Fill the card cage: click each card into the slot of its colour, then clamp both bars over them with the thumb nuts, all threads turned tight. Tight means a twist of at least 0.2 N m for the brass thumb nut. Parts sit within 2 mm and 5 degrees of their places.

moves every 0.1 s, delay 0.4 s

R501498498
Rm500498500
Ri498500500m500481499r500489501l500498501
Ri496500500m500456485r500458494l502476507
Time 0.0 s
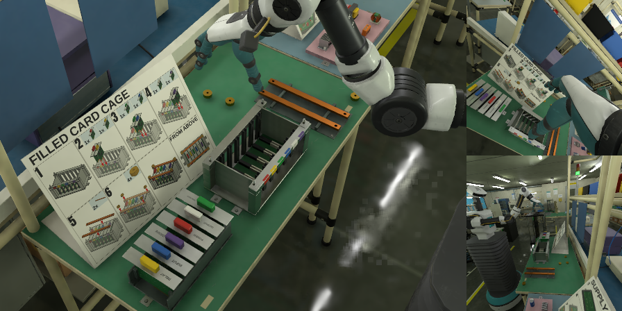C551 R498675443500600500414500552096t515488623i521606624m504606625r487607622l472604602e574684435

R500499499i495500500m502446462r502437467l506446496
Rm502460457r503451448l507440468
Ri498500500m502484470l505463455
Rl501490466
Rm500499494l500500486
Rm500500496r500500495l500501494
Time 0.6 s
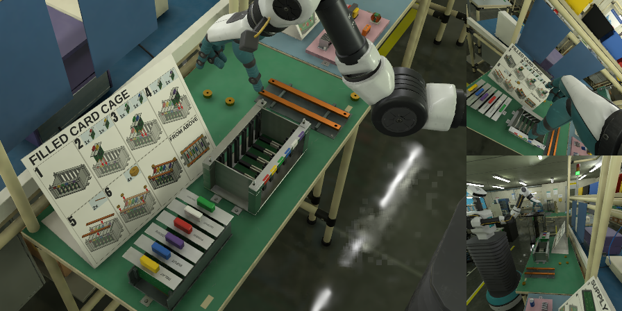C551 R498675443500600500414500552076t515488623i517605624m505552598r489549601l476561605e574684435

R502495498m500500497
R502487498r500500498e501489500
R502479498r500500499e502480499
R501475498e503475498
R501482498501500500500e503481498
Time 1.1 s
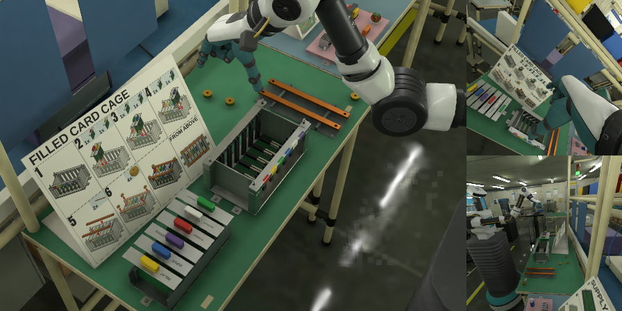C551 R498674443500600500414500552072t515488623i515606624m506544575r490540568l478539561e574684435

R500491499
hold
hold
hold
hold
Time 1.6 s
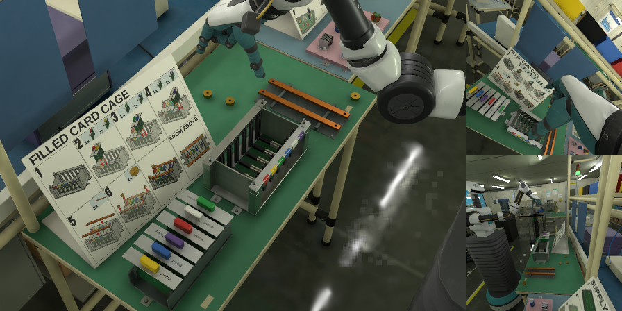C551 R499665443500600501414499552072t515488623i515606624m506544575r490540566l479539560e575674435

hold
B500503502
B501511506
B501521513
B501532520
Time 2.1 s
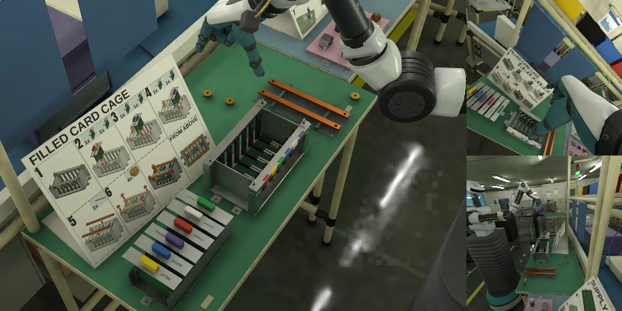C551 R498665443500600501414500552072t515488623i515606624m506544575r490540566l479539560e575675435

B502543526
B502551531
B502555534
B501558536
B501561537
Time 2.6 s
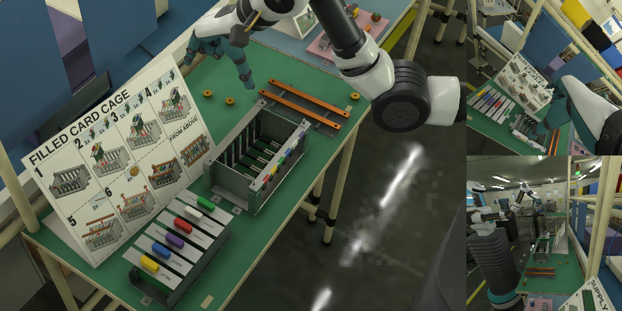C551 R490665428500600501412500548072t515488623i515606624m506544575r490540566l479539560e564674419

B502559536
B502555534
B501549531
B501541525
B501532519
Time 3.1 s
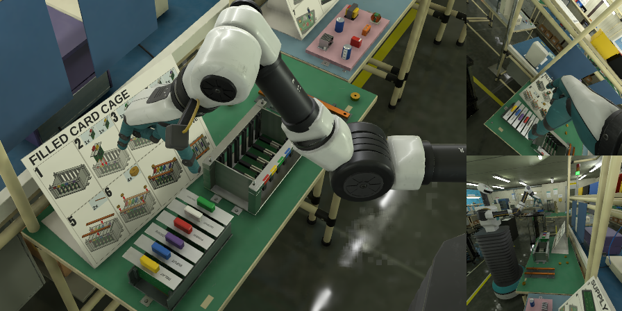C551 R468665380500600501406499535072t515488623i515606624m506544575r490540566l479539560e543675382

B501521513
B501510506
hold
hold
hold
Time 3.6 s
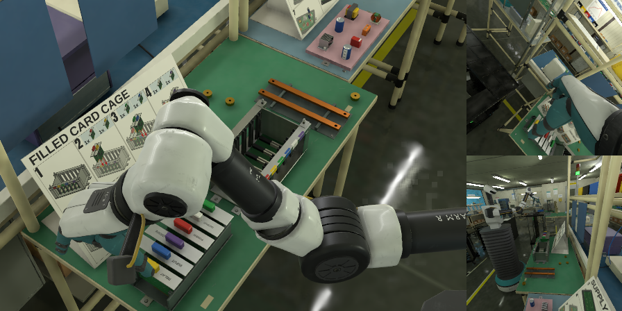C551 R457665343500600501403499526072t515488623i515606624m506544575r490540566l479539560e533675356

R501498496500500500500
hold
hold
hold
hold
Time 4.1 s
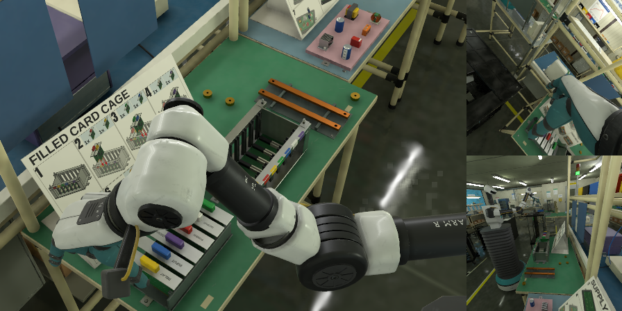C551 R457665343500600501403500526072t515488623i515606624m506544575r490540566l479539560e532675356

hold
hold
R499499501500502501500
R496501503500504503500
R493502507500505505500
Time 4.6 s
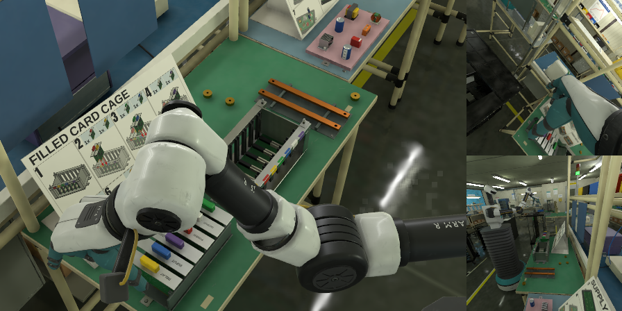C551 R456665342500600501403500526072t515488623i515606624m506544575r490540566l479539560e532674356

R490503511500507506500
R488504515500510508500
R486505518500512510500
R484506522501513512500
R484505526501514513500
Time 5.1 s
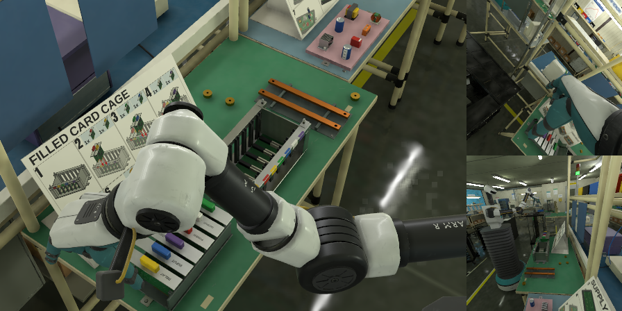C551 R454666345495600501405495531072t515488623i515606624m506544575r490540566l479539560e532677356

R484505530501516515500
R485505534502517516500
R487504538503518518500
R490503541504518520500
R494502543506518521500
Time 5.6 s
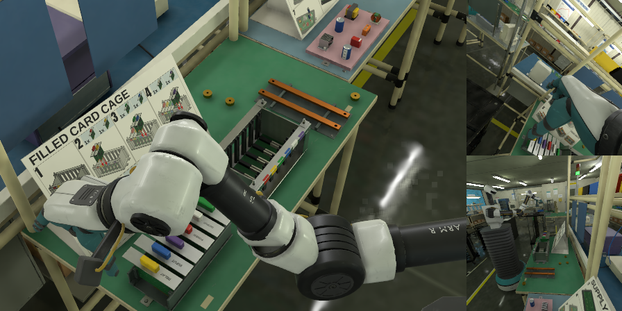C551 R445670357477597504417478551072t515488623i515606624m506544575r490540566l479539560e533685357

R498500545508518523500
R504498545509517524500
R509496544510516524500
R515494542512514524500
R521492538515512524500
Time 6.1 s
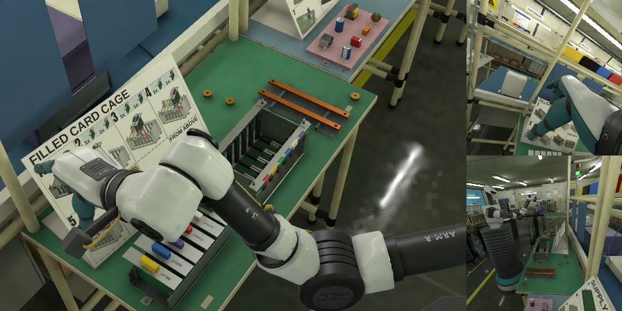C551 R438671381447581525454447571072t515488623i515606624m506544575r490540566l479539560e537700358

R526492533518510524500
R530491526520508522500
R532491518522505520500
R529491510523502517500
R519492502523500512500
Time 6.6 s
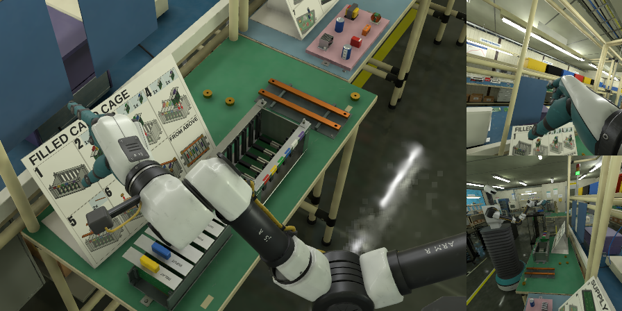C551 R444668402429549552494423564072t515488623i515606624m506544575r490540566l479539560e546717358

R507493495523498507500
R497493488523494503500
R489494481523488501500
R483495475522483499500
R480501471520479495500
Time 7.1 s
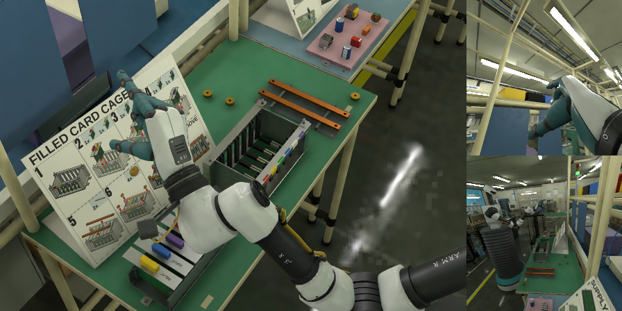C551 R457662409424500565522406526072t515488623i515606624m506544575r490540566l479539560e556730358

R479509471517477490500e500501511
R480519474514477486500e500500511
R480528478511478481500e499500511
R482536483508481477500
R485543489505484474500
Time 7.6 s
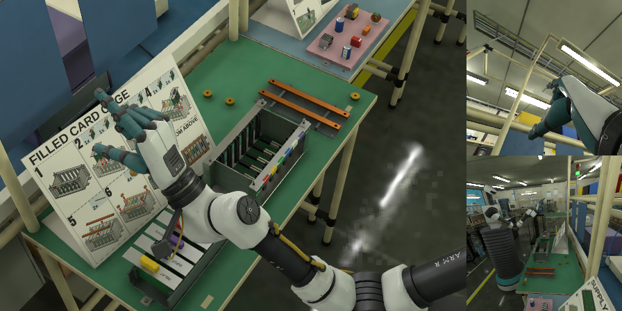C551 R448661398409486540515401498072t515488623i515606624m506544575r490540566l479539560e557731361

R490548495502487471500
R495552502500491469500
R500553507498495468500
R505552513496499468500
R509549517494503469500
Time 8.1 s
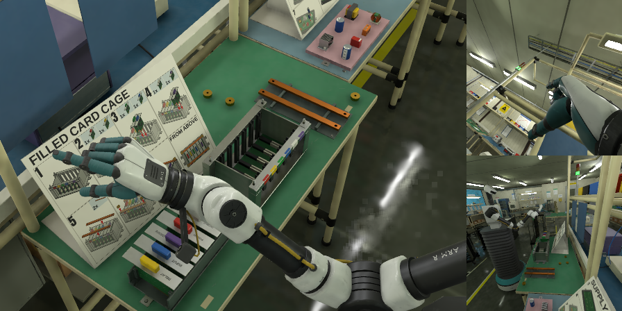C551 R438681388402519506480403483072t515488623i515606624m506544575r490540566l479539560e557731367

R514546520494507470500
R518542523494510471500
R521538524493512473500
R523533525493514475500
R525529524494516477500
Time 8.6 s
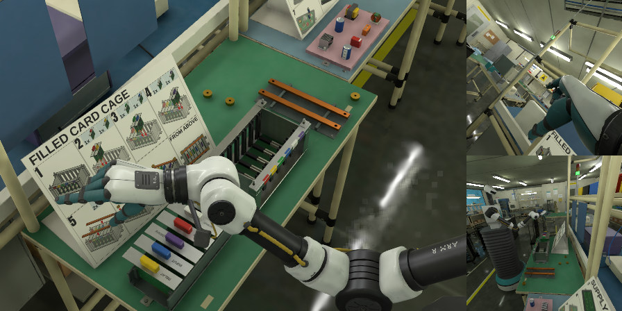C551 R441710395427568499432427489072t515488623i515606624m506544575r490540566l479539560e557731372

R526524523495517479500
R526520521496516482500
R525516520496516484500
R524513519497516486500
R522509516498515488500
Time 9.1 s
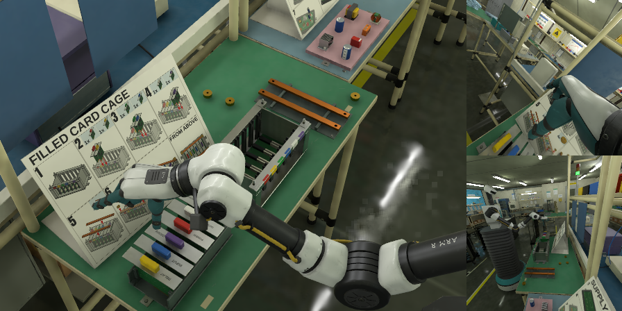C551 R454731408464593501408464516072t515488623i515606624m506544575r490540566l479539560e557731375

R520507513498514489500
R517505510498512491500
R514504508499510493500
R512502506500508495500
R509500504500505496500
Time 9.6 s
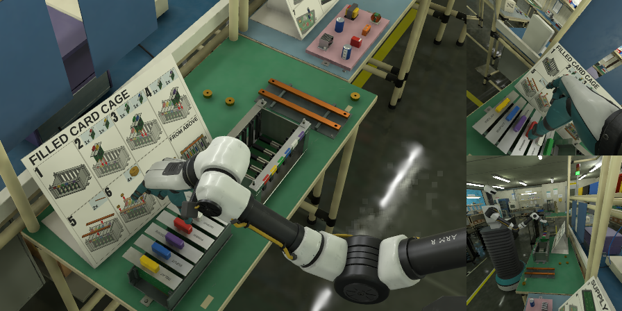C551 R468739419491600501411492546072t515488623i515606624m506544575r490540566l479539560e557730378

R506499502500503498500
hold
R501499499
hold
hold
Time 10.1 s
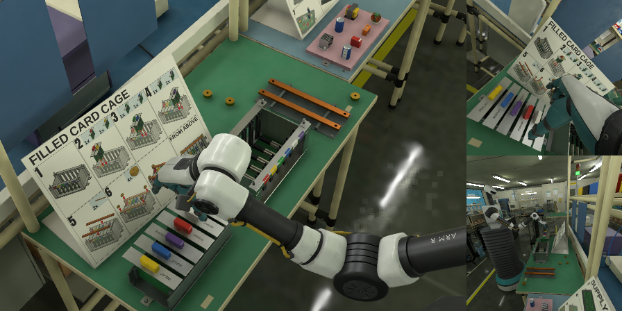C551 R473741422500600500417500557072t515488623i515606624m506544575r490540566l479539560e557730379

hold
hold
hold
R501497497
R501496497
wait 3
R501508499t500506502i500494502
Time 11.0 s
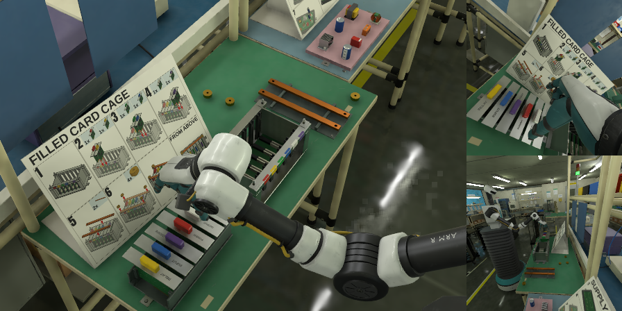C551 R474741422500600500418500557072t515488623i515606624m506544575r490540566l479539560e557730378

R501518499t500512502i500489502
R502525499t500511501i500488501
R501525499t500511500i500489500
R501526499t500504500i500498500
R501525499t500510500i500490500m500500498r500501499l500500499
R501524499t500503500i500497500m500499500r500501500l501500500
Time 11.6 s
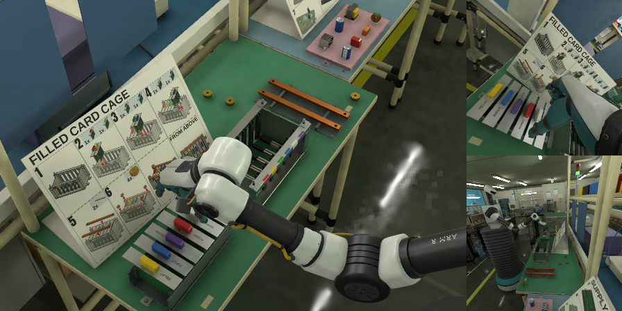C551 R474746422500600500418500557059t515496625i515596626m506544575r490540566l479539560e560732378

R501520498
R501512498t500511499i500489499m500500499r500500499l500500499
R501503499500500500500t500499500i500501500m500501500r500499500l499500500
Rl500500501
Rt500494500m500500501r500500501l500500501
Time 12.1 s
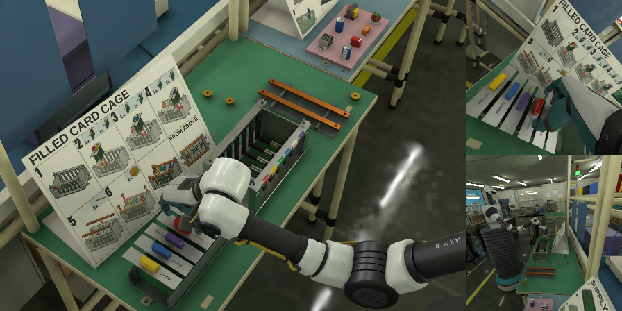C551 R474761422500600500418500557043t515507625i515586626m506543574r490541566l479539560e564736377

hold
hold
R500498499t500504500i500497500
hold
R500497499i500497500
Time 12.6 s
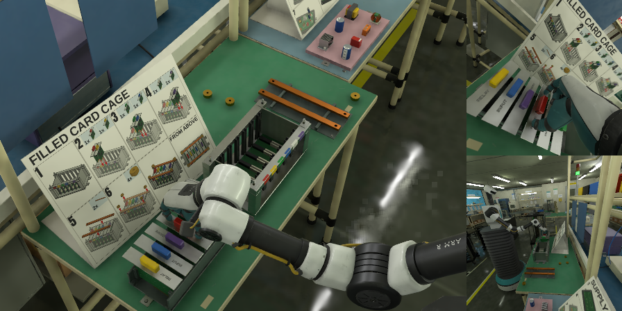C551 R474762422500600500418500557044t515506625i515587626m506544574r490540566l478539560e564736377

Rt500503500i500497500
R500498499t500503500i500496500
hold
Rt500503500i500496500
Rt500503500i500495500
Rt500503500i500495500
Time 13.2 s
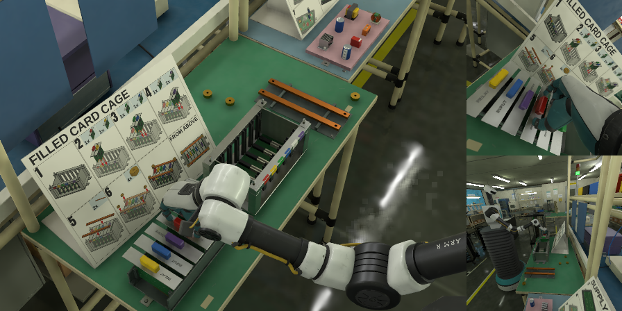C551 R474762422500600500418500557037t515512625i515582626m506544574r490540566l478539560e564736377

Rt500504500i500494500
Rt500504500i500494500
Rt500505500i500494500
Rt500505500i500498500
Rt500503499i500495499
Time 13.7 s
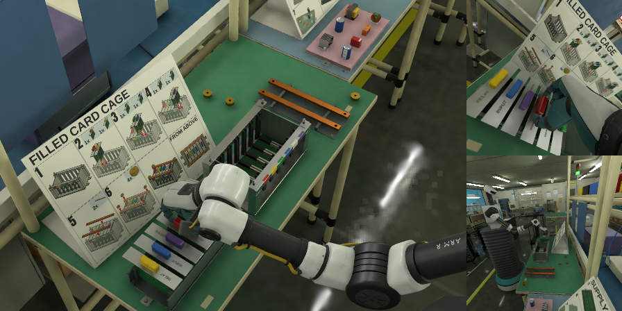C551 R474762422500600500418500557029t515516625i515575626m506544574r490540566l478539560e564736377

Rt501510498i501487497m500500498r500500498l501500498
Rt501518496i502480495m500500497r500500497l501500497
Rt501521495i502478494m500500497
Rt501521495m500500497r500500497l501500497
Rm500500497r500500497
Rm500500497r500500497l501500497
Rm500500497r500500497
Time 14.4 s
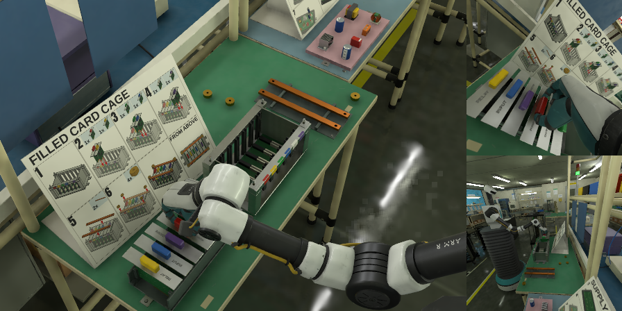C551 R473762422500600500418500557023t515520624i515571626m506544572r490540564l479539558e564736377

Rm500500497l500500498
R501495499i504478494m500500497r499501497l500501498
R501483499
R501468499m500501497
R501453498r500501499l500501499
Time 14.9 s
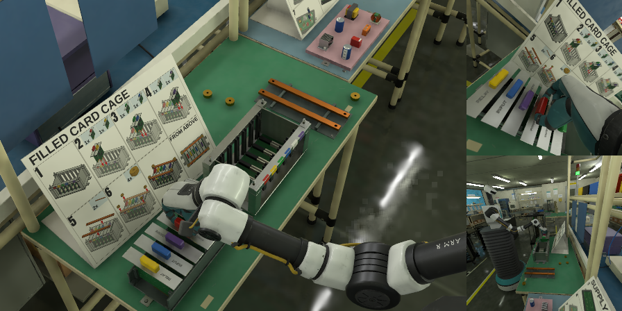C551 R473762422500600500417500557023t514520624i514571625m506544567r491540560l480539554e564736377

R501444498
R501440500
R504444505r500501499l500501499
R517463523
R530482541
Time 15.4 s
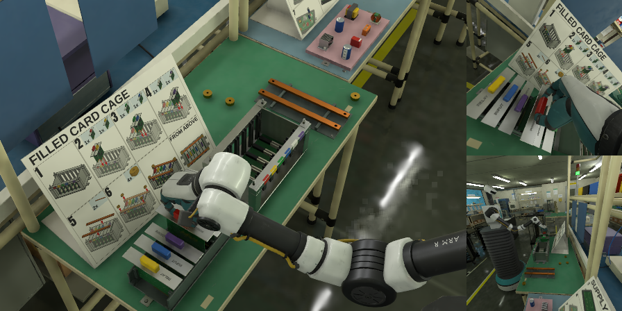C551 R474748422500600500418500557023t515520624i516571626m506545563r490541557l479541552e559732378

R537495552r499501499
R537497553
R537498553
R537498551
R535500548
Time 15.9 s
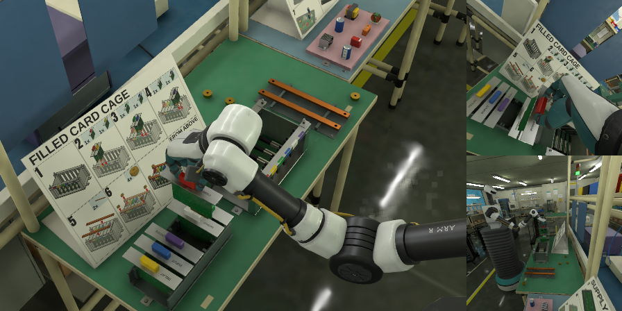C551 R482730434500600500418500557023t515520624i516571626m506545563r490542556l478542551e561728393

R530504542
R520512526
R509517510
R501513500
hold
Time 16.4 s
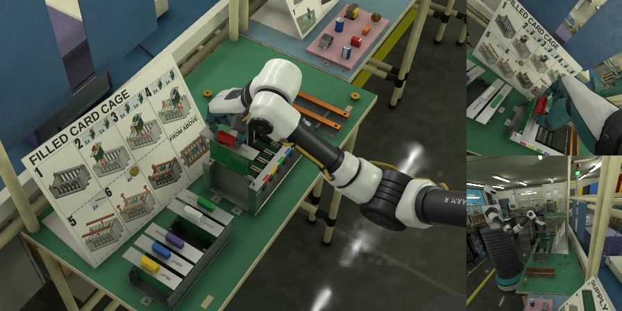C551 R500730460500600500417500556023t515520624i516571626m506545563r490542556l478542551e582726418

R500499498501500500500
hold
hold
hold
hold
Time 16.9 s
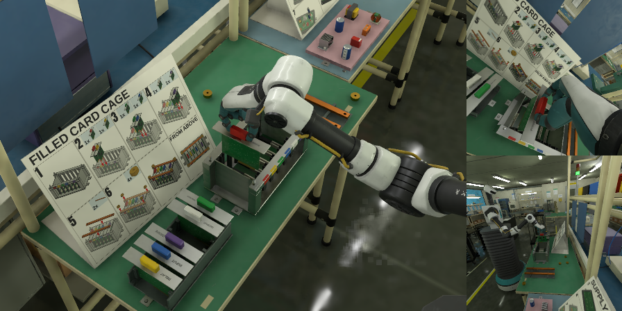C551 R503736465500600500418500557023t515520624i516571626m506545563r490542556l478542551e586727420

R500498499501501500500
R499500499501502499500
R499504499
R500507499t503521495i502479494r500501500
R501511499
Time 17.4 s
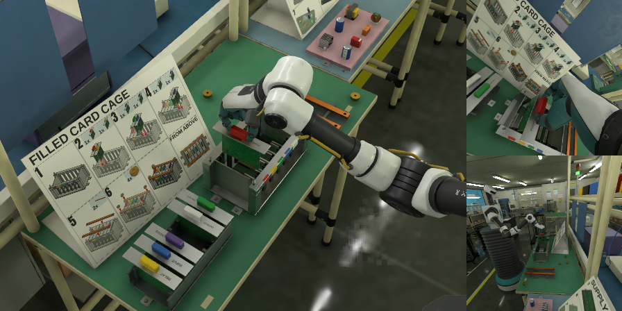C551 R503737465500600501418500557023t515520624i516571626m506545563r490542556l478542551e586727419

R501513499
R501519499
R501525499
R501529499
R501530499
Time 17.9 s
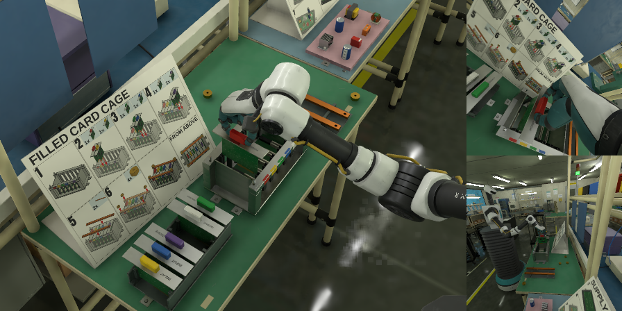C551 R503742466501600501418500558023t515520624i515571625m506545563r490543556l478542551e586729418

R501526499
R501519498
R501513499
R501509499
R501507499
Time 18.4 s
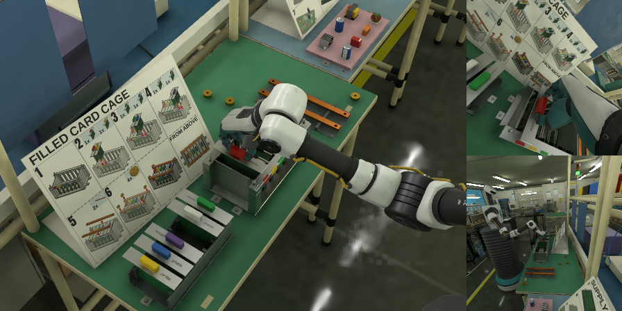C551 R503758466501600501418501558023t515520624i515571625m506545563r490543556l478542551e589733414

R501509499
R501510499
R501511499
hold
hold
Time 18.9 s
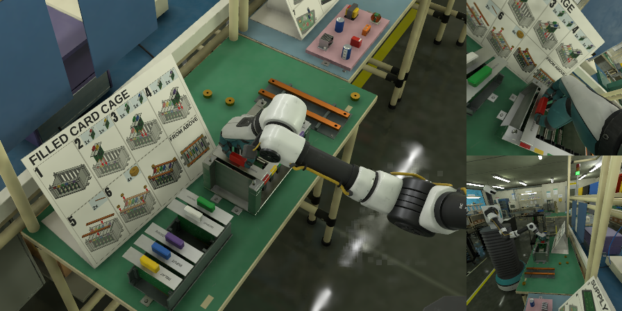C551 R503760466500600502418499558024t515519624i515570625m506545563r490543556l478542551e589734413

R501504499t501516497i502484496
R501499499t501505499i501495499
R501497499t500499500i500501500
R501495499t500497500i500503500
R501484498t500496500i500505500
R499473494500500501500t500493500i500510500m500499505r500498504l500498504
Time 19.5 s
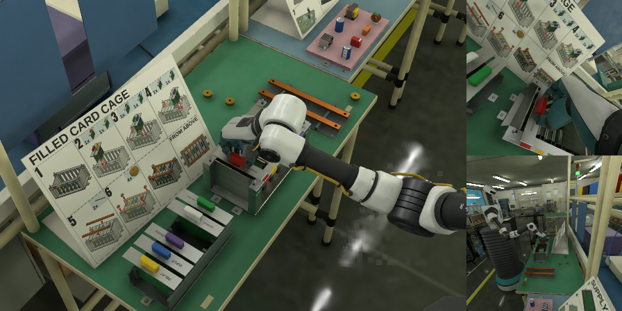C551 R503760466501600501418500558024t515519624i515570625m506545563r490543556l478542551e589734413

R488475478499500501500t500496500i500508500m500498507r500499503l500499503
R476485461t500499500i500504500m500498507r500498506l501498506
R467493450m500500506r500500504l500500503
R466497448m500501504r500500504l500500503
R466499448m500501503r500500502l500500502
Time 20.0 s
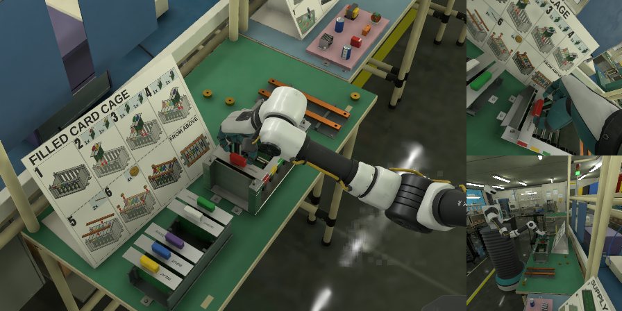C551 R501753463500600501419500558036t515512624i515580625m506543567r490542559l478540554e587733413

R467499448r500500502
R467499448
R467499449500499501500r500500501l501500501
R466499448r500499501
R467499448
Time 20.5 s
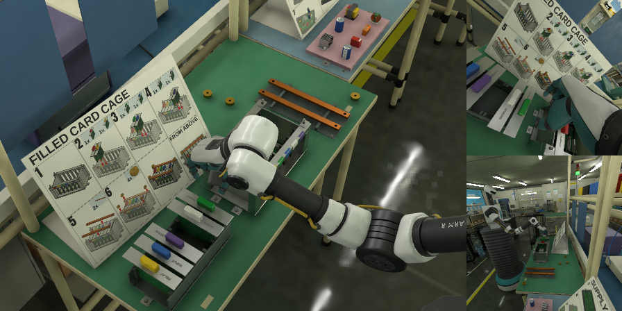C551 R482752434500600500419500558035t515512624i515581625m506543574r490541564l478540558e568736390

R467498448r500499501
R468500450
R475509461
R484518473
R493522486
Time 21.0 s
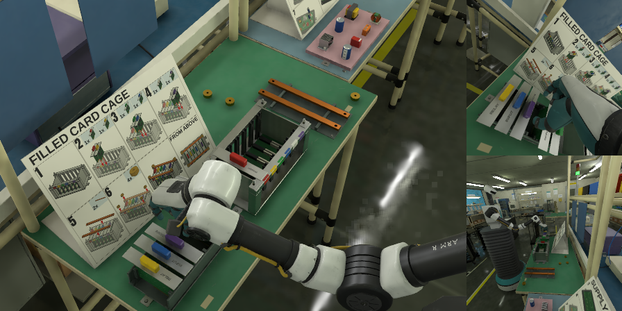C551 R466752411500600500418500557035t515512624i515581625m506543574r490540566l479540559e556730369

R499520495
R501512499
hold
hold
R501498499
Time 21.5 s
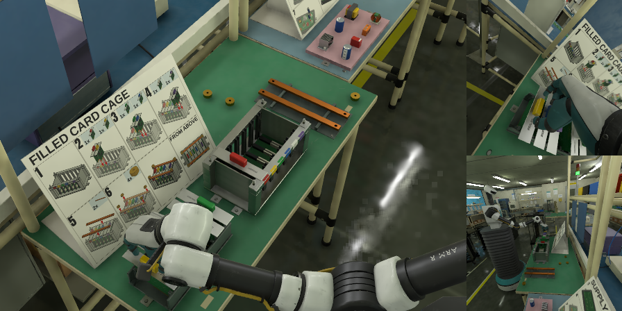C551 R458761399500600500418500557035t515512624i515581625m506543574r490540566l479540559e553727362

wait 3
R501499499t500505500i500495500
R501499499501499499500
Rt500505500i500495500
Rt500504500i500495500
Rt500503500i500495500
Rt500503500i500495500
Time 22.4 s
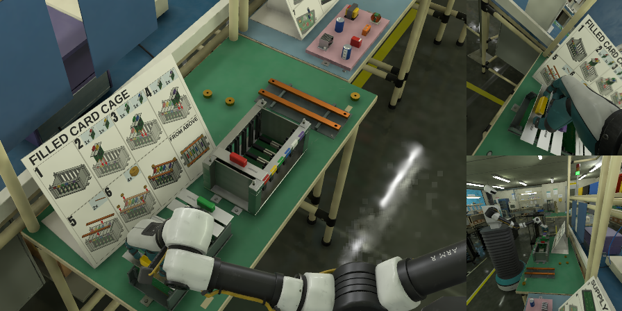C551 R458762399500600500418500557031t515515624i515578625m506543574r490540566l479540559e553727362

Rt499500500i500498500
Rt500508499i501492498m500500499r500500499l500500499
Rt501515497i502484496m500500497r500500497l500500497
Rt502520496i503481495
Ri502482496m500500497r500500497
Rt502520495i502481495m500500497r500500497l501501498
Rm500500497l501501498
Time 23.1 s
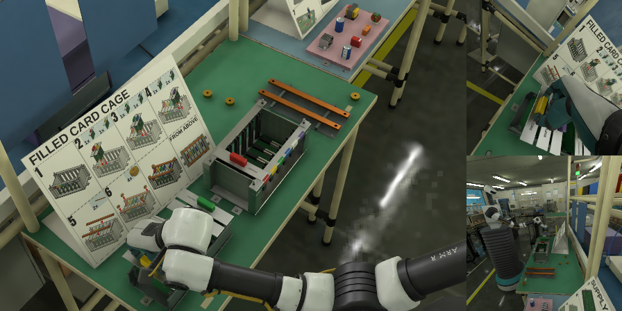C551 R458762399501600501418500557024t515519624i515572625m506543573r490540565l479540559e553727362

Rm500500497r500500497l501501498
Rm500500497l500500498
R501491499m500500497r500501497l500500498
R501477499
R500461498m500501497r500501498l500501498
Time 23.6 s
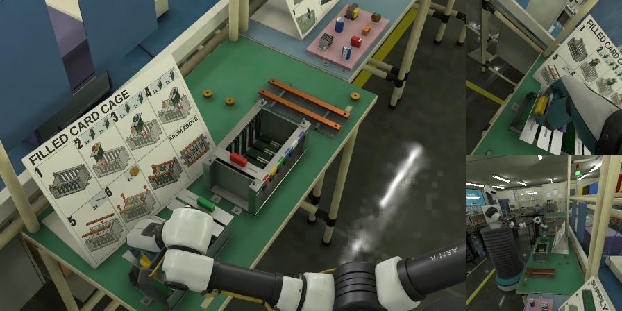C551 R458762399501600501418500557022t515521624i515572625m506544568r490540561l479541555e553727362

R501450498
R501444498
R501441499500500500500r500501499
R508452510
R521470529
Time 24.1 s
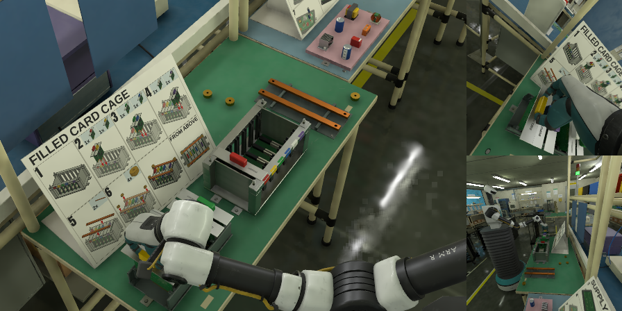C551 R458752399500600501418500557023t516521624i515572625m506544564r490541557l478541552e551724362

R532487545t501519496r499502499
R536495551
R536498552
R535498550
R536497550
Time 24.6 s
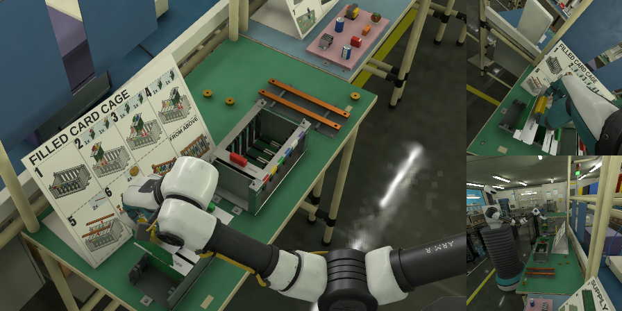C551 R463730407500600501418500557023t516521624i515572625m506545563r490542556l478542551e549722369

R536497550
R536497551
R536498551
R536498551
R536497550
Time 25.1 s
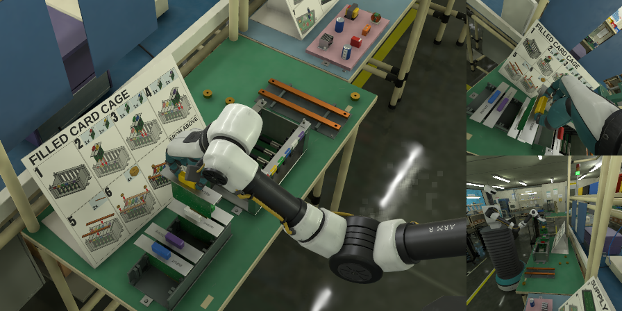C551 R484730436500600500417500556023t516520624i515572625m506545563r490543556l478542551e561728393

R535499549
R532503545
R524509533
R512515515
R504515503
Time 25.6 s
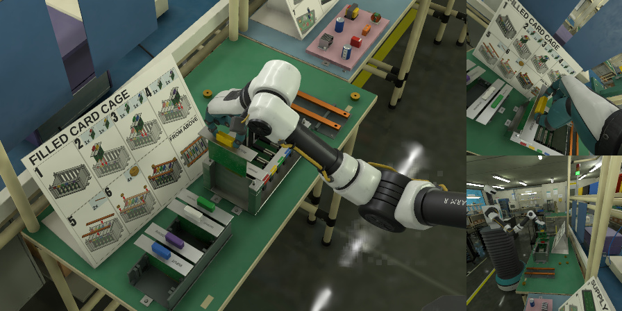C551 R502730463500600500417500556023t516520624i515572625m506545563r490543556l478542551e582725419

R500507498
hold
hold
R501498499
hold
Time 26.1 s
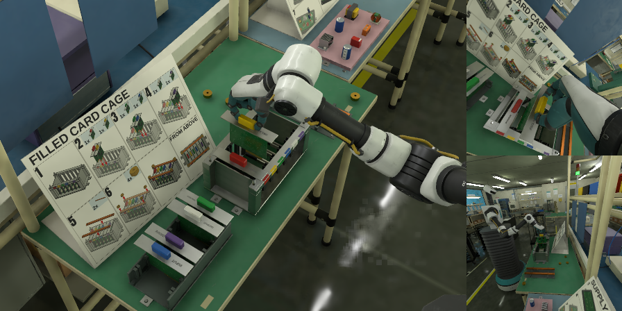C551 R508737472500600500418500557023t515520624i515572625m506545563r490543556l478542551e592724425

hold
R501503498
R501508498501499500500
R501512498
R501514499
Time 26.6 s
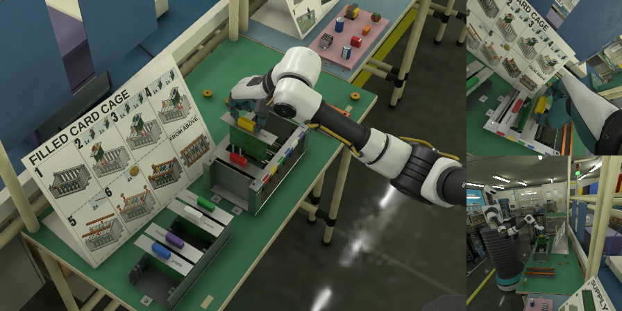C551 R508737472500600500418500557023t515520624i515572625m506545563r490543556l478542551e592724425

R501519499
R501524499
R501529499
R501530499
R501526498
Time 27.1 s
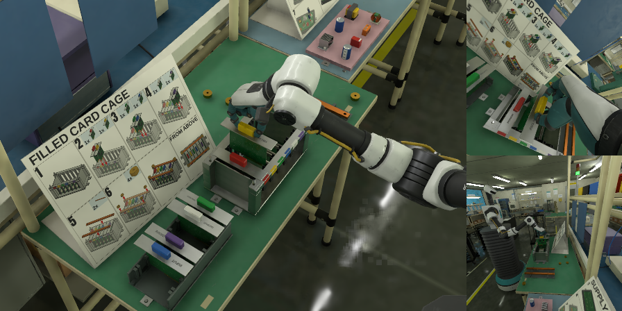C551 R508744472500600501417500556023t515520624i515572625m506545563r490543556l478542551e594727423

R501519498
R501513498
R501509499
R501506499
R501508499
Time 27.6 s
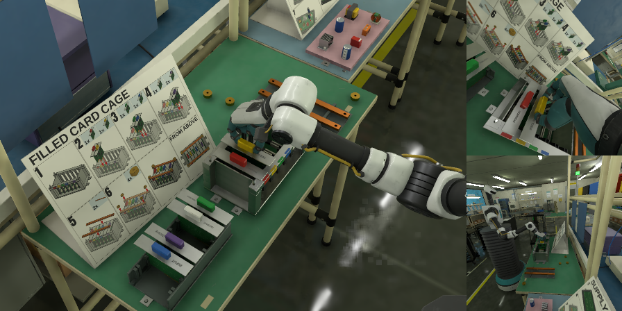C551 R508758472500600501417500556023t515521624i515572625m506545563r490543556l478542551e596731419

R501510499
R502511499
hold
hold
R501505499t500510498i501490498
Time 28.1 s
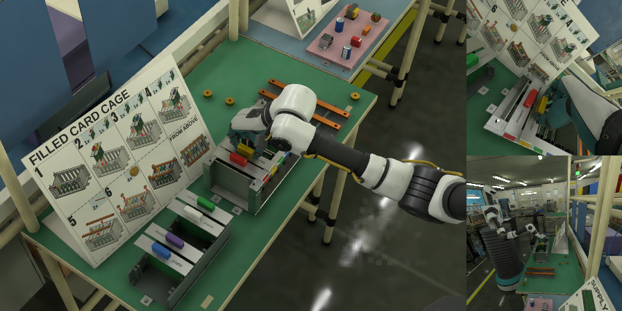C551 R508760472499600502417499556023t515521624i515572625m506545563r490543556l478542551e595732419

R501499499t499500500i500500501
R501498499t500498500i500502500
R501496498t500496500i500504500
R502491498t500494500i500507500m500499503r500499502l500499501
R501485498i500506500m500500506r501496503l500499503
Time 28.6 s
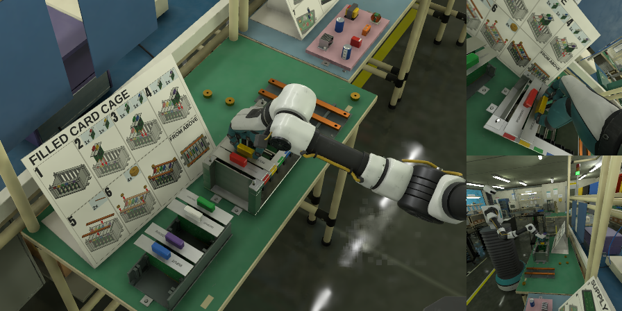C551 R508760472500600501417500556025t515520624i515573626m506545563r490543556l478542551e595731419

R501482499i500503500m500500506r500499505l500499503
R500482499m500500506r500499504l501499506
R500488499m500499505r500501505
Rm500500504r500499505l501499504
Rr500499503
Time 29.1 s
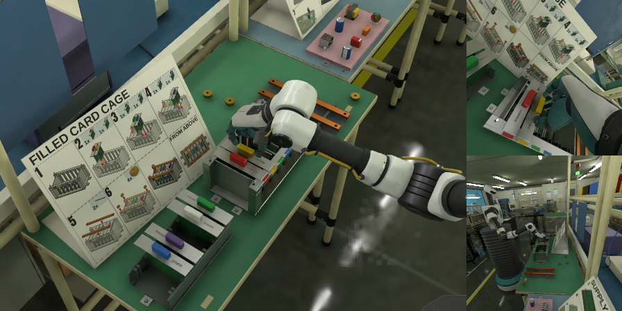C551 R508756472500600501417500556034t515514624i515580625m506544568r490540559l478541554e596730420

Rm500500501r500500502
Rr500500501l500500501
R499498494500495500500t500512500i500488500
R494497487500486500500
R489497479500476500500t500511500i500488500
R484497472500467500500t500507500i500495500
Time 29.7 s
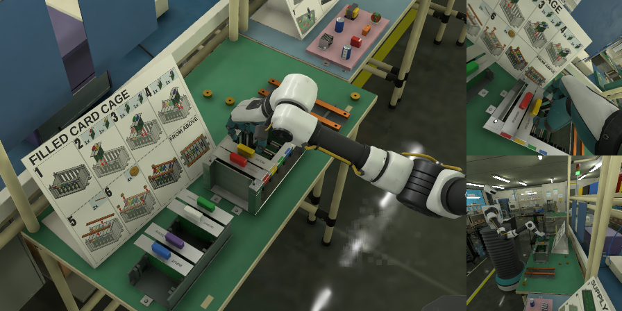C551 R508753472500600501417500556034t515513624i515580625m506544574r490540565l479539559e595730421

R481497467500461500500t500502500i500496500
R480497465499459500500t500502500
R480497466499459500500i500496499
R480497466499459500500t500508498i501490497m500500498r500500498l500500498
R480497465499459500500t500502499i500497499m500500501r500500501l500500499
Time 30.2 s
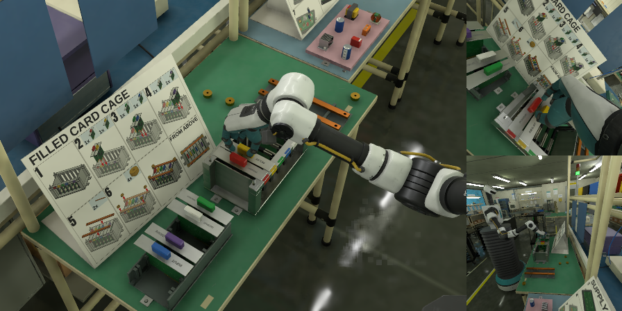C551 R502753461500600501401500513013t515527624i515566626m506543574r490540566l479539560e591728421

R480497465500459500500t500507498i501493498m500500499r500500499l500500498
R482500467500461500500t500499501i500503501m500500501r500500501l500500501
R483506470500465500500t500505499i500497499m500500498r500501498l501500499
R489514479500474500500t500496502i499507502m500500501r500500501l501500501
R495519489
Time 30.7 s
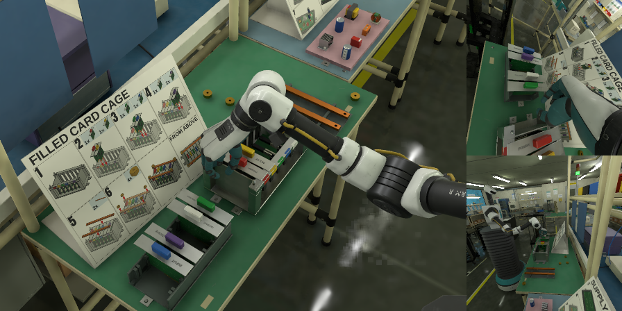C551 R492753446500600500413500450005t515532623i516559624m506543574r490540565l478539559e572722416

R501517497
R502508499500500500500
hold
hold
hold
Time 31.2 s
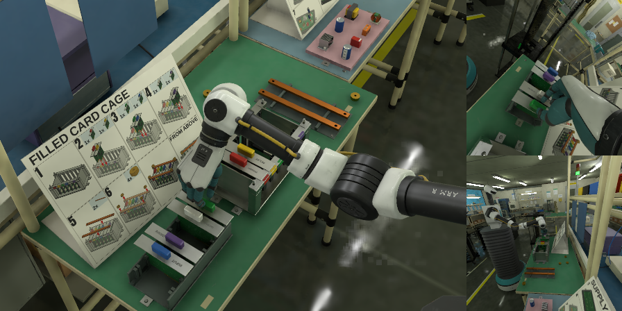C551 R485760436500600500443500418009t515530624i515564625m507543574r490540566l479539559e559714410

hold
Rt500507500i500495500
R500498498500500501500
Rt500507500i501495500
Rt500501499i501496500
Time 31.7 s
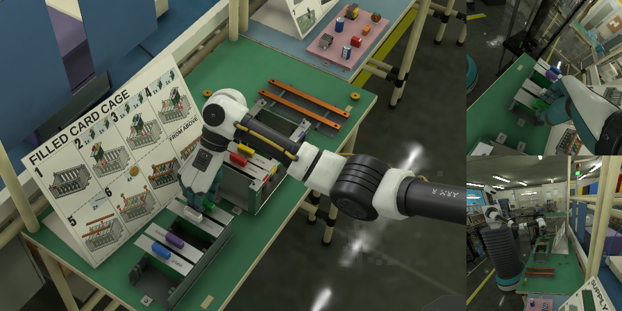C551 R485761436500600500443500418010t515529625i515564625m507543574r490540566l479539559e559714410

Rt500506498i501496499r500500499
Rt500510496i501492497m500500497r500500497l500500498
R501498499t501511497i501492497
Ri501492497m500500497r500500497l501500497
Rm500500497r500500497
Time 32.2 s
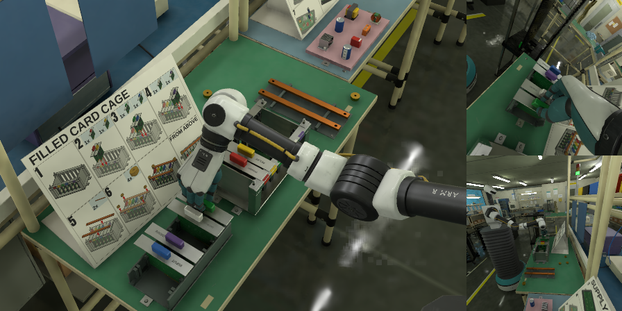C551 R485761436500600500443500418003t515534625i516560626m507543574r490540566l479539559e559714410

Rm500500497r500500497l501500498
Rm500500497r500500497l500500498
R501489498
R501475498m500500497r500501497l500500498
R501458498
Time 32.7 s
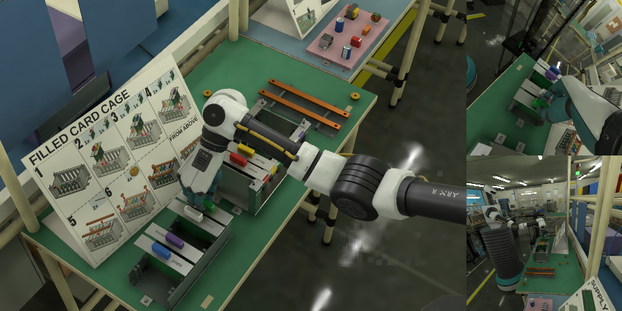C551 R485761436500600500443500418002t516535625i516560625m507544569r490540561l480539556e559714410

R502446498m500500497l500501498
R502440500500502500500
R503442502500506500500m500501498r499501499
R506455506500515500500
R509475511500527500500m500501499l500501499
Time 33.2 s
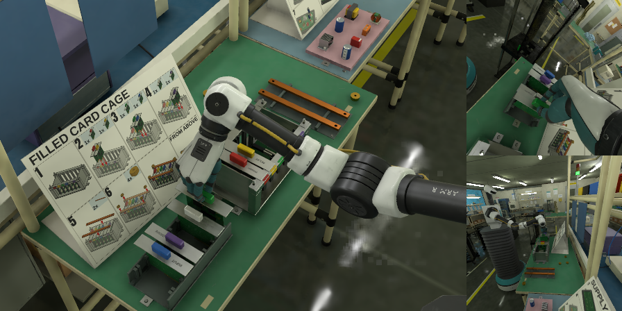C551 R485744435499600500443500418002t516535624i516560625m507544565r491541558l479540552e559712411

R512492515500535499500r500501499
R513498517499539500500
R513498517499539500500
R512498517500539500500
R512498516500538500500
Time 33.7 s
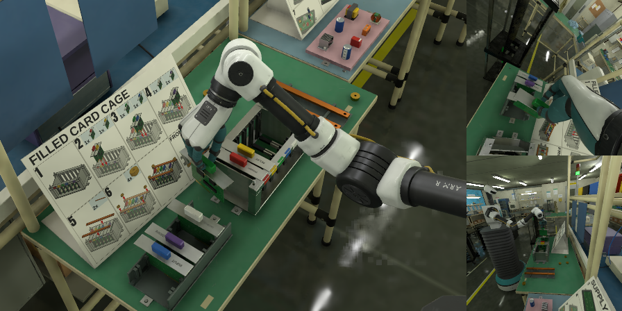C551 R489729441500600501415500448002t516536624i516560625m507545563r490542556l478541551e566714417

R512499516500539500500
R512498517500539500500
R512498517500539500500
R512498517500539500500
R512498517501539500500
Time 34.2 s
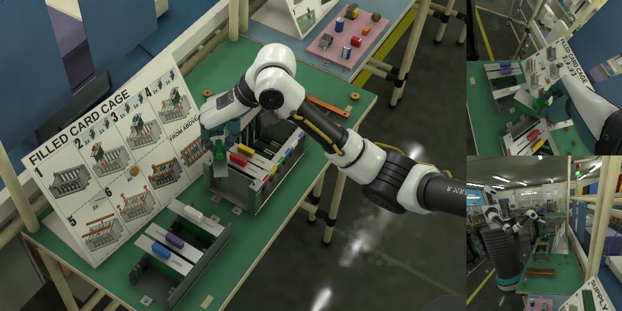C551 R495729451500600500401500515002t516536624i516560625m507545563r490542556l478541551e578723418

R512499517501539499500
R512499516500539499500
R512498516500539499500
R512498517500539500500
R512499517500539499500
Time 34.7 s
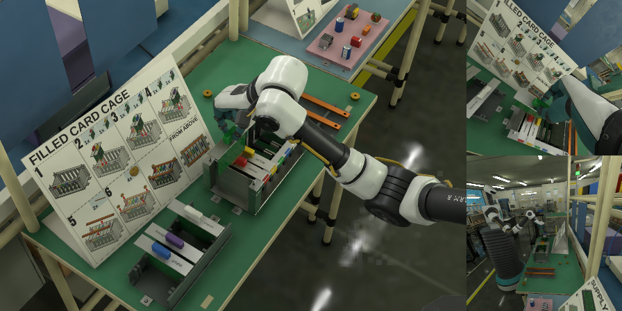C551 R501729459499600500429499570002t516536624i516560625m507545563r490542556l478541551e576727413

R512499517500539499500
R512498516500539499500
R512498516500539499500
R512499516500538499500
R512501516500537500500
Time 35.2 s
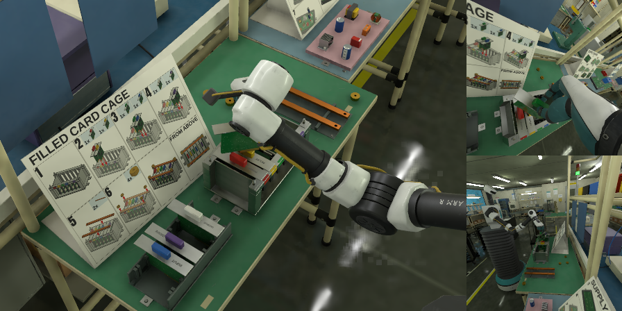C551 R507729469499600500490500600002t516536624i516560625m507545563r490542556l478541551e567724409

R510507512500529500500
R506516507500517500500
R503516502
R502508499501502500500
R501500498
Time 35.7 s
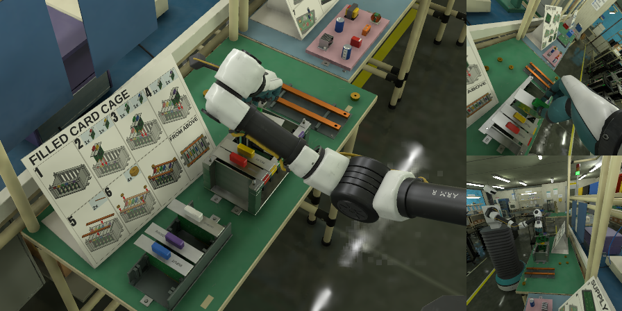C551 R512731478499600500552501586002t516536624i516560625m507545563r490542556l478541551e558713410

R501498498500500500500
hold
hold
R499502498500500498500
R498506497500500496500
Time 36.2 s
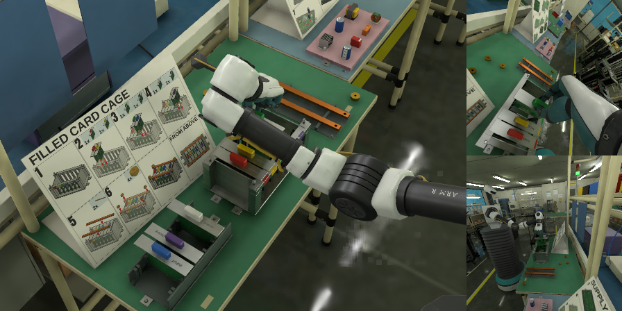C551 R513736478499600500557500582002t516536624i516560625m507545563r490542556l478541551e558713409

R498509497
R500509498501500499500
R501509499
R502506499
R501502499500500500500
R501499498
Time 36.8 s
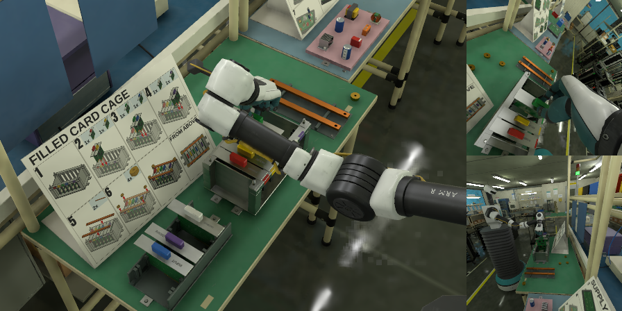C551 R512739478503600500557498582002t516536624i516560625m507545563r490542556l478541551e557713408

hold
hold
hold
R501508499t502514496i502487496r500501500
R501519499t502517494i502483494
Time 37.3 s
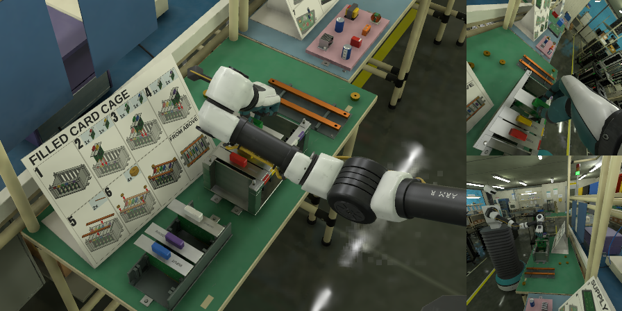C551 R512742478503600500557498582002t516536624i516560625m507545563r490542556l478541551e558714408

R501528499t502517494i503483494
R501529499
R501525498
R501519498
R501513498
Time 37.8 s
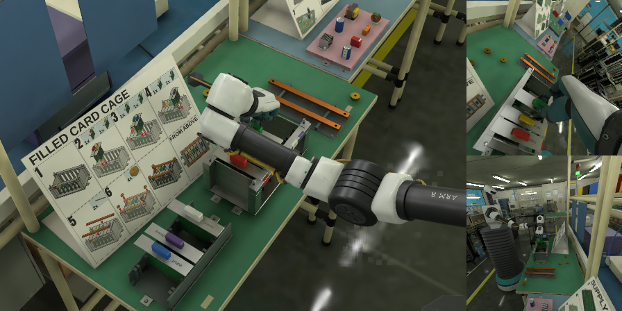C551 R512751478504600500557498582002t516536624i516560625m507545563r490543556l478541551e559715407

R501509499
R500506499
R500508499
R500509499
R501510498
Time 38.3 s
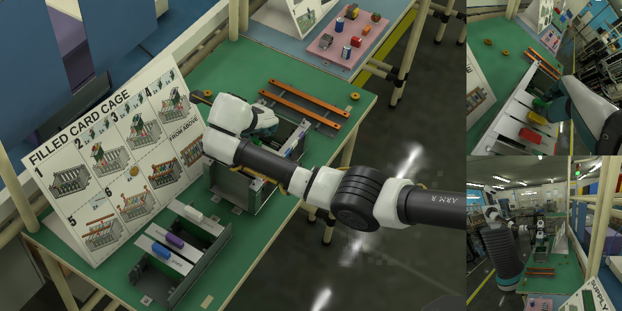C551 R512759478503600501557497582001t516536624i517560625m507545563r490543556l478541551e559717406

R501511498
R501511498
hold
R501510498
hold
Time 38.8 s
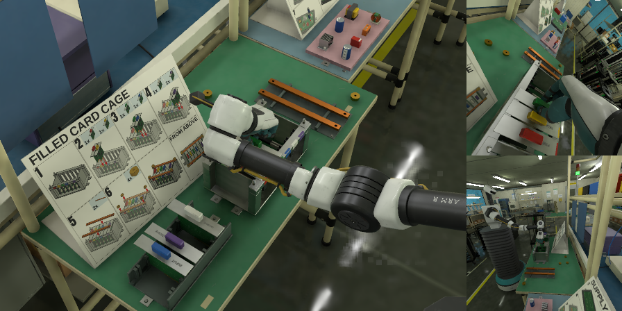C551 R512760478503600502557497582001t515537624i517560625m507545563r490543556l478541551e559717406

hold
R501512498
R501514498
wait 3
R501506498t501509497i501491497
R501499498t501500500i500499500
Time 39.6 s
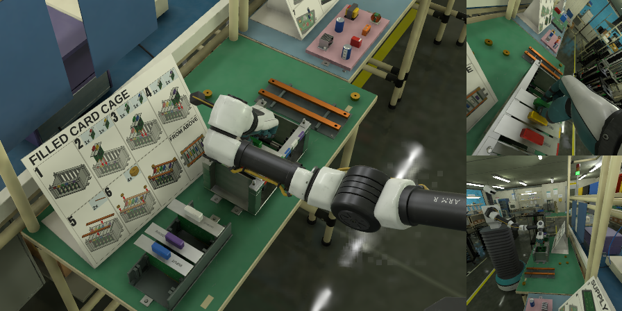C551 R512760478502600501557498582001t515537624i517560625m507545563r490543556l478541551e559717406

R501498499t500498500i500502500
R502497499t500496500i500504500
R502492499499500500500t501496500i500505500
R502486498499500501500i500502500
R501480498499500501500t500497500
R502482498t500497500m500500501r500500501l500500501
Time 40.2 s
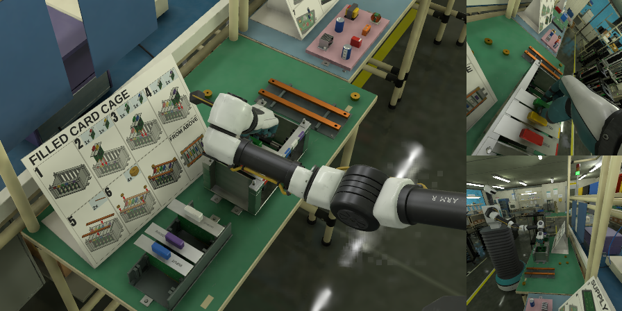C551 R512760479503600500557498582004t514534624i516562625m507545563r490543556l478541551e559717406

R501488499t500498500i499500500m500499505r500499502l500500503
Rm500500506r500498506l500499503
Rm500499504r500499504l501498505
R501498499m499500502
Rm499500502r500500502l500500503
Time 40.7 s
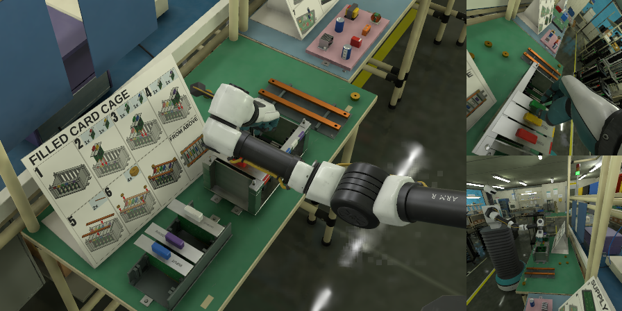C551 R512754478502600498557500582010t515530624i516564625m507545564r490543557l478541552e559716407

R497497493500496500500t500488500i499512500m500501503l500500502
R490497482501489500500t500483500i499517500m500500502r500500502l500500502
R481498468501482501500i500514500m500500502r500500502
R474498457500475501500m500500502
R469498451500470500500m500499503r500500502
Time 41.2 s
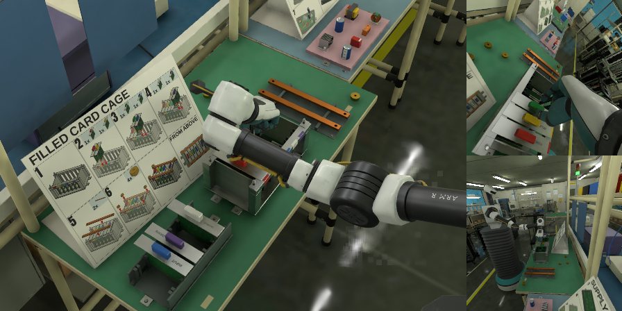C551 R512753479502600498557500582011t515529624i515565626m506544570r490541562l478540557e559716407

R467498449500469500500m500499502r500499501
R467498448500468501500r500499501
R467498448500468501500
R467498448500468501500
R466497448500468501500
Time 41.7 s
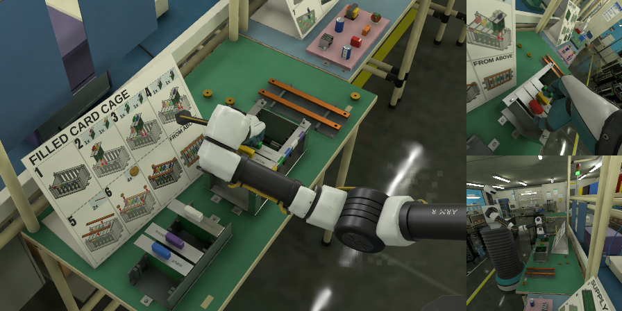C551 R500753460502600500520500598035t514513624i515581626m506544574r490541565l478539559e561727394

R467497448500469501500
R467498448499469501500
R467498448499468501500
R466497449499468501500
R471503455500472501500
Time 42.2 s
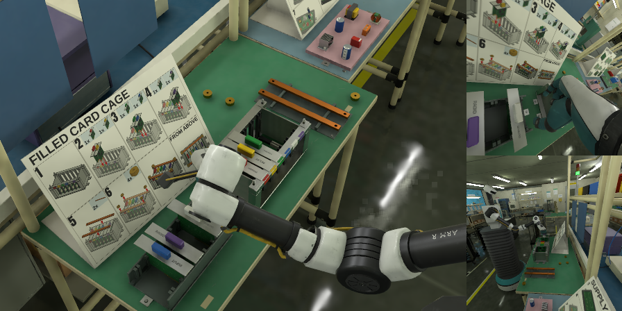C551 R482752434501600501464500593035t514512624i515581626m506543574r490540566l478539559e559731378

R479513467500480501500
R489520481500488501500
R496522491
R500516497
R501508499
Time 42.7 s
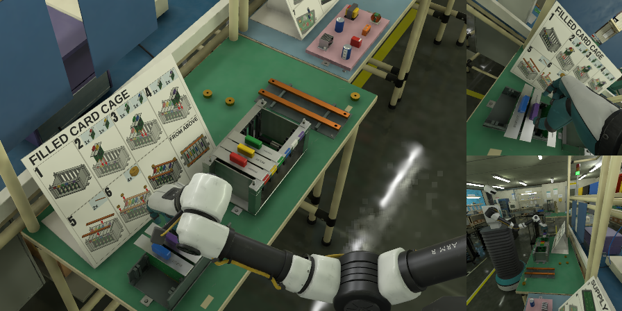C551 R464755408500600501420500560035t514512624i515581626m506543574r490540566l478539559e555730367

hold
hold
hold
Rt501505500i500495500
R501499500500500499500
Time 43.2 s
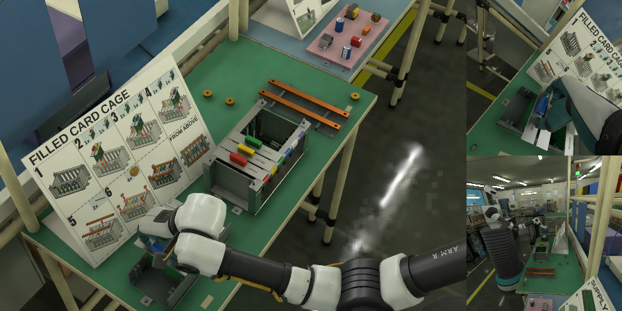C551 R463762406500600500417499556035t514512624i515581626m506543574r490540566l478539559e557731366

Rt501505500i500495500
Rt500504500i500495500
Rt500504500i500494500
Rt500504500i500494500
Rt500501500i500498499
Rt500508499i501491498m500500499r500500499
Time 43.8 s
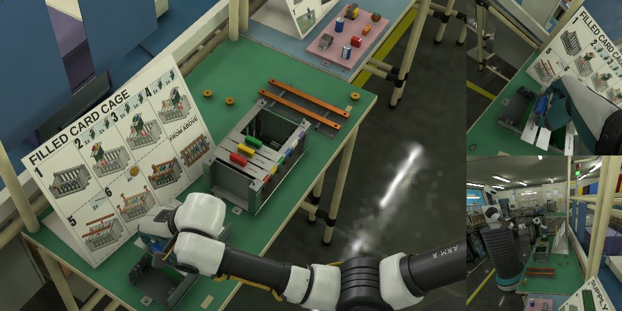C551 R463762407500600500417500556027t515518624i515575626m506543574r490540566l478539559e556731366

Rt501516497i502484496m500500497r500500497l501500497
Rt501520495i502480495
Rm500500497r500500497
Rt501520496i502479495m500500497r500500497l501500498
Rm500500497r500500497l500500498
Rm500500497r500500497l500500498
Rt502520495m500500497r500500497l500500498
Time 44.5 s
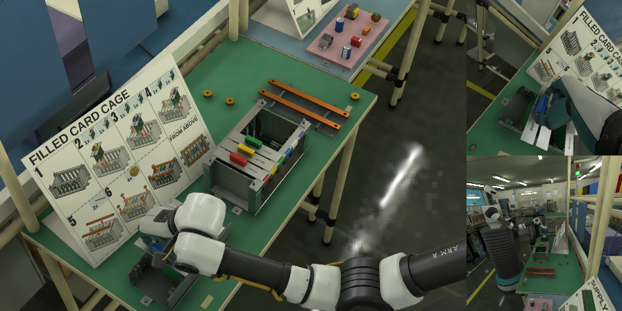C551 R463762407500600500417500556022t515521624i515572625m506543572r490540563l479539556e556731366

R501490499
R501476499m500500497r500501498l500501498
R500459499
R500446499
R501440500m500501498r499501499l500501499
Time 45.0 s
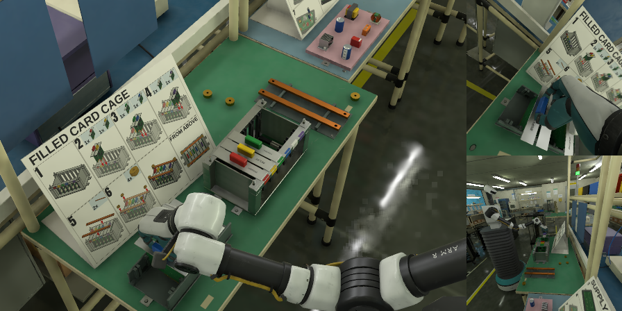C551 R463762407501600500417500556023t515520624i515572625m506544567r491540559l479539553e556731366

R503440502
R511453514
R525475534t501520495r500502499
R535492549
R538497555
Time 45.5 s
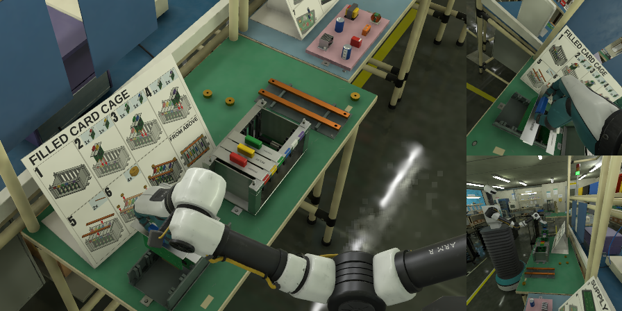C551 R463736407500600500417500556023t515521624i514572625m506544563r490541557l478541551e550723367

R538498554
R537498552
R538498552
R537497552
R538498553
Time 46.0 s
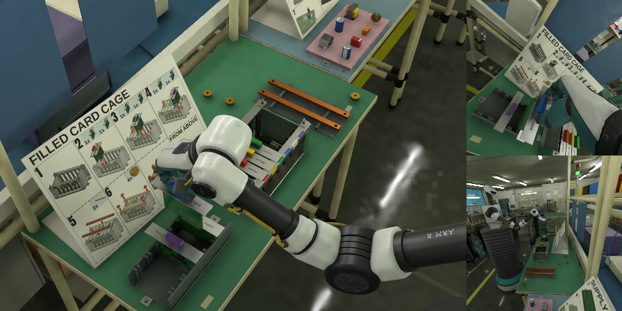C551 R479730431500600500417500556023t515521624i514572625m506545563r490543556l478541551e557727387

R538497554
R538497553
R538497553
R537499551
R534502548
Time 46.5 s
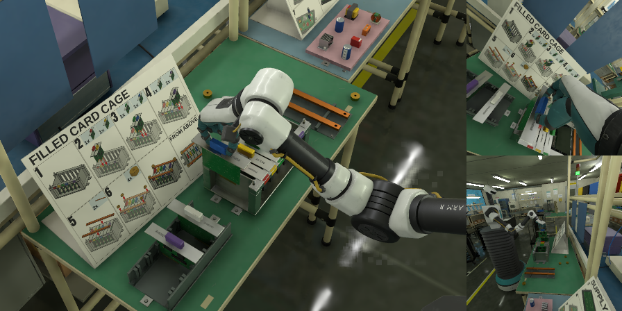C551 R497730456501600500417500556023t515521624i514572625m506545563r490543556l478541551e577726415

R525508535
R513516517
R504516504
R501508499
hold
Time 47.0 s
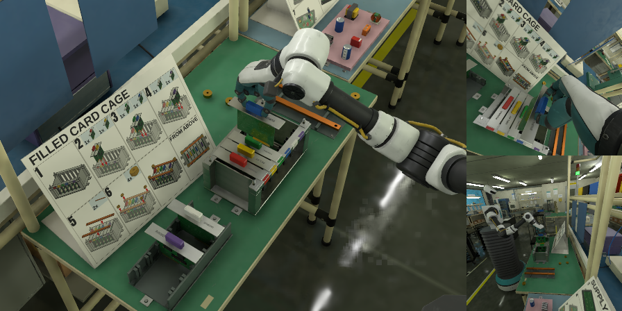C551 R516732484501600500417501556023t515521624i514572625m506545563r490543556l478541551e600716433

hold
Rt500520495m500501500
hold
hold
R499502499
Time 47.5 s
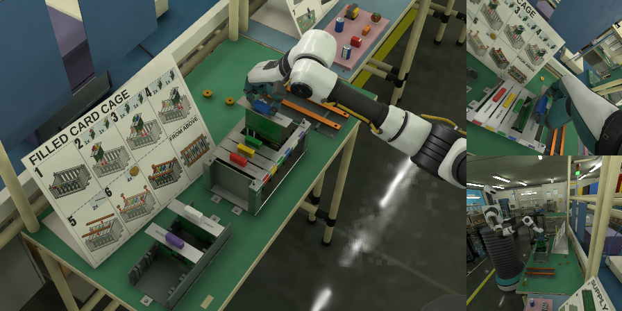C551 R517737485500600500417500556023t515521624i514572625m506545563r490543556l478541551e602717433

R498507499501499500500
R499511499
R501514499
R501520498
R501525498
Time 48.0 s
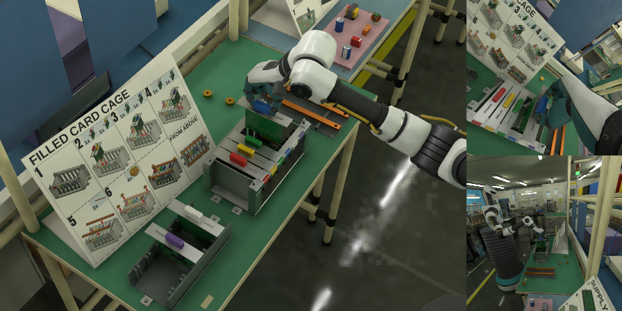C551 R517739485500600500417500556023t514521624i514572625m506545563r490543556l478541551e602718432

R500529498
R500530499
R501526499
R501519499
R501513499
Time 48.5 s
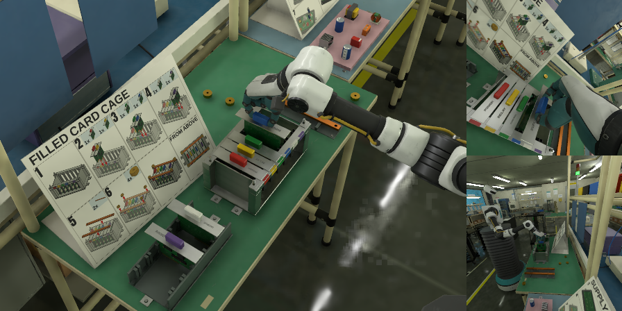C551 R517752485501600501417500556023t514521624i514572625m506545563r490543556l478541551e602722429

R501509499
R501506499
R501509499
R501510499
R501511499
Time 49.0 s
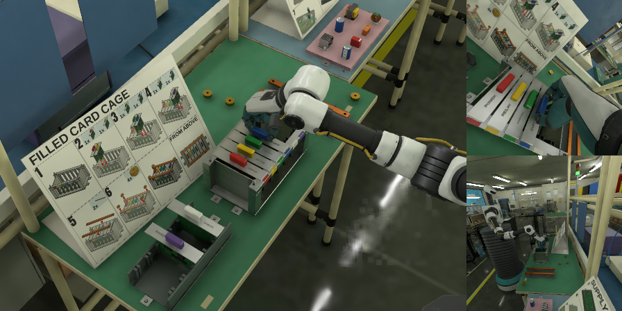C551 R517760485500600501417499556024t514520624i514571625m506545563r490543556l478541551e602725427

hold
R501511499t502520496
hold
hold
R501505499t501511498i502490498
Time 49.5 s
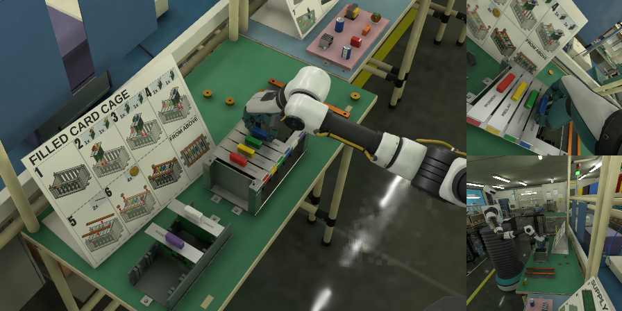C551 R517760485500600501417499556024t515520624i514571625m506545563r490543556l478541551e602725426

R501499499t499500500i499500500
R500498499t500498500i500502500
R500495498t500496500i500504500
R501484497t500493500i500510500m500499503r500499502l500499501
R499473494499500501500t500493500i500509500m500499506r500497503l501497503
R488475479t500498500i500505500m500500506r500499505l501498505
R476485462m500500506r500499503
R468494451m500499505r500500502l500500502
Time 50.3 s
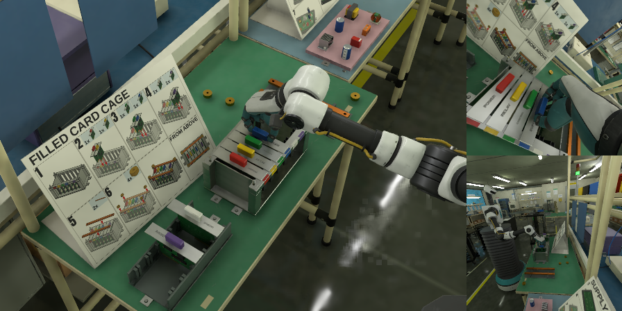C551 R517759485501600501417500556029t515516624i515574625m506545563r490543556l478541551e602725427

R465496448m500499504r500500502l500500502
R465498448500501500500r500500502
R466499448r500500502
R467500449m500500501r500500502l500500502
R467499448r500500502
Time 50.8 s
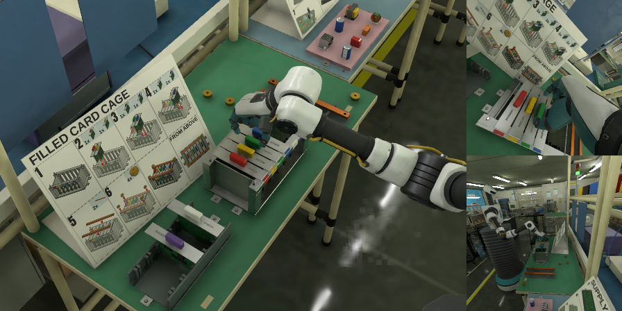C551 R506752470499600500417500556035t515512624i515581625m506544572r490541561l479539556e591731418

R467499448r500500502
R468500450
R476509461r500499501l501500501
R484517474500501500500
R493522487
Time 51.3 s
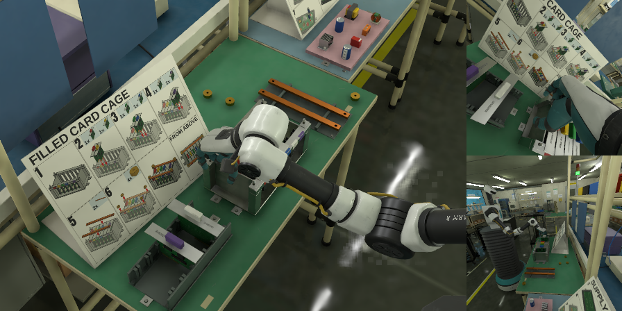C551 R488752444499600500418500557035t515512624i515581625m506544574r490541565l478539559e572736395

R498520495500500500500
R501513499
hold
hold
hold
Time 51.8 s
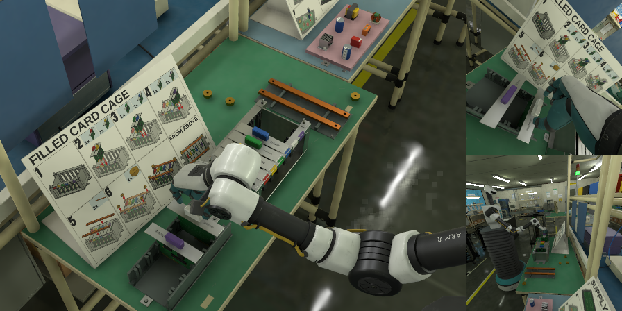C551 R478760429500600500418500557035t515512624i515581625m506544574r490540566l479539560e567737383

Rt500505500i500495500
hold
R501498499t500505500i500495500
Rt500504500i501495500
Rt500504500i500495500
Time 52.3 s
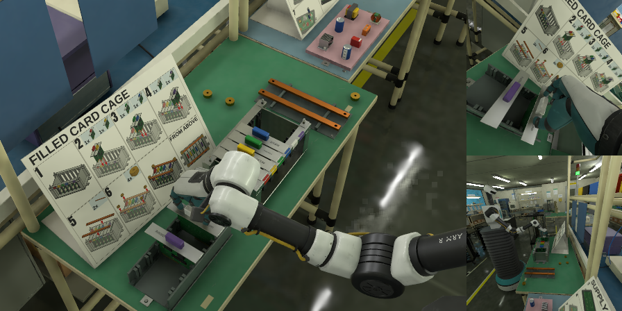C551 R478762429500600500418500557032t515515624i515579625m506544574r490540566l479539560e567737383

Rt500504500i500495500
Rt500502500
Rt500509498i501490498m500500498r500501498l500501498
Rt501517496i502482495m500500497r500500497l500500497
Rt502520496i503480495m500500497r500500497l501500497
Rt502521495i503480495m500500497r500500497l501500497
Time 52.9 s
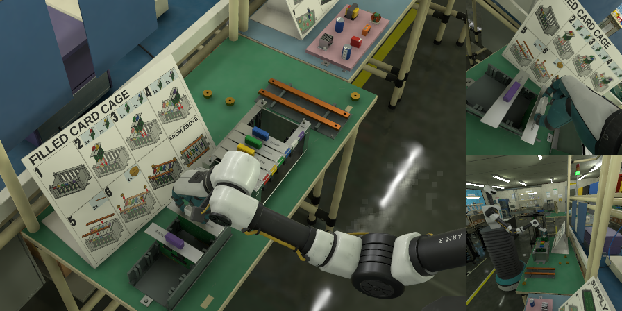C551 R479762429500600500418500557024t515520624i515572625m506544573r490540565l479539559e567737383

Rm500500497r500500497
R501498498m500500497r500500497l500500498
Rm500500497r500500497l500500498
hold
R501490499m500500497r500501497l500501498
R501477499
R501462499m500500497
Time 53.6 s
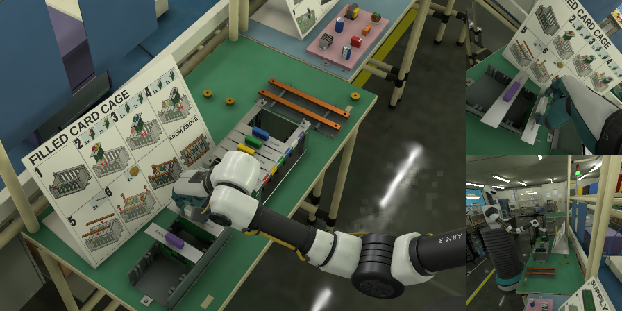C551 R479762429500600500418500557023t515521624i515572625m506544568r490540560l479539555e568737383

R501450499m500501498r499501499l500501499
R501443499
R501441499
R508452510r500502499l500501499
R521471529
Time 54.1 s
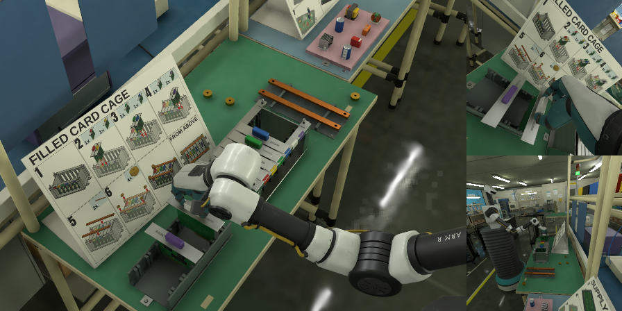C551 R479752429500600500418500557023t515521624i516572625m507544564r491541557l479540552e564734384

R532488545
R537496551
R537498551
R536497550
R535497550
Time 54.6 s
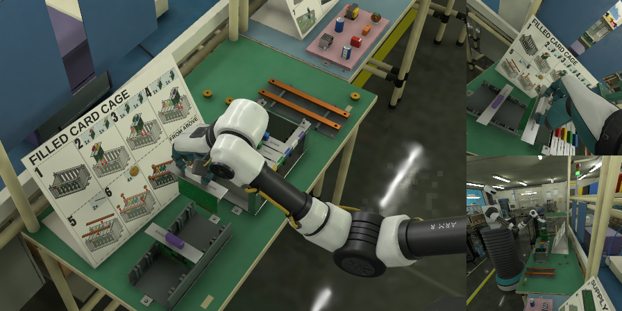C551 R484730437500600500418500557023t515521624i516572625m507545563r490543556l478542551e563728397

R535498550
R536498551
R537497551
R535499548
R532503544
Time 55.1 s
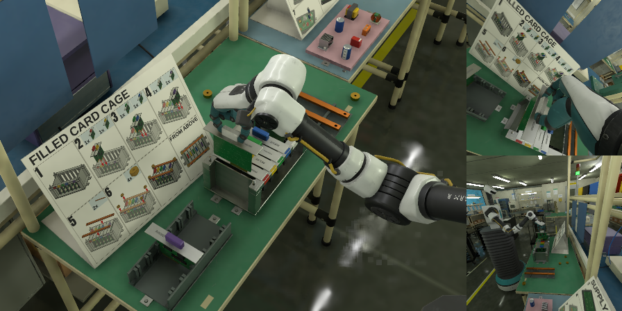C551 R503730464500600500418500557023t515521624i516572625m507545563r490543556l478542551e585724422

R523509532
R512515516
R504515503
hold
R500501499
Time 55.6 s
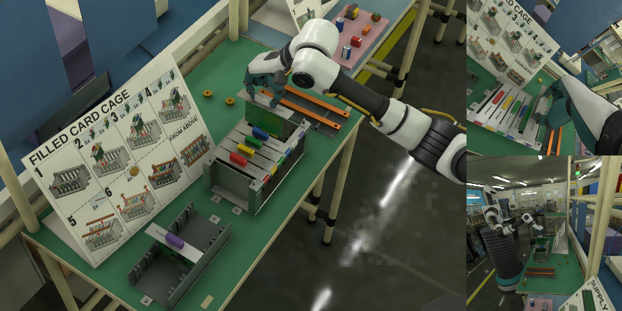C551 R520732489500600499418500557023t515521624i516572625m507545563r490543556l478542551e605712436

R500498499
hold
hold
R500502498502501500500
R498508498503501499500
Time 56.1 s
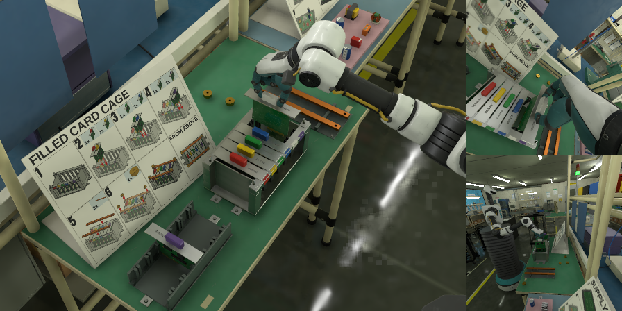C551 R522737492500600500418500557023t515521624i516572625m507545563r490543556l478542551e606713436

R498512498
R499514499
R501519499
R501524499501500500500
R501528499
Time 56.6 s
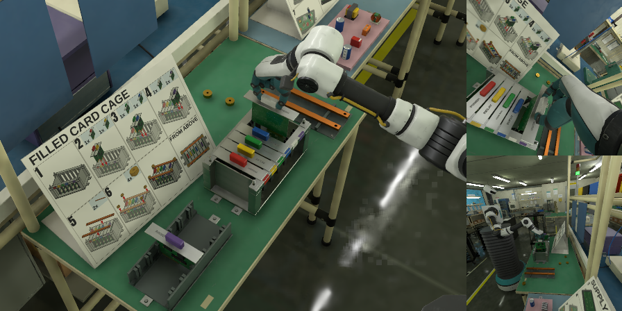C551 R521740491501600502418499558023t515521624i516572625m507545563r490543556l478542551e605715435

R500530499
R500526499
R500520499
R500512499
R500509499
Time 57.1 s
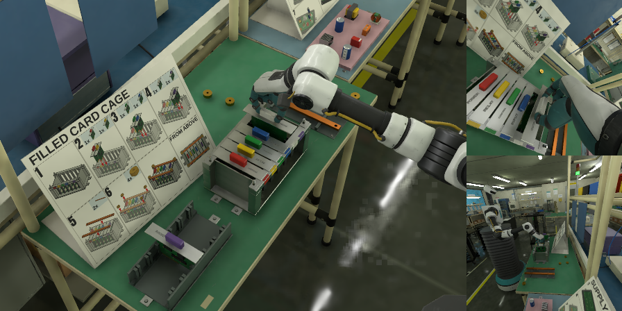C551 R521754492501600503418499558023t515521624i516572625m507545563r490543556l478542551e605721431

R500507499
R501509499
R501510499
R500511499
R500511499
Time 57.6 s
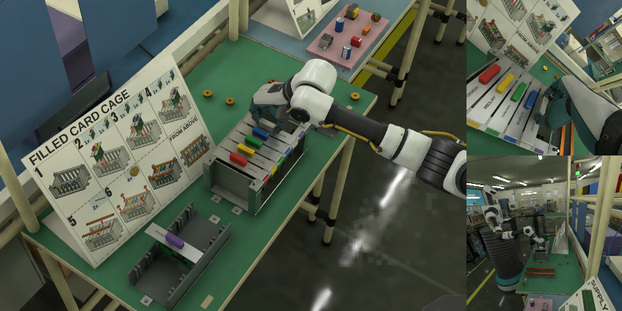C551 R521760492501600503418499558023t516520624i516571625m507545563r490543556l478542551e604723429

hold
hold
R501504499t501511498i501490498
R501499499t500501500i500499500
R500497499t500497500i500502500
R500496499t500496500i500504500
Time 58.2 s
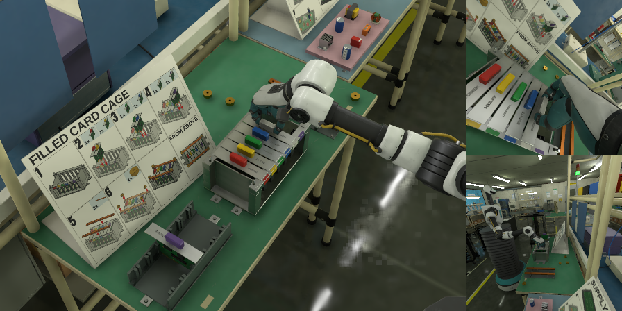C551 R521760492501600503418499557023t515520624i516571625m507545563r490543556l478542551e604723429

R501491498500500500500t500494500i500508500m500499503r500499502l500499501
R501485498m500500506r500496504l501497503
R501482498t499498500m500499507r500499505l500499504
R500482498m500500506r500499503l500499503
R500488499m500500505r500501504l501499505
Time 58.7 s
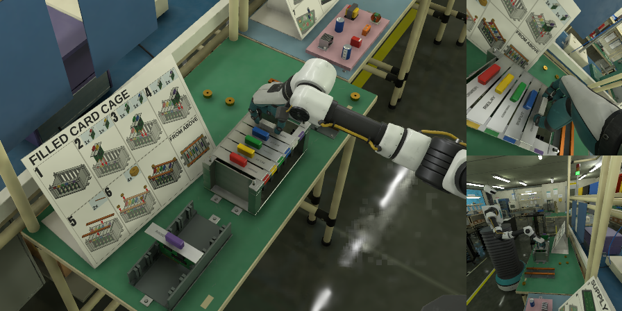C551 R521758492501600502418500558033t516514624i516578625m507544565r490542557l478541551e605722430

hold
Rr500501503l501500504
R501498498r500500502
hold
Rr500499501
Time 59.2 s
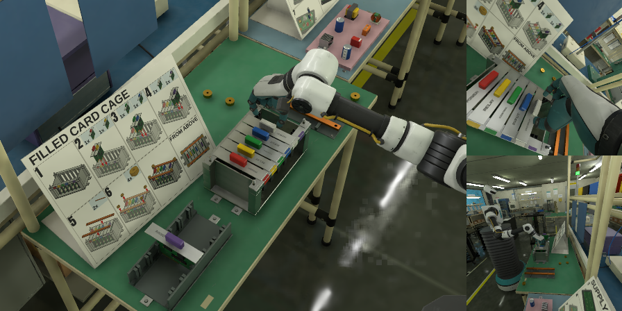C551 R521753492501600503418499558035t515513624i516580625m507544573r490541563l479539558e605720431

R496498492500496500500t500512500i499488500r500499501
R489498481500490500500
R480498467500482500500t500511500i500488500
R473498456500476500500t500508500
R468497448499471500500t501500500
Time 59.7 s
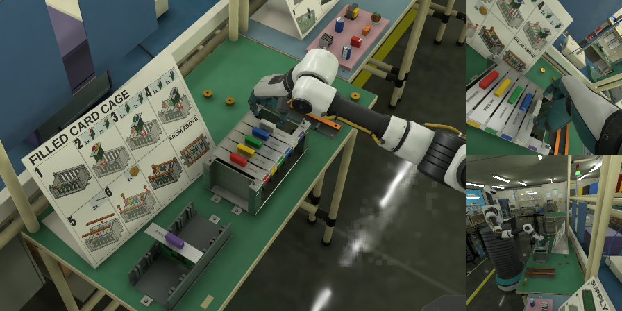C551 R520753490501600502416500554026t515519624i515574626m507544574r490541566l479539560e605720431

R466497446499470500500t501507499i501490498m500500499r500500498l500500498
R466497445500469500500t501500500i500497499m500500501r500500501l500499500
R467498446500469500500t500508499i501492498m500500499r500500499l500500499
R467497446499469500500t499500501i499505501m500500501r500500501l500500501
R466497446499469500500t500503500i500498500m499500500l500501500
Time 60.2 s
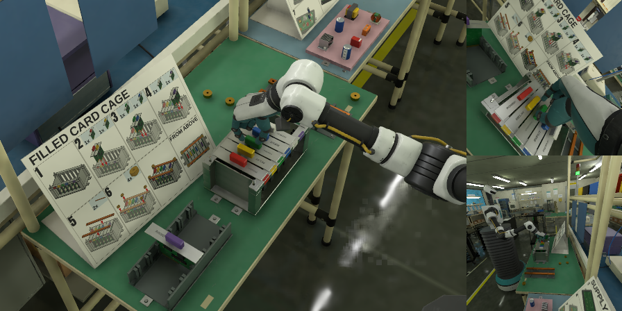C551 R505753466500600502401500511009t516529624i516561625m507544573r490540565l479539559e596725425

R466497445499469500500t499497501i499505501m500500501l500500501
R467498446499470500500t500498500
R467497446500470500500
R467497446500469500500
R469501450500472500500
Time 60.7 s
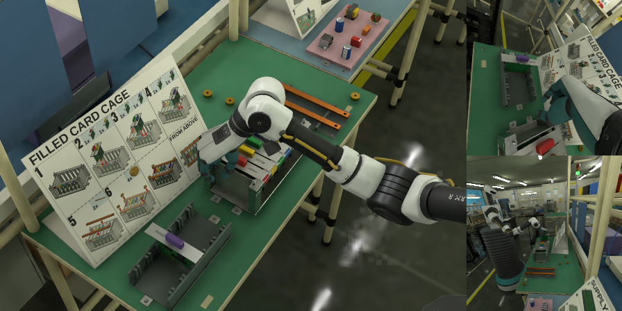C551 R488753442500600501407500462007t515531624i516561625m506544574r490540566l479539559e574726412

R474508457500476500500
R483515470500483500500
R493519486
R500516496
R502508500
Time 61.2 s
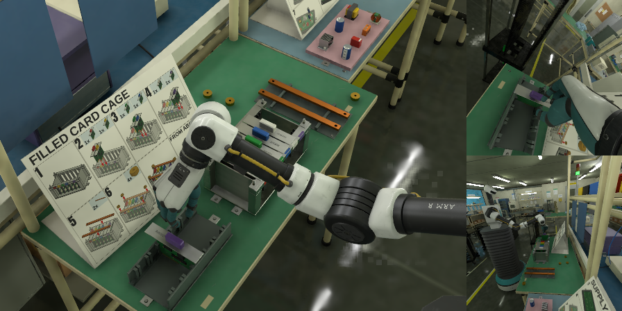C551 R471754416500600500438500422010t515529624i515564625m507544574r490540566l479539560e552715398

hold
hold
hold
Rt500504500i501496500
R502497499
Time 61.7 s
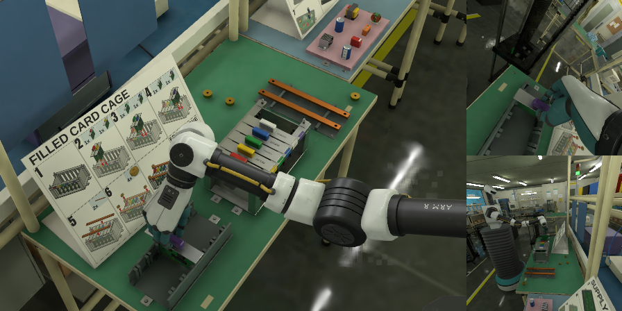C551 R469761413500600500443500418010t515529624i515564625m507544574r490540566l479539560e549712395

Rt500504500i500496500
R502498499t500504500i500496500
Rt500504500i500496500
Rt500502499i500497499
Rt500506498i501493498m500500497r500500498l500500498
Rt501508497i501493497r500500497l501500497
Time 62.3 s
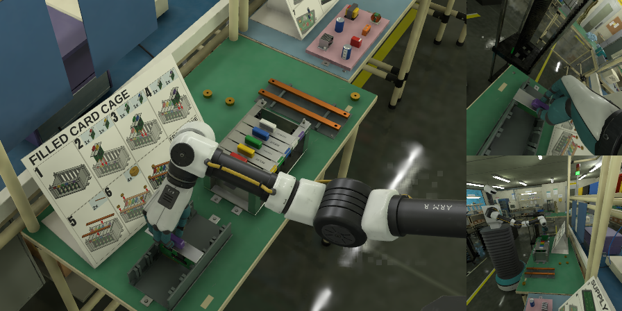C551 R470761413499600500443500418004t515533624i516560626m507544574r490540566l479539560e550713396

Rt501509498i501492498m500500497
Rm500500497r500500497l501501497
Rm500500497r500500497
R502490498m500500497r500500497l500500498
R501475498m500500497r500500497l500500498
R501458499
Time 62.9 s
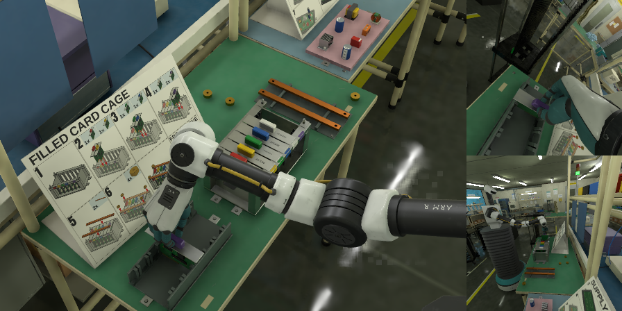C551 R470761413500600500443500418003t515534624i516559626m507544571r490540563l479539556e550713396

R501444499m500500497r500501497l500501498
R503440500500502499500
R504440503500505499500i502492497m500500497l500501498
R510454513500514500500r499501499
R517476525500527500500
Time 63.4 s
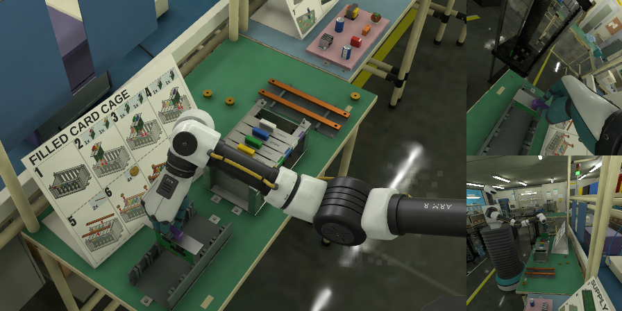C551 R470747413499600500443500418003t515534624i516559626m507544566r491540558l479540553e549711396

R524494533499536500500
R526499536499539500500m500501499r500502499l500501499
R525498535500539500500
R524498535500539500500
R524498534500539500500
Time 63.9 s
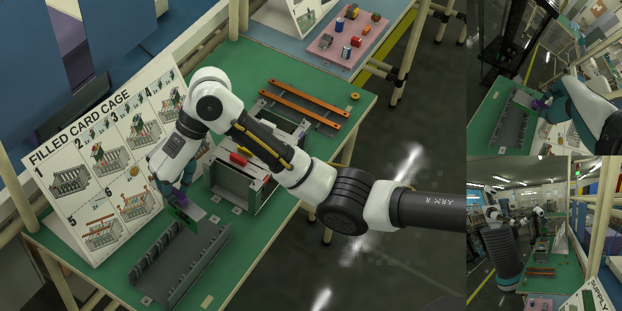C551 R476729422500600500419500442003t515534624i517559625m507544563r490542557l478541551e555715403

R525498535500539500500
R524498535500539500500
R524498536500539499500
R524498536500539499500
R525498536501539500500
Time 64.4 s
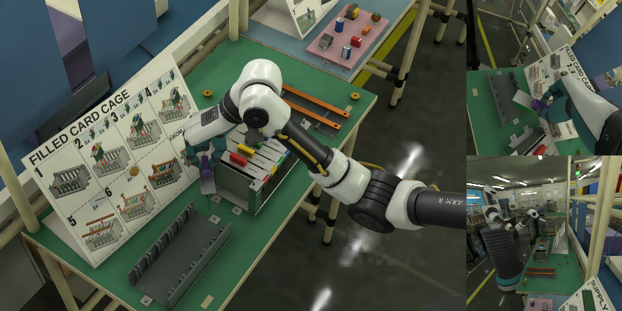C551 R489729441499600500400499508003t515534624i517559625m507545563r490543556l478542550e571725410

R525499535501539500500
R524498535500539499500
R524498535500539499500
R524498536500539499500
R525499536500540499500
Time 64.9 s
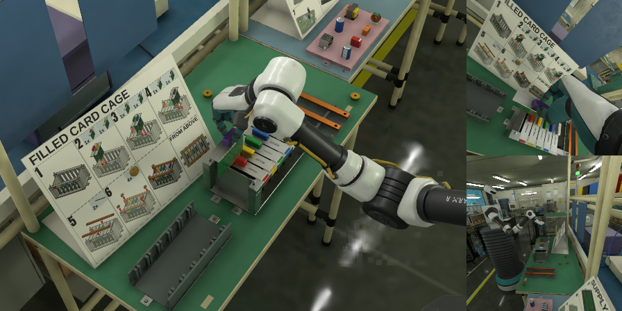C551 R502729462499600500434499575003t515534624i517559625m507545563r490543556l478542550e577727414

R525498536501540499500t502508497i500492497
R525498535501539500500
R525498535500539500500
R524499534500538499500
R523501533500537499500
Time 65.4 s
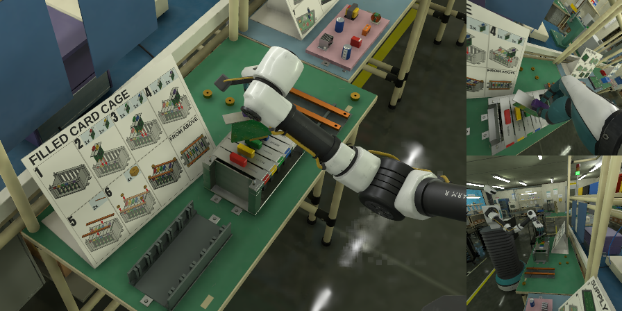C551 R515729481499600500498500600003t516534624i516559625m507545563r490543556l478542550e574722416

R519507525500529499500
R511516513500516500500
R504517503500506500500
R502509498
hold
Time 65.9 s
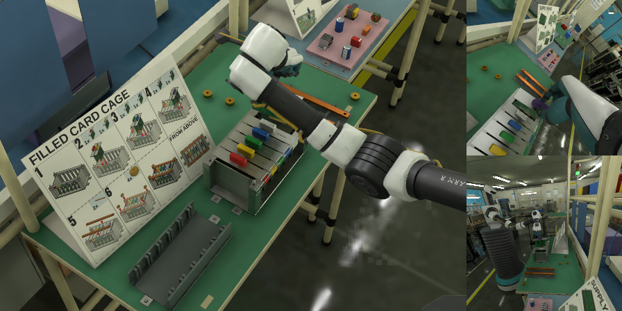C551 R525730497500600500552500585003t516534624i516558625m507545563r490543556l478542550e566709421

R501498498
hold
hold
R501499498500499498500
R501500498500497497500
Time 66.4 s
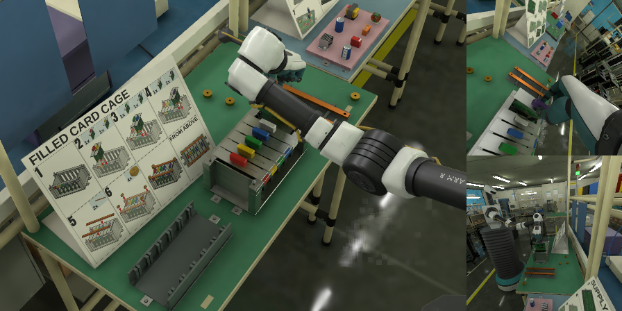C551 R526735498500600500557500582003t516534624i516558625m507545563r490543556l478542550e566709421

R500504498
R501507498
R502509498
R501508499501500500500
R501507499
R501506499
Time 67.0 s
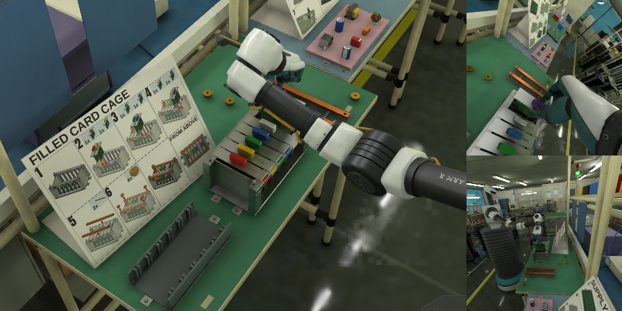C551 R526738498503600500555499584003t516534624i516558625m507545563r490543556l478542550e566710420

R501503498
R501500498t500508498
hold
hold
hold
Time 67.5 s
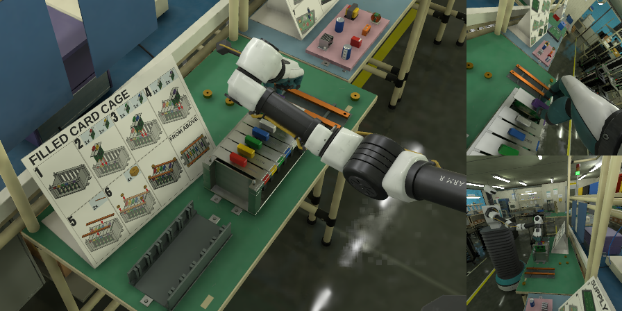C551 R526742498503600501555498584003t516534624i516558625m507545563r490543556l478542550e566711419

R501507499t501513496i502488496m500500501l500500501
R501518499t501516494i503484494
R501527498t501516495
R501528498
R501525498m500500499
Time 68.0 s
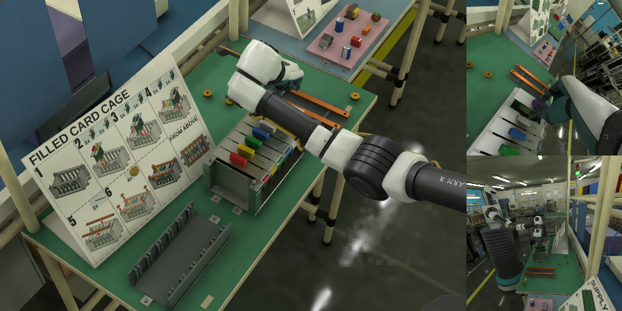C551 R526742498503600501555498584003t516534624i516558625m507545563r490543556l478542550e567712419

R501519498
R501512498
R501509498
R501506498
R501508498
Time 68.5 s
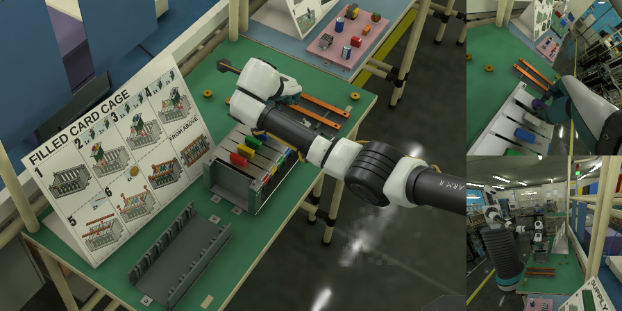C551 R526756498503600500555498584002t516535624i516558625m507545563r490543556l478542551e567714417

R501509499
R501510498
R501511498
R501511498
hold
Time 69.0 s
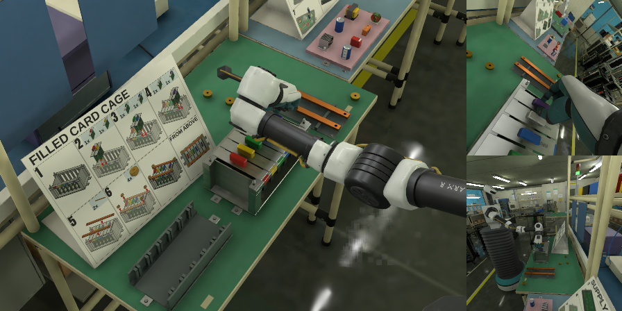C551 R526759498502600502555497584002t515535624i516558625m507545562r490543556l478542551e567714417

hold
R501504498t501512496i501488496
R501499498t500504499i500496499
R501497499t500499500i500501500
R502495499t500497500i500503500
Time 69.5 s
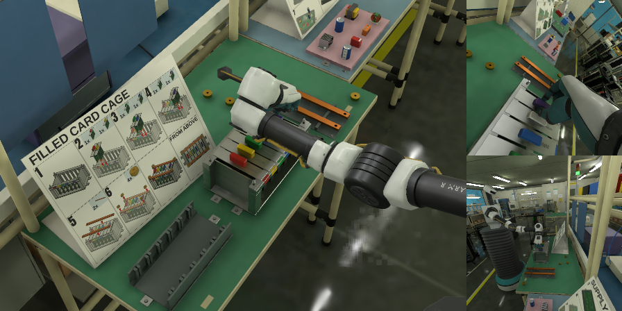C551 R526760498502600501555498584002t515535624i516558625m507545562r490543556l478542551e566714417

R502485499499500500500t501497500i500504500
R502474499498500501500i500503500
R502468499
R502473498t500499500i500501500m500499503r500498502l501499502
R501484498m500499504r500499503l500499503
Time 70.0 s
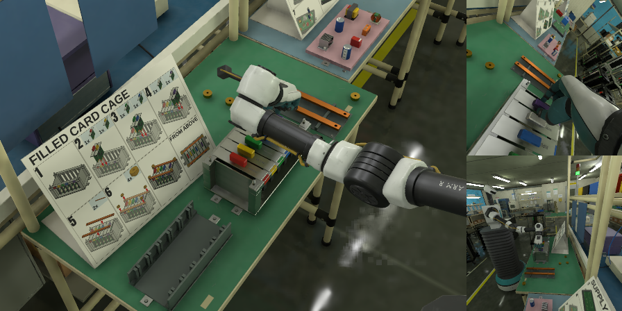C551 R526757499502600499555499584008t515531624i516562625m507545562r490543556l478542551e567714418

R501493498i499501500m499499508r500498507l501498505
Rt500499500i499501500m499500505r500500504l500499503
Rm500500504r500499502l500500503
Rm500500502r500500502l500500502
Rm500500502 B500499500
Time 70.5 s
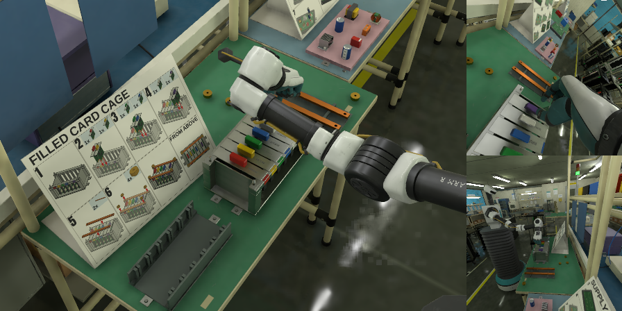C551 R526748498502600499555500584009t515530624i515564625m506544569r490541561l478540555e567712419

Rm500500502r500500502l501500501 B499496502
Rm500500502r500500502l501500501 B497491503
Rm500500502 B495487505
Rr500499501l500499501 B494482506
Rr500499501 B493478507
B492474509
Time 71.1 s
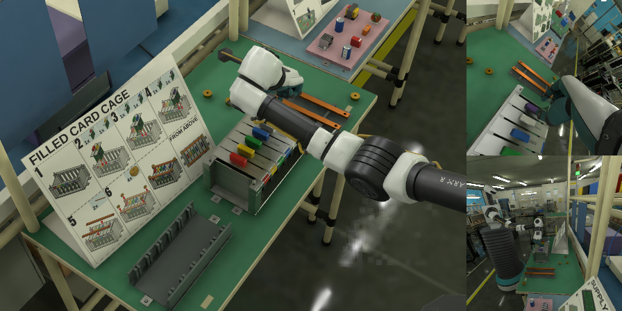C551 R526748499502600499554500584010t515530624i515564625m507544572r490541564l478540558e568712421

B490471510
B489467511
B488464513
B488462514
R501498499 B487460514
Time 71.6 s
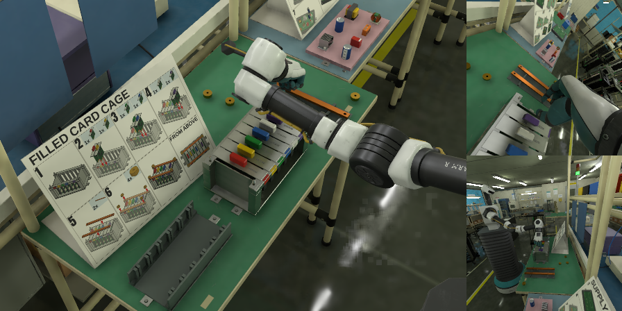C551 R528748507502600499552500585010t515530624i515564625m507544574r490540566l478539559e572712431

B487458514
B486456515
B486456515
B486457515
B486457515
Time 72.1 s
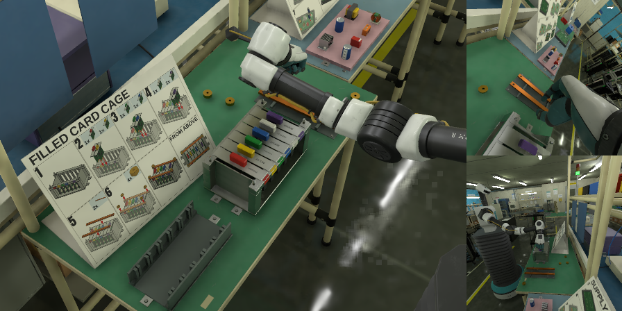C551 R530748523502600499547500588010t515530624i515564625m507544574r490540566l478539559e578712448

B487458514
B487458514
B487460514
B488464513
B489466512
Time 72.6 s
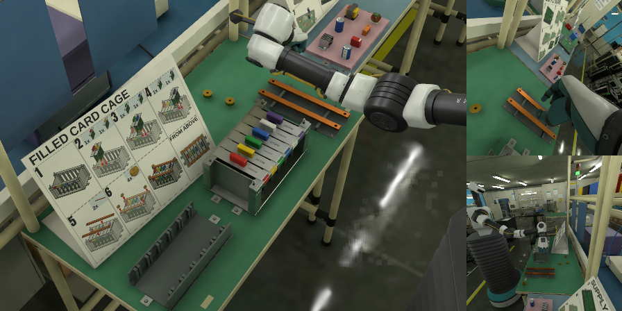C551 R532748538502600499542500591010t515530624i515564625m507544574r490540566l478539559e584712467

B490469511
B491472509
B492476508
B494480507
B495485505
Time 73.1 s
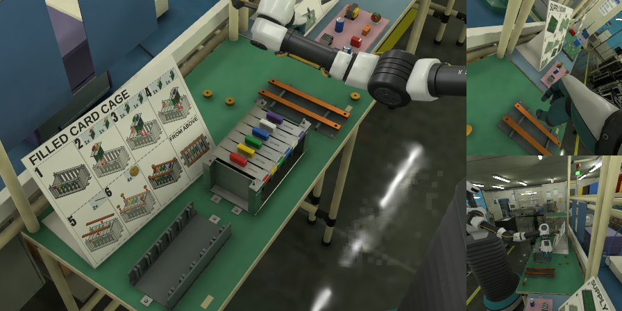C551 R532748554502600499537500593010t515530624i515564625m507544574r490540566l478539559e587712484

B496489504
B498493503
hold
hold
hold
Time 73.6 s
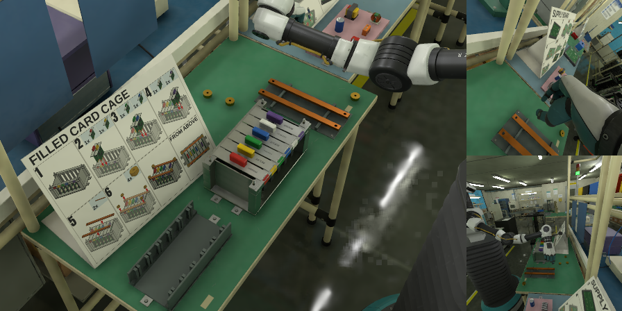C551 R533748561502600499535500593010t515530624i515564625m507544574r490540566l478539559e589712492

hold
hold
hold
hold
hold
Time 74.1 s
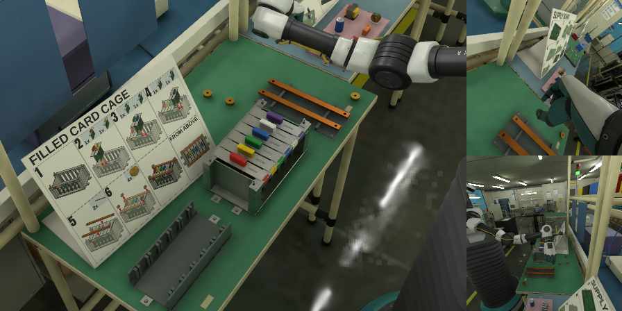C551 R532748561502600499535500594010t515530624i515564625m507544574r490540566l478539559e589712493

R503500495500491500500t500497500i500503500
R504503491501482500500t500494500i500506500
R507507488501472500500
R507508486500466501500
R507509485499463501500
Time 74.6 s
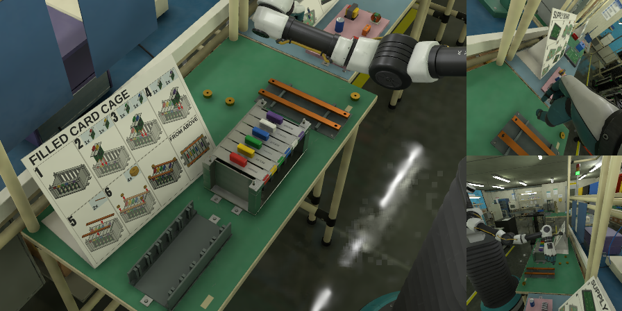C551 R532748561502600499531500595011t515529624i515565625m507544574r490540566l478539559e591714493

R507509484499462500500
R507509483500461500500
R506509483500461501500
R506509483499462501500
R506509484499462500500
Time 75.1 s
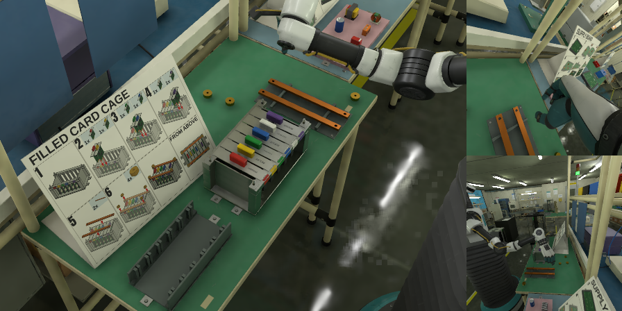C551 R535753555502600500480500598018t515524624i515570625m507544574r490540566l478539559e613728500

R506509484499462500500
R506509484499461501500
R507509484499462501500
R507509485499462501500
R506509485499461500500
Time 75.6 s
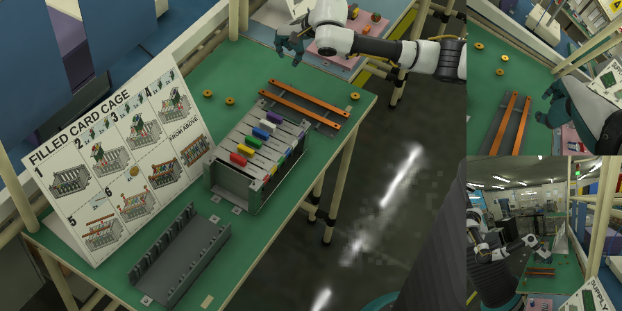C551 R538759546502600502418500558018t515524624i515570625m507544574r490540566l478539559e636724513

R505508486499462500500
R505508486499462500500
R506509486499462500500
R506509485499462500500
R505510484499462500500
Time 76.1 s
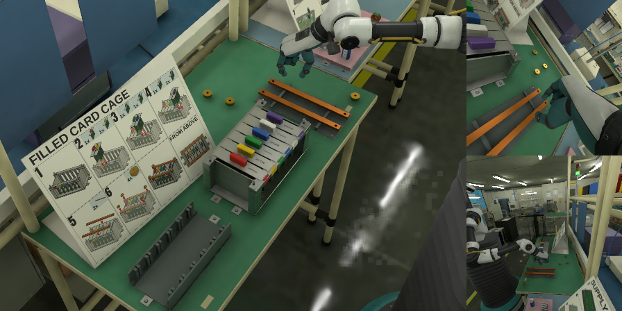C551 R542765538501600502400501493018t515524624i515570625m507544574r490540566l478539559e643713522

R505512485499463500500
R505516486499466500500
R504521490499477500500
R502522494500488500500
R502514498
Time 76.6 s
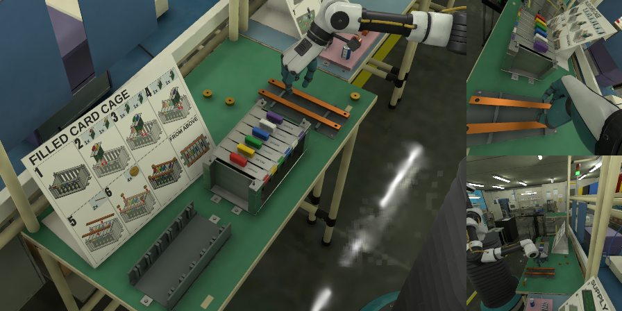C551 R544770532500600501422501437019t515524624i515570625m507544574r490540566l478539559e633717518

R501504499
R501499499
R501498499500500500500
hold
hold
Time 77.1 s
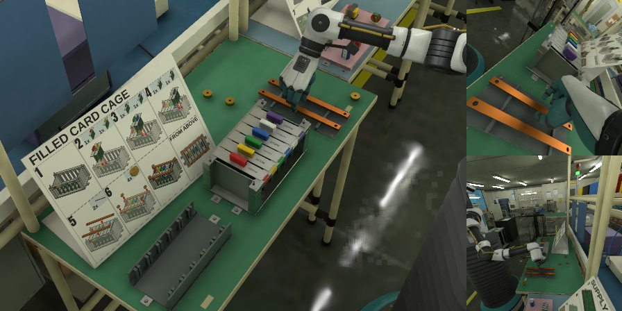C551 R545780528500600500443500418019t515524624i515570625m507544574r490540566l478539559e625722512

hold
R501503499t500505500i500496500
R501507500501500500500
R501508499i500496500
R501505499t500504500i500495500
hold
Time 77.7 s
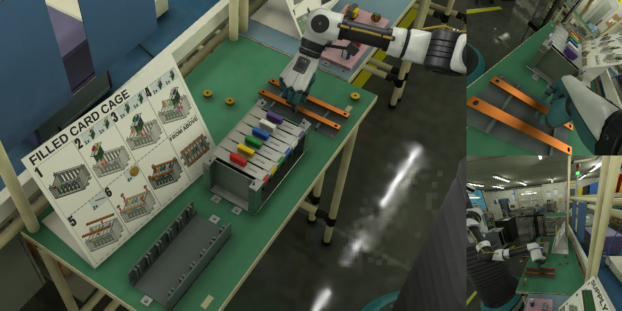C551 R545781529500600500443500418015t515526624i515568625m507544574r490540566l478539559e625722512

Rt500503500i500495500
Rt500503500i500495500
Rt500503500i501495500
Rt500504500i500499500
R501499499t500503499i501496498
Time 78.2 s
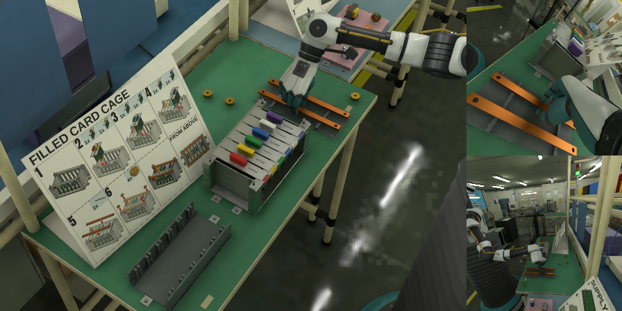C551 R545783529500600500443500418007t515531624i515562626m507544574r490540566l478539559e624723511

Rt500507498i501491497m500500498r500500498l501500498
Rt501510497i502487496m500500497r500500497
Rt501510497i502489497m500500497r500500497l501501497
Rt501511497i502489497m500500497r500500497
Rm500500497r500500497l501500498
R501490499m500500497r500500497l500500498
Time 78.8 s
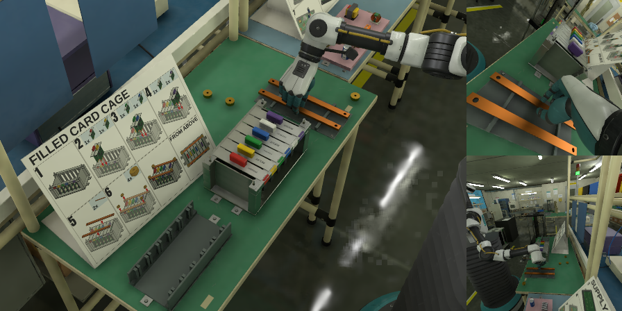C551 R545784529500600500443500418004t515533624i516560625m507544573r490540565l479539558e624723511

R501477499
R501461499m500500497r500501497l500500498
R501448498
R498442497500502500500m500500497r500501498l500501498
R494441496499504500500
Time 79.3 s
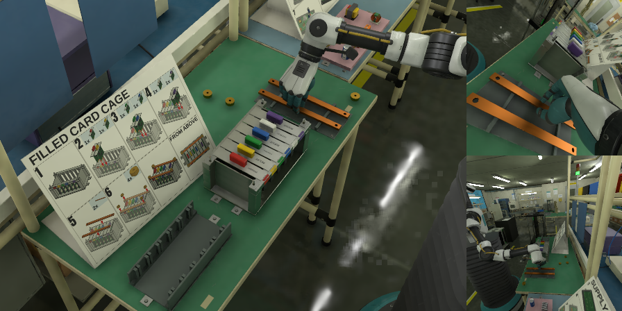C551 R545781529500600501443501418004t515533624i516559626m507544568r490540560l479540554e626722512

R483453491499511500500m500501498r499501499
R468472486500520500500
R458488481500527500500t502511496m500501499r499501499l500501499
R456496479500529500500
R459499478500530501500
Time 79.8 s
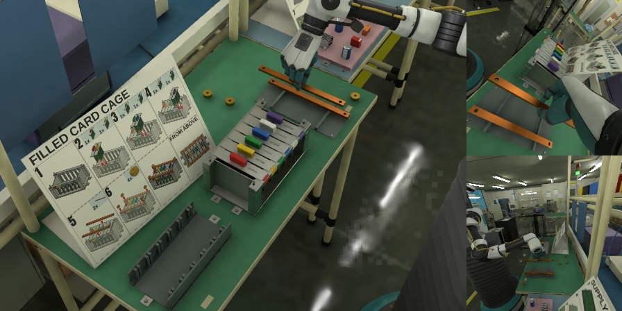C551 R542754527500600501438500422004t515533624i516559626m507544564r490541557l478541552e629712520

R465499476500530501500
R471498474501530501500
R475498473501529500500
R478499471501529500500
R481499469501530500500
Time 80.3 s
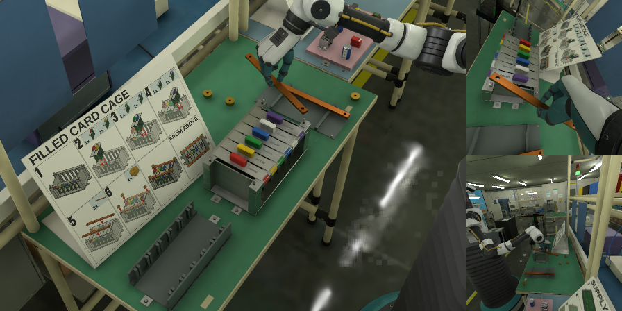C551 R521751518500600500408500461004t516533624i516559626m507545563r490542556l478542551e616724506

R484499469501530500500
R486499468501529500500
R487499469501528500500
R488499468501529500500
R490503473501524500500
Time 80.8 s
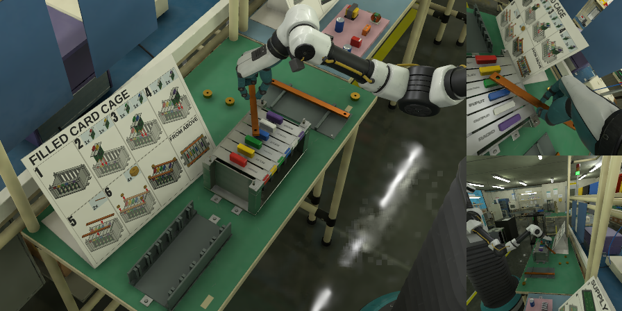C551 R510751504500600499401500513004t516533624i516559626m507545563r490542556l478542551e604735483

R493510481501516500500
R497512490501509500500
R500506496
R501501498
hold
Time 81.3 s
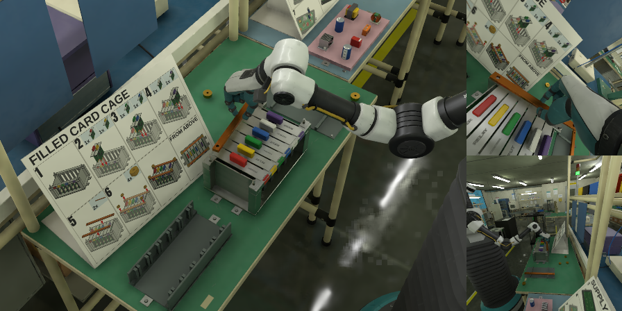C551 R504752491500600500415500552004t516533624i516559626m507545563r490542556l478542551e596736460

hold
hold
R501499499
R501500500
R501501501
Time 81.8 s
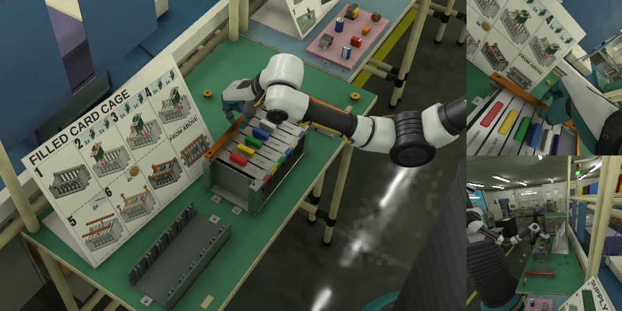C551 R503755489500600500417500556004t516533624i516559626m507545563r490542556l478542551e596736458

R501501500
R501501499
R501502499
R501503499
R501504499
R501504499
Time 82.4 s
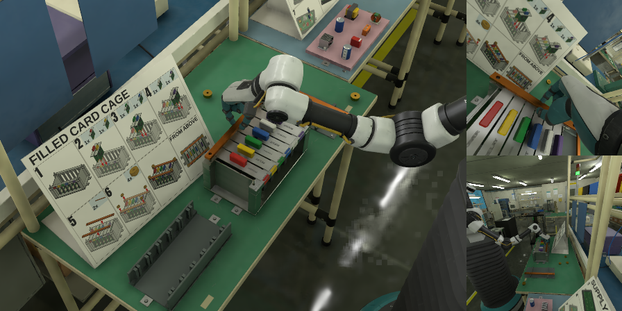C551 R503757490500600500417500556004t516533624i516559626m507545563r490542556l478542551e597737459

R501503499
R501501499
hold
hold
Rt501505499i501494498
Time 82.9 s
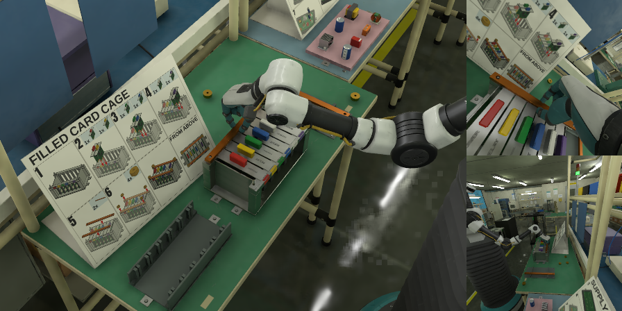C551 R503760490500600500417500556004t516533624i516559626m507545563r490542556l478542551e597737459

Rt500499500i500499500
Rt500498500i500502500
Rt500497500i500503500
hold
hold
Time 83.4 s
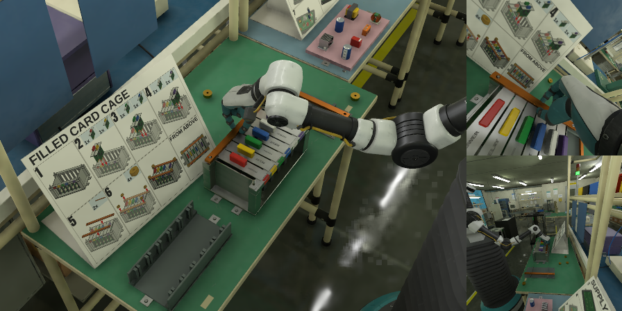C551 R503760490500600500417500556006t516532624i516560626m507545563r490542556l478542551e598737459

R498499498t500501500i499502500m500498503r500500503l501498502
R494499497t499500500m500499504r500499504l500499503
R493499496m500499507r501497504l501498506
Rr501498504
R506499500m499500505r500499503
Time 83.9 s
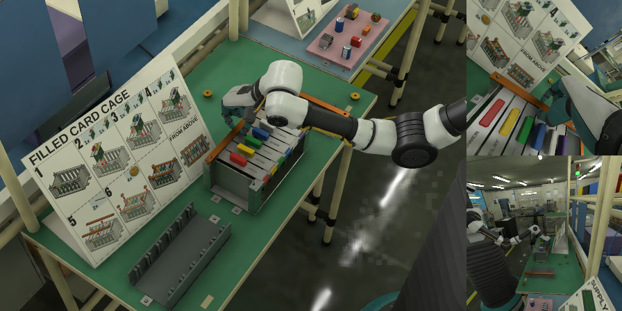C551 R503760490500600500417500556010t516530624i516563626m507545564r490542557l478541552e597737458

R516499502t503502500l500500501
R518499503t502502500m500500501r500501501
Rr500501501
R501499499i500498499
R493499497t498498501
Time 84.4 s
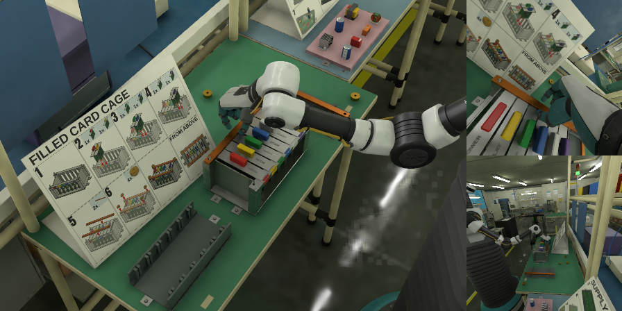C551 R504760489500600500417500556009t515530624i515564626m506544572r490539563l479539558e598738458

R492499497t498498501i500497499
hold
hold
hold
R502486502500498500500t501494499i500507500m500500501r500500501l500500501
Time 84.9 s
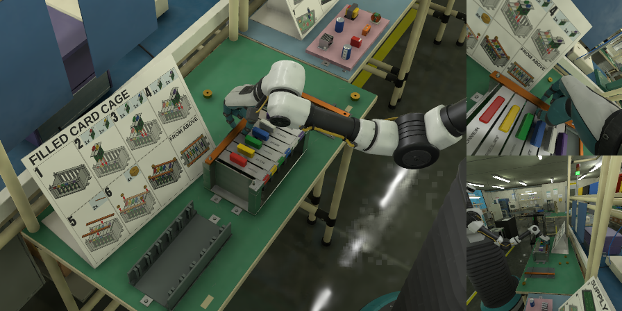C551 R504760490500600500417500556010t514529625i515564625m507544572r490540564l478539558e598737458

R505475509500494500500t502493499r500500502
R513476528500483500500t501495499i500505500m500500502
R522488545500472500500t500499500l501500501
R528496555500466500500
R530500554500464500500
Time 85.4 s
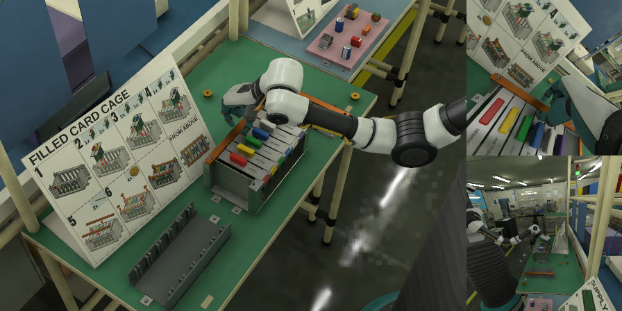C551 R504754492500600500414500551019t515523624i515570625m507544573r490540565l478539559e597737461

R533505549500463500500
R537509543499463500500
R543514538499463500500
R547519534499463501500
R551524530499462500500
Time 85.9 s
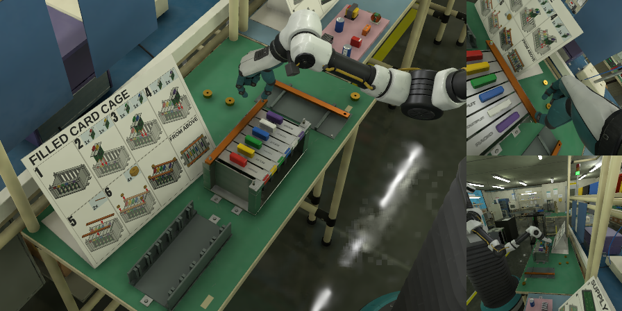C551 R517755516501600501400501499019t515523624i515570625m507544574r490540566l479539559e614731497

R551526528499463500500
R548528524499466500500
R543530521499470500500
R529530513499480500500
R513526504500491500500
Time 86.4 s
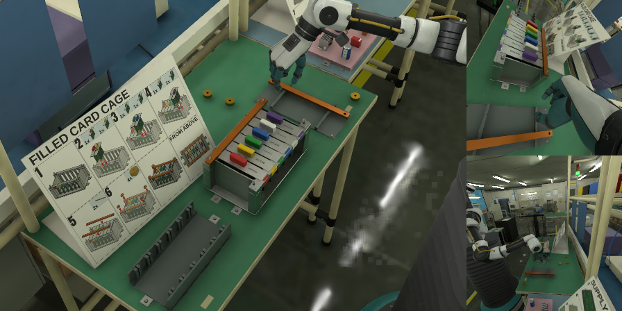C551 R543767535500600501425501433019t515523624i515570625m507544574r490540566l479539559e631716518

R504516499
R501505499
hold
R501498499
hold
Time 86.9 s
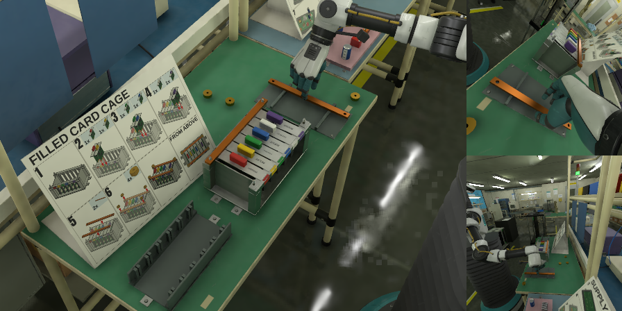C551 R553780539500600500443500418019t515523624i515570625m507544574r490540566l479539559e629717517

hold
R500503499t500505500i500496500
R500507499499500500500
R500507498t500505500i500496500
R500505499t500504500i500496500
R501502499t500504500i500496500
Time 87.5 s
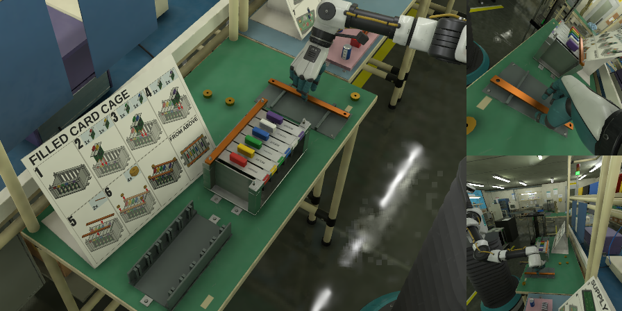C551 R553781540500600500443500418016t515526624i515568625m507544574r490540566l479539559e628718516

Rt500504500i500496500
Rt500504500i500496500
Rt499504500i500496500
Rt500499500i501495500
Rt500503499i500496499
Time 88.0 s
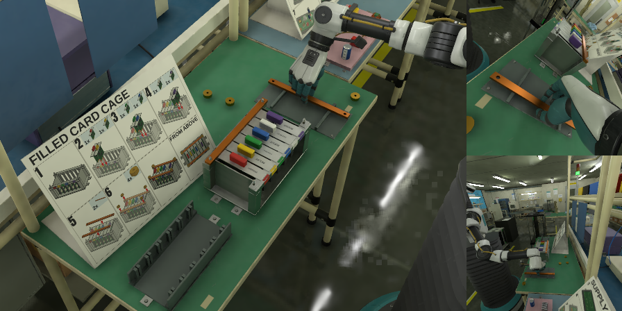C551 R553784539500600499443500418006t515532624i516562625m507544574r490540566l479539559e626719515

Rt501508497i501493497m500500498r500500498l500500498
Rt501513496i501491496m500500497r500500497
Rm500500497l501500497
Ri502490497m500500497r500500497
Rm500500497r500500497l501500498
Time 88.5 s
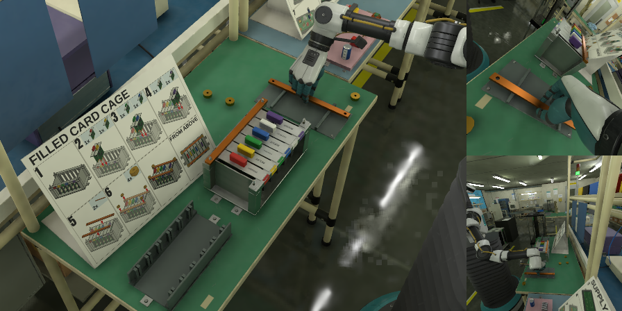C551 R553784540500600500443500418004t515533624i516560625m507544573r490540565l479539558e626719515

R501490498m500500497r500500497l500500498
R501476499
R501460500m500500497r500500497l500500498
R501448499
R500443496500502500500m500500497r500501498l500501498
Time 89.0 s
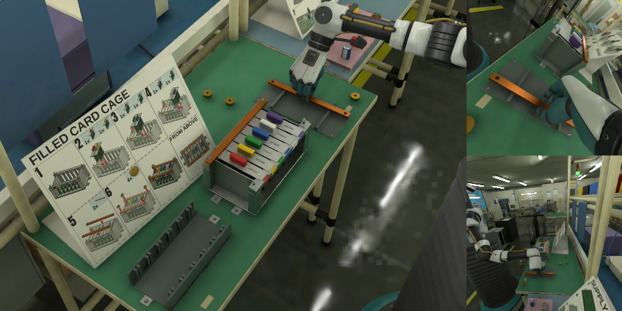C551 R553782539500600499443500418004t515534624i516560625m507544568r490540560l479539555e626719515

R497440492500505500500
R489452483500511500500m500500497r499501499l500501499
R479472471500520500500
R472489462500527500500t502511497m500501498r499501499l500501499
R471496459500529500500
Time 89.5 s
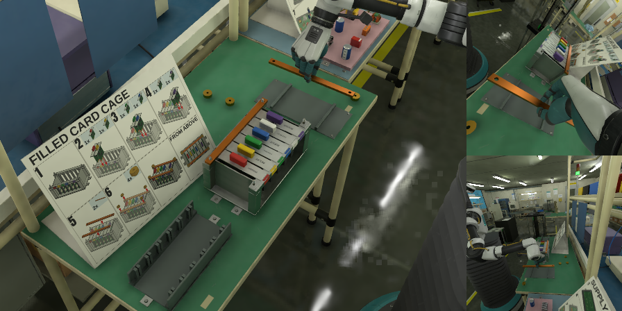C551 R552758539500600500441500419004t515534624i516560625m507544565r491541558l479540552e635706524

R473498457499530501500
R477499456499530501500r500501499
R481499456500529501500
R485498455500529500500
R488498454500530500500
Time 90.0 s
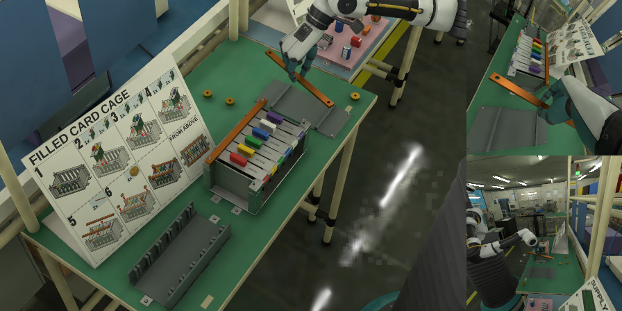C551 R539751521501600500412501453004t516534624i516560625m507545562r490542557l478541551e637711522

R491498455501529500500
R493499455501528500500
R495499455501528500500
R496499454500528499500
R496499455500528499500
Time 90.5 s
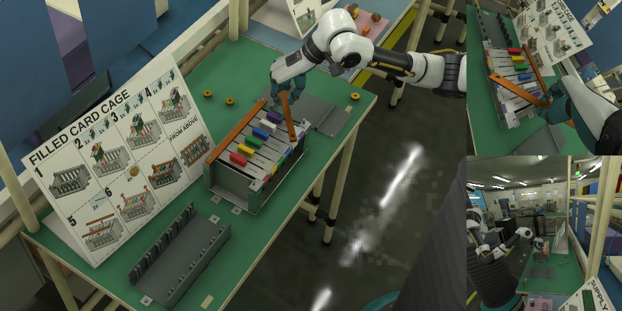C551 R531751497500600500400500507004t516534624i516560625m507545562r490542556l478541551e627738495

R497502459501525499500
R498509469501518498500
R499513482501510499500
R500509493
hold
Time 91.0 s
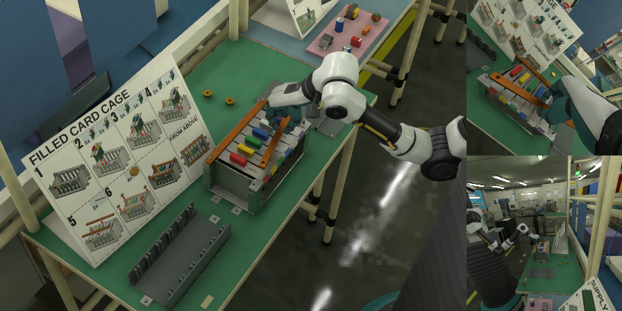C551 R528751477499600499413499549004t516534624i516560625m507545562r490542556l478541551e614748450

R501498499
hold
hold
hold
hold
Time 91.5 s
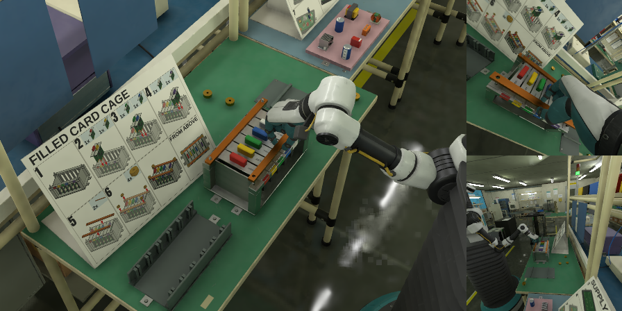C551 R528755473500600500418500557004t516534624i516560625m507545562r490542556l478541551e614747442

hold
hold
hold
hold
R501499500
hold
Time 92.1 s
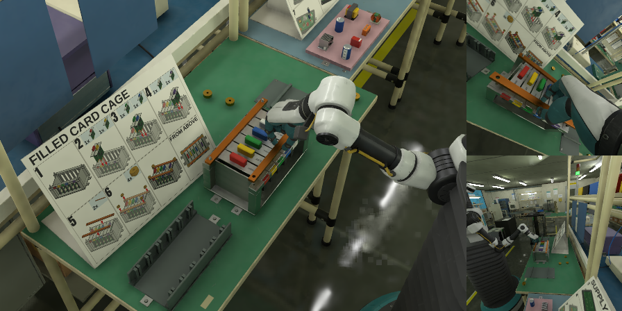C551 R528755473500600500418500557004t516534624i516560625m507545562r490542556l478541551e614747442

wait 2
R502499499500501500500
R503500499
R502501499
R501501499
R501501499
R501502499
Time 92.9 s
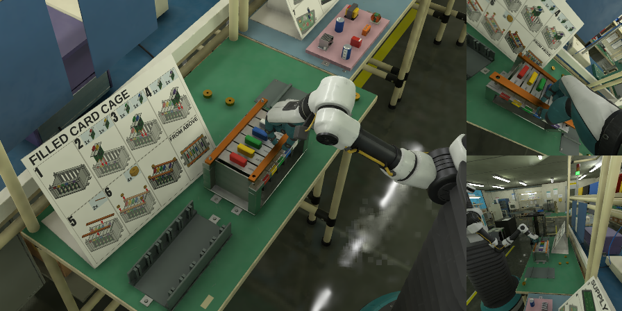C551 R528756473500600500418500557004t516534624i516560625m507545562r490542556l478541551e615747442

R501503499
R501504499
R501504499
R501504499
R501502499
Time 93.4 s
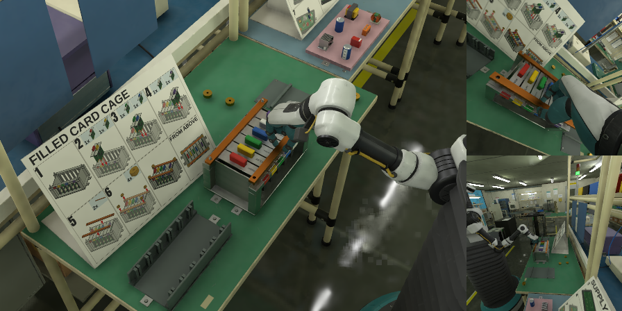C551 R528757473500600500418500557004t516534624i516560625m507545562r490542556l478541551e616748442

hold
hold
Rt502507498i501492498
Rt500503499i500497499
Rt500499500i500501500
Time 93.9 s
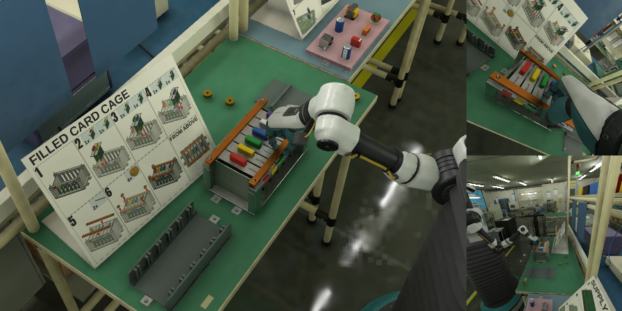C551 R528760473500600500418500557004t516534624i516561625m507545562r490542556l478541551e617748442

Rt500497500i500503500
Rt500498500
hold
R500499499t500499500m500499504r500500503l500500502
R495499497t499499500i499500500m500498507r500499504l500499503
R490499496t499498500m500498508r500497504l501497504
Rm499500505r500497504l501498503
R500499499m499500502r500499503l501499503
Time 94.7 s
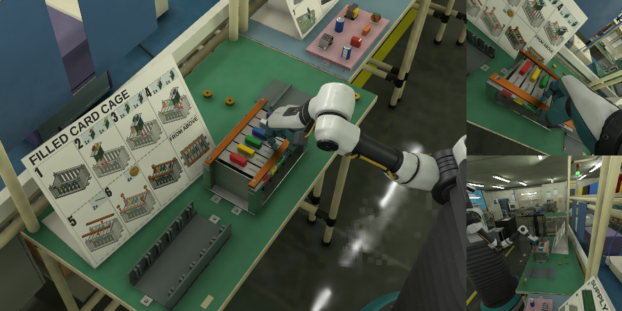C551 R528760473500600500418500557008t516531624i516564625m507545563r490542557l478541552e617748442

R511499501t501502500i500501500m500501502
R519499503t501503500r500501501
R515499502t501501500r500501501l500500501
R505499500
R496499498500500499500i500497499
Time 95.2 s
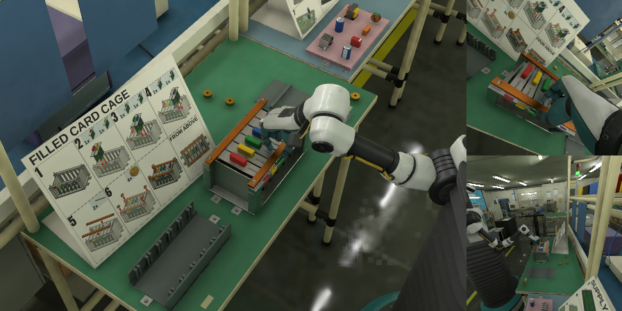C551 R526760472500600500418500557011t515528624i515564625m506543571r490539563l479539557e616748442

R491499496i500496499
R493499497
hold
hold
hold
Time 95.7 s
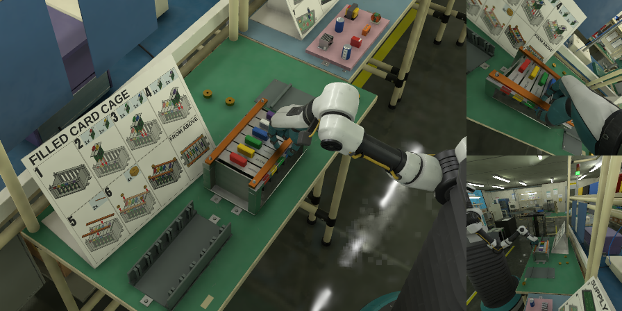C551 R529760473500600500418500557010t516530624i515565625m507544572r490540564l479539558e617748442

R501485502500497500500t500489500i500513501r500500501l500500501
R502473509500493500500i500515500m499500501r500500502
R504477525500485501500i500511500m499500502
R506489538500477501500i500502500l501500501
R508496545500473500500m500500501
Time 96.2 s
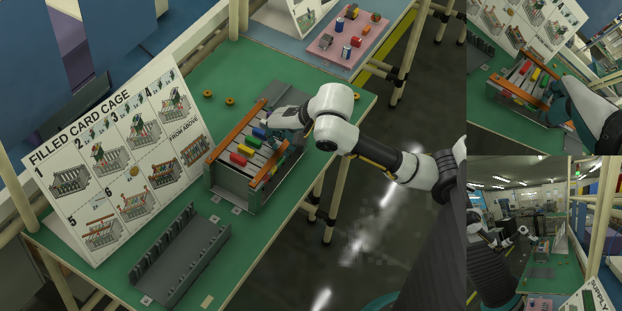C551 R528757474501600500417500555018t516524624i515570626m507544572r490540564l478539558e616748443

R509497544500473500500
R509497541500474500500
R509498540500473500500
R510498540499473500500
R511499540499473500500
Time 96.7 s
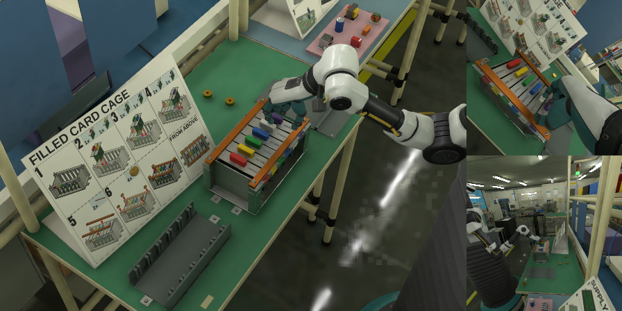C551 R531753492500600501402500522026t516519624i515576625m506544574r490540566l479539559e622745478

R515502541499471500500
R521505540499469500500
R527507538499467501500
R536511535499465501500
R543515530499464500500
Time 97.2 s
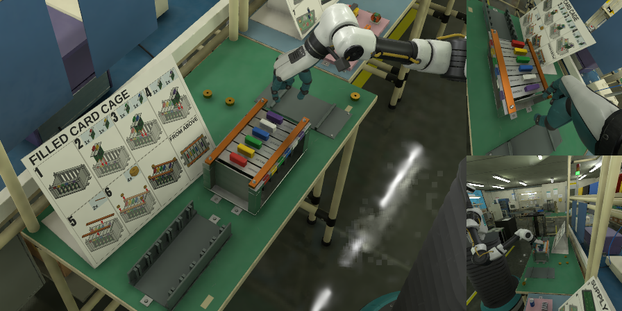C551 R538754515501600501405502468026t516519624i515575625m506544574r490540566l479539559e637721516

R550519527499462500500
R554521524499461500500
R556522523500461500500
R556523522500461500500
R554525521500462499500
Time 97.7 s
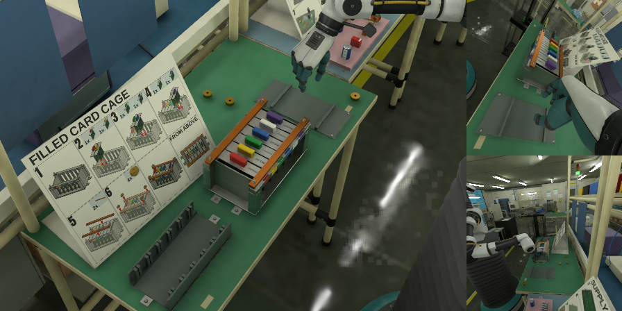C551 R558762531500600500443500418026t516519624i515575625m506544574r490540566l479539559e644699528

R549527518500467499500
R532528511500479499500
R515526504500490498500
R504517499
hold
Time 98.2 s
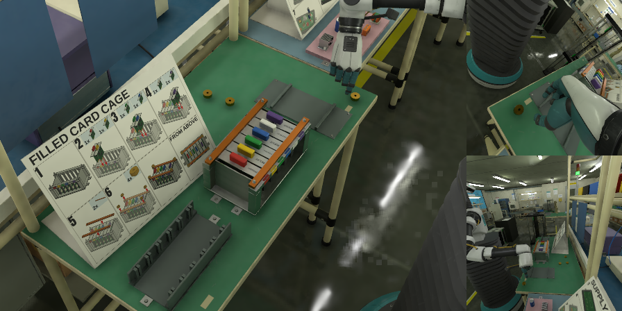C551 R584775542499600500503500400026t516519624i515575625m506544574r490540566l479539559e645702527

hold
hold
hold
R501505499t500505500i500495500
R500510499
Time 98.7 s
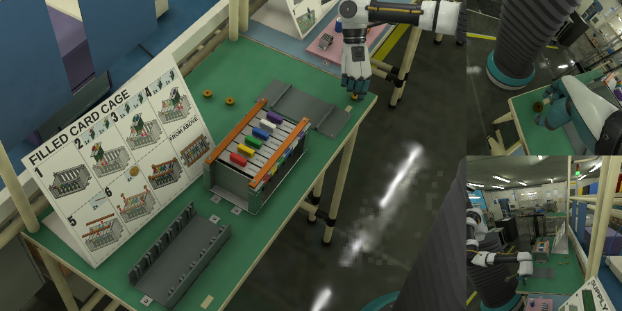C551 R586781542500600500507500400026t516519624i515575625m506544574r490540566l479539559e643709524

R500511498i500495500
R500507498t499504500i499495500
R501504499i499495500
Rt500504500i500494500
Rt500504500i500494500
Rt500504500i501493500
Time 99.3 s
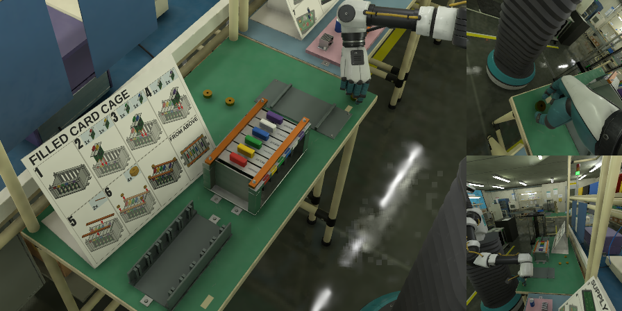C551 R586786542500600500507500400018t515524624i515570626m506544574r490540566l479539559e641713522

Rt500504500i501492499
Rt500501500i501495499
Rt500505499i501492498m500500499r500500499l500500499
Rt501510497i502488496m500500497r500500497l500500498
Rt501512497i502487496l501500497
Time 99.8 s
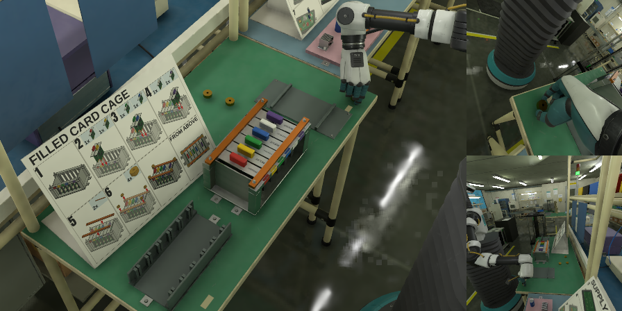C551 R586786542500600500507500400011t515528625i515565626m506544574r490540566l479539559e640714521

Rm500500497r500500497
Rt501513496i501487496m500500497r500500497l501501497
R500491499m500500497
R498478497501501501500t502512497m500500497r500500497l500500498
R491467486501505501500i502487496m500500497l500500498
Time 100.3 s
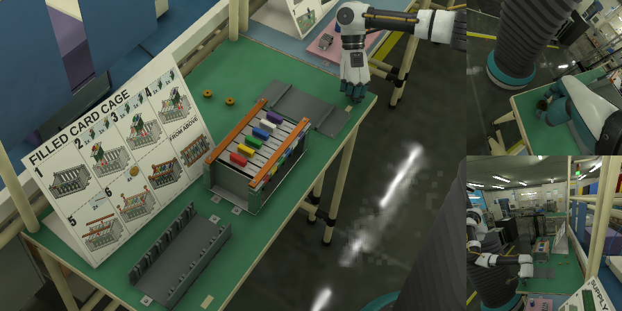C551 R586786542500600500507500400010t515529624i516563626m506544571r490540563l479539557e640714521

R482464469500510501500m500500497r500501497l500500498
R475465455499513500500
R471466450499515500500t501513497m500500497r500501498l500501499
R470467449500516500500
R470468449499516500500
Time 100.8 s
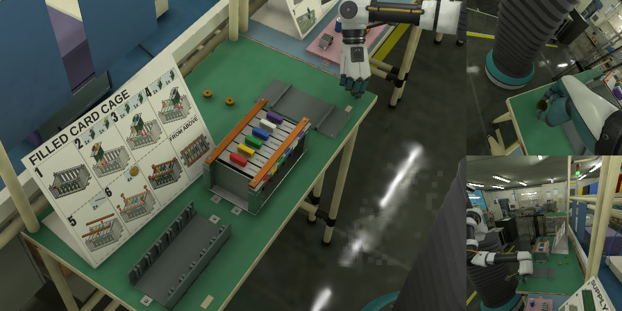C551 R582776537500600501501501400010t516529624i515563626m506544566r490540559l479540553e646703527

R468469450499516501500t501512497m500501499r499501499l500501499
R466470451499516501500
R463474457499515501500
R458481466500515501500
R457489475500513501500
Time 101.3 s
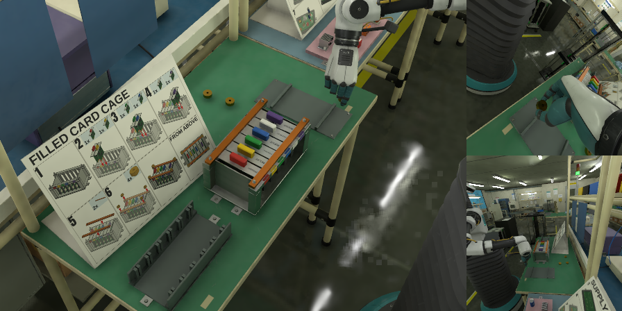C551 R567760512500600501474501403010t516529624i515563626m506544563r490542557l478541552e646692530

R465500484500510500500
R477507492500506500500
R490506497
hold
hold
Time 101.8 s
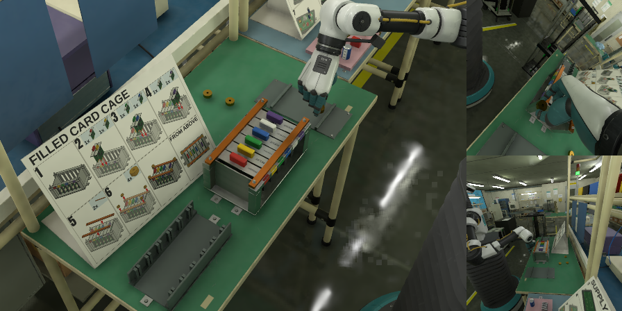C551 R547753496500600500452500412011t516529624i515563626m506545563r490542556l478541551e634719516

R501498499
hold
hold
hold
R500500498
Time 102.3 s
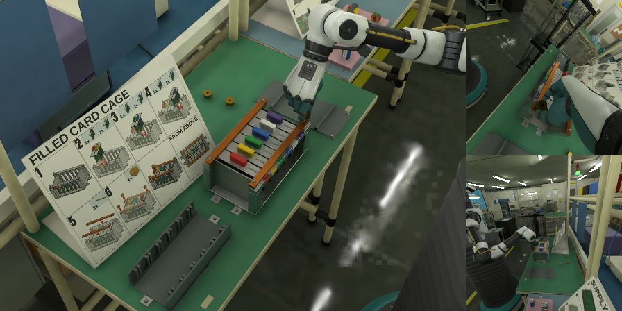C551 R544755496500600500450500413011t516529624i515563626m506545563r490542556l478541551e631723513

R500502498
R500503498
R501503499
R501502499
R501501499500502500500
R500500499500509500500
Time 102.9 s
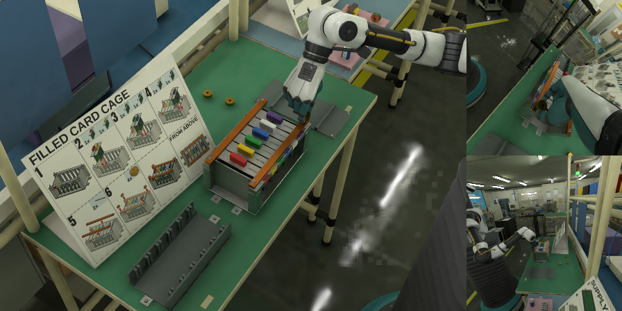C551 R544756496500600500450500413011t516529624i515563626m506545563r490542556l478541551e631724512

R501499499500516500500
R501499498500520500500
R501499498500521500500
R500499499500521500500
R500499499500519500500
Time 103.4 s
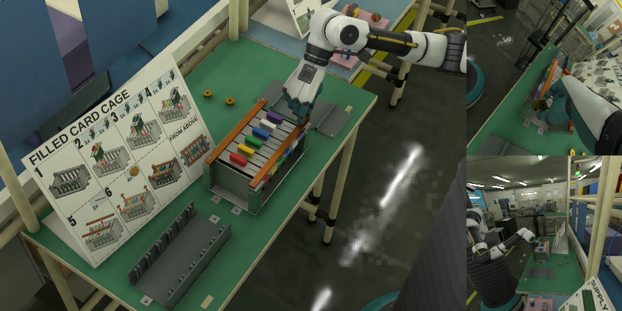C551 R544757496500600500440500420011t515529624i515563626m506545563r490542556l478541551e634724513

R500497499501513501500
R500496499
R500496499500501500500t504513497i502488497r500501499
hold
hold
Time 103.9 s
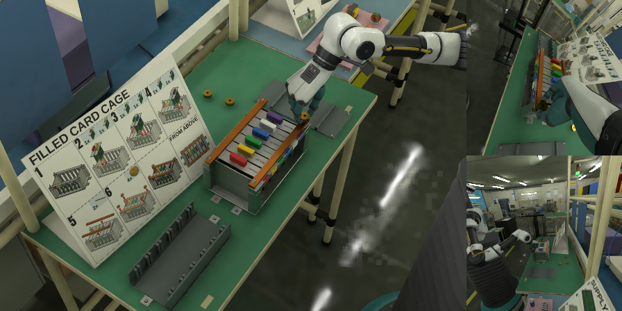C551 R544757496500600500418500443010t514529624i515563626m506545563r490542556l478541551e641723515

R501497498
hold
hold
Rt502510497i501490497
Rt500503499i500497499
Rt500499500i500501500
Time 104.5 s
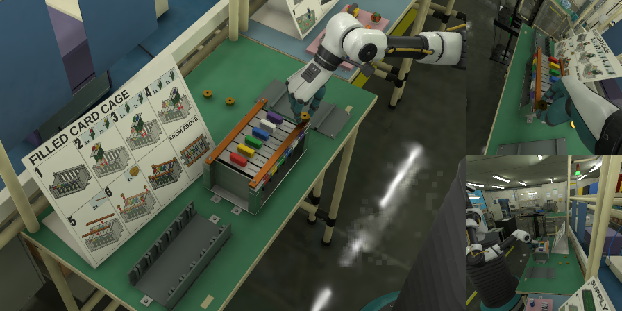C551 R544757496500600500417500444011t515529624i515564626m506545563r490543556l478541551e641722515

Rt500497500i500503500
Rt501495500i500505500
hold
Rt500499500m500500502r500499502l500499502
Rt500502500m500498507r500498506l501498505
R501499497i500499499m500498507r500499505l500499504
R507499489m500498505
R514499483m500499503r500500502l500500502
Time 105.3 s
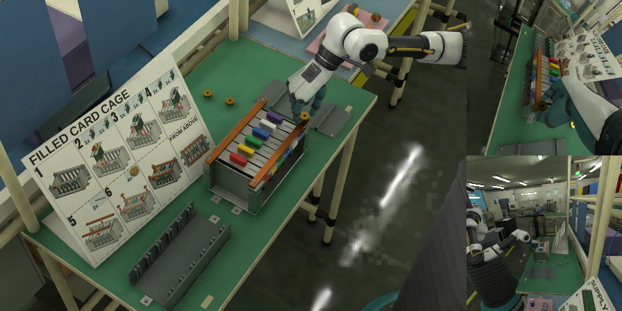C551 R544756495500600500417500444019t515524625i515569626m506545563r490543556l478541551e641722516

R513499496m500500502r500500502
R507498517m500500502r500500502
R498498530m500500502r500500502l501500502
R489499531m500501502r500500502
R477500521i499490499m500501502
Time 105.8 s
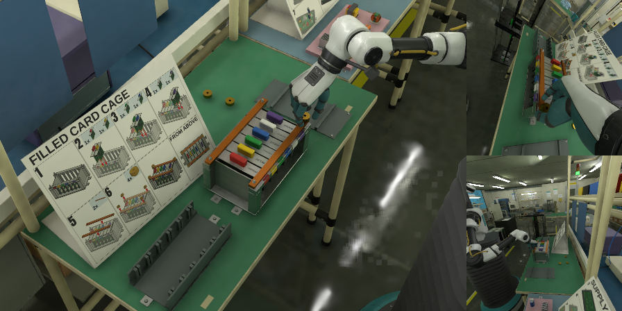C551 R548756492500600500417500444015t515526625i515568625m506542571r490541562l478540557e645720518

R472500501i500484499r500499501l500500501
R480499480i500495500r500499501
R494498470i499500500
R506498466i500502500r500500501
R514498467
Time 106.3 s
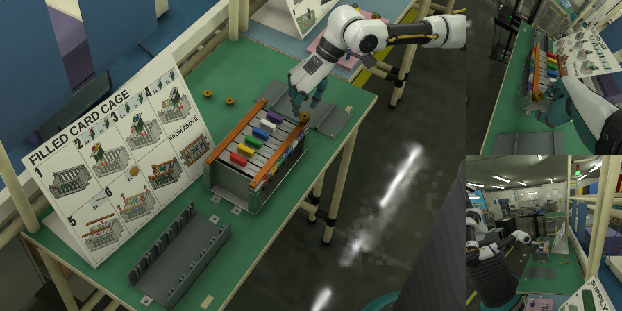C551 R541757502500600499417499444015t515526625i515567625m507543574r490541565l479540559e639721516

R524498480t510506500
R529498496t516515500
R519498514t506509499
R506499524t500502500
R493499531t498499500
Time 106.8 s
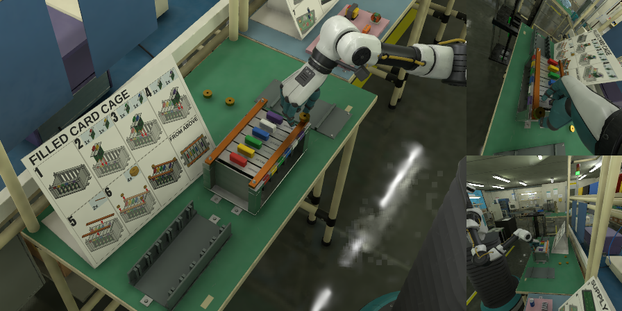C551 R544757490500600500417500444021t512519625i515567626m507543574r490540566l478540559e640728510

R486500530t498498500
R475500523
R472501502i499485498
R480499481i500494499
R494498470i500499500
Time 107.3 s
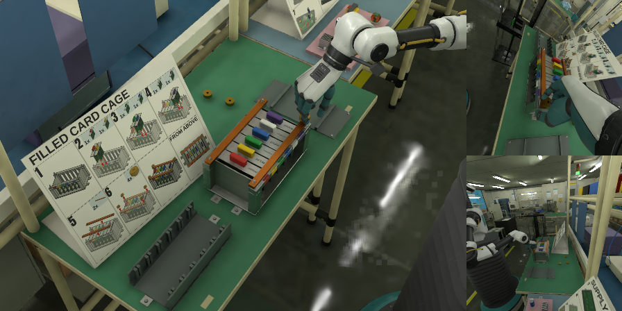C551 R548756498499600499418499443020t516527624i517579627m506543574r490540566l478540559e645713522

R507497465i500501500
R514497467
R524498480t511506500i500501500
R528498496t515515500
R520499514t505509499
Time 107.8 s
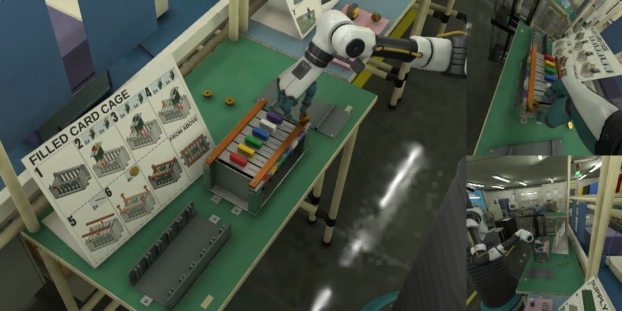C551 R540757494500600501417500444020t506520624i515567625m507543574r490540566l478540559e636728509

R506500525t500502500
R493499531t498499500
R486499530
R475499522i497494499
R472501502i499485498
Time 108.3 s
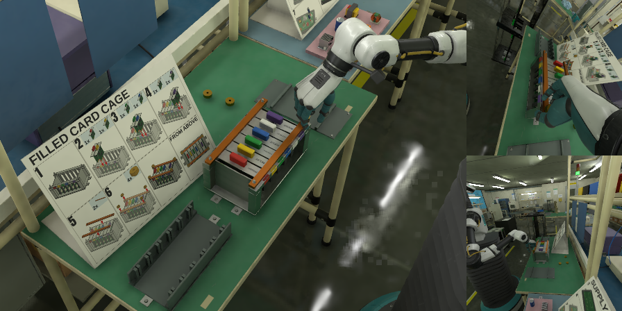C551 R549756493500600500417500444013t518527624i515568625m507543574r490540566l478540559e647715521

R480499481t499500500i500494499
R494498470i500499500
R506497465i500501500
R514498467
R524499480t511506500i500501500
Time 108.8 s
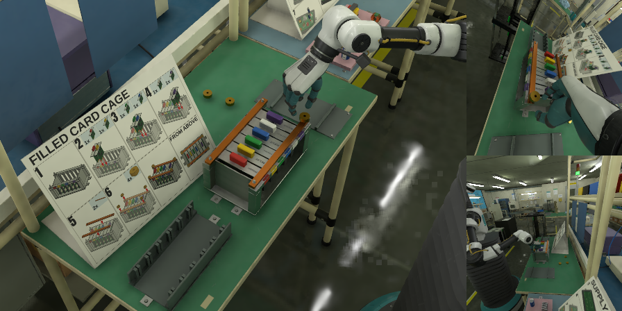C551 R540757501500600499417499444015t516526624i515567625m507543574r490540566l478540559e636725513

R529498496t517515500
R520498514
R506499525t501502500
R493500531t498499500
R486499530t497498500
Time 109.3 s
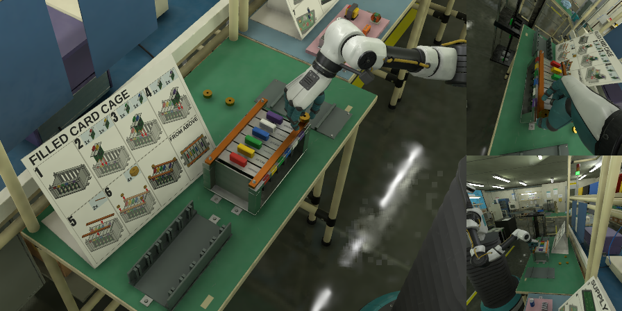C551 R546757490500600500417500444018t514523625i515568625m507543574r490540566l478540559e644724514

R475500522i498494499
R472501502i499485498
R480499481i500495499
R494497470i500499500
R506497465
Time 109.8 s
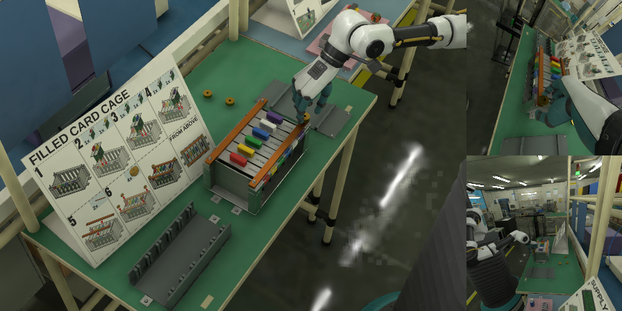C551 R545756502500600500417500444019t516526624i515576626m506543574r490540566l478540559e642716520

R514498467i500501500
R524499480t511506500
R529498496t516515500
R520498515t507510500
R506499525t500502500
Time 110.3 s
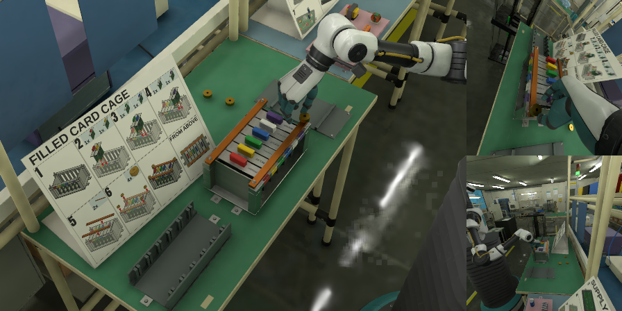C551 R540757493500600501417500444024t502516624i515567625m507543574r490540566l478540559e637730508

R493500531t498499500
R486499530
R475500522i498494500
R471501502t499499500i499485499
R480499481i499494499
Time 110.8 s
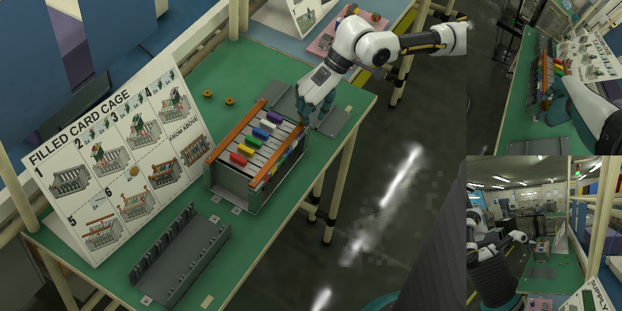C551 R549757496500600499418499443017t516527624i518573626m506543574r490540566l478540559e646713522

R494497470i499499500
R507497465i500501500
R514498467
R524499480t511507501i500501500
R529498496t516515500
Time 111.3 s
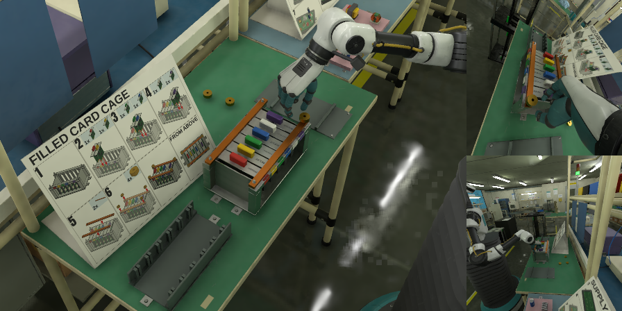C551 R539757499500600499417500444014t515526624i515566625m507543574r490540566l478540559e635727511

R520499515t507510499
R506499525t500502500
R493499531t498499500
R486499530t497498500
R475500522i499494499
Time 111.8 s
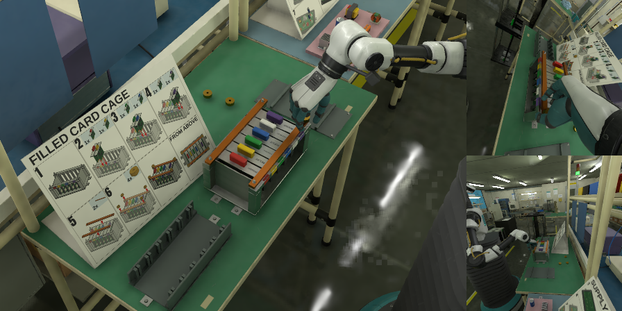C551 R548757491500600501417500444015t517526624i515568625m507543574r490540566l478540559e646719518

R471501504i499485498
R479499492i500495499
Ri500499500
Ri500501500
hold
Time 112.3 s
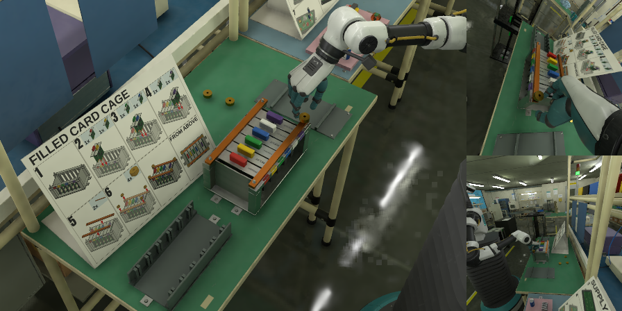C551 R542757503500600499417499444016t515526624i515570626m506543574r490540566l478540559e638721516

hold
R501499488
R502499476
R507498466
R513498467t502501500
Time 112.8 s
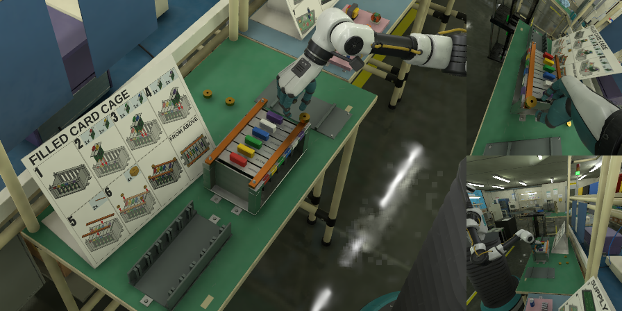C551 R539757501500600500417500444015t515526624i515568625m507543574r490540566l478540559e636725513

R524499480t511506500
R529498496t517515500
R520498514t507510499
R506499525t500502500
R493500531
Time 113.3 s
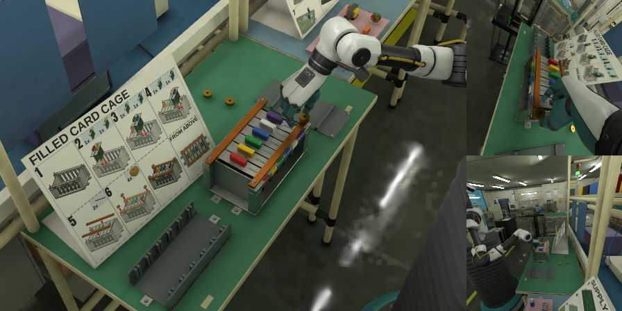C551 R543758490500600500417500444028t507513625i515568625m507543574r490540566l478540559e640729510

R486499530
R475499522t499499500
R471501502t499499500i499485499
R480499481i500495499
R494498470i500499500
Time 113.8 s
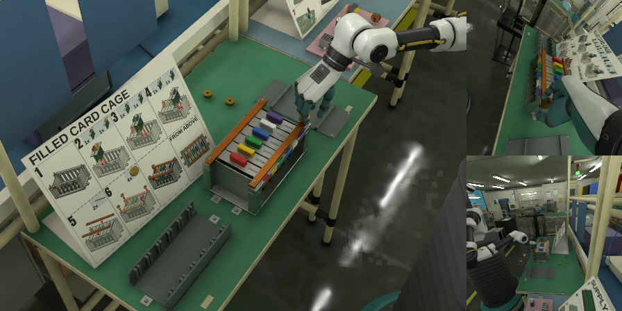C551 R548757498499600499418499443019t516527624i517579626m506543574r490540566l478540559e645714521

R507497465i500501500
R514498467
R524498480t511506500
R529498495t517515500
R520498511
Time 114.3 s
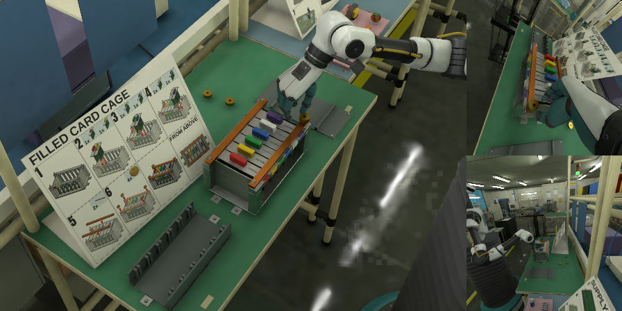C551 R540757494500600501417500444020t505521624i515567625m507543574r490540566l478540559e636729509

R506499518t500502500
R495500518t498499500
R490500516t497498500
R490499519
R491500522
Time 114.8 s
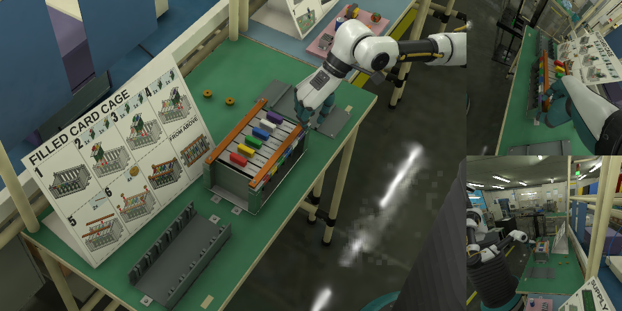C551 R549757492500600500417500444013t518528624i515567625m507543574r490540566l478540559e646717519

R487500514i500491499
R482499500i500490499
R484498485i500497500
R491497478i500501500
R501498479
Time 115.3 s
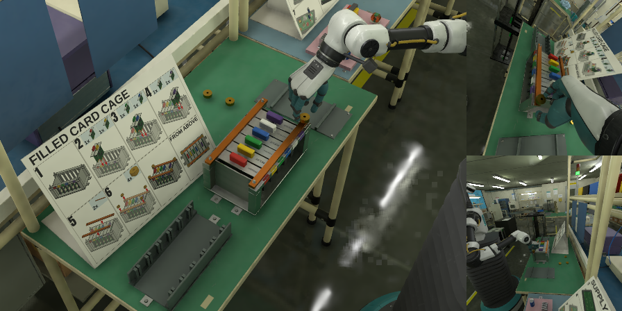C551 R545757502500600500417500444017t515526624i515571626m507543574r490540566l478540559e642717519

R508499482
R510499480t505503500
R509498478
R514499484t511510500
R518499496t508513499
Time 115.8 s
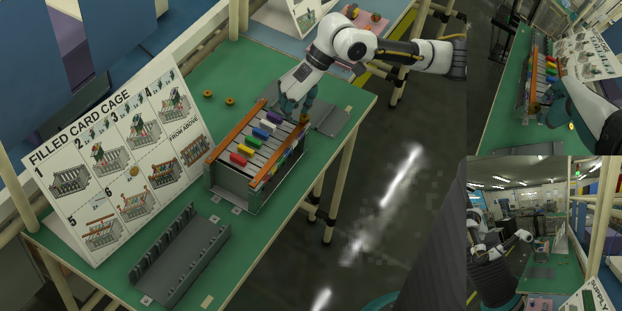C551 R540757496500600500417500444018t509522624i515567625m507543574r490540566l478540559e637727511

R516499510t501504500
R509499518t498499500
R500499519t497498500
R493499516
R490499519t499499500
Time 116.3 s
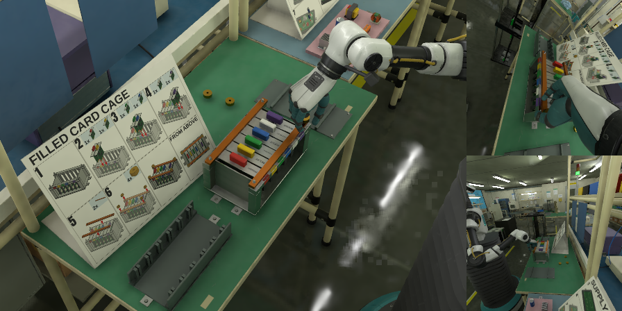C551 R547757490500600500417500444013t518528624i515568625m507543574r490540566l478540559e645722516

R490499521i499494499
R486499515i499490498
R483499501i500490498
R491499487i500497500
R503499482i500500501
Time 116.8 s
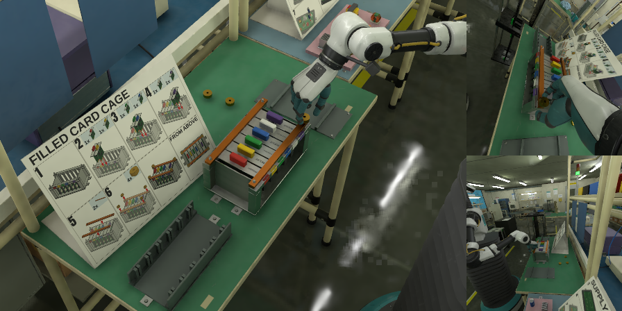C551 R545757500500600500417500444018t515526624i515574626m506543574r490540566l478540559e644716520

R509499484i500502501
R508499489
R505499494
hold
hold
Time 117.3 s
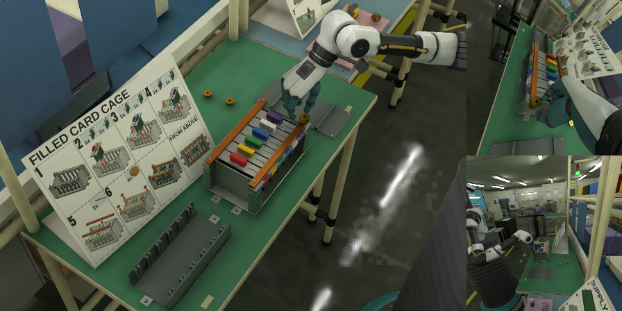C551 R542758498500600500417500444015t515526624i515567625m507543574r490540566l478540559e640723515

hold
hold
R500499498
R499499498
hold
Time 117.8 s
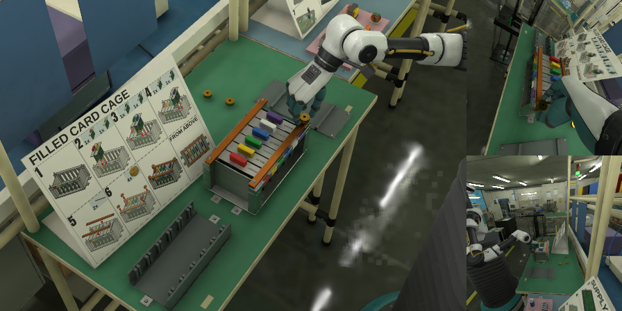C551 R544758496500600500417500444015t515526624i515568626m507543574r490540566l478540559e641723515

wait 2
Rt500505500i500494500
hold
Rt499500500i501493500
Rt500502499i501497499
Rt501514496i502486495m500500499r500500498l501500499
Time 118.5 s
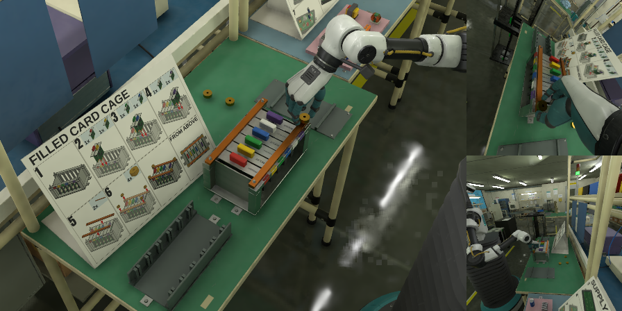C551 R544758496500600500417500444014t515526624i515567626m507543574r490540566l478540559e641724514

Rt503527491i504475490m500500497r500500497l500500497
Rt504535486i506468485r500500497l501500497
Rm500500497r500500497
Rm500500497r500500497l501501498
Rm500500497l500500498
Rm500500497r500500497l500500498
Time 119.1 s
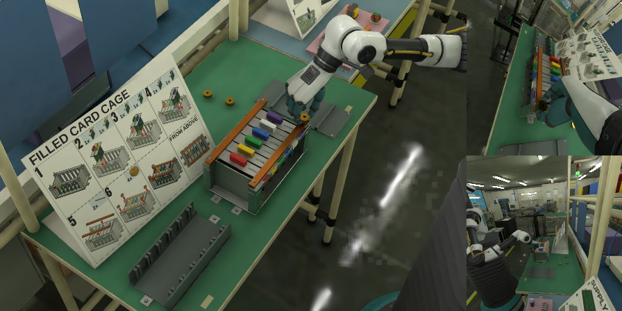C551 R544758496500600500417500444009t515529624i515561625m507543572r490540563l479540557e641724514

Rm500500497l500500498
Rm500500497r500501497l500501498
R500499499500501500500
R500498499500505500500t505533486m500500497r500501498l500501498
R500498499500510500500
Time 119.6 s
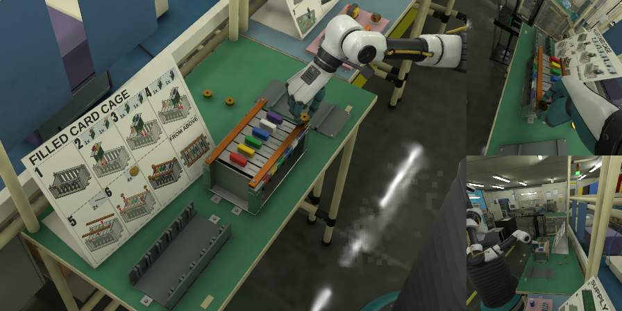C551 R544758496500600500417500444009t515529624i515561625m507544568r490540560l479540554e641724514

R500499499501513500500
R500498499501514500500m500501499r500501499
R500498499500519500500
R500499499500524500500
R500499499500526500500
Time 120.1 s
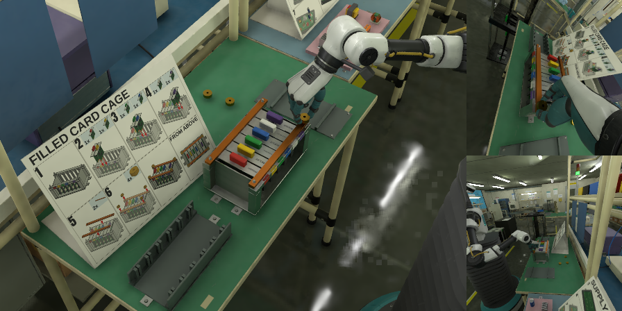C551 R544758496500600500411500454009t514529624i516562625m507544564r490541557l478541551e643725514

R500498499501527500500
R500498499501527500500t509533486r499501499
R500498499501527500500
R500499500500526500500
R501498499500525500500
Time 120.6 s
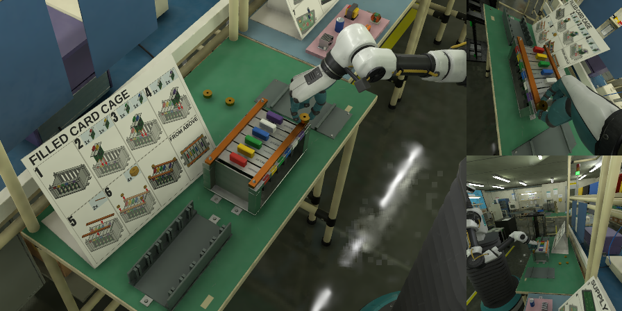C551 R544758495500600500401500488009t512529624i516562625m507545563r490542556l478541551e644734505

R501498499501520500500t512533486
R501499499501514499500
R501498500501510499500t515533486
R501498500501509500500
R501498499500509500500
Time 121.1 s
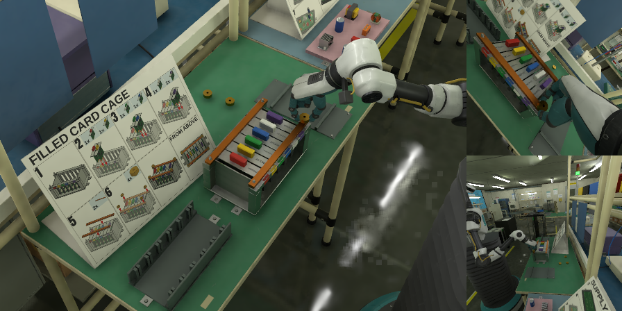C551 R544758495499600499406499533009t509530624i516562625m507545563r490543556l478541551e638746486

R501498499500509500500t515534485i505469485
R501498499500510499500
R501498499501510499500t516534485
R501498499500499500500
Rt502526489
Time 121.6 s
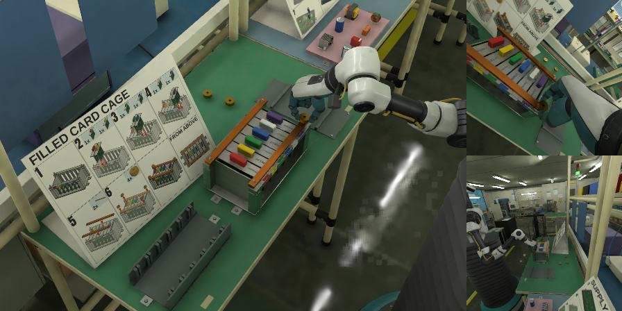C551 R543758495499600500413500550009t509529624i517562625m507545563r490543556l478541551e635749479

Rt493508497i505472485
Ri505473486
hold
Rt493506497
Rt493504499i505474487m500501499r500501499l500501499
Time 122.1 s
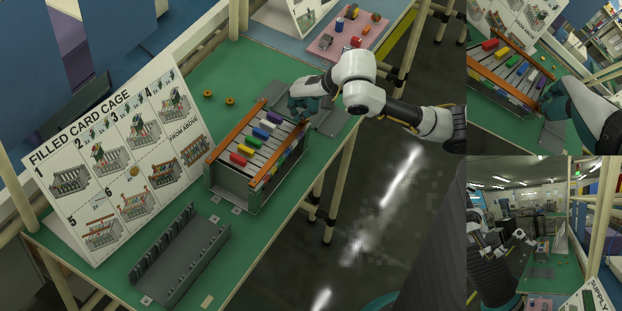C551 R542758495499600499415500552000t526555615i517555624m507545563r490543556l478541551e634749477

R506499500t492497502i503481492m500501497r500501498l500501498
Rt493491504i502487496m500500498
R509499500501500499500t492487504i501492497m500499501r500499500l501499501
R512499501502500498500t491479506i499503500m500499504r500499504l501498504
R512500502t490472507i498511501m499499509r500497511l501497507
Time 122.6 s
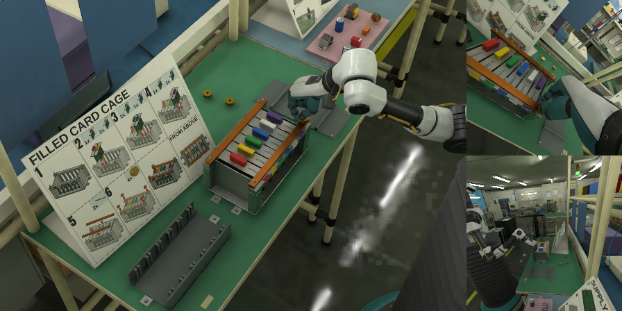C551 R542758495499600499415500552000t525554616i516556624m507545562r490543555l478542550e634749477

R511501503501499498500t490470508i498511500
R509502503500484498500t487466508i498509500
R507504502501464498500t486463508m500500502r500500502l500500502
R502500501500451500500t492487501m500500502r500500501
R500499498499447500500t499503500i500499500m500500502r500500501l500500502
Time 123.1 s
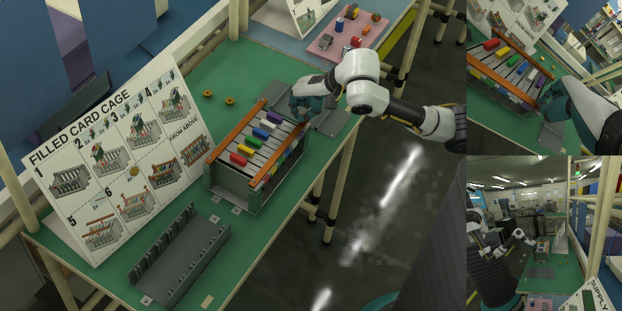C551 R544757495500600500414500550005t525537621i515570626m506544569r490540564l479539556e635749478

R499498496499449499500t501508500i501498500m500500502
R499497495499451499500t502507500i501496499m500500502l501500502
R499497496498464500500m500500502
R500497498498482501500i501496499m500500502
R501498497498494501500i501495499
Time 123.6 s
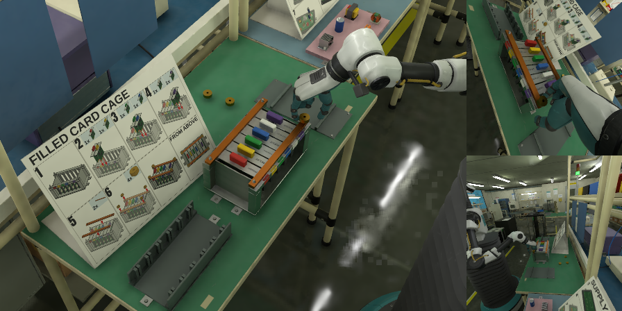C551 R546758496501600502405502470024t514521624i514574626m506543572r490540566l478539559e646729510

hold
Ri502494499
Rt500504500i501493500
Ri501494500
Rt500505500
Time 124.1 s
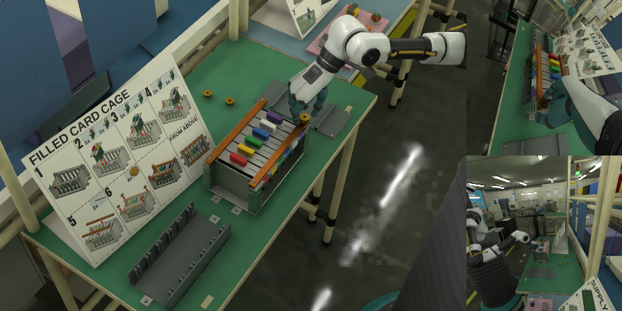C551 R545758496500600501414501448021t515523624i514573625m506543574r490540566l479539560e643722516

Rt500504500i501492500
Rt500504500
R503498497t500504500i501491500
Rt500504500i501488499
Rt500504500i502486499
Rt500499500i502485499
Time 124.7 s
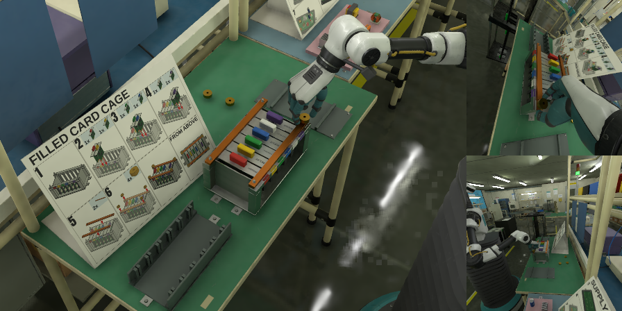C551 R545758496500600501414501448014t515529624i514572627m506543574r490540566l479539560e643722516

Ri502483499
Rt500503499i502485497
Rt502516495i505472491m500500498r500500498l500500499
Rt503529489i507463484m500500497r500500497l500500497
R503499499t505535484i509458478m500500497
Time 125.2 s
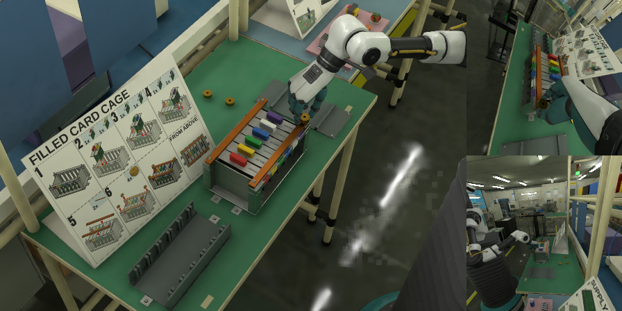C551 R545758496500600501414500448011t515531625i514569628m506543574r490540566l479539560e643721516

Ri508459479m500500497r500500497l501500497
Rm500500497r500500497
Rt502532485m500500497l501501498
Rt498529487m500500497r500500497l500501498
hold
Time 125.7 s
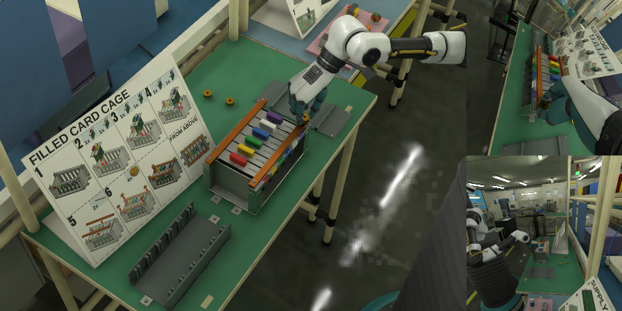C551 R545758495500600500415500448007t515532624i515564627m506544571r490540563l479539557e643722516

Ri508460480m500500497r500501497l500500498
R502499502501507499500
R502499502501517499500m500500497r500501498l500501498
R502499503501524500500
R502499503501526500500
R501499503502527500500t500529486m500501498r500501499l500501499
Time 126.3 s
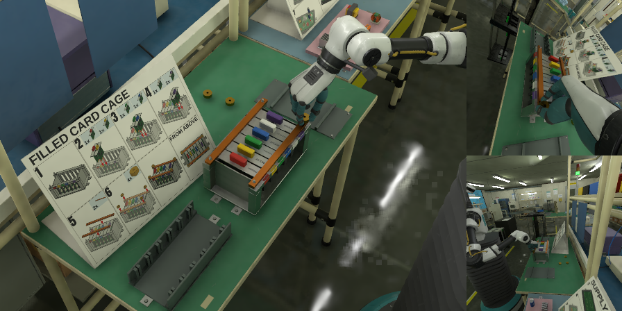C551 R545758495500600500414500448003t520536623i515563627m507544566r490540558l479540553e644722516

R501499504502528499500
R501499505502528499500
R501499505502528499500t506529486r499502499
R502499506502523499500
R503499508502517499500
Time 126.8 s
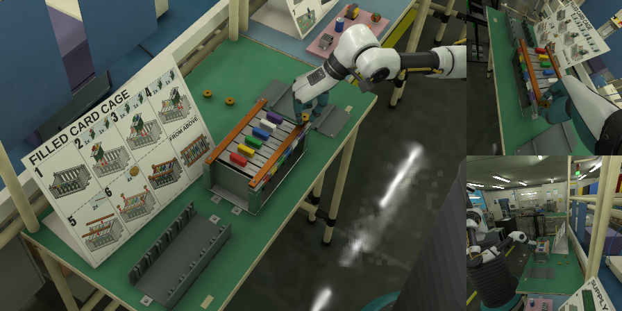C551 R545758494500600499400500492004t513536623i517563627m507545563r490542556l478542551e646732506

R506500509502512499500t499515492i505468482
R507500509502510499500
R507500509503510498500t498515492i505468482
R507500509503510498500
R508500509502514498500
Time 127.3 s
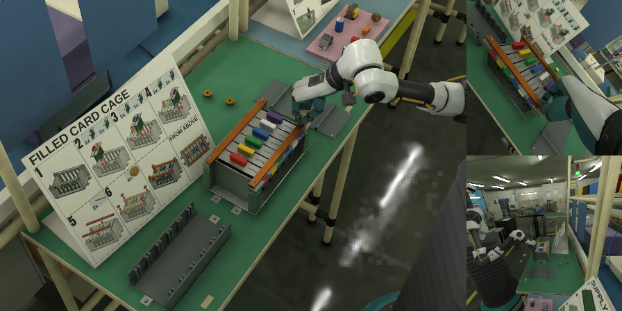C551 R544758493499600498403500525000t521550618i518554625m507545562r490543555l478542551e641744491

R508500510502521499500t498516492i505467482
R508500510502522498500
R508500510502517498500i505467481
R509500510502512498500t498518491i505466481
R509500511502510498500
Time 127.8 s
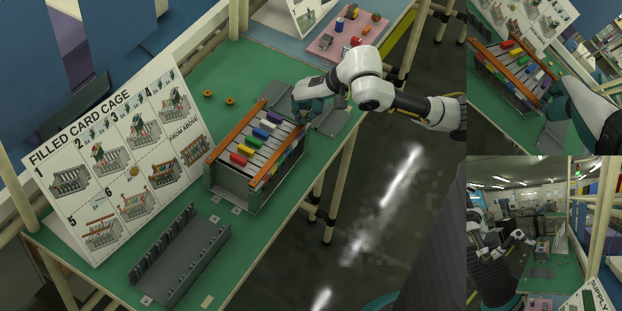C551 R543757493499600499410500544000t521550619i518554625m507545562r490543555l478542551e636748479

R509500511503510498500t498519490
R509500511503511498500t498520489
R502499502499497500500i505466480
hold
R504499503500496500500
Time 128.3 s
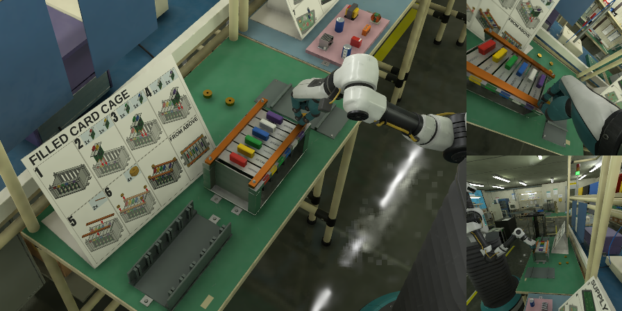C551 R543757493499600498424500565000t522547620i518553626m507545562r490543555l478542551e632751470

hold
R504499503
R500498498500500500500
Ri506467481
R501498499t497519488
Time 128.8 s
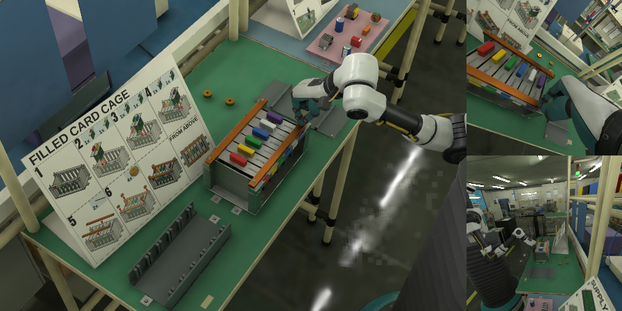C551 R543757492498600497422500562000t523548620i517553626m507545562r490543555l478542551e632750471

Rt498519488i507468482
Rt498518488i506469482
R501498498500500500500t498517488
Ri506471483
Rt498517489
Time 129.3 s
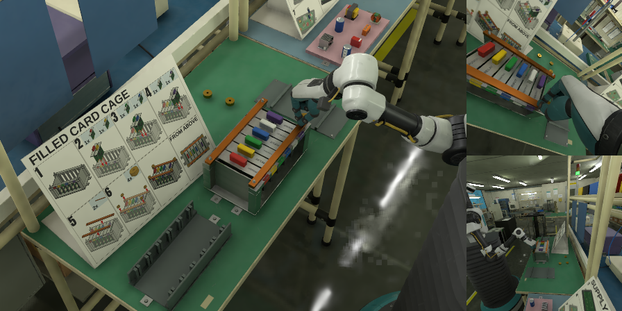C551 R543757492498600496422500563000t522548620i517552626m507545562r490543555l478542551e631751470

Rt498517489i505473485
Rt499516489i505474485
Rt498509492i503483491m500500502r500499502l500499501
Rt496491500i499504501m500499506r501496503l501497503
Rt495477503i496524505m500497508r500498508l501498507
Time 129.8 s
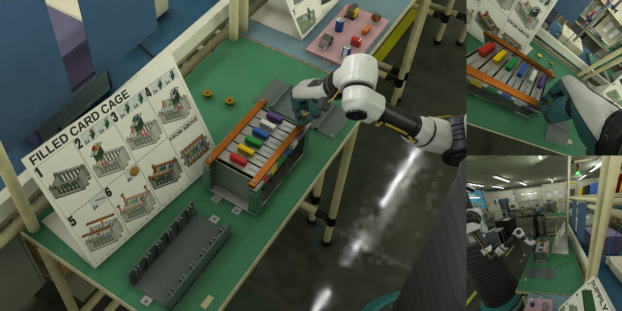C551 R543757492498600496422500563000t523545618i517550625m507545562r490543555l478542551e631751469

Rt495475503i495527504m500499508r500499505l501499507
Rt497482503i497522502m500500506r500500503l500500505
Rt498493502m500500502r500500502l500500502
Rt499499502i500505500m500501502r500500502l500500501
Rt499502502r500500502
Rr500500502
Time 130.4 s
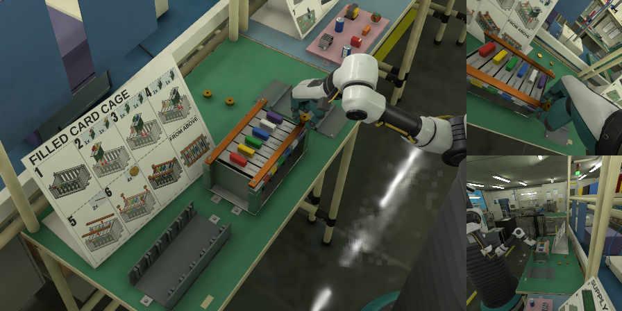C551 R543757492498600496422500562020t518523620i514571629m507543572r490540563l479539558e631751469

Rt499502501i500501499
Ri500500499
Rt499502501i500500499
Ri500502499
Ri500503498
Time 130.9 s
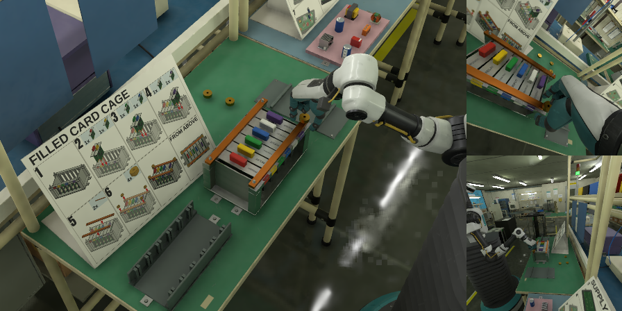C551 R543757492498600496422500562024t516521623i514575629m507544574r490540566l478539559e631751469

hold
Ri500502498
Ri500499498
hold
hold
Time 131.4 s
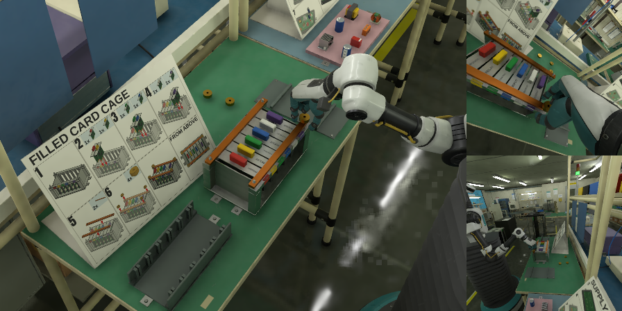C551 R543757492498600496422500562021t515522624i514572627m507544574r490540566l478539559e631751469

hold
Rt500501500
hold
R502499503502498499500
R504500508504495498500
R504500509504493498500
R503499507503492498500
R501499504502480499500
R500499501501464499500
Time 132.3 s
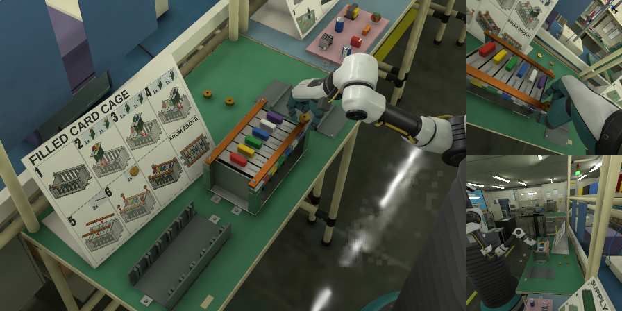C551 R543758493499600498421500561020t515523624i515571625m507544574r490540566l478539559e632750471

R501498499500454499500
R501498498499451499500
R501498498498459500500
R500498498498470500500
R499498497499482500500
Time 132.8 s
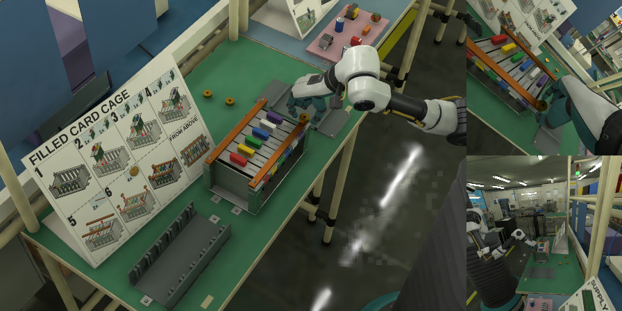C551 R544758496502600503402501518020t515523624i515571625m507544574r490540566l478539559e640742493

R499498498
hold
hold
hold
hold
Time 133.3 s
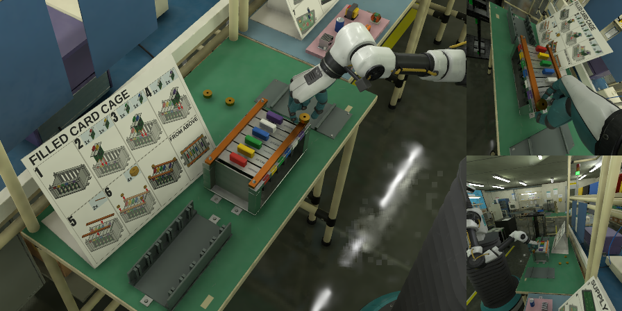C551 R544758496501600502404502471020t515523624i515571625m507544574r490540566l478539559e643729510

hold
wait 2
R500499498499500500500t500504500i500495500
R500499498498500501500
Rt500504500i500495500
Rt500503500i500495500
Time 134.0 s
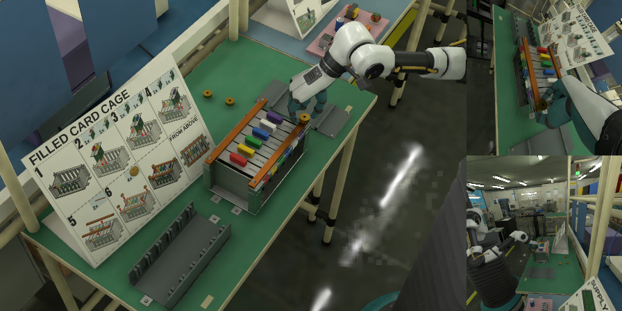C551 R544758496501600502404502472020t515523624i515571625m507544574r490540566l478539559e643729510

Rt500503500i500499500
Rt500504500
Rt501510497i502487496m500500499r500500499l501500499
Rt502521493i505475491m500500497r500500497l501500497
Rt502519494i504478493
Rt500513496i501484495m500500497r500500497l501500497
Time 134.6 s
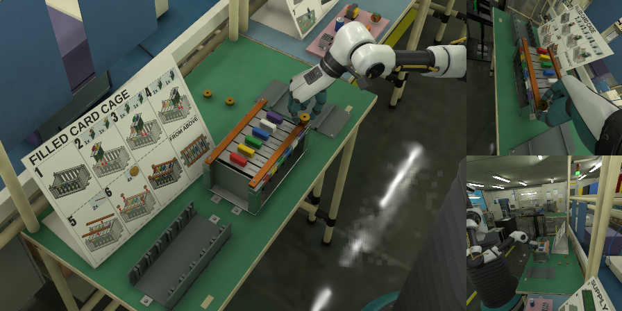C551 R544758496500600500404500472011t515529624i515565626m507544574r490540566l479539559e644728511

Rt500516495i501481494m500500497r500500497
R501498498t500515495i502483494m500500497l500500498
Rt501513496i503484495m500500497r500500497l500500498
Rm500500497l500500498
Rt501518494i503479493m500500497r500501497l500501498
Rt501513496i502484495m500500497l500501498
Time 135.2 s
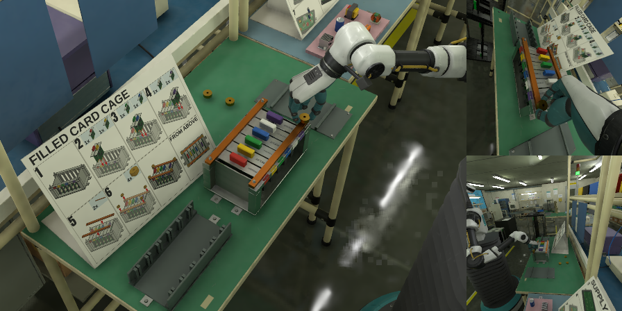C551 R544758496500600500404500472010t516530624i515564625m507544569r490540561l479540555e644728511

Rm500500497
Rr500501499l500501499
Rt501517495i503481494m500501498l500501499
Rt502520494i504478492r499501499
Rt502523492i505475490r499501499
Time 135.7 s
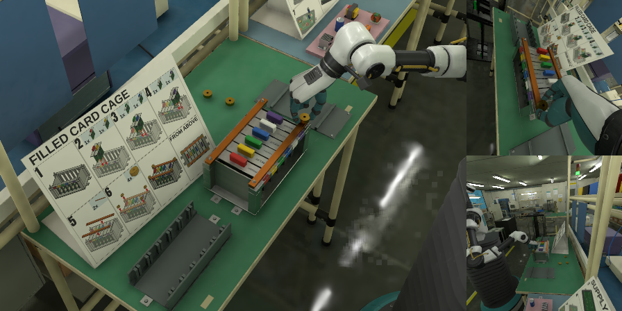C551 R544758496500600500404500472010t516529624i515564626m507544564r490541557l479541552e644728511

Rt502521493i504476491
Rt501515495i500484494r500501499l500501499
Rt502518494i497482493r500501499
Rt503521492i501479491
Rt504525491i503476490
R499498503501500500500t505527489i505474488l500499501
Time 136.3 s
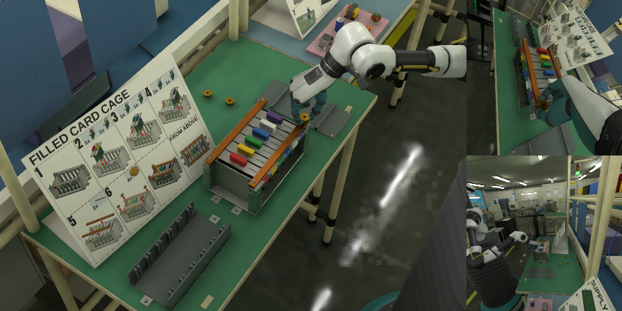C551 R544758495500600500404500472009t515530624i518562625m507545563r490542556l478542551e644728511

Rt505530487i506471486
hold
R500499499500500500500i505471486l501500500
hold
hold
hold
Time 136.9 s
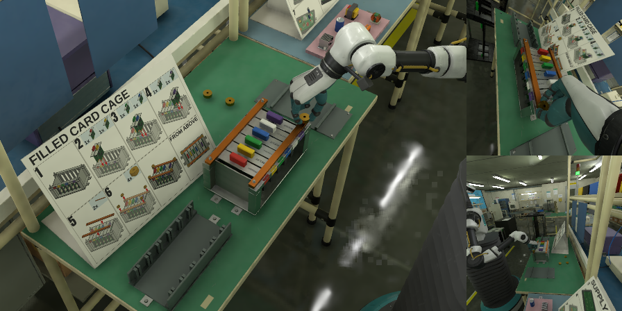C551 R544758495500600500404500471007t517531623i516561625m507545562r490543555l478542551e644728511

Rt502524490i505475489
Rt501511497i502489497
Rt500499500i500501500
Rt500497500i500503500
Rt500496500i500504500
Rt499495500i500505500m500499504r500499504l500499503
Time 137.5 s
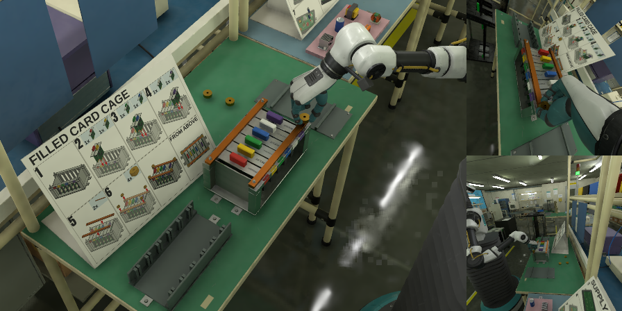C551 R544758494500600499404500471008t517531623i516562625m507545562r490543555l478542551e644728511

Rt498495500i499506500m500498507
Rt498497501i499506500m500498507r500498506l501498506
Ri499503501m499500506r500499504l500499503
R499498501i500499500m499500505r500500504l500500503
R499497504501500500500m500500502r500500502l500500502
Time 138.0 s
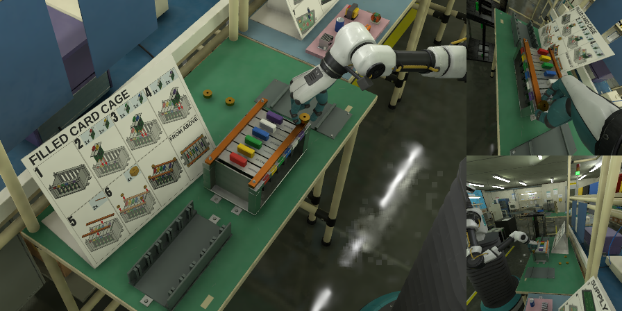C551 R544758495500600500404500471016t517526623i515568625m507544566r490542558l478541553e644728511

R500498504m500500502r500500502
R500498501i500499500r500500502l501500501
Rr500500502l501500501
hold
Rr500499501
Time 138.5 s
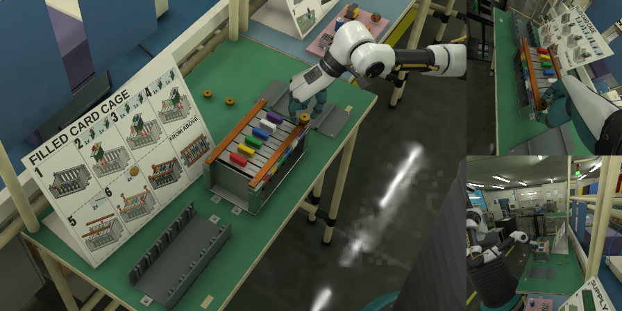C551 R544758497500600500404500471018t515524624i515570625m506543573r490541564l478540558e644727512

Rl500499501
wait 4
R500499498
hold
hold
hold
Rt500505500i500495500
R499498498
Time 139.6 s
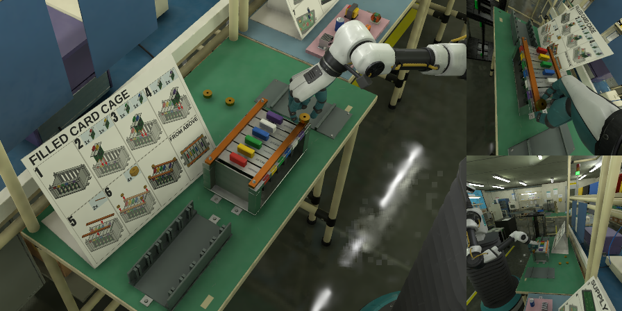C551 R544758496500600500404500471018t515524624i515570625m506543574r490540566l479539560e644727512

Rt500505500i500495500
Rt499500500i500495500
Rt500503499i500497499
Rt501515496i502486496m500500499r500500498l500501498
Rt503527491i504476491m500500497r500500497l501500497
Rt503532487i505471487r500500497l501501497
Rm500500497r500500497l501501497
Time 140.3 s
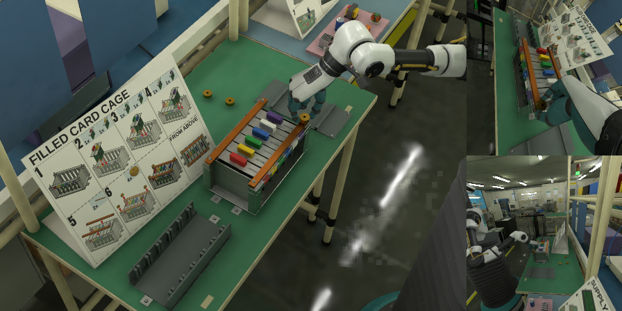C551 R544758496500600500404500471010t515528624i515564625m506543573r490540565l478539559e644728511

Ri505471487m500500497r500500497
Rm500500497r500500497l500500498
R500499497500500500500m500500497r500500497l500500498
hold
Rt504531488m500500497r500501497l500501498
hold
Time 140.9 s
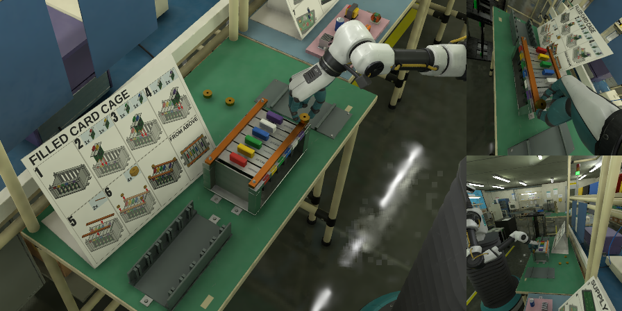C551 R544758497500600501404500471009t515530624i516563625m506543569r490540561l479540555e644728511

hold
R500498498500504500500m500501498r500501499l500501499
R500498498500510500500
R500499498500513500500
R500499498500514500500m500501499r499501499l500500499
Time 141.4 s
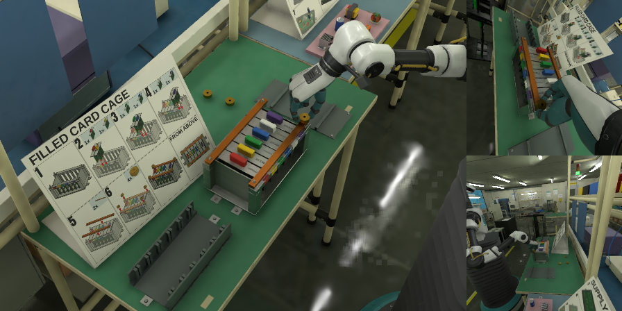C551 R544758496500600501404500471009t515530624i516563625m506543565r490541557l478541552e644728511

R500499498500514500500
R500498499500514500500
R500498499500514500500
R500499499501514500500t508530488r500501500
R500499499501514500500
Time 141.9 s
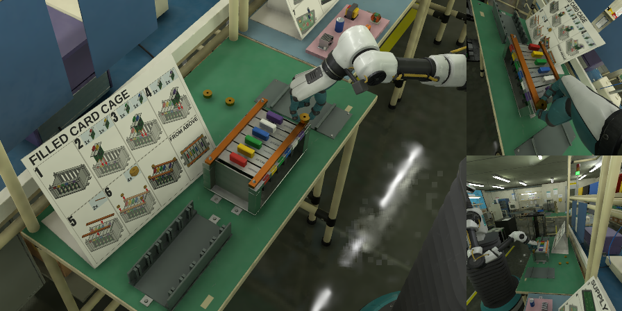C551 R544758496500600500400500495009t512530624i516563625m506545563r490542556l478542551e644733506

R500498499501514500500t511530487
R500498499500514500500
R500498499500514500500
R500498499500511500500
R500499499501508499500t513530488
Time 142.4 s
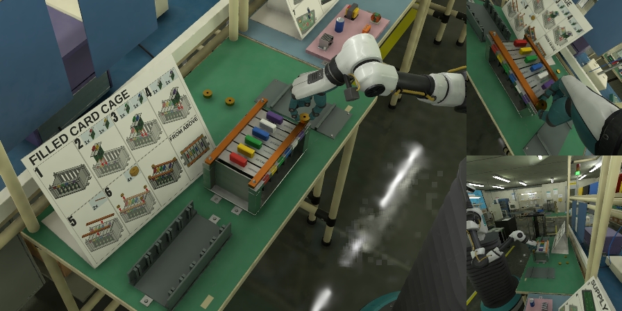C551 R544758496500600500401500517009t510531624i517563625m506545563r490543556l478542551e642741496

R501499499501506499500
R501498499500505500500
R501498499500505500500t515530487
R501499499500505500500
R501498498500505500500
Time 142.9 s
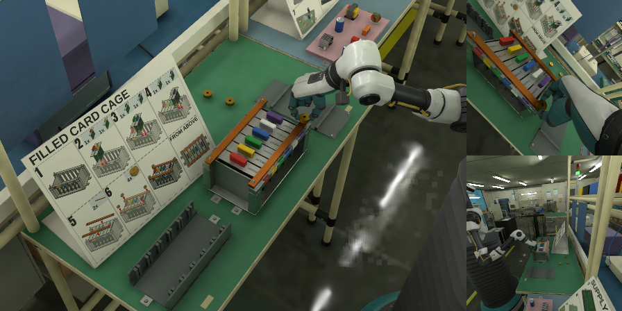C551 R544758496500600500406500534008t510531624i517562625m506545563r490543556l478542551e638745487

R501498498500506500500t516531487
R500499499501506500500
R501499499501505500500t517531487i503472488
R501498499500505500500
R500498499500506499500t518531487
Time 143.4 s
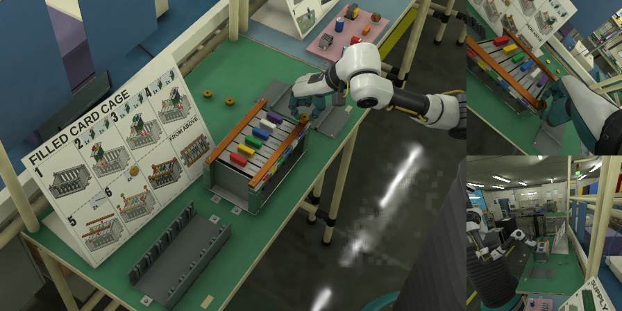C551 R544758496500600500409500541008t510531624i518563625m506545563r490543556l478542551e637747484

R500499499500506499500
R501499499500505500500
R500498499500499500500
Rt517531486i504473488
hold
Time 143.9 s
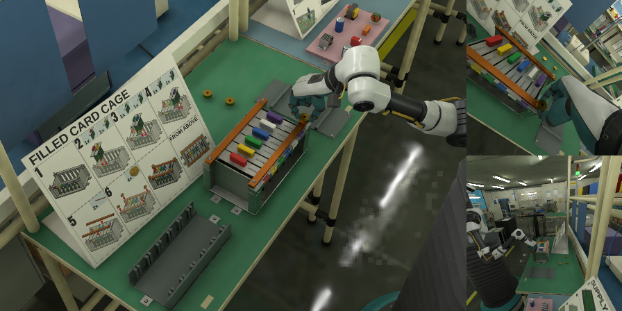C551 R544758496500600500413500549009t512530624i516563625m506545563r490543556l478542551e635748480

hold
hold
Rt509520493i502483494
Rt501504499i500497499
Rt500498500i500502500
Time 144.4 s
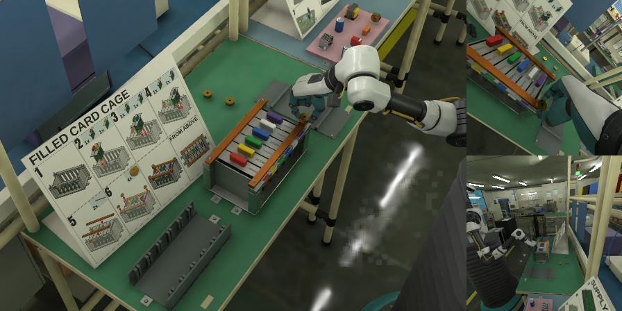C551 R544758496500600500412500547010t515529624i515563625m507545563r490543556l478542551e635748481

Rt500497500i500504500
Rt501492500i500507500m500500502r500499501l500499501
Rt501489500i500512500r500500503
Rt501492500i500507500m500498507r500499504l501498505
Rt500497500m500498508l501499504
Rt500501500m500499507r500497504l501498504
Rm500500504r500498504l501499504
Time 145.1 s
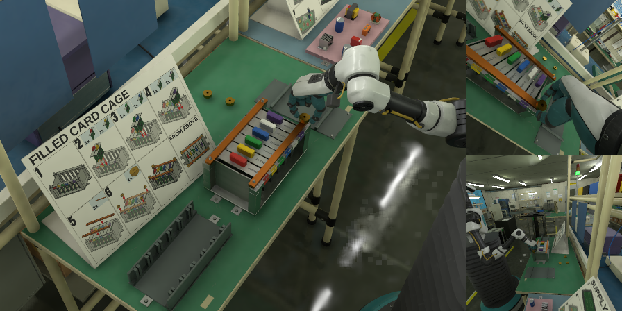C551 R544758496500600500412500548020t515523624i515570625m507545564r490542557l478541551e635748480

Rm500501502
Rr500500502l500501503
R501494499m500500501r500500502
R501485499
R500478499
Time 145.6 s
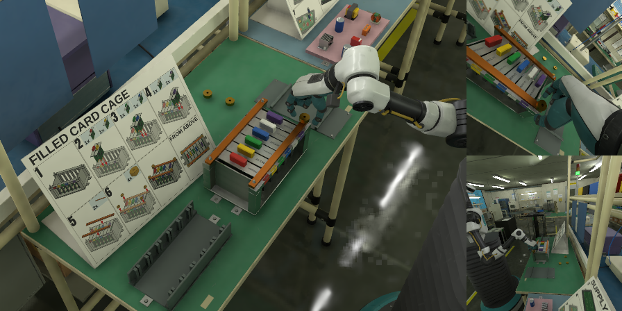C551 R544758496500600500412500548026t515519624i515575625m507543573r490540564l479538558e635748480

R500476498
R500480498
hold
hold
hold
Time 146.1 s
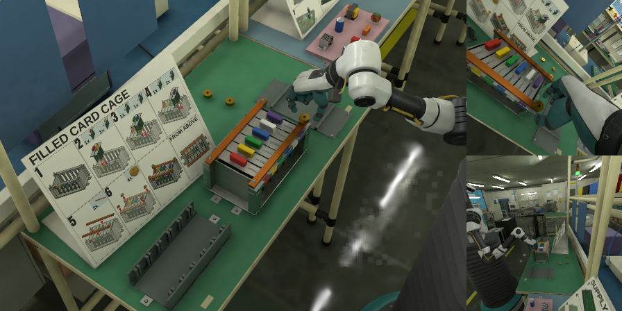C551 R544751496500600500412500548026t515519624i515575625m507543574r490540566l478539560e632747482

B502499500
B510494501
B521488503
R496501502500500500500 B530482504
B535479504
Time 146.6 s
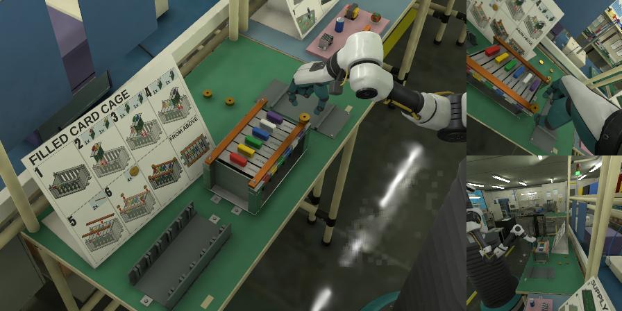C551 R544748496500600500412500548026t515519624i515575625m507543574r490540566l478539560e630746483

B536479505
B531482504
B521487503
B509495501
hold
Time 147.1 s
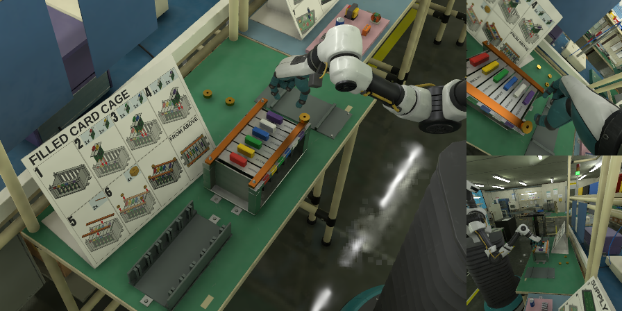C551 R526749505500600500412500547026t515519624i515575625m507543574r490540566l478539560e614746493

hold
hold
hold
hold
hold
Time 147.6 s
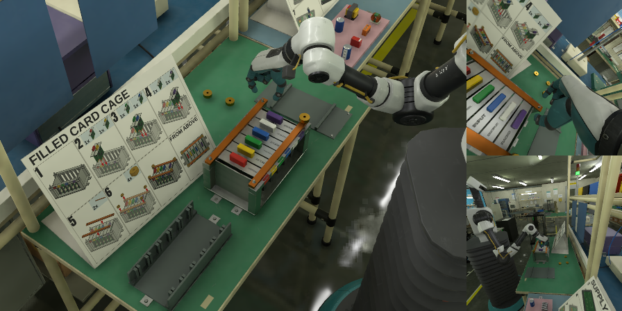C551 R522748507500600500411500546026t515519624i515575625m507543574r490540566l478539560e609746496

hold
hold
hold
hold
R501501515500498500500
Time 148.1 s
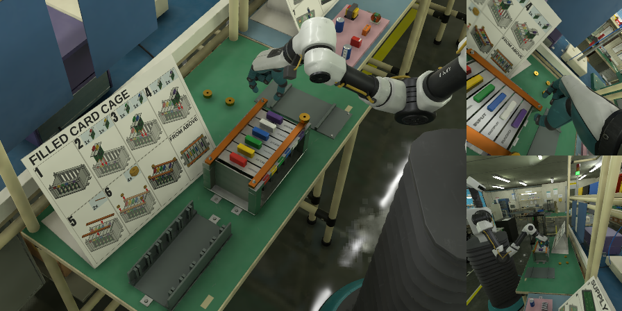C551 R521749508500600500411500546026t515519624i515575625m507543574r490540566l478539560e608746496

R500506531500496500500
R491516544500494500500
R479527546500493500500
R467535541500493500500
R459540533500494501500
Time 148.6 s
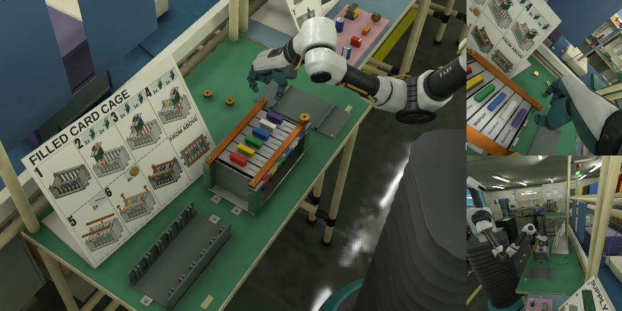C551 R521750513500600501410500544026t515519624i515575625m507543574r490540566l478539560e613741507

R458543527500494501500
R463543524500495501500
R477538515501496501500
R490530506
R499517500
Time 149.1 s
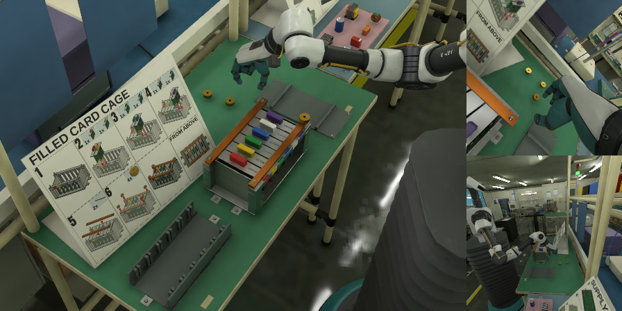C551 R505768534501600499406501533026t515519624i515575625m507543574r490540566l478539560e605737510

R501504499
hold
hold
hold
hold
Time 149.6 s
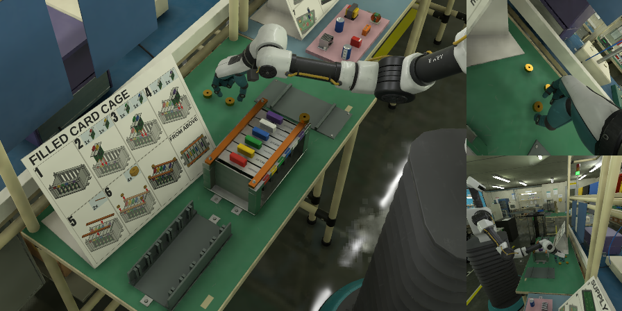C551 R499782538501600500404501530026t515519624i515575625m507543574r490540566l478539560e598738505

hold
hold
hold
R501498500
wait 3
R501503499t500505500i500496500
R501508499500500501500
R500510499t500505500i500496500
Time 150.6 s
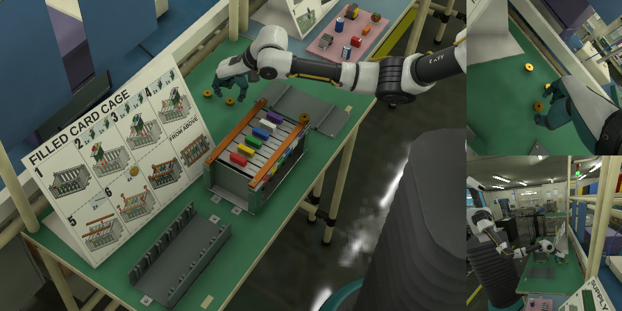C551 R499782538500600500405500530026t515519624i515575625m507543574r490540566l478539560e598738505

R500507499t500504500i500496500
R501503499t500504500i500496500
Rt500504500i500496500
Rt500504500i500496500
Rt500504500i500496500
Rt499500500i500495500
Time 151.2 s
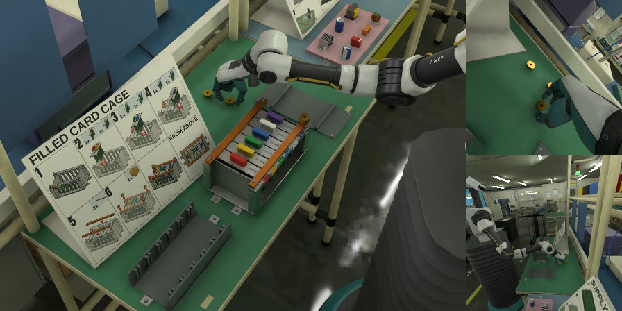C551 R499786538500600500405500530017t515525624i515570625m507543574r490540566l478539560e598738504

Rt500503499i500496499
Rt500508498i501493498m500500498r500501498l501500498
Rt501513496i501491497m500500497r500500497
Rm500500497r500500497l501500497
Rt502512497i502490497m500500497r500500497
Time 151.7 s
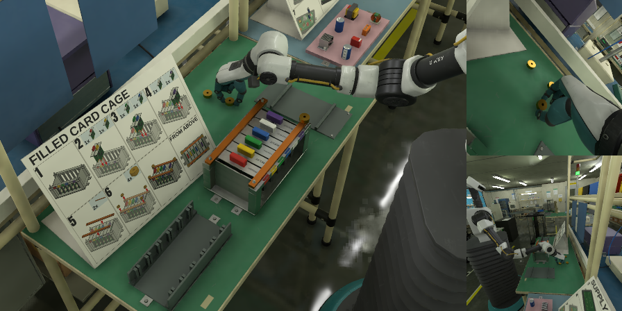C551 R499786538500600500405500530012t515527625i515565626m507543574r490540566l478539560e598738504

Ri502489497m500500497r500500497l501500498
R501491499m500500497r500500497l500500498
R502478498500498500500m500500497l500500498
R506469493500490500500m500500497r500501497l500500498
R513466485500478500500
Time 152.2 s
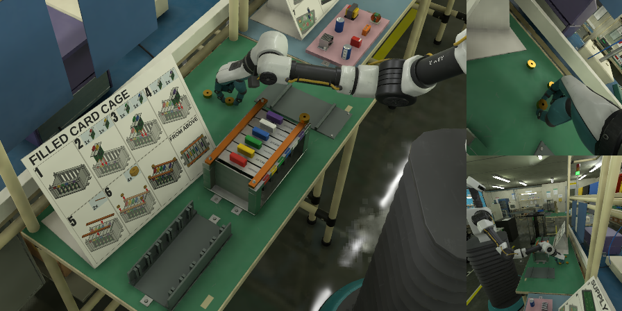C551 R499786538500600500405500530010t515530624i516565625m507544570r490540561l479539556e598738504

R518468479500469500500m500500497r500501498l500501498
R519471477500465500500
R519473476500464500500
R519474476499465499500m500501499r500501499l500501499
R519473476499464499500
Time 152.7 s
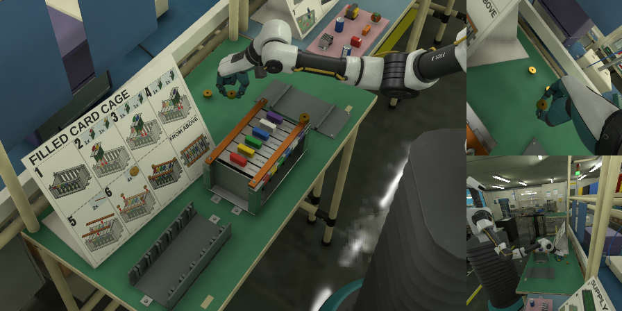C551 R503773533499600501400499504010t515530624i516565625m507544565r490541558l479540553e604734513

R519473476499464500500
R519474476499465500500m500501499r499501499l500501499
R518475477499467500500
R515481481499471500500
R512492486500478499500
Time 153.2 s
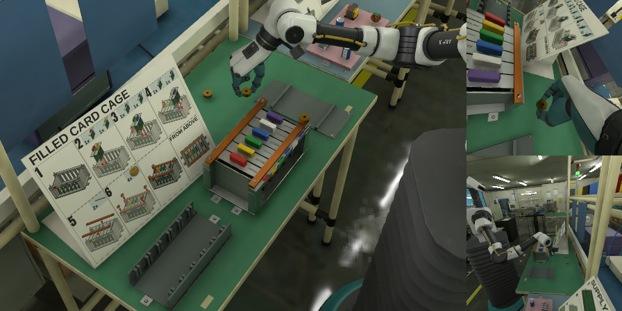C551 R512760522499600501417500444010t515530624i516565625m507545563r490542556l478541552e609724526

R507499491500487499500
R503500495
R501499498499498500500
hold
hold
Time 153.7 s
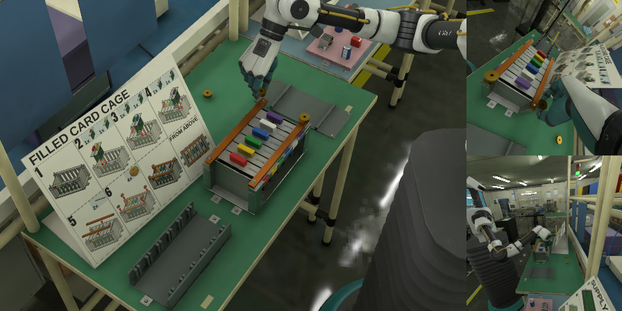C551 R519754513500600501449500414010t515530624i516565625m507545562r490542556l478542551e607721527

hold
R501500499
R501503499
R501504499
R500503499
R500501499
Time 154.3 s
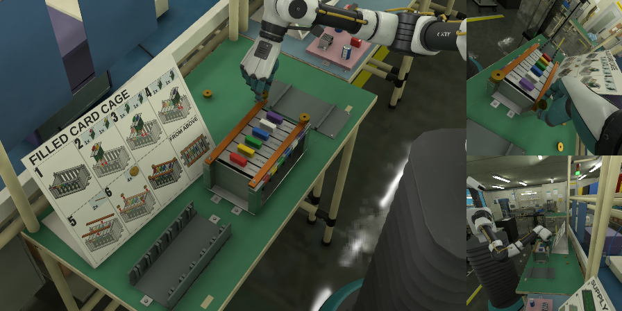C551 R519755513500600500450500413010t515530624i516565625m507545562r490542556l478542551e606721527

R501501499500501500500
R501500499500505500500
R501499498500508500500
R501498498501510500500t503511497r500501500
R501498499501510500500
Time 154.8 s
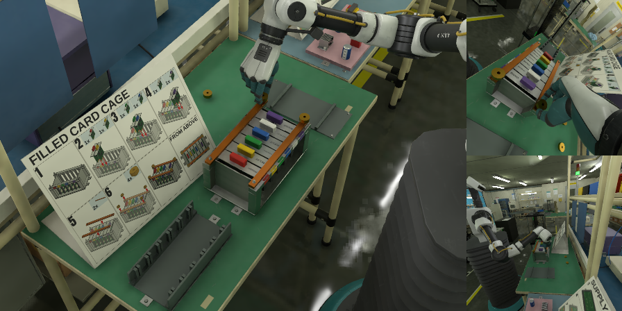C551 R519757513500600500450499413010t515530624i516565625m507545562r490542556l478542551e607722526

R501498499500511500500
R501498499500511500500
R501499499500510500500
R501499499500510501500
R501498498500511501500
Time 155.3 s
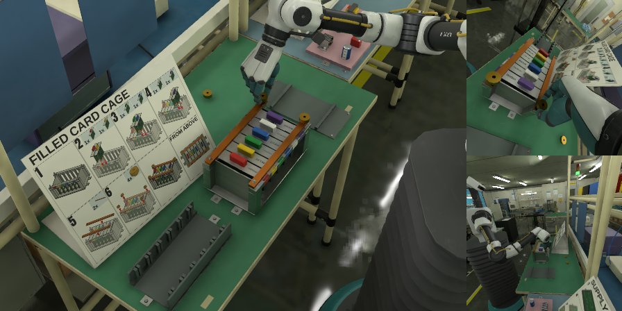C551 R519757513500600500436500423010t515530624i516565625m507545562r490543556l478542551e611721528

R501498498500511500500
R501498499500510500500
R501498499500509500500
R501497499500506500500
R501496499
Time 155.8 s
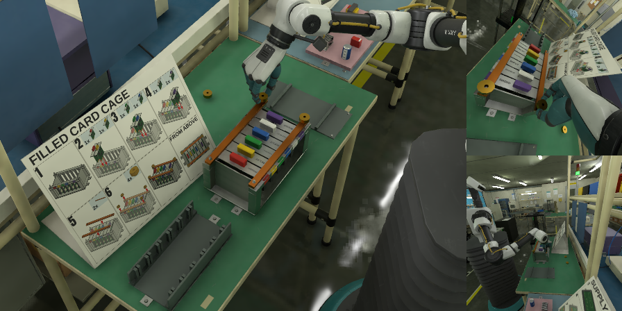C551 R519757513499600500423499437010t515530624i516565625m507545562r490543556l478542551e616719530

Rt504510497i501489497
R500496499
hold
hold
hold
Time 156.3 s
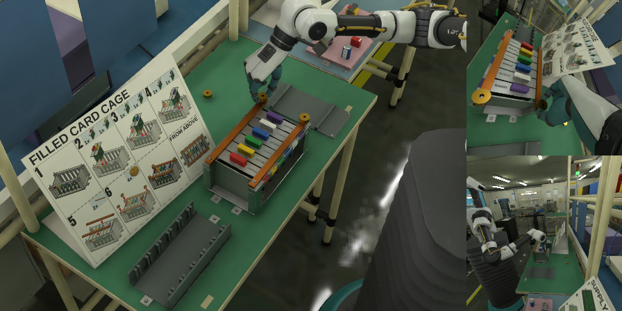C551 R520757513500600499417499444010t515531624i516565625m507545562r490543556l478542551e618719531

Rt501505499i501494499
Rt499500500i501500500
Rt500498500i500502500
Rt500498500i500502500
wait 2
R504499493t499498500m500499504r500498504l501498502
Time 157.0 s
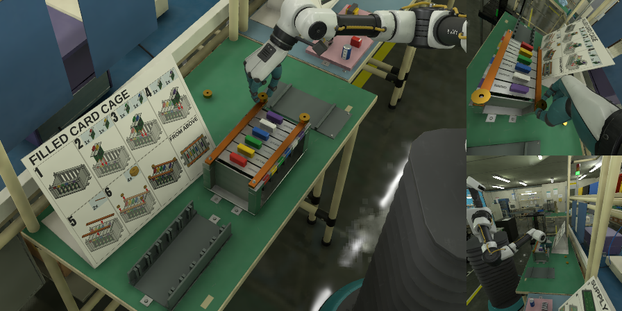C551 R519756513500600500417499444012t517529624i515567626m507545562r490543556l478542551e617719531

R511499482m500498507r500499504l500499502
R514499486501500500500m500499508r500498507l500499504
R511499506t499499500m499500506r500500504l500499503
R503498524m499500505r500501503l501498504
R493499532m500500502r500500502l501499503
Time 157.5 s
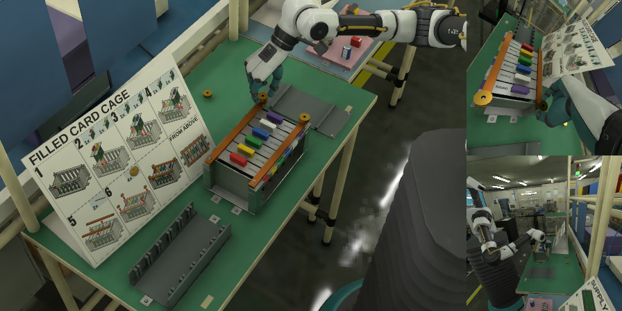C551 R522756509500600500417499444014t516527624i515568626m507544568r490542559l478541553e619718532

R481499528m500500502l501499503
R472500513i498486498
R476500490i500488498r500499501
R488498474i500498499l500500501
R501497467i500501500r500499501
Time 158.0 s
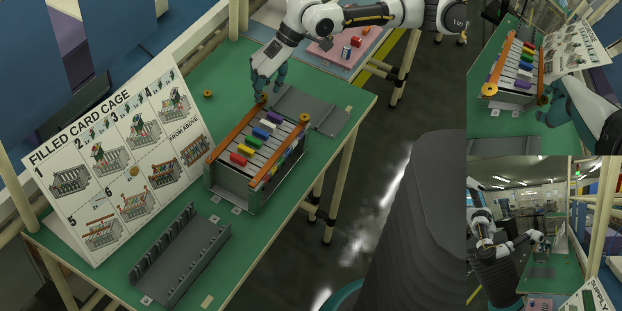C551 R519756520500600500417500444017t516526624i515572626m506544573r490541564l479539558e619712535

R510498464r500500501
R519499472
R528498488t514511500
R525498507t510515499
R513499521t502504500
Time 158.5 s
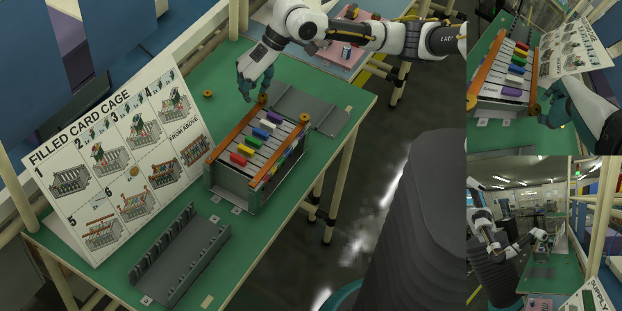C551 R517756509500600501417501444028t504513624i515568625m506544574r490540566l478539559e612726524

R499499528t499500500
R489499532t497498500
R480499527
R472501514i497487498
R476501490i500488499
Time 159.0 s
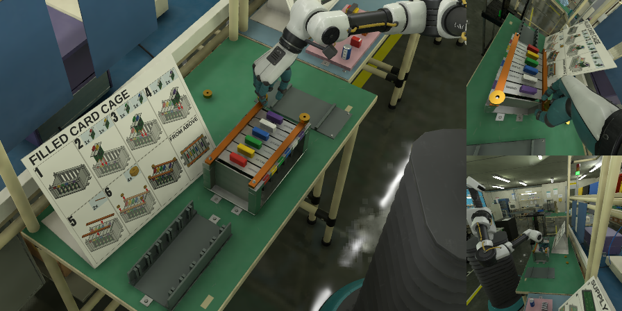C551 R524756513500600499418499443017t516527624i517573626m506544574r490540566l478539560e622710537

R487498474i500497500
R501497467i500501500
R510497465i500502500
R519499473t506503500
R528498488t515511500
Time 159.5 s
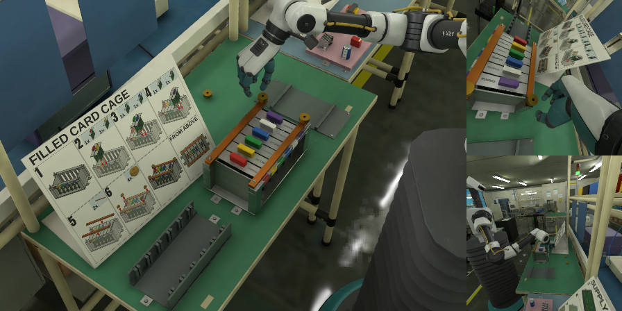C551 R514756514500600500417500444015t513525624i515566625m506544574r490540566l478539560e611724526

R525498506t512515499
R513499520t503504500
R499500528t499500500
R490499532t497498500
R481499528
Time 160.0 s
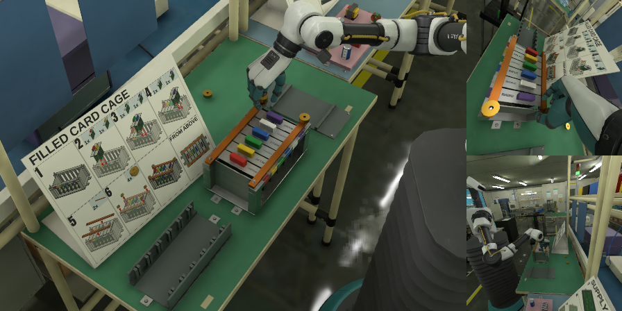C551 R524756509499600501417500444014t518527624i515567625m506544574r490540566l478539560e621717532

R472500514i498488499
R475500490i500488499
R487498474i500497500
R502498467i500500499
R511498465i500502500
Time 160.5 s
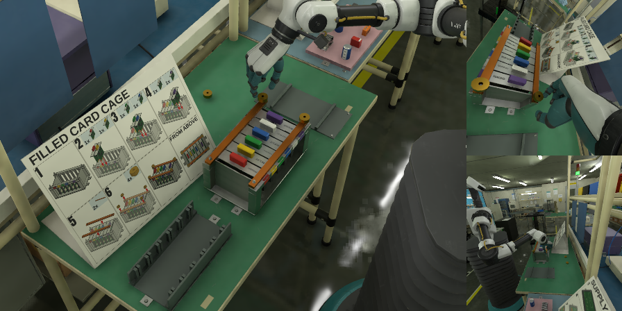C551 R516757519500600499417499444016t515526624i515569626m506544574r490540566l478539560e616717532

R519499473
R528498488t515511501
R525498506t511515500
R513499520t502504500
R499499528t499500500
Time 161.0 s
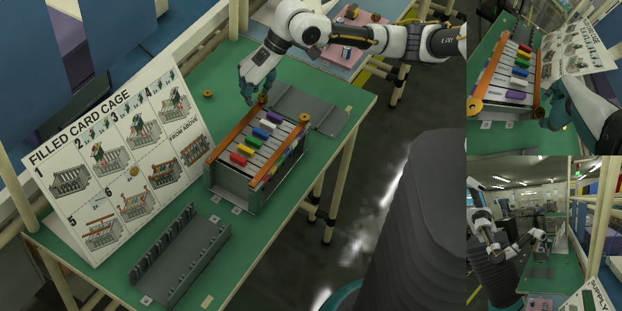C551 R519757507499600500417500444021t512520624i515568625m506544574r490540566l478539560e615726525

R490499533t497498500
R481499527
R472501513i499487498
R475500490i500487498
R487498474i500497500
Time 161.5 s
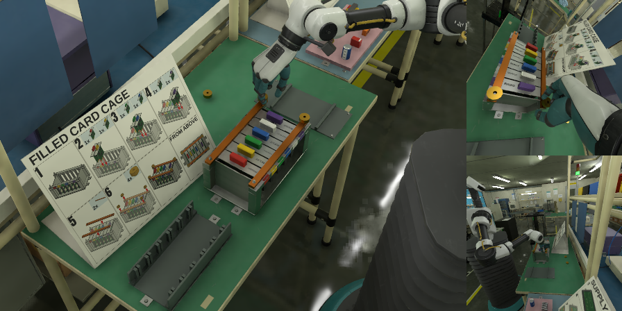C551 R523756515499600499418499443020t516527624i517580627m506544574r490540566l478539560e621710537

R501497467i499501500
R511498465
R520499473t506503500
R529498488t516510500
R525498506t512515499
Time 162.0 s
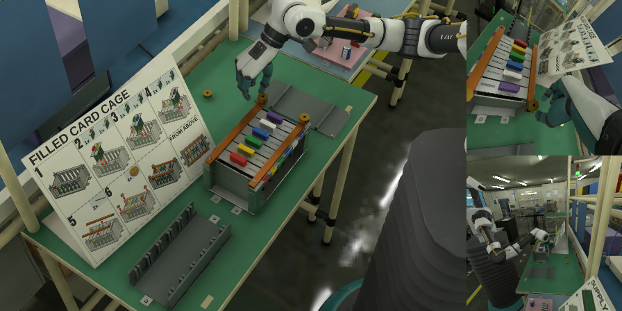C551 R515757513500600501417500444018t509523624i515567625m506544574r490540566l478539560e611725525

R512499520t502504499
R498499528t498500500
R490499532
R481499528
R472500513t499499500i499487499
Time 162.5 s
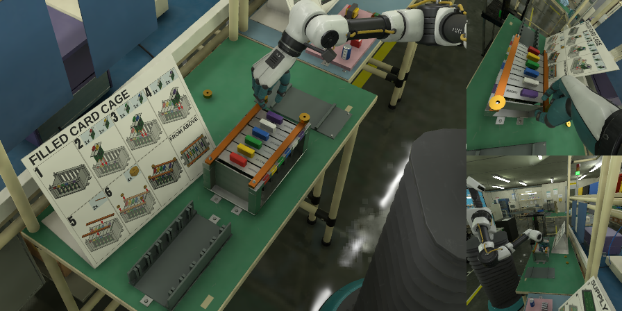C551 R525757512499600500417500444014t517528624i515568625m506544574r490540566l478539560e623713535

R475500490i501489499
R488498474i500497500
R502497467i499500500
R510498465i500501500
R519499473t506503500i500501500
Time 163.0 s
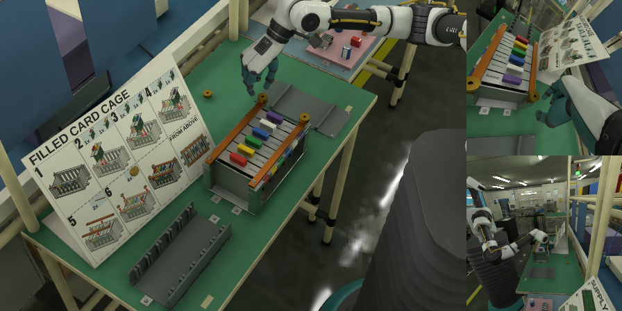C551 R515757518500600499417499444015t515526624i515567625m506544574r490540566l478539560e613721528

R528498488t515511501
R525498506t512515499
R513499520t503504500
R499500528t499500500
R490499533t497498500
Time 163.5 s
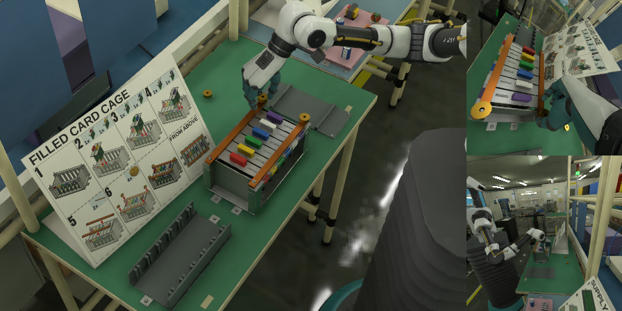C551 R521757507499600501417500444018t514523625i515568625m506544574r490540566l478539560e618723528

R481499527
R472501513i498487498
R475500496i500489498
R486498492i500497500
Ri500500501
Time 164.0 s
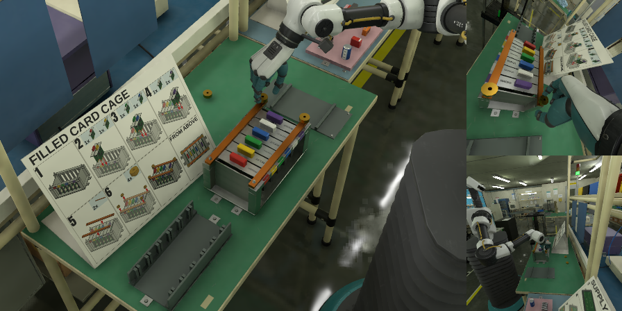C551 R521756519499600500418500443019t516526624i515576626m506544574r490540566l478539560e619713535

hold
Ri500501500
R501499497
R501499487
R503498476
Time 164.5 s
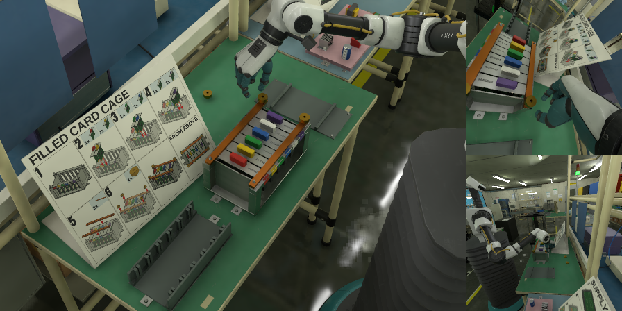C551 R514757518500600500417500444015t515526624i515568626m506544574r490540566l478539560e611723527

R507498468
R514498467
R524499480t511507500
R529498496t515515500
R520498515
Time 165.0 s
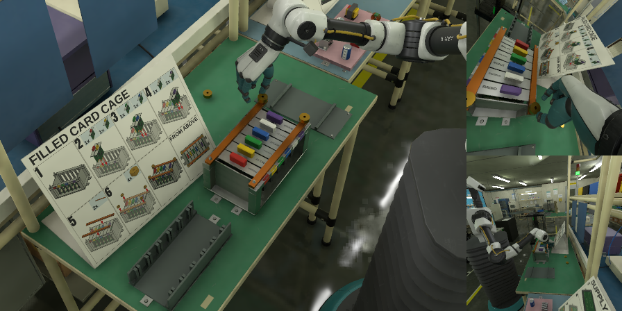C551 R515757511499600501417500444021t506520624i515568625m506544574r490540566l478539560e612726524

R506499525t500501500
R493500531t498499500
R486500530
R475500522i498494499
R472501502i499485498
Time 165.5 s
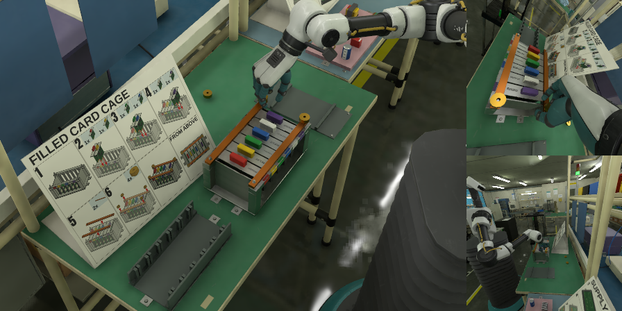C551 R524757513500600500418499443015t517527624i516570626m506544574r490540566l478539560e623712536

R481499481
R494497470i499499500
R507497465i500501500
R514498467t501501500
R524498480t510507500
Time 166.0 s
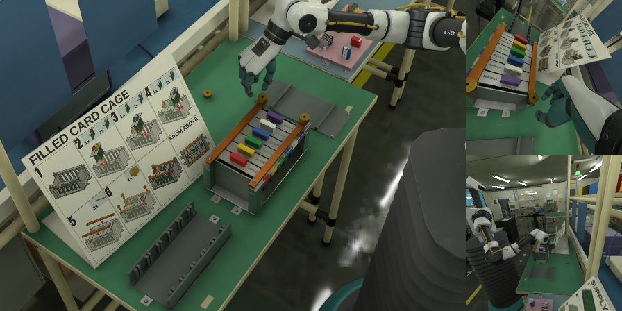C551 R514757517500600499417500444014t516526624i515567625m506544574r490540566l478539560e612723527

R529498496t515515500
R520498512t506509499
R506499517t500501500
R494500517
R490500516
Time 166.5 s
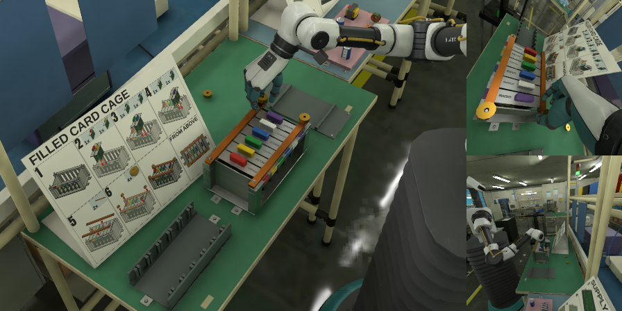C551 R523757507499600501417500444016t515525624i515567625m506544574r490540566l478539560e620721530

R490499519t499499500
R491499522
R488500514i499491499
R483499500i500490499
R484498486i500497500
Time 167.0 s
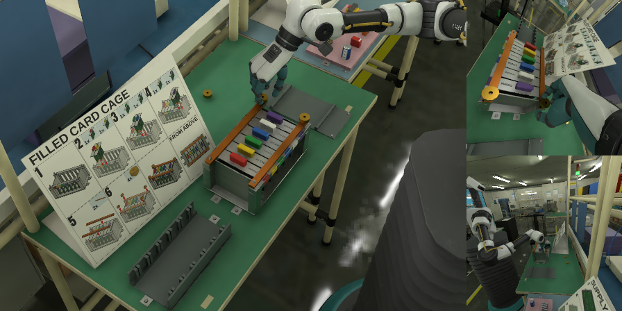C551 R521757515499600500418499443019t516526624i516575626m506544574r490540566l478539560e620714534

R491497479i500501500
R501498479
R508499482i500501500
R510499480
R509498478t508506500
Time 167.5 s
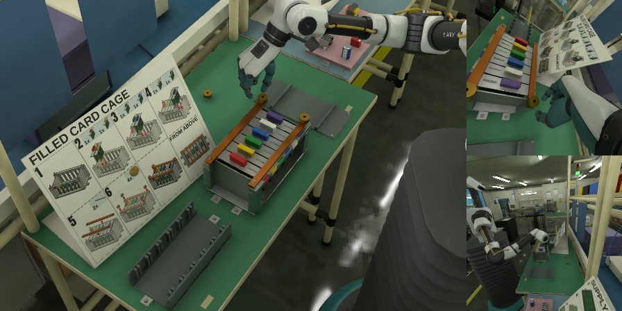C551 R515757515500600500417500444015t515526624i515567625m506544574r490540566l478539560e612724526

R514499484t510510500
R518499496t507512499
R516499510t501503499
R509498518t498499500
R500499519
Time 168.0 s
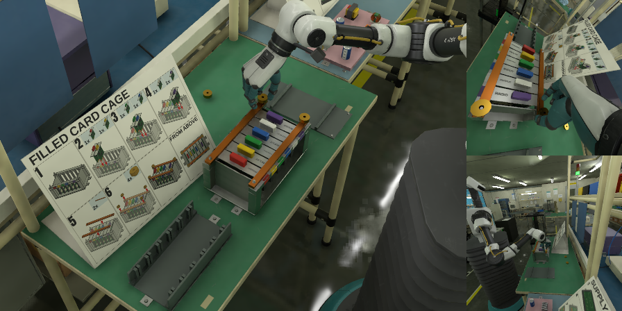C551 R521757507500600501417500444015t517526625i515568625m506544574r490540566l478539560e616725526

R493499516t498498500
R490499519t499499500
R490499522
R486500516i499490499
R484500501i500488498
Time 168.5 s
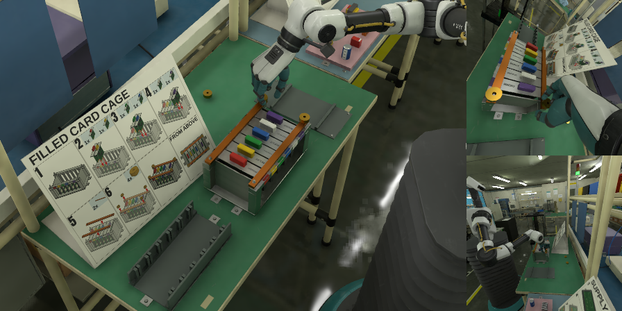C551 R523757513499600500418499443017t516526624i516572626m506544574r490540566l478539560e621714534

R491499488i500497499
R502498482i500501500
R508499484
R508499489500500500500
hold
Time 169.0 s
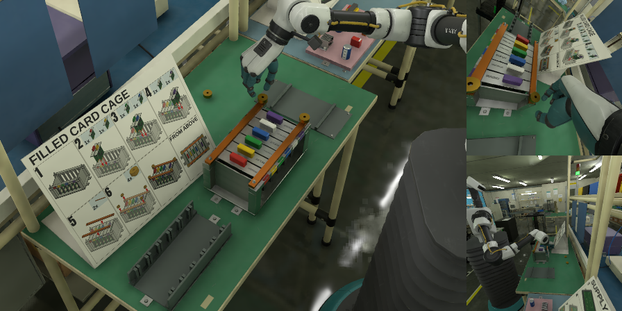C551 R517757518500600500417500444014t515525624i515565625m506544574r490540566l478539560e614720530

R501499498
hold
hold
hold
Rt500505500i500496500
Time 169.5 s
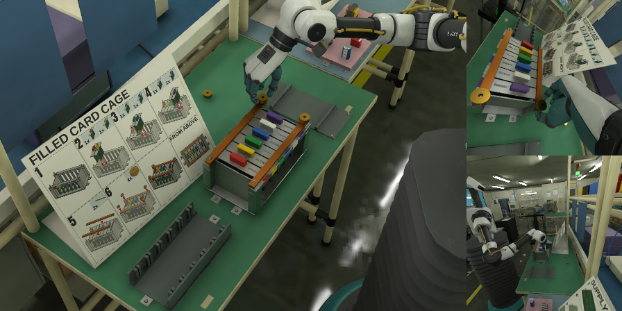C551 R519758513500600500417500444015t515526624i515567625m506544574r490540566l478539560e617721530

hold
Rt500505500i500496500
Rt500506499i500495499
Rt501517495i502484495m500500498r500500498l501501498
Rt502528489i504474489m500500497r500500497
Rt503530487i506471487m500500497r500500497l501500497
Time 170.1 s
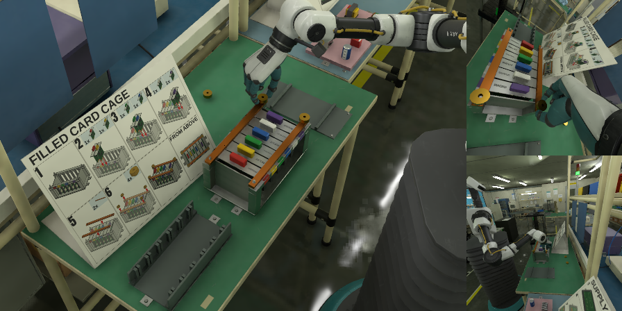C551 R519758513500600500417500444012t515528625i515565626m506544574r490540566l478539560e617721530

R500498499t503530487i506471487m500500497r500500497l501500497
Rt502530488m500500497r500500497
Rm500500497r500500497l500500498
Rm500500497r500500497l500500498
hold
Rm500500497r500501497l500501498
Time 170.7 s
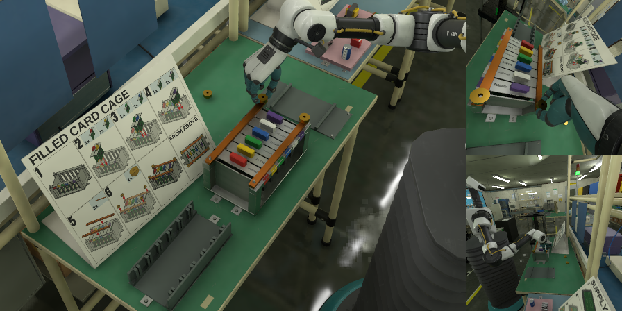C551 R519758513500600500417500444009t516530624i515564625m506544570r490540562l479539556e617721530

hold
Rt501530488m500500497l500501498
hold
Rm500501498r500501499l500501499
R500498499500501500500
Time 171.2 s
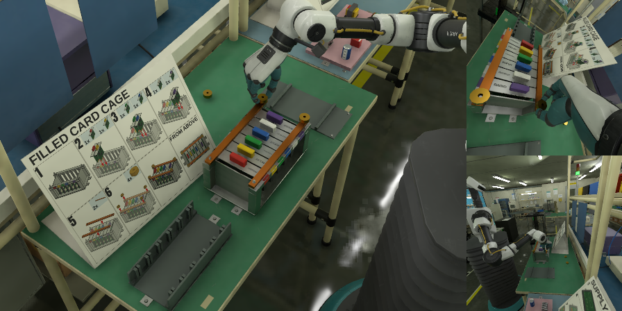C551 R519758513500600500417500444009t516530624i515563625m506544565r490541557l479540552e617721530

R500498499500508500500
R500498499500515500500r499502499
R500498499500519500500
R500498499500520500500
R500498499500521500500
R500498500501521500500
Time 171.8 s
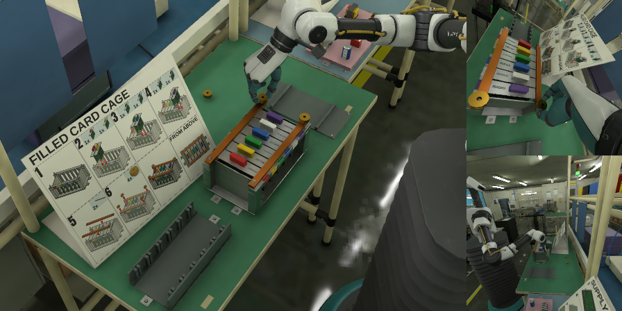C551 R519758513500600500410500456009t514530624i515563625m506545563r490543556l478541551e619721530

R500498500501520500500t506523492i504478492
R501498500501520500500t507518495i503483495
R501498500500520500500t508521493i503480493
R501498499500520500500t509524492i503477491
R501498499501515500500t510527490i504474489
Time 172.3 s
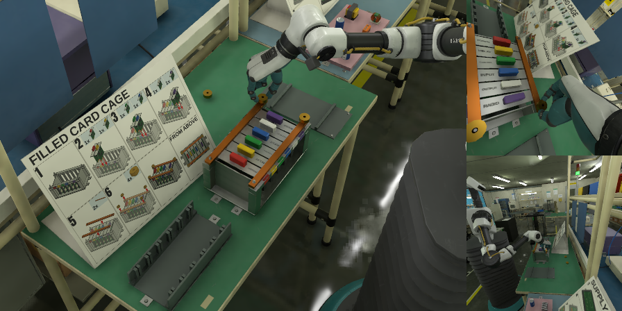C551 R519758513500600500401500487009t510531624i515563625m506545563r490543556l478541551e621728524

R501498499501510499500t510530488i505471487
R501498499500508499500t511530488
R501498499500507500500i505472488
R501498499500507500500
R502498499501507500500
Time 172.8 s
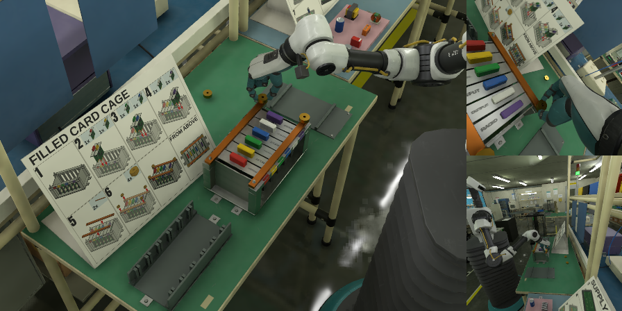C551 R519758513500600500401500516008t510531624i515563625m506545562r490543556l478541551e619736515

R501498499501507500500t513530488
R501498499500507500500
R501498499500507499500
R502498499500507499500
R502498499500507500500t514530487
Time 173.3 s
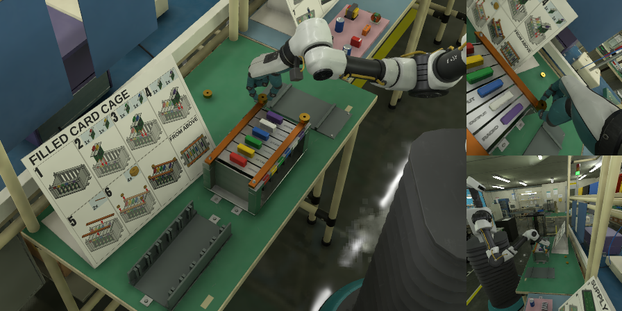C551 R519758513499600500404499528008t510531624i517563625m506545562r490543556l478541551e617740510

R502498499500508500500
R501498498501508500500
R501498498501507500500
R501498498500507500500t515530487
R501498499500507499500
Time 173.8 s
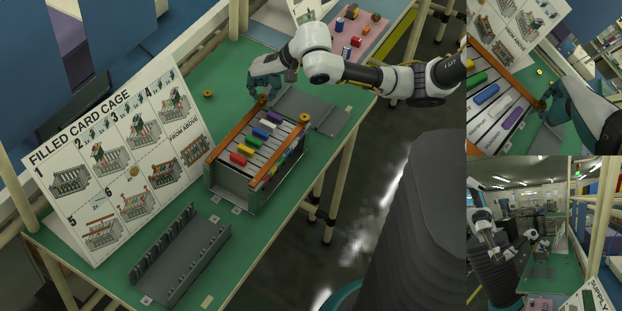C551 R519758513500600499408500539008t511531624i517563625m506545562r490543556l478541551e615743505

R501498499500508499500
R501499499500508500500
R501499499500508500500t516530487
R501498498500507500500
R501498499500507500500
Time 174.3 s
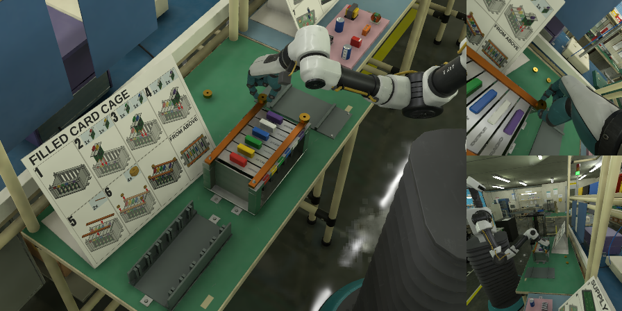C551 R519758513500600500413500550008t512531624i517563625m506545562r490543556l478541551e612745499

R501499499500508500500
R501499499501508500500
R501498499500499500500
hold
hold
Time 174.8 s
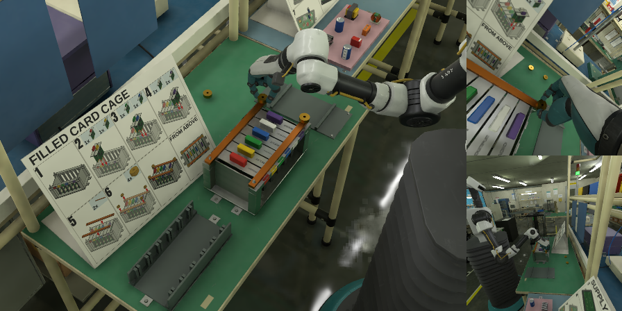C551 R519758513499600500421500561009t513531624i517563625m506545562r490543556l478541551e610747494

hold
hold
Rt512525490i503476490
Rt505510497i500491497
Rt500499500i499501500
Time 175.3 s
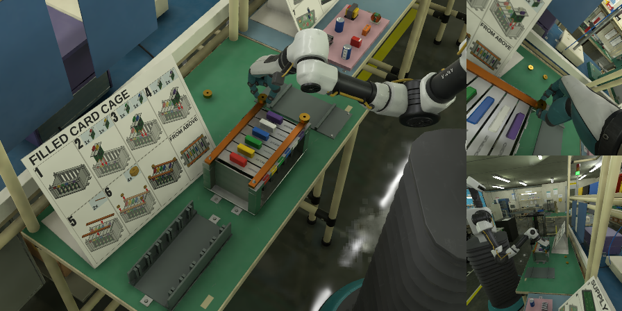C551 R519758513499600500419500558009t515531624i517563625m506545562r490543556l478541551e611747495

Rt499497500i498503500
Rt500495500i499504500
Rt501488500i499511500m500499505r500499502l500499501
Ri498510500m500498507r500498506l501498505
Rt500494500i498505500m500498508r500498504l500499504
Rt500499500i499500500m500500506r501497504l500499503
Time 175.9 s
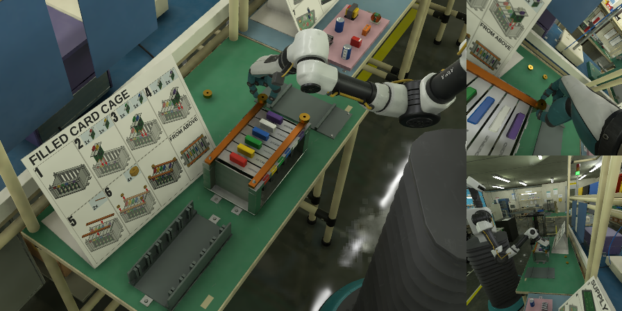C551 R520757513499600500419500559016t515526624i517568626m506545563r490543556l478541551e611747495

Rt500501500m500501504r501498504l500500502
Rm500501503
Rr500500502l501500502
R500496499r499501502l501499503
R498486500l500500502
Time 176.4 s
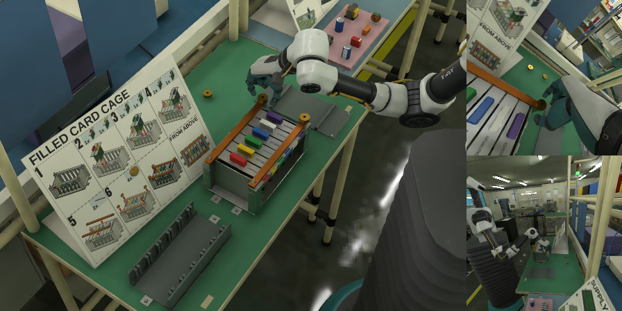C551 R520758513500600500419500559027t515518624i515575626m506543573r491539562l478539556e610747495

R494476503500498500500l500500502
R480478515500494500500
R465487527500490500500
R456495536500488500500
R453500538501487500500
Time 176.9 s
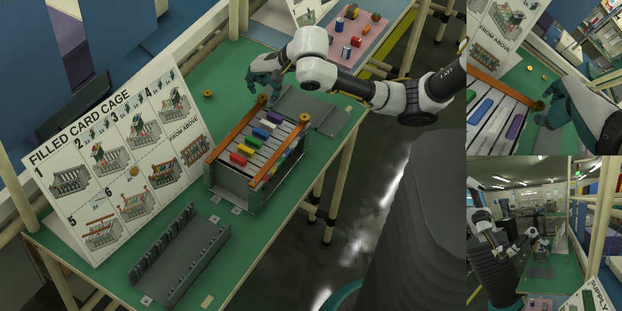C551 R518752514499600499418500557026t515519624i515575626m506544574r490540566l478539559e608745497

R455508538501486500500
R458517535500485501500
R466531531500485501500
R473542527501486501500
R481548520501488501500
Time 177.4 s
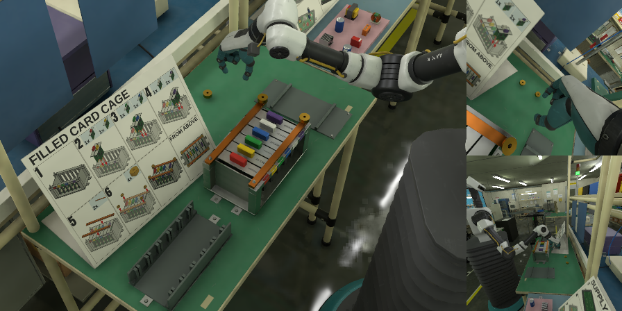C551 R495753533501600499407501538026t515519624i515575626m506544574r490540566l478539560e592734507

R487548515501490502500
R493541508501494502500
R498530503
R501516499
hold
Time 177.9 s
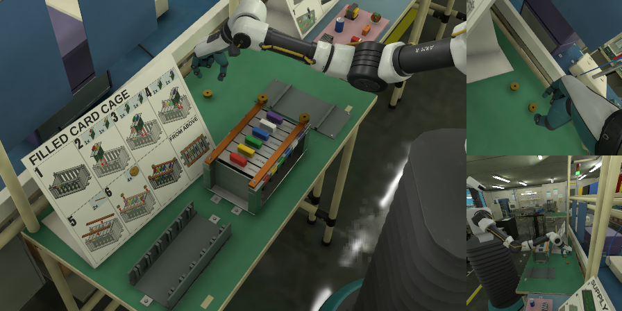C551 R484775545501600499401501517026t515519624i515575626m506544574r490540566l478539560e579726505

R502499498501500500500
hold
hold
hold
R501504498t500505500i500494500
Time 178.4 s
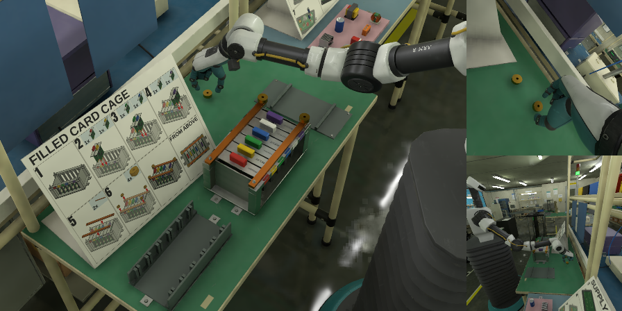C551 R483781546500600500401500516026t515519624i515575626m506544574r490540566l478539560e577725503

R500510498
R500510498500499500500i500494500
R501506499t500504500i500494500
R501502499t500504500i500494500
Rt500504500i500493500
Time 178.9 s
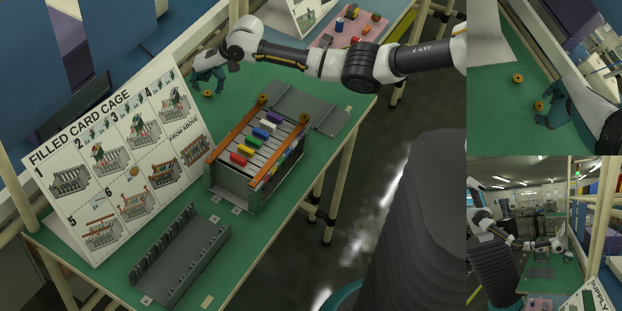C551 R483785545500600500401500516020t515523624i515570626m506544574r490540566l478539560e576725502

Rt499504500i500493500
Rt500502500i500496499
Rt500506498i501493497m500500499r500500499l501500499
Rt501511497i502489496m500500497r500500497l501500497
Rt501513496i502489496
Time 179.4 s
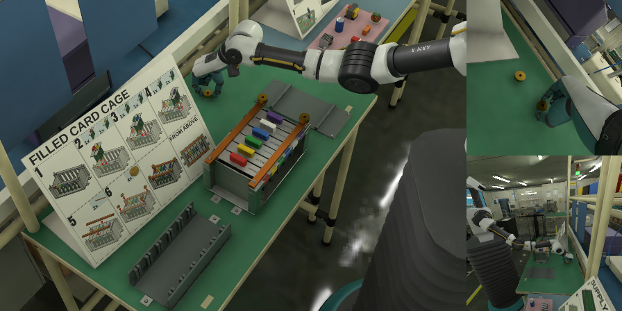C551 R483786545500600500401500515013t515526625i515564626m506544574r490540566l478539560e575724502

Rt501513497m500500497r500500497l501500497
Rt501512497i501489497m500500497r500500497
Rm500500497l500500498
Rm500500497r500500497l500500498
hold
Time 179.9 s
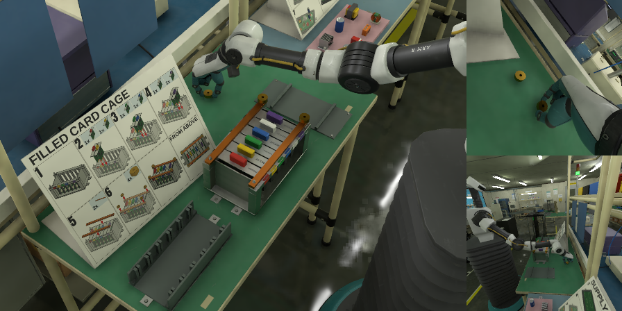C551 R483786545500600500401500515011t515527624i516563625m507544571r490540562l479539556e575724502

Rm500500497r500501497l500501498
R502497499
Ri502488496m500500497r500501498l500501498
hold
Rm500501498r500501499l500501499
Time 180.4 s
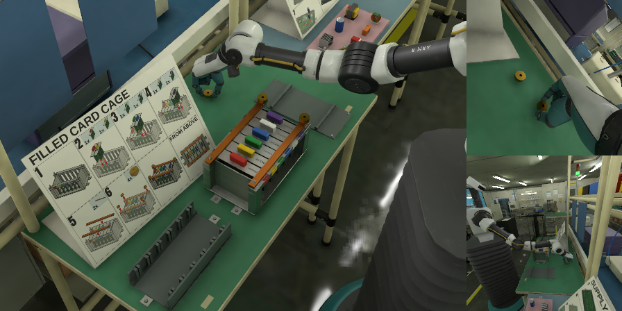C551 R483786545500600500401500515012t515527624i515563626m507544567r490540559l479540553e575724502

hold
hold
R503484496500499500500m500500499r500502499
R505470492500496500500
R513465481500488501500
R522468469500479500500
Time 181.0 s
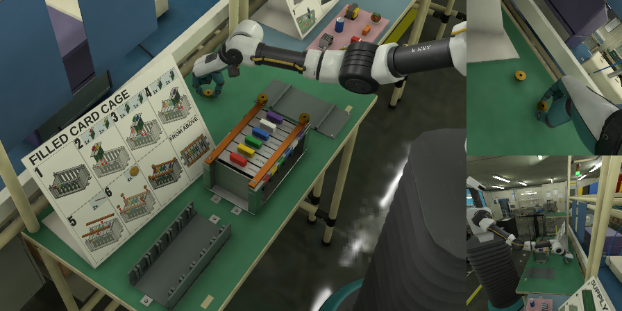C551 R483786545500600500401500515012t515527624i515562625m507545563r490541557l478541551e575725502

R528470459500473500500
R530469454499469500500
R532469451499467499500
R532468450499466499500
R530469448499465499500
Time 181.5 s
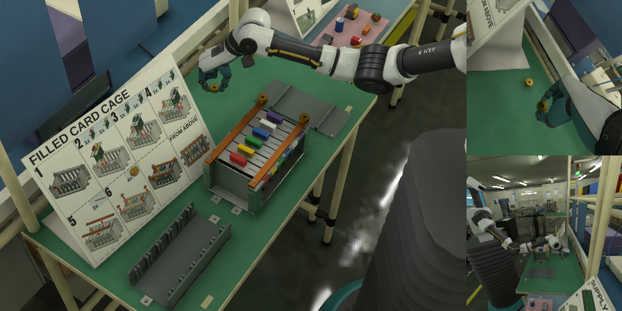C551 R492770532499600501401499484012t515527624i515562625m507545563r490543556l478541551e589731508

R525471447499464499500
R514476444499463499500
R499481442499462499500
R484488441499463499500
R471493441499464500500
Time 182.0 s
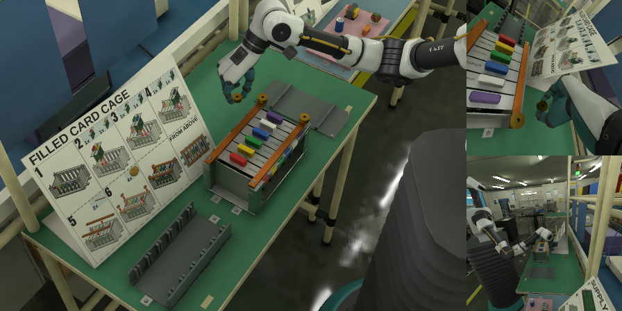C551 R506755506500600501428501430012t515527624i515562625m507545563r490543556l478541551e597731514

R466496443499466500500
R466496447500468500500
R473500456500474500500
R482505468500481500500
R491507483501489500500
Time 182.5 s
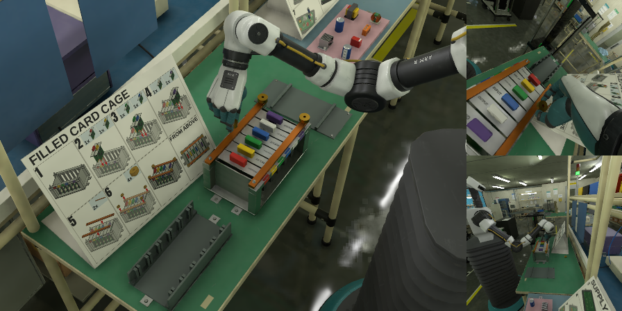C551 R495752477500600500483500401012t515527624i515562625m507545563r490543556l478541551e571729488

R497503493
hold
R501498499
hold
hold
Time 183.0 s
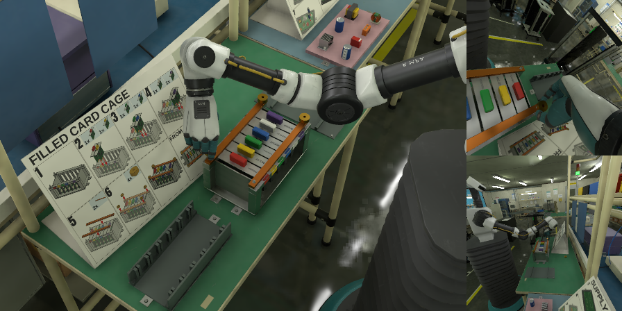C551 R487754466501600500508500400012t515527624i515562625m507545563r490543556l478541551e557718473

hold
R502499499
R503500499
R503502499
R502502499
R501502499
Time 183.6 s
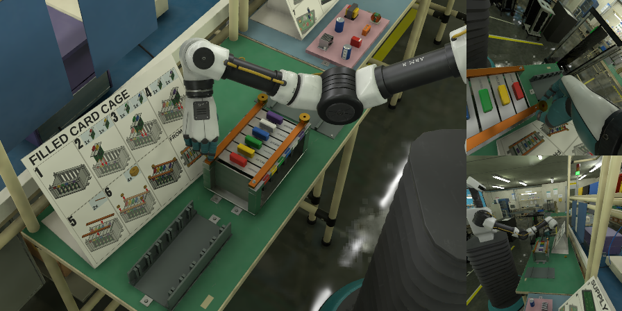C551 R487754466500600500508500400012t515527624i515562625m507545563r490543556l478541551e558718473

R501502498
R501502498
R501501499500501501500
R501499499500504501500
R501499499500508500500
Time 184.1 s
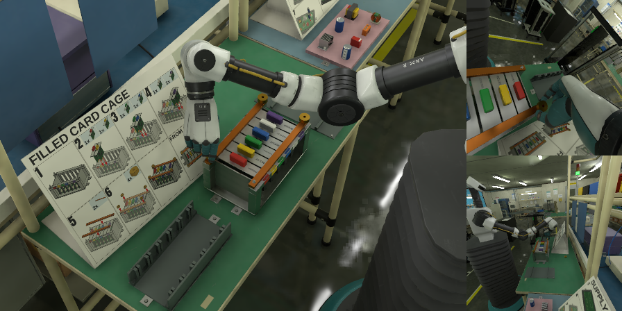C551 R488756466500600500508500400012t515527624i515562625m507545563r490543556l478541551e558719473

R501499499500510500500
R501498499500510500500t501508498i501493498
R501498499500511500500t501505499i501496499m500500501r499500501
R501498499500511500500m500499502r499499502l501500501
R501499499500511500500t501506499i500495499m500499503r500499502l501499502
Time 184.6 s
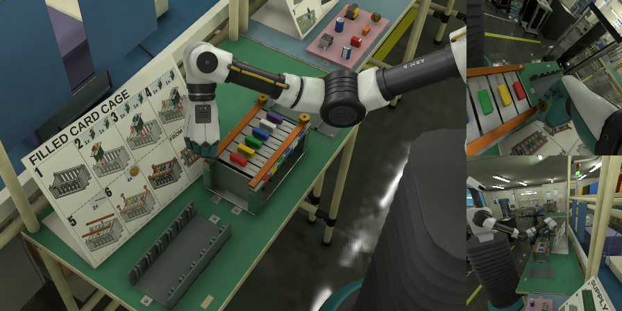C551 R488757466500600500500500400012t515527624i516562625m507545563r490543556l478541551e560722474

R500499499500510500500r500499502
R500499499500510500500
R500498499500511500500m500500501
R501498499500511500500t501507498i501493498
R501498499500510501500t501506499i501494499r500500499
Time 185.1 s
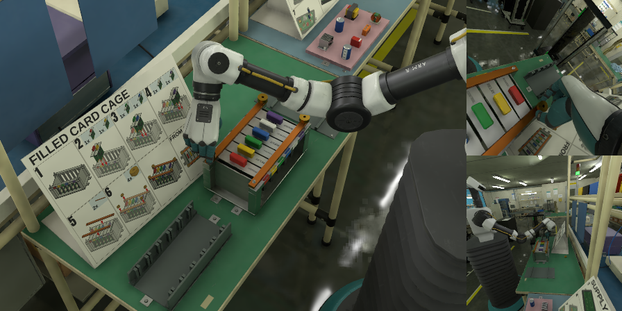C551 R488757466500600500480500402012t515527624i515563626m507544565r490542558l479541553e564726474

R501497499t501505499i501495499
R501496499500502500500t500505499r500500501
R500496499r500500501
hold
Rt500506499i500493498
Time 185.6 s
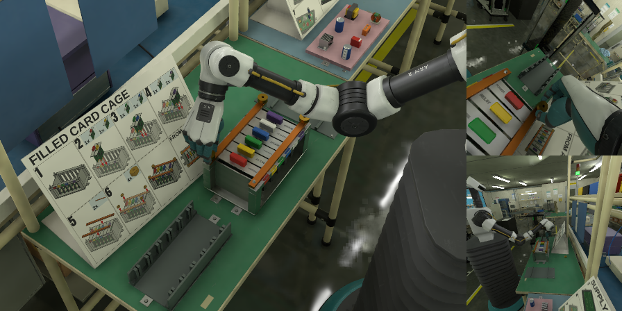C551 R488757466500600500464500407011t515527624i516563626m507544566r490542558l479540553e568730474

Rt500507499i500492498r500500499
Rt500509498i501491497m500501498r500501498l500501499
Rt500510498i501490497l500501498
Rt500511497i502489497m500501498r500501498
hold
Rt500511497m500500499
Rt500505499i500494499
Rt500499500i499500500m500500501
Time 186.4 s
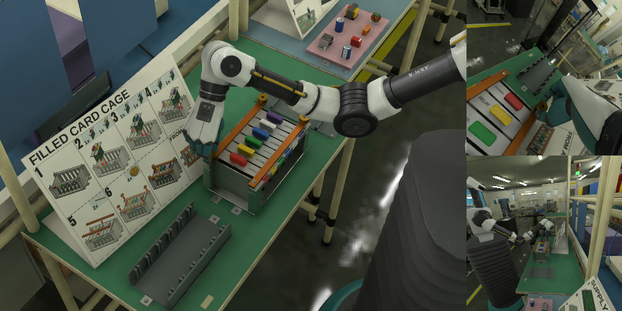C551 R488757466500600500463500407011t516528624i516562626m507545564r490543557l478541552e567730474

Rt500497500i500502500m500500501
Rt500496500i500503499
hold
Rt500499500
R508499497t500502500i500503500m500498503r500499502l501498502
R519498493t499502500m499500504r500498506l501498506
R519498498i500501500m499500506r500499505
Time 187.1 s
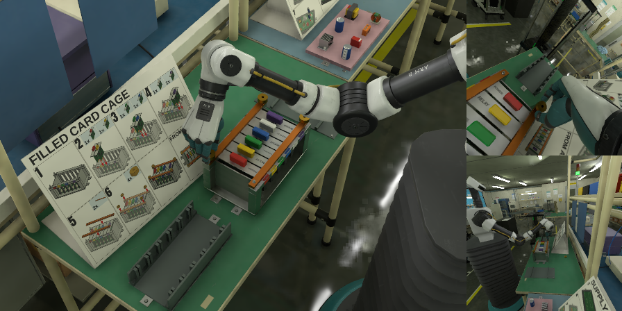C551 R487756466500600500463500407017t516524624i515565625m507545564r490543556l478541551e567730474

R506498512m500500503l500500503
R488499522m500500502r500500502l500500502
R476499523m500500502r500500502l500500502
R471498512m500500504
R473499495i499488499r500500502l500500501
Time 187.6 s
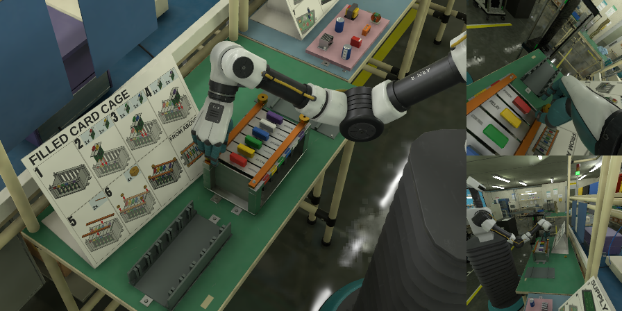C551 R492756467500600500463500407016t515525624i515568625m506544570r490541562l479539557e571733476

R486499478i500491499
R504498472i500498500r500499501
R520497474i500501500r500499501
R529498477
R531499488
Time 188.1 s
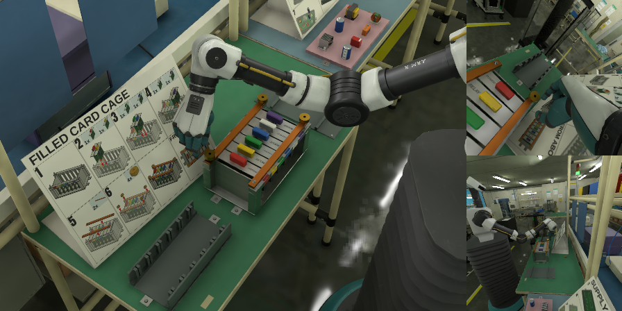C551 R481756468501600499464500407015t515525624i515567625m507544574r490541565l478539559e562723475

R529499505t515511500
R516498519t511515499
R498499525500500500500t502504500
R483500524t499500500
R473499521t497498500
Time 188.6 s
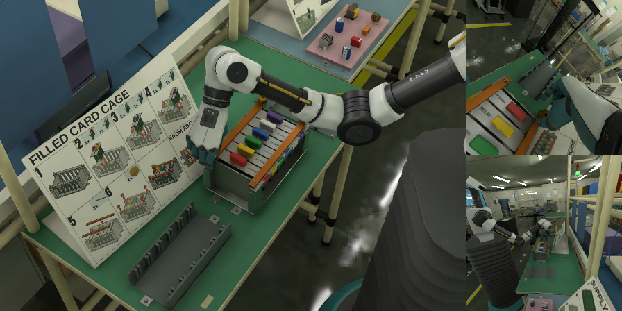C551 R492756462500600500464500407018t514523625i515568625m506544574r490540566l478539559e571734472

R470498511
R473499494i499488498
R487499478i500492499
R505497472i500498500
R520497475i500501500
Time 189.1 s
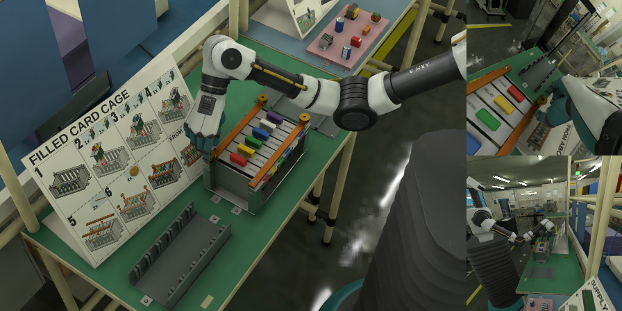C551 R485756472500600500464500407018t515526624i515573626m506544574r490540566l478539559e565726478

R528498477
R530499488t507503500
R530499505t515511500
R517498519t511515499
R498499525t502504500
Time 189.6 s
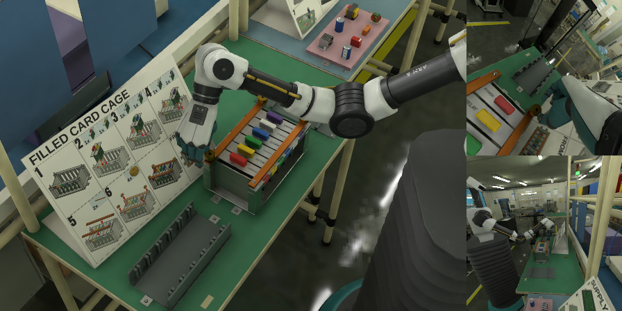C551 R486756462499600501463500407025t502516624i515568625m507544574r490540566l478539559e567730471

R482500524t499500500
R473499521t497498500
R470498511
R473499494i499488499
R487499478i500492499
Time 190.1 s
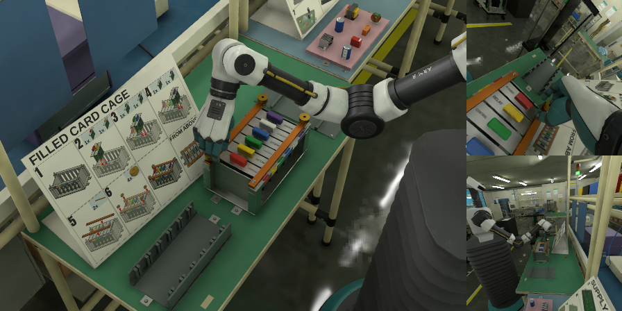C551 R490756469500600499465499407018t517527624i517576626m506544574r490540566l478539559e570731478

R505497472i500498500
R520497474
R528498477i500501500
R530499488t507503500
R530499505t516511501
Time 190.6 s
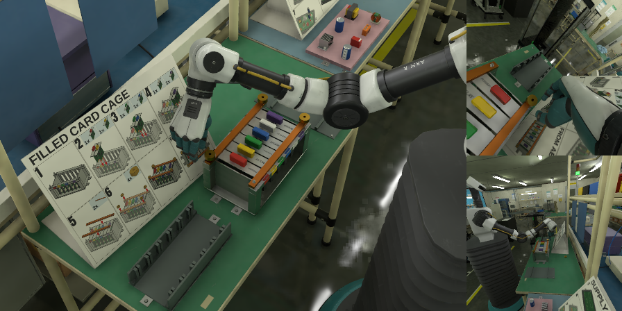C551 R482757466500600500464500407015t515526624i515567625m507544574r490540566l478539559e563725473

R517498518t512515499
R498499525t503504500
R482500524t498500500
R474499521t497498500
R471498512
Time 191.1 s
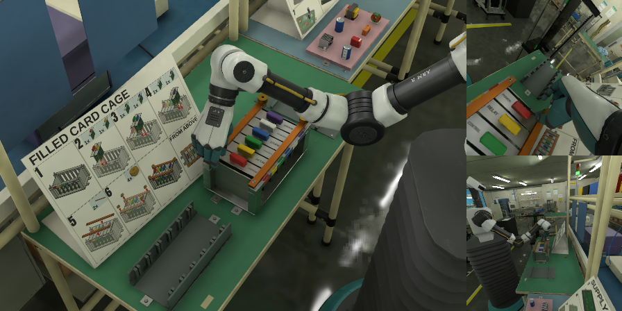C551 R494756464499600500464500407015t517527624i515567625m507544574r490540566l478539559e573735474

R473500495t499499500i499488499
R487499478i500492499
R505497472i500498500
R520497474i500501500
R528498477
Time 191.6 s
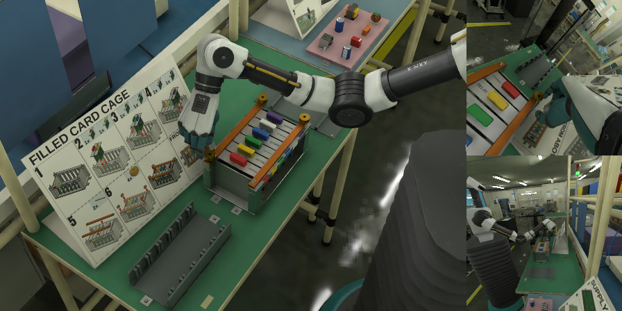C551 R481757470500600499464499407015t515526624i515568625m506544574r490540566l478539559e563724477

R530499488
R529499504t514512500
R516498519t510514499
R498499525t502503500
R482500524t499499500
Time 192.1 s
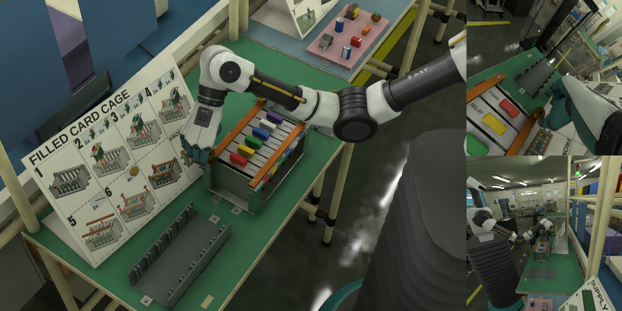C551 R490757461499600500464500407026t509515625i515568625m507544574r490540566l478539559e570732471

R473499521t497498500
R471498511
R474499494i499488499
R487499478i500492499
R504497472i500498500
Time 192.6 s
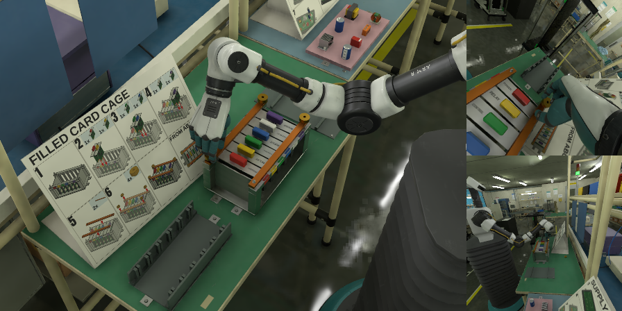C551 R488757470500600499464499407020t516526624i516578626m506544574r490540566l478539559e567729478

R520497474i500501500
R528498477
R531499488t507503500
R530499505t516511501
R518498517t512515499
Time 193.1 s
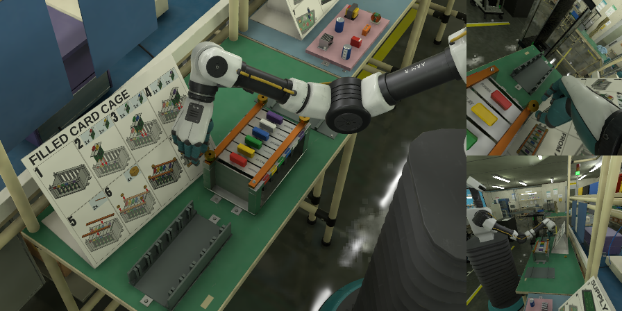C551 R484757463499600500463500407018t509523624i515567625m507544574r490540566l478539559e565728472

R501499521t502504500
R488500516t498500500
R483500510t497498500
R483498508
R482498513t499499500i499496499
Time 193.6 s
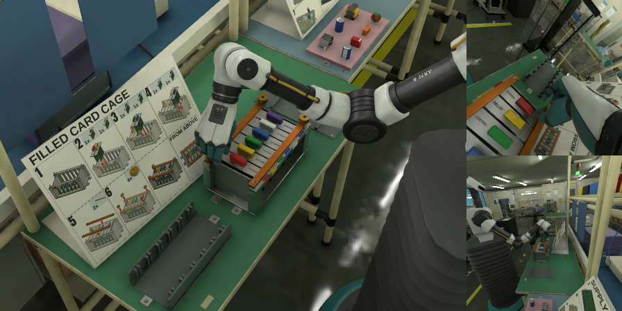C551 R494757466499600500464500407013t518528624i515568625m507544574r490540566l478539559e572734476

R483498509i499493499
R485498497i500491499
R489498488
Ri501500500
R500498495i500501500
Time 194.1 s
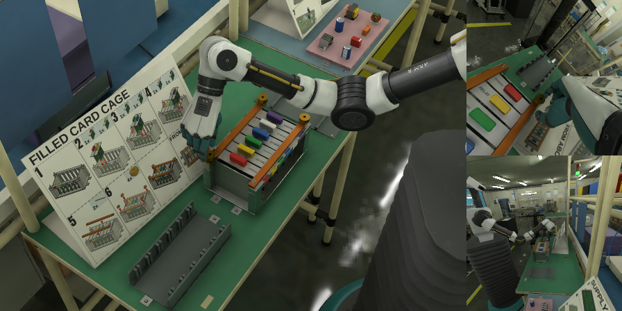C551 R484757471500600500464500407016t515526624i515569625m507544574r490540566l478539559e565726478

Ri500502500
hold
R501498500
hold
hold
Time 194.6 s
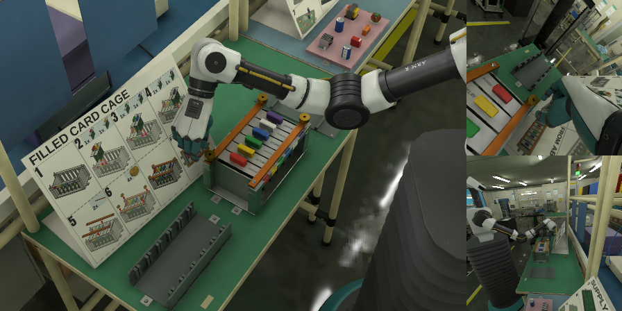C551 R481757468500600500464500407015t515526624i515567625m507544574r490540566l478539559e562724475

R500499500
hold
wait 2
R505498490
R509498483
R514498483
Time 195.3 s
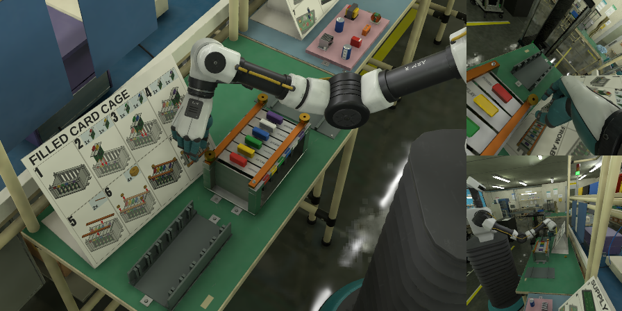C551 R481757469500600500464500407016t515526624i515568625m507544574r490540566l478539559e562724475

R517498489
R519499488
R520499486t508505500
R519499494t509510499
R516498507t506512498
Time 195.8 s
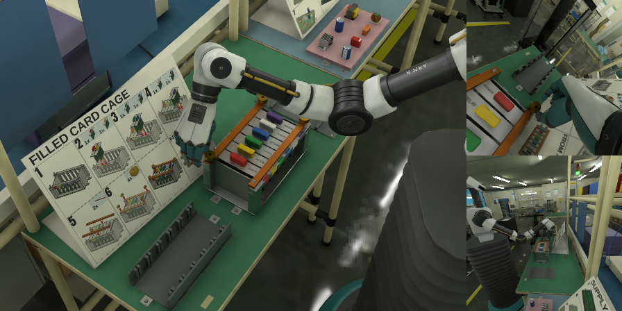C551 R485757464499600500463500407020t509521625i515568625m507544574r490540566l478539559e566729472

R507499518t501503499
R498499520t498499500
R489499516
R485498509t498498501
R483498510
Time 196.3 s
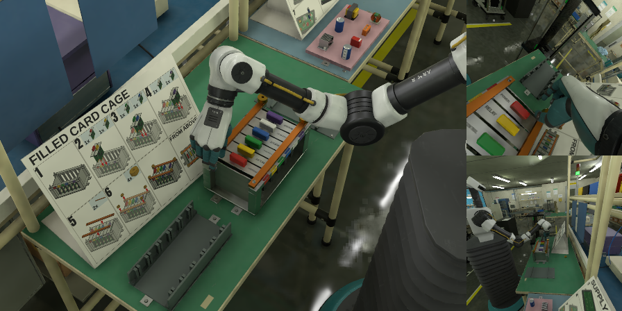C551 R493757465499600500464500407013t518529624i515568625m507544574r490540566l478539559e572734475

R482499512i499493499
R483499504i500491499
R486498490i500490499
R495497479i500498500
R505497477i500501500
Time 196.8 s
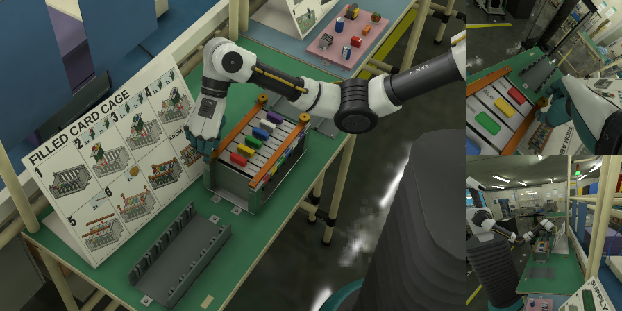C551 R485757471500600499464500407019t515526625i515574626m506544574r490540566l478539559e566727478

R513498483
R517499490i500502500
R519500489
R520499486t508505499
R520499493t509509499
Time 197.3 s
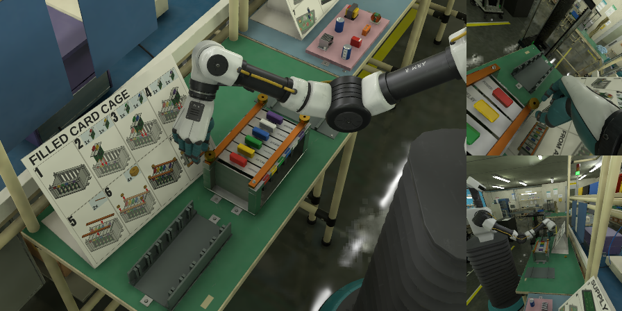C551 R483757465500600500464500407016t513524625i515566625m507544574r490540566l478539559e565727473

R516498506t507511498
R507499519t501503500
R497499521t498499500
R489499516
R485499509
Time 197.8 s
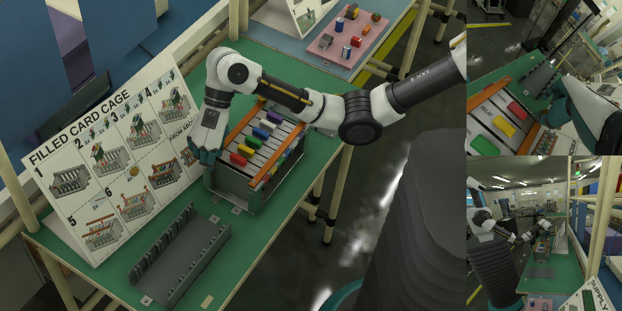C551 R492757462499600500464500407016t516526624i515568625m507544574r490540566l478539559e572734472

R483498510i499497500
R482498513i499493499
R483498504i500490499
R486498490i501491499
R495498479i500498500
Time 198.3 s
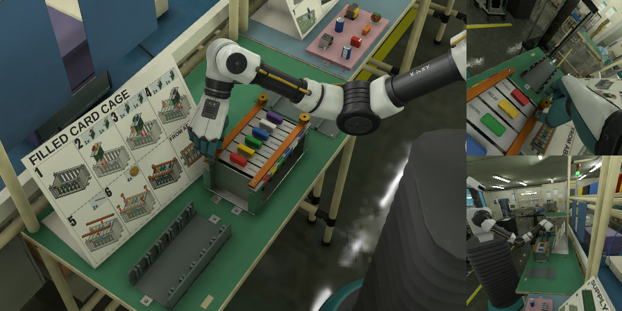C551 R487757469500600499464499407019t515526624i515575626m506544574r490540566l478539559e567729477

R505498477i500501500
R513498483i500502500
R517498489
R519499489
R521499486t510503501
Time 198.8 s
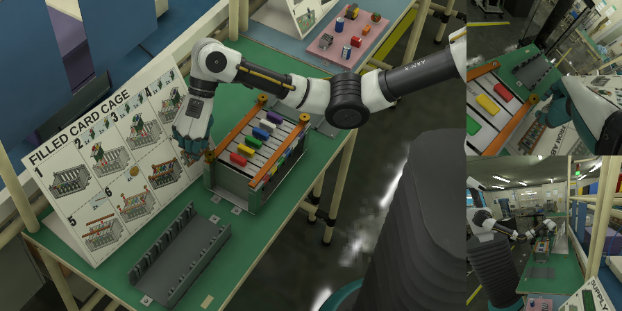C551 R482757467500600500464500407014t515526624i515566625m507544574r490540566l478539559e564726473

R522499494t516506501
R521499505t519511501
R509498517t508509499
R497499520t499501500
R488499516t496499500
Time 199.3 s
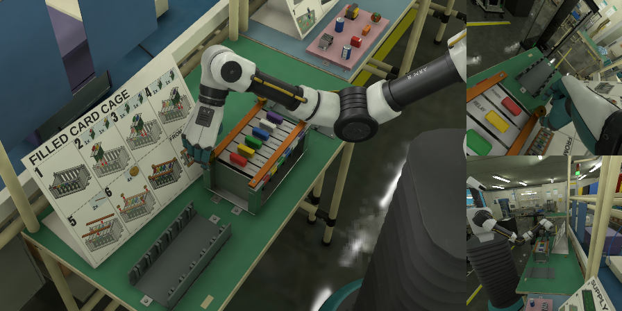C551 R490757462499600500464500407021t513520625i515567625m506544574r490540566l478539559e570733471

R484499510t496498500
R482498510
R478498514t499499500
R477499506i498493499
R484500493i499490499
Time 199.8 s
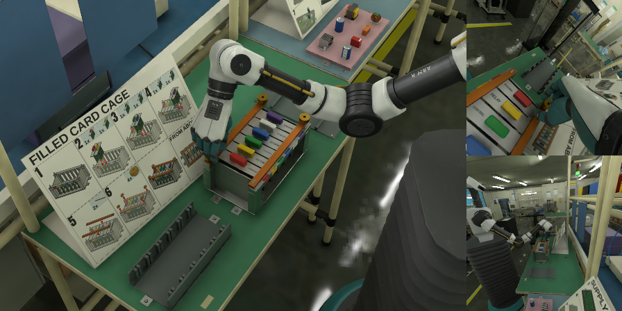C551 R491757468501600499464499407015t517527624i517568626m506544574r490540566l478539559e569731477

R499498485i499496499
R513497486i499500500
R517498491i500501500
R513499495
hold
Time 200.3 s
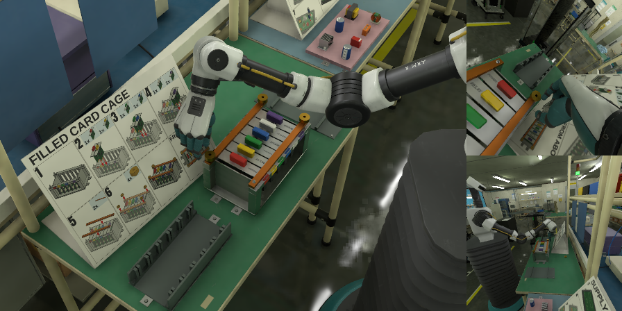C551 R481758470500600499464499407015t516526624i515567625m507544574r490540566l478539559e563725476

R502500499
hold
hold
hold
hold
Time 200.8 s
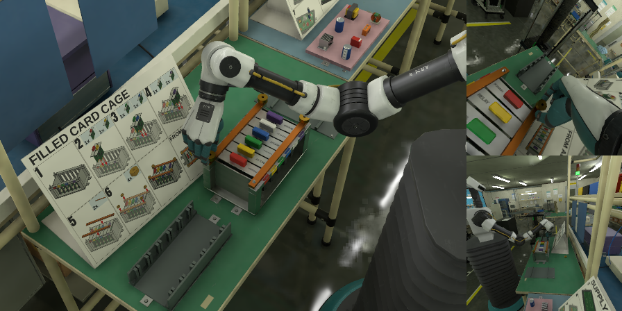C551 R487758467500600500464500407015t516526624i515567625m507544574r490540566l478539559e567730475

hold
hold
R501498498
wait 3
Rt499505500i500495500
hold
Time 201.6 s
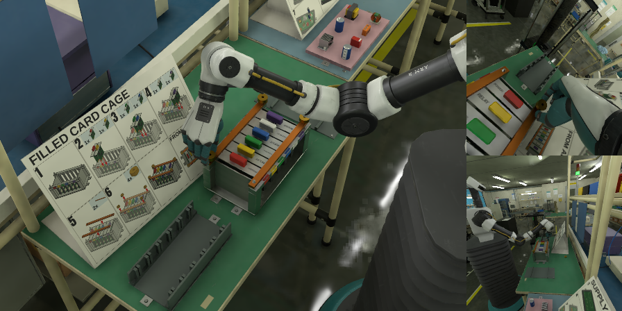C551 R487758466500600500464500407015t516526624i515567625m507544574r490540566l478539559e567730474

Rt500505500i501495500
Rt500502499i500498499
Rt501513496i502488496m500500499r500500499l500500499
Rt502524491i504477491m500500497r500500497l501500497
Rt503531487i505471487
Rt503530488m500500497r500500497l501501497
Rm500500497r500500497
R501498498m500500497r500500497l500500498
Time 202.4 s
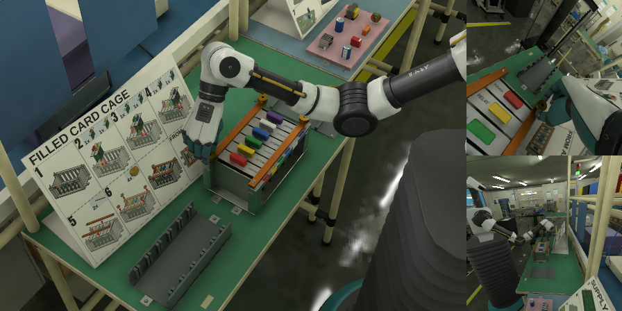C551 R487758466500600500464500407009t515529624i516563625m507544573r490540564l479539558e567730475

Ri503471487m500500497r500500497l500500498
hold
Rt503530488m500500497r500501497l500501498
hold
Rt504530488m500500497l500501498
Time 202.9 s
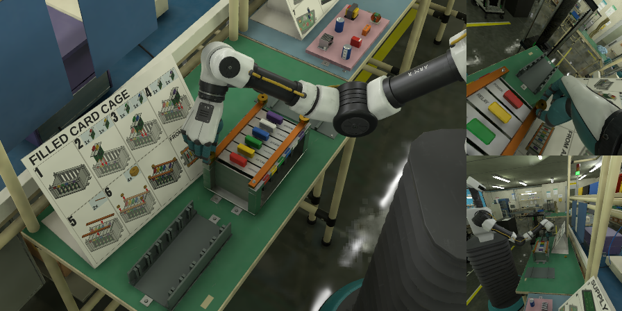C551 R487758466500600500463500407009t516530624i518563625m507544568r490540560l479540554e567730475

Rm500501498r499501499
hold
hold
R501498499500508500500m500500499r500502499l500501500
R501498499500516500500
R501498499500520500500
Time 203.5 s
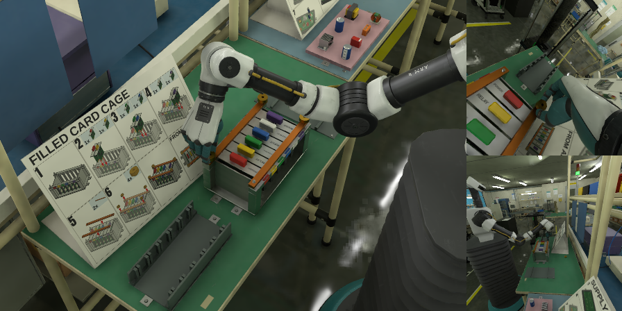C551 R487758466500600500463500407009t516530624i517562625m507545563r490542557l478541551e567730474

R501498499500520500500
R501498499500521500500
R501498500500521501500t509530488
R500498500501520501500
R500498500501520500500t513530488
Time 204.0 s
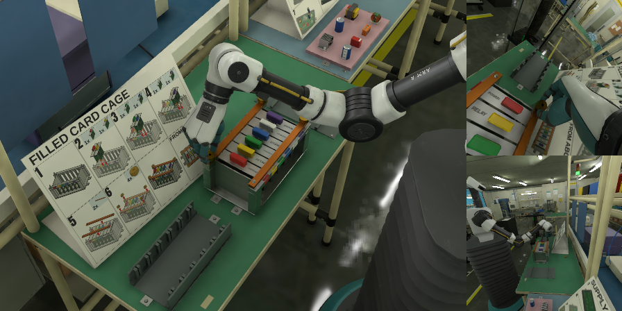C551 R487758466500600499439500421009t511530624i517562625m507545562r490543556l478542551e572734473

R500498500501515500500
R501498500500510500500
R501498500500508500500
R501498500500507500500t513531487i503473487
R501498499501507500500
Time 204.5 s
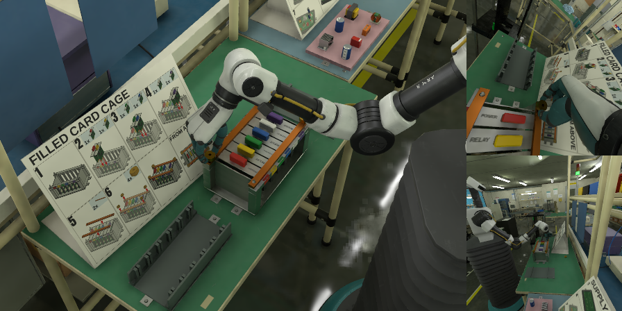C551 R487758466500600500418500442009t511530624i518562625m507545562r490543556l478542551e577739468

R501498499501507500500
R501498499500507500500t513531487i504473488
R501498500500508500500
R501498500500508500500
R501498499500507500500
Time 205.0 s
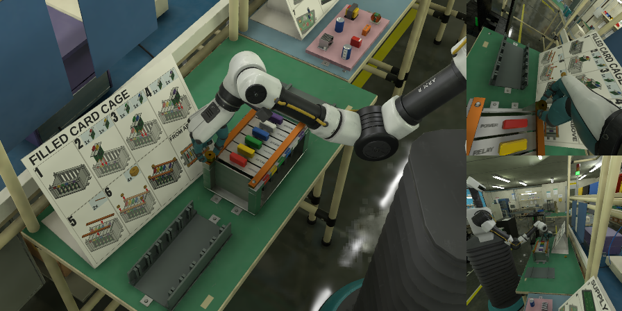C551 R487758466500600500412500453009t512530624i516562625m507545562r490543556l478542551e579740465

R501498499500507500500
R502498499501507500500
R502498499501507500500
R501498499500508500500
R501498499500508500500
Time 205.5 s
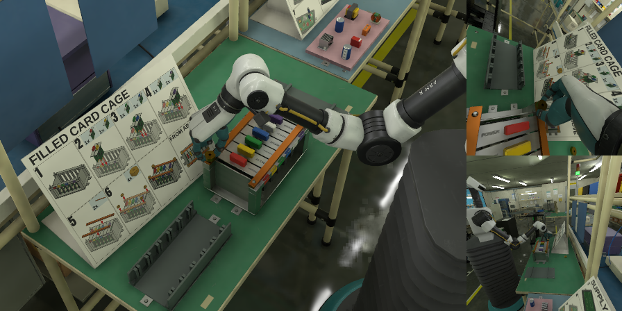C551 R487758466500600499407500464009t514530624i516562625m507545562r490543556l478542551e580741463

R502498499500507500500
R502498499500507500500
R501498499500508500500
R501498499501513500500
R502498499501517500500
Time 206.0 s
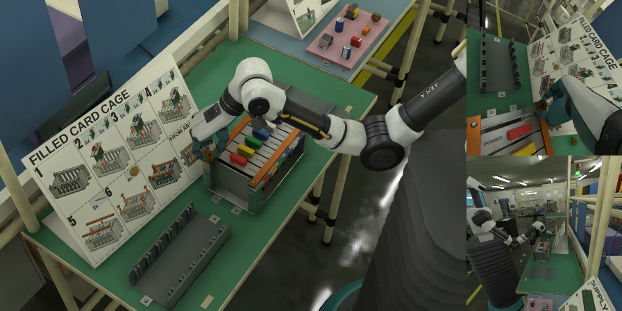C551 R487758466500600500403500475009t514530624i516562625m507545562r490543556l478542551e581741460

R502498499500515500500
R502498499500511500500t512531487
R502498499500508500500
R502498499500507500500
R502498499500508500500
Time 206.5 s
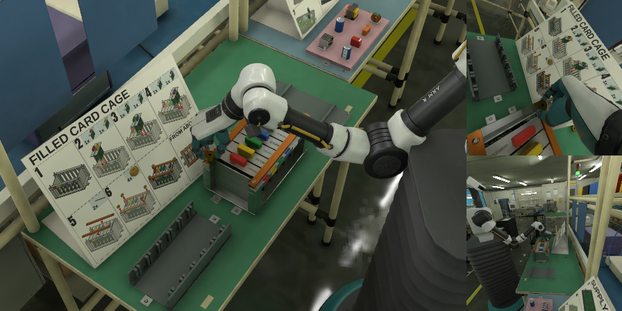C551 R487758466500600500400500498009t514530624i516563625m507545562r490543556l478542551e582742454

R501498499500498500500
hold
hold
hold
hold
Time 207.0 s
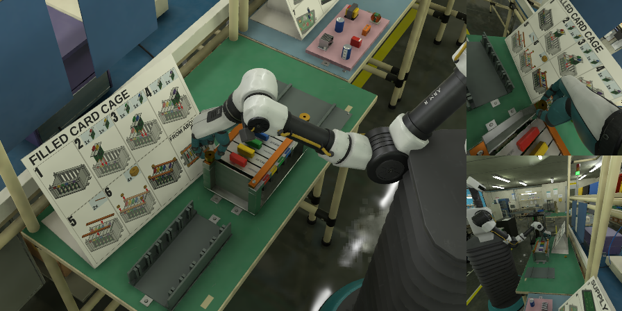C551 R487758466500600499400500505009t515530624i516563625m507545562r490543556l478542551e582742452

R502498499500504500500
R502498499500508500500
R502498499501510500500
R502498499501510500500
R501498499500509500500
R501498499500506500500
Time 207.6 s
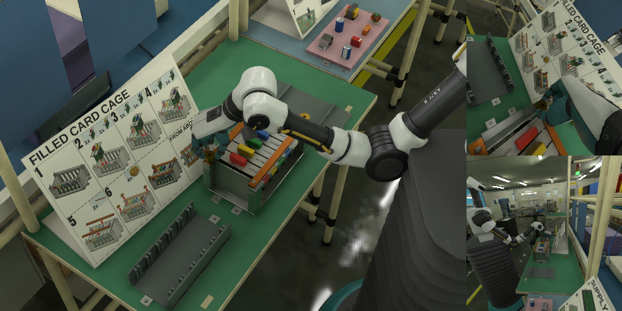C551 R487758467500600499400500505009t516530624i516563625m507545562r490543556l478542551e582741452

R502498499500505501500
R502498499500504501500
R501498499501504500500
R501498499500499500500
hold
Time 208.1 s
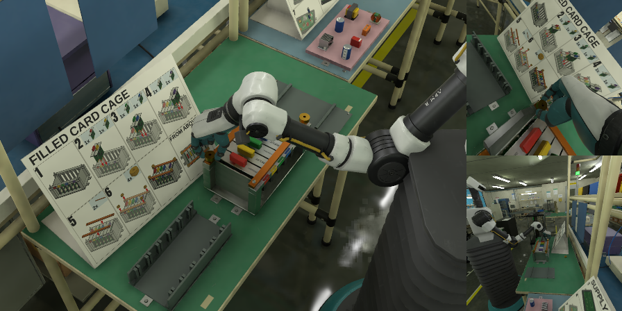C551 R487758466500600499401500517010t515530624i516563625m507545562r490543556l478542551e582741449

hold
hold
hold
Rt507518495i502484495
Rt501502500i500498500
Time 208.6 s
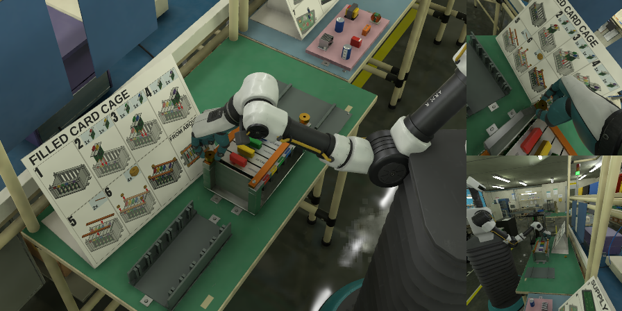C551 R487758466499600499402499517010t516530624i516563625m507545562r490543556l478542551e583741450

Rt500498500i500502500
Rt500496500i500504500
Rt501491499i500509499m500500502r500499502l500499501
Rt501490500i500512500m500499506r500498503l500498503
Rt500494500i500507500r500498507l501498506
Rm500500506r500500504l501499503
Rm500500506r500500503l500500502
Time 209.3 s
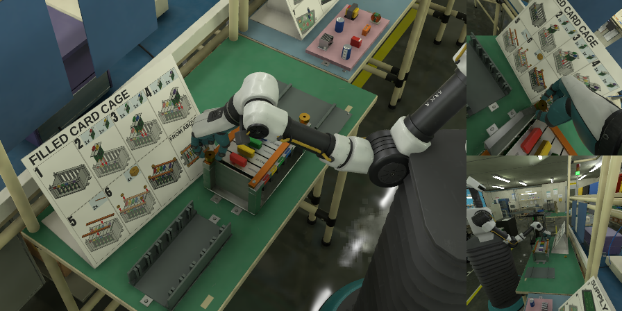C551 R487758466499600499402499518018t515524624i516568625m507545563r490543556l478542551e582741449

Rr500500502l500500502
R502491501m500500503
R505478505r500500502
R513473516500499499500r500500502l500500501
R526482535500498499500l500500501
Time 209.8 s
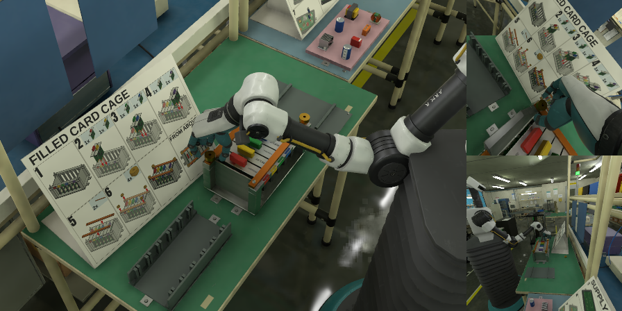C551 R487758466499600499402499518027t515518624i516575625m507544572r490541562l478540556e583741449

R536493550500497500500r500499501
R539499558500496500500r500499501
R529503559500495500500l501499501
R511511559501495499500
R490519554500495499500
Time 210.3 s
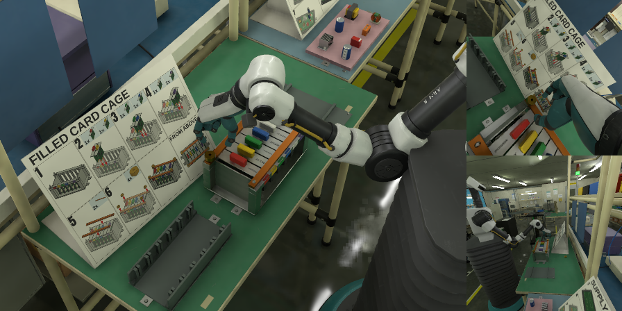C551 R496750479500600499401500516027t515518624i516575625m507544574r490541565l478540559e586744462

R469525546500496500500
R457527537500497501500
R453527532501497501500
R456525529501497501500
R463523523501497501500
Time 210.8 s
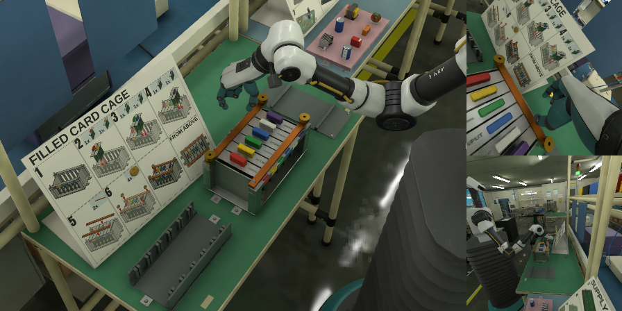C551 R498758509501600499400501507027t515518624i516575625m507544574r490540566l479539560e594741496

R470521519501498501500
R474520516501498501500
R482522510
R492524502
R498518497
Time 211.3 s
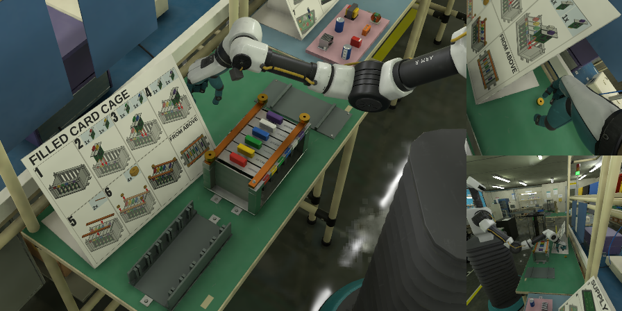C551 R478772524501600499400501502027t515518624i516575625m507544574r490540566l479539560e575729495

hold
hold
hold
hold
R500499499t500505500i500496500
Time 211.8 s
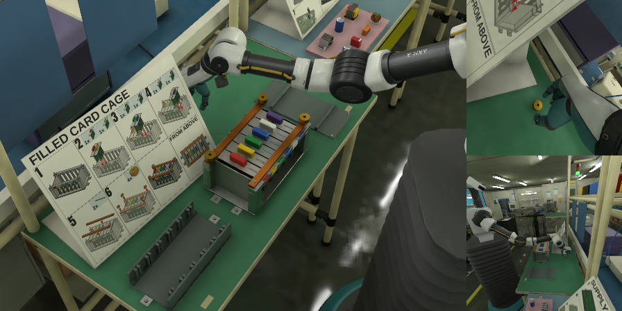C551 R473781527500600500400500501027t515518624i516575625m507544574r490540566l479539560e568723493

R498501499
R499505498500499500500t500505500i500496500
R500507498t499504500i499496500
R501508499t499504500i499496500
R501506499t500504500i500495500
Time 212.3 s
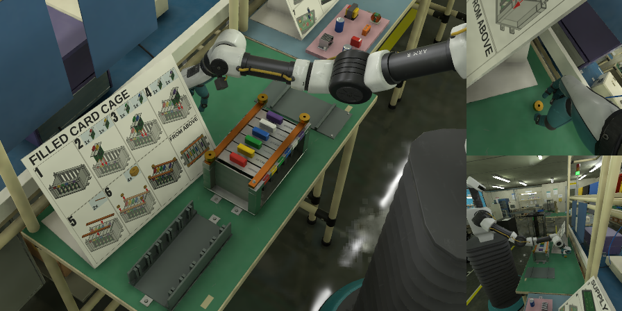C551 R472782527500600500400500501022t515522624i516572625m507544574r490540566l479539560e567723493

Rt500505500i500495500
R502500498t500505500i500495500
Rt500502500i500495500
Rt501503499i501496499
Rt501507498i501492498m500500498r500500498l500500498
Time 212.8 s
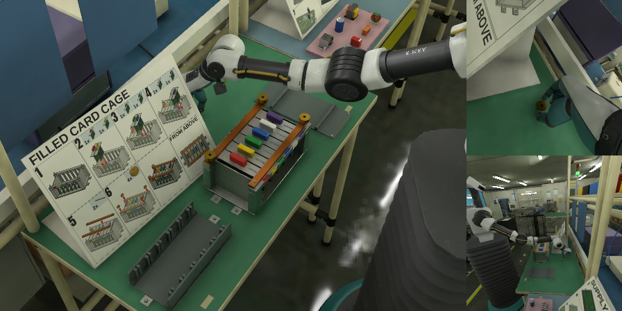C551 R472786527500600500400500500013t515527625i515566625m507544574r490540566l479539560e565721492

Rt501512496i502489496m500500497r500500497
Rm500500497r500500497l501500497
Rt501512497i502488497m500500497r500500497
Rm500500497r500500497l501501497
Rm500500497r500500497
hold
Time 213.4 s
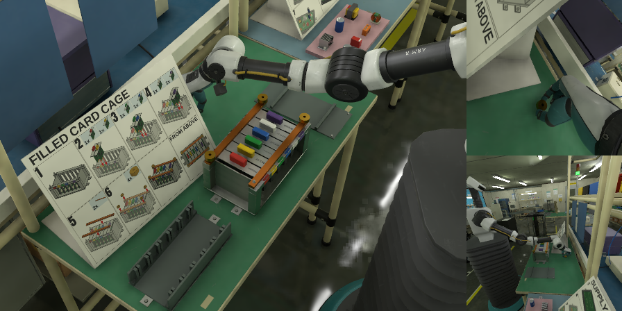C551 R472786527500600500400500500010t515529624i515564625m507544571r490540564l479539557e565721492

R502490498m500500497r500500497l500500498
R504476497
R511467493m500500497r500501497l500500498
R520469487
R526474483m500501498l500501499
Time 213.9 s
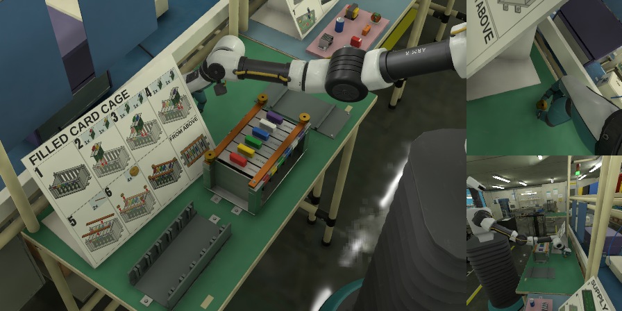C551 R472785526500600500400500500010t515529624i516564626m507544567r490540560l479540554e566721492

R530473480500500500500r499501499
R535470476
R540468472
R544465469r500502499l500501499
R543464466
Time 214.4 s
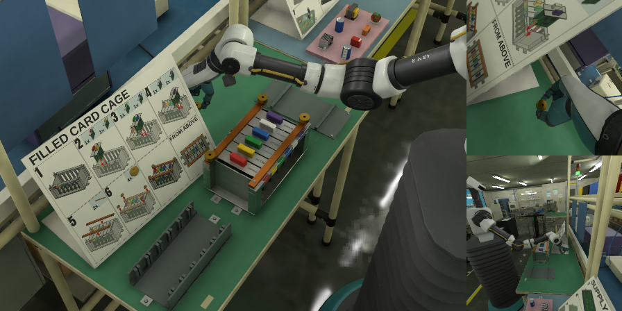C551 R481771520500600501400500500010t515529624i516564626m507545563r490541557l479541551e580734495

R534464459
R519468451
R494478446
R472488445
R459494447
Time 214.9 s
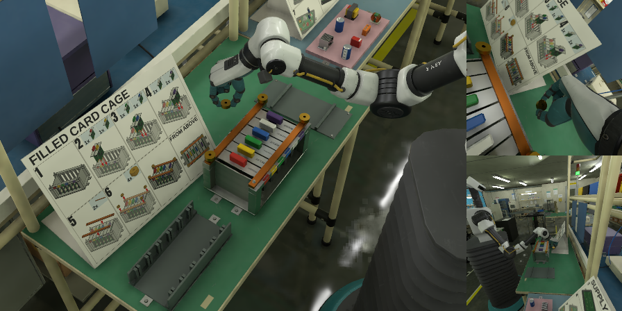C551 R500756506499600501400499501010t515529624i516564626m507545563r490543556l478542551e596742495

R458497452
R466498463
R476498474
R488497486
hold
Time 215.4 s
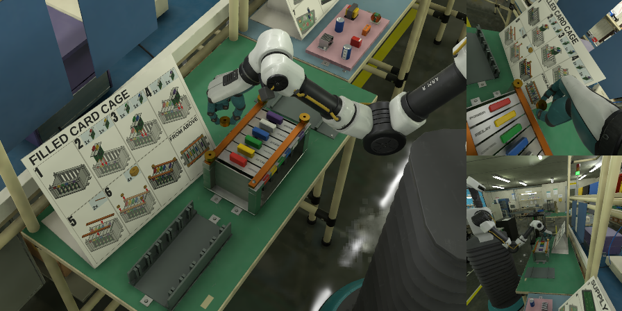C551 R491748480500600500400500501010t515529624i516564626m507545563r490543556l478542551e579740464

hold
hold
B496502501
B486507502
B473513504
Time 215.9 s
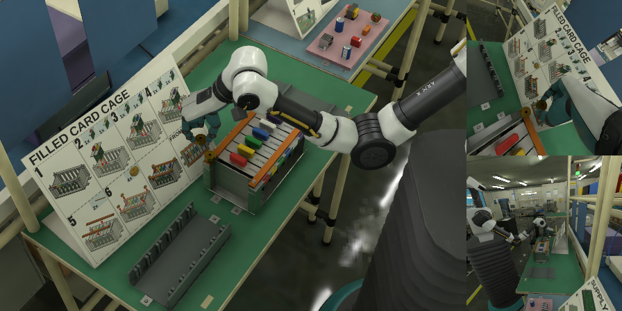C551 R482748471500600500400500500010t515529624i516564626m507545563r490543556l478542551e574737458

R506495496 B462518505
B454522506
B452523507
B457521506
B467516504
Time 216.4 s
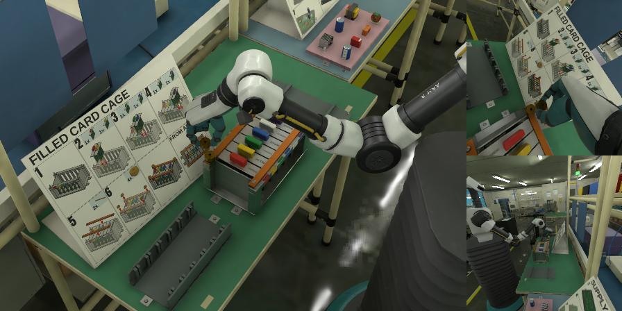C551 R492749464500600500400500499010t515529624i516564626m507545563r490543556l478542551e585737451

B481509503
hold
hold
hold
hold
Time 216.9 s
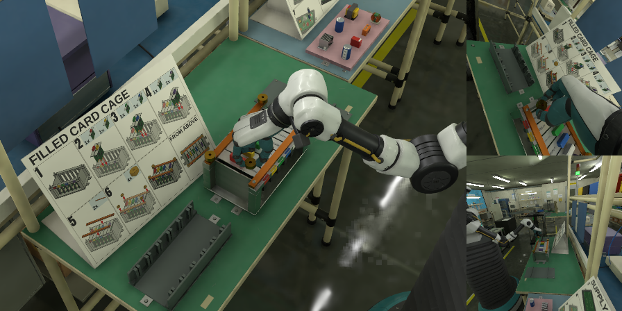C551 R512747451499600501400499497010t515529624i516564626m507545563r490543556l478542551e604737441

hold
hold
hold
hold
hold
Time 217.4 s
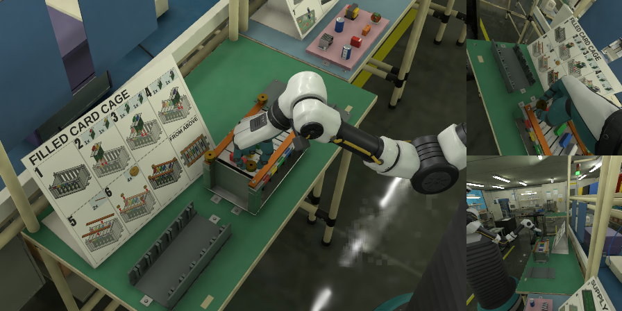C551 R510749452500600500400500497010t515529624i516564626m507545563r490543556l478542551e604737441

hold
R502498498500491500500
R502499498500482500500
R502500498500473500500
R502501498500467500500
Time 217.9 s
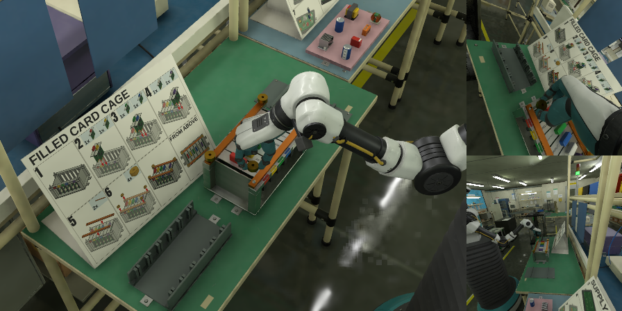C551 R511748451500600500400500497010t515529624i516564626m507545563r490543556l478542551e604737441

R502501498500463500500
R501501497500461500500
R501501497499461500500
R502501497499462500500
R502501497499462500500
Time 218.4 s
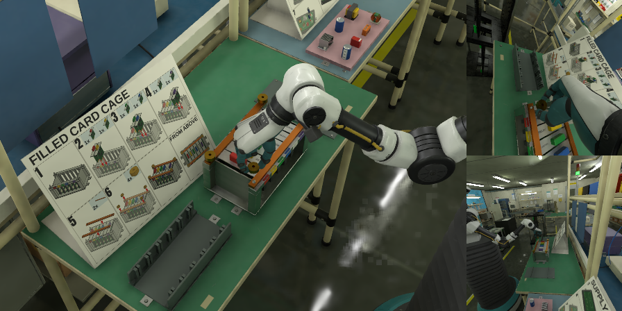C551 R511749451500600501410501457010t515529624i516564626m507545563r490543556l478542551e601735451

R502502497499462500500
R502503497500463500500
R502504498500465500500
R502504497500472500500
R502504498500480500500
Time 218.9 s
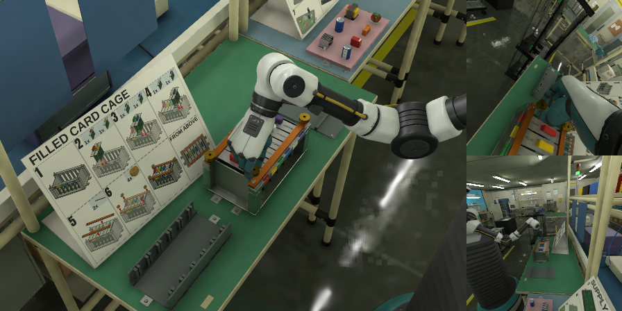C551 R512751450500600500464500407010t515529624i516564626m507545563r490543556l478542551e592725459

R502502498500489500500
hold
R501498499
hold
hold
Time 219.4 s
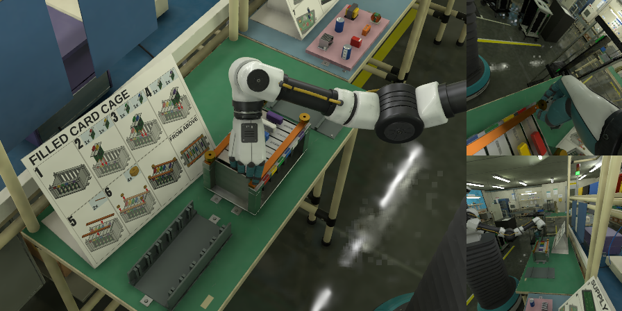C551 R512754449500600500506500400010t515529624i516564626m507545563r490543556l478542551e583713457

hold
R501499500
R501501501
R501502501
R501502500
R501501499
R501501498
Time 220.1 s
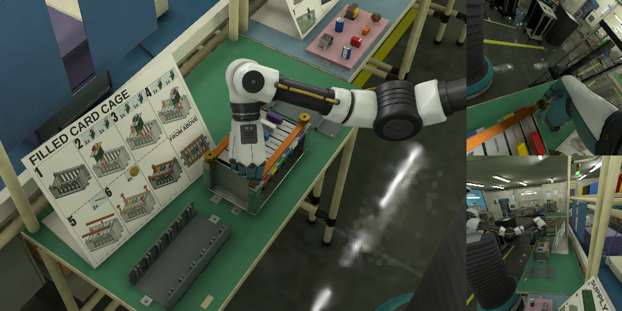C551 R512755449500600500507500400010t515529624i516564626m507545563r490543556l478542551e583713457

R502502498
R502502499
R501500500500504500500
R501499500500508500500
R502499499500510500500
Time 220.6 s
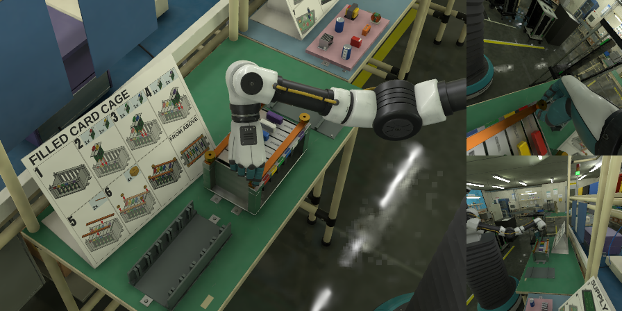C551 R512756449500600500507500400010t515529624i516564626m507545563r490543556l478542551e583713457

R501499499500510500500
R501499499500511500500
R501499499501511501500
R501499500501511501500
R501499499500510500500
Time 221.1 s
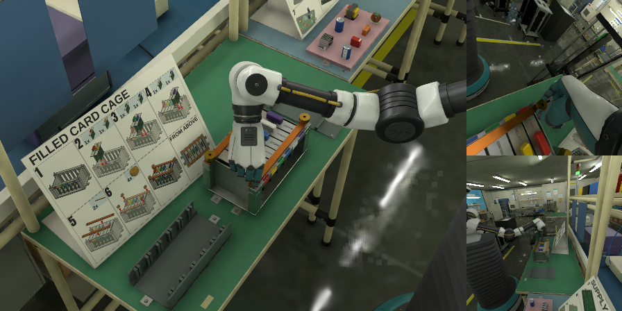C551 R512757449500600500497500400010t515529624i516564626m507545563r490543556l478542551e586717458

R501499500500510500500
R501499500500511500500
R501499499500511500500
R501499499500510500500
R501497499500506500500
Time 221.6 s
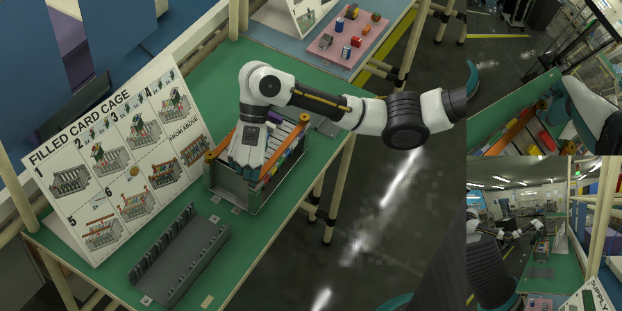C551 R512757449500600500478500402011t515529624i516564626m507545563r490543556l478542551e590723459

R501496499
hold
hold
hold
hold
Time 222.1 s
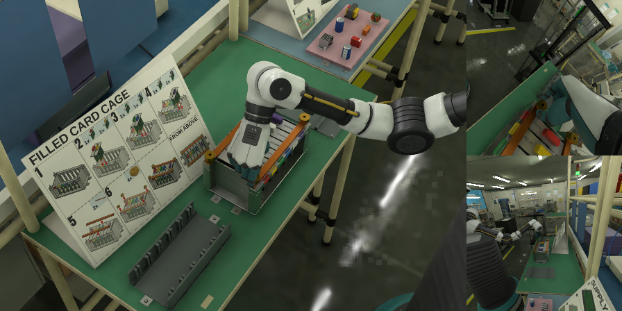C551 R512757449500600500464500407011t515529624i516564626m507545563r490543556l478542551e593726459

Rt503511498i502487496
hold
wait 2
Rt500506498i500494498
Rt499500500i499500500
Rt500498500i500502500
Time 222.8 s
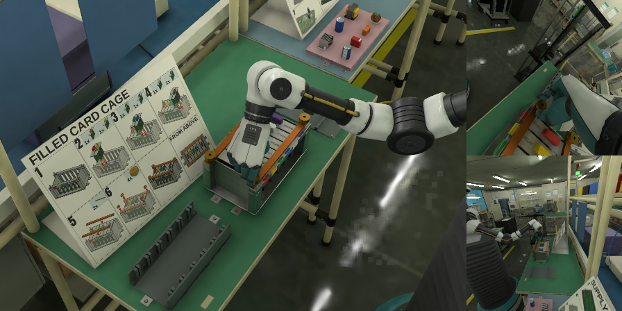C551 R512757449500600500464500407011t516529625i516564626m507545563r490543556l478542551e593726459

Rt500496500i500504500
Ri501503500
Ri500502500m500500501r500499501l500500501
Rm500499505r500498504l500498503
Rt500501500m499500506l501497504
R508498497m499500506r500499506l500499504
R520498492m500500502r500499505l500500503
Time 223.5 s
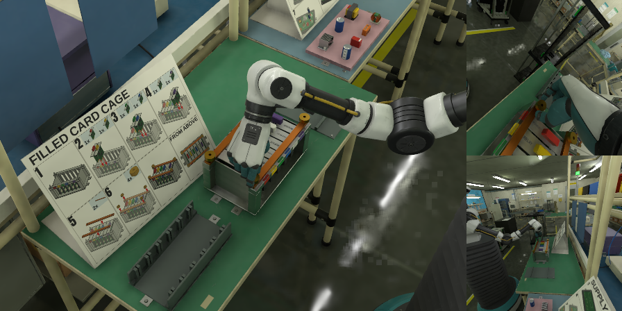C551 R512756449500600500464500407017t515525625i516568626m507545563r490543556l478542551e593726459

R520499497m500500502r500499504l500500502
R506499511m500500502r500500502l501500502
R488498522r500500502
R476499523m500500502r500500502l500500502
R471498512501501501500i499496499m500499503l500500502
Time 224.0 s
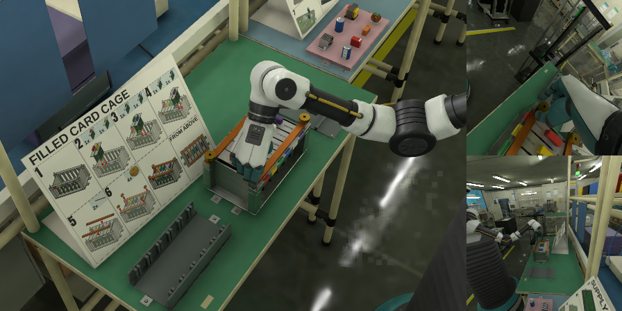C551 R517756448500600500464500407016t515526625i516568626m506545570r490540564l478540556e597731459

R473499495i499487498m500499502
R487499477i500490498
R504497472i499498500
R520497474i500501500
R528498477
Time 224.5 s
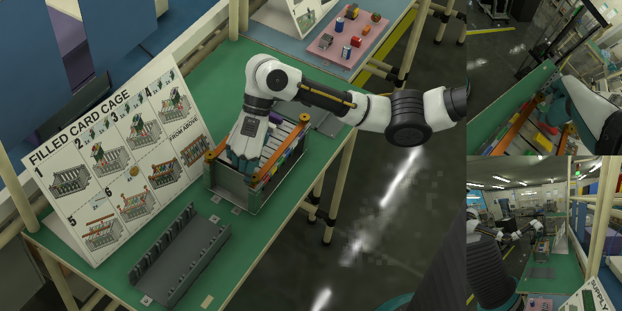C551 R508756455500600500464500407017t515526625i516571626m506544574r490540566l478539559e589720461

R531499488i500501500
R529499505t513511499
R515498519t509513498
R498499525t502503499
R482499523t499499500
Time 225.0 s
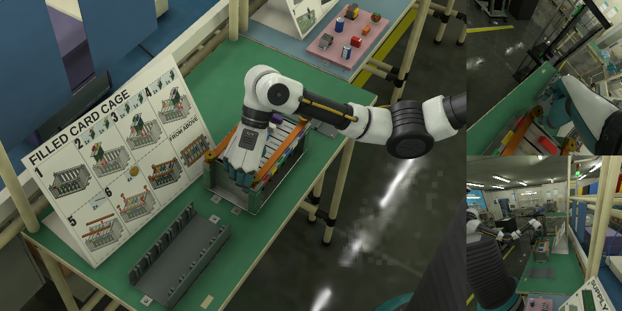C551 R513756445499600501463500407027t505514625i516567625m506544574r490540566l478540559e596730455

R474499521
R470498512
R473499495i499488499
R487499478i500492499
R505497472i500498500
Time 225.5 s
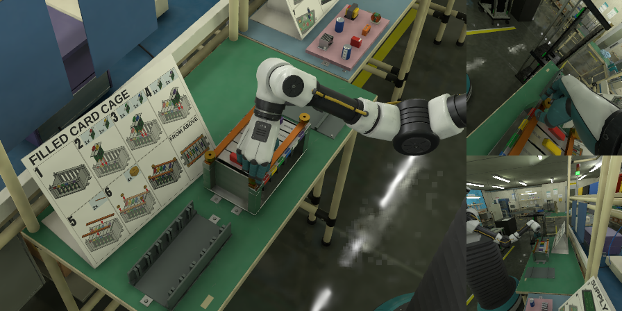C551 R515756452500600499465499406018t516527624i517575626m506544574r490540566l478540559e593726462

R520497474
R528498477i500501500
R531499488
R529499504t513511500
R515498519t507512500
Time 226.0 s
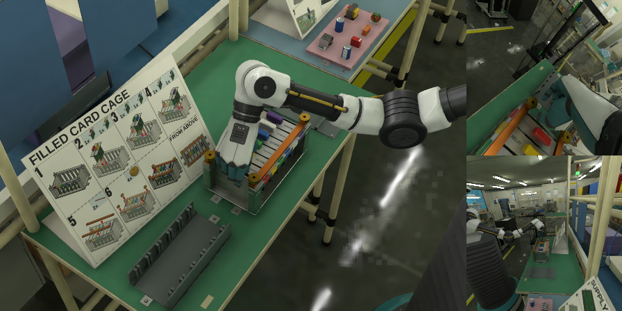C551 R508756447499600500463500407018t510522624i515567625m506544574r490540566l478540559e591724456

R498500526t501503500
R483499524
R474499521t498498500
R470498512
R472499495i499487498
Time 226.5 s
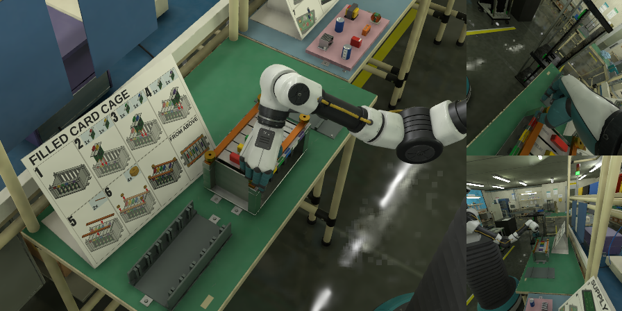C551 R518756449499600500464500407014t517527624i515568625m506544574r490540566l478540559e598731461

R487499477i500491499
R504497472i500498500
R520497474i500501500
R528498477
R531499488t506504500
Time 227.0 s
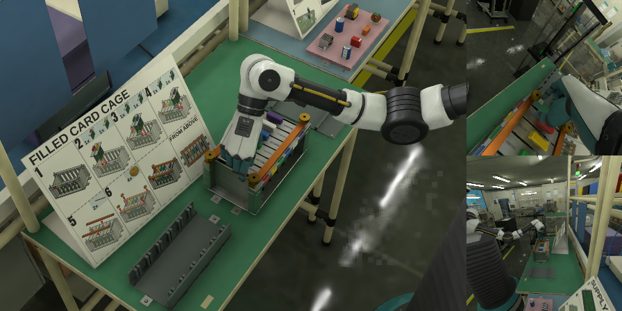C551 R506757453500600499464500407015t515526624i515568625m506544574r490540566l478540559e588719459

R529499505t513511500
R516498519t509513499
R498499525t501503499
R482499524t499500500
R474499521t498498500
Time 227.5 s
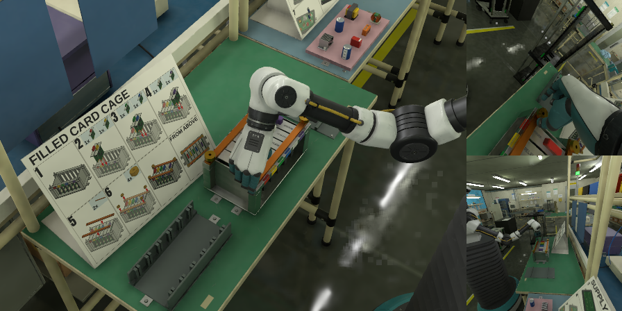C551 R516757444499600500464500407020t513521625i515568625m506544574r490540566l478540559e598731456

R470498512
R473500495t499499500i499487499
R487499477i500491499
R505497472i499498500
R520497474i500501500
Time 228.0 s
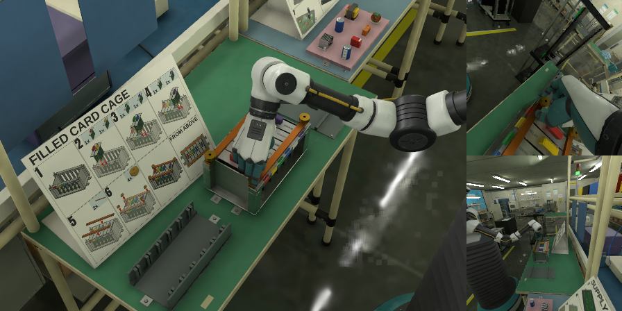C551 R509757455500600500464500407018t516526624i515574626m506544574r490540566l478540559e591722462

R528498477
R530499488
R529499505t514511500
R516499519t509513499
R498499525t502503500
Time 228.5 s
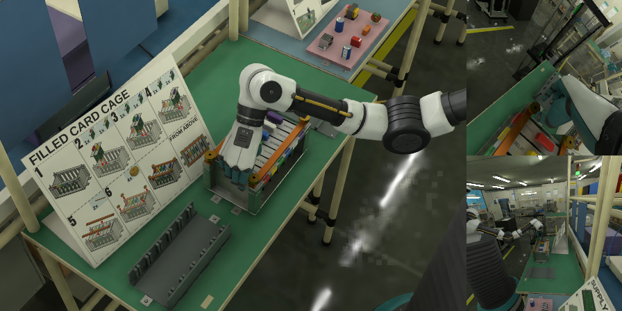C551 R510757446499600501463500407021t506520624i515567625m506544574r490540566l478540559e593727455

R482499523t498500500
R474499521
R470498512t498499500
R473499495i499488499
R487499477i500491499
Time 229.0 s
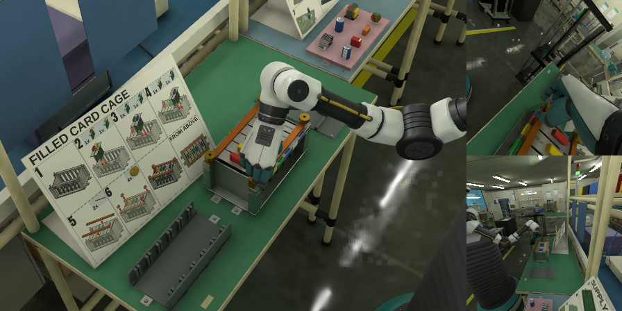C551 R517757451500600500464500407014t517527624i516568625m506544574r490540566l478540559e596729461

R505498472i500498500
R520497474
R528498477i500501500
R530499488t507503500
R530499505t515510500
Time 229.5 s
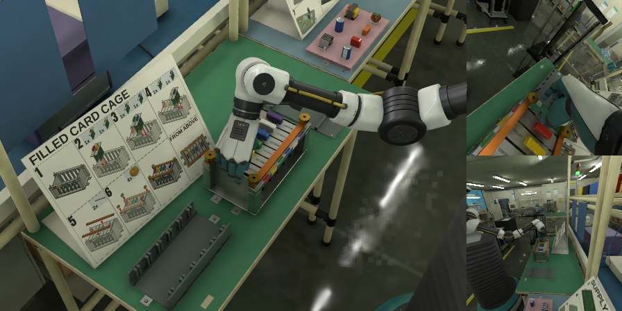C551 R506757450500600499464500407014t515526624i515566625m506544574r490540566l478540559e589721457

R517498517t510514499
R501499521t502504500
R489499516t498500500
R484499510
R483498508
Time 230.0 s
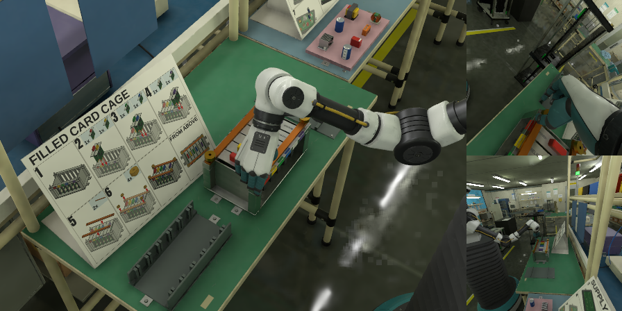C551 R519757447499600500463500407015t517526624i515567625m506544574r490540566l478540559e599732458

R481498513t499499500
R482499510i499493499
R484499498i500491498
R489498489i500495499
R495497490i500499500
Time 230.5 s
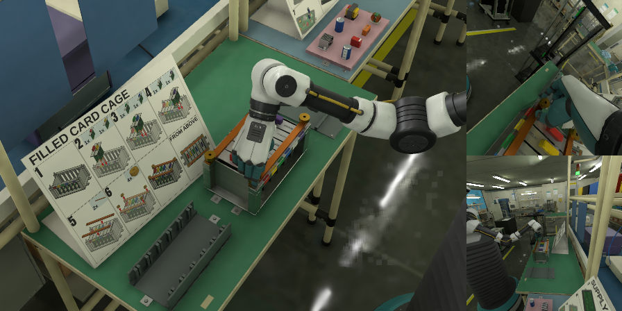C551 R512757452500600499464499407018t515526624i516575626m506544574r490540566l478540559e592725461

Ri500501501
hold
hold
hold
hold
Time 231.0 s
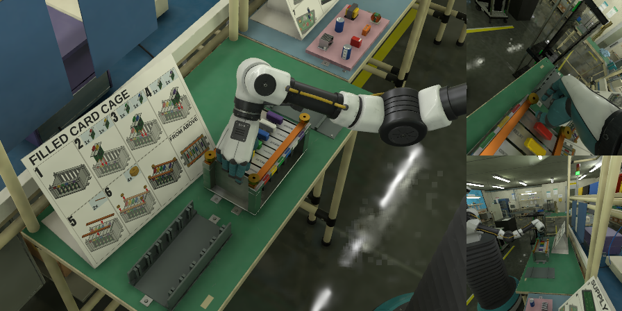C551 R506757452500600500464500407015t515526624i515567625m506544574r490540566l478540559e588720459

R504498491
R508498483
R514498483
R518498488
R519499488t504502500
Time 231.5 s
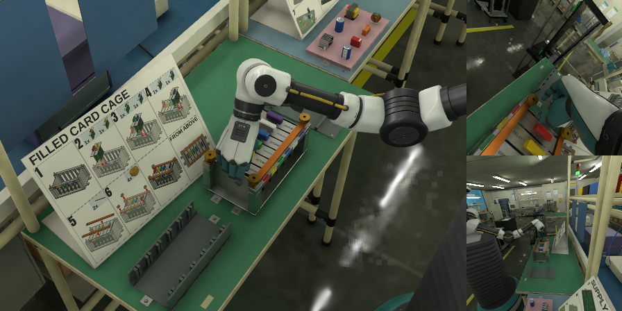C551 R506757452500600500463500407015t515526624i515568626m506544574r490540566l478540559e589721459

R520499486t508505500
R519498494t509509500
R516498507t506511499
R507499519t500503500
R498500521t498499500
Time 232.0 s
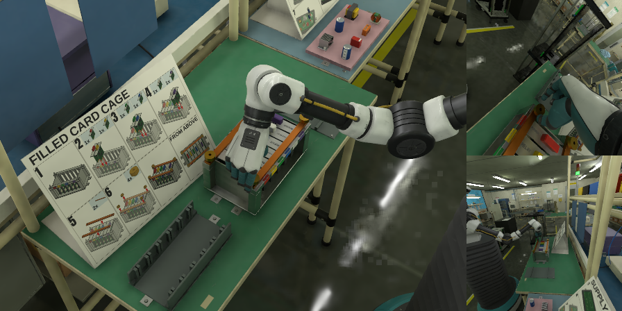C551 R513757446499600500463500407023t510518625i515568626m506544574r490540566l478540559e595729455

R489499515
R485498509
R482497510
R482498513
R483499505i499491498
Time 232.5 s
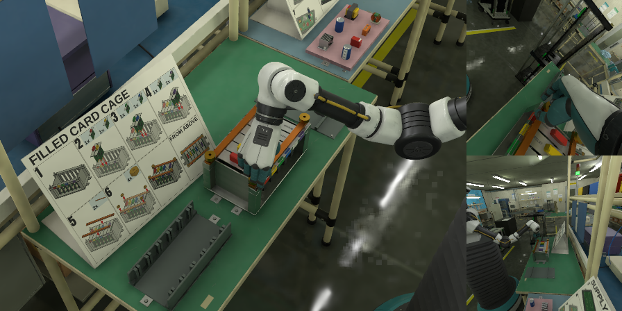C551 R516757451500600499464500407016t516526625i516569626m506544574r490540566l478540559e596729461

R486498491i500490498
R495497479i500498499
R504497477i500501500
R513499482
R517499489
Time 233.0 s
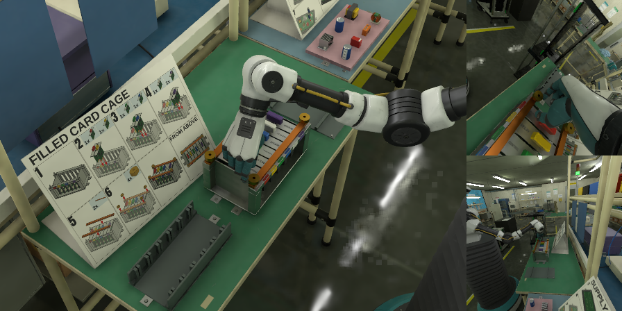C551 R507757453500600499464500407015t516526625i515566625m506544574r490540566l478540559e589721460

R519499489
R520499486t507506500
R520499494t508509499
R516498507t506511498
R507499518t501503499
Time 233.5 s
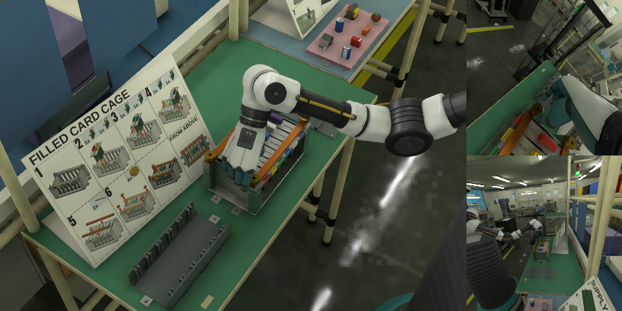C551 R511757447499600501463500407021t509520625i515567625m506544574r490540566l478540559e593727456

R498500521t498499500
R490499516
R485498510
R482497510
R481498513
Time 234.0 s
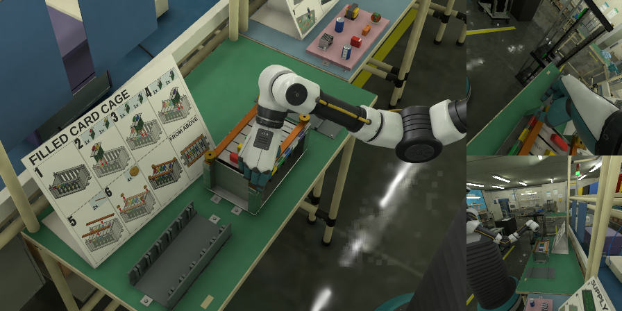C551 R517757450500600500463500407013t517528624i515567625m506544574r490540566l478540559e597730460

R483499505i500491499
R486498491i501491499
R495497479i500498500
R505497477i500501500
R513498482
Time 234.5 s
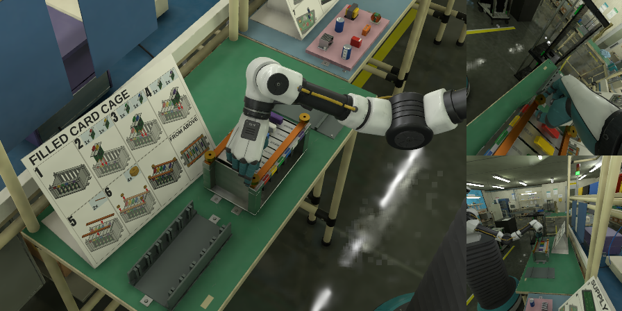C551 R509758455500600500464500407016t515526624i515570625m506544574r490540566l478540559e590722462

R517498489
R519499488
R520499486t507506500
R520499494t511509500
R516498507t507512499
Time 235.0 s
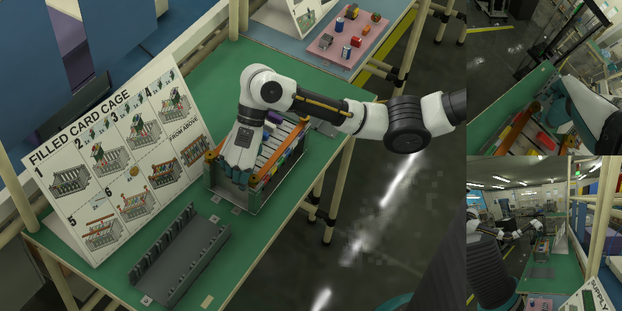C551 R509757447499600500463500407019t510522624i515567625m506544574r490540566l478540559e592725456

R507499518t501503500
R498499521t498499500
R489498516
R485498509t498498500
R482498510
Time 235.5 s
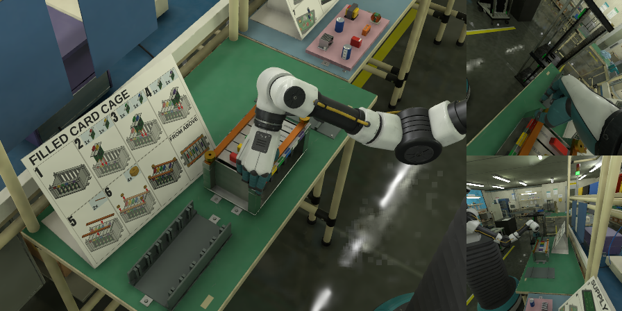C551 R518757447499600500464500407013t518528624i515567625m506544574r490540566l478540559e598731459

R482499513
R483498505i499491499
R487498492i500490499
R500498484i500497500
R512498487i500501500
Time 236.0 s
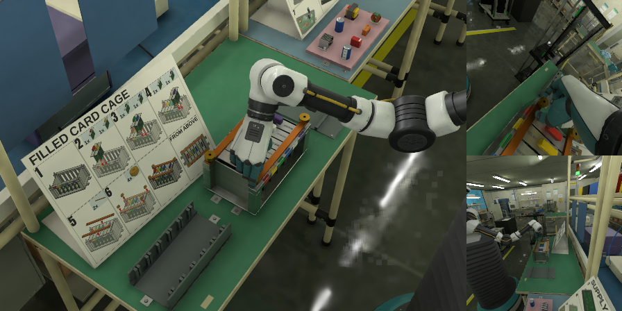C551 R511757453500600500464500407019t515526624i515575626m506544574r490540566l478540559e592724462

R516499492
R512499495
hold
R502499499
hold
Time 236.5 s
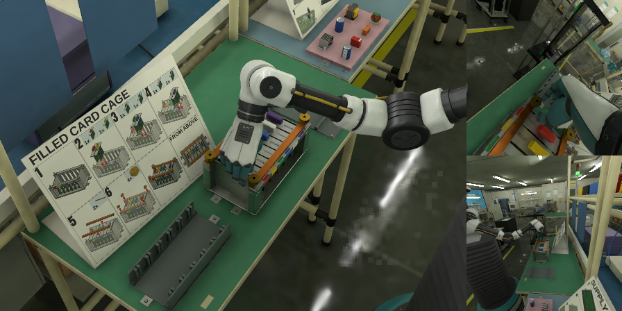C551 R510757450499600500463500407015t515526624i515567625m506544574r490540566l478540559e592725459

R501498499
hold
hold
Rt500505500i500496500
hold
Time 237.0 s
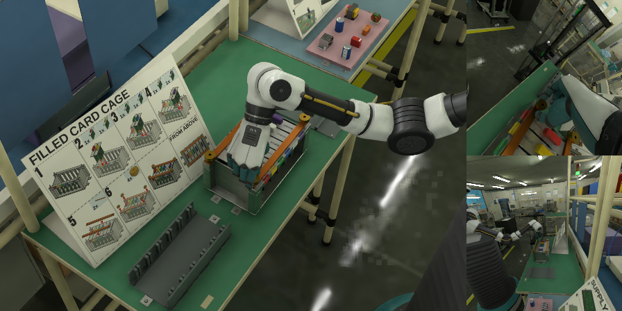C551 R512758450500600500463500407015t515526624i515567625m506544574r490540566l478540559e593726459

Rt500505500i500496500
Rt500506499i501494499
Rt501517494i503483494m500500497r500500497l501500498
Rt503528489i505473489
Rt503530487i505471487m500500497r500500497l501500497
Ri504471487m500500497r500500497
R502498498t502529488m500500497r500500497l500500498
Rm500500497r500500497l500500498
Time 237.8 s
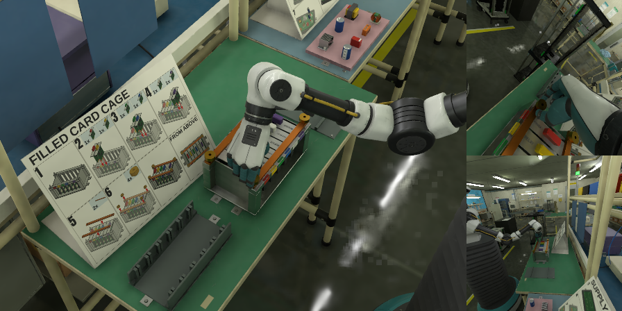C551 R511758450500600500463500407009t516530624i517564625m506544572r490540564l479540558e593726459

Rm500500497r500500497l500500498
hold
Rt504529488m500500497r500501497l500501498
hold
hold
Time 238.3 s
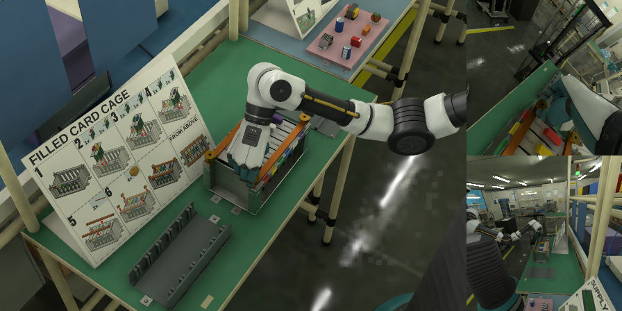C551 R512758450500600500463500407009t515530624i515564625m506544568r490540560l479540554e593726459

R501498499500508500500m500501498r499501499l500501499
R501498499500516500500
R501498499500520500500
R501498499500520500500r500502499
R501498499500520500500
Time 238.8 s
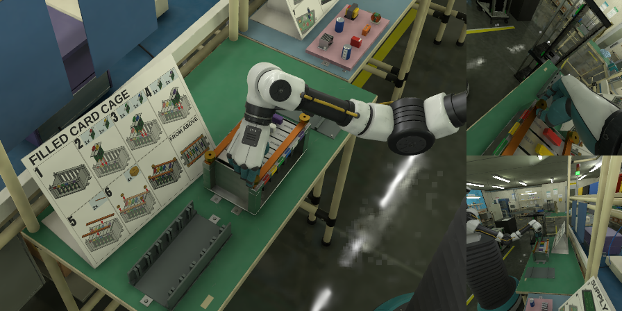C551 R512758450500600500457500410009t515530624i515563625m507544563r490541557l478541552e594727459

R501498499501520500500
R501498499501521500500t509530488i505473488
R501498500501521500500
R501498500500521500500
R501498500500520501500t513529488
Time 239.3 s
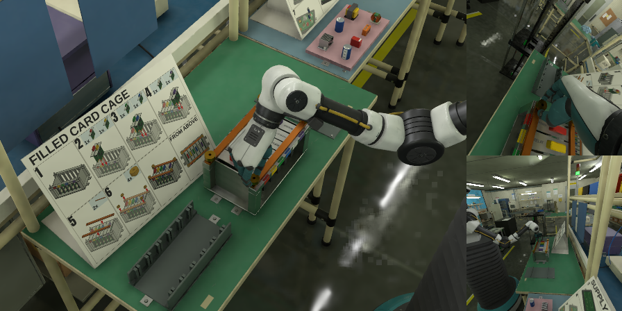C551 R512758449500600500431500428008t510531624i515563625m507545563r490543556l478542551e600734456

R502498500501520501500
R502498500501520500500t515530488
R501498499501516500500
R501498499500510500500
R502498499500507500500t516530487
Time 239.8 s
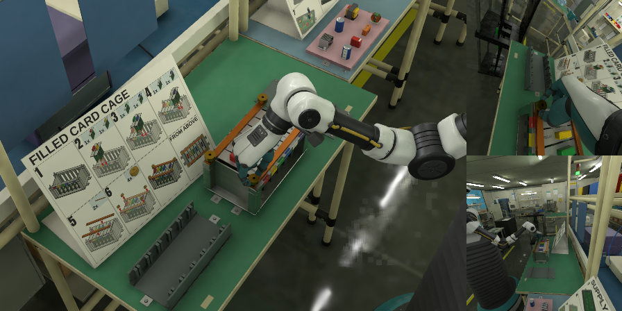C551 R512758450500600500410499457008t509531623i518563625m507545563r490543556l478542551e605738450

R502498500500507500500
R501498499501507500500t517530487
R501498499501507500500
R502498499500507500500
R502498499500508500500
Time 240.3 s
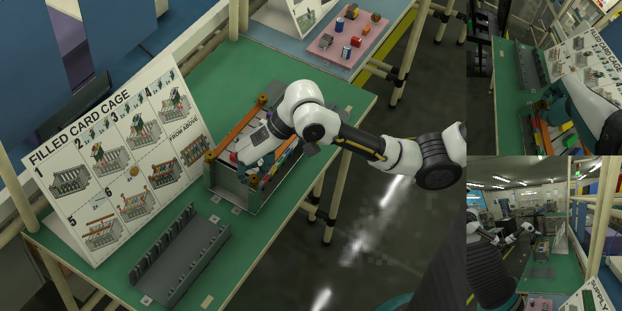C551 R512758450500600500403499475008t510531623i518563625m507545563r490543556l478542551e607739445

R501498498500507500500
R501498498500507500500
R501498498500507500500t514531487
R501498498500508500500
R501498499500508500500
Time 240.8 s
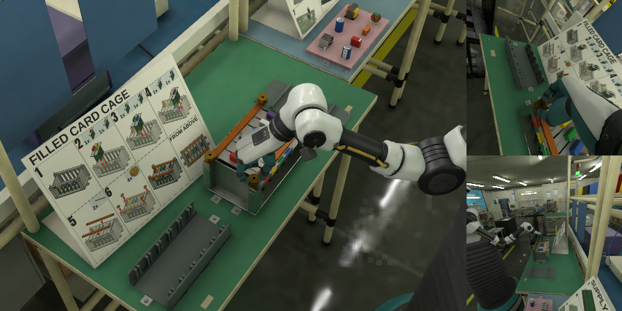C551 R512758450500600500401500487009t514531624i518563625m507545563r490543556l478542551e608740442

R501498498500507500500
R501498498500507500500
R501498498500507500500
R501498498500508500500t514531486i503473489
R501498498501509500500
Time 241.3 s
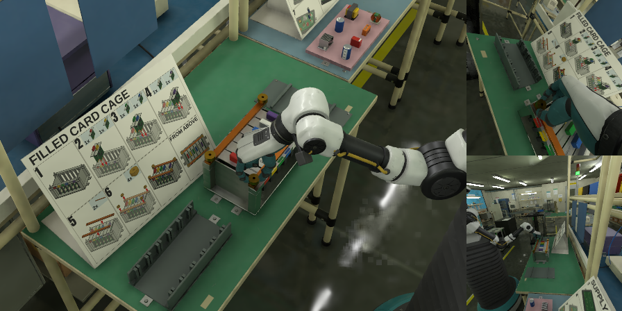C551 R512758450500600500400500499009t515530624i518563625m507545563r490543556l478542551e608740439

R501498499501513500500i504474489
R501498499500516500500t509531486i505475489
R501498498500515500500
R501498498500511500500t507530487i505474489
R501498498500508500500
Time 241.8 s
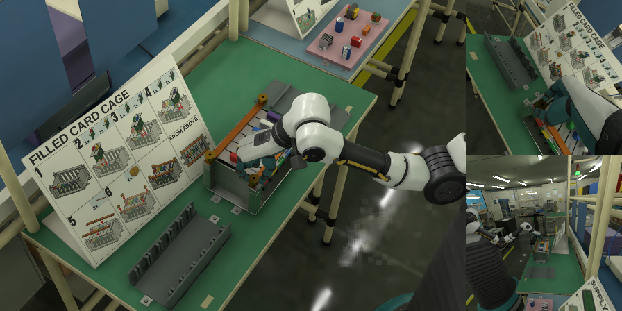C551 R512758450500600501401500514009t520530624i515563625m507545563r490543556l478542551e608739436

R501498499500508500500
R501498499500508500500
R501498499500498500500
Rt507530487
hold
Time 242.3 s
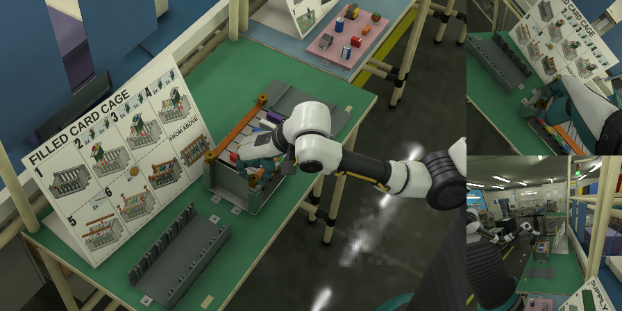C551 R512758450500600500406500534009t519530624i515563625m507545563r490543556l478542551e608739432

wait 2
Rt503519494i502483495
Rt500503499i500497499
Rt500498500i500502500
Rt501496500i500503500
Rt500494500i500505500m500500502r500499501l500499501
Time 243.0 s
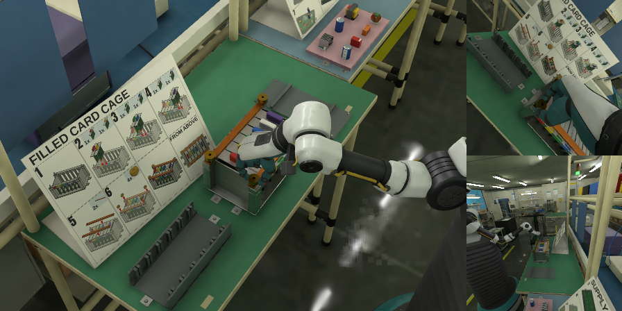C551 R512758450500600500405500530009t520530624i515564625m507545563r490543556l478542551e608739433

Rt498495500i500505500m500499506r500499502l500498504
Rt497497500i500502500m500498507r500498506l500499503
Rt497500500m500499507r500499504l501498503
Rm500500505l501499504
R501498499m500500502r500498503
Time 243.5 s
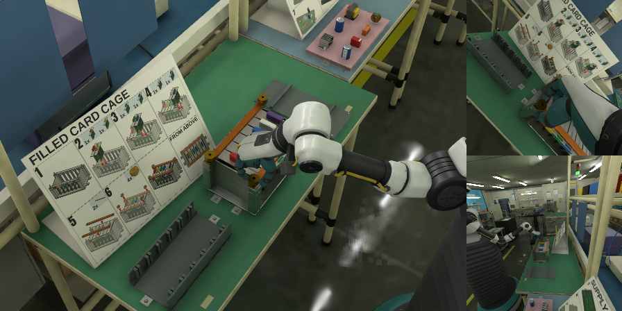C551 R512758450500600500405500531018t519524624i515569625m507544565r490542557l478540553e608739433

R501498498500492500500t499500500m500500502r500498503l500501503
R501498498500474500500r500499503l500500502
R501498500500457500500
R500498500500450500500r500501501
R500497500500448501500r500501501
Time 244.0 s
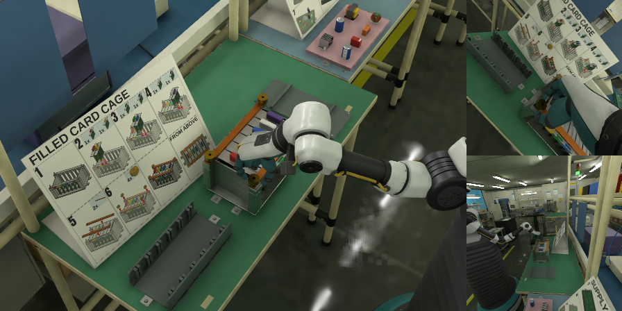C551 R512758449500600500403500522018t515524624i515570625m507543573r490539564l478539559e608739433

R500497499500447500500r500501501
R501497499499455500500
R501497498499474500500
hold
hold
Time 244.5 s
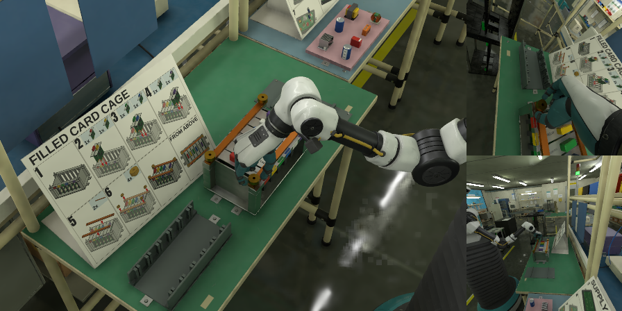C551 R512758450500600501415501447018t515524624i515570625m507543574r490540565l478539560e603737451

hold
hold
hold
hold
Rt500503500i500497500
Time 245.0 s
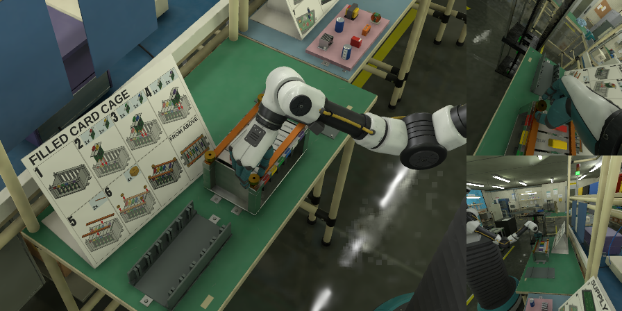C551 R512757449500600500430500429018t515524624i515570625m507543574r490540566l478539560e600734455

R501498500t500504500i500496500
Rt500504500i500496500
Rt500504500i500496500
Rt500504500i500496500
Rt500504499i500496499
Rt501515495i502485495m500501498r500500498l501501498
Rt502526490i504474489m500500497r500500497
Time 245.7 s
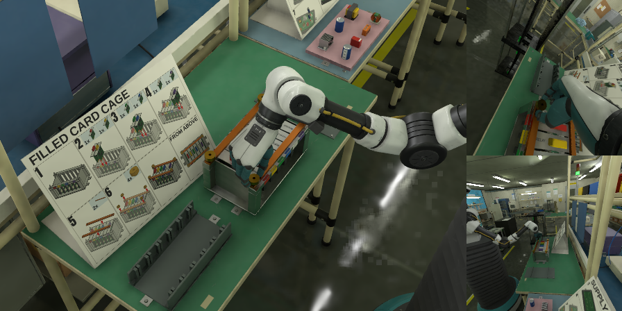C551 R512757450500600500430500429012t515528624i515566626m507543574r490540566l478539560e600734455

Rt502529489i505472488m500500497r500500497l501500497
Rt502529489i505471488m500500497r500500497l500500498
Rm500500497r500500497l500500498
Rm500500497r500500497l501500498
Ri503471487m500500497r500500497l501501498
R502498498500504500500
R502498498500511500500m500500497r500501497l500500498
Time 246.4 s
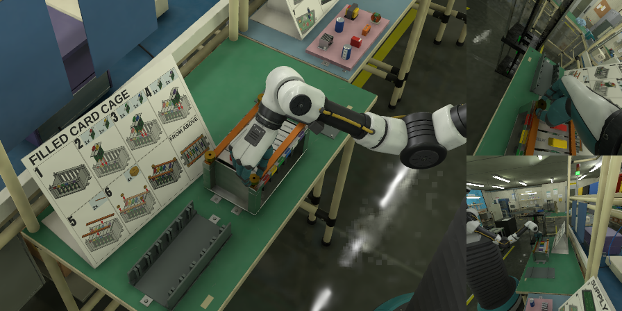C551 R512758450500600500429500429009t516530624i517564625m507543569r490540562l479539556e600734456

R501498499500517501500
R501498499500520500500m500501498l500500498
R501498500500520500500
R500498500500520500500t506529488i505472488m500501499r499501499l500501499
R501498500501520501500
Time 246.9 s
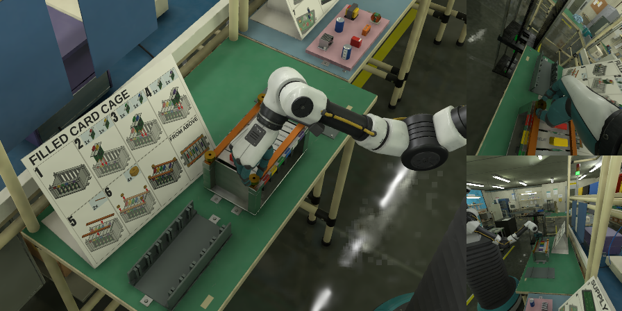C551 R512758450500600500420500440008t514530624i515563625m507544564r491541557l479540553e603736453

R501498500501521500500t509529488r499502499l500501499
R501498500501521500500
R501498500500520500500t512528488
R502498500500520500500
R502498500501521500500t515528488
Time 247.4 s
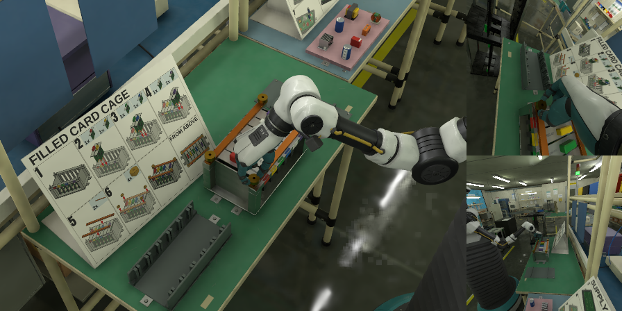C551 R512758449500600500404500472008t509531623i518563625m507545563r490542556l478541551e606739446

R502498500501518500500
R502498500501513500500t518528488
R502498500501509500500
R502498500501507500500
R501498500500507499500t519528488
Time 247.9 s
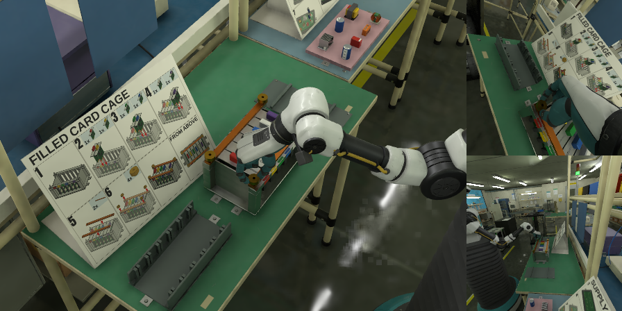C551 R512758449500600500400500506007t507532623i519562625m507545563r490543556l478541551e608740438

R501498500500508499500
R502498499501508500500t520529487
R502498499501507500500
R501498494499506500500
R500498492499507500500t513527488i503475488
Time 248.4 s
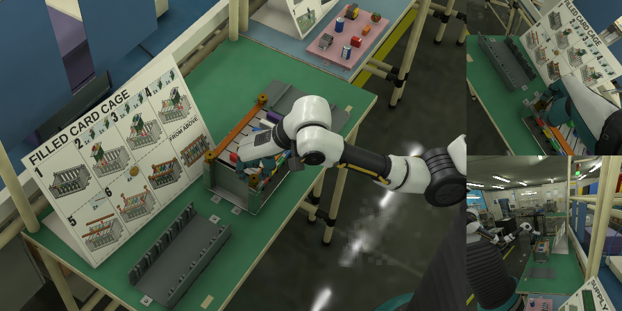C551 R512758450500600500402500518007t508532623i519562625m507545563r490543556l478541551e608739435

R499498492499507500500
R499498493499507500500
R499497492499509500500t503525490i505476489
R498497490499514501500
R497498490499518501500
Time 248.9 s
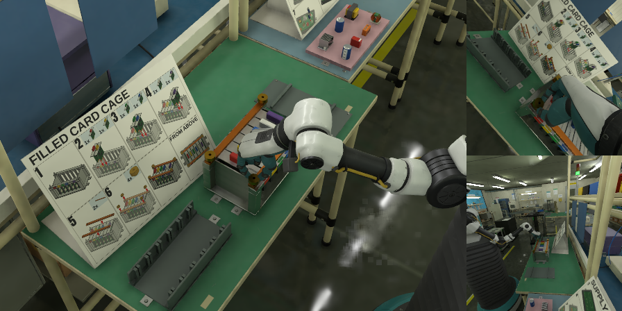C551 R513758452500600501405500532005t515533623i516560624m507545563r490543556l478541551e609739433

R498498490498520501500
R498497491498519500500
R498497491499513500500
hold
Rt510522491i505475489
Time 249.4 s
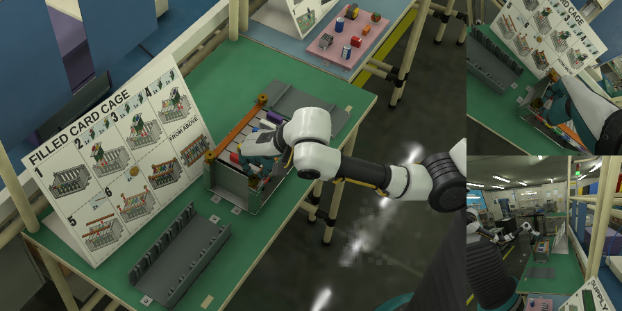C551 R513758452500600501417499556000t510538622i516558623m507545563r490543556l478541551e608737429

hold
hold
hold
R500499498500500500500
hold
Rt510519492i505475488
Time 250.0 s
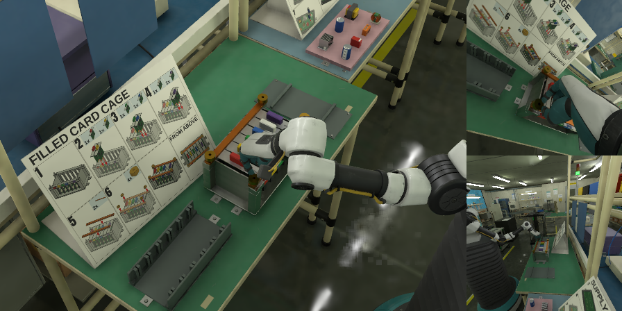C551 R513758452500600502425499566000t507540621i516558624m507545563r490543556l478541551e606736427

Rt506510496
hold
R502498499500500500500t506511495i505476487
Ri505475488
Rt506510494i505477488
Ri505479489
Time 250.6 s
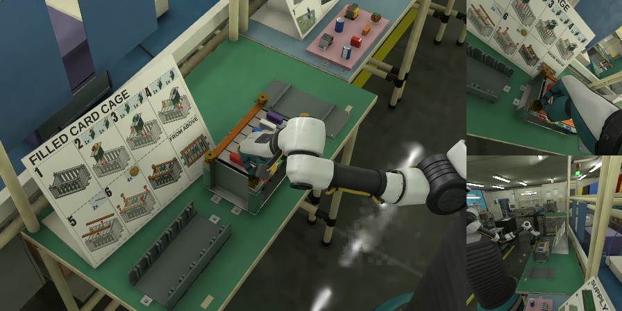C551 R512757452500600502425498567000t511552617i517554624m507545563r490543556l478541551e606736428

Rt507510493i506479489
Rt507507494i506482491r500500501l500500501
Rt506494500i503496498m499500503r500498503l500500503
Rt503477505i501515504m500497506r500499505l501498507
Rt502472505i500522505m500499510r500499505l501498504
Rt503476505i498521503m500499507l500499502
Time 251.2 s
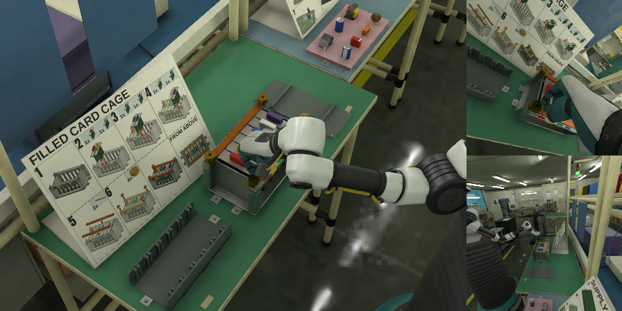C551 R512757453500600503426498567000t509551616i517551623m507545563r490543556l478541551e606736428

Rt505483504i498509500m499501505r500500502l500500502
Rt503495502i499501499r500500502
Rt501500501r500500502
Rt500503501i500498500r500500502l501500502
R501498499i499499500r500500502
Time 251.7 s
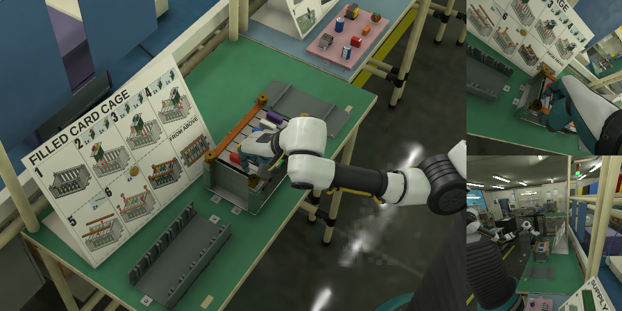C551 R513757452500600503425498567024t514520623i516573627m506543574r490541562l478540557e606736428

R501498497498491500500
R500498493498474500500t500501500r500499501
R499499491499460500500t500501500
R499499493500453500500
R500498497500450500500
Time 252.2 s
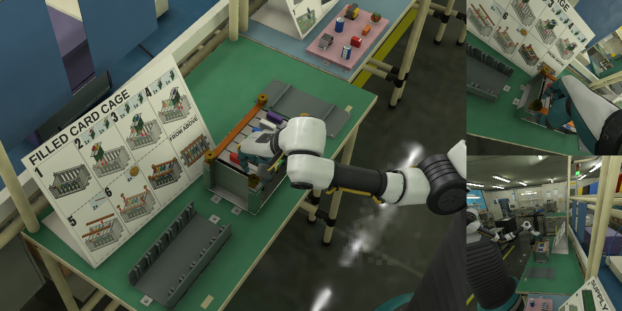C551 R513757452500600501420499560021t515522624i516572627m506543574r490541565l479539560e607736429

R500498499499448500500
R500497499499452500500
R501497499499470500500
hold
R502498498500498500500
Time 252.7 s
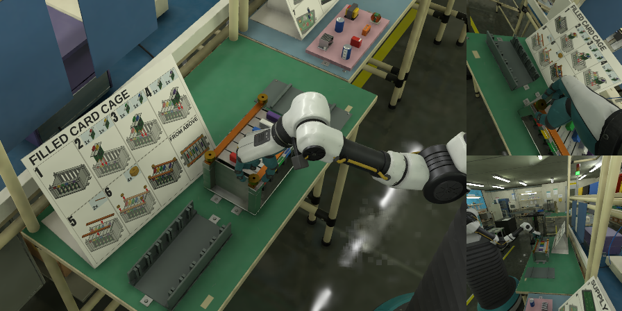C551 R512758450500600501401500488020t515523624i515572627m506543574r490540566l479539560e607740442

hold
hold
hold
hold
hold
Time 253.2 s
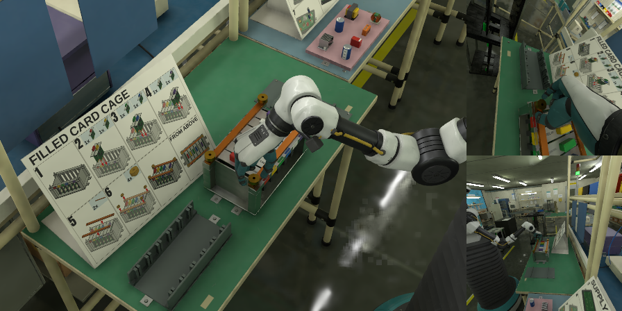C551 R512757450500600501407500462020t515523624i515572627m506543574r490540566l479539560e606739448

R500498499t500503501i500490500
R500498499499500500500
Rt500504500i500489499
Rt500506500i500495500
hold
Rt500501500i501492499
Rt501512496i503480493m500500498r500500499l500500499
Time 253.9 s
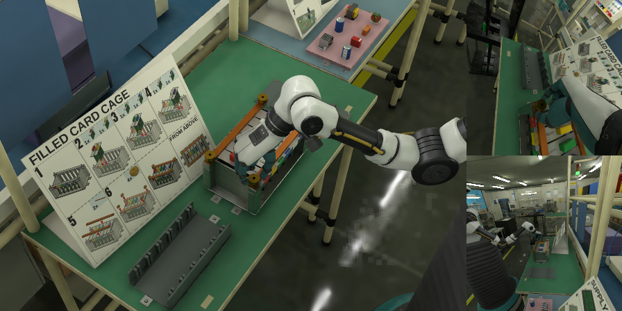C551 R512757450500600500407500462014t515526625i515564627m506543574r490540566l479539560e605738449

Rt502523492i505469487m501500497r500500497l500500497
Rt503531488i507463482m501500497
Rm500500497r500500497l501500497
Rt503530488m500500497r500500497
Rm500500497l501501498
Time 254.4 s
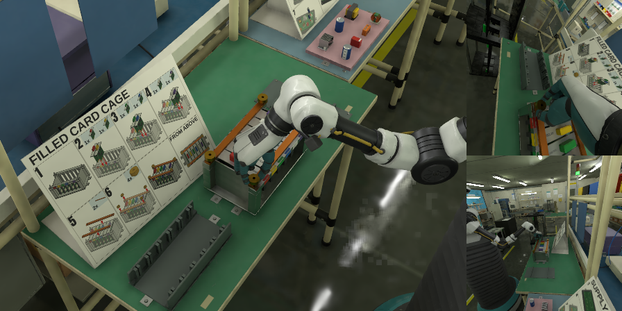C551 R511758450500600499407500462010t515528624i516561627m506544573r490540564l479539558e605738449

Rm500500497r500500497l500500498
R502498499500504500500
R502498499500512500500m500500497r500501497l500500498
R503498499501518500500
R503498499501520500500m500500497r500501498l500501498
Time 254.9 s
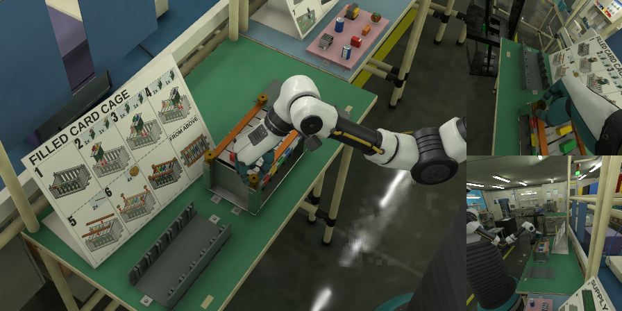C551 R511758450500600499407500462009t515529624i516561627m507544568r490540560l479540555e605738449

R502498500500521500500
R502498500500521499500
R503498500501521499500t510529488m500501499r500501499l500501499
R503498501501521500500
R503498501501521500500t513529488r500502499
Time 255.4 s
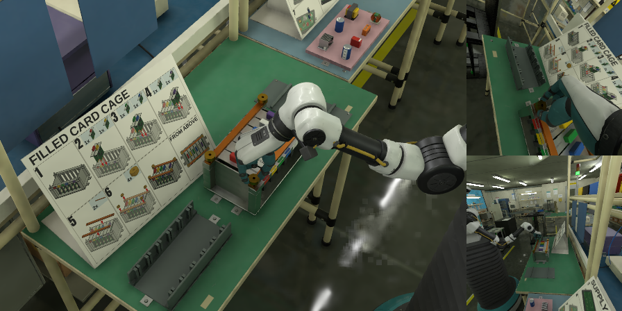C551 R511758449499600499401499490008t510530624i517561627m507544564r490541557l478541552e608740442

R503498501501521499500
R503498501501519499500t517529489i505465482
R503498501501514499500
R503498501501510499500t520529488
R502498499500500500500
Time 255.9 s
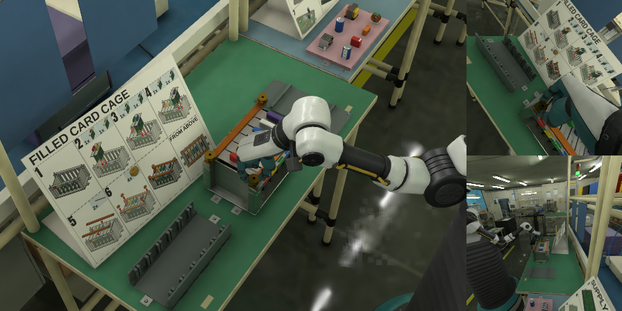C551 R511758449499600499404500528007t506531623i518561627m506545563r490543556l478542551e608739434

hold
Rt521531487i505467483
hold
R502498499t521531487i505467484
R501498499500500500500
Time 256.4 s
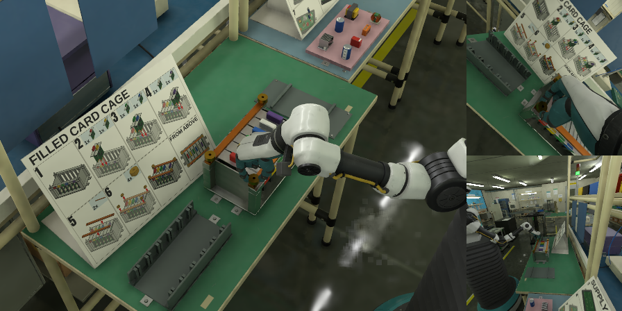C551 R511758449499600499406499534009t507529623i517560627m507545563r490543556l478542551e608739432

Rt522532487
hold
hold
hold
Rt512519495i501481493
R502498498500502500500t501502500i500498500
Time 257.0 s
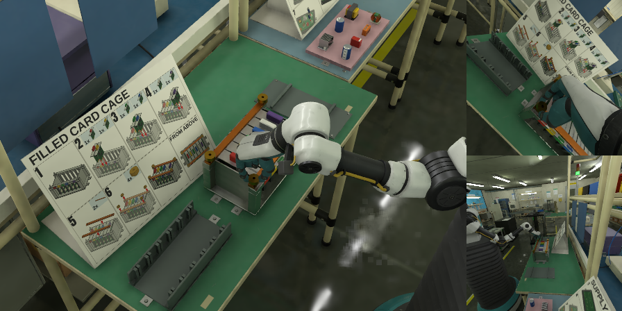C551 R511758449499600499405499533009t509528624i517560627m507545563r490543556l478542551e608739433

Rt500498500i501502500
Rt501497500i501503500
Rt503492500i500510499m500500502r500499502l500499501
Rt505485500i499519498m500499506r500498504l500499504
Rt504491500i498515498m500498507r500497505l500499503
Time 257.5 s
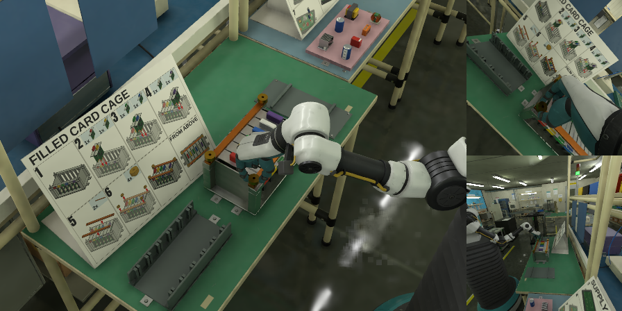C551 R511758449499600498406499533012t508526624i517562627m507545563r490543556l478542551e608738432

Rt503498500i499506499m500499507r500499506l501499505
Ri499499500m500500505r500499504
Rt501502500r500500504l500500503
Ri500498500m500500502l500500502
Ri500499500r500500502
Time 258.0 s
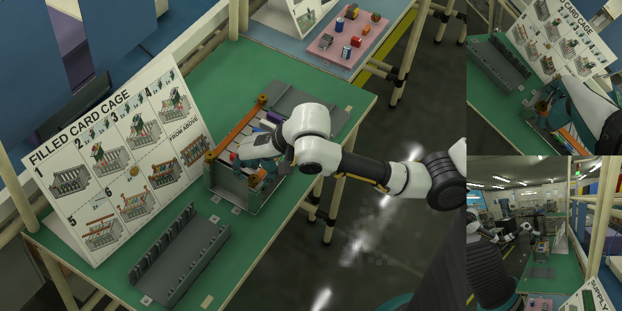C551 R511758449499600498406500534032t513514624i516579625m507543569r490540560l478540554e608738432

R501497499l501499502
hold
R501492499
R502481499501499499500
R505468496501495499500
R511457491500488500500
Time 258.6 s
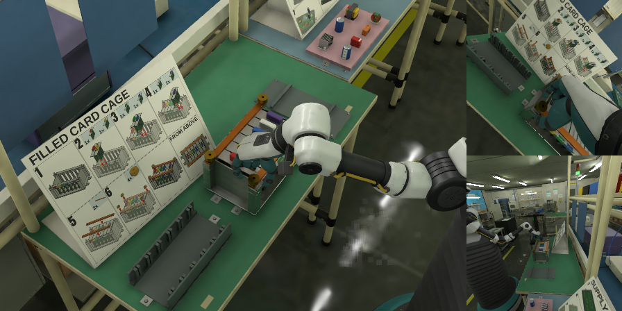C551 R511757449499600498406500534029t514516624i515577625m507543574r490540566l479539559e608738432

R517452487500482500500
R521450486501478500500
R520457487501479499500
R516467489501483499500
R510478492500489499500
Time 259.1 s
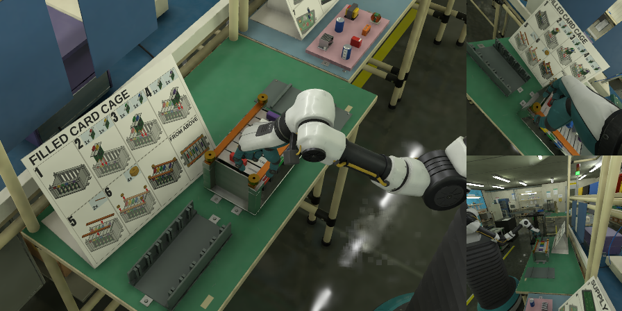C551 R515741446500600499402500520029t514517624i515577625m507543574r490540566l479539560e605735430

hold
hold
hold
R501498499
hold
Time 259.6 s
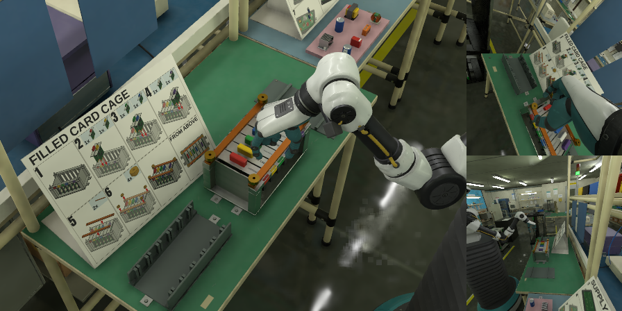C551 R521727442500600500400500495029t514517624i515577625m507543574r490540566l479539560e601732429

hold
hold
hold
hold
hold
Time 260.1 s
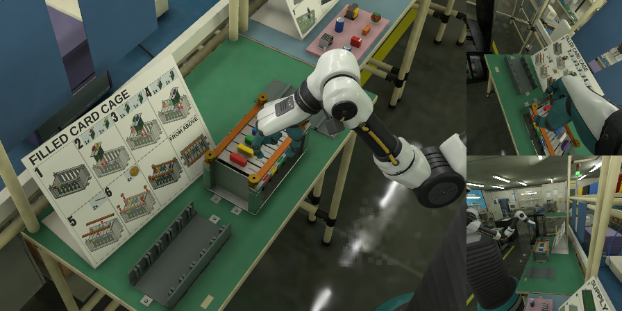C551 R521727442501600500400501495029t514517624i515577625m507543574r490540566l479539560e600732429

hold
hold
hold
hold
hold
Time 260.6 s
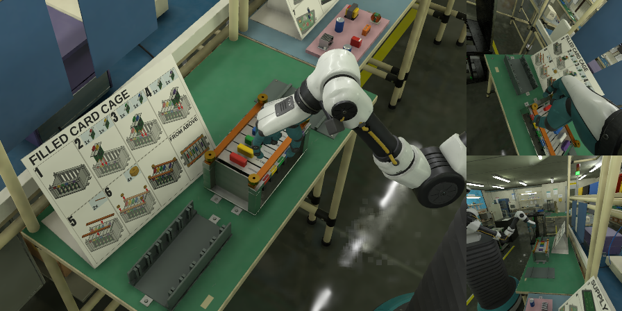C551 R521727442501600500400501495029t514517624i515577625m507543574r490540566l479539560e600732429

done
